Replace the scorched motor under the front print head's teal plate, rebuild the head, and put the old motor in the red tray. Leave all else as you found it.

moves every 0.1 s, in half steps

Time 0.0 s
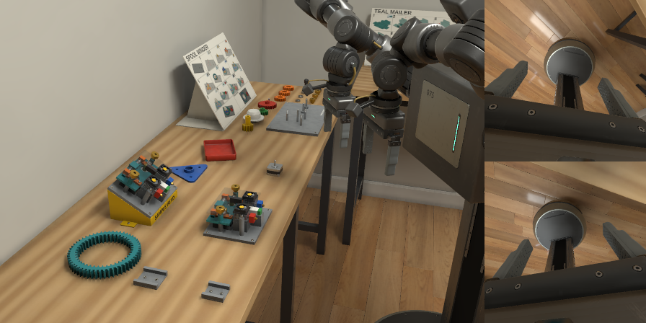C525 R563647603500600500479500598110e552560662 L576633535500600500479500598110e598552477

hold
B500500504
B500500514
B500500528
B500500541
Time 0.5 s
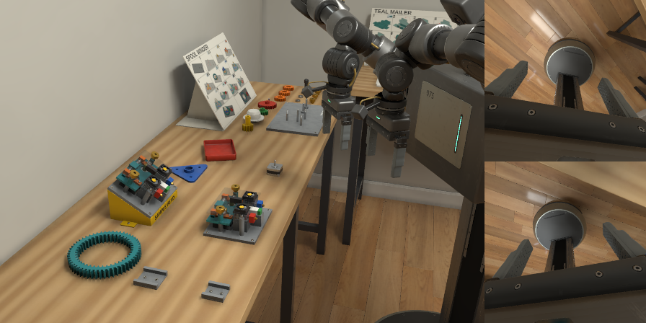C525 R562647598500600500474500597110e549560658 L579633531500600500474500596110e603552474

R501500494 L502500496 B500500552
L502500496 B500500562
B500500568
B500500573
B500500575
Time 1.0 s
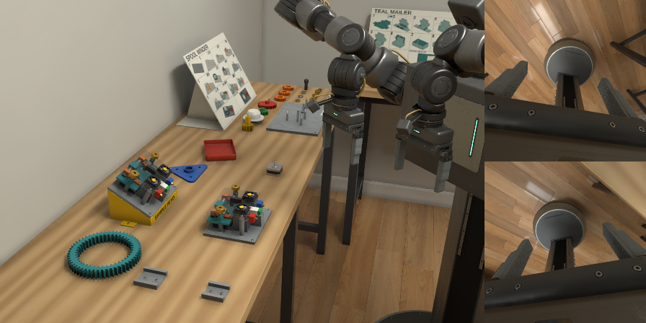C525 R562647573500600500451500587110e535560630 L595633513500600500451500587110e631552464

B500500575
L502500499 B500500570
B500500565
B500500555
B500500545
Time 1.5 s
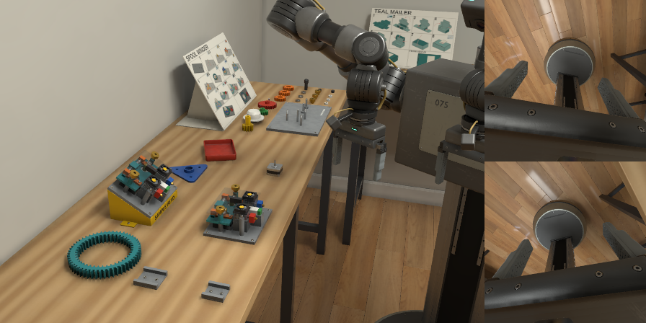C525 R569647550500600500431500573110e528560598 L615633499500600500431500573110e663552461

B500500533
L497500502 B500500520
B502500507
R498500504 B509500500
L497500502 B521500499
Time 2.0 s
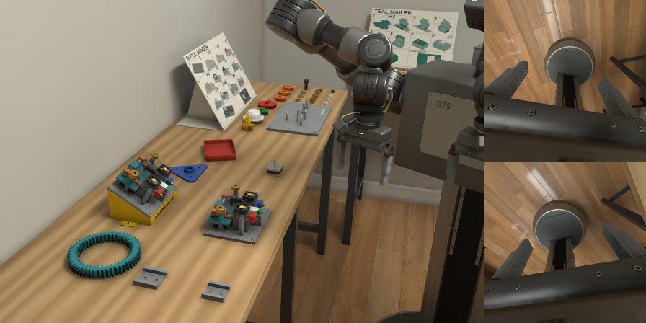C525 R569646545500600500428500569110e527560588 L618633497500600500428500569110e670552461

B535500499
B547500499
B555500499
B560500500
B562500500
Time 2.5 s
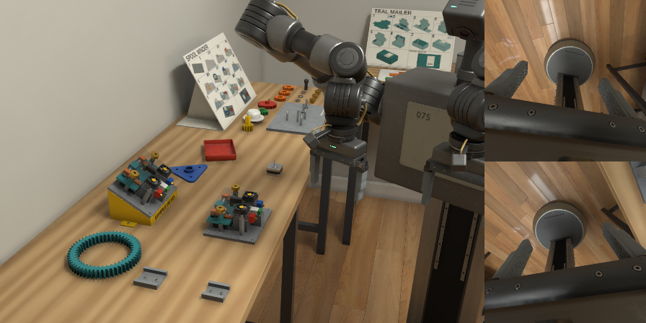C525 R549647524500600500428500569110e509560570 L598633476500600500428500569110e652552443

B559500500
B554500500
B547500500
B536500500
B522500500
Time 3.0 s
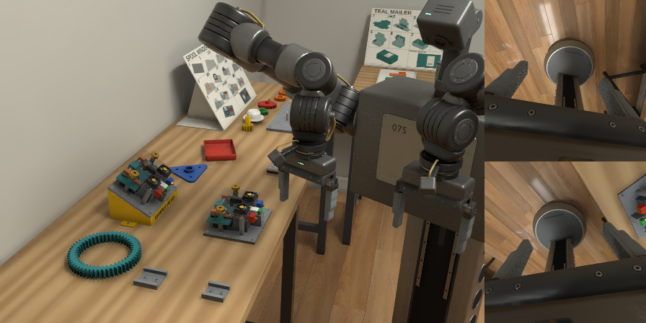C525 R531647505501600500428500569110e490560550 L580634457501600500428500569110e633552423

L506496506 B509500499
B501500495
B499500486
B500500476
B500500465
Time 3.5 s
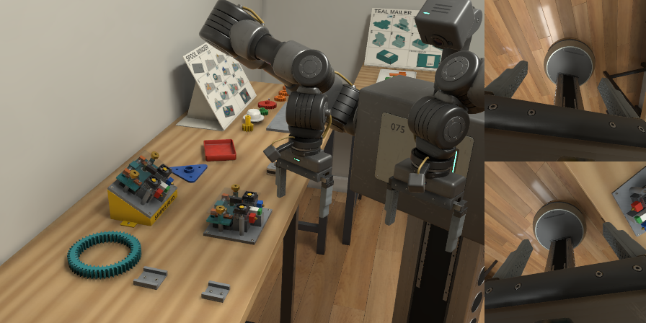C525 R529646510500600500431500573110e489560553 L576633459500600500431500573110e627552421

B500500457
R499498503 L499500503 B500500448
L500498504 B500500441
B500500434
R498502501 B500500429
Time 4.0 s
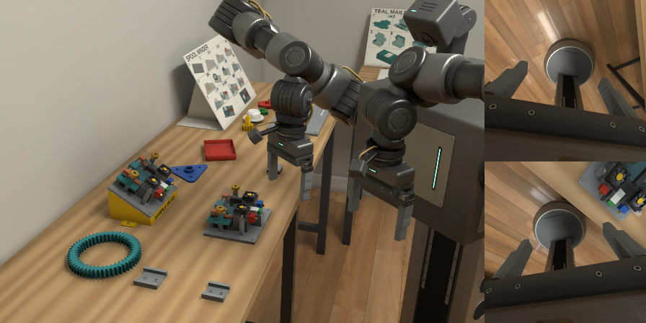C525 R524646530500600500449500586110e493560580 L558633470500600500449500586110e601552422

R498502501 B500500424
B500500422
B500500421
B500500420
B500500420
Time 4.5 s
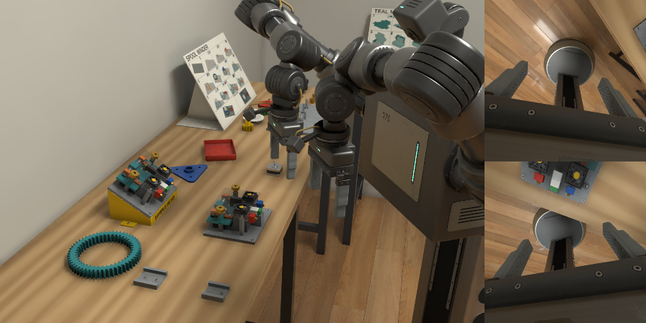C525 R523647560500600500476500597110e509560615 L538633492500600500476500597110e566552433

B500500423
B500500426
B500500430
B500500436
B500500444
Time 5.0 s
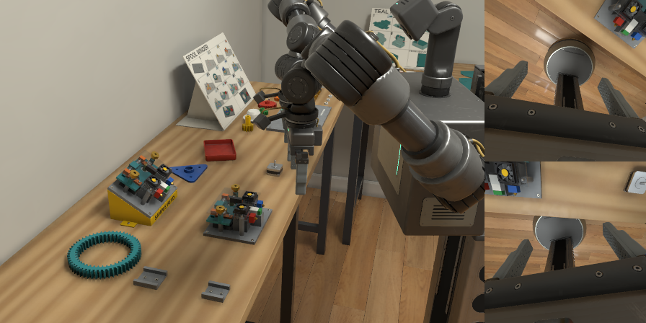C525 R529647582500600500501500600110e532560643 L528633513500600500501500600110e537552451

B500500452
B500500459
B500500468
B500500479
R501498497 L501500497 B500500489
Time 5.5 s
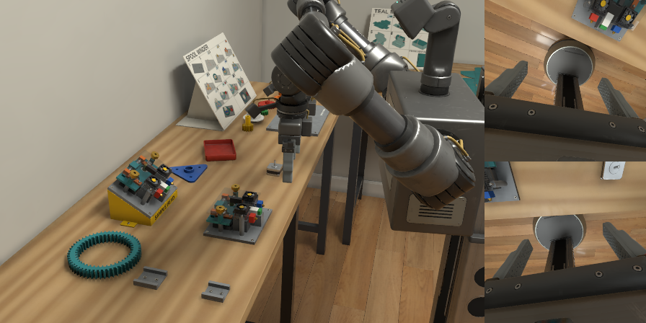C525 R536647595500600500515500599110e546560654 L524633527500600500515500599110e525552464

R500498496
hold
R499500498
hold
hold
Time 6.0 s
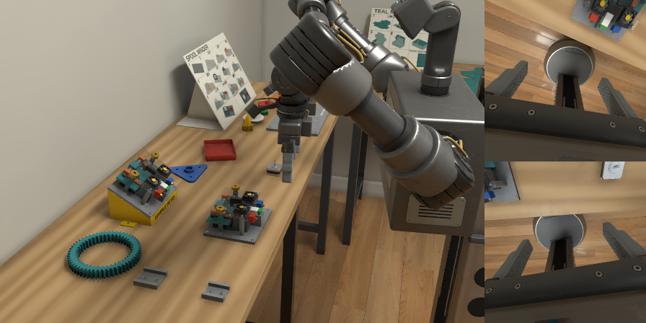C525 R536646595500600500515500599110e547560654 L524633527500600500515500599110e524552464

hold
hold
L477514508500496500460
L451530520500490500460
L425548531500484500460e475518542
L410556538500480500460e473520551
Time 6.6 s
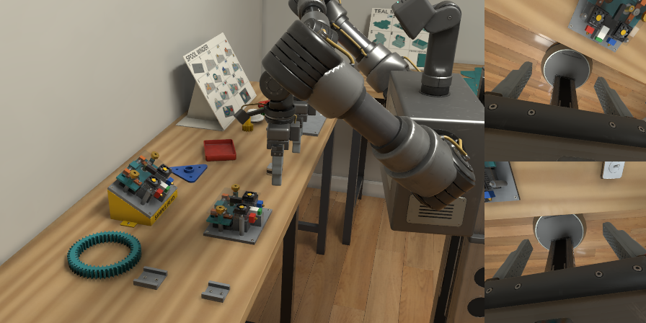C525 R536646594500600500515500599110e547560654 L516639530501600500509500600090e520555468

L404558540501478502460e466532555
L402560539501476502460e459546555
L401562537501478502500
L405558537501482502500
L425548531499486503500
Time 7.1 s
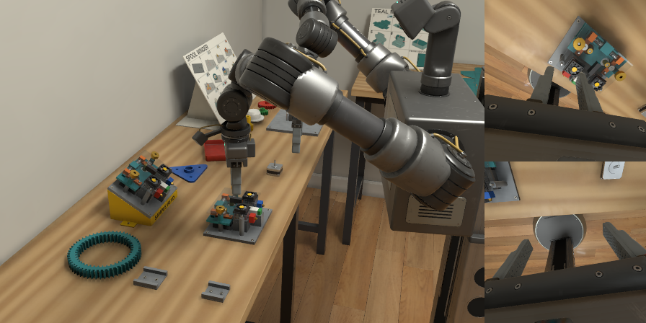C525 R536647594500600500515500599110e547560654 L492653539501600500491500600036e511566482

L446534523499492503500
L473516513501496502500
L490504504
hold
L500500500
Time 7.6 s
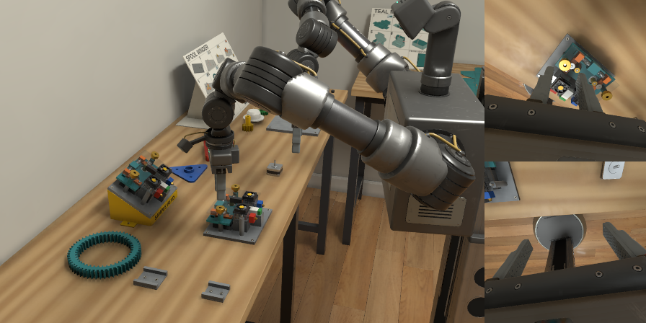C525 R536646595500600500515500599110e547560654 L485658542500600500487500599036e509570487

hold
L500516500
L500544500
L501558497
L499550498
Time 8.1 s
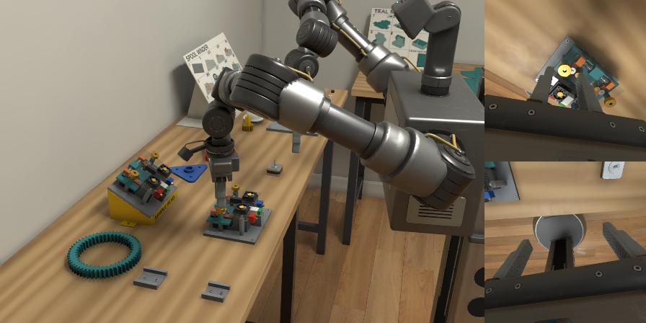C525 R536646595500600500515500599110e547560654 L485665542500600500487500599036e507574488

L500530500
L501516502
hold
L500502500
hold
L499500498500500500476
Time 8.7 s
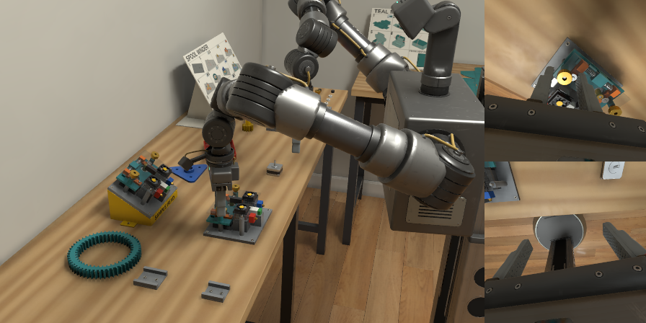C525 R536646595500600500515500599110e547560654 L484669542500600500487500599036e505577488

L502500499
hold
hold
hold
hold
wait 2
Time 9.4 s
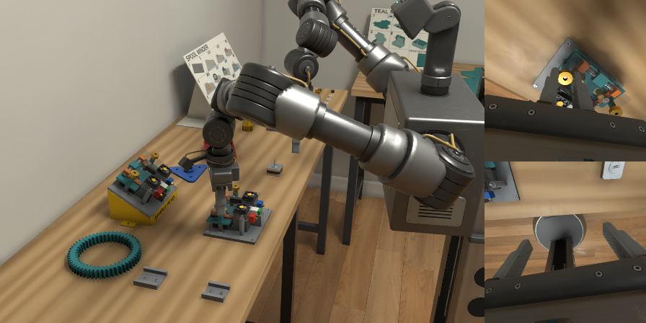C525 R536646595500600500515500599110e547560654 L485669542500600500487500599020e505577488

L500500500500490500500
L500500500500472500500
L500500500500432500500
L500500500500396500500
L500500500500374500500
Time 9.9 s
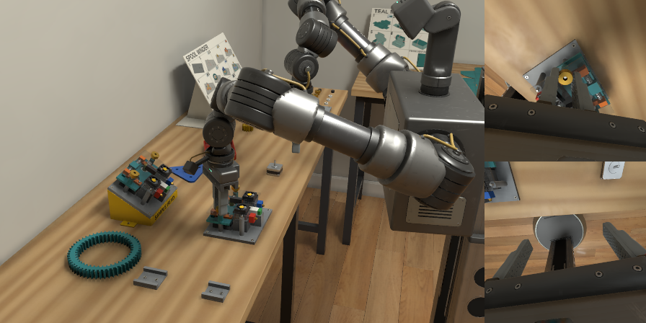C525 R536647595500600500515500599110e547560654 L485669542500600500448500586020e504579487

L500500500502370499500e496510498
L500500500502370499500e500500500
L500500500500368500500e502494503
L500500500500370500500e500498500
L500500500500372500500e499502498
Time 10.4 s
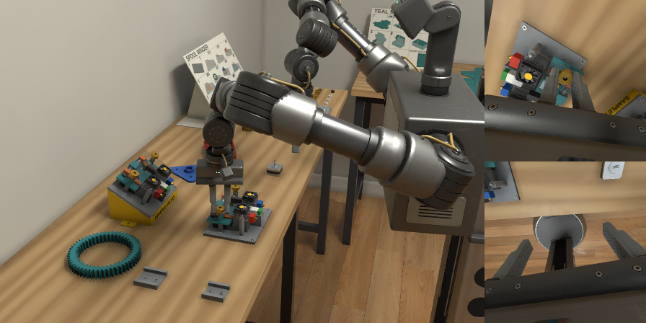C525 R536646595500600500515500599110e547560654 L484669542500600500400500501020e504580487

L500500500500370500500e500500500
L500500500500368500500
L500500500500368500500e501498502
L500500500502370499500
L500500500502370499500e502496499
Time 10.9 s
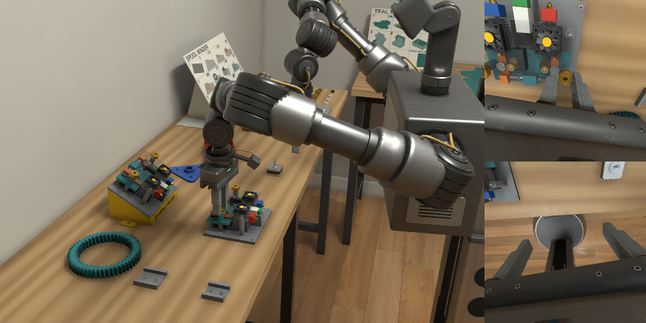C525 R536647594500600500515500599110e547560654 L484669542500600500455500411020e504581487

L500500500502370499500e501498497
L500500500500368500500e504492502
L500500500500368500500e500500500
L501500502500370500500e500500500
L501500502502370499500e499500498
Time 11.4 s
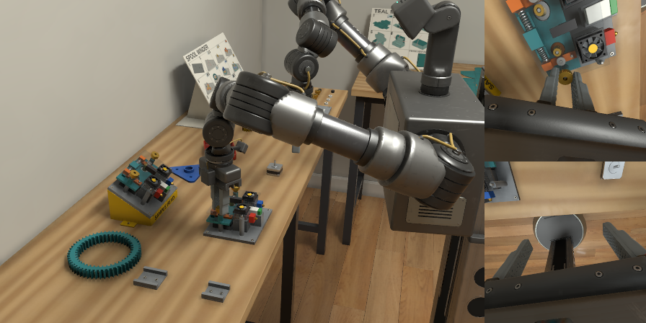C525 R536646594500600500515500599110e547560654 L484669542500600500561500421020e504580487

L501500502502368499500
L501500502500368500500e501500497
L500500500500368500500e501500497
L500500500500370500500e503494501
L500500500500368500500e499502498
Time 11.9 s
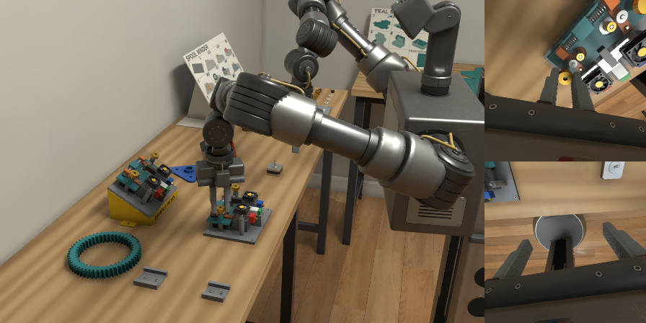C525 R536646595500600500515500599110e547560654 L485669542500600500595500531020e504580487

L500500500500368500500e498506497
L500500500500368500500e499502498
L500500500500378500500
L500500500500418500500
hold
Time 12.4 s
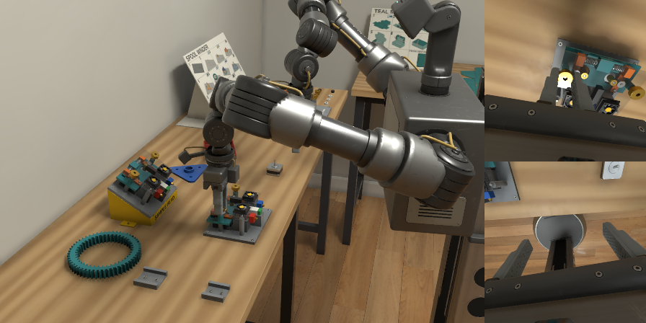C525 R536646595500600500515500599110e547560654 L485669542500600500524500597020e503582486

hold
hold
L500500500500512500510
L500500500500528500509
L500500500500566500500e508482505
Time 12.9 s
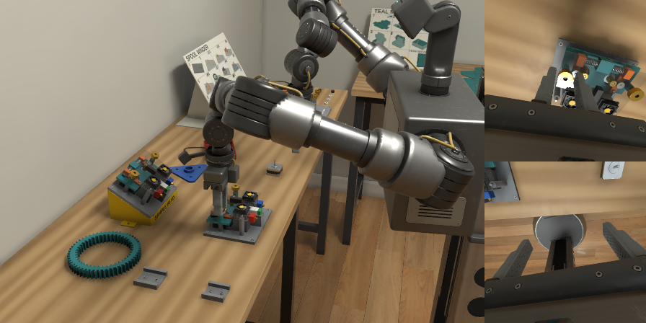C525 R536646595500600500515500599110e547560654 L485669542500600500526500597029e503582486

L500498500500602500500
L500498500500624500500
L500500500500628500500e512476507
L500500500500630500500
L500500500500630500500
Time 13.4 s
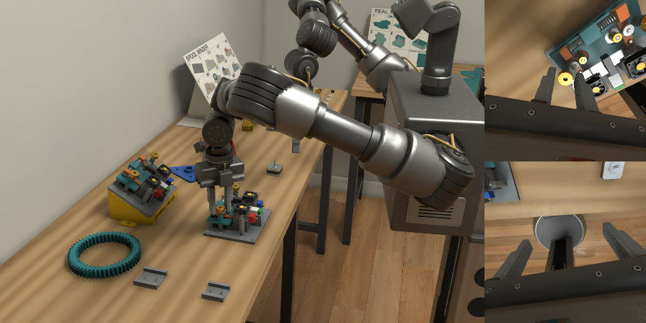C525 R536647595500600500515500599110e547560654 L484669542500600500596500528029e506576488

L501498502500630500500e514472510
L501500502500628500500
L500498500500630500500
L500500500500628500500e515476512
L499500498500630500500e508486505
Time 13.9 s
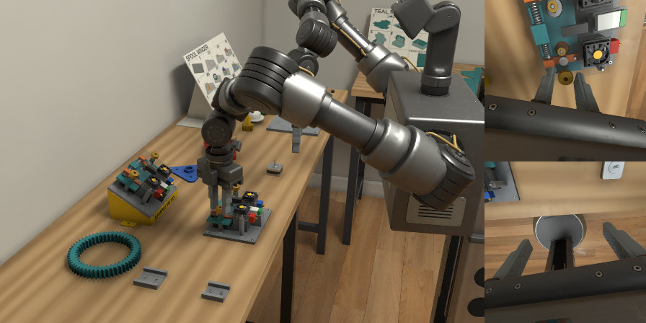C525 R536647595500600500515500599110e547560654 L484669542500600500567500426029e509570491

L502500499500630500500
L500500500501630502500e498502497
L500500500501628502500
L500500500500628500500e498504497
L500498500500630500500
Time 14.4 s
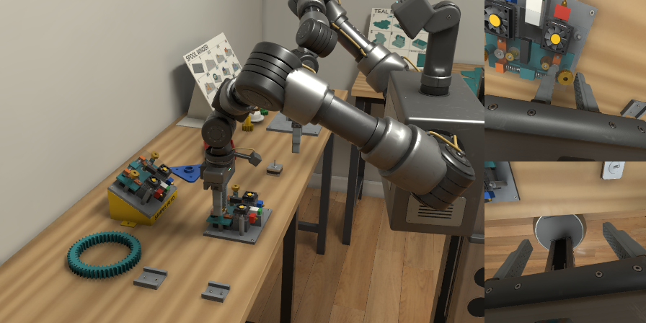C525 R536647595500600500515500599110e547560654 L484669542500600500463500407029e510569492

L500500500500628500500e499502498
L500500500500630500500e498502497
L502500499500630500500e499502498
L499500498500630500500e500500500
L500500500501628502500e501498502
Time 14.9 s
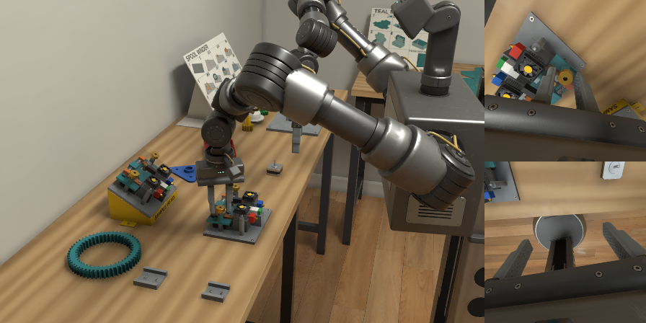C525 R536647595500600500515500599110e547560654 L485669542500600500402500481029e509569492

L500500500501628502500e498504497
L502498499498628501500
L500500500498630501500e500502500
L500498500500630500500
L500500500500620500500
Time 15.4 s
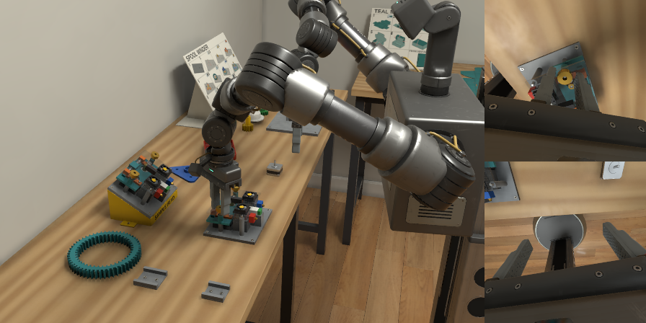C525 R536647595500600500515500599110e547560654 L484669542500600500448500586029e510569492

L500500500500578500500
L501500502500534500500
hold
hold
hold
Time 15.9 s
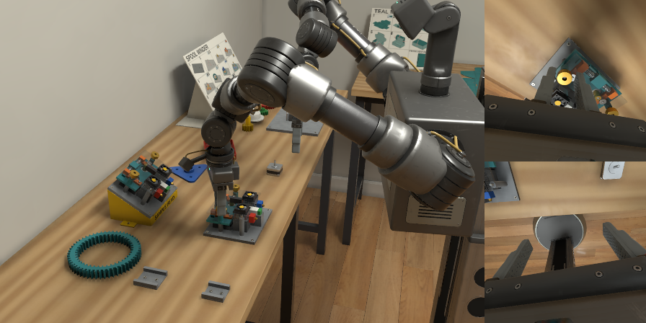C525 R536646595500600500515500599110e547560654 L484669542500600500481500598029e511567493

L501500497500488500486
L501500497500472500500
L502500499500432500500
L500500500500396500500
L500500500500376500500
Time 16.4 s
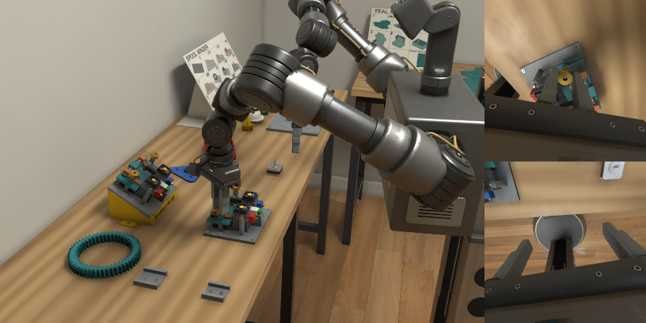C525 R536647595500600500515500599110e547560654 L484669542500600500434500575021e509570491

L500500500500370500500
L500500500500370500500
L500500500502368499500
L500500500502368499500
L500500500500370500500e489520490
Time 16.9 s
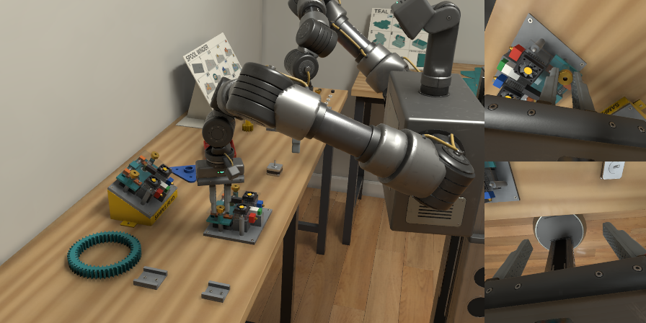C525 R536646595500600500515500599110e547560654 L484669542500600500404500473021e506577488

L500500500500370500500
L500500500500370500500
L500500500500370500500e497510495
L500500500500370500500e500502500
L500500500500370500500e501498502
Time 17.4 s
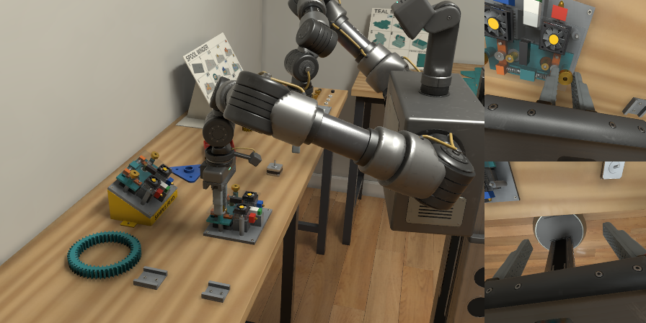C525 R536647595500600500515500599110e547560654 L485669542500600500481500402021e504580487

L500500500500368500500e499502498
L500500500500368500500e499504498
L500500500500368500500e502498499
L500500500500368500500e500498500
L500500500500368500500e502494499
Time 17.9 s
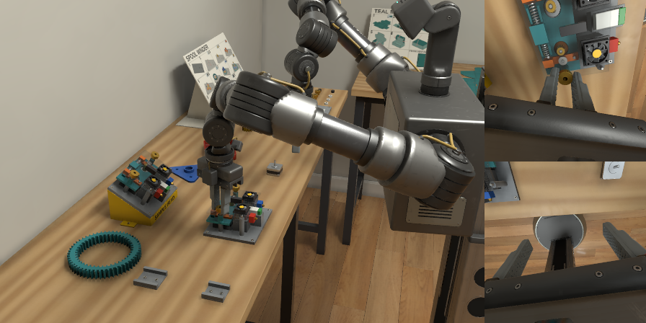C525 R536646595500600500515500599110e547560654 L485669542500600500574500433021e504580487

L500500500500368500500
L500500500500370500500e502498499
L500500500500370500500e501498497
L500500500500370500500e502496499
L500500500500370500500e501500497
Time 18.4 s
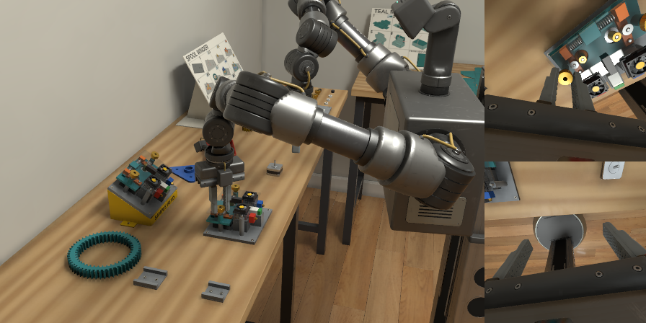C525 R536647595500600500515500599110e547560654 L484669542500600500588500548021e504580487

L500500500500370500500
L500500500500370500500
L500500500500378500500e493518493
L499500498500420500500
L499500498500466500500
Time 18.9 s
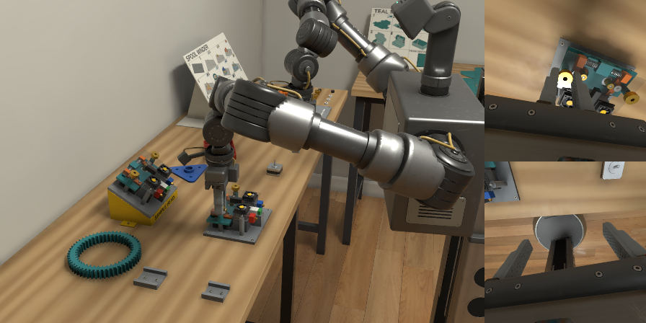C525 R536646595500600500515500599110e547560654 L485669542500600500516500599021e503583486

hold
hold
L500500500500512500510e504488502
L500500500500528500508e509476504
L500500500500568500500
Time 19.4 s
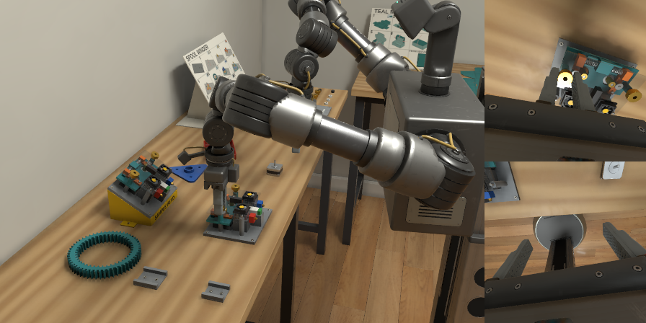C525 R536647595500600500515500599110e547560654 L484669542500600500528500596028e503581486

L500500500500604500500e512472507
L500498500500626500500
L500498500501630502500
L502500499500630500500
L502500499500630500500
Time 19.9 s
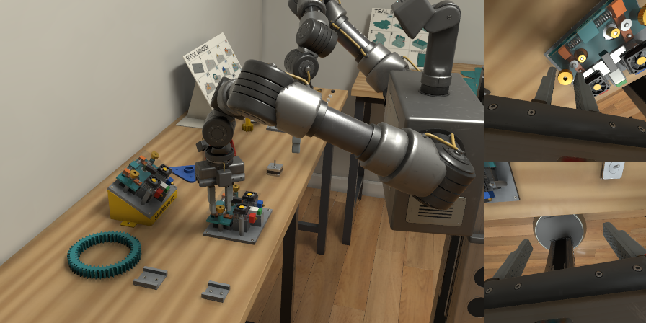C525 R536647595500600500515500599110e547560654 L485669542500600500598500521029e506576488

L500500500500630500500
L500500500500630500500
L500498500500630500500e516474514
L500498500500630500500
L500498500500630500500
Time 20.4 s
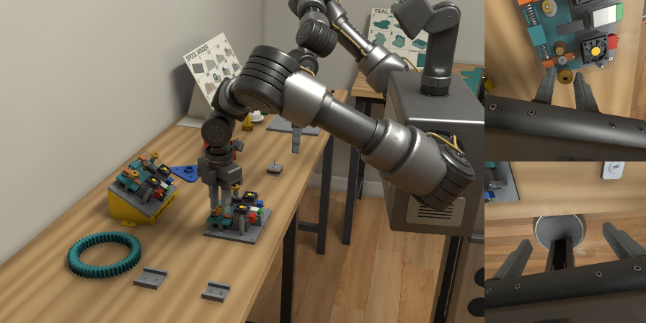C525 R536647595500600500515500599110e547560654 L484669542500600500562500421029e509570491

L501500502500630500500e503492505
L500500500501630502500
L499502498500630500500e497504495
L499500498500630500500
L501500502500630500500e498504497
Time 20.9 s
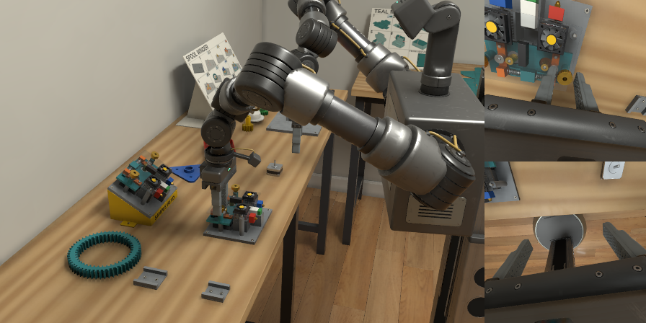C525 R536647594500600500515500599110e547560654 L484669542500600500456500410029e510569492

L501498502501632502500
L502500499500630500500e498504497
L499500498500630500500
L500500500500630500500e497504499
L500500500500632500500e499502498
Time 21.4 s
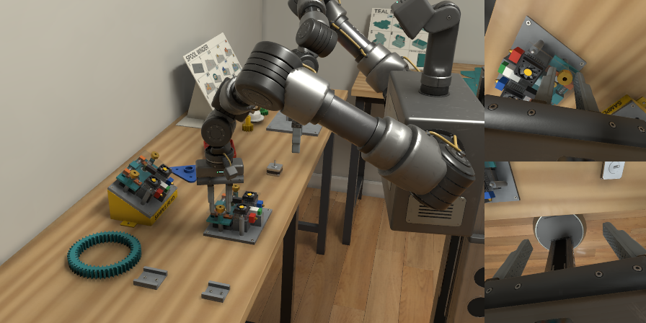C525 R536646595500600500515500599110e547560654 L484669542500600500401500489029e510569492

L501500502500632500500e499502498
L500500500500630500500e500500500
L500498500500632500500e500498500
L500500500500630500500
L500500500500622500500
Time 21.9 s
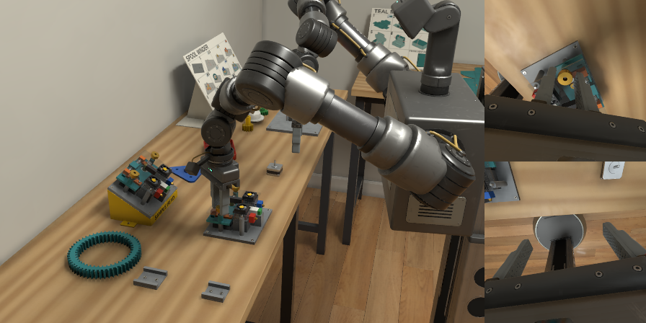C525 R536646594500600500515500599110e547560654 L484669542500600500457500590029e510569492

L500500500500580500500
L502500499500536500500
hold
hold
hold
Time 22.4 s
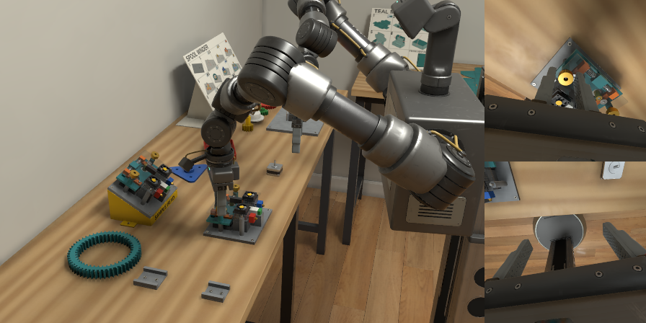C525 R536647594500600500515500599110e547560654 L485669542500600500481500598029e511567493

L499498503500488500487
L499498503500470500500
L500500500500432500500
L501500497500396500500
L500500500500376500500
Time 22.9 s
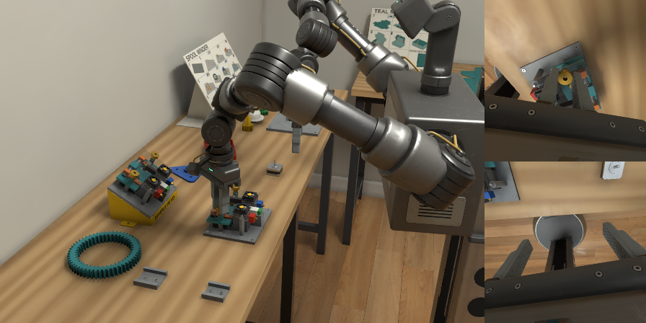C525 R536647595500600500515500599110e547560654 L484669542500600500434500575021e509569492

L500500500500370500500
L500500500500370500494e487524487
L500500500500368500500
L500500500500370500500
L500500500500370500500
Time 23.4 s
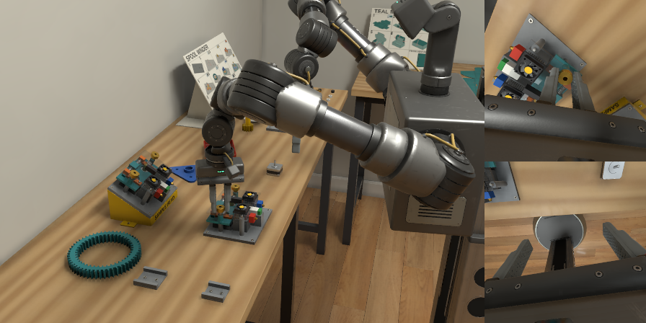C525 R536646595500600500515500599110e547560654 L485669542500600500401500484021e506576488

L500500500501370502500e491520489
L500500500501370502500
L500500500500370500500
L500500500500370500500e497506499
L500500500500370500500
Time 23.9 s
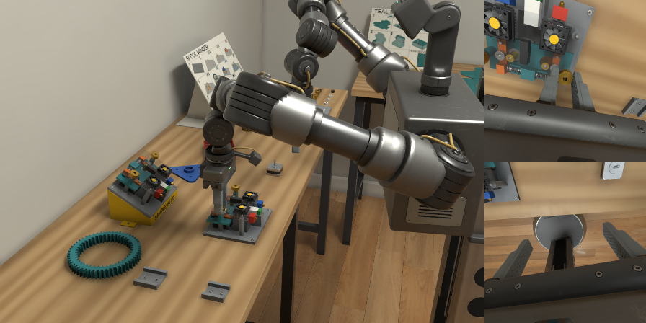C525 R536646595500600500515500599110e547560654 L485669542500600500482500402021e504580486

L500500500500370500500e503494501
L500500500500368500500e501498502
L500500500500368500500e502496499
L500500500500370500500e500500500
L500500500500370500500e502496499
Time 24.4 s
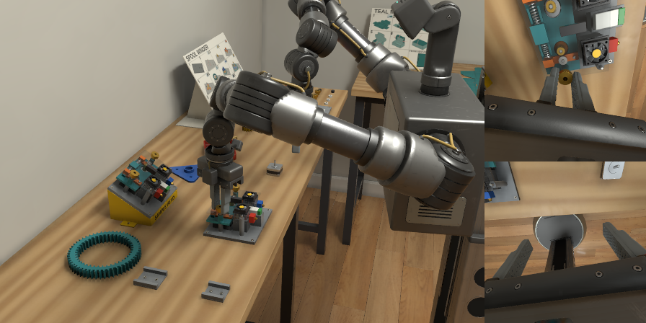C525 R536646595500600500515500599110e547560654 L485669542500600500581500441021e504580487

L500500500500368500500e502498499
L500500500500370500500e499502498
L500500500500370500500e501498497
L500500500500370500500
L500500500500368500500e502498499
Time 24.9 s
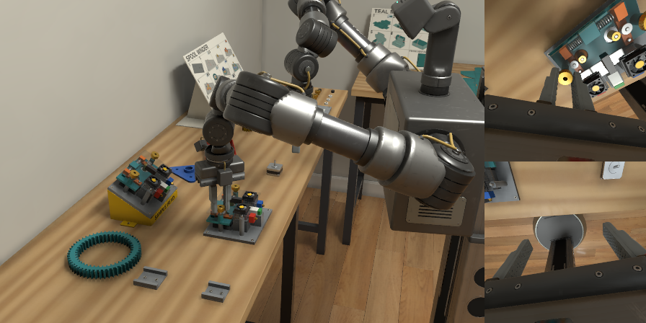C525 R536647595500600500515500599110e547560654 L484669542500600500588500548021e504580487

L500500500500368500500
L500500500500370500500e497508495
L500500500500378500500
L500500500500420500500
L500500500500464500500
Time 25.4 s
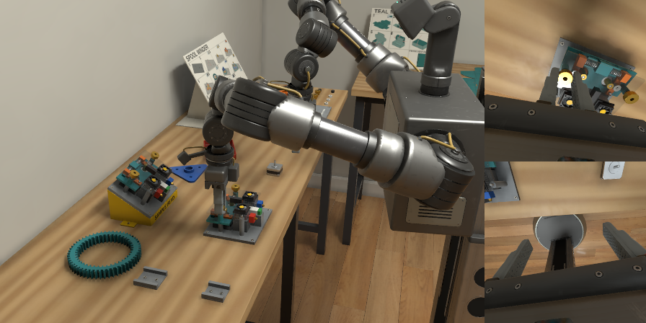C525 R536646595500600500515500599110e547560654 L484669542500600500518500598021e503583486

hold
hold
hold
L500500500501512502510
L500500500501530502508e507482503
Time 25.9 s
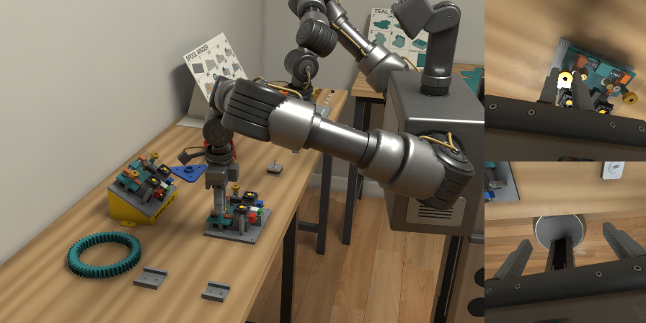C525 R536646595500600500515500599110e547560654 L484669542500600500517500599021e503583486

L500500500500568500500
L500500500500604500500e513470509
L502500499500626500500
L502498499500630500500
L500500500500630500500
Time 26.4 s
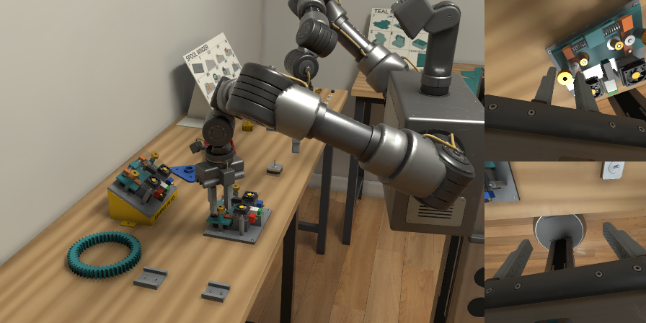C525 R536647595500600500515500599110e547560654 L485669542500600500590500543029e505577487

L500500500500630500500
L500500500498630501500
L500500500498630501500
L500498500500630500500e515472512
L500498500500632500500
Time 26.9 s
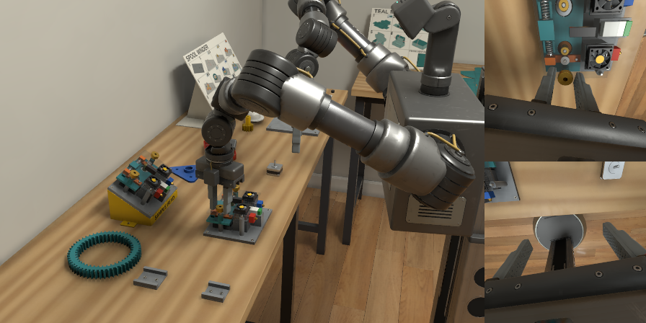C525 R536646595500600500515500599110e547560654 L484669542500600500578500437029e508572490

L500498500500630500500
L502500499500632500500e504494502
L500500500500630500500
L499500498500630500500e500502496
L500500500500630500500
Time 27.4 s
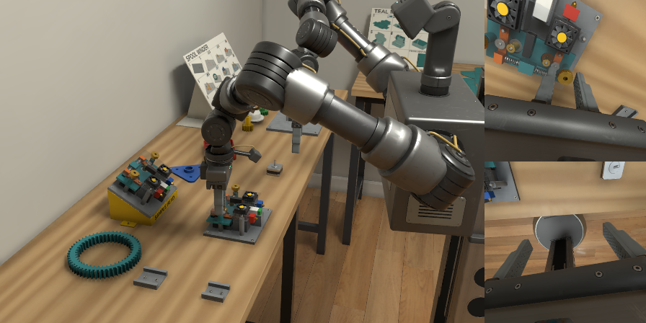C525 R536647595500600500515500599110e547560654 L484669542500600500488500401029e510569492

L500500500500630500500e497504495
L500500500500630500500
L500500500500632500500e497504495
L500500500500630500500
L500500500500630500500e498504497
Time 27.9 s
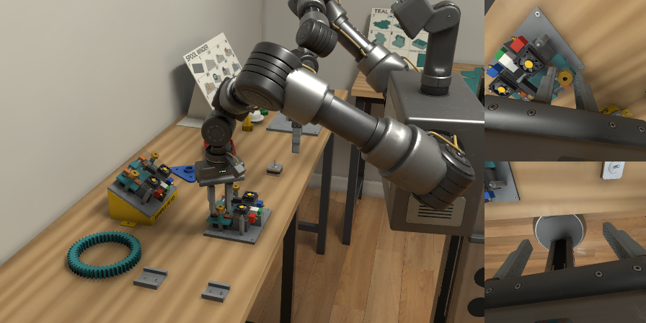C525 R536647595500600500515500599110e547560654 L484669542500600500402500478029e510569492

L500498500500630500500
L502500499500630500500e498502497
L500500500500630500500
L500500500500632500500e499502498
L500500500500630500500
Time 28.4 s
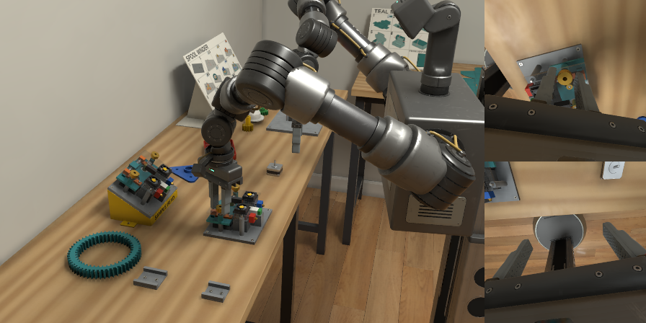C525 R536647595500600500515500599110e547560654 L484669542500600500438500579029e510568492

L500500500500622500500
L500500500500580500500
L500498500500536500500
hold
hold
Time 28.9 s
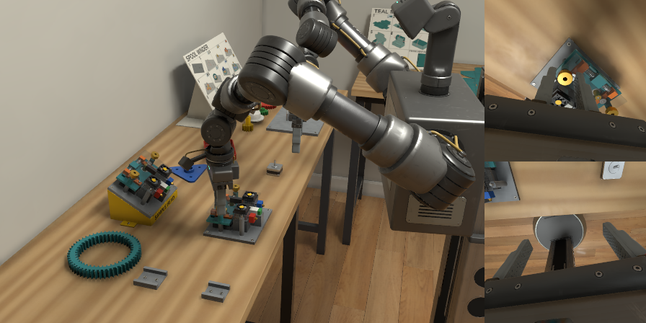C525 R536646595500600500515500599110e547560654 L484669542500600500481500598029e511567493

hold
L503500501500488500486
L503500501500470500500
L502500499500432500500
L500500500500396500500
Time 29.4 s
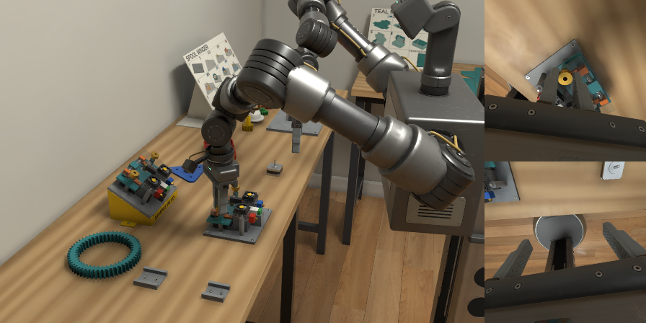C525 R536647595500600500515500599110e547560654 L484669542500600500451500587021e510568492

L500500500500376500500
L500500500500370500500
L500500500500368500500
L500500500500368500500
L500500500502370499500e488522489
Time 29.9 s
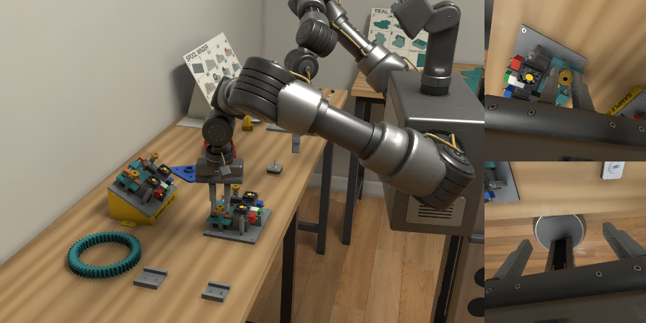C525 R536646595500600500515500599110e547560654 L484669542500600500400500506021e507574489

L500500500500370500500
L500500500500370500500
L500500500500370500500
L500500500500370500500e493518493
L500500500500368500500e499504498
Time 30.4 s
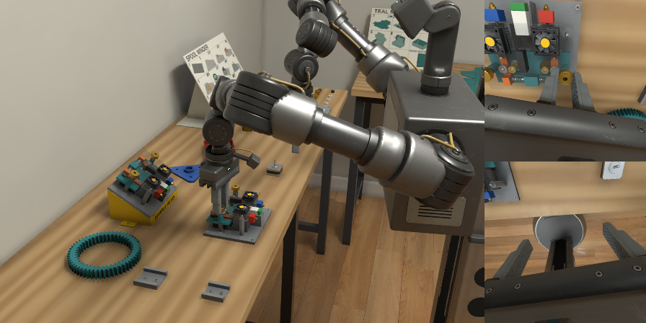C525 R536647595500600500515500599110e547560654 L485668542500600500461500408021e504580487

L500500500500368500500e500500500
L500500500500370500500e503494501
L500500500500370500500
L500500500500370500500e502498499
L500500500500368500500e499500498
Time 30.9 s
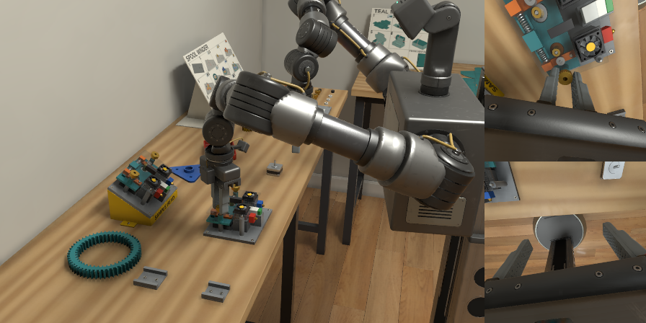C525 R536647595500600500515500599110e547560654 L485668542500600500557500418021e504580487

L500500500500370500500e501496502
L500500500500370500500e499502498
L500500500500368500500e499504498
L500500500500370500500e501498502
L500500500500370500500e500500500
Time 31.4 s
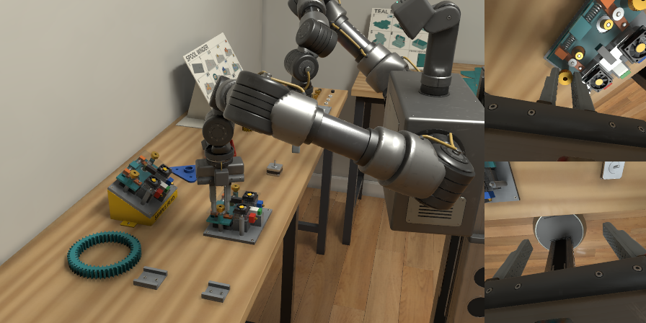C525 R536647595500600500515500599110e547560654 L484668542500600500599500516021e504580487

L500500500500368500500e502496499
L500500500500368500500
L500500500500368500500e495512496
L500500500500378500500
L502500499500420500500
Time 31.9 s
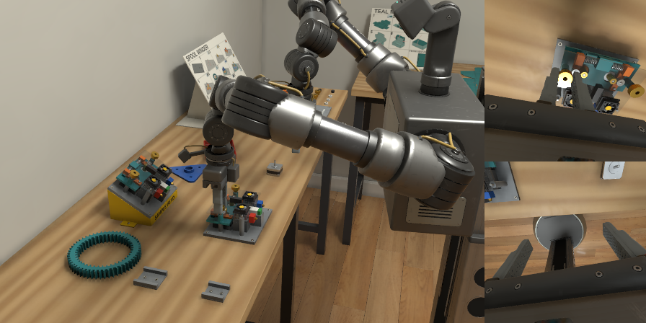C525 R536646595500600500515500599110e547560654 L484668542500600500522500597021e503582486

L502500499500464500500
hold
hold
hold
L500500500500512500510
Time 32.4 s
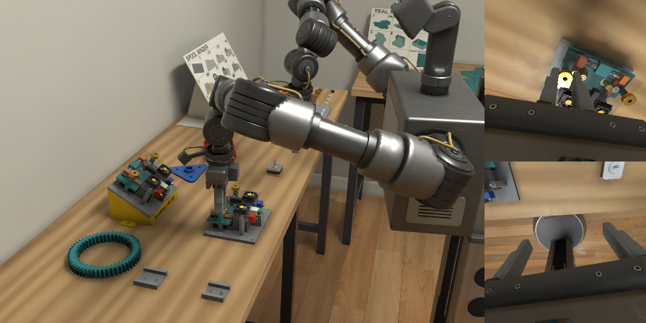C525 R536647595500600500515500599110e547560654 L484668542500600500515500599021e503583486

L500500500500530500508e508482505
L500500500500568500500
L500500500500604500500e512472507
L500500500500624500500
L500500500500630500500
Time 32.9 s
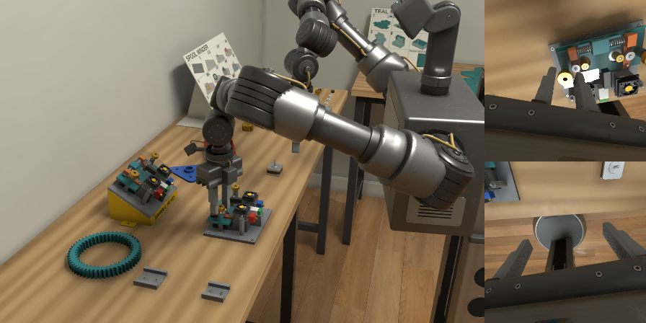C525 R536646595500600500515500599110e547560654 L484668542500600500578500562029e505578487

L502500499500630500500
L502498499500630500500
L500498500500630500500
L500500500500630500500e513474513
L500500500500632500500
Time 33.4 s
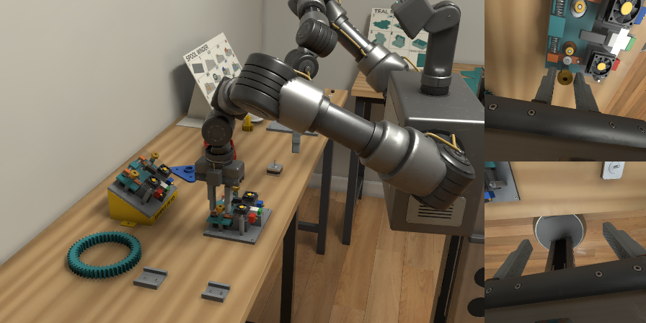C525 R536646595500600500515500599110e547560654 L485668542500600500590500456029e507573489

L500498500501632502500
L500498500501630502500
L500500500500630500500
L500500500498630501500e503496505
L500500500500632500500e499504498
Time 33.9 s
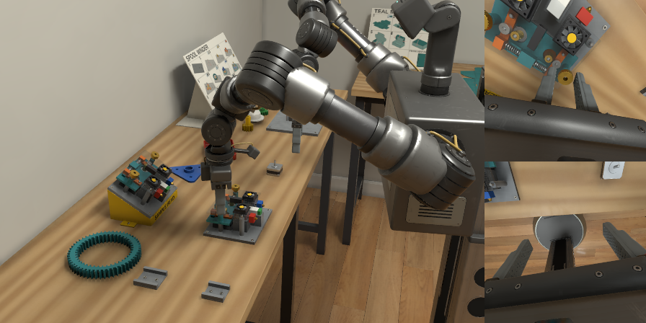C525 R536647595500600500515500599110e547560654 L485668542500600500499500400029e510569492

L500500500500630500500e498504497
L499500498500630500500e500500500
L500500500500632500500
L500500500500632500500e499502498
L500498500500632500500
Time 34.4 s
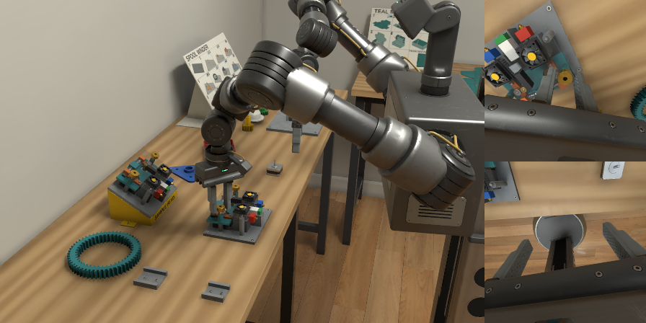C525 R536646595500600500515500599110e547560654 L484668542500600500415500447029e510569492

L500500500500630500500e497504495
L502500499500630500500
L502500499500630500500e498502497
L500500500500632500500
L500500500500630500500e498504497
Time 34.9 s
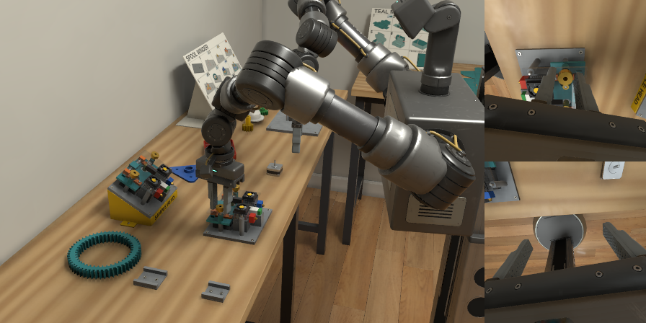C525 R536646595500600500515500599110e547560654 L485668542500600500415500553029e510568492

L500500500500632500500
L500500500500622500500
L500500500500580500500
L501498502500534500500
hold
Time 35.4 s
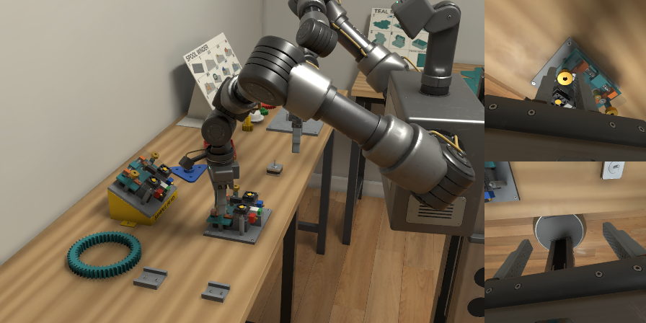C525 R536646595500600500515500599110e547560654 L485668542500600500481500598029e511567493

hold
hold
L502500499500488500487
L502500499500472500500
L500500500500434500500
L499500498500398500500
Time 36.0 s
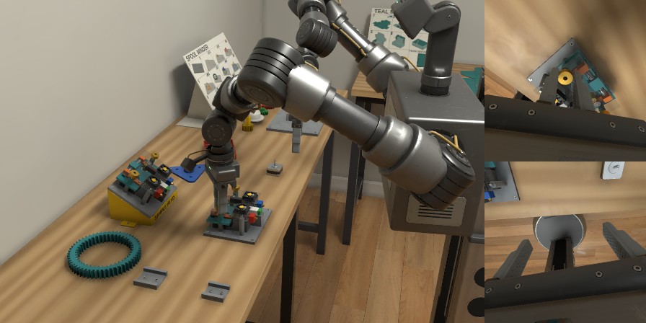C525 R536646595500600500515500599110e547560654 L485668542500600500468500595021e510568492

L499500498500378500500
L499500498500374500494
L499500498500372500500
L499500498500372500500
L499500498500374500500e491518489
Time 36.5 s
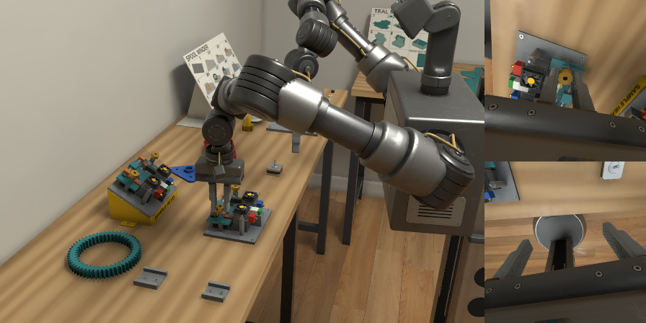C525 R536647595500600500515500599110e547560654 L485668542500600500402500520021e507574489

L501500497500374500500
L501500497500372500500
L501500497500372500500
L501500497500372500500e491520494
L502500499500374500500e499504498
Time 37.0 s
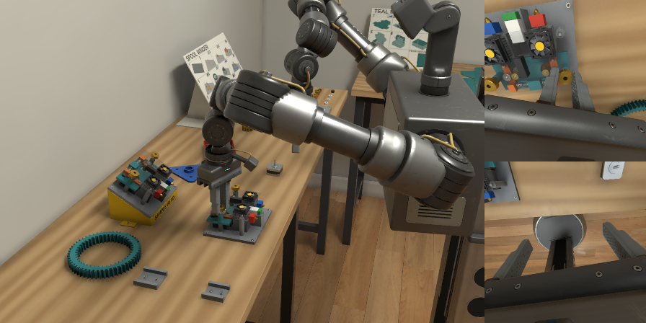C525 R536647595500600500515500599110e547560654 L484668542500600500446500416021e504580486

L502500499500374500500
L502500499500372500500e502496503
L502500499500372500500
L502500499500380500500e501496502
L500498500499406498500e503490505
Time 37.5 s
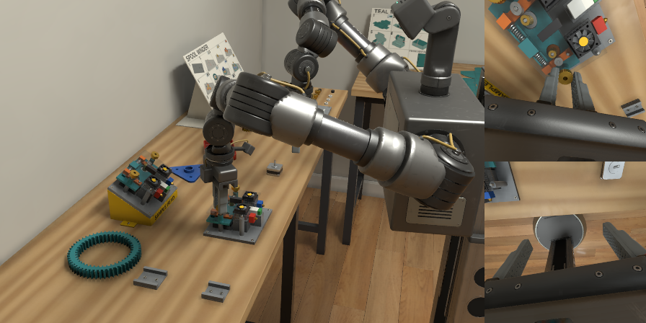C525 R536646595500600500515500599110e547560654 L484668542499600500539500408021e504580486

L500494500499440498500
L500494500500470500500
hold
hold
hold
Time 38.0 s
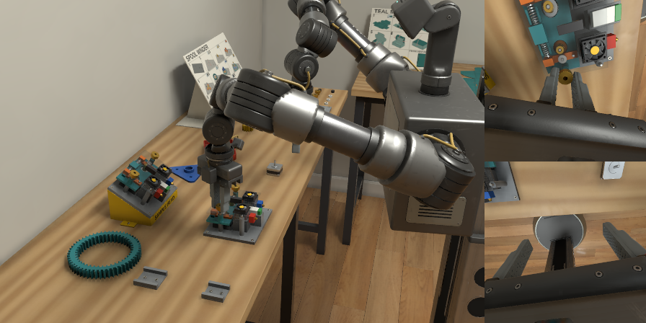C525 R536647595500600500515500599110e547560654 L484668542500600500571500429021e504579486

hold
L501482502
L501464497500504500500
L495460484500520500500
L489470464500540500500
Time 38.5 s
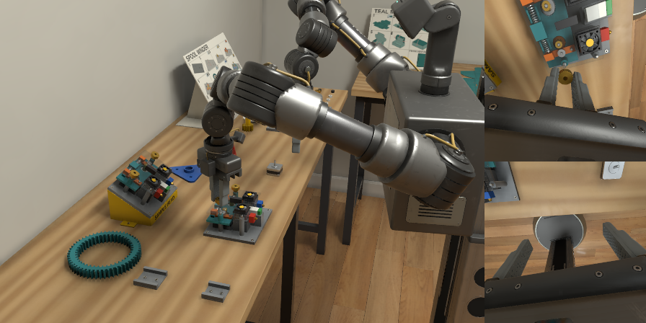C525 R536646595500600500515500599110e547560654 L484662540500600500564500423021e506575485

L477488439500568500500e513476454
L471504417500588500500e512482440
L467516407500598500500e510490437
L467522405500600500500e508498438
L467526407500602500500e507504441
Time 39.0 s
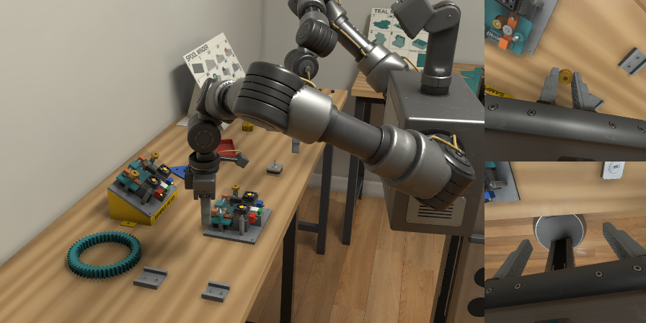C525 R536647594500600500515500599110e547560654 L476664519500600500493500400021e508572472

L467530407500604500500e502520437
L468534409498604501500e497536436
L468540409498600501500e497544436
L467544412500594500500e497546440
L471546417500580500500e499544446
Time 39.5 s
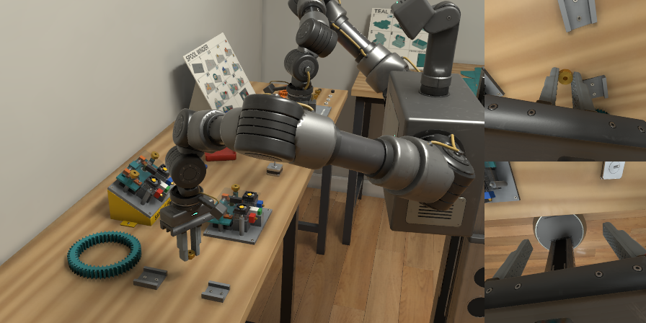C525 R536646594500600500515500599110e547560654 L468674497501600500421501439021e508580456

L475548431500558500500e498544456
L483550447498538501500
L490542473498520501500
L496530490
L500516500
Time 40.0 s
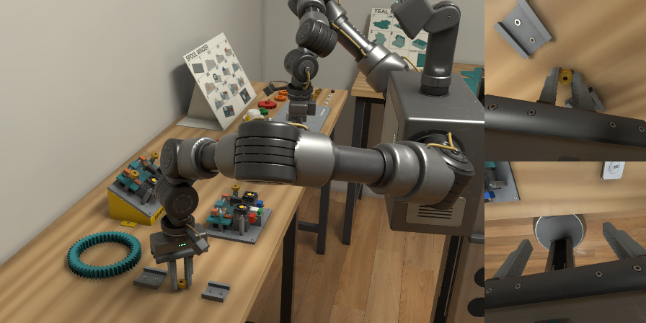C525 R536647594500600500515500599110e547560654 L465683488500600500409500459021e507589450

L501510502501500502510e497518492
L501504502500500500508
hold
hold
L500500500
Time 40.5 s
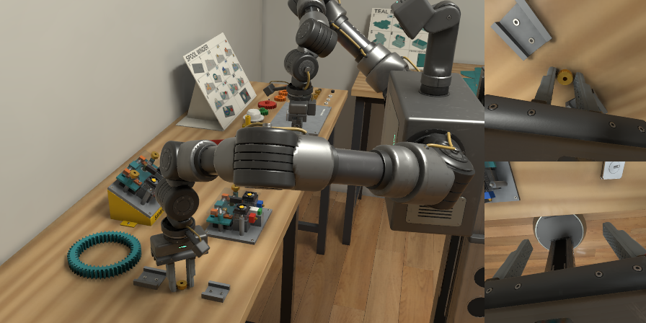C525 R536647594500600500515500599110e547560654 L465685488500600499409500459029e507591450

hold
hold
R493504523500522500460 L500478500
R487508551500546500460 L502456503501502502507
R481514581500576500460e536512560 L508442523501514502500
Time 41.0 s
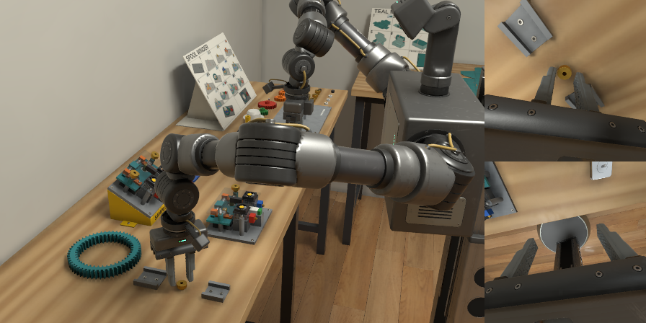C525 R534648601500600500535500594086e548562658 L465679488499600500408499461034e508588449

R477516598500596500460e549506566 L519444548500530500500
R474516604500608500461e551514569 L526452574499550498500
R475516606500610500500e554512563 L532460591499564498500
R474518607501610502500e551514558 L534468602500572500500
R472518605501610502500e544522555 L536472605500574500500
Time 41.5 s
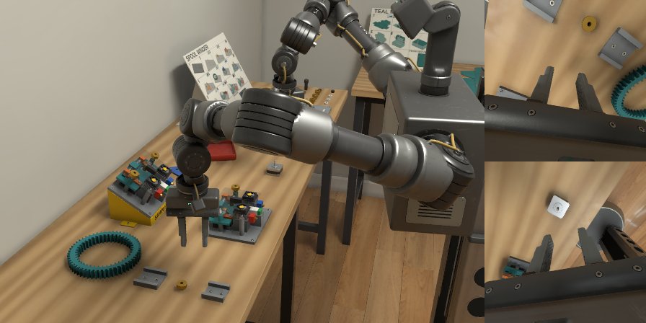C525 R527652627500600500596500528039e561565674 L472669508499600500400499508036e508579460

R476516603503602501500e537532550 L537476607500576500500
R477516598502588499500e532532543 L536478605500574500500
R480514580500562500500 L537480607502574499500
R484510557501540502500 L537482607502574499500
R492504529503518501500 L539486606500574500500
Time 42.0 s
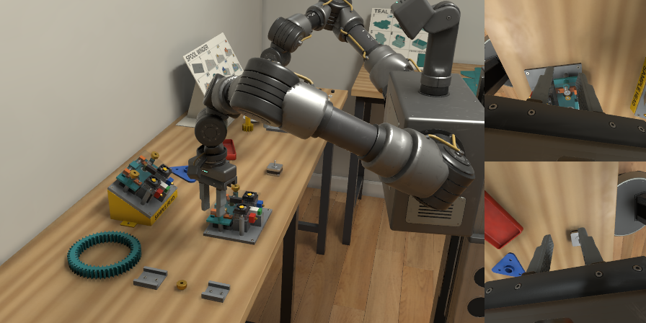C525 R523655645500600499596500472039e568572684 L481664532500600500421500562036e507573480

L536486605500574500500
R499498498500500500500 L536488605500574500500
L537492607502574499500
L538496604500566500500
L535500599500558500500
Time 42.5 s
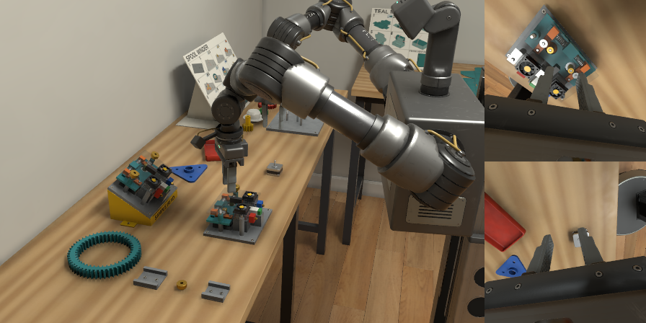C525 R522655647500600500595500469039e568572685 L491662561500600500477500597036e511569503

L527506575500542500500
L519512552502528499500
L509510525
hold
hold
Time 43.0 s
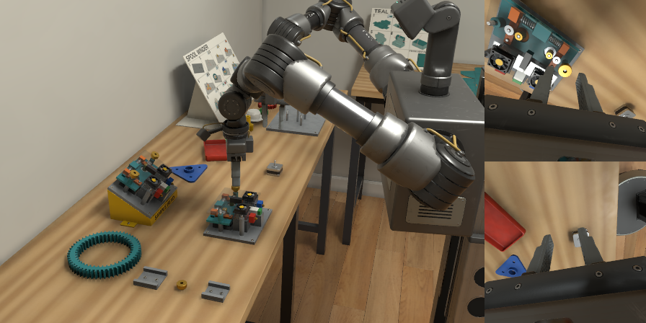C525 R522655647500600500595500469039e568572685 L494664571500600500494500600036e514571514

hold
hold
L500508500
L500518500
L500526500
L500526500
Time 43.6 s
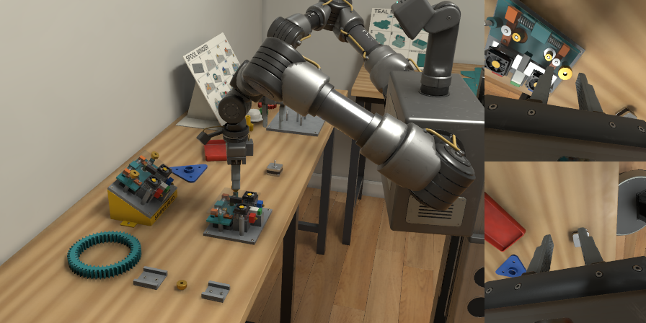C525 R522655647500600500595500469039e568572685 L494666571500600500494500600036e513573515

L500520500
L500512500
hold
hold
L502500499498502501476
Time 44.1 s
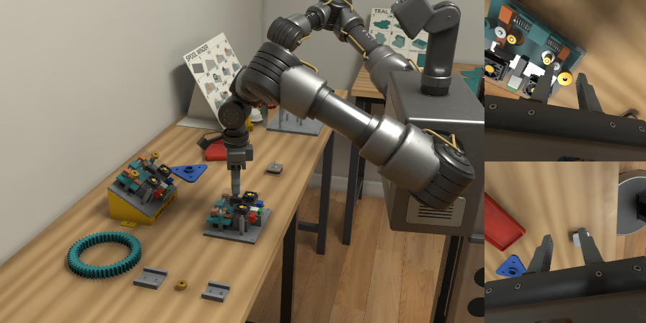C525 R522655647500600500595500469039e568572685 L494669571500600500494500600036e512574515

hold
L500498500500500500500
hold
hold
hold
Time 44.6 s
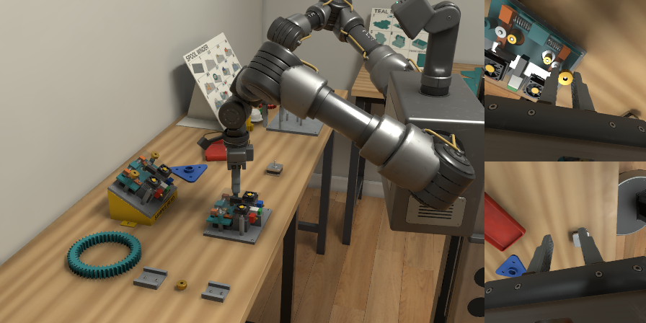C525 R522655647500600500595500469039e568572685 L494670571500600500495500600021e513574515

L499498498501488502500
L499498498501472502500
L499498498500434500500
L499498498500396500500
L499498498500374500500
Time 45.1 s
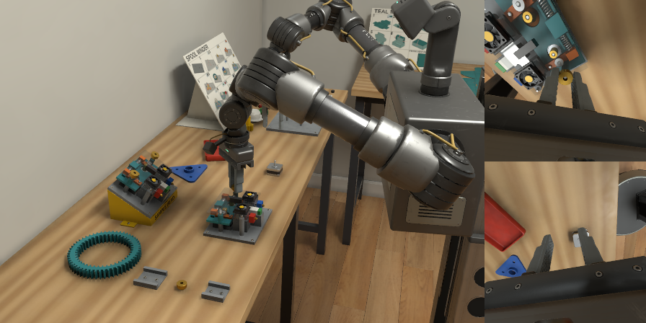C525 R522655647500600500595500469039e568572685 L494670571500600500455500589020e511577514

L499498498500372500500
L499498498500372500500e487522491
L499498498500370500500e492512495
R502500499 L499498498500368500500e495508496
L499498498500370500500e501498497
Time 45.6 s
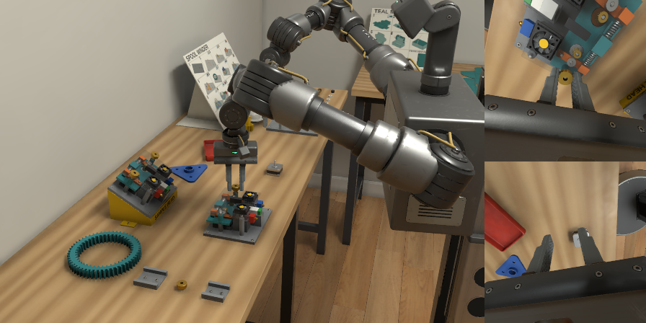C525 R522655647500600500595500469039e568572685 L494669571500600500401500487020e508582513

L501498497500372500500e501498497
L501498497500372500500e501498502
L501498497500370500500e499500498
L501498497500370500500e500498500
L502498499500370500500e503494501
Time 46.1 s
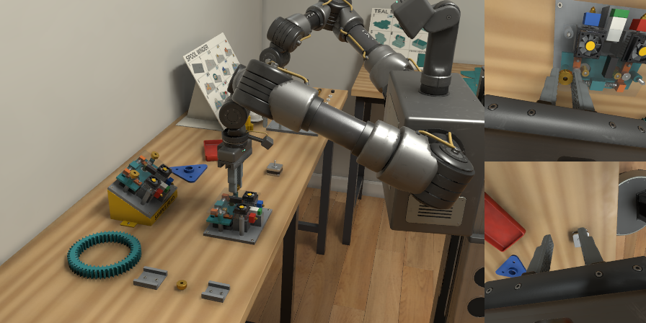C525 R522655647500600500595500469039e568572685 L494669571500600500457500410020e508582513

L502498499500372500500e502498503
L502498499500370500500e501498497
L502498499500370500500e500498500
L502498499500370500500e500500500
L502498499500372500500e501498502
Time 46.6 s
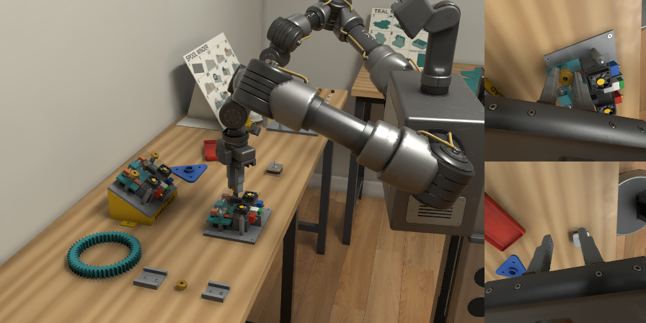C525 R522655647500600500595500469039e568572685 L494669570500600500570500429020e508582513

L502498499500372500500e500502500
L500498500500370500500e501498497
L500498500500368500500e500500500
L500498500500370500500e500500500
L500498500500370500500e501498497
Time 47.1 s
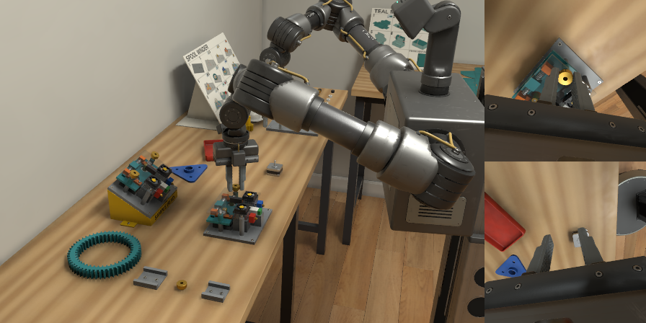C525 R522655647500600500595500469039e568572685 L494669570500600500595500532020e508582513

L500498500500370500500e499502498
L500498500500370500500
L500498500500378500500e493514493
L500498500500420500500
L500498500500466500500
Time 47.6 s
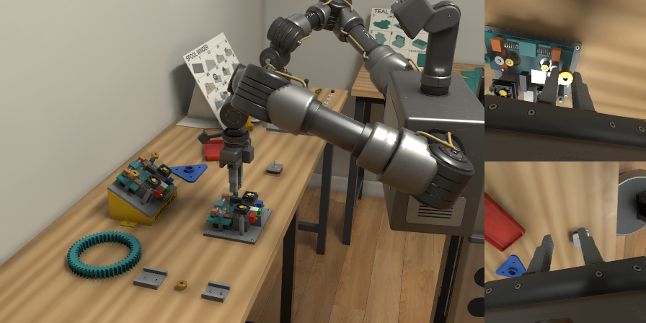C525 R522655647500600500595500469039e568572685 L494669571500600500534500594020e507584513

hold
hold
L499498498500512500510
L499498498500528500509
L499498498500568500500e508480502
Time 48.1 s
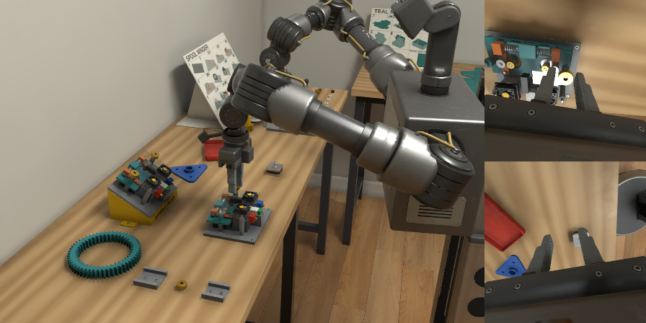C525 R522655647500600500595500469039e568572685 L494669570500600500545500589029e507584513

L500500500500604500500
L500500500500624500500
L501500502500630500500e516470506
L500500500500630500500
L502500499500630500500
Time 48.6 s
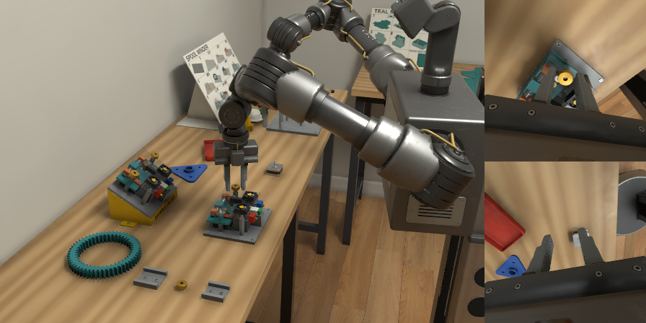C525 R522655647500600500595500469039e568572685 L494669571500600500600500504029e511577514

L502500499500630500500e520468509
L500500500500630500500
L500498500500632500500
L500498500500632500500
L500500500500630500500e508490502
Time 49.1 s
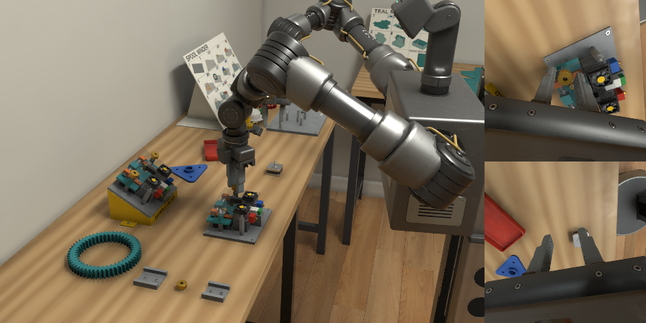C525 R522655647500600500595500469039e568572685 L494669571500600500556500417029e515570517

L500500500500630500500e502498499
L500500500500630500500e498502497
L499500498500630500500e497502495
L500500500500632500500e497502495
L500500500500630500500e501500497
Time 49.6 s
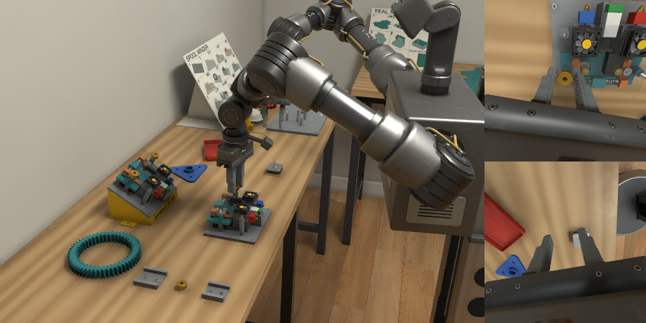C525 R522655647500600500595500469039e568572685 L494669571500600500440500420029e515570517

L500498500500630500500e502498499
L502500499500630500500e499500498
L502500499500632500500e500498500
L500500500500630500500e500500500
L500500500500632500500e500500500
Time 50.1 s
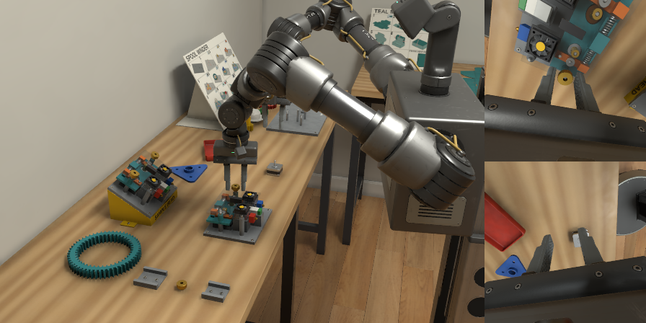C525 R522655647500600500595500469039e568572685 L494669571500600500402500519029e516570517

L500500500500630500500e500500500
L500500500500630500500e503498501
L500498500500630500500e500500500
L500498500500632500500
L500500500500622500500
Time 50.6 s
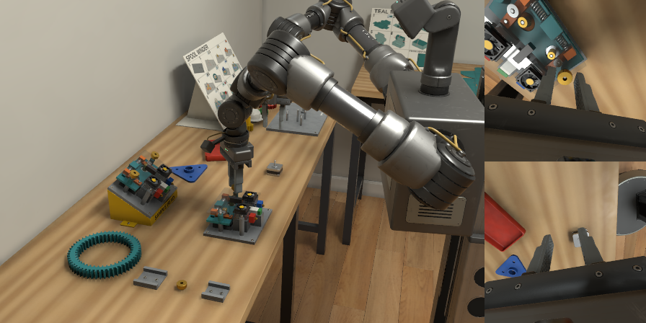C525 R522655647500600500595500469039e568572685 L494669571500600500474500597029e516569517

L502500499500582500500
hold
L499500498500506500500
hold
hold
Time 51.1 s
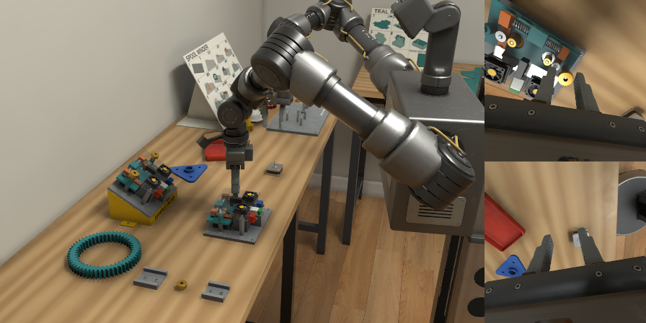C525 R522655647500600500595500469039e568572685 L493669570500600500499500600029e518568518

L501500502500488500486
L503500501500470500500
L500500500500432500500
L500500500500398500500
L500500500500376500500
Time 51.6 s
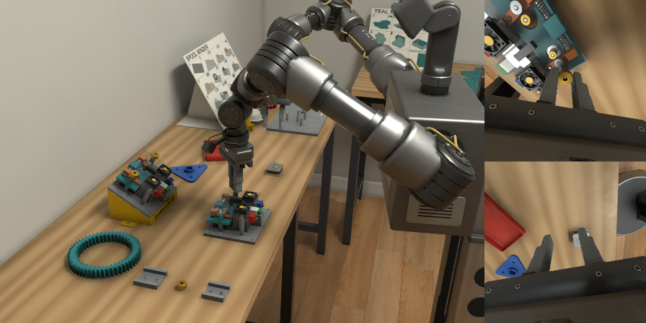C525 R522655647500600500595500469039e568572685 L494669571500600500459500591021e516570517

L500500500500370500500
L500500500500368500500
L500500500500368500500
L500500500502370499500
L500500500502368499500
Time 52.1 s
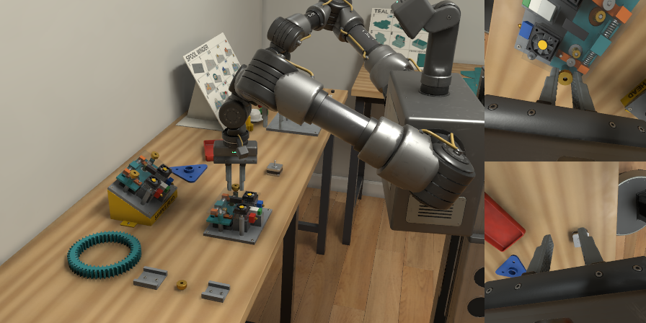C525 R522655647500600500595500469039e568572685 L494669571500600500400500502021e510578514

L500500500500370500500
L500500500500370500500e492516495
L500500500500370500500e496508498
L500500500500370500500e500500500
L500500500500372500500e499502498
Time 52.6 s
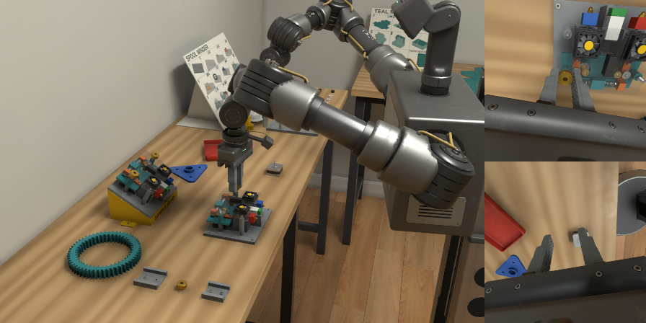C525 R522655647500600500595500469039e568572685 L494669571500600500454500411021e508582513

L500500500500370500500e501498497
L499500498500368500500e503494501
L499500498500368500500
L499500498500368500500e500500500
L499500498500368500500e500500500
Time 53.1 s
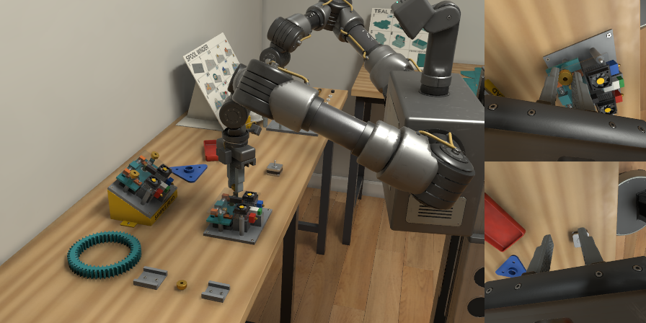C525 R522655647500600500595500469039e568572685 L494669571500600500569500428021e508582513

L499500498500370500500e503494501
L499500498500370500500e500498500
L499500498500370500500e499502503
L499500498500370500500e500500500
L499500498500368500500e500502500
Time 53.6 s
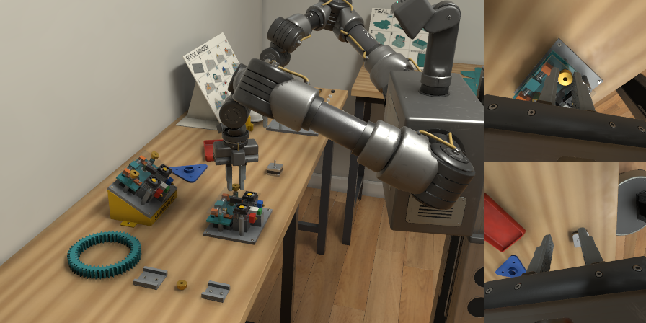C525 R522655647500600500595500469039e568572685 L494669571500600500598500520021e508581513

L499500498500370500500e500500500
L499500498500370500500
L499500498500376500500e492518498
L499500498500418500500
hold
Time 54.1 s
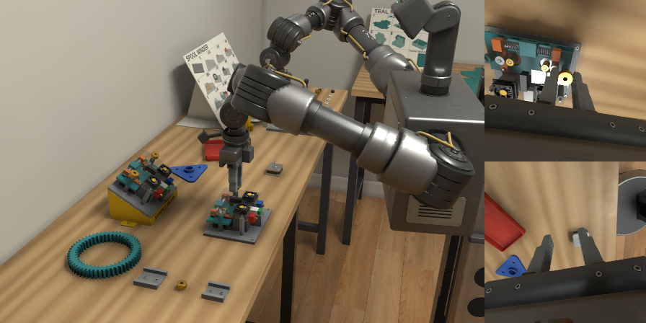C525 R522655647500600500595500469039e568572685 L494669571500600500533500594021e507584513

L500500500500494500500
hold
hold
L499500498500512500510
L499500498500528500508
L500500500500568500500
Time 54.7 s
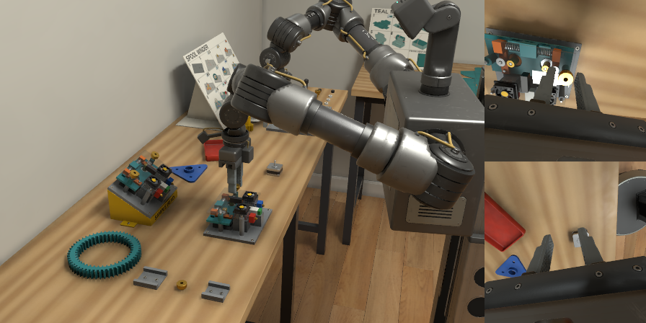C525 R522655647500600500595500469039e568572685 L493669570500600500537500593031e507584512

L503500501500604500500e512474504
L503498501500624500500
L502498499500630500500
L500500500500630500500e517470508
L499500498500632500500
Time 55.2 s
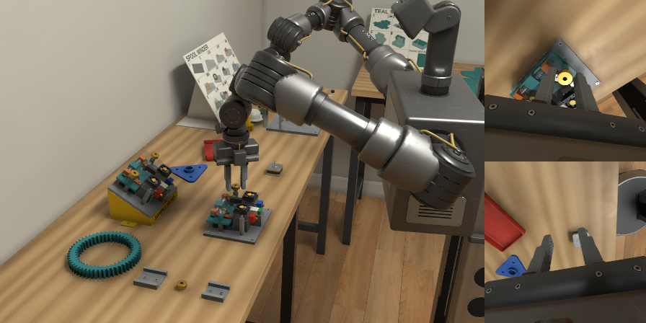C525 R522655647500600500595500469039e568572685 L494669571500600500599500515029e511577514

L500500500500630500500
L502500499500630500500e519470511
L500498500500630500500
L500498500500632500500
L500500500500630500500e510490505
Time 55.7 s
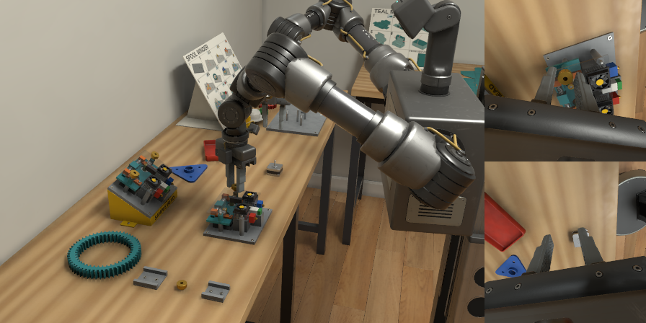C525 R522655647500600500595500469039e568572685 L494669570500600500556500417029e515570517

L500500500501630502500e502498499
L499500498500630500500e497504495
L499500498500630500500e500500500
L500500500500632500500e501498502
L501498502500630500500e500498500
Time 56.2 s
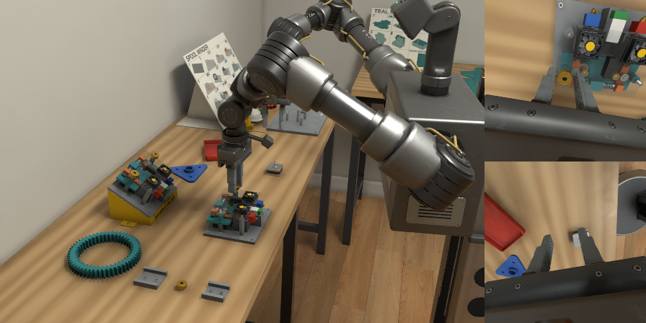C525 R522655647500600500595500469039e568572685 L493669570500600500459500409029e516570517

L502500499500630500500e499500498
L500502500500630500500e499502498
L499500498500630500500e499500498
L500498500500630500500e499502498
L500500500500630500500e499500498
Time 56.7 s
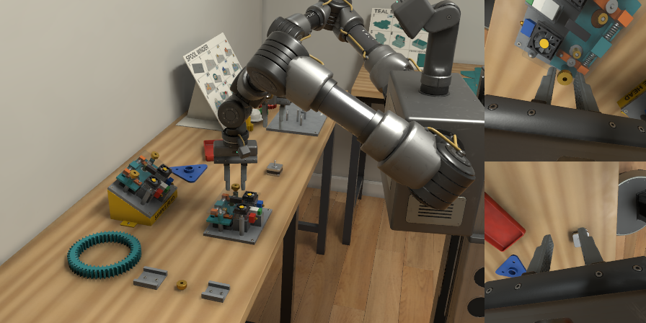C525 R522655647500600500595500469039e568572685 L494669570500600500400500508029e516570517

L500500500500632500500e502498499
L500500500500630500500e500500500
L502500499500630500500
L500500500500632500500
L500498500500622500500
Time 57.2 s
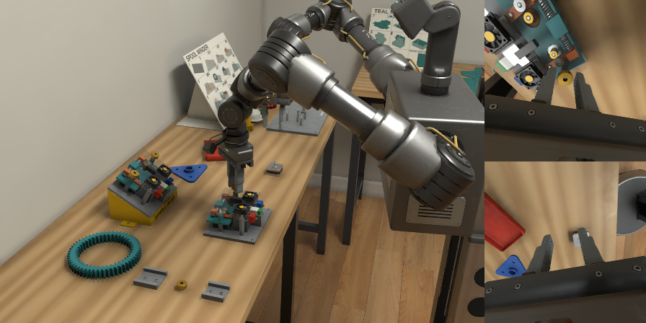C525 R522655647500600500595500469039e568572685 L494669570500600500464500593029e517568518

L500498500500580500500
hold
L500500500500506500500
hold
hold
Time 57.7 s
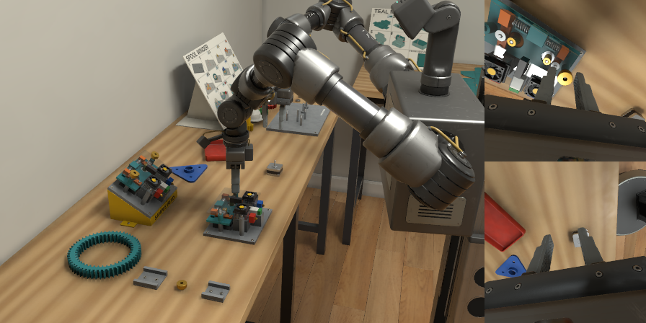C525 R522655647500600500595500469039e568572685 L494669571500600500499500600029e519566520

L500500500500488500486
L500500500500472500500
L499500498500434500500
L500500500500396500500
L500500500500374500500
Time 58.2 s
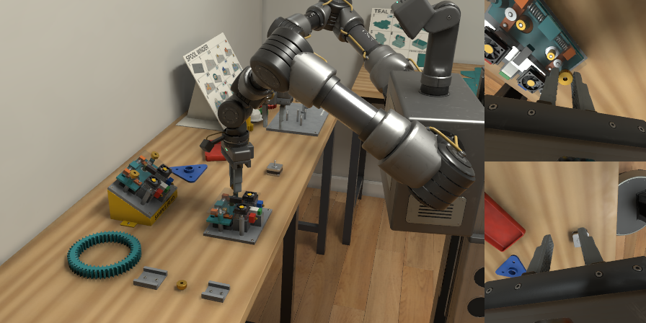C525 R522655647500600500595500469039e568572685 L494669571500600500459500591021e517569518

L500500500500370500500
L500500500501368502500
L500500500501368502500
L499500498502368499500
L499500498502370499500
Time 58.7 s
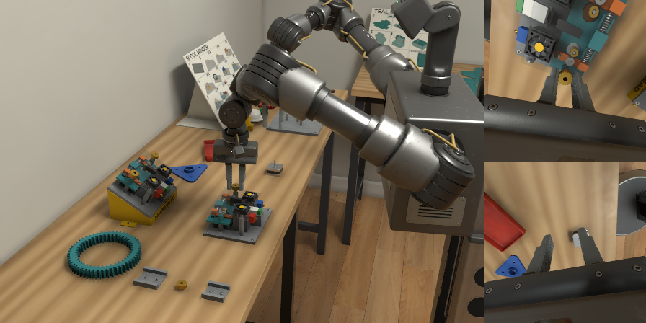C525 R522655647500600500595500469039e568572685 L494669571500600500400500502021e511576514

L499500498500370500500
L499500498500370500500
L499500498500368500500e493512497
L500500500500368500500e497506499
L500500500500370500500e503496501
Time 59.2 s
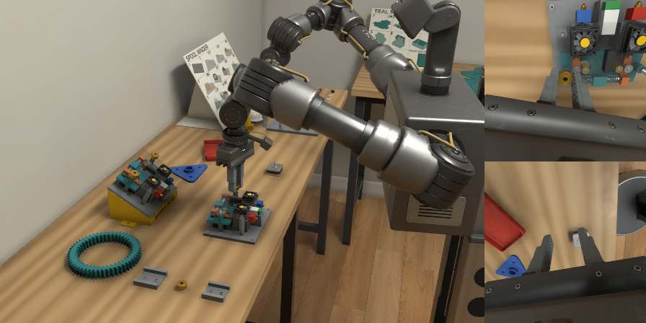C525 R522655647500600500595500469039e568572685 L494669571500600500455500411021e508581513

L500500500500370500500e500500500
L500500500500370500500e500500500
L499500498500368500500e500498500
L499500498500370500500e500500500
L499500498500368500500e502498499
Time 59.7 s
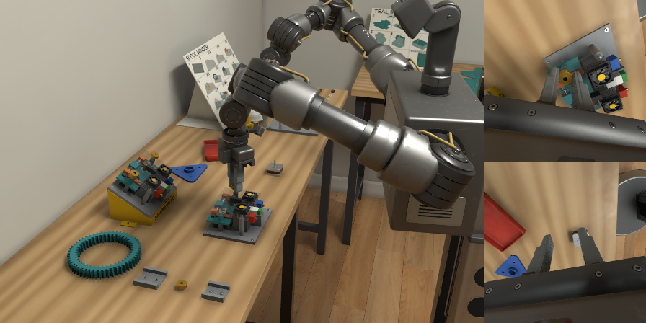C525 R522655647500600500595500469039e568572685 L494669571500600500561500421021e508581513

L500500500500370500500e499502498
L500500500500370500500e500500500
L500500500500368500500e502496499
L500500500500370500500e501500502
L500500500500368500500e502498499
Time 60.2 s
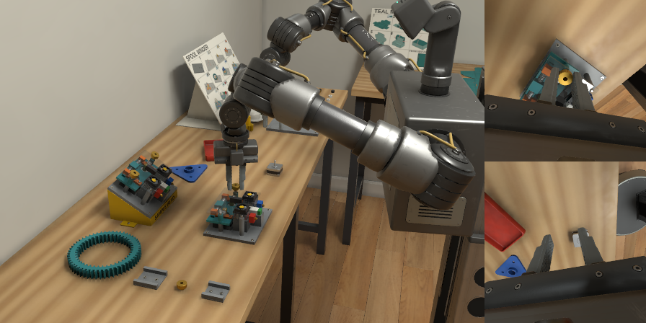C525 R522655647500600500595500469039e568572685 L494669571500600500600500509021e509581513

L499498498500368500500
L499498498500370500500e492514495
L499498498500378500500e496506498
L499500498500418500500
hold
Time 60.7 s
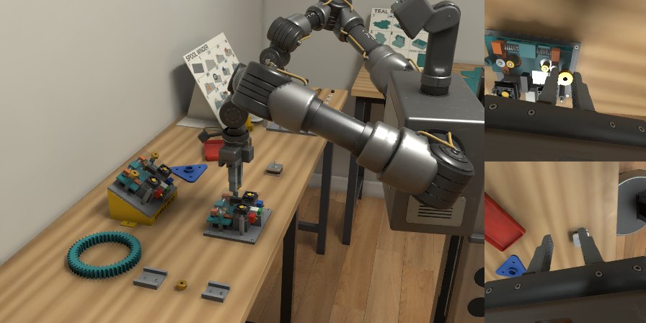C525 R522655647500600500595500469039e568572685 L494669571500600500536500593021e508583513

hold
hold
L499500498500510500510
L500500500500528500508
L500500500500568500500e510478501
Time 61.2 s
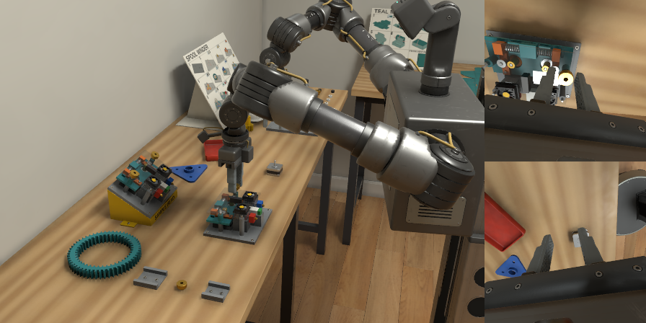C525 R522655647500600500595500469039e568572685 L494669570500600500545500589030e508583513

L501500502500604500500
L502498499500626500500
L502498499500630500500e516470506
L500498500500630500500
L500500500500630500500
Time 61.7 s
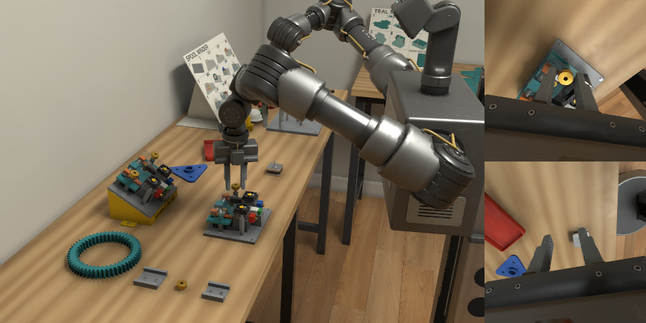C525 R522655647500600500595500469039e568572685 L494669570500600500599500515029e512575515

L500500500500630500500e521470510
L500500500500630500500
L502498499500630500500
L502500499500630500500e507490503
L500498500500630500500e502498499
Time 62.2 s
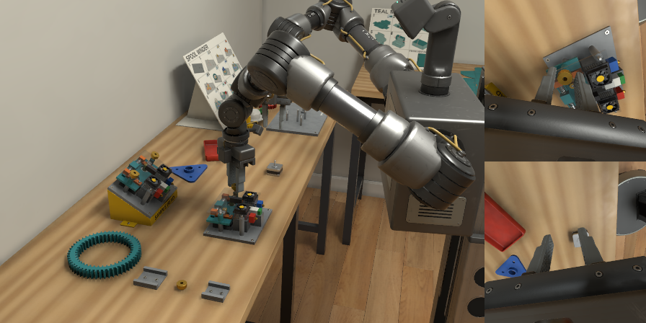C525 R522655647500600500595500469039e568572685 L494669570500600500546500411029e516570517

L499500498500628500500e498502497
L500500500500630500500e499500498
L500500500500630500500e500498500
L500500500500632500500e500500500
L500500500500630500500e499502498
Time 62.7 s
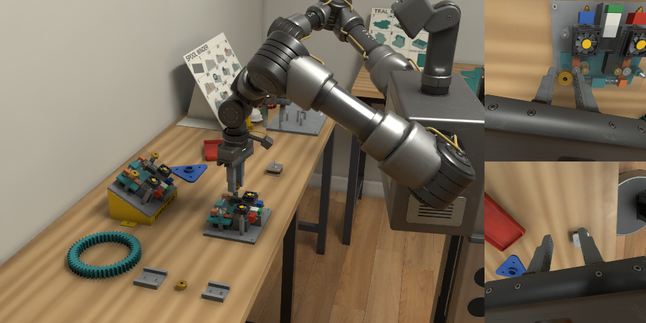C525 R522655647500600500595500469039e568572685 L494669570500600500440500420029e516570517

L500500500500630500500
L500500500500630500500e502498499
L500498500500630500500e498502497
L500500500500630500500e498502497
L499500498500630500500e502496499
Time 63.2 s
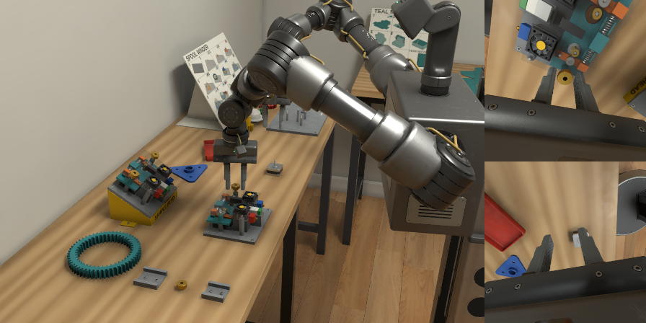C525 R522655647500600500595500469039e568572685 L494669571500600500400500507029e516570517

L502500499500632500500e500500500
L502500499500632500500e496504498
L500500500500630500500
L500500500500630500500
L500500500500624500500
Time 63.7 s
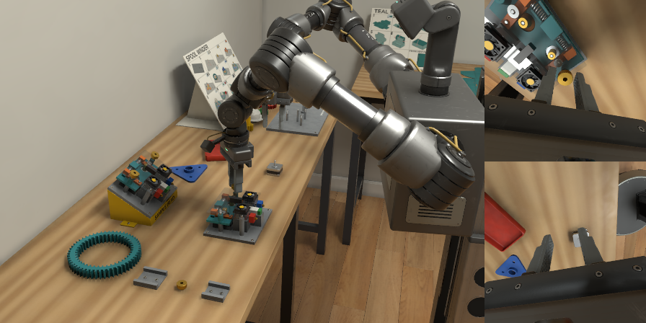C525 R522655647500600500595500469039e568572685 L494669570500600500475500597029e517568518

L500498500500580500500
hold
L500500500500506500500
L499500498
hold
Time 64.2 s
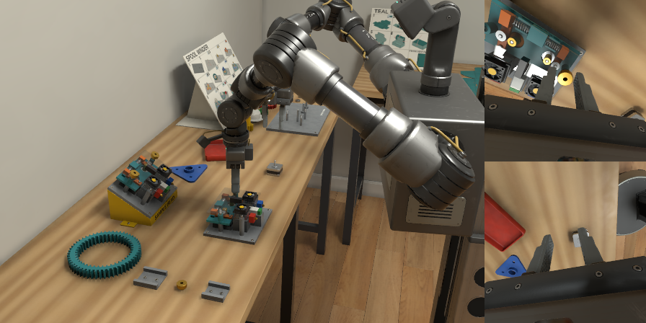C525 R522655647500600500595500469039e568572685 L494669570500600500499500600029e519566519

L500498500500494500487
L500500500500482500500
L500500500500454500500
L500500500500414500500
L500500500500384500500
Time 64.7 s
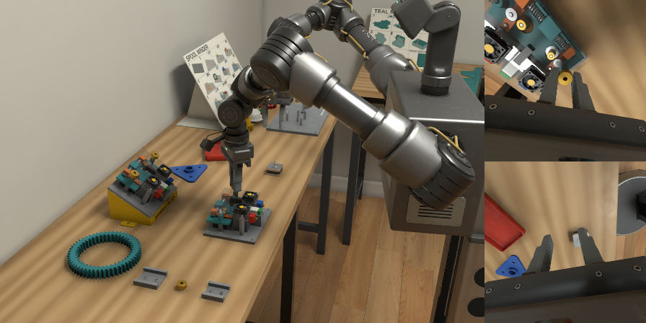C525 R522655647500600500595500469039e568572685 L494669571500600500459500591021e517568518

L500500500500372500494
L500500500500370500500
L500500500500370500500
L500500500500370500500
L500500500500368500500
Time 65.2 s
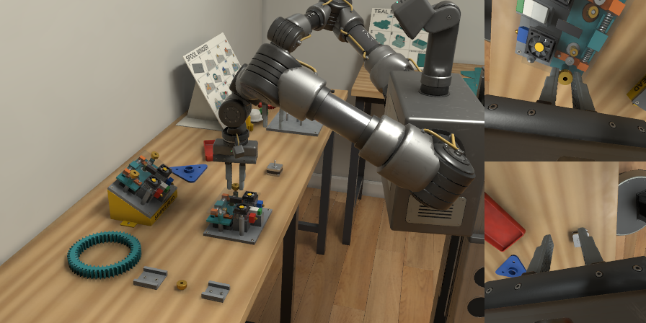C525 R522655647500600500595500469039e568572685 L494669571500600500401500514021e512575515

L500500500500370500500
L500500500500370500500
L499500498500370500500e488520493
L499500498500370500500e494510494
L499500498500368500500e499500498
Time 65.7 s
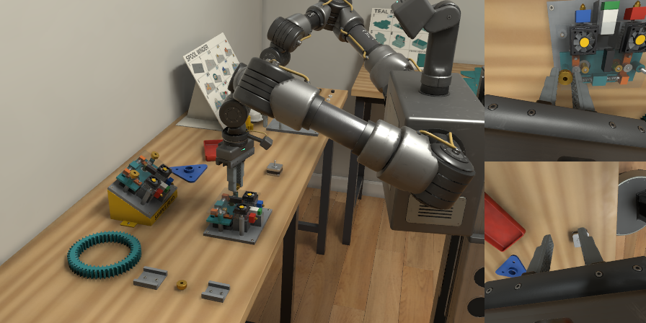C525 R522655647500600500595500469039e568572685 L494668571500600500454500411021e508581513

L499500498500368500500e499502498
L499500498500370500500e502498499
L499500498500370500500e500500500
L499500498500370500500e500500500
L499500498500370500500e500498500
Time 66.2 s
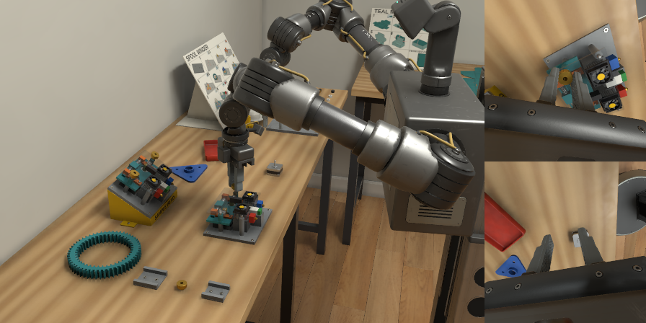C525 R522655647500600500595500469039e568572685 L494668571500600500551500414021e508581513

L499500498500370500500e500498500
L499500498500368500500e501498502
L499500498500370500500e501498502
L499500498500370500500e500500500
L499500498500368500500e501498502
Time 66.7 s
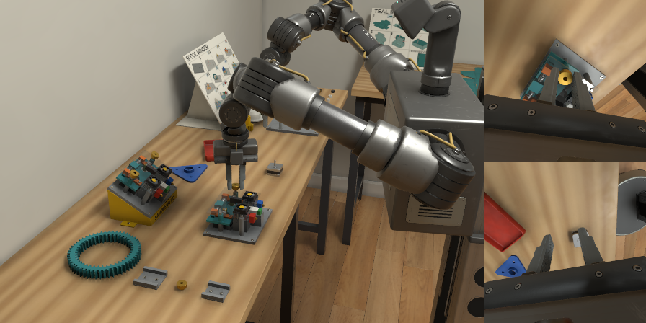C525 R522655647500600500595500469039e568572685 L494668571500600500600500509021e508581513

L499500498500368500500
L499500498500368500500e494512499
L499500498500370500500e498504501
L499500498500396500500
L499500498500444500500
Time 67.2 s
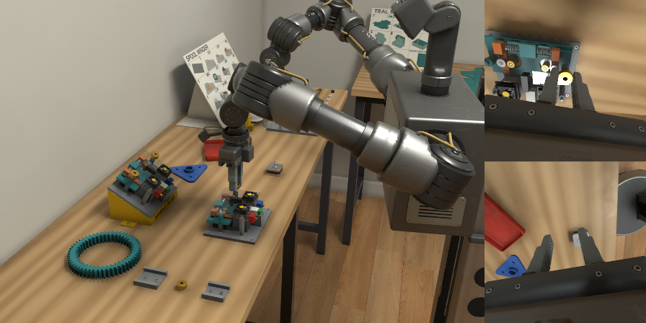C525 R522655647500600500595500469039e568572685 L494668571500600500536500593021e508582512

L499500498500482500500
hold
hold
L499500498500512500510
L499500498500530500508
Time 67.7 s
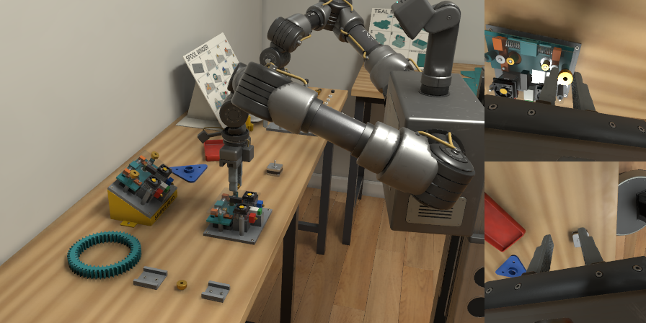C525 R522655647500600500595500469039e568572685 L494668571500600500534500594022e508583512

L500500500500564500500
L503500501500596500500e513474509
L503500501500614500500
L502500499498618501500
L500500500500618500500e517472508
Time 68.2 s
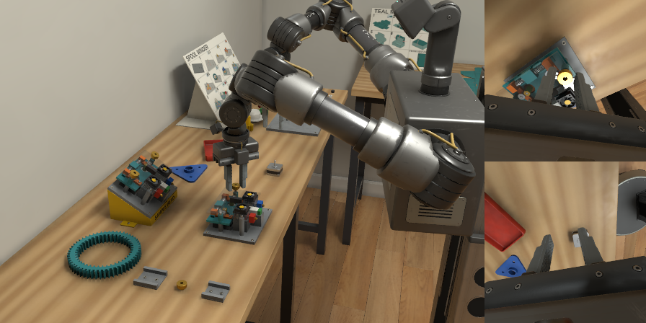C525 R522655647500600500595500469039e568572685 L494669570500600500590500543029e510578514

L499500498500618500500
L500498500500620500500
L502500499500618500500
L500500500500618500500e521472510
L500500500501618502500
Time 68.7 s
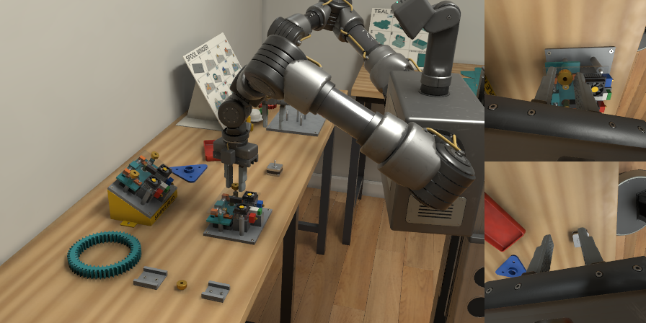C525 R522655647500600500595500469039e568572685 L494669570500600500578500437029e514571516

L500498500501620502500e512484507
L502498499500620500500e499500498
L499500498500618500500
L499500498500618500500e500500500
L500500500500618500500e500500500
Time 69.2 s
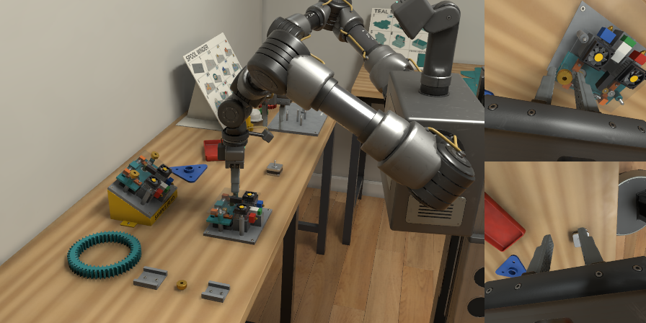C525 R522655647500600500595500469039e568572685 L494668570500600500487500401029e516569517

L501500502500618500500e497504499
L500500500500618500500e500502500
L500500500500612500500e500500500
L500500500500574500500
L500500500500532500500
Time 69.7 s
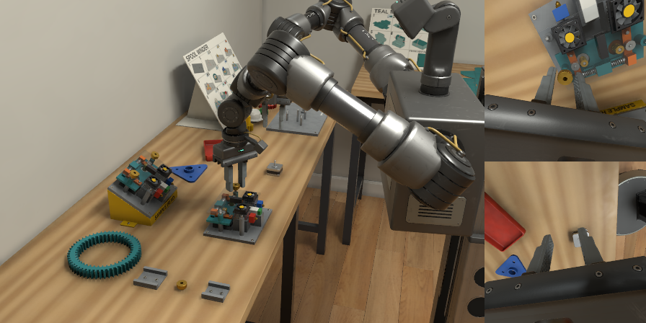C525 R522655647500600500595500469039e568572685 L494668571500600500419500441029e516569517

hold
hold
L500498500500488500486
L502498499500470500500
L502500499500432500500
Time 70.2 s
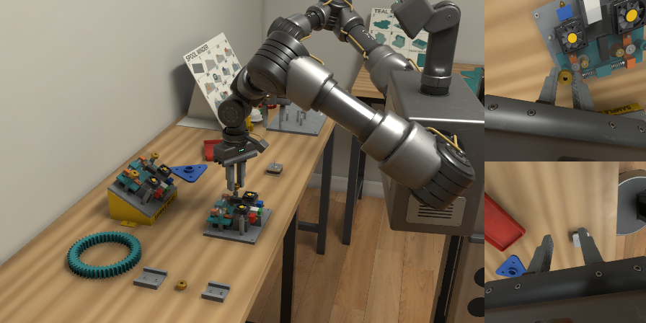C525 R522655647500600500595500469039e568572685 L494668571500600500426500433021e516570517

L499500498500398500500
L500500500500378500500
L499500498500372500500
L499500498500370500500
L499500498500372500500e486524493
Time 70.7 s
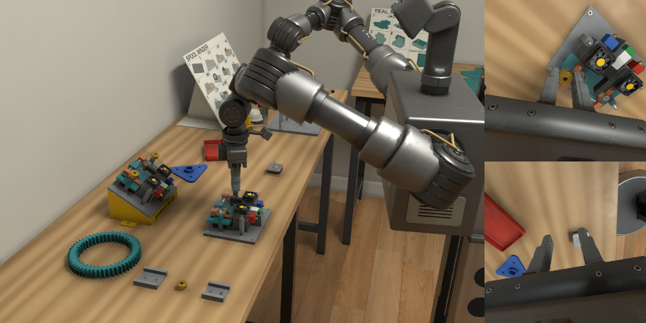C525 R522655647500600500595500469039e568572685 L494668571500600500521500402021e511577514

L499500498500372500500
L499500498500372500500
L499500498500372500500e493514497
L499500498500370500500e497504499
L502500499500372500500e501498502
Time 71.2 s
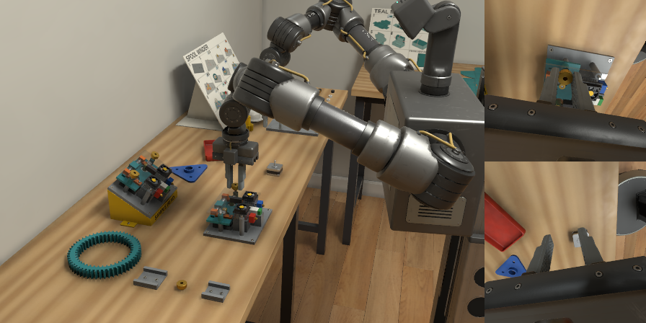C525 R522655647500600500595500469039e568572685 L494668571500600500597500475021e508581513

L502500499500372500500e501498502
L500500500500372500500e500502500
L500500500500372500500e501498502
L500500500500372500500e498506501
L502500499500376500500
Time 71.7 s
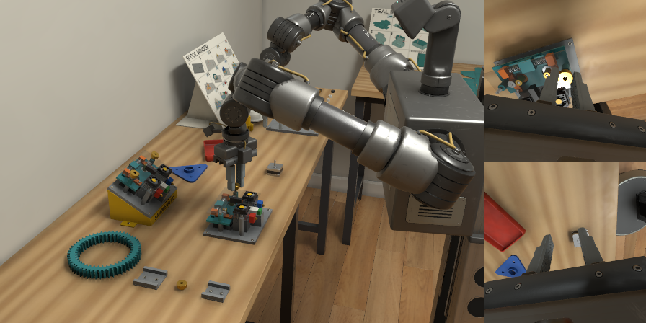C525 R522655647500600500595500469039e568572685 L494668570499600500566501575021e508581513

L500498500502406499500
L499496498502438499500e495506496
L499496498500470500500
hold
hold
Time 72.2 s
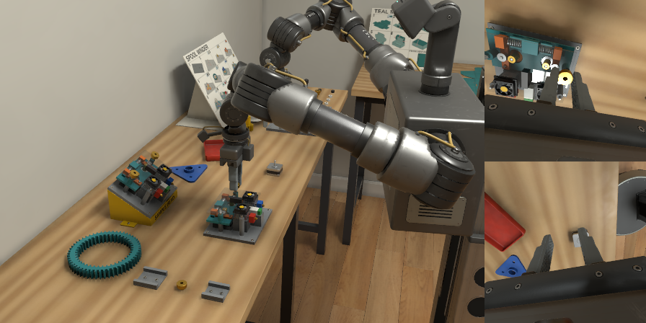C525 R522655647500600500595500469039e568572685 L494668570500600500532500595021e507583512

hold
L500482500e509480499
L503464501500504500500e517462501
L509464504500520500500e519458504
L518476510500540500500
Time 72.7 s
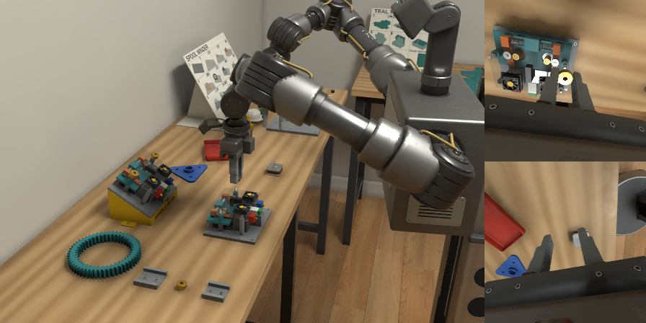C525 R522655647500600500595500469039e568572685 L495662571500600500541500591021e510578512

L531492518500566500500
L543502527500586500500
L551514531500598500500
L554526532500600500500
L550538530500602500500
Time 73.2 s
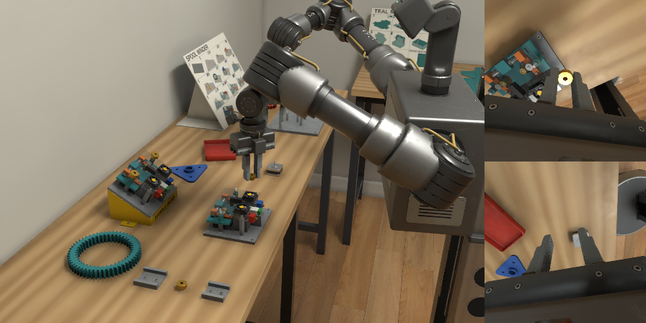C525 R522655647500600500595500469039e568572685 L504664577500600500589500546021e513575518

L543546527500598500500
L536556522500590500500
L528560518500578500500
L518558510500558500500e502524525
L509552504500538500500e499522517
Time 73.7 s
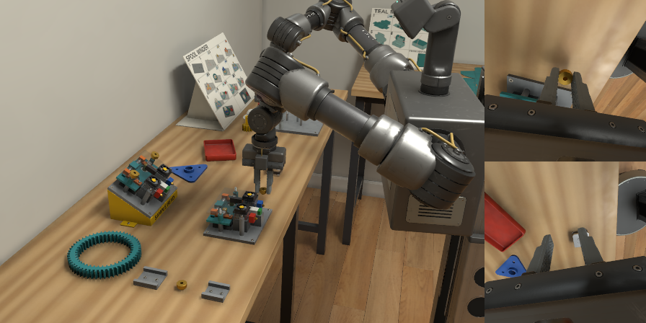C525 R522655647500600500595500469039e568572685 L513678582500600500597500476021e515579526

L504540500502518499500e498520511
L500528500e496518505
L500516500e497512502
L500510500500500500510e498508504
L500504500498500501508e499504503
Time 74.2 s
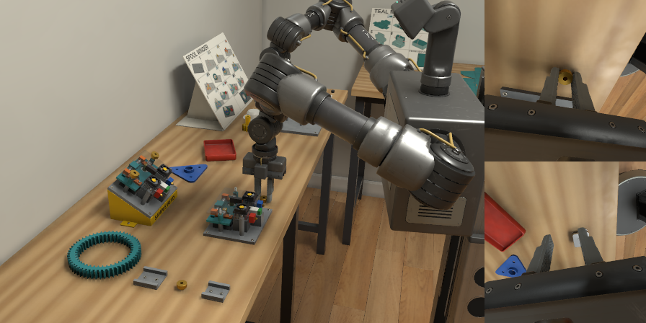C525 R522655647500600500595500469039e568572685 L513684582500600500595500468021e514583528

Le499504503
L500502500
hold
hold
hold
L500476500
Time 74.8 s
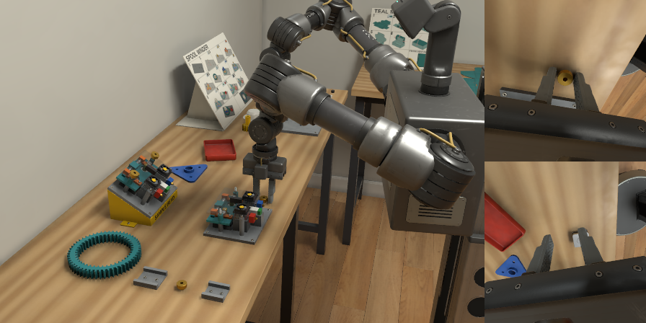C525 R522655647500600500595500469039e568572685 L513685582500600500595500468029e514584528

L499452498502502499495
L497432495502518499500
L495426489500540500500
L486424478498568501500e527430476
L476430466500588500500e527428464
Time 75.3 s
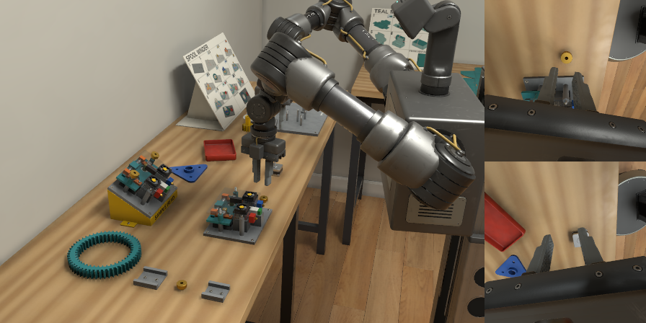C525 R522655647500600500595500469039e568572685 L511668580500600500579500439024e518572524

L463444450500598500500e519436452
L456462438500600500500e510450449
L450480430500600500500e504464450
L449494428500598500500e500474452
L451506431500590500500e494486457
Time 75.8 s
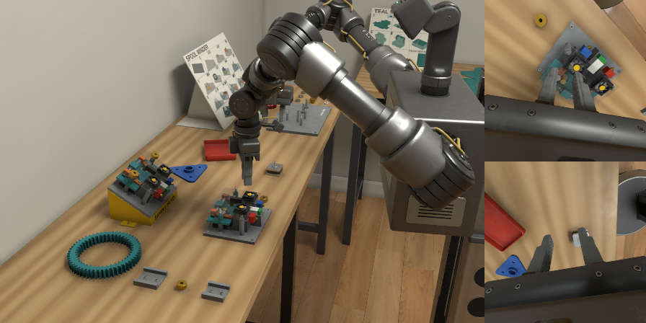C525 R522655647500600500595500469039e568572685 L501661565500600500514500401024e520560511

L457512440500580500500e483502459
L465512453500558500500e480510465
L476512466500538500500e482514471
L486506483498518501500e490508485
L498502494498506501500
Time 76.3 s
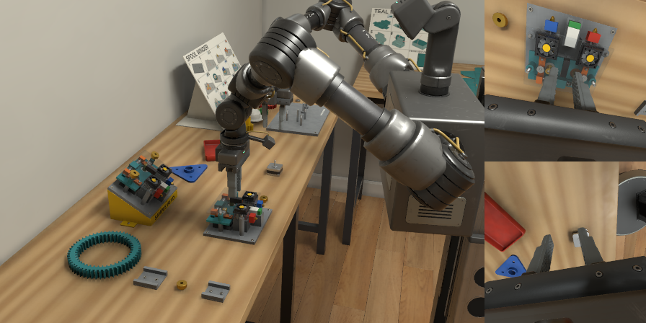C525 R522655646500600500595500469039e568572685 L493664555500600500470500405024e517561503

hold
hold
L500500500
L500504500
L500512500
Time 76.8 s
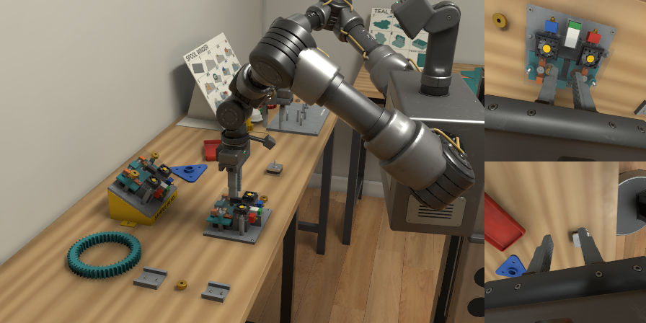C525 R522655647500600500595500469039e568572685 L493664555500600500469500405024e517561504

L501520502
L500526500
L500524500e482524495
L500518500e483524492
Le487516491
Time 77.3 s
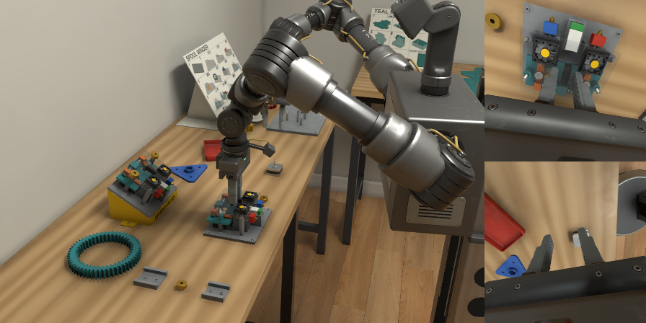C525 R522655647500600500595500469039e568572685 L493669555500600500469500405024e513566503

L499502498
hold
hold
L500500500500500500483
hold
hold
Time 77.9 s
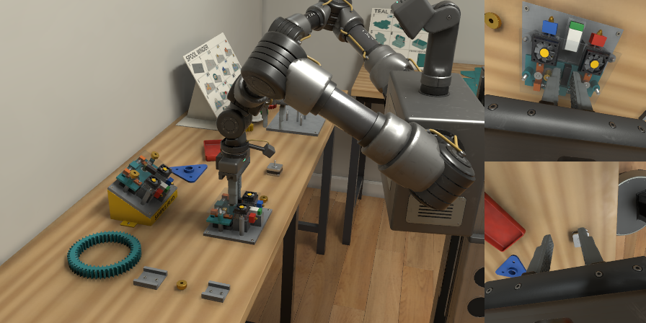C525 R522655647500600500595500469039e568572685 L493669555500600500469500405010e513567503

hold
hold
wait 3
L502474499
L500448496
L499440477
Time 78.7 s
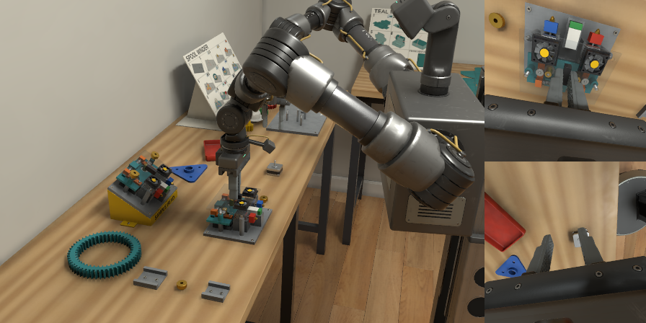C525 R522655647500600500595500469039e568572685 L493665555500600500469500405009e514564502

L499452453
L495468425
L491480404
L490494392e497498400
L491504389e495508396
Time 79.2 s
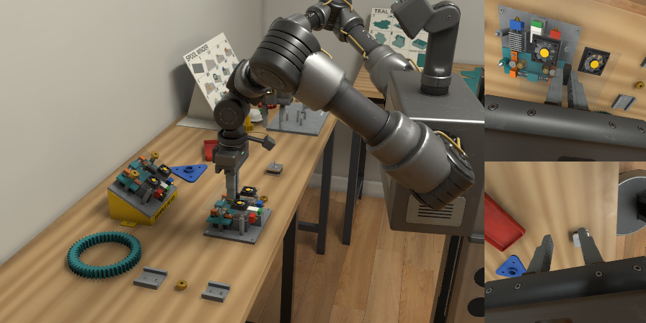C525 R522655647500600500595500469039e568572685 L492657536500600500469500405009e516559484

L492514391e489526393
L493522396e491530401
L493534412e490536418
L494544435e486546438
L496554464
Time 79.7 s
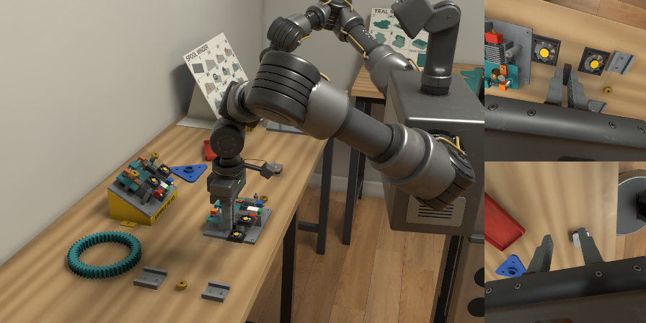C525 R522655646500600500595500469039e568572685 L490664513500600500469500405009e514567461

L500560488
L500564500
L501564502
L500556500e477550501
L502544499e481548493
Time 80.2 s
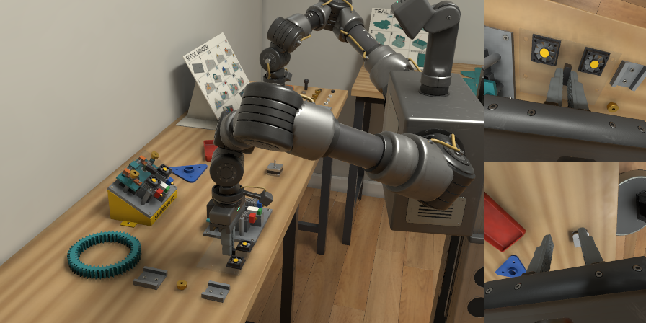C525 R522655647500600500595500469039e568572685 L490679511500600500469500405009e508579461

L500528500e487536494
L500514500501500502511e495516496
hold
hold
hold
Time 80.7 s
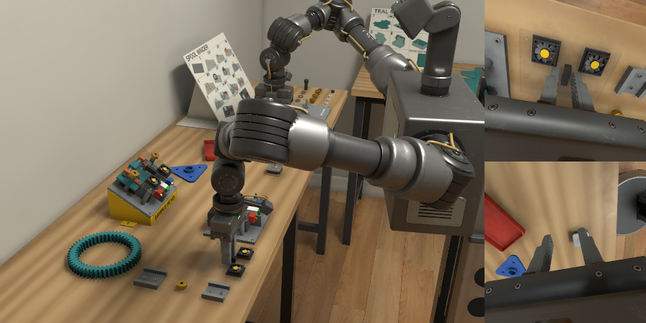C525 R522655647500600500595500469039e568572685 L490683511500600500469500405020e506583460

hold
hold
L500478500
L499454503500496500514
L497434518500480500500
L496430538499460498500
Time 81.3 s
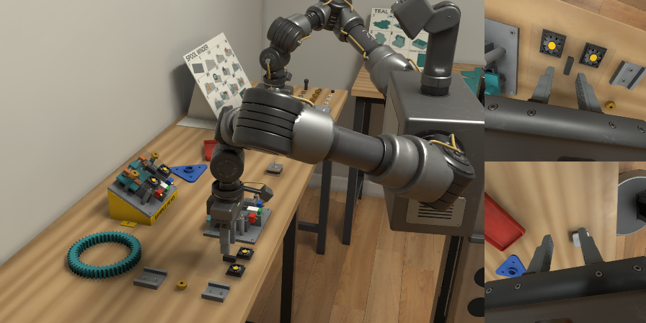C525 R522655646500600500595500469039e568572685 L490674513500600500478500403034e508579460

L493438564499434498500
L489450583500412500500
L488466596500402500500e491490582
L487476599500400500500e490498592
L486482601500400500500e491506594
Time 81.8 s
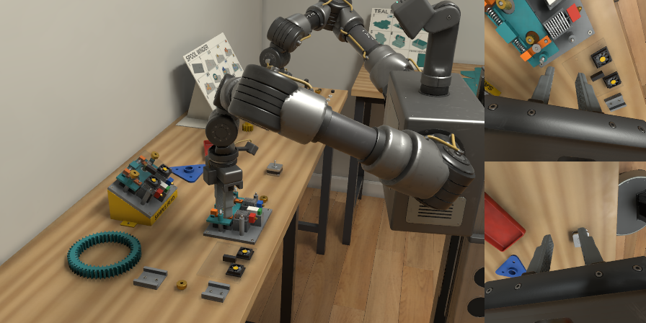C525 R522655647500600500595500469039e568572685 L487664532500600500544500410034e507574477

L486488601500400500500e498506596
L487494599500408500500e504502599
L487500591500420500500e506510591
L490508570501442502500e502518570
L494512546501464502500
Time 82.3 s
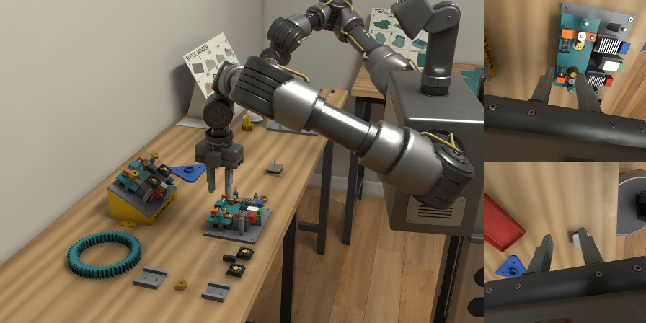C525 R522655647500600500595500469039e568572685 L484664556500600499593500464034e507577500

L495508522501482502500
L500504507
hold
hold
hold
L499502498
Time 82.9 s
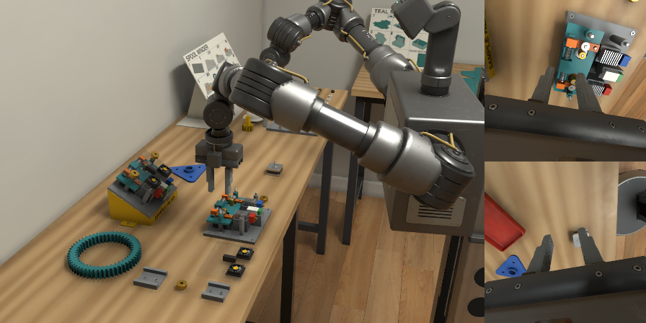C525 R522655647500600500595500469039e568572685 L484665558500600500595500469034e507579503

L499510498
L501526497
L500540500
L500546500
L500540500
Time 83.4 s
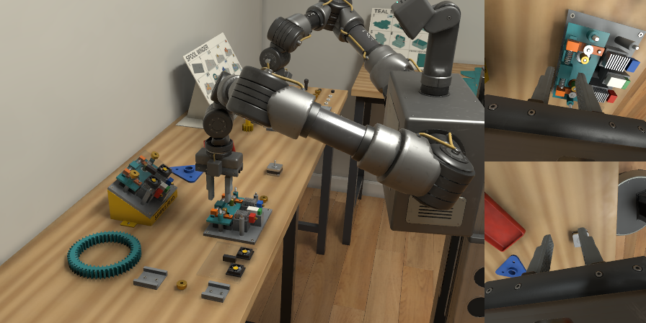C525 R522655647500600500595500469039e568572685 L483671558500600500595500469034e505583503

L500526500
L502514499
hold
hold
hold
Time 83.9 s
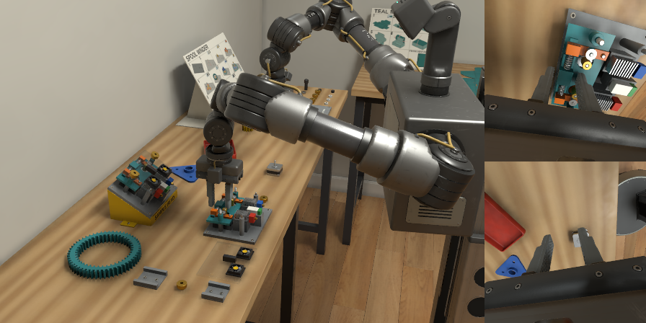C525 R522655647500600500595500469039e568572685 L484675558499600500595500469034e504586503

L499500498502500499479
hold
L500500500
hold
hold
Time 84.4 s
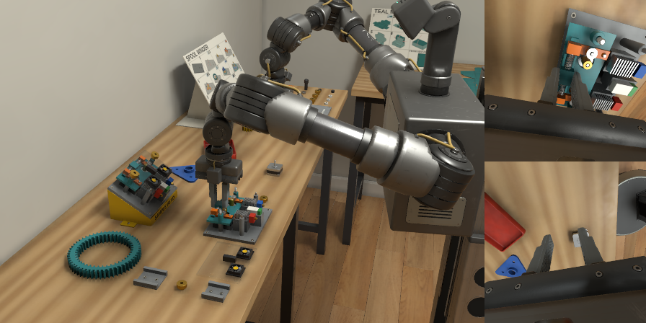C525 R522655647500600500595500469039e568572685 L483675558500600501595500469019e504586502

hold
L500500500500500500494
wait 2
L500478500
L500454500
L500436500
L501432497
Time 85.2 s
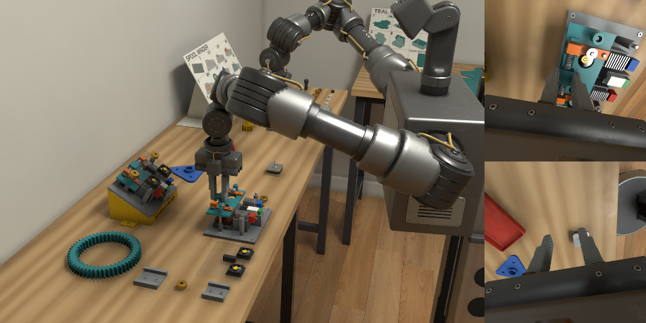C525 R522655647500600500595500469039e568572685 L483668558500600501595500469019e505581502

L488438481e517456489
L474450460e517452478
L456468435e512460464
L447482417e503476453
L440494410
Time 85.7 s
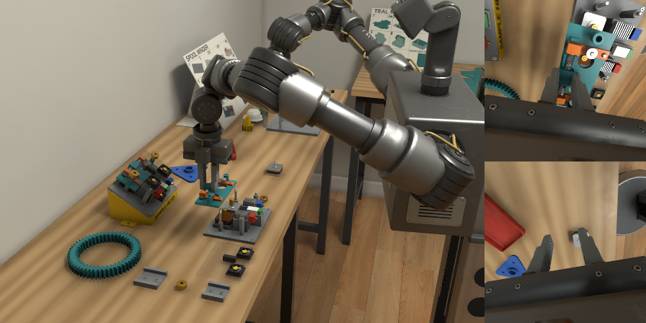C525 R522655647500600500595500469039e568572685 L476657547500600500595500469019e508572495

L438502407
L439512408
L444522412498500501500
L453534426
L463546443
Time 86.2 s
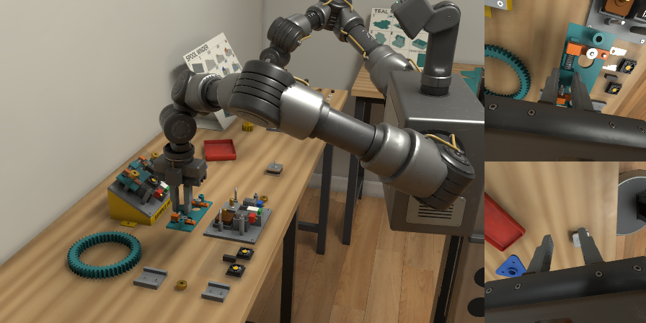C525 R522655647500600500595500469039e568572685 L462661525500600500595500469019e506575483

L478554469
L491562489
L500562500
L503562501
L501554502
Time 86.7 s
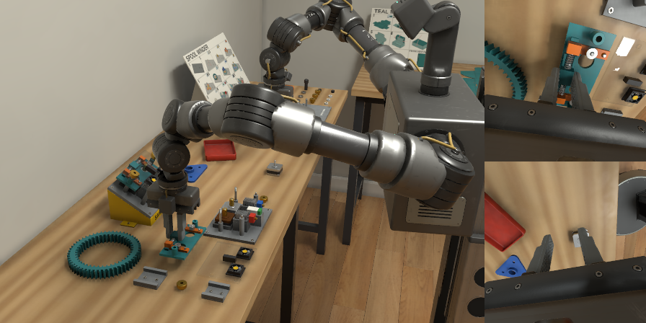C525 R522655647500600500595500469039e568572685 L459676521500600500595500469019e502585480

L500544500
L500528500
L500516500500500500511
hold
hold
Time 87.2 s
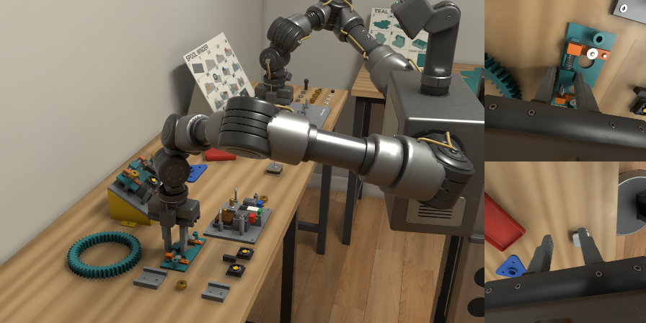C525 R522655647500600500595500469039e568572685 L459683521500600500595500469030e501590481

hold
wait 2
L502472499
L504446502500500500494
L514426515
L530428528
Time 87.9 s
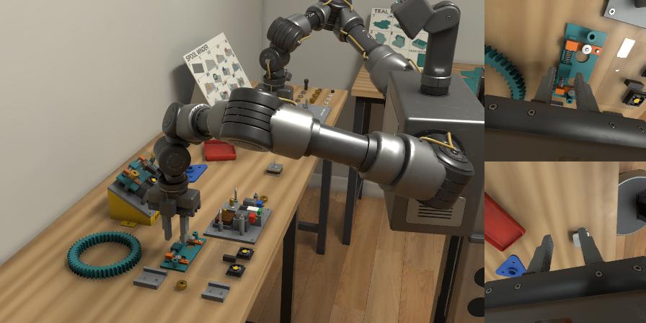C525 R522655647500600500595500469039e568572685 L460675522500600500595500469024e502584480

L548442550
L561460563e515464524
L571474571
L576482575
L573490574
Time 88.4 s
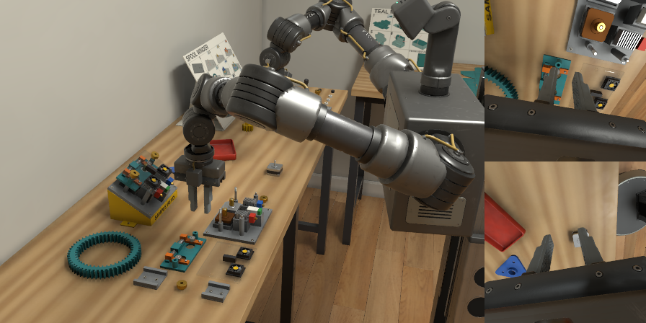C525 R522655647500600500595500469039e568572685 L473665535500600500595500469024e506576486

L567496568
L554500555
L539502539
L522502519
hold
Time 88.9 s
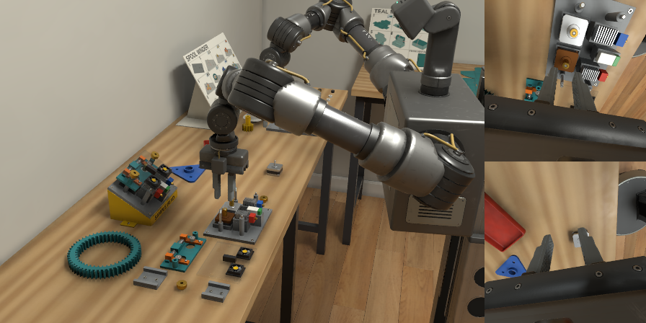C525 R522655647500600500595500469039e568572685 L487665550500600500595500469024e506576493

hold
hold
hold
L500504500
L498510501
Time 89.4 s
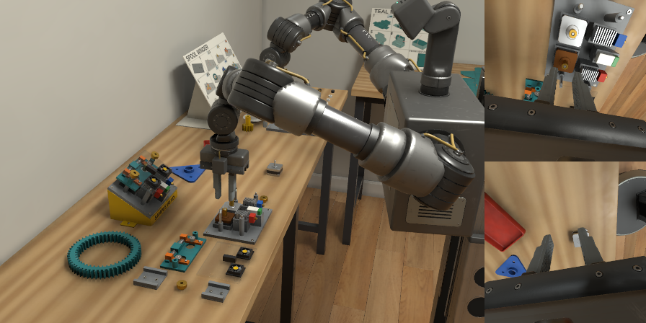C525 R522655647500600500595500469039e568572685 L487665550500600500595500469024e506576493

L500526500
L500542500
L500548500
L500540500e492520505
L500528500
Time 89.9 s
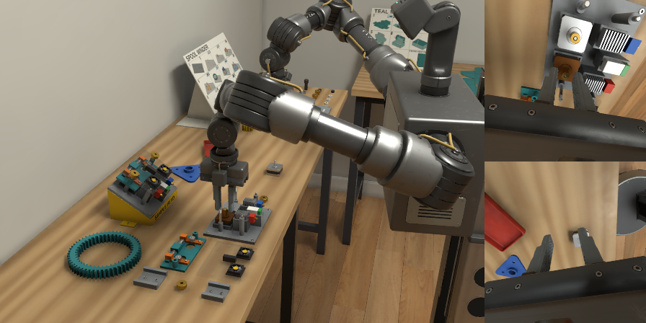C525 R522655647500600500595500469039e568572685 L487674550500600500595500469024e504582494

L500514500
hold
hold
L501500497500500500484
hold
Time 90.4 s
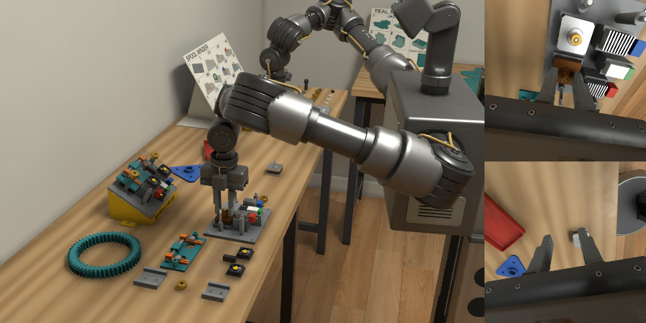C525 R522655647500600500595500469039e568572685 L487676550500600500595500469022e503583494

hold
hold
hold
hold
R491502475500500500480 L500478500
R480504446 L500456500
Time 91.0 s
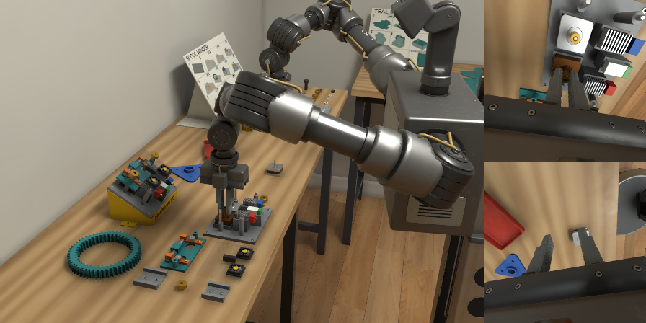C525 R521656644500600500595500469034e567572684 L487673550500600500595500469011e504582494

R471506417 L500438500
R464508399 L500436496
R461510394e425486424 L495444477
R460512393 L491454456
R462510392 L487466428
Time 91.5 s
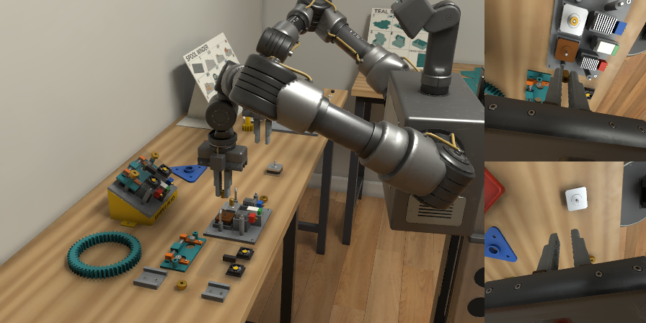C525 R513658622501600500595500469019e550569667 L486660546500600500595500469011e507573489

R461510390 L483474406e511478417
R462510392 L482484393e514482410
R461510390 L480488391
R462508392 L482492393
R460510393 L482492393
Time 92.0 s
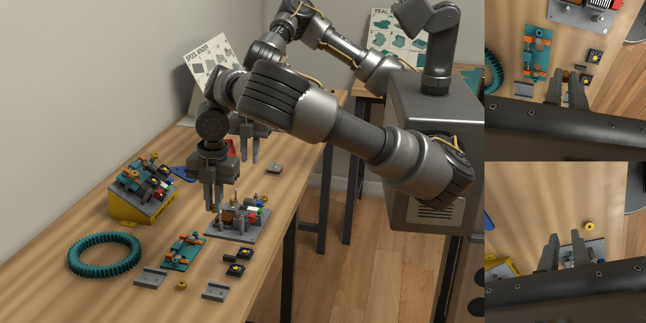C525 R502660592501600500595499469019e534570644 L481656518500600501595500469011e510570467

R461510394 L482494393
R462510392e467510393 L480496391
R463510393e475510390 L481498396
R461510394 L481498400
R461510394 L485500421e520500454
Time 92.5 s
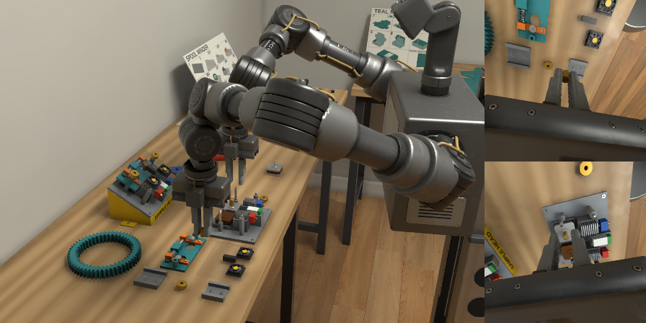C525 R493663565501600500595499469019e527574617 L477655492500600501595500469011e516572448

R463510401 L489500445
R470508420 L494500473
R481506444 L498500489
R489502471 L500498500
R496500490
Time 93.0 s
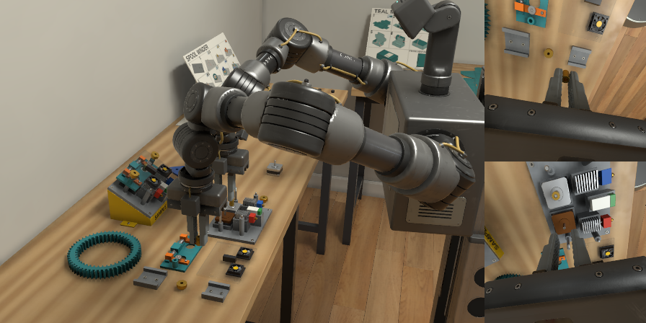C525 R487665550501600500595500469019e526578597 L475655487500600500595500469011e518571444

hold
hold
hold
R498502501
R499510503
R499528503
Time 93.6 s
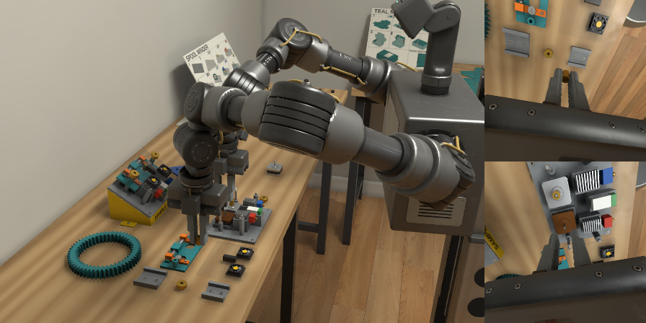C525 R487665550500600500595500469019e525579597 L476655487500600500595500469011e518571444

R499544503
R501550502
R500542500
R500528500
R500514500
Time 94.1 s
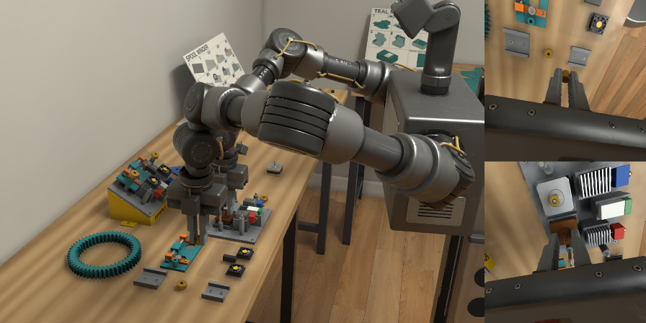C525 R487675550500600500595500469019e523585597 L475655487500600500595500469011e518571444

hold
hold
hold
R500500500500500500480
hold
hold
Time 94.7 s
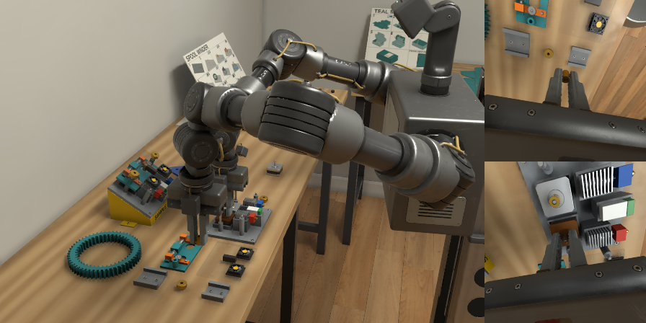C525 R487676550500600500595500469013e523585597 L476655487500600500595500469011e518571444

hold
hold
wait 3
R500478500
R500456500
R500438500
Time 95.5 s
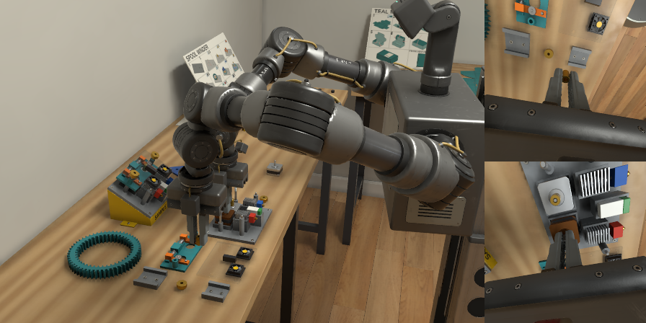C525 R487672550500600500595500469004e524583597 L475655487500600500595500469011e518571444

R503432501
R501430502
R502436503
R503450524
R506468551
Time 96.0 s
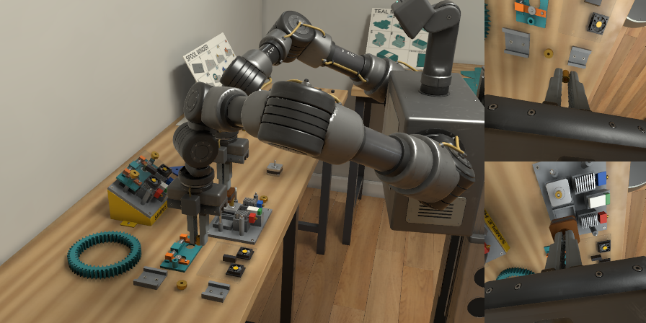C525 R487657551500600500595500469004e528573598 L476655487500600500595500469011e518571444

R511486583
R513498606
R515508616500502500500
R515514616
R517518615
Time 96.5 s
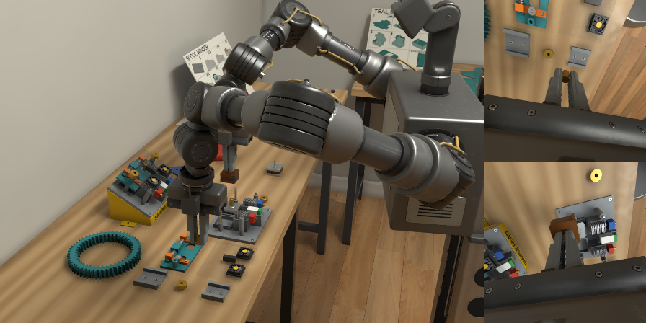C525 R490657576500600500595500468004e529570623 L475655487500600500595500469011e518571444

R517522615
R515524616
R515526616500502500500e528508592
R515528616
R516530613
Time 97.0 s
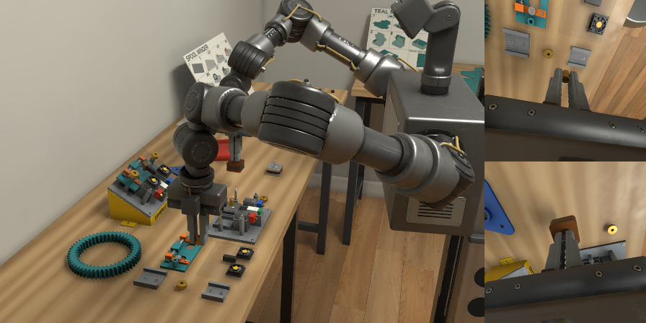C525 R493663602500600500595500468004e535573648 L475655487500600500595500469011e518571444

R514534612
R514540607
R512544592
R511546569
R506538539
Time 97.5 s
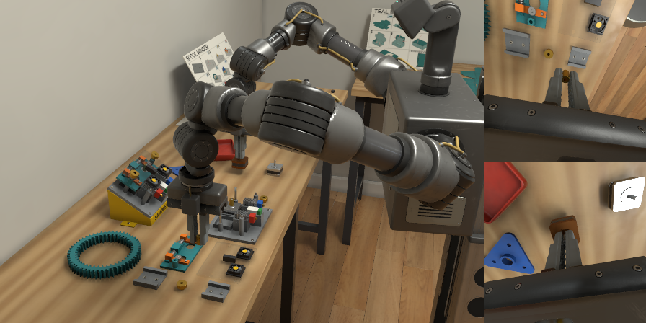C525 R497674630500600499595500468004e541580665 L476655487500600500595500469011e518571444

R501528513
R500516500
R501510497500502500512
hold
hold
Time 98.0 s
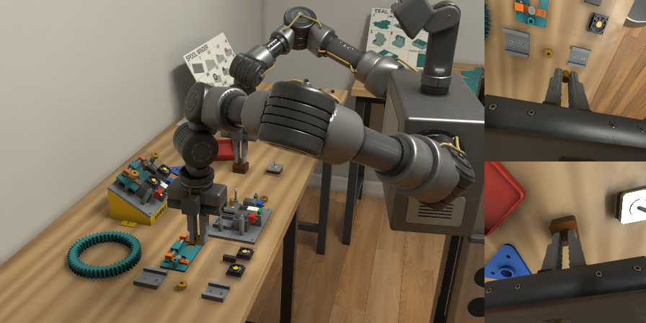C525 R497678631500600500594500467010e541583667 L475655487500600500595500469011e518571444

hold
hold
hold
R500472500
R503446501500500500504e516462495
R517444496
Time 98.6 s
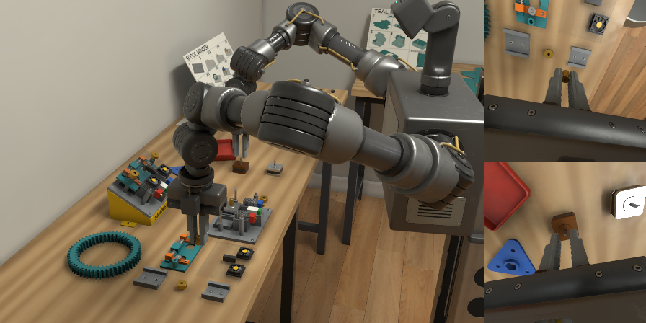C525 R497672632500600500594500467016e542580666 L475655487500600500595500469011e518571444

R536466493
R561486492500502500500
R581500489
R590508488500502500500
R586510486
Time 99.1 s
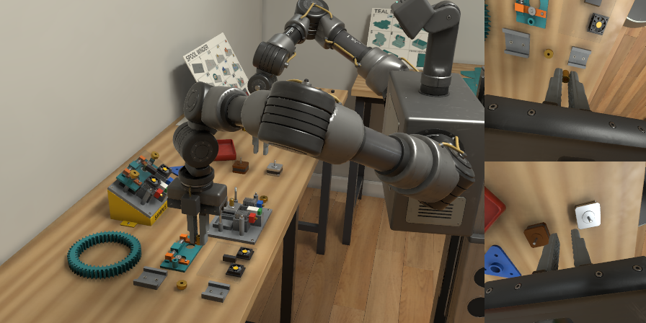C525 R514670629499600500594501466020e549576672 L476655487500600500595500469011e518571444

R569508489e520496516
R547508491
R526504495
hold
hold
R500500500
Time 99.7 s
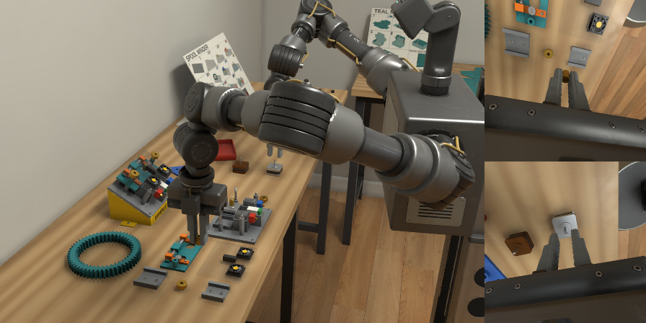C525 R523671627500600500594500465020e552576675 L476655487500600500595500469011e518571444

hold
R500504500500502500500
R500512500
R502524499
R502534499
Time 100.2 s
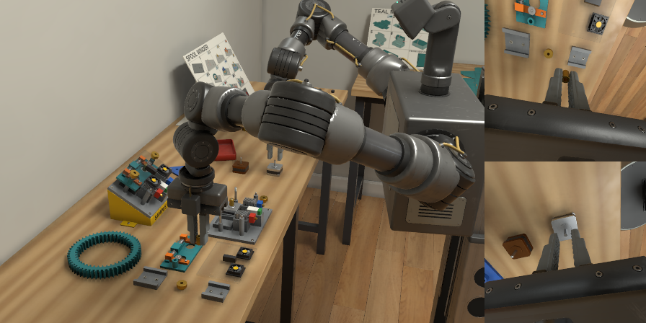C525 R523673627499600500594500465020e551577675 L476655487500600500595500469011e518571444

R502532499
R500522500
R500510500
hold
hold
R500500500500500500480
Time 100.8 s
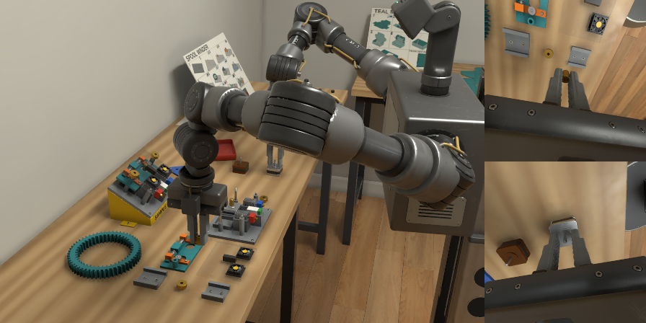C525 R523678627500600500594500465020e549581675 L476655487500600500595500469011e518571444

hold
hold
hold
hold
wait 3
R500488500
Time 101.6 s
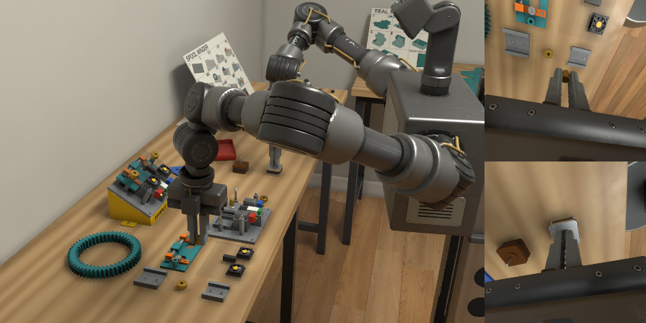C525 R523678627500600500594500465004e549581675 L476655487500600500595500469011e518571444

R500476496
R489460476
R479452452
R464450426e465458430
R454454406500498500500e456458412
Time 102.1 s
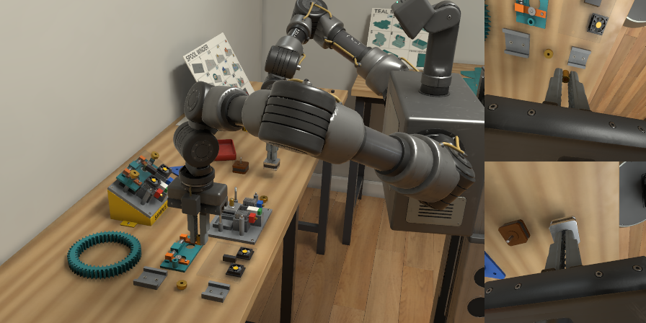C525 R519669619500600500594500465004e547574668 L476655487500600500595500469011e518571444

R449458395500496500500
R450464392
R449468390500498500500
R450472392
R449474390498498501500
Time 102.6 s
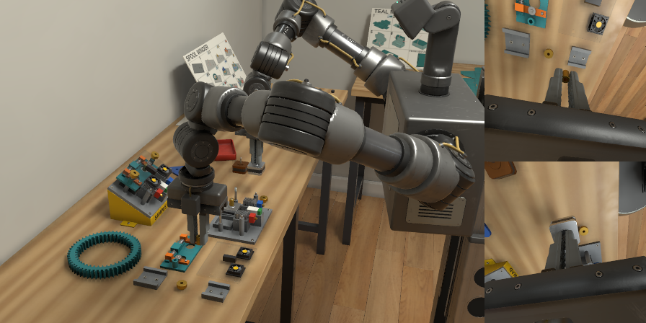C525 R507660592500600500594500467004e535568642 L476655487500600500595500469011e518571444

R449476390498496501500
R449478390e477494386
R449480390e483496380
R449484390501498502500
R450492392
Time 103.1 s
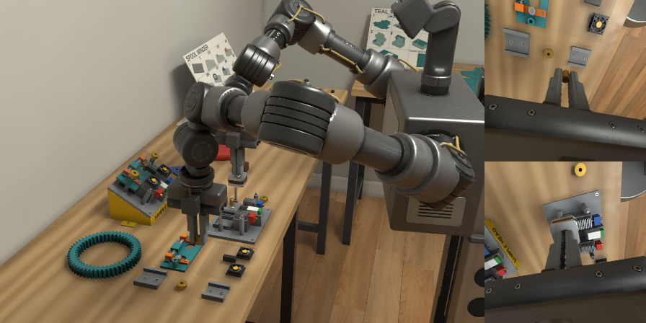C525 R494655565501600500595500469004e529568613 L476655487500600500595500469011e518571444

R457506411
R468520435
R483546466
R492566488498500501500
R498570501
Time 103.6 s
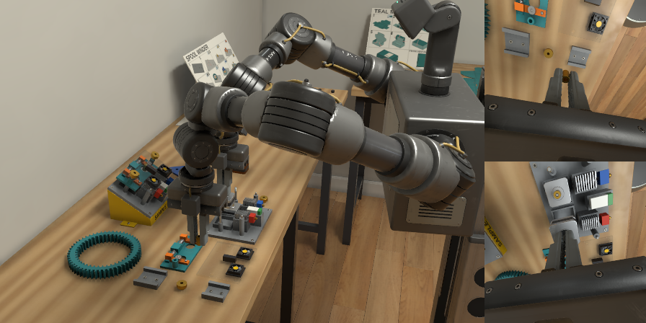C525 R487661550500600501595500469004e527576596 L476655487500600500595500469011e518571444

R499560503
R501536502
hold
hold
hold
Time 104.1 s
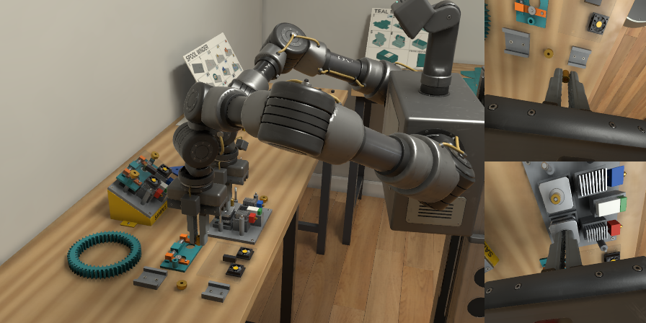C525 R487672550500600500595500469004e524581597 L475655487500600500595500469011e518571444

hold
hold
hold
R502502499
R502506499
R502510499
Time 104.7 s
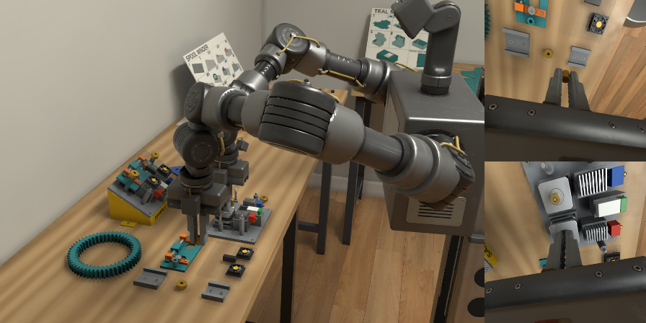C525 R487672550500600500595500469004e524582597 L476655487500600500595500469011e518571444

R500512500
R501512502
R501512502
R501510502
R500508500
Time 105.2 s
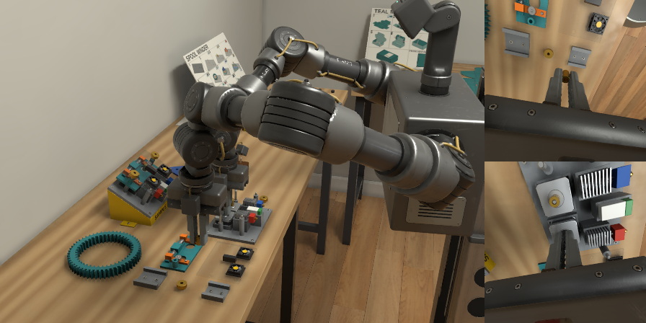C525 R487675550500600500595500469004e523584597 L476655487500600500595500469011e518571444

R500506500500500500512
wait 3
R500500500
hold
hold
R500496500
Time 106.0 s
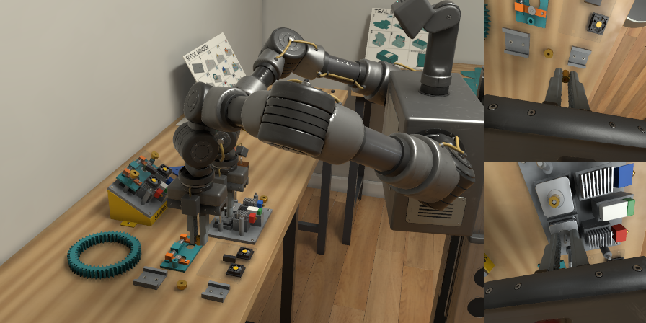C525 R487676550500600500595500469016e523584597 L476655487500600500595500469011e518571444

R500478500
R500458500
R503444501
R505442504500500500524
R508448521
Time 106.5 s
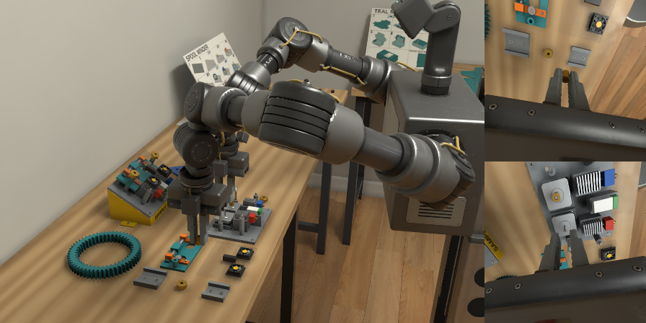C525 R487665551500600500595500469016e526578597 L476655487500600500595500469011e518571444

R515460545 L502500506
R526470574 L505500530
R534476597 L511498562
R539482610 L517498594
R541486612500502500500 L521500615e475490576
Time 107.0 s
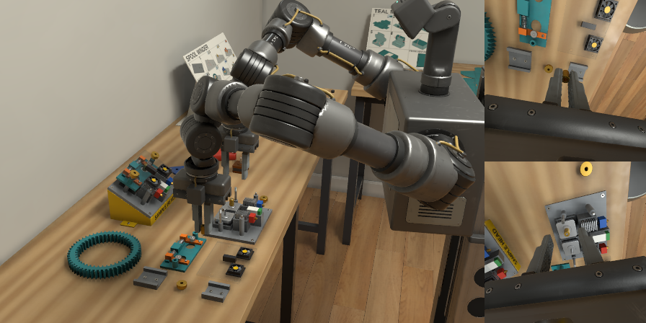C525 R494659571499600500595501469040e528570618 L478655500500600500595500469011e515571450

R541490612 L524502623e473492588
R541492609 L525504621e477496593
R539492610e541484602 L523506621e478502595
R539492610e546486599 L523510621e483504599
R539492610e550490596 L523514621
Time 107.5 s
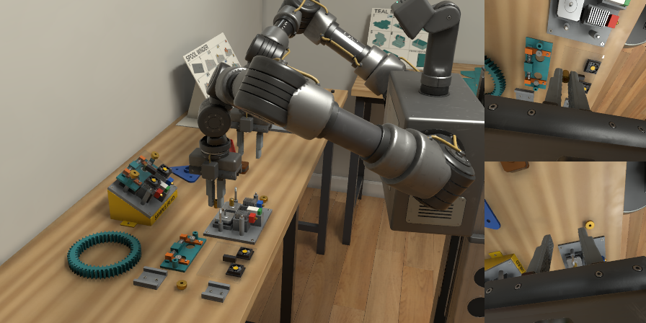C525 R504656599499600500595501468040e537566644 L483657530500600500595500469011e509570474

R541496609e553496594 L523518618
R541496609500502500500e558500591 L519528600
R540496607e563504588 L515538576
R538496608e567506583 L508546542
R540498607 L502546515
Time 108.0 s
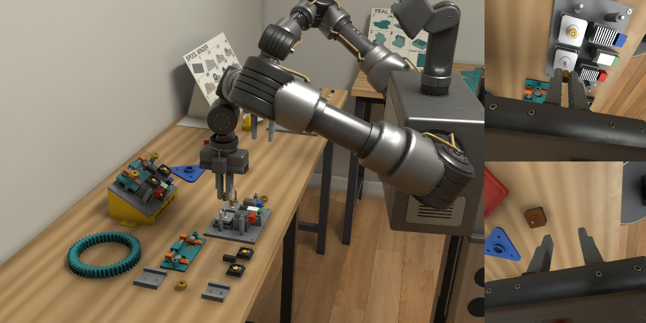C525 R514656626499600499595501468040e553566668 L487666550500600500595500469011e507576494

R539498606502502499500 L500532500
R537498599
R531498582
R522498560
R510498531
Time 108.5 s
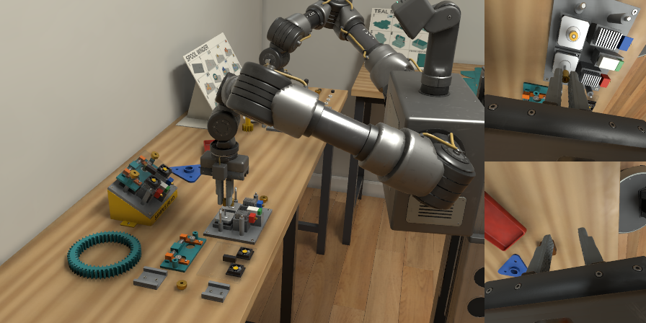C525 R521655646499600499594500467040e568570683 L487669550500600500595500469011e505578494

hold
hold
hold
hold
L500502500
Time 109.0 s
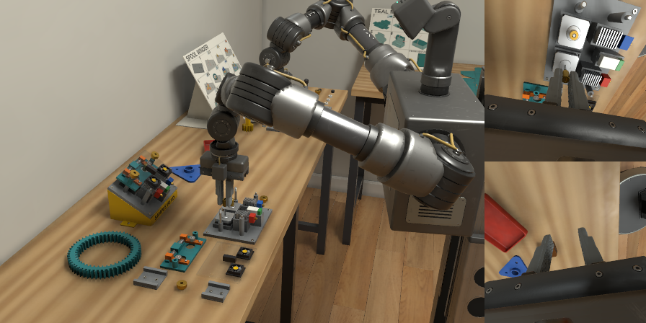C525 R522655647500600500594500467040e569571684 L487669550500600500595500469011e505578494

L499506498
L499510498
L499512498
L500512500
L500512500
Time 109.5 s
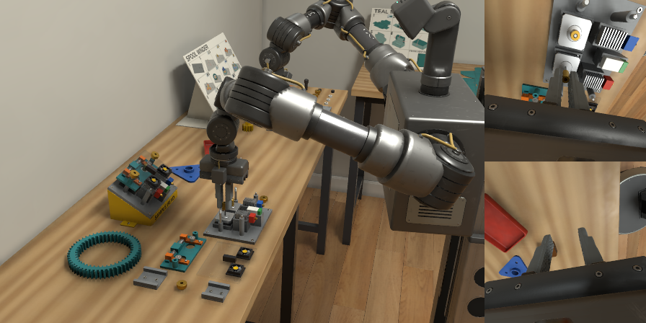C525 R522655647500600500594500467040e569571684 L487671550500600500595500469011e505580494

L501512502
L500512500
L500512500
L500512500
L502512499
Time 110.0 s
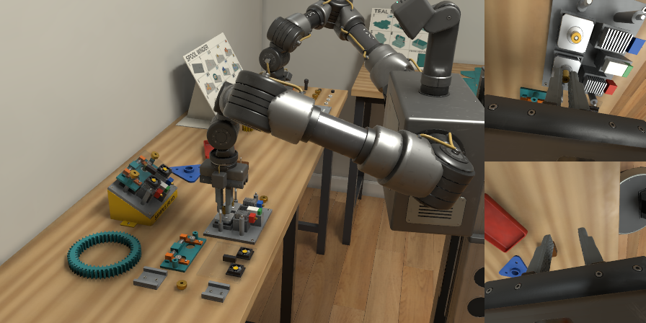C525 R522655647500600500594500467040e569571684 L487674550500600500595500469011e504582494

L502510499
L500508500
L500504500500500500510
hold
hold
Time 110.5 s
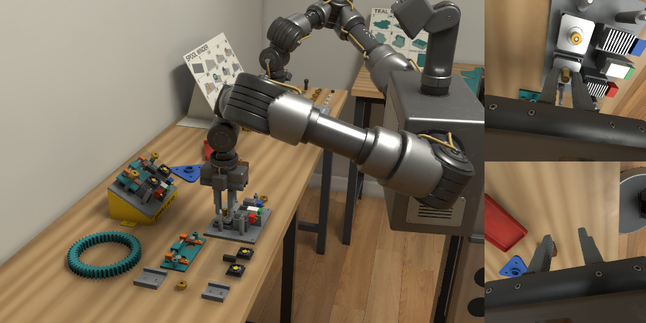C525 R522655647500600500594500467040e569571684 L487676550500600500595500469021e503583494

hold
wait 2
L500482500
L500462500
L500444500
L498440497500500500513
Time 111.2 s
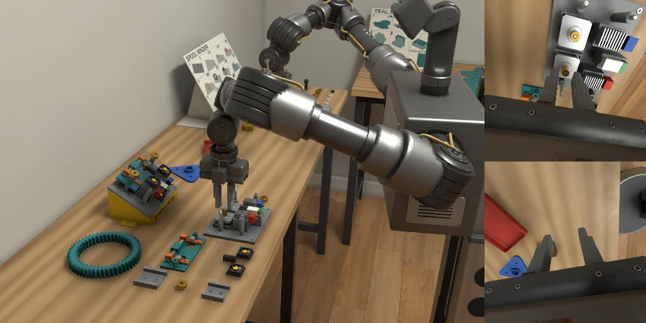C525 R522655647500600500594500467040e569571684 L487670550500600500595500469021e505579494

L484448482
L467464467
R500500500 L446488445
L430510428e495504463
L423528421
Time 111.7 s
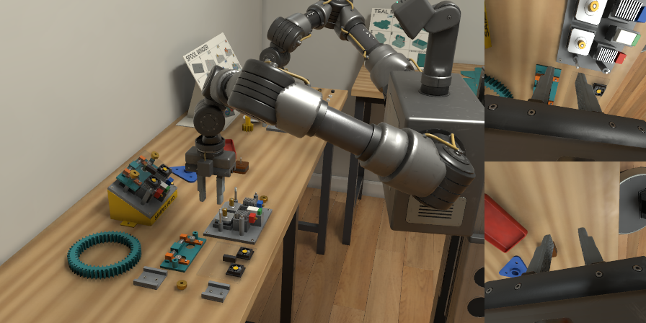C525 R522655647500600500594500467040e569571684 L477663540500600500595500469034e506576487

L424536423
L428544428
L434548433
L452548450
L471538469
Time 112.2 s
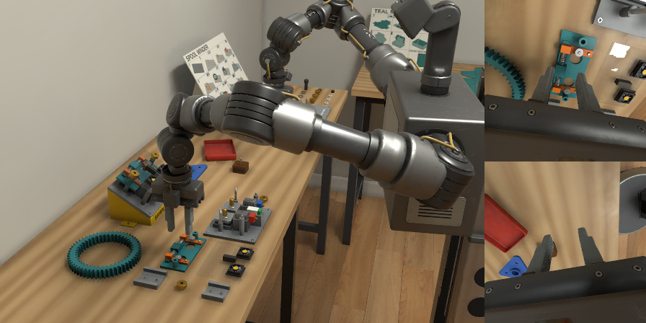C525 R522655647500600500594500467040e569571684 L461674523501600500595500469034e503584481

L487522487
L497508495
hold
hold
hold
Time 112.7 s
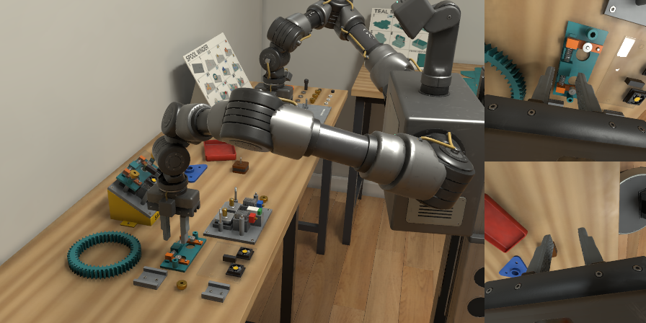C525 R522655647500600500594500467040e569570684 L459676521500600500595500469034e502586480

L501506502
L501516502
L501528502
L500534500
L500528500
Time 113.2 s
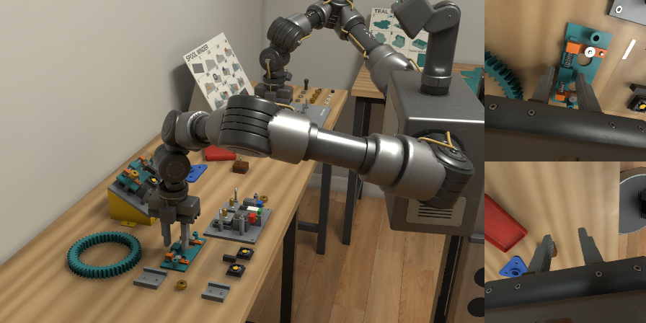C525 R522655647500600500594500467040e569570684 L459682521500600500595500469034e501589480

L500516500
hold
hold
L500500500500500500479
hold
hold
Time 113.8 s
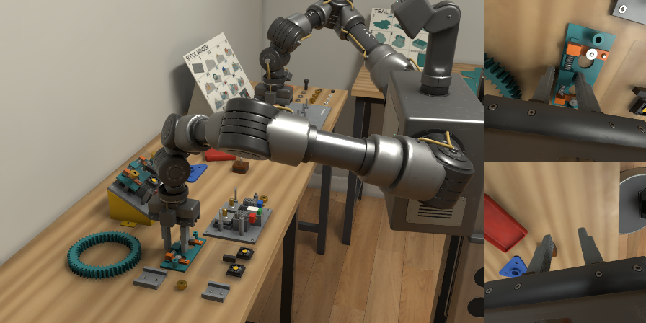C525 R522655647500600500594500467040e569570684 L459683521500600500595500469033e500590480

hold
hold
hold
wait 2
L502480499
L502460499e510468501
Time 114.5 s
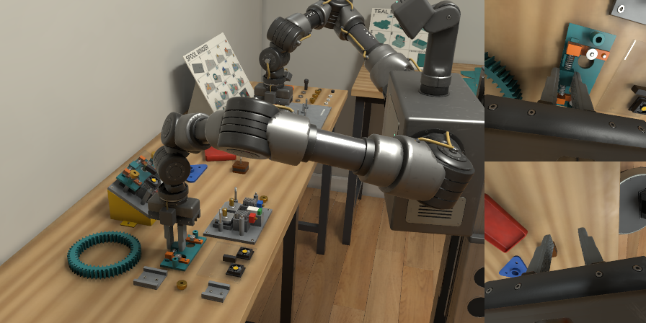C525 R522655647500600500594500467040e569571684 L459681521500600500595500469019e501590480

L500442500
L501436502
L501432502
L502436503
L512444519
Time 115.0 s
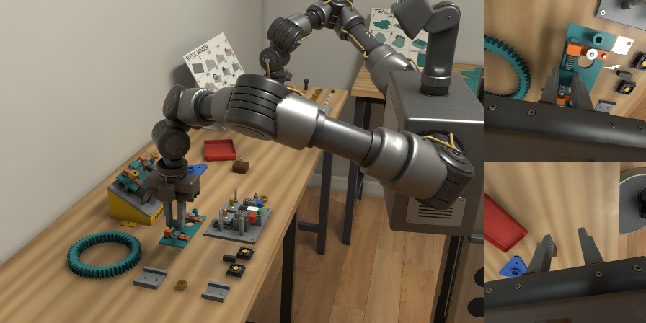C525 R522655647500600500594500467040e569571684 L459667521500600500595500469019e504580481

L526454540
L544470565
L556484583
L562496593e506492551
L563502595e506496558
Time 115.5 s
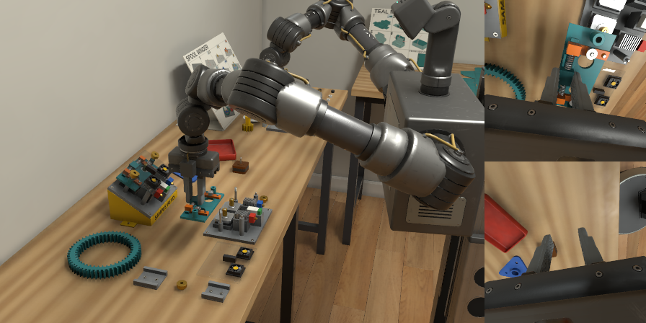C525 R522655647500600500594500467040e569571684 L470661538500600500595500469019e506575489

L562506593e507500560
L559508585e506504558
L549508569
L534506549
L516504525
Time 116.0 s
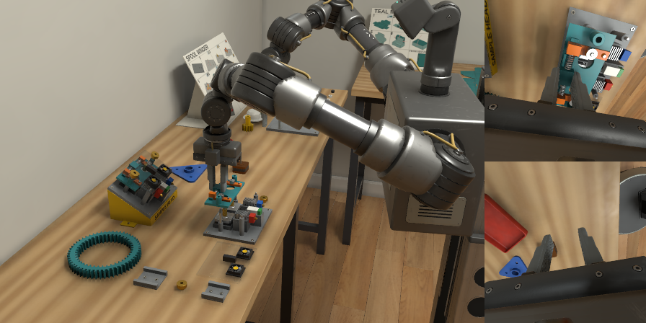C525 R522655647500600500594500467040e569571684 L483663558500600500595500469019e508576502

L505500508
hold
hold
hold
L500500500
L500504500
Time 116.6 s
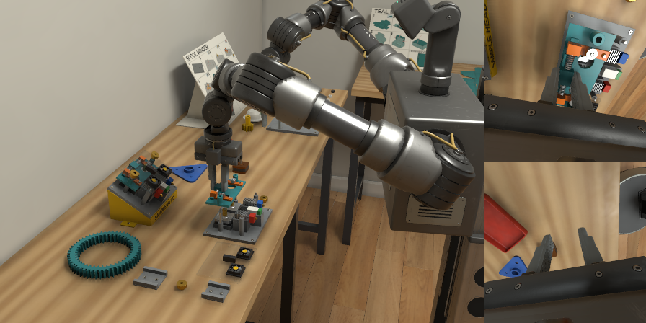C525 R522655647500600500594500467040e569571684 L483663558500600500595500469019e508576503

L500510500
L502512499
L502512499
L500510500
L500512500
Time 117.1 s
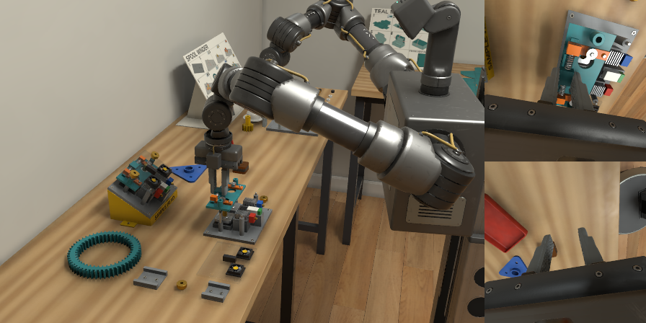C525 R522655647500600500594500467040e569571684 L483666558500600500595500469019e507578503

L500512500
L500512500
L500510500
L500510500
L502512499
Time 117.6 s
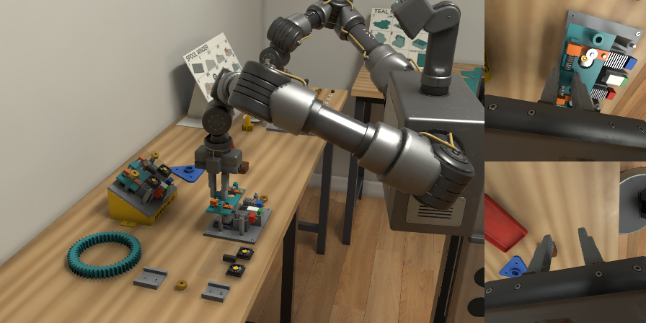C525 R522655647500600500594500467040e569571684 L483668558500600500595500469019e506580503

L502512499
L500516500
L500512500
L500512500
L500510500
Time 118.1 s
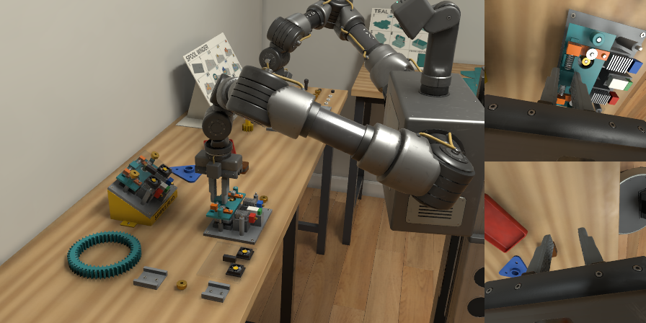C525 R522655647500600500594500467040e569571684 L483672558500600500595500469019e505582503

L500512500
L502512499
L502512499
L500510500
L500506500
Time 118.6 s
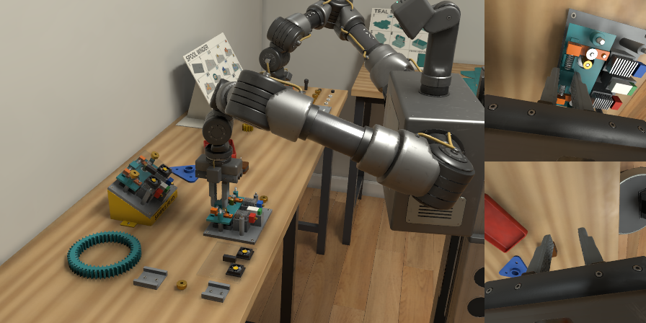C525 R522655647500600500594500467040e569571684 L483675558500600500595500469019e504584503

L500504500500498500511
hold
L500500500500500500500
hold
hold
hold
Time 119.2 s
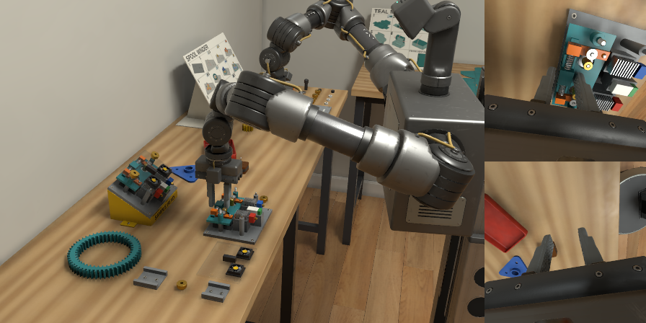C525 R522655647500600500594500467040e569571684 L483675558500600500595500469030e504585503

L501482497
L501462497
L500446500
L501442497500504500494
L503446479500520500500e516454480
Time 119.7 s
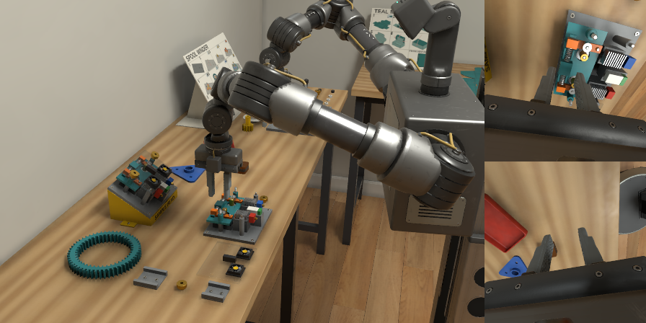C525 R522655647500600500594500467040e569571684 L483668558500600500595500469030e506579503

L507460455500540500500
L511480424500566500500
L512498404500588500500
L512514393500598500500
L513524394500602500500e508484409
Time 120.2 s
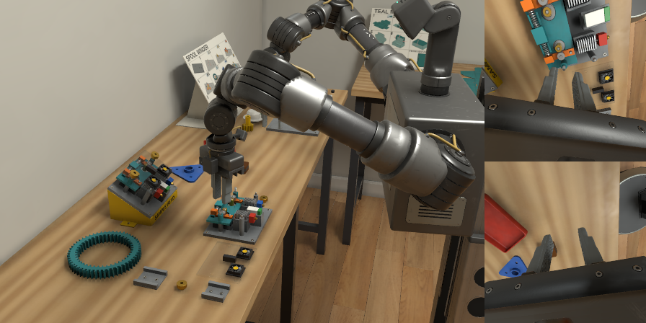C525 R522655647500600500594500467040e569571684 L486662539500600500561500421024e508571485

L514532396499602498500e510490415
L515538398499600498500e509498421
L513546406500590500500e504514424
L511552417500580500500e495536425
L507550441500560500500e491542444
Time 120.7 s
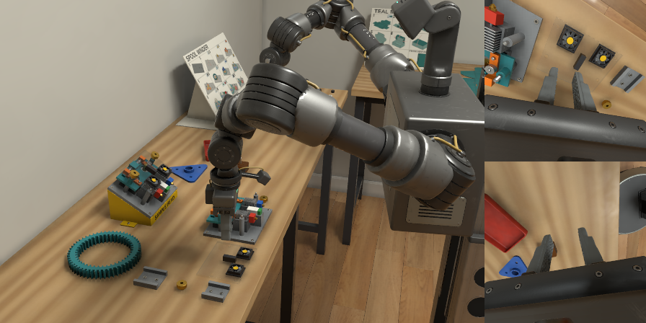C525 R522655647500600500594500467040e569571684 L489671517500600500492500400024e510573464

L505538466500538500500
L503522486498518501500
L502508499
hold
hold
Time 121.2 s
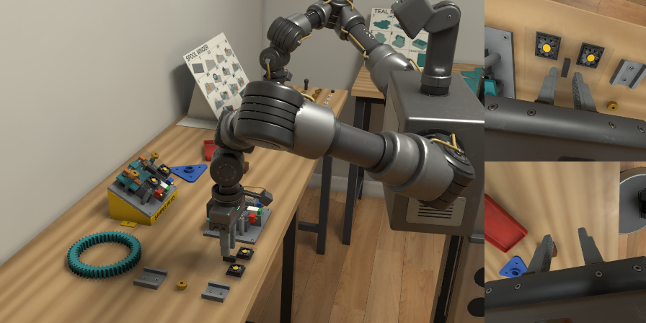C525 R522655647500600500594500467040e569571684 L490678511500600500468500405024e508577461

hold
L500508500
L501516502
L501522502
L500524500e490528495
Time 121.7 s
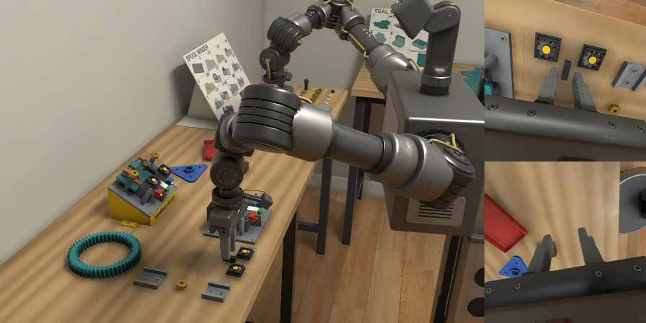C525 R522655647500600500594500467040e569571684 L490680511500600500469500405024e507579461

L500520500e489530490
L502512499e494524490
hold
hold
hold
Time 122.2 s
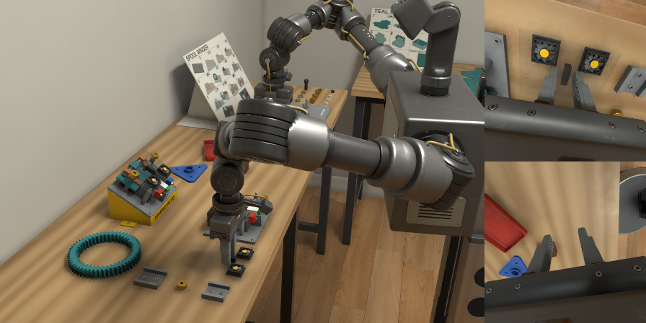C525 R522655647500600500594500467040e569571684 L490683511500600500469500405024e506583460

L500500500500500500483
hold
hold
hold
L500500500
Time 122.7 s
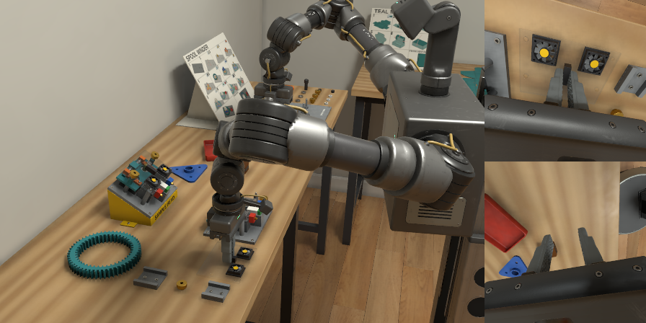C525 R522655647500600500594500467040e569571684 L490683511500600500469500405010e506583460

hold
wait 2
L500480500
L500460500
L500442500
L502436499
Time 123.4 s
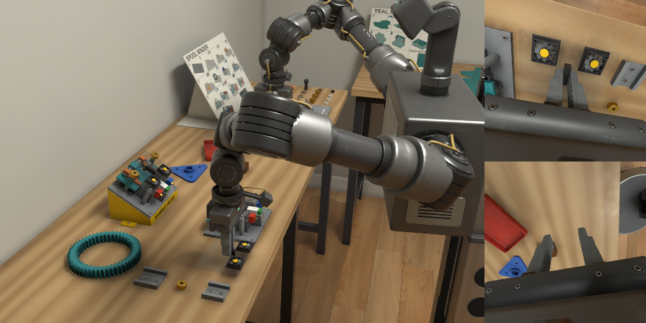C525 R522655647500600500594500467040e569571684 L490678511500600500469500405009e508579459

L501434502
L500436504
L501444523
L504456547
L507472578e495476567
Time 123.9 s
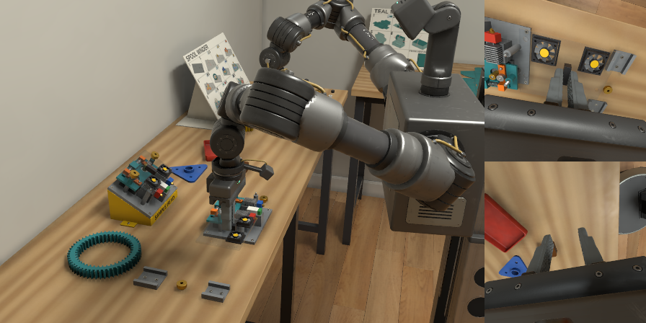C525 R522655647500600500594500467040e569571684 L490663514500600500469500405009e512571462

L510484601e489484587
L509496611e487494599
L509502611e490504599
L511506610e493510600
L511506602e498510594
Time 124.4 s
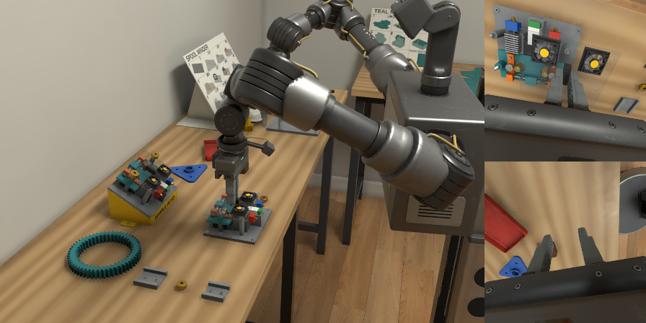C525 R522655647500600500594500467040e569571684 L492661542500600499469499405009e509570486

L508508583e501510575
L505506561e502508556
L502502529e503504527
L501500509
hold
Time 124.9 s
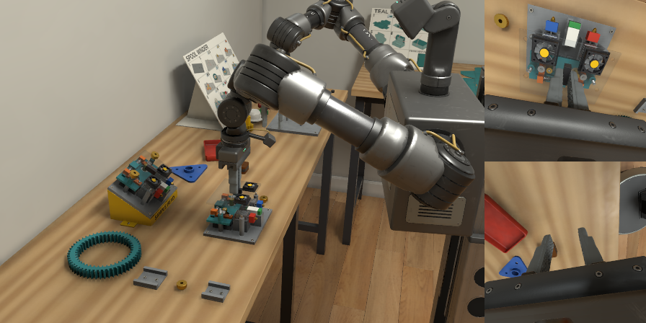C525 R522655647500600500594500467040e569571684 L493662555500600499469499405009e509571498

hold
hold
L500502500
L500506500
L500508500
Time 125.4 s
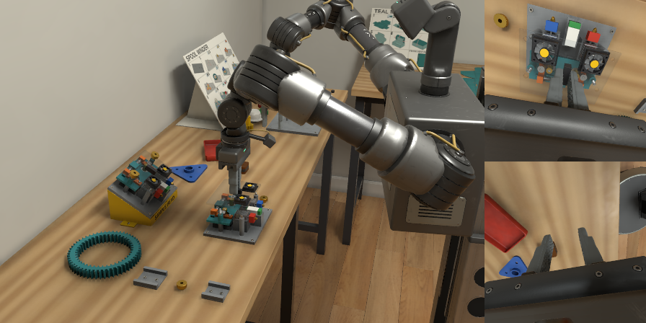C525 R522655647500600500594500467040e569571684 L493663555500600500469500405009e509572498

L500510500
L500512500
L500512500
L500512500
L500510500
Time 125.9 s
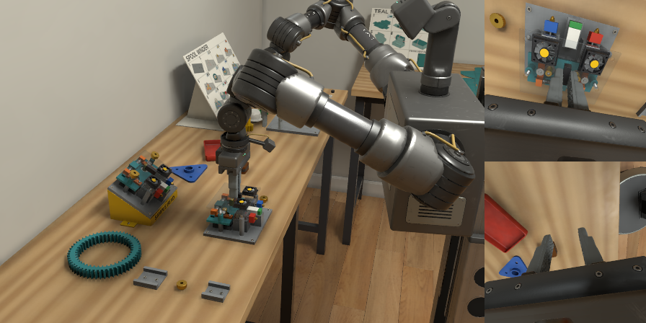C525 R522655647500600500594500467040e569571684 L493666555500600500469500405009e508574499

L502510499
L502512499
L500512500
L499510498
L499506498502500499511
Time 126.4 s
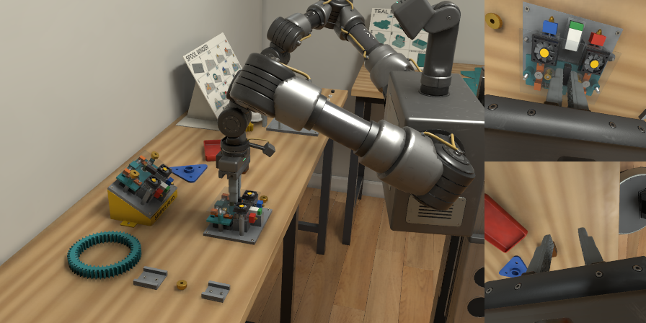C525 R522655647500600500594500467040e569571684 L493669555500600500469500405009e507576499

hold
L500500500500500500500
hold
hold
hold
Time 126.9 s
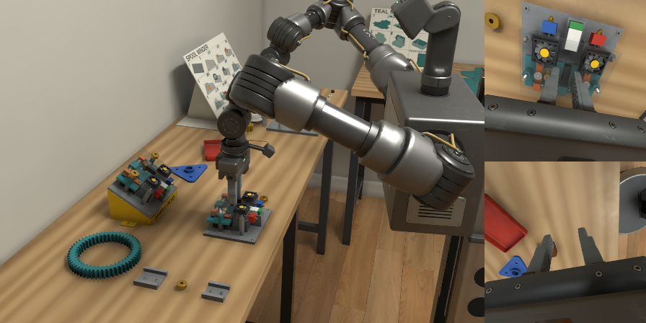C525 R522655647500600500594500467040e569571684 L493669555500600500469500405020e507576499

L500496500
L502478499
L504456502500496500516
L512448516500480500500
L524454534500460500500
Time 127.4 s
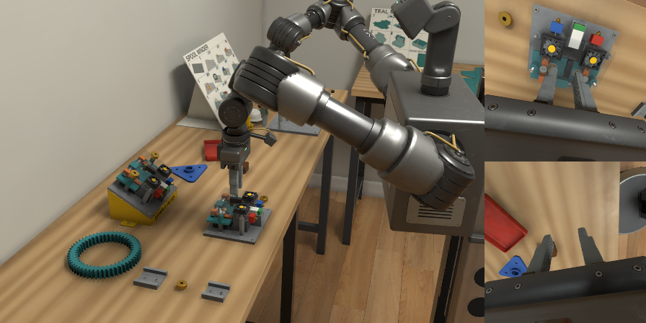C525 R522655647500600500594500467040e569571684 L495661557500600500477500403033e509572499

L540468555500434500500
L552480571500414500500e513502558
L558500579500404500500e515508571
L558520579500400500500e517514575
L551546569500400500500e508536571
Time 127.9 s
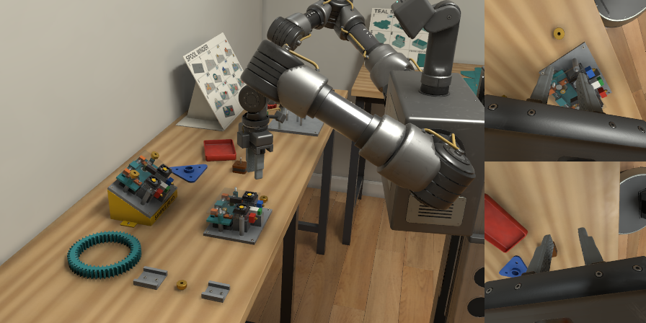C525 R522655647500600500594500467040e569570684 L507661575499600500550500413036e512573513

L544564557502402499500e498556560
R499500498 L529574541502410499500
L518574524502422499500
L509560511500444500500
L504542502500464500500
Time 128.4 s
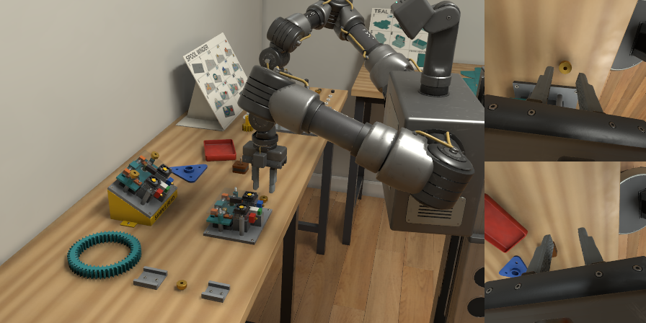C525 R522655647500600500594500467040e569571684 L513677582500600500592500462036e511588524

L500520500500482500500
hold
hold
hold
L500506500
L500514500
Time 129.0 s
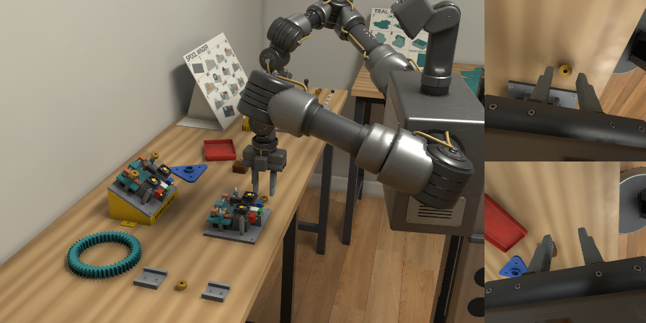C525 R522655647500600500594500467040e569571684 L513679582500600500594500467036e510590524

L500524500
L500526500
L502520499
L500512500
hold
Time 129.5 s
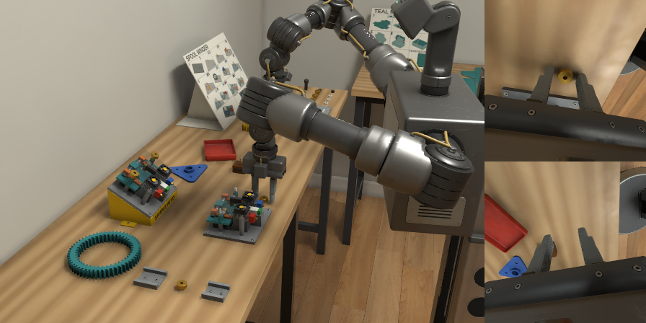C525 R522655647500600500594500467040e569571684 L513684582500600500594500466036e509594525

hold
hold
L502500499500500500479
hold
hold
hold
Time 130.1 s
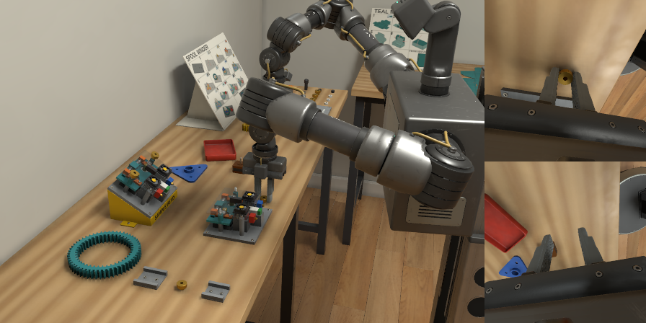C525 R522655647500600500594500467040e569571684 L513684582500600500594500466021e509594525

hold
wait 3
L500488500
L499474498500498500500
L496456498500482500500e510456494
L495446496500462500500e513446491
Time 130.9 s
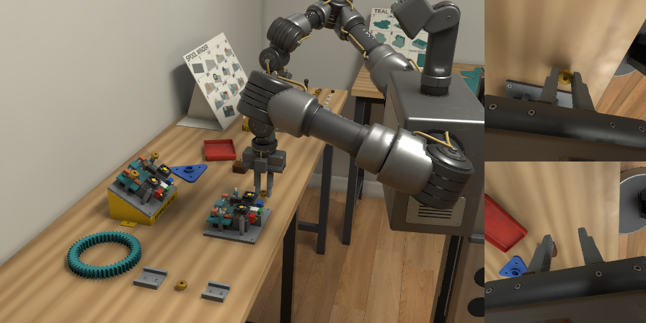C525 R522655647500600500594500467040e569571684 L513680582500600500596500470021e510590524

L486438490500438500500e511448484
L477436486500418500500e508450476
L464442478500408500500e509450473
L457450473500406500500e504460469
L452460469500406500500e498474468
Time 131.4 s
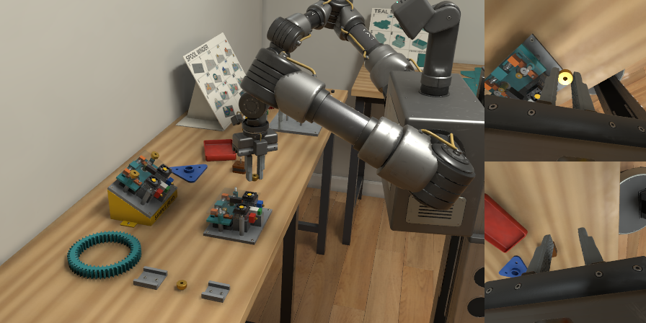C525 R522655647500600500594500467040e569571684 L505664577500600500590500544021e512578519

L446470468499408498500e498480471
L448482467500414500500e493492474
L454492472500426500500e488506477
L468504480500448500500e488514484
L480510487500466500500
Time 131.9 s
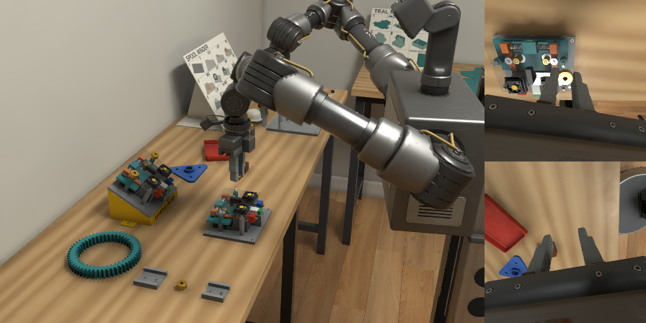C525 R522655647500600500594500467040e569571684 L495661571500600500550500587021e510577513

L491508494
hold
L500500500500500500500
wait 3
L503504501
L503508501
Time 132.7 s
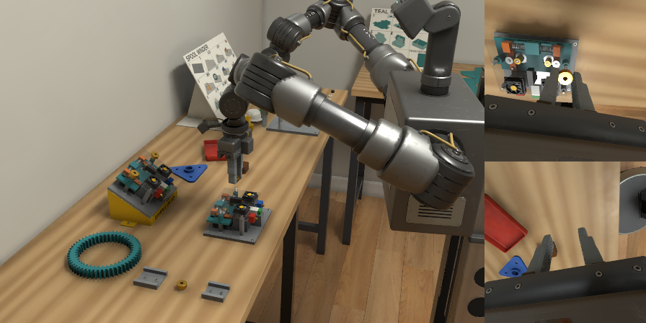C525 R522655647500600500594500467040e569571684 L494663570500600500544500590021e509578512

L501512502
L500512500
L500512500
L500512500
L500512500
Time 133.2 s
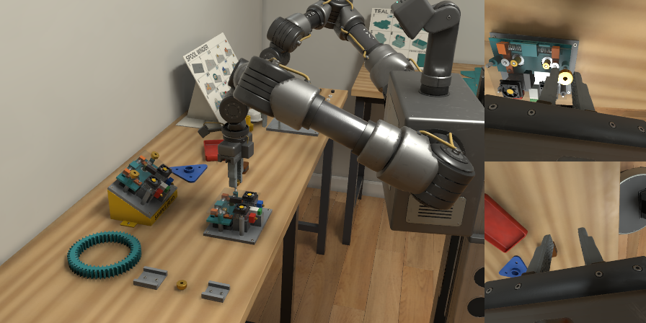C525 R522655647500600500594500467040e569571684 L494666571500600500544500590021e509580512

L500512500
L500510500
L500508500
hold
hold
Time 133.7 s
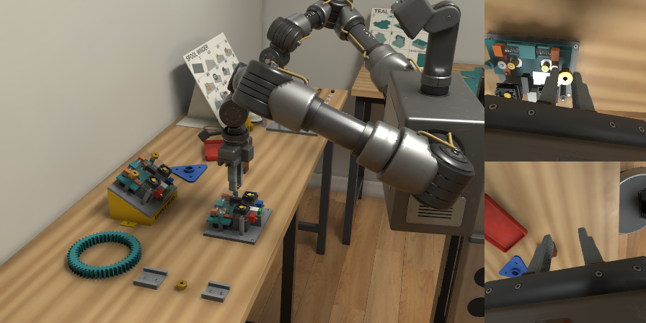C525 R522655647500600500594500467040e569571684 L494668571500600500544500590021e508582513

hold
L500500500500510500500
L500500500500528500500
L500500500501566502500
L500500500501604502500e513474506
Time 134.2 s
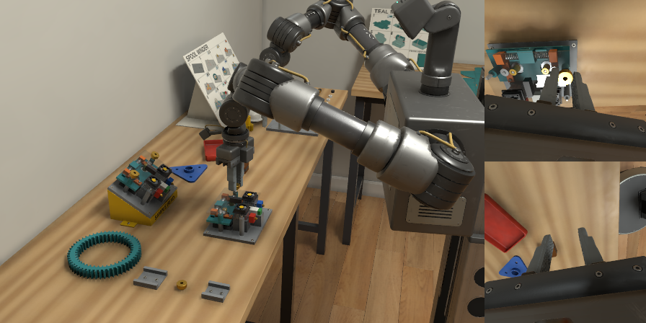C525 R522655647500600500594500467040e569571684 L494668571500600500561500579021e508581513

L500500500500624500500
L500500500500628500500
L500500500500628500500e518470510
L500500500500630500500
L500500500501632502500
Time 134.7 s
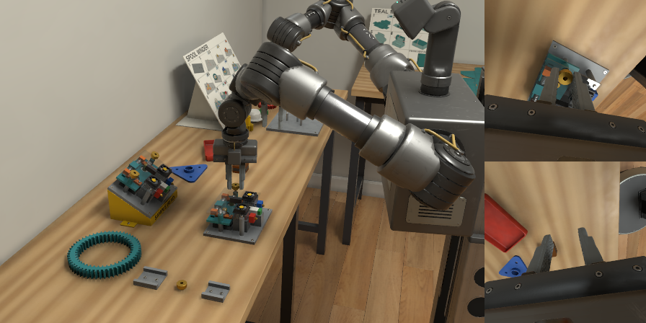C525 R522655647500600500594500467040e569571684 L494668571500600500598500482021e513574515

L501500502501630502500e523470514
L500500500501630502500e516478511
L500500500499630503500e509490506
L500500500499630503500e502498503
L500500500500628500500e500500500
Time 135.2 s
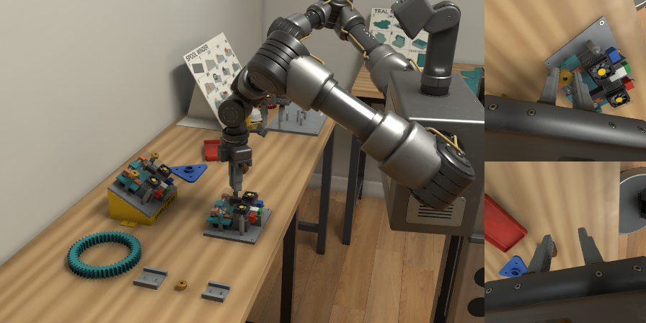C525 R522655647500600500594500467040e569571684 L494668571500600500537500407021e516570517

L500500500500630500500e500500500
L500500500500630500500e501498502
L500500500500630500500e500500500
L500500500500630500500e499502498
L500500500500630500500e500500500
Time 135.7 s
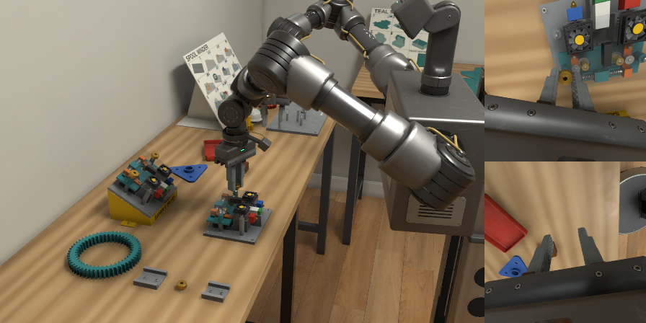C525 R522655647500600500594500467040e569571684 L494668571500600500426500433021e516570517

L500500500500630500500e500500500
L500500500500630500500e500500500
L500500500500630500500e498502497
L500500500500630500500e499500498
L500500500500632500500e499500498
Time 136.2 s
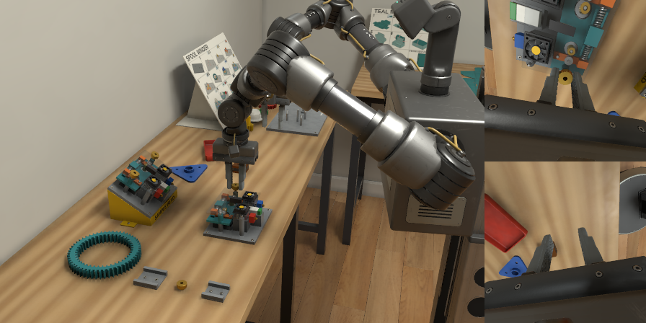C525 R522655647500600500594500467040e569570684 L494668571500600500404500526021e516570517

L500500500500632500500e499502498
L500500500500630500500
L500500500500630500500
L500500500501622502500
L500500500500580500500
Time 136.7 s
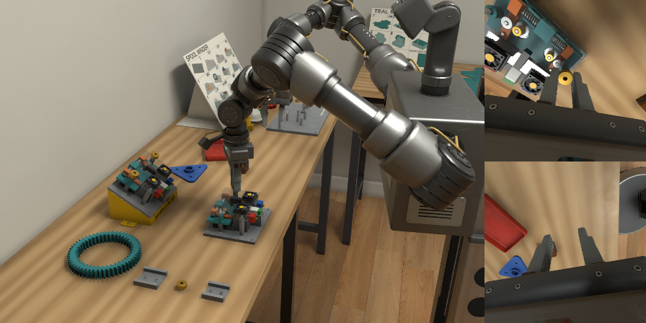C525 R522655647500600500594500467040e569571684 L494668571500600500481500598021e518567519

L500500500500536500500
hold
hold
hold
L500500500500488500510
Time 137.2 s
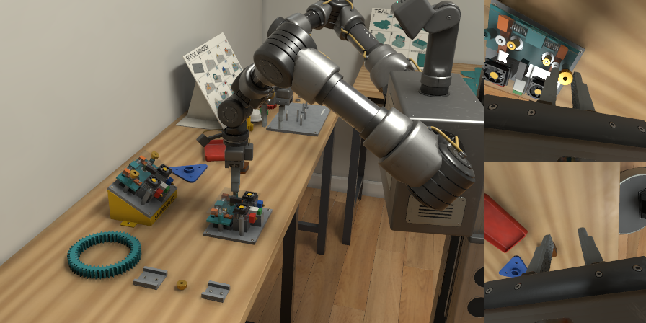C525 R522655647500600500594500467040e569571684 L494668571500600500507500600021e519566519

L500500500500472500508
L500500500500434500500
L500498500500396500500
L502500499500374500500
L502500499500370500500
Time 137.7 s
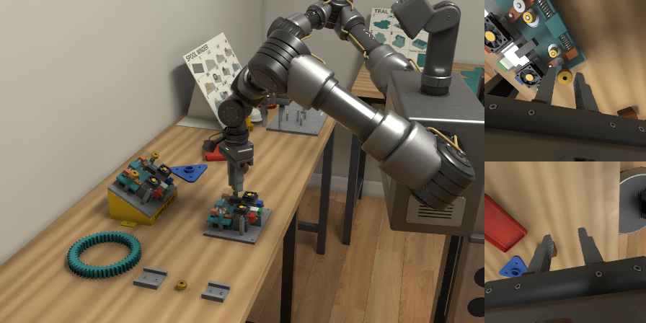C525 R522655647500600500594500467040e569571684 L494668571500600500446500584029e516570517

L500500500500370500500
L500500500500368500500
L500500500500370500500
L502500499500372500500
L500500500500370500500
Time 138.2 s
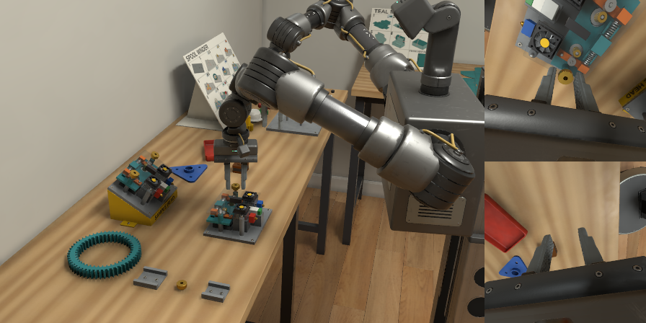C525 R522655647500600500594500467040e569571684 L494668571500600500401500488029e510577514

L499500498500368500500
L500500500500370500500e492514495
L500500500500370500500e500500500
L502500499500372500500e501498502
L502500499500370500500e501498502
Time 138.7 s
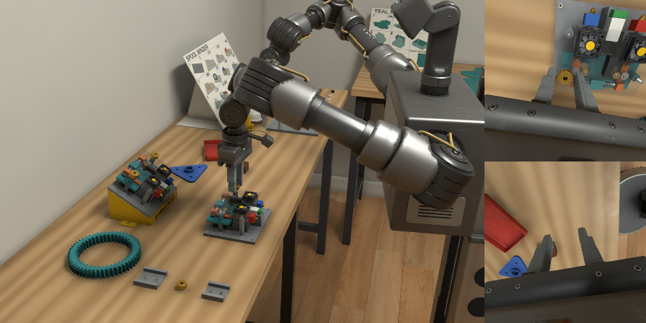C525 R522655647500600500594500467040e569571684 L494668571500600500468500405029e509581513

L500500500500368500500e499502498
L500500500500370500500e501498502
L500500500500370500500e498504501
L502500499500370500500e501500502
L502500499502370499500e500500500
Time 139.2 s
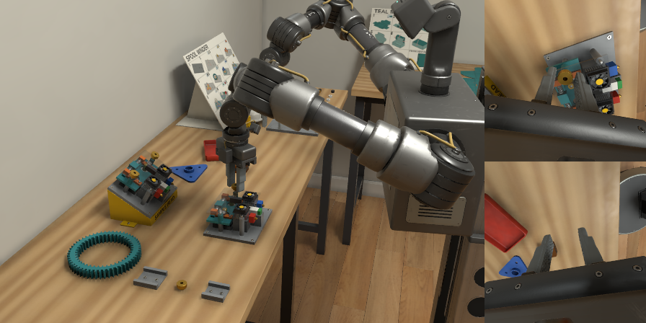C525 R522655647500600500594500467040e569571684 L494669571500600500572500431029e508581513

L500500500502370499500e500500500
L500500500499370498500e501498502
L500500500499370498500e501500502
L500498500500370500500e500500500
L500500500500370500500e495510496
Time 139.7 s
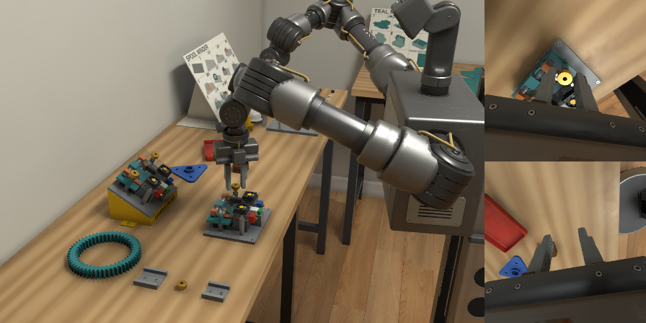C525 R522655647500600500594500467040e569571684 L494668571500600500594500534029e509581513

L502500499500368500500e497504499
L500500500500376500500
L500498500500418500500
L500500500
hold
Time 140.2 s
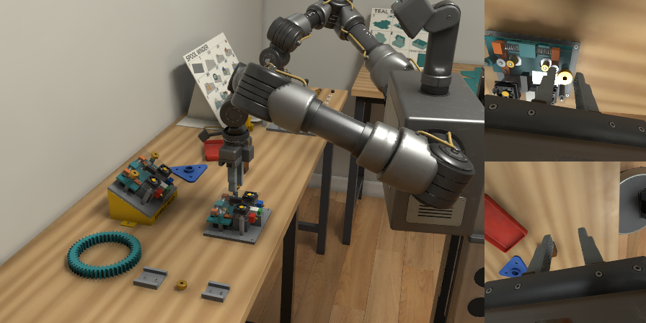C525 R522655647500600500594500467040e569570684 L494668571500600500540500592029e507583513

hold
L500500500500512500487e504490500
L500500500500528500500
L500500500500566500500
L500500500500604500500
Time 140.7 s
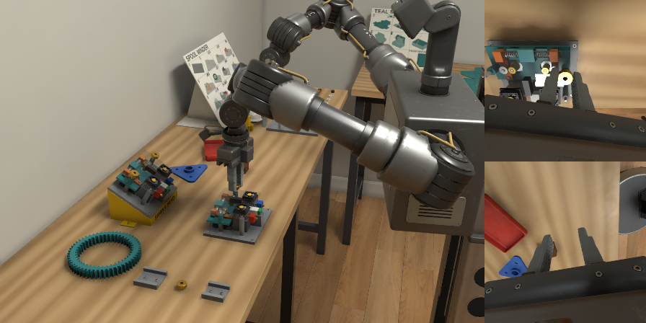C525 R522655647500600500594500467040e569570684 L494668571500600500558500582021e508581513

L500500500500626500500e515472505
L500500500500630500494
L500500500500630500500e519468507
L500500500500630500500
L500500500500632500500
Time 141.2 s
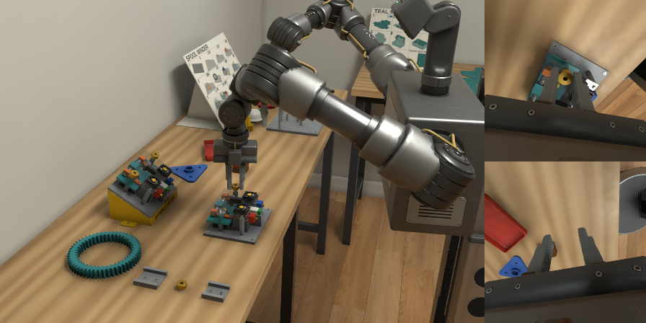C525 R522655647500600500594500467040e569571684 L494669571500600500599500485021e512574515

L500500500500632500500e522470512
L500500500500630500500
L500500500500630500500e513484506
L500500500501630502500e502498499
L500500500500632500500e498502497
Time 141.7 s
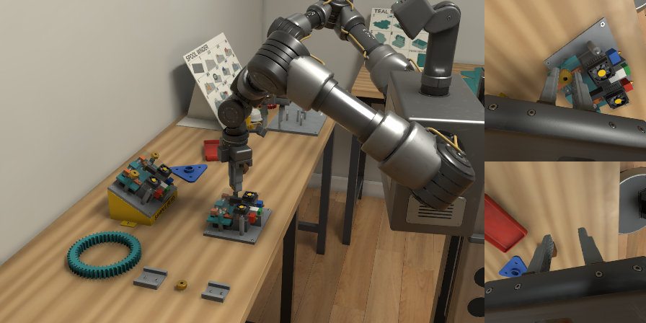C525 R522655647500600500594500467040e569571684 L494669571500600500529500404021e516570517

L500500500500630500500e500498500
L500500500501628502500e499498498
L500500500501632502500e499500498
L500500500500632500500e499500498
L500500500500630500500e502498499
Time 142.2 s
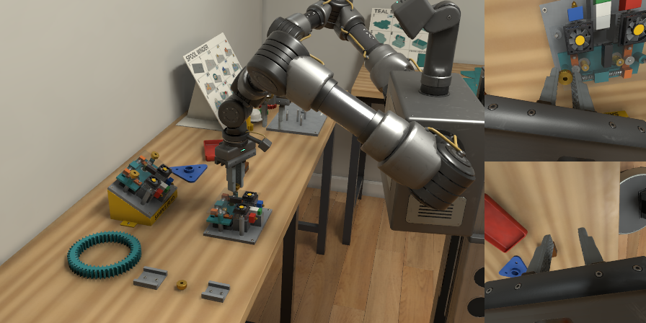C525 R522655647500600500594500467040e569571684 L494669571500600500426500432021e516570517

L500500500500630500500e500500500
L500500500500630500500e500500500
L500500500500630500500e500500500
L500500500500632500500e500500500
L500500500500630500500e500500500
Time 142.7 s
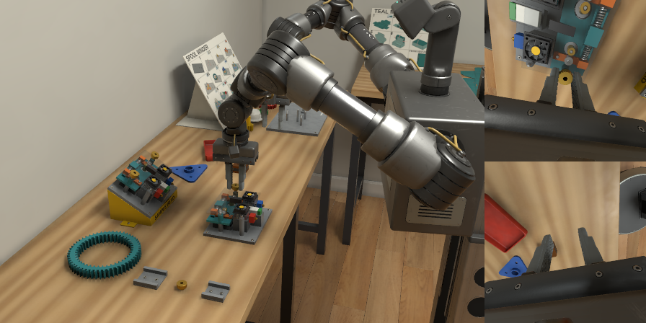C525 R522655647500600500594500467040e569571684 L494669571500600500407500537021e516570517

L500500500500630500500e503498501
L500500500500632500500e503498501
L500500500500632500500
L500500500500622500500
L500500500500580500500
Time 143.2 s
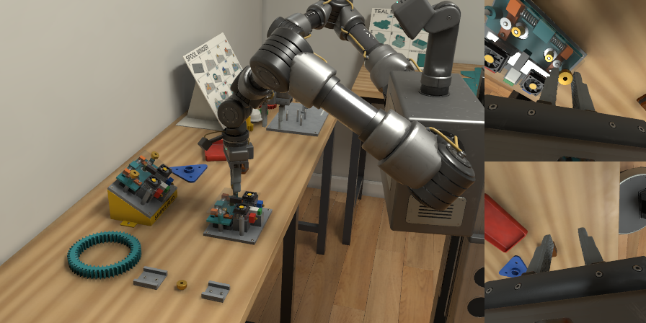C525 R522655647500600500594500467040e569571684 L494669571500600500492500600021e518568518

L500500500500534500500
hold
hold
L500500500500488500510
L500500500500470500508
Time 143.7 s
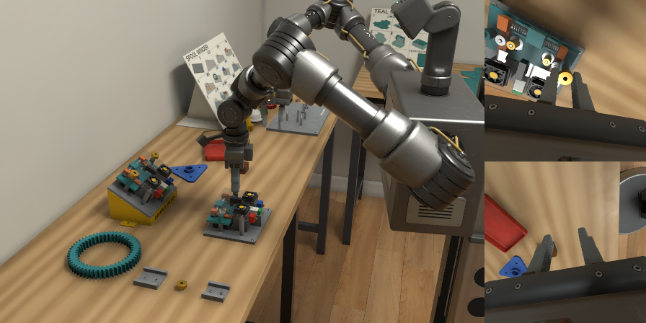C525 R522655647500600500594500467040e569571684 L494669571500600500506500600021e518567519

L500500500500432500500
L500500500500396500500
L502500499500376500500
L502500499500370500500
L500500500500370500500
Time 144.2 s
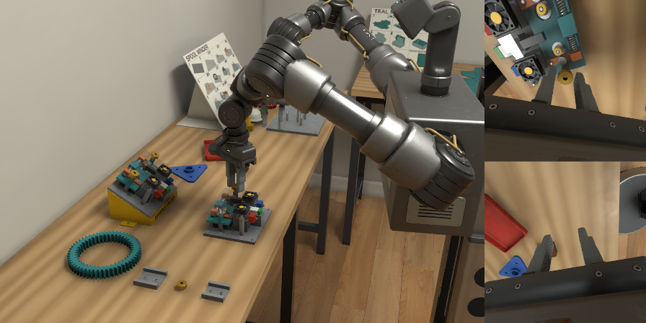C525 R522655647500600500594500467040e569571684 L494669571500600500437500577029e514572516

L500500500500370500500
L500500500500370500500
L500500500500370500500
L500500500500370500500
L499500498500370500500e487524494
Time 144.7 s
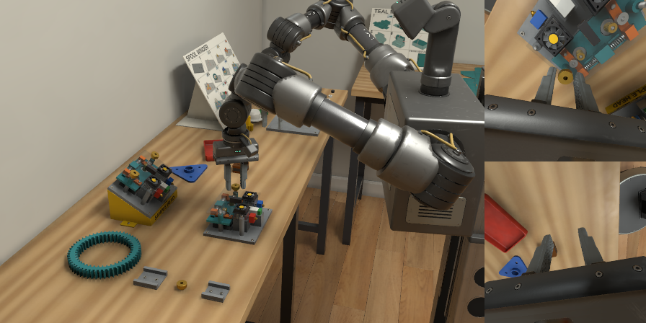C525 R522655647500600500594500467040e569571684 L494669571500600500406500466029e509580513

L502500499500370500500e494510499
L502500499500370500500e500500500
L502500499500370500500e500500500
L500500500500368500500e501498502
L500500500500368500500e500502500
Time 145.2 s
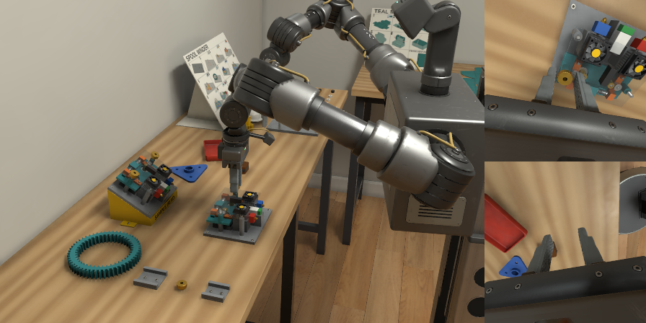C525 R522655647500600500594500467040e569570684 L494669571500600500490500400029e508581513

L500500500500370500500e501500502
L500500500502370499500e500500500
L500498500502370499500e500498500
L502500499499368498500e500500500
L502500499499370498500e501500502
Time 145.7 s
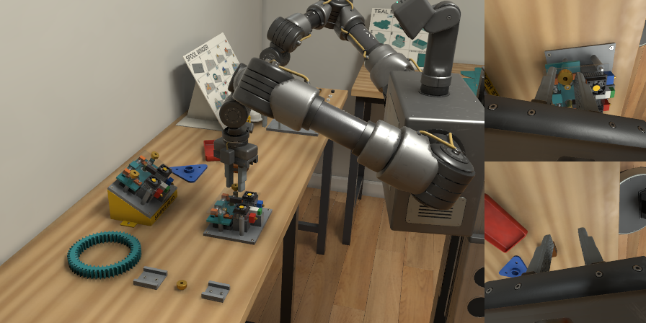C525 R522655647500600500594500467040e569571684 L494669571500600500579500439029e508581513

L500500500500368500500e501500502
L500498500500368500500e500500500
L500498500500370500500e499502498
L502500499500370500500e500498500
L500502500500370500500e497506499
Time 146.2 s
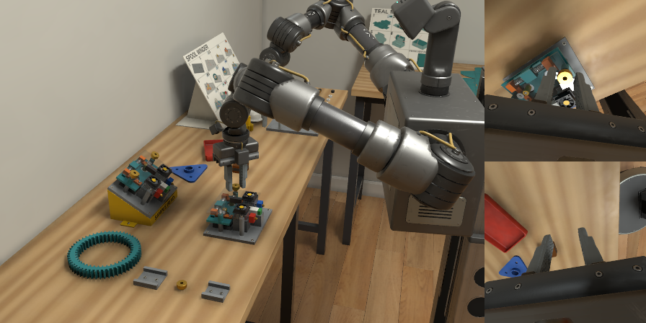C525 R522655647500600500594500467040e569571684 L494669571500600500584500555029e508581513

L500500500500378500500
L500500500502418499500
hold
L499500498500494500500
hold
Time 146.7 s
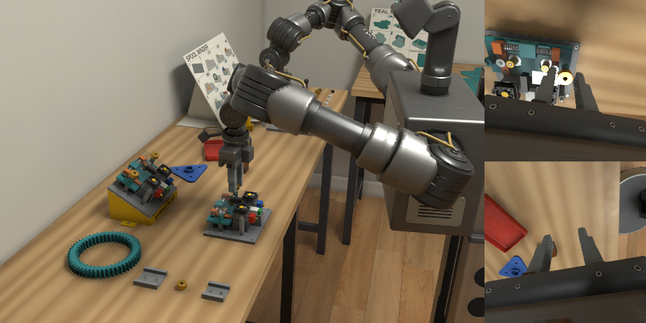C525 R522655647500600500594500467040e569571684 L494669571500600500540500592029e507584512

hold
L501500502500512500487
L501500502500528500500
L502500499500566500500e509480504
L502498499500604500500
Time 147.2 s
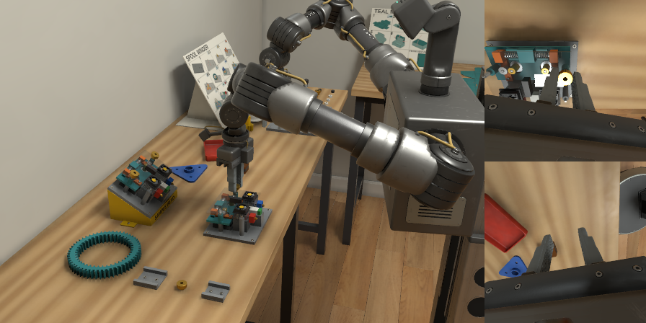C525 R522655647500600500594500467040e569571684 L494669571500600500558500582021e508582513

L502498499500626500500
L502498499500632500494e517468508
L502498499500632500500
L502498499500630500500
L500498500500630500500e519470511
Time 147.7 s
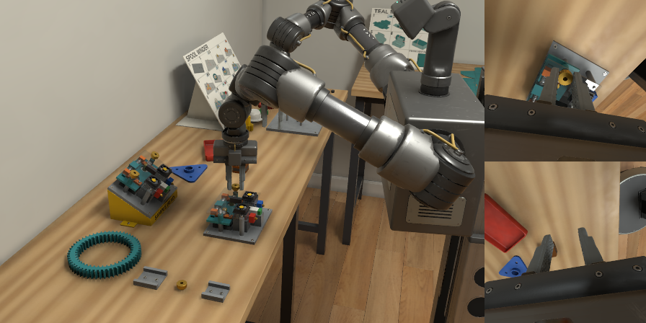C525 R522655647500600500594500467040e569571684 L494669571500600500600500496021e512575514

L500498500500630500500
L500498500501630502500
L500498500501632502500
L500498500501632502500e509490506
L500498500501630502500e501500502
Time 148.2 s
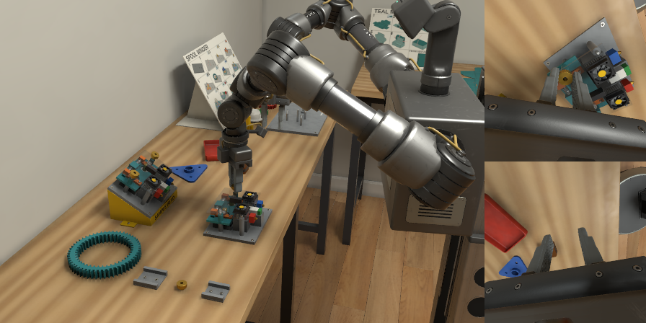C525 R522655647500600500594500467040e569571684 L494669571500600500529500404021e516570517

L500498500501630502500e499502498
L500498500501632502500e499502498
L500498500501632502500e499500498
L500498500500630500500e500498500
L501498502500630500500e500498500
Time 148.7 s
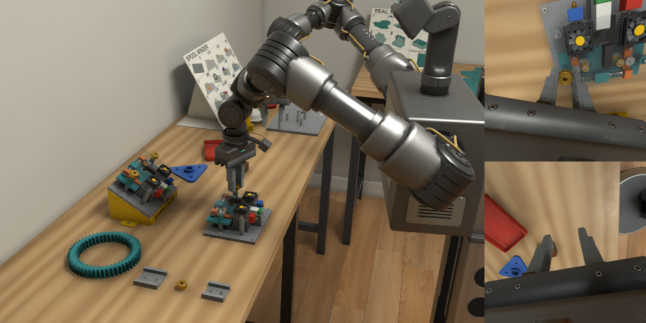C525 R522655647500600500594500467040e569570684 L494669570500600500426500432021e516570517

L501498502500630500500e499500498
L501498502500630500500e502498499
L501498502500630500500e502498499
L501498502500630500500e501500497
L501498502500632500500e502498499
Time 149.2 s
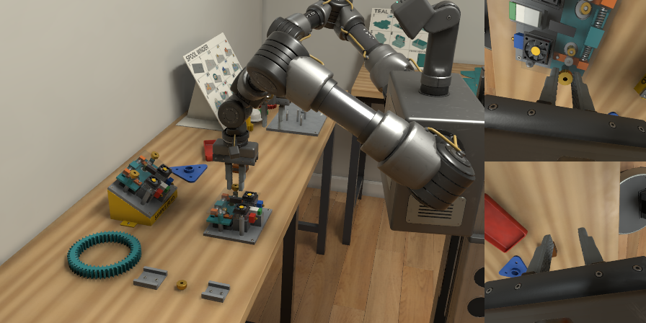C525 R522655647500600500594500467040e569571684 L494669570500600500407500537021e516570517

L501498502500632500500e503496501
L501498502500630500500
L501498502500632500500
L501498502500622500500
L503498501500580500500
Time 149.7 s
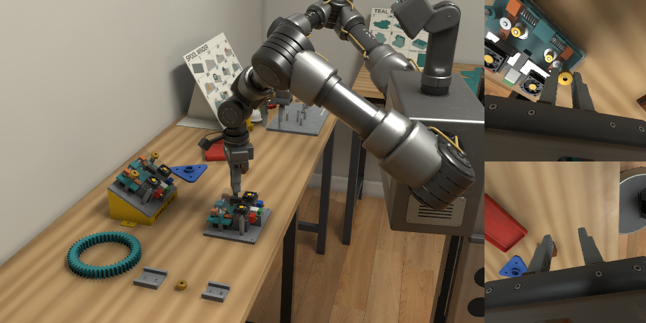C525 R522655647500600500594500467040e569571684 L494669571500600500491500600021e519567519

L503498501500536500500
hold
hold
L503498501500488500510
L503498501500470500508
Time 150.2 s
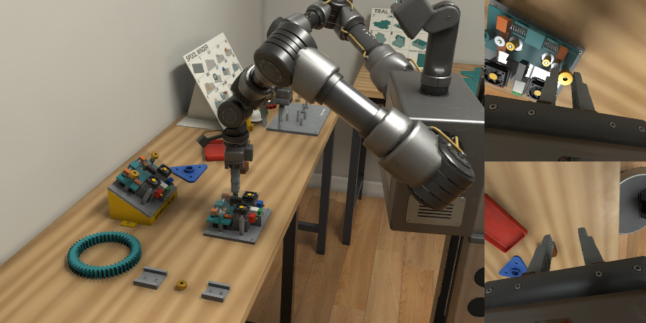C525 R522655647500600500594500467040e569571684 L494669571500600500505500600021e519566520

L503498501500430500500
L499500498500394500500
L499500498500374500500
L499500498500370500500
L500500500500370500500
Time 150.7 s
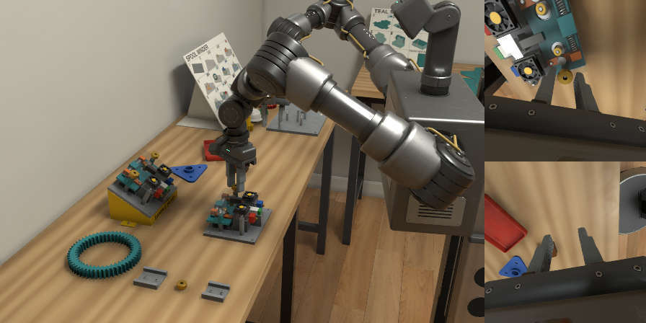C525 R522655647500600500594500467040e569571684 L494669571500600500428500570029e515571516

L500500500500370500500
L500500500500370500500
L502500499500370500500
L502500499500368500500
L500500500500368500500e486526493
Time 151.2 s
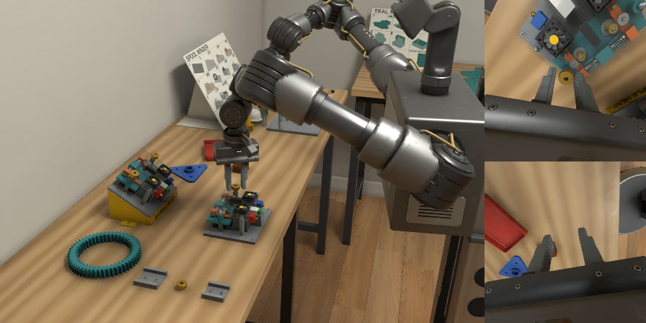C525 R522655647500600500594500467040e569571684 L494669571500600500403500477029e510579514

L500500500500370500500
L500500500500370500500e496508498
L502500499500368500500e499502498
L500500500500368500500e500500500
L500500500500368500500e500500500
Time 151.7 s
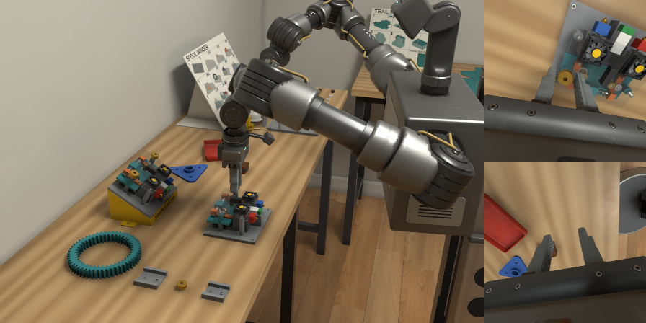C525 R522655647500600500594500467040e569571684 L494669571500600500490500400029e508582513

L500500500500370500500e500502500
L500500500500370500500e501498497
L500500500500370500500e503496501
L500498500500370500500e500498500
L502500499500370500500e500498500
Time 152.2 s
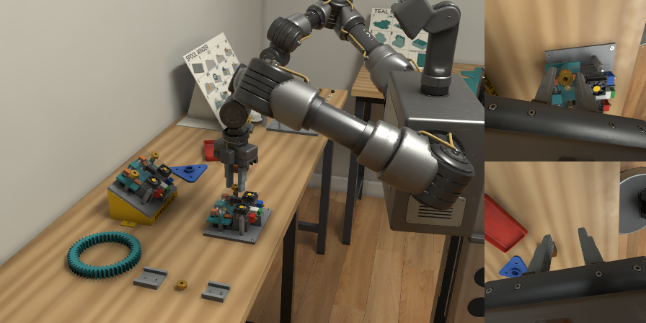C525 R522655647500600500594500467040e569571684 L494669571500600500579500439029e508581513

L502500499502370499500e499500498
L499500498500368500500e500502500
L500498500499370498500e500502500
L500500500499368498500e500502500
L500500500500370500500
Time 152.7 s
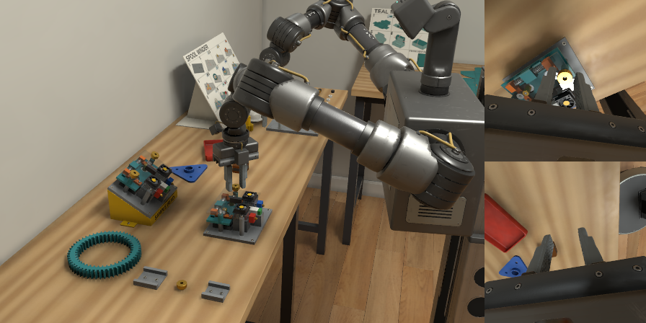C525 R522655647500600500594500467040e569571684 L494669571500600500584500555029e508582513

L500500500500378500500
L500500500500420500500e493514497
L502500499500466500500
hold
hold
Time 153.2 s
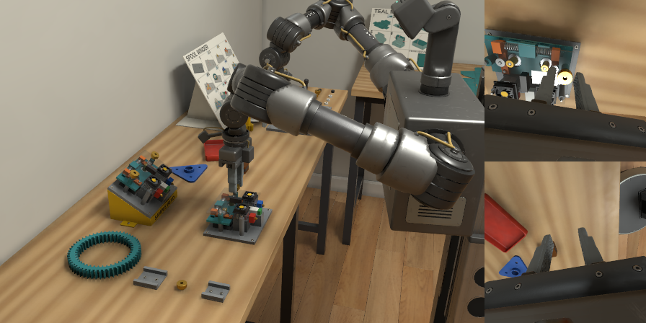C525 R522655647500600500594500467040e569571684 L494669571500600500539500592029e507584513

L499500498
hold
hold
L499500498
hold
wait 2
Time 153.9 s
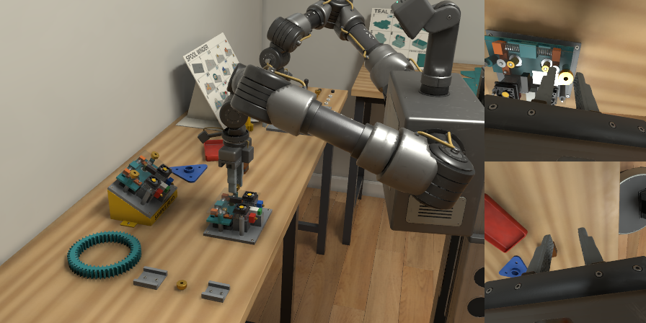C525 R522655647500600500594500467040e569571684 L494669570500600500540500592029e507584512

L500500500500512500487
L500500500500528500500
L500500500500566500500
L500500500500604500500
L500500500500626500500e515470505
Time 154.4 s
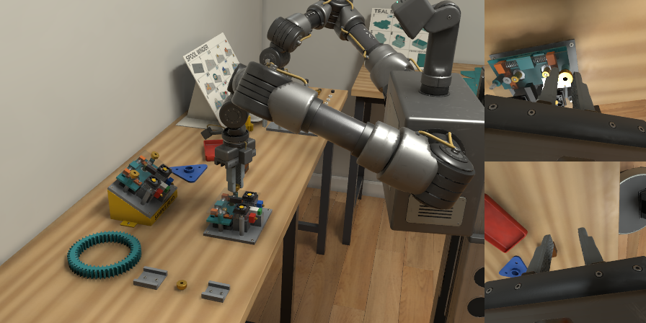C525 R522655647500600500594500467040e569571684 L494669571500600500573500568021e508582513

L500500500500630500494
L499500498500630500500
L499500498500630500500e519468507
L499500498500632500500
L499500498501630502500
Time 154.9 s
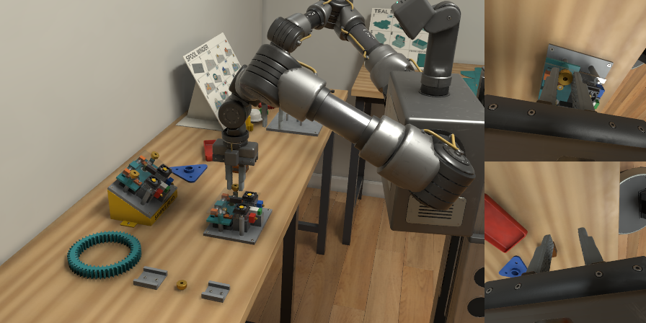C525 R522655647500600500594500467040e569571684 L494669571500600500593500464021e512575515

L499500498501632502500e520470513
L499500498501630502500
L499500498501630502500e513484509
L499500498501630502500e504496502
L499500498501632502500e500500500
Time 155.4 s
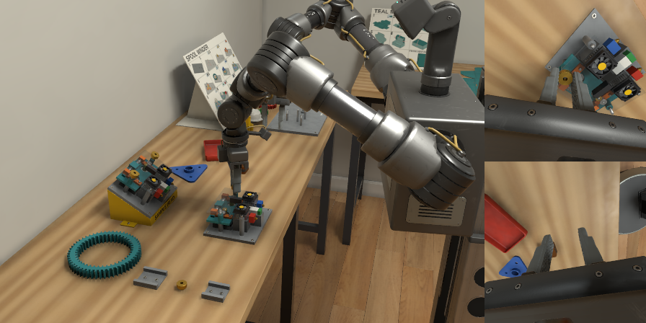C525 R522655647500600500594500467040e569571684 L494669571501600500507500400021e516570517

L500500500501630502500e497502499
L500500500501632502500e497502499
L500500500501630502500e496504498
L500500500500632500500e499502498
L500500500500632500500e503498501
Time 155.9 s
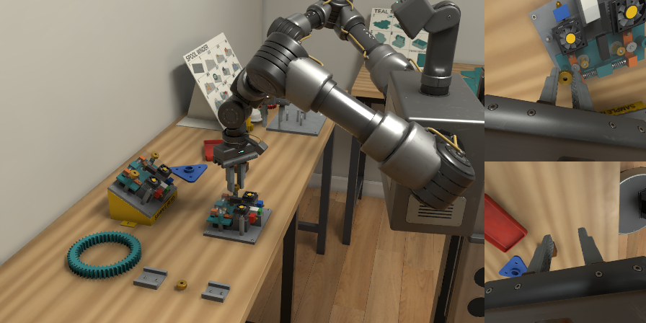C525 R522655647500600500594500467040e569571684 L494669570500600500420500441021e515570517

L500500500500632500500e501498502
L500500500500630500500e499500498
L500500500501628502500e500498500
L500500500501632502500e502498499
L500500500500632500500e499502498
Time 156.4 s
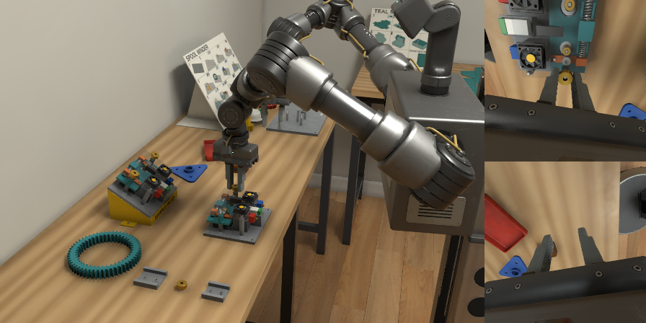C525 R522655647500600500594500467040e569571684 L494669570500600500412500547021e516570517

L500500500500630500500
L500500500500632500500
L500500500500622500500
L500500500500580500500
L500500500500536500500
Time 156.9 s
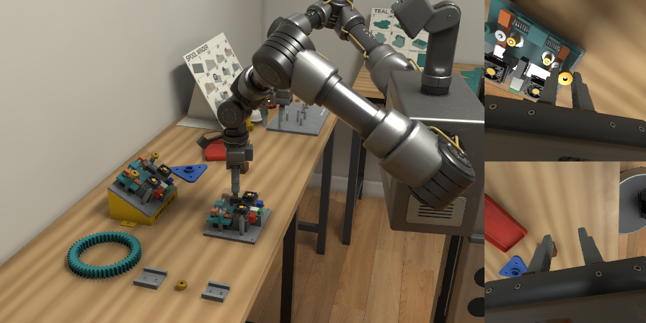C525 R522655647500600500594500467040e569571684 L494669571500600500503500600021e518567519

hold
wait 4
L501500502
hold
hold
L503498501500488500510
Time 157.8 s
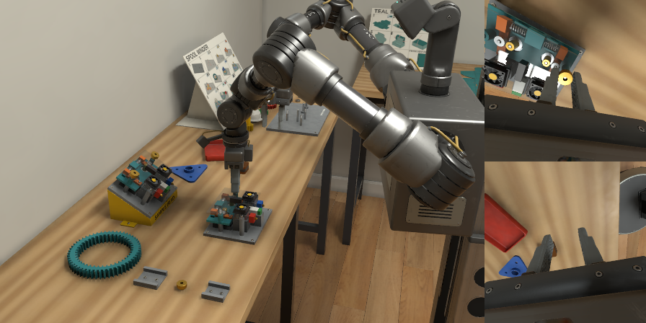C525 R522655647500600500594500467040e569571684 L494669571500600500507500600021e519567519

L503498501500470500508
L501500502500432500500
L500500500500398500500
L499500498500376500500
L499500498500370500500
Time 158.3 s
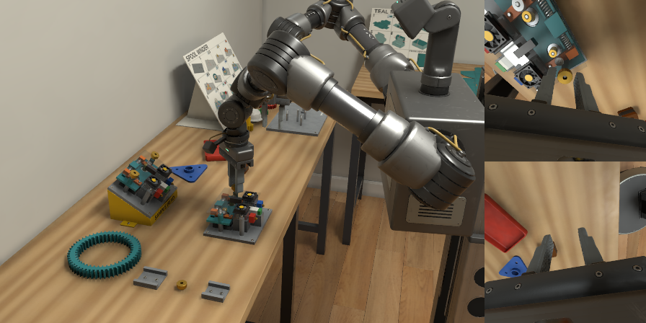C525 R522655647500600500594500467040e569571684 L494669571500600500446500584029e515570517

L500500500500370500500
L502500499500370500500
L500500500500370500500
L500500500500370500500
L500500500500370500500
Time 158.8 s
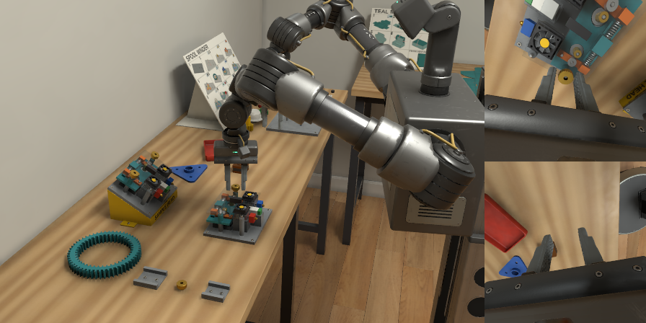C525 R522655647500600500594500467040e569571684 L494669571500600500401500487029e510578514

L500500500500370500500
L502500499500370500500e493514497
L502500499499370498500e497506499
L500500500500370500500e501498502
L500500500500368500500e500502500
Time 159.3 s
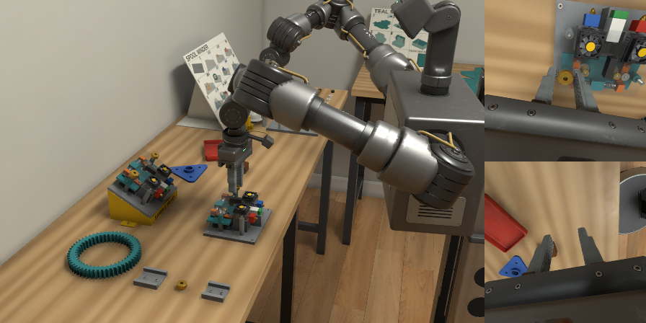C525 R522655647500600500594500467040e569570684 L494669571500600500468500405029e508582513

L500500500500368500500e500500500
L500500500500370500500e503496501
L500500500500370500500e500500500
L502500499500370500500e501498497
L502498499500368500500e500498500
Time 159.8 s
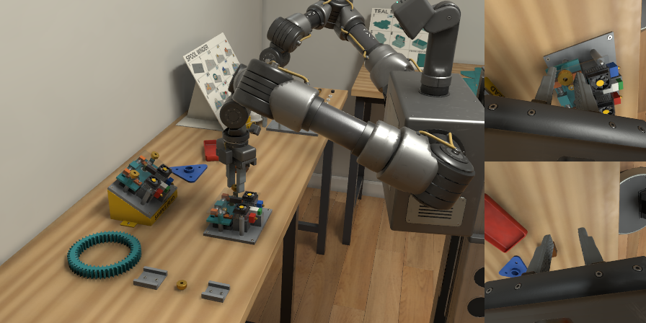C525 R522655647500600500594500467040e569571684 L494669571500600500563500423029e508582513

L500500500500370500500e500500500
L500500500502370499500e500500500
L500500500502368499500e499502498
L499500498499368498500e500500500
L500500500499368498500
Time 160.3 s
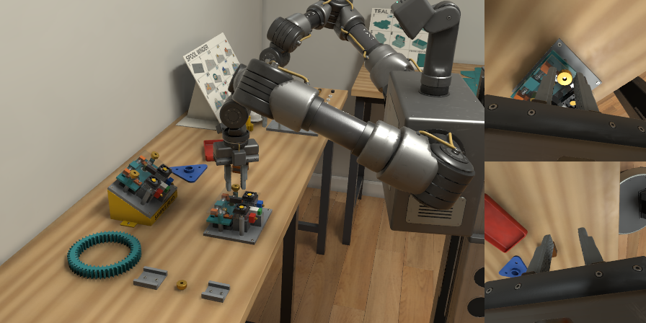C525 R522655647500600500594500467040e569571684 L494669571500600500597500524029e508582513

L500500500500370500500e497506499
L500500500500378500500e498504497
L502500499500418500500
hold
hold
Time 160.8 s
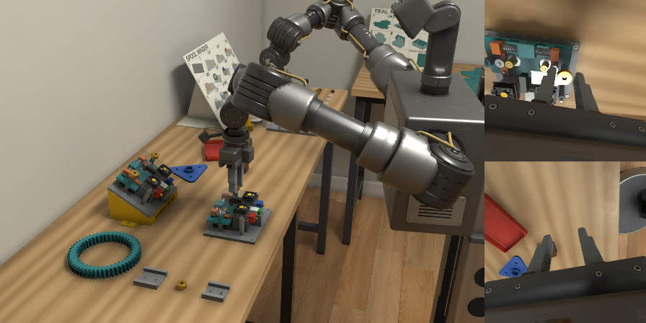C525 R522655647500600500594500467040e569570684 L494669571500600500540500592029e508583513

L499500498500500500500
hold
L500500500500506500482
L500498500500516500500
L500498500500544500500
L500498500500582500500e511478502
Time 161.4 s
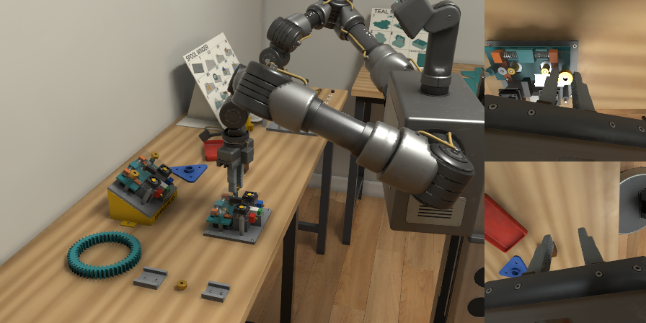C525 R522655647500600500594500467040e569570684 L494669571500600500558500582021e508583513

L500498500500610500500
L501498502500620500500
L501498502500620500500e516470506
L501498502500620500500
L501498502500622500500
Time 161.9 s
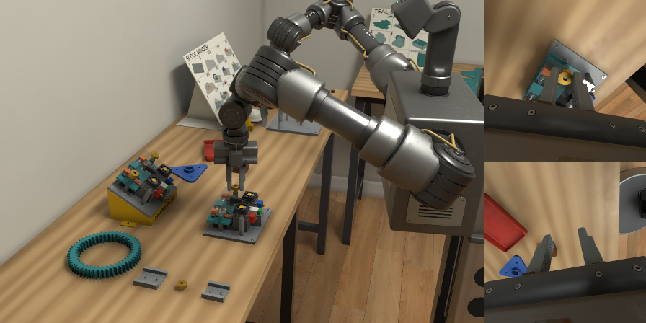C525 R522655647500600500594500467040e569570684 L494669570500600500600500494021e511576515

L501498502500622500500e520472509
L501498502500622500500
L501498502500622500500
L501498502500622500500
L501498502500622500500e503494501
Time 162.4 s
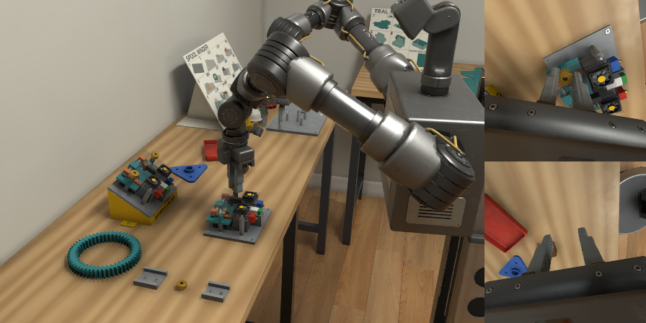C525 R522655647500600500594500467040e569571684 L494669570500600500554500416021e516570517

L500500500500486500500e499502498
hold
hold
hold
hold
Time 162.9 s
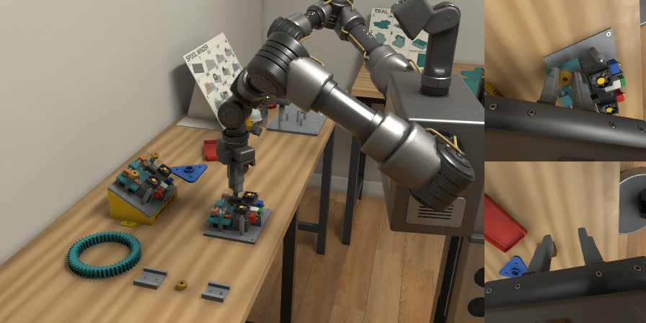C525 R522655647500600500594500467040e569571684 L494669571500600500558500419020e516570517

L500500500500498500510
L500496500500498500509
L500476500
L500458496501498502506
L493454478501492502500
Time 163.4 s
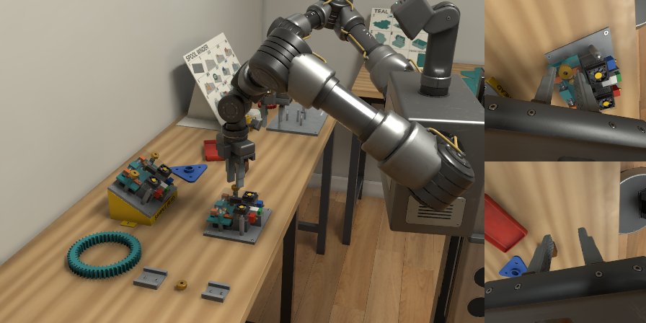C525 R522655647500600500594500467040e569571684 L493664570500600500560500420029e517568516

L487462454500482500500
L475480424499470498500
L466496403500462500500
L462506392500458500500e477498408
L463512391500456500500e481502410
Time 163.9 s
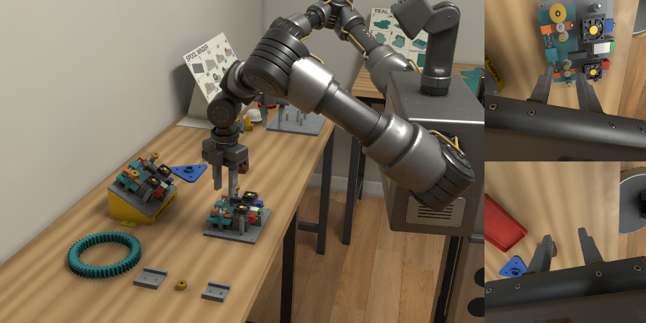C525 R522655647500600500594500467040e569571684 L486661549500600500580500440036e513565499

L466516391500456500500e483508411
L465518394500458500500e481522408
L464520392499458498500e481532403
L464524392499456498500e484536408
L463526391500456500500e487544409
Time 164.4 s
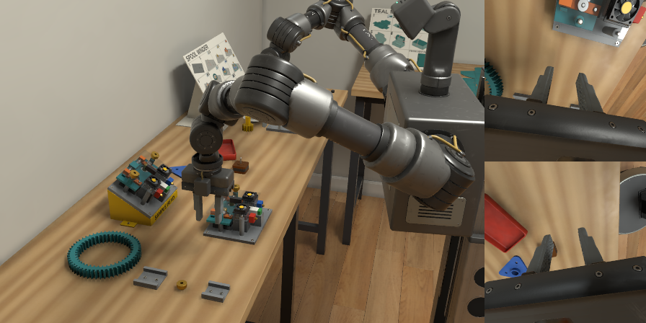C525 R522655647500600500594500467040e569571684 L478666522500600500597500474036e509570476

L464526392500456500500e493542412
L465526394500458500500e497538421
L465530394498458501500e498546423
L466534398498462501500
L469538406500466500500
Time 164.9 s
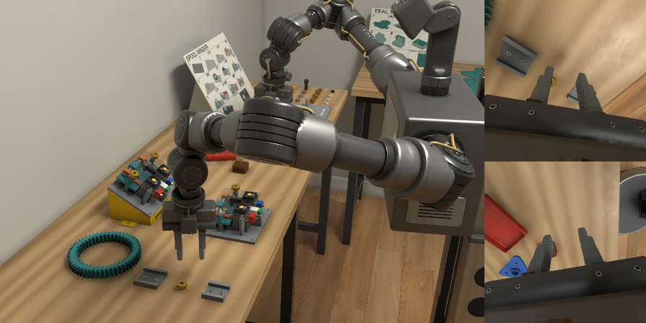C525 R522655647500600500594500467040e569571684 L470673498500600500600500506036e508581455

L475534428500476500500
L484528453498484501500
L493516478
L498506494
L500500500500500500500
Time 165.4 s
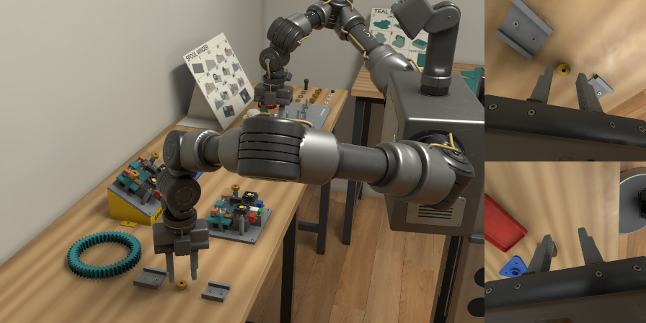C525 R522655647500600500594500467040e569571684 L466679487500600500598500519036e509586449

hold
L500500500
L498504501
L497510502
L496518500500502500500
L497526499
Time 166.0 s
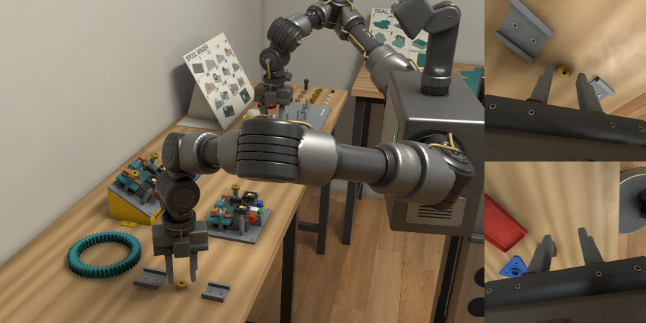C525 R522655647500600500594500467040e569571684 L466680488500600500598500519036e508588449

L498524501
L500516500
L500508500
hold
hold
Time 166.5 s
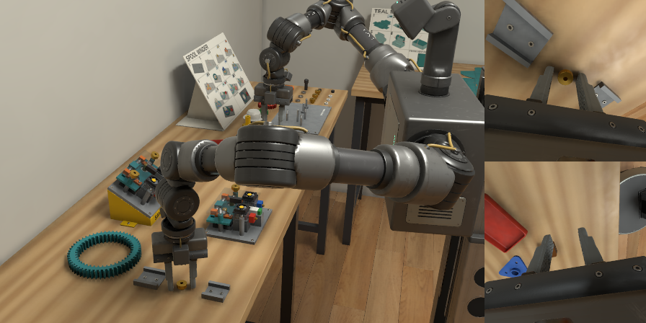C525 R522655647500600500594500467040e569571684 L465685488500600500598500518036e507590449

L500500500500500500479
hold
hold
hold
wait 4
L500488500
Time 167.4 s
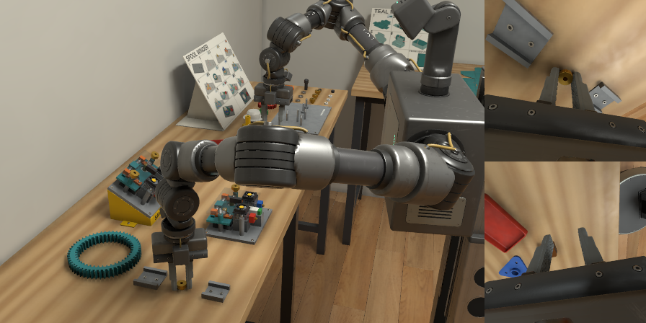C525 R522655647500600500594500467040e569571684 L465685488500600500598500518021e507590450

L503474505500498500500
L511458524500488500500
L519450548500474500500
L525446576500456500500
L533452595500442500500
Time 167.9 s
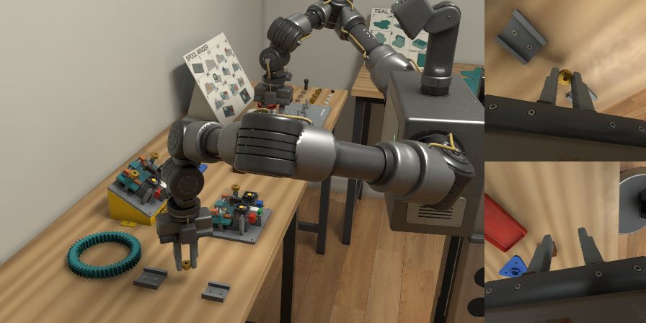C525 R522655647500600500594500467040e569571684 L468675496500600500594500534021e508585453

L538458608499436498500e490474563
L541464609501436497500e492468574
L541468612502434499500e494470580
L539472610500434500500e498470582
L538476608500440500500e500476585
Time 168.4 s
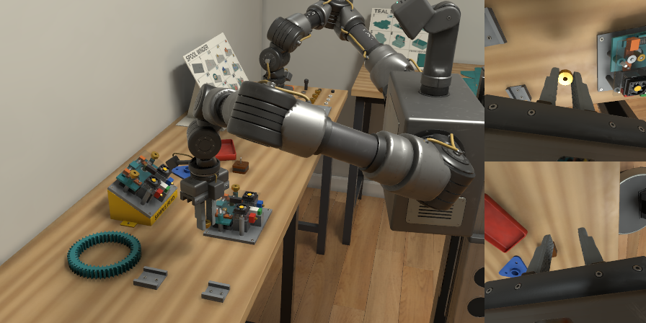C525 R522655647500600500594500467040e569571684 L478666523500600500562500579021e506578471

L535478603500448500500e501484580
L531484585502462499500
L522492560502476499500
L512498530
hold
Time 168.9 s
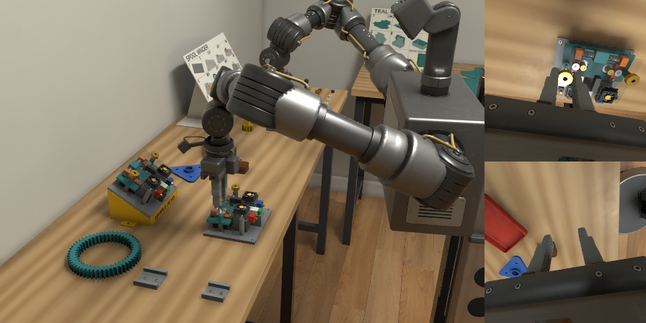C525 R522655647500600500594500467040e569571684 L484663542500600500537500593021e506577486

L500500500
hold
hold
L500502500
L500506500
L499510498
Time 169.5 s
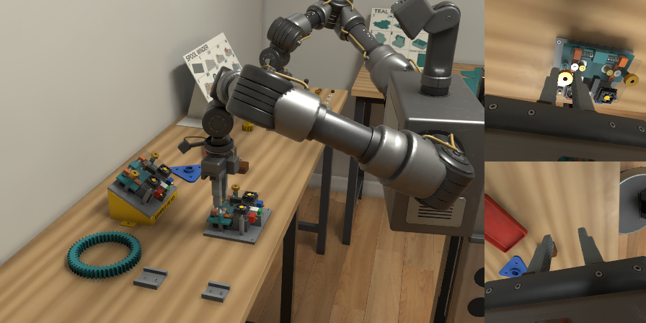C525 R522655647500600500594500467040e569571684 L484663542500600500536500593021e505577486

L499512498
L500512500
L502512499
L502512499
L500512500
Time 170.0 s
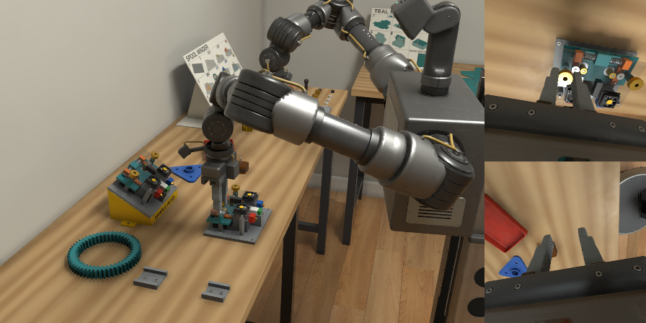C525 R522655647500600500594500467040e569571684 L484666542500600500536500593021e504579486

L500512500
L500510500
L500508500
hold
hold
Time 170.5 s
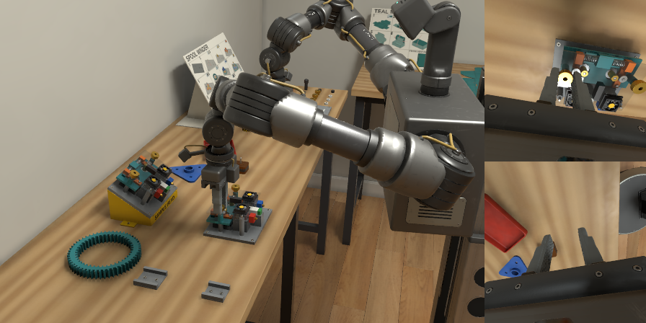C525 R522655647500600500594500467040e569571684 L485668542500600500536500593021e504581486

L500500500500510500500
L500500500500528500500
L500500500501566502500e506484506
L500500500501602502500
L500500500500622500500
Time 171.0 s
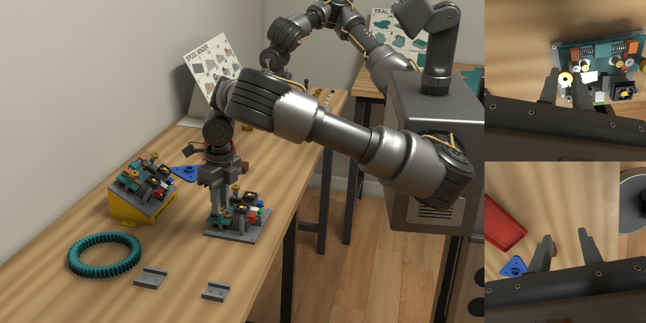C525 R522655647500600500594500467040e569571684 L484668542500600500570500571021e505578487

L500500500498628501500e513474513
L500500500498630501500
L500500500498628501500
L500500500498628501500e513476513
L500500500500630500500e516472514
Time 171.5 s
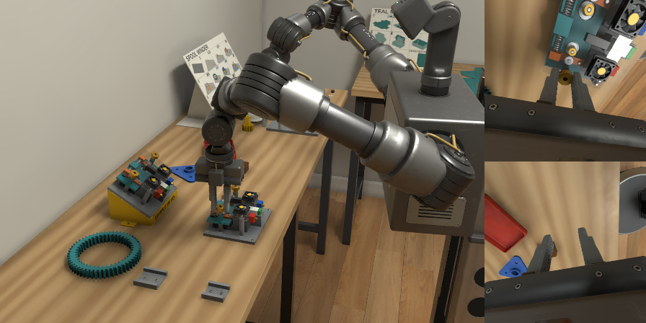C525 R522655647500600500594500467040e569571684 L484669542500600500595500469021e508572490

L500500500500628500500
L500500500501628502500e509486506
L500500500501630502500
L500500500500628500500e499502498
L500500500500630500500
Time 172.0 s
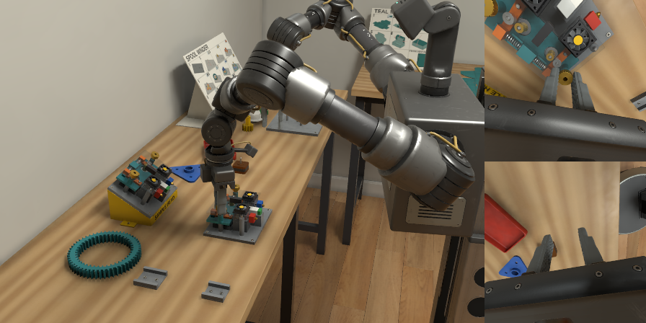C525 R522655647500600500594500467040e569571684 L484669542500600500515500401021e510569492

L500500500500630500500e498504497
L500500500501630502500e497504499
L500500500500628500500e498504497
L500500500500628500500e500500500
L500500500500628500500e501498502
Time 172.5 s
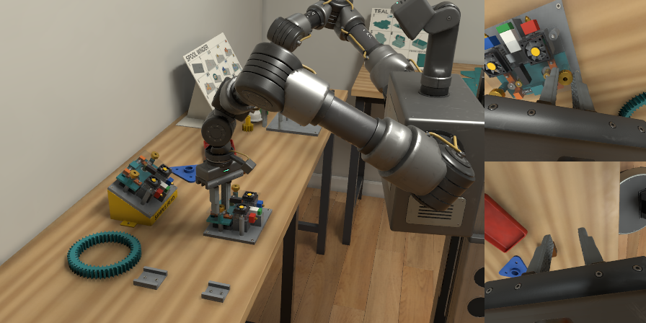C525 R522655647500600500594500467040e569571684 L484669542500600500425500434021e510569491

L500500500500630500500e497502499
L500500500500628500500
L500500500500630500500e499502498
L500500500501630502500
L500500500500630500500e499502498
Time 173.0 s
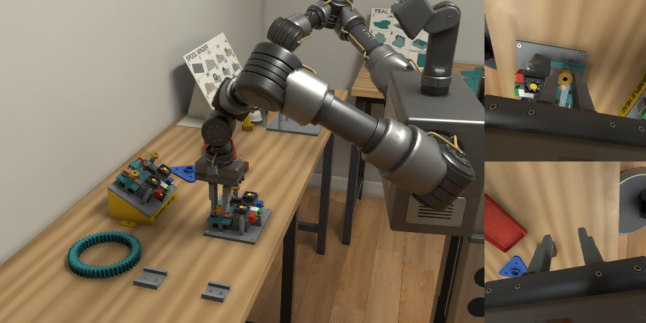C525 R522655647500600500594500467040e569571684 L484669542500600500407500537021e510569491

L500500500500630500500
L500500500500628500500
L500500500501622502500
L500500500500582500500
hold
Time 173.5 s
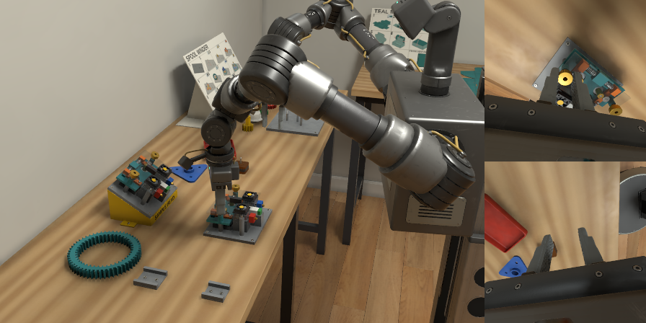C525 R522655647500600500594500467040e569571684 L484669542500600500492500600021e512566494

L500500500500506500500
hold
hold
L500500500500490500510
L500500500500472500508
L500500500500432500500
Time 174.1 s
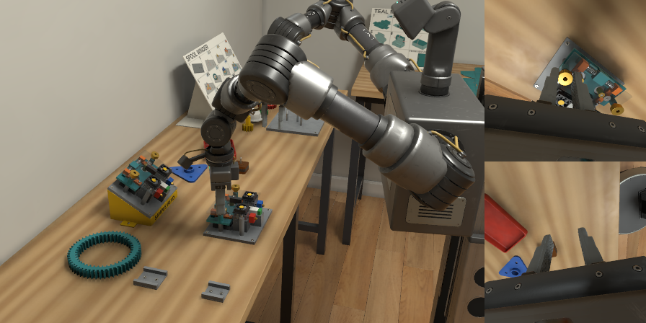C525 R522655647500600500594500467040e569571684 L484669542500600500487500599022e511566493

L500500500500396500500
L500500500500376500500
L500500500500370500500
L500500500500370500500
L500500500500370500500
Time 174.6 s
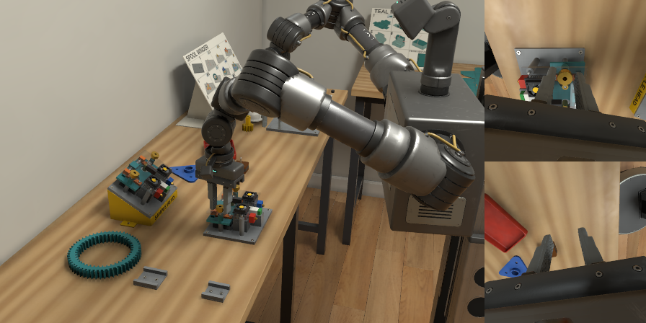C525 R522655647500600500594500467040e569571684 L484669542500600500409500542029e508572490

L499500498500370500500
L500500500500370500500
L500500500500370500500e490520492
L500500500500370500500
L502498499500370500500
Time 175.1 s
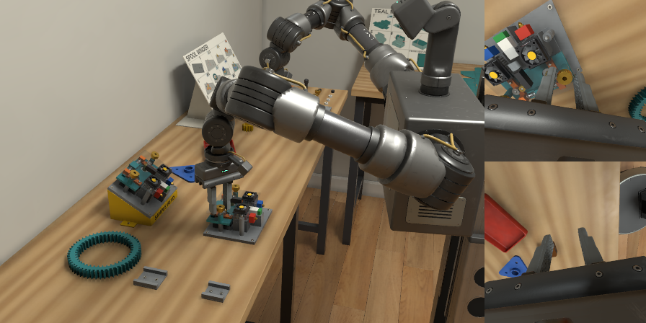C525 R522655647500600500594500467040e569571684 L484669542500600500423500436029e505578487

L502500499500370500500e498508497
L500500500500370500500
L501500502500370500500e501498502
L500498500500368500500e500498500
L500500500500370500500e500498500
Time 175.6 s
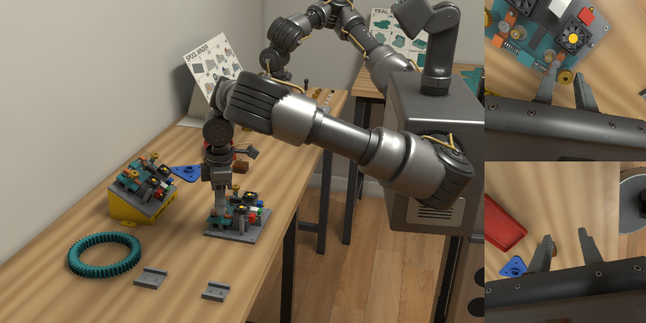C525 R522655647500600500594500467040e569571684 L484669542500600500513500401029e504580487

L500500500500370500500e501498502
L500500500500370500500e500500500
L500500500502370499500e503494501
L500500500502370499500
L502498499500368500500e501498502
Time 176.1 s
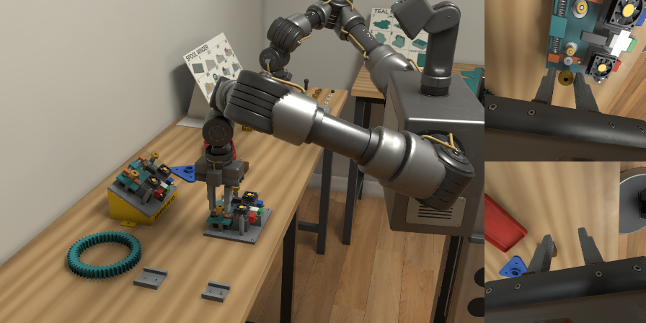C525 R522655647500600500594500467040e569571684 L484669542500600500598500479029e504580486

L502500499500370500500
L500500500500370500500e501496502
L500500500502370499500e500498500
L500498500500368500500
L502500499500378500500
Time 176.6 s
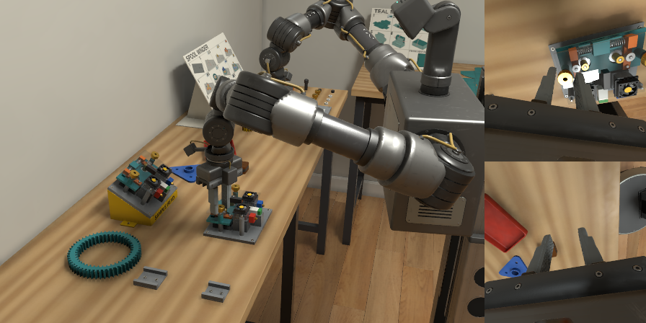C525 R522655647500600500594500467040e569571684 L484668542499600500561500579029e504580486

L499500498500418500500
L499500498502464499500
hold
hold
hold
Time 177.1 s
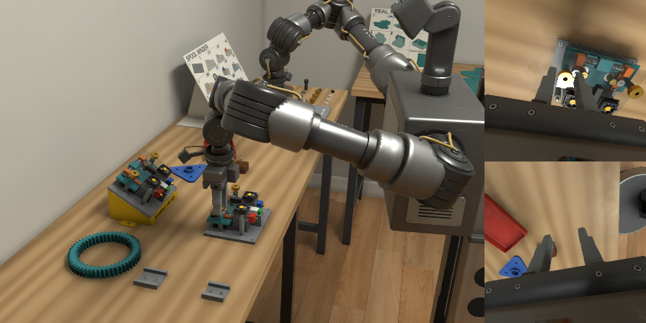C525 R522655647500600500594500467040e569571684 L484669542500600500529500596029e503583485

L500500500500512500487
L500500500500530500500e506488506
L500500500498568501500
L500500500498604501500
L500500500500624500500e510476508
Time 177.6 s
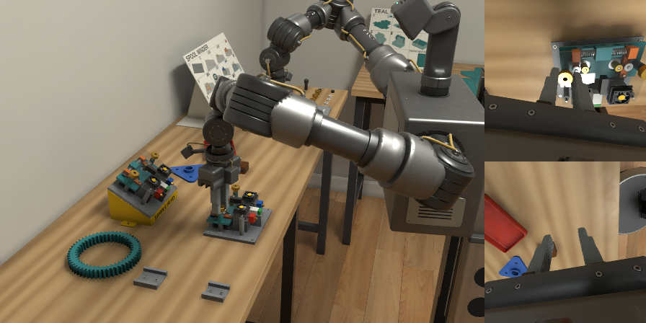C525 R522655647500600500594500467040e569571684 L484669542500600500565500576021e504581486

L500500500500630500494
L500500500500630500500
L500500500500632500500e512474511
L500500500501630502500
L500500500501632502500
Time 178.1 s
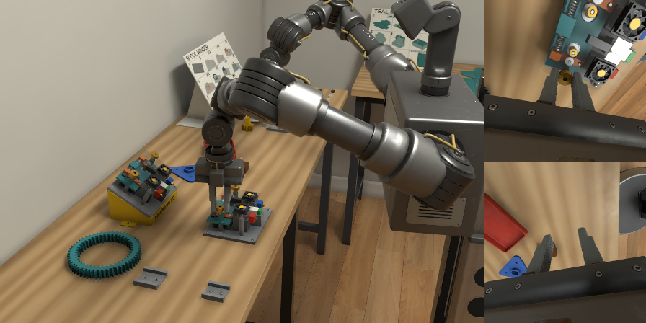C525 R522655647500600500594500467040e569571684 L485669542500600500597500474021e507574489

L500500500498630501500
L500500500499632503500e517472515
L500500500501630502500
L500500500500630500500e507488507
L500500500500630500500e500498500
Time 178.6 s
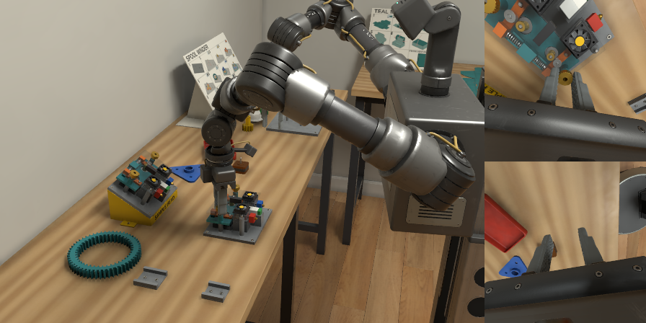C525 R522655647500600500594500467040e569571684 L485669542500600500519500402021e510569492

L498500501500630500500e499500498
L498500501500630500500e500500500
L498498501501630502500e502498499
L498498501501630502500e500502496
L498498501500632500500
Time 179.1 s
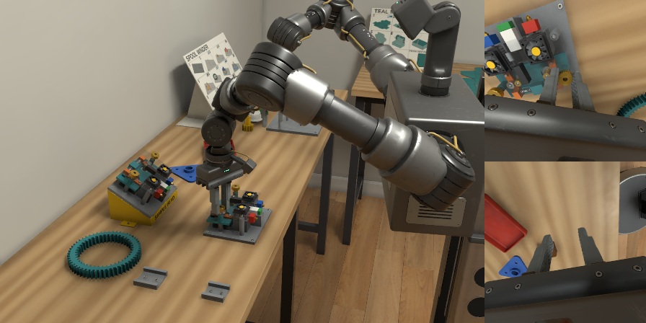C525 R522655647500600500594500467040e569571684 L485669542500600500420500441021e510569491

L498498501500632500500e499500498
L498498501501630502500
L498498501500630500500e497504495
L501498502500632500500
L501498502500630500500e498504497
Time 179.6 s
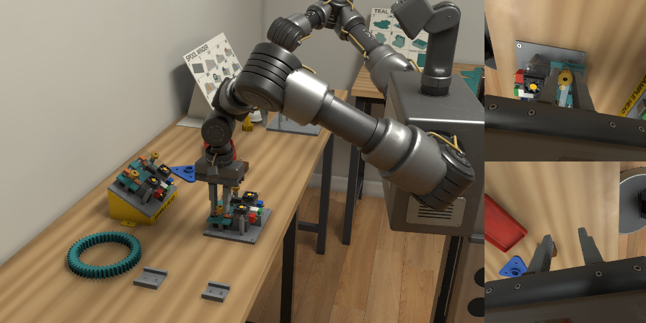C525 R522655647500600500594500467040e569571684 L484669542500600500412500547021e510569492

L501498502500630500500
L501498502500630500500
L501498502500624500500
L501498502500582500500
hold
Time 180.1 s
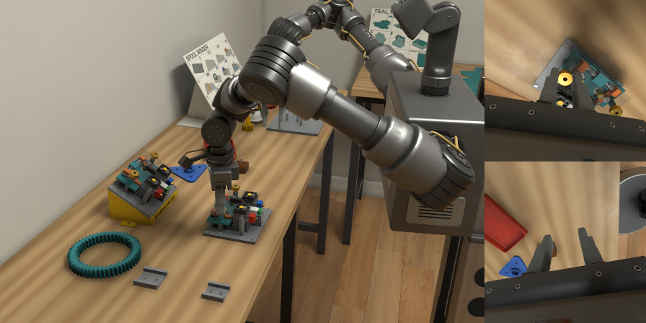C525 R522655647500600500594500467040e569571684 L484669542500600500492500600021e511567494

hold
hold
L500498500500488500510
L500498500502472499508
L500500500500432500500
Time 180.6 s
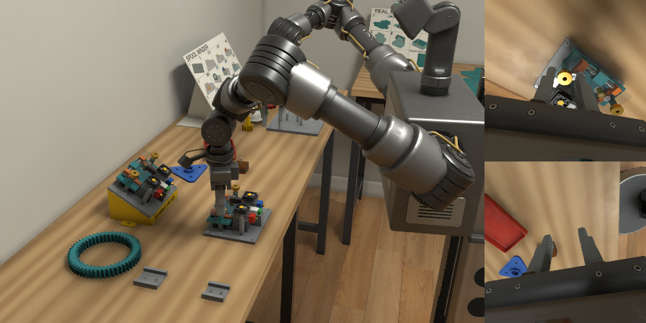C525 R522655647500600500594500467040e569571684 L484669542500600500487500599029e511567493

L502502499500396500500
L500500500500376500500
L500500500500370500500e489520486
L500500500500368500500
L502500499500370500500
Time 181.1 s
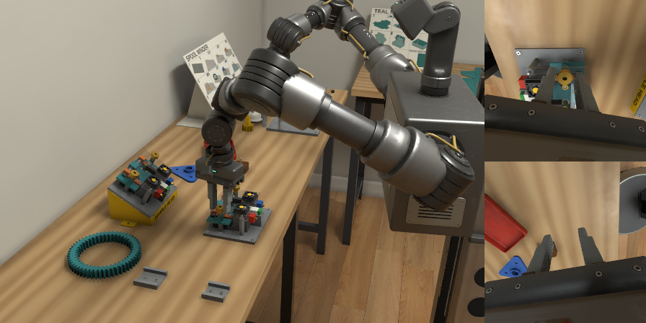C525 R522655647500600500594500467040e569571684 L484669542500600500409500542029e508572490

L500500500500368500500
L499500498500368500500
L500500500500368500500
L500500500500370500500e490520492
L500500500500370500500
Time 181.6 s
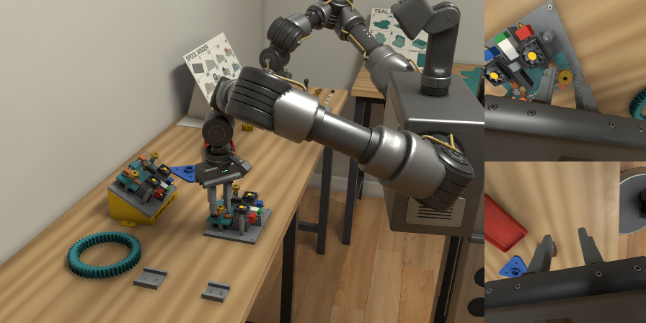C525 R522655647500600500594500467040e569571684 L484669542500600500423500437029e505579487

L502500499500370500500e495510496
L500500500500368500500e499504498
L500500500500368500500e500500500
L500500500500368500500e500498500
L500498500500370500500
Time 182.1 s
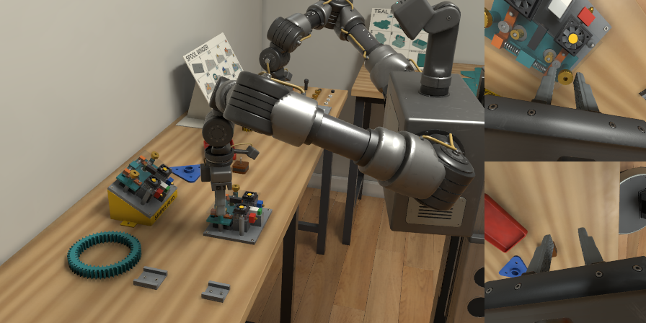C525 R522655647500600500594500467040e569571684 L484669542500600500524500403029e504580487

L500500500500370500500e501498502
L502500499500370500500
L502500499500370500500e504492502
L500500500500368500500
L500500500500368500500e502494503
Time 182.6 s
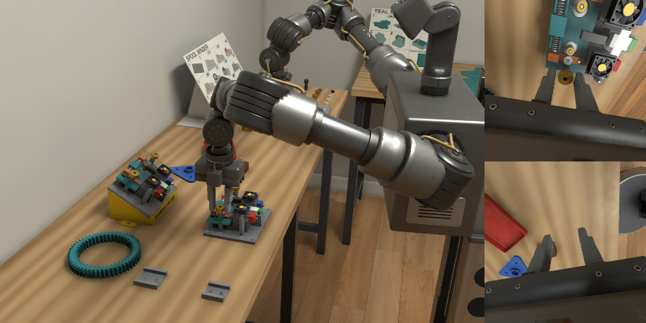C525 R522655647500600500594500467040e569571684 L484669542499600500598500480029e504580487

L500500500502370499500e500500500
L500498500502370499500e502496499
L502500499500368500500e500500500
L500500500500370500500
L500500500500378500500
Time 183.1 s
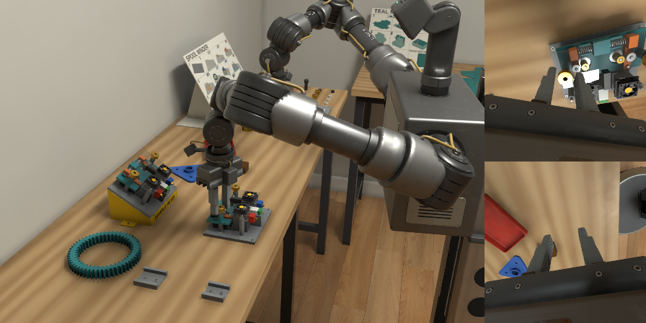C525 R522655647500600500594500467040e569571684 L484669542500600500570500572029e504581487

L500500500502418499500e495512496
hold
L501500497500494500500
L502498499
hold
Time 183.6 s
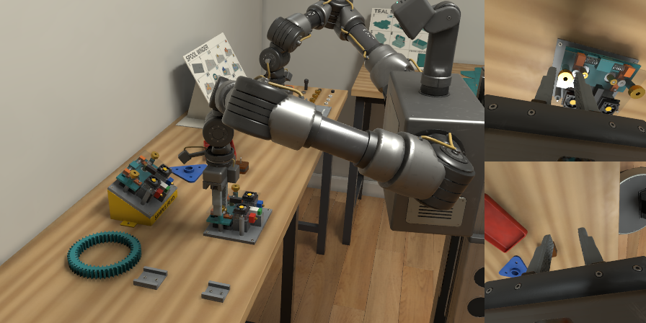C525 R522655647500600500594500467040e569571684 L484669542500600500529500596029e503582486

hold
L500500500500510500486
L500500500500528500500
L500500500500568500500
L500500500500604500500
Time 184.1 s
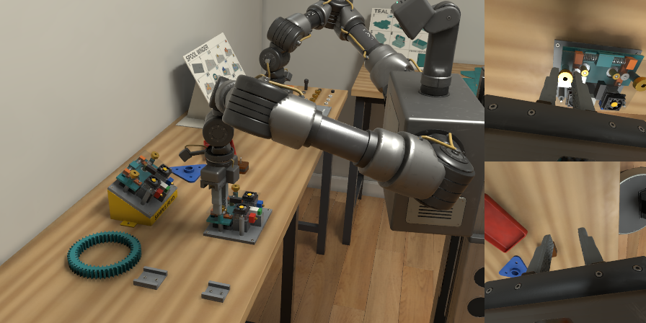C525 R522655647500600500594500467040e569571684 L484669542500600500549500587021e504581486

L500500500500626500500e511476510
L500500500500630500500
L500500500500630500500
L500500500500630500500e512474511
L500500500500630500500
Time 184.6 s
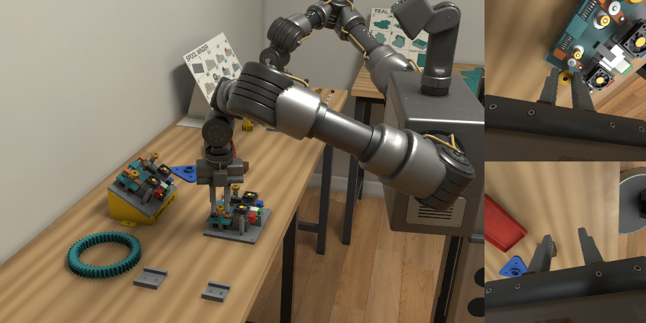C525 R522655647500600500594500467040e569571684 L485669542500600500600500497021e506576488

L500500500501632502500
L500500500501632502500e516472514
L500500500501632502500
L500500500499630503500
L500500500499630503500e506492506
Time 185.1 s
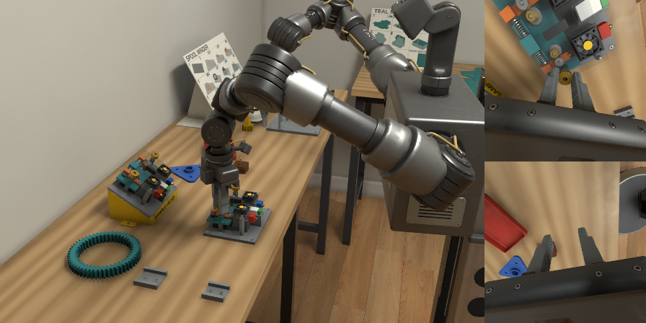C525 R522655647500600500594500467040e569571684 L485669542500600500540500408021e510569492

L500500500500630500500e499502498
L500500500500630500500
L500500500500630500500e497502499
L500500500500630500500
L500500500500630500500e496506498
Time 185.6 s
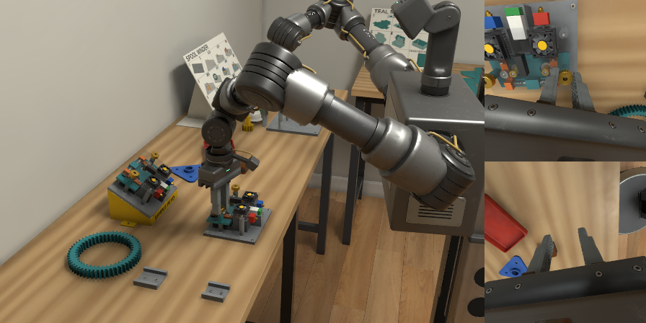C525 R522655647500600500594500467040e569571684 L485669542500600500435500424021e510569492

L500500500500630500500
L500500500500630500500e499504498
L500500500500630500500e500500500
L500500500500632500500e499502498
L500500500500632500500e501498502
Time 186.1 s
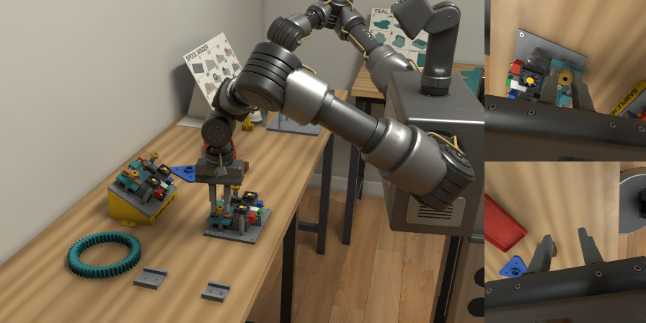C525 R522655647500600500594500467040e569571684 L484669542500600500403500526021e510569492

L500500500500630500500e500500500
L500500500500632500500
L500500500500632500500
L500500500500622500500
L500500500500582500500
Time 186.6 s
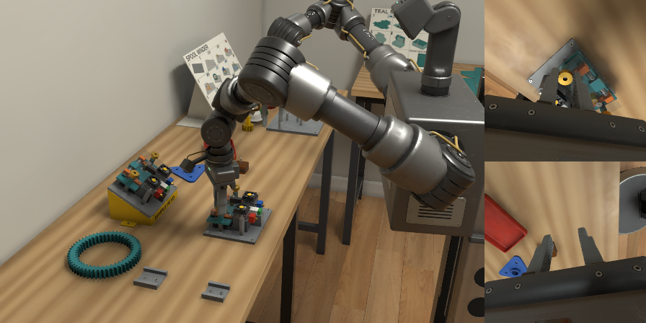C525 R522655647500600500594500467040e569571684 L484669542500600500480500598021e511567494

hold
hold
hold
L500500500500490500510
L500500500500472500508
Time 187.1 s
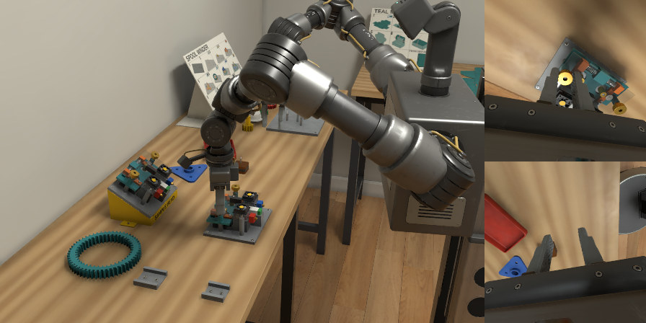C525 R522655647500600500594500467040e569571684 L484669542500600500495500600021e512566494

L500500500500432500500
L500500500500396500500
L500500500500376500500
L500500500500372500500
L500500500500370500500
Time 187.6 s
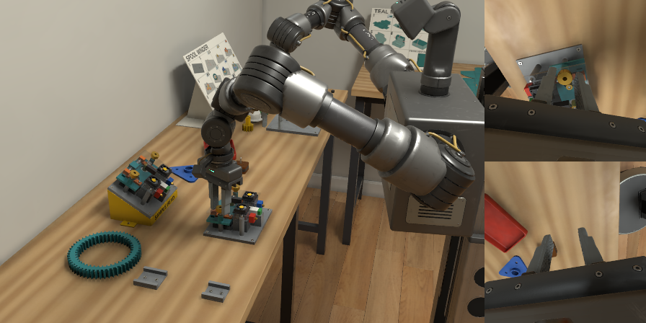C525 R522655647500600500594500467040e569571684 L484669542500600500429500570029e509571491

L500500500500368500500e488520489
L500500500500368500500
L500500500500370500500
L502500499500370500500
L500500500500370500500
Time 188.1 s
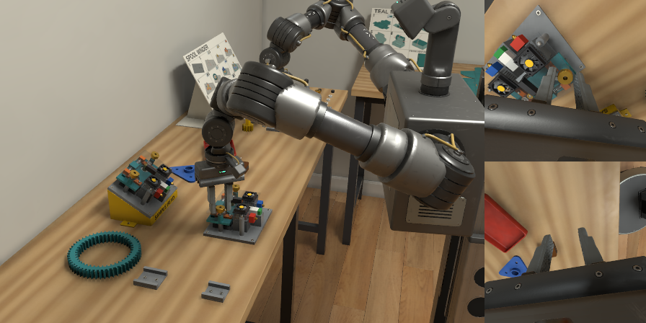C525 R522655647500600500594500467040e569571684 L484669542500600500406500466029e505577488

L500500500500370500500
L500500500500368500500e495514496
L500500500500370500500e501500502
L502500499500370500500
L502498499500370500500e501496502
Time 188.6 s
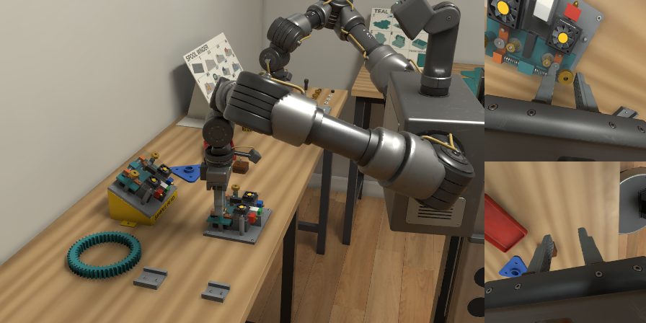C525 R522655647500600500594500467040e569571684 L484669542500600500501500400029e504580486

L500500500500368500500
L500500500500368500500e502494503
L500500500502368499500e500500500
L500498500500370500500e501498502
L502500499500370500500e500500500
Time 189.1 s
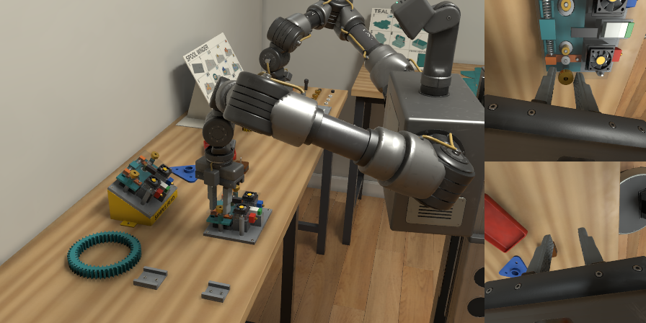C525 R522655647500600500594500467040e569571684 L484669542500600500591500458029e504580487

L500500500500370500500e501498502
L500500500502370499500e500498500
L500500500502370499500e499504498
L502500499500370500500e501498502
L502500499500368500500
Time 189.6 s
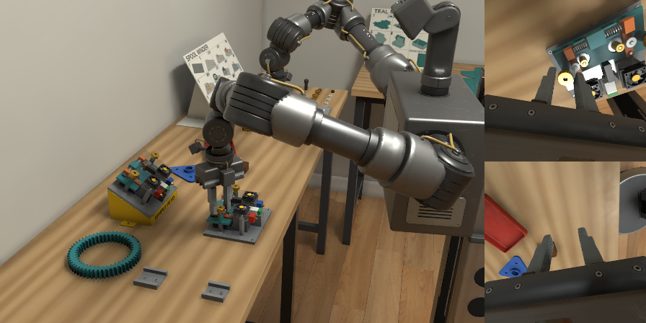C525 R522655647500600500594500467040e569571684 L484669542500600500584500554029e504580487

L500498500500378500500e495510496
L500500500502420499500
L499500498500464500500
L500500500
hold
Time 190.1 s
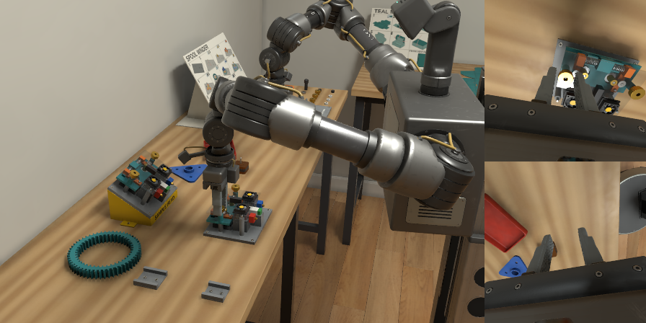C525 R522655647500600500594500467040e569571684 L484669542500600500529500596029e503582486

hold
L500500500500512500487
L500500500500530500500
L500500500500568500500
L500500500500604500500e509480504
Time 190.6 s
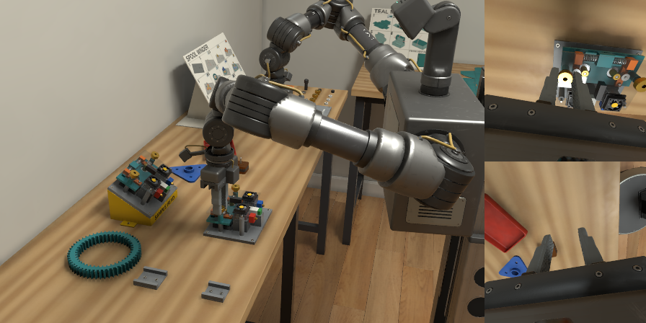C525 R522655647500600500594500467040e569571684 L484669542500600500549500587021e504581487

L500500500500624500500
L500500500500630500494
L500500500500632500500e513472509
L500500500500630500500
L500500500500632500500
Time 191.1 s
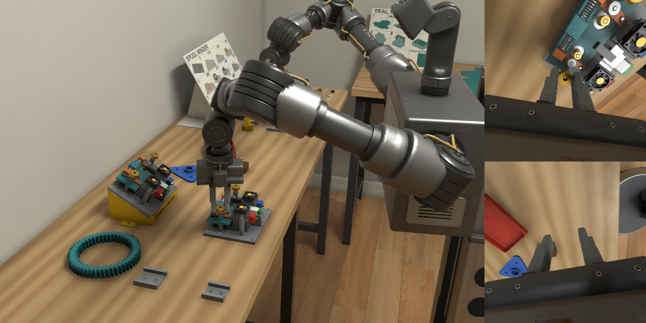C525 R522655647500600500594500467040e569571684 L485669542500600500600500496021e506575489

L500500500500630500500e513474513
L500500500500630500500
L500500500500630500500
L500500500500630500500
L500500500501630502500e506490506
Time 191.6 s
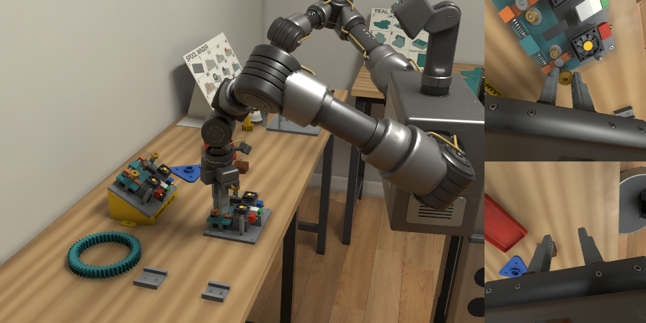C525 R522655647500600500594500467040e569571684 L485669542501600500539500408021e509570492

L498500501501630502500e499502498
L498500501501630502500
L498500501501630502500e499502498
L498500501501632502500e499502498
L498500501500632500500e498504497
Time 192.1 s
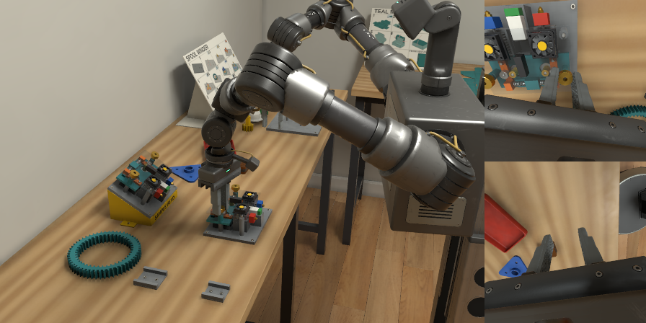C525 R522655647500600500594500467040e569571684 L485669542500600500443500418021e510569492

L498500501500630500500
L498500501500630500500e500500500
L498500501500630500500e497504495
L499500503500630500500
L501500502500630500500e498502497
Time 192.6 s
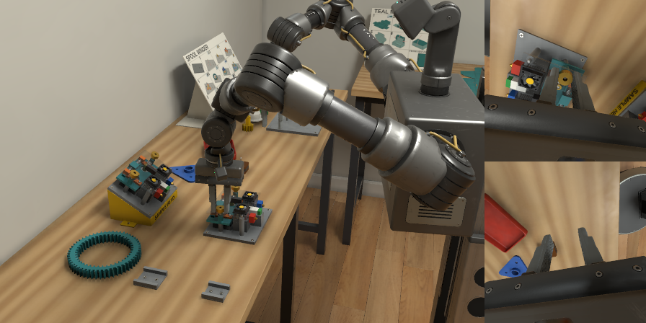C525 R522655647500600500594500467040e569571684 L484669542500600500401500515021e510569492

L501500502500632500500
L501500502502632499500
L501500502502632499500
L501500502500622500500
L501500502500580500500
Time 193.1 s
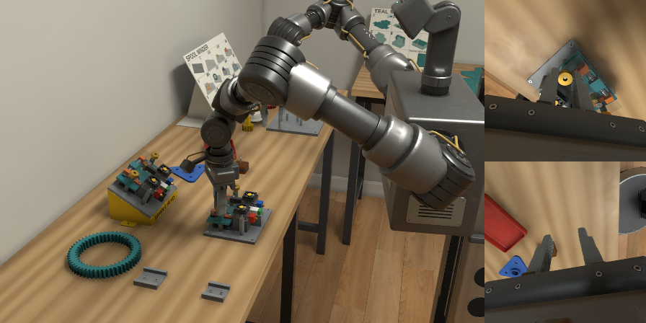C525 R522655647500600500594500467040e569571684 L484669542500600500480500598021e511566494

L501500502500536500500
hold
hold
hold
L501500502500488500510
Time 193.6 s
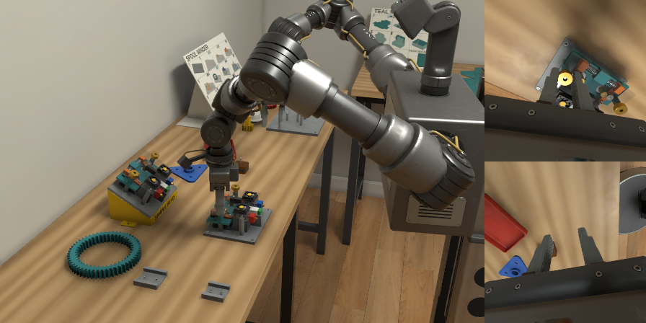C525 R522655647500600500594500467040e569571684 L484669542500600500496500600021e512566495

L500500500500470500508
L501500502500432500500
L500500500500396500500
L499500498500376500500
L499498498500374500500
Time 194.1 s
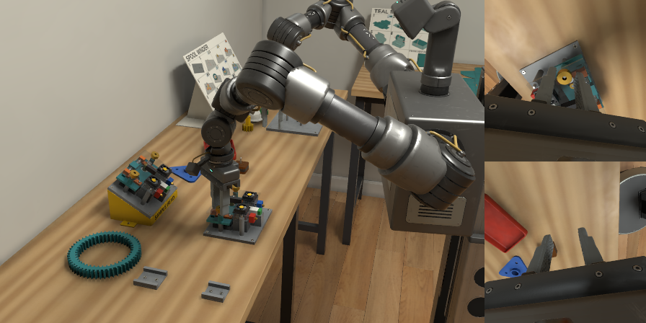C525 R522655647500600500594500467040e569571684 L484669542500600500438500578029e509569492

L502500499500374500500
L502500499500374500500e490520488
L500500500500374500500
L500498500500374500500
L500500500500372500500
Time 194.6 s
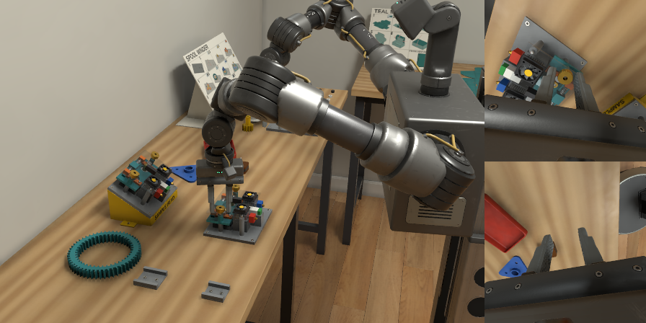C525 R522655647500600500594500467040e569571684 L485669542500600500402500482029e506575489

L499500498500372500500
L500500500500374500500
L500500500500374500500e491520494
L500500500500374500500e496508498
L502500499500372500500e500500500
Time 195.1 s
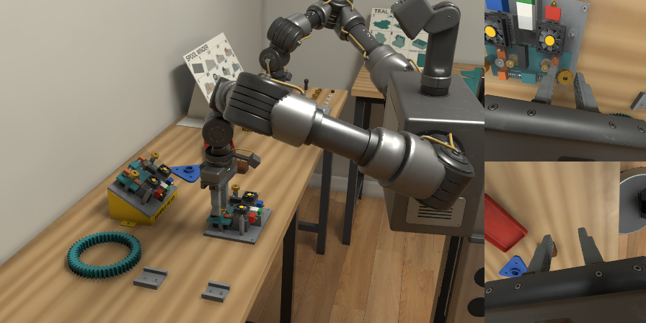C525 R522655647500600500594500467040e569571684 L484669542500600500471500404029e504580487

L502500499500374500500
L500500500500374500500e501498502
L500500500500374500500
L500500500500374500500e502494503
L501500502502374499500e500500500
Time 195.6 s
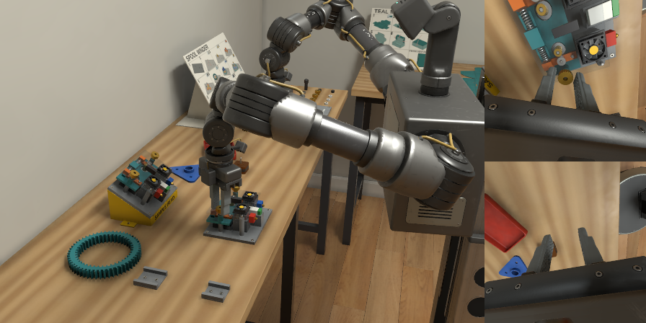C525 R522655647500600500594500467040e569571684 L484669542500600500572500430029e504581486

L500500500500380500500e501498502
L502500499500422500500
L500500500500466500500
hold
hold
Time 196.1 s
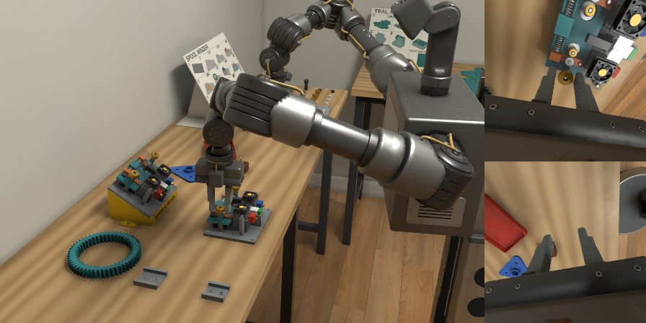C525 R522655647500600500594500467040e569571684 L484669542500600500598500480029e504581486

hold
L502500499500512500482
L502500499500528500500
L502500499500562500500e507484503
L500498500500592500500
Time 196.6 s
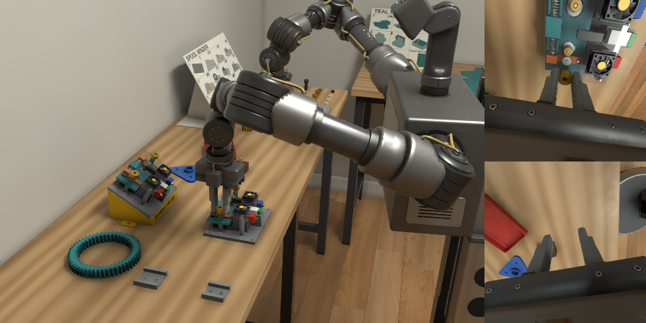C525 R522655647500600500594500467040e569571684 L485669542500600500588500453020e504580487

L500498500500610500500
L500498500500614500500
L500498500500616500500e512474511
L500498500500614500500
L500498500500616500500
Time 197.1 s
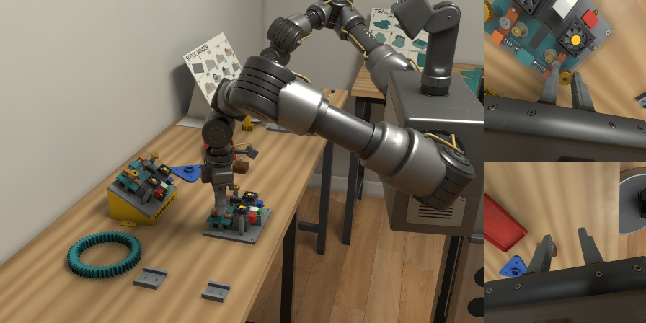C525 R522655647500600500594500467040e569571684 L485669542500600500520500402020e507574489

L500498500500616500500
L500498500500616500500e514476515
L500498500500616500500
L500498500501616502500e507488507
L500498500501616502500
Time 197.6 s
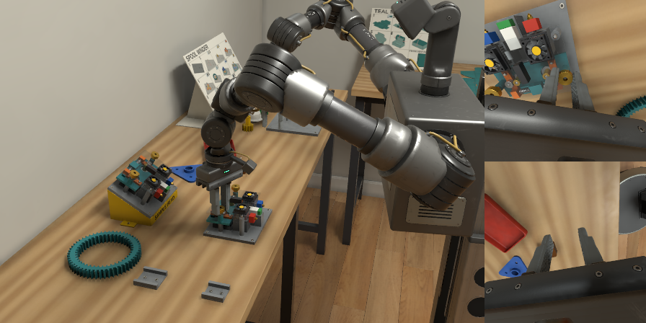C525 R522655647500600500594500467040e569571684 L484669542500600500423500437021e509570491

L500498500501616502500e499502498
L502500499500474500500e499502498
hold
hold
hold
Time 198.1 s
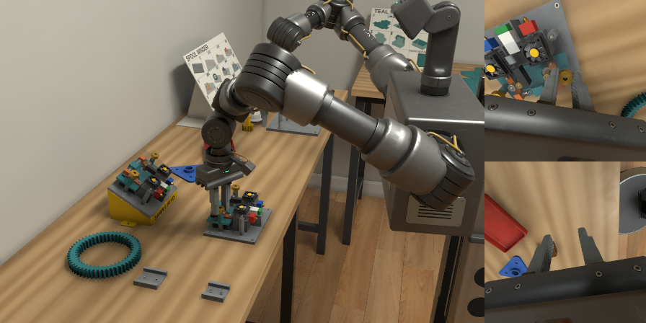C525 R522655647500600500594500467040e569571684 L484669542500600500423500436020e509569491

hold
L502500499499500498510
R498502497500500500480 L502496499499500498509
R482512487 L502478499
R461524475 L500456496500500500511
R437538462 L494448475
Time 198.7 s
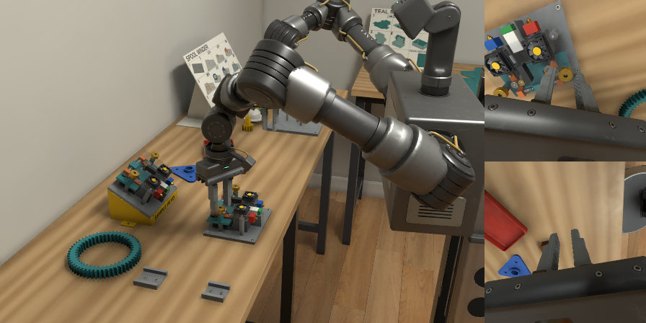C525 R518658645500600500594500467020e564571682 L485665542500600500424500436029e511567491

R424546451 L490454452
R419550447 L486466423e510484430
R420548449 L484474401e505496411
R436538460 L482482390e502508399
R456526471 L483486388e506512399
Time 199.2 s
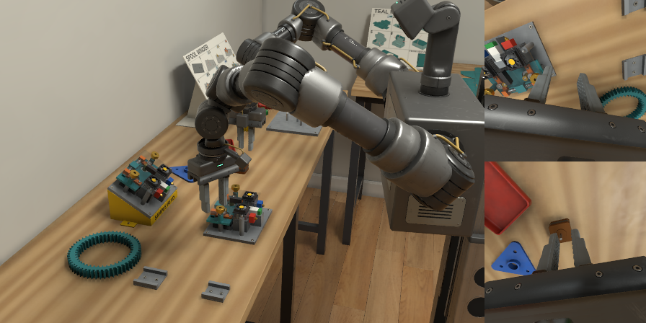C525 R500669633500600500594500467020e545577668 L481657522500600500424500436040e513564473

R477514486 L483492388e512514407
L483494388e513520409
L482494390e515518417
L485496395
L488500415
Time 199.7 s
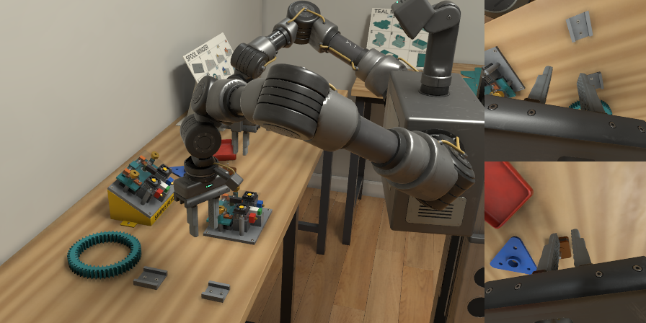C525 R497671631500600500594500467020e543578666 L477655495500600500423501436040e517568450

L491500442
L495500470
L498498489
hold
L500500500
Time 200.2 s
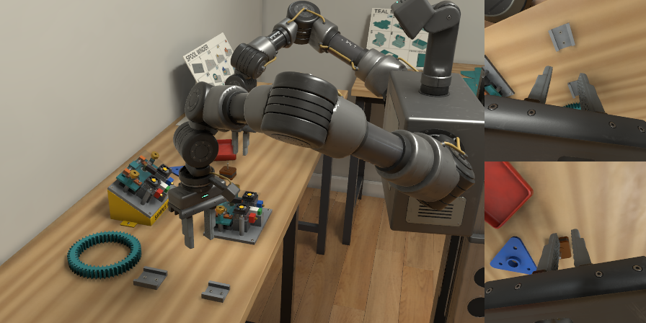C525 R497671632500600500594500467020e543578666 L476655487500600500423500436040e519569445

hold
R490498488
R470496467500504500500
R455494453500506500500
R453494449500506500500
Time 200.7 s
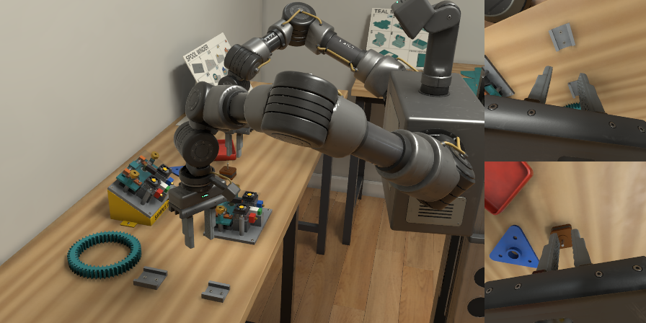C525 R492670626500600500594500465020e539579661 L476655487500600500423500436040e519569445

R464496462500504500500
R483498480
hold
hold
hold
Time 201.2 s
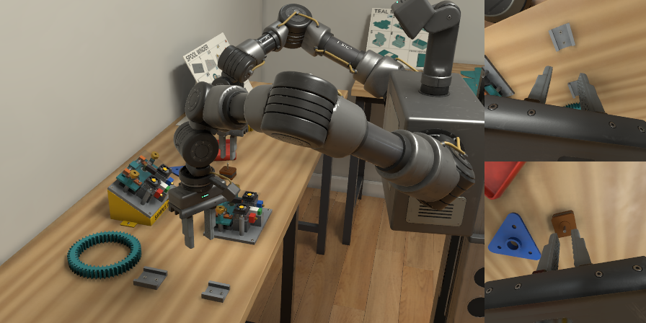C525 R488670621500600500593500463020e535579655 L476655487500600500423500436040e519569445

R498512501
R499524503
R499536503
R501538502
R500530500
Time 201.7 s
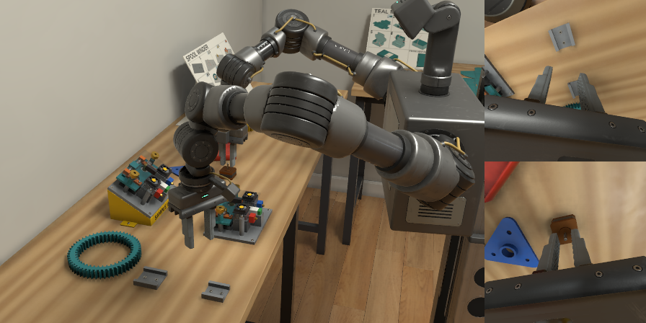C525 R487677622500600500593500463020e534583656 L476655487500600500423500436040e519569445

R500514500
R500504500
hold
R500500500500500500480
hold
hold
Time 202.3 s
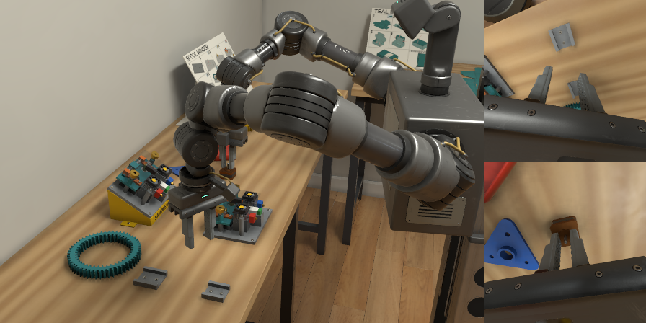C525 R487678622500600500593500463008e533584656 L476655487500600500423500436040e519569445

hold
hold
hold
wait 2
R502468499
R502440503e517458496
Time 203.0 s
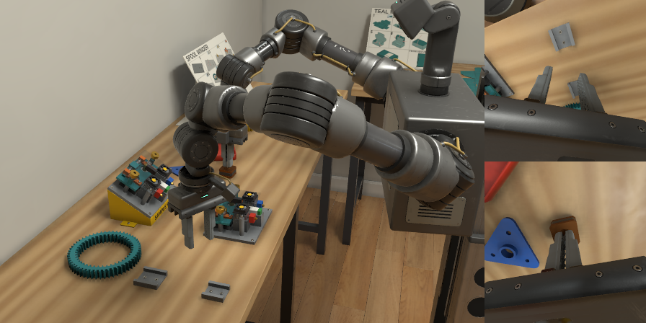C525 R487674622500600500593500463004e533583656 L476655487501600500423500436040e519569445

R496432524
R494450549
R485472581
R482490602
R481502614
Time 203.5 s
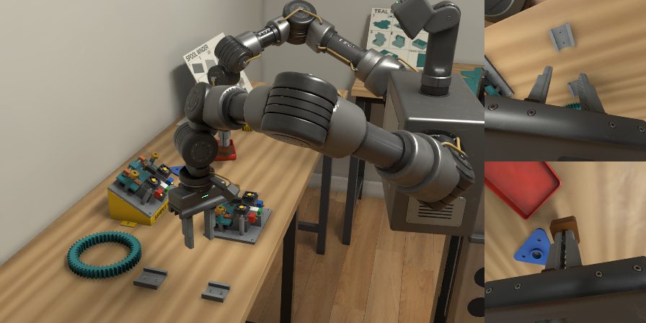C525 R484666639500600500593500463004e539577660 L476655487500600500423500436040e519569445

R481508614
R480512613e507530529
R482514606
R486512585
R489510561
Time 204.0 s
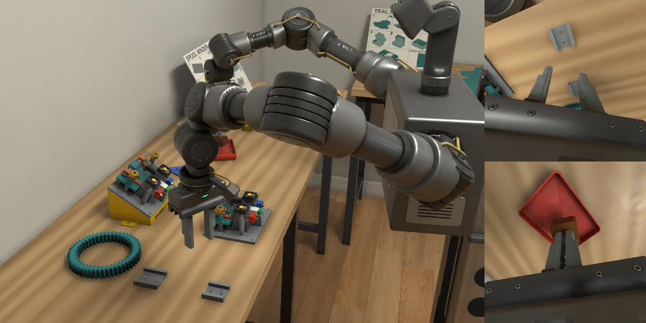C525 R480669664500600500593500463004e541583666 L476655487500600500423500436040e519569445

R493504530
hold
R500498500
hold
hold
R502506499
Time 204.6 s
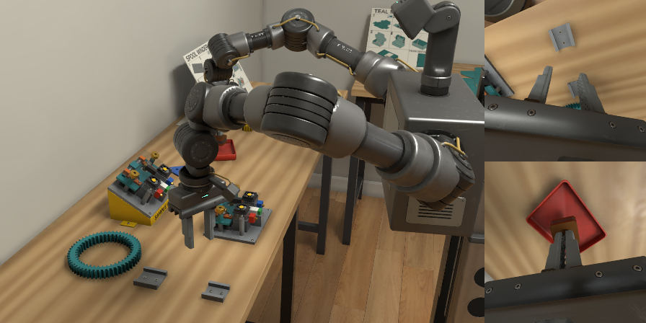C525 R479669666500600500593500463004e540584666 L476655487500600500423500436040e519569446

R502516499
R499530498
R499538498e495534510
R500530500
R501518502500500500512
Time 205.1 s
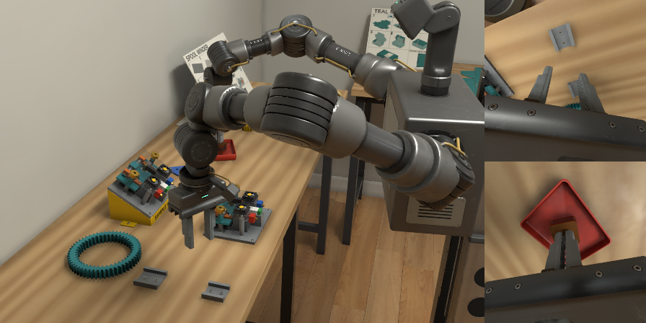C525 R479676666500600500593500463004e539589668 L476655487500600500423500436040e519569446

hold
R502500499
hold
hold
hold
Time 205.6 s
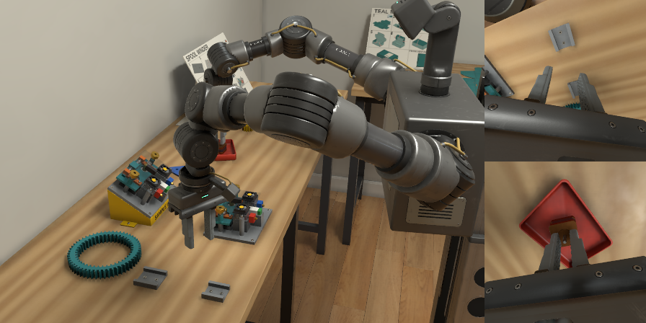C525 R479677666500600500593500463016e539590668 L476655487500600500423500436040e519569445

R500472500
R503442498500500500540
R511426491500500500540
R521422482500500500540
R534412471500500500540
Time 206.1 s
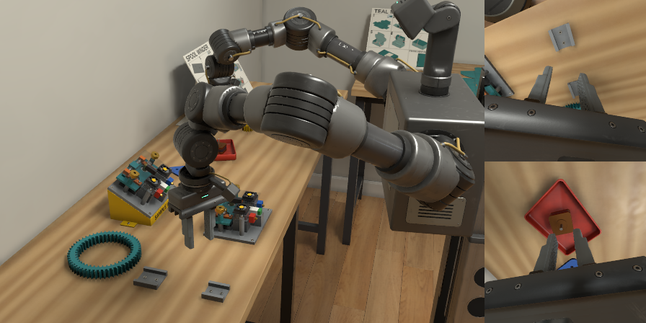C525 R480666665500600500593500463025e542582668 L476655487500600500423500436040e519569446

R540404465500500500527
R536416467e536434493
R529438474e527448490
R515466486e513470491
hold
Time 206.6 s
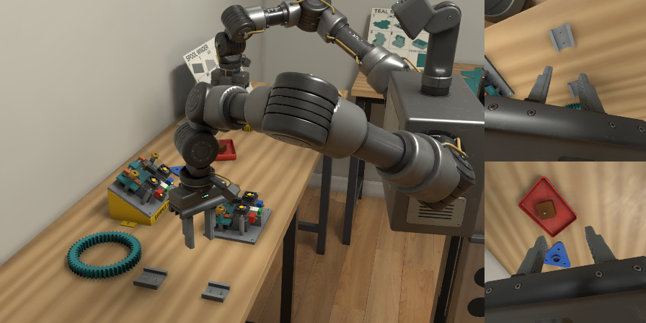C525 R489647658499600500593501463060e550569667 L476655487500600500423500436040e519569446

hold
R501502502
hold
hold
hold
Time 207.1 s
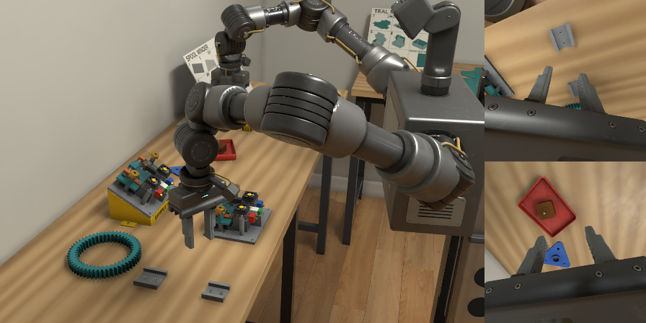C525 R489647658500600500593500463060e550569667 L476655487500600500423500436040e519569446

hold
hold
hold
hold
hold
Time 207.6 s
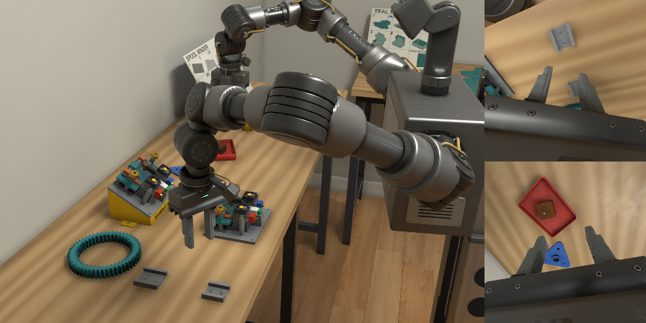C525 R489647658500600500593500463060e550569667 L476655487500600500423500436040e519569446

hold
hold
hold
hold
hold
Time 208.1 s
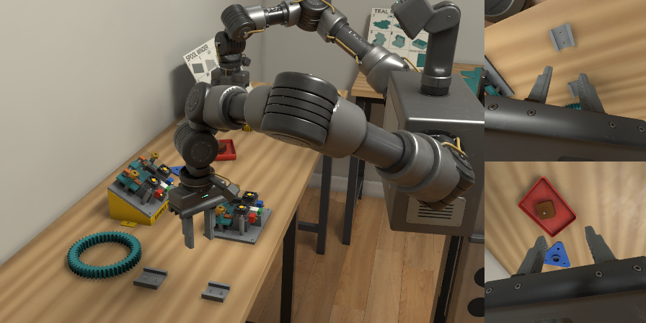C525 R489647658500600500593500463060e550569667 L476655487500600500423500436040e519569446

done
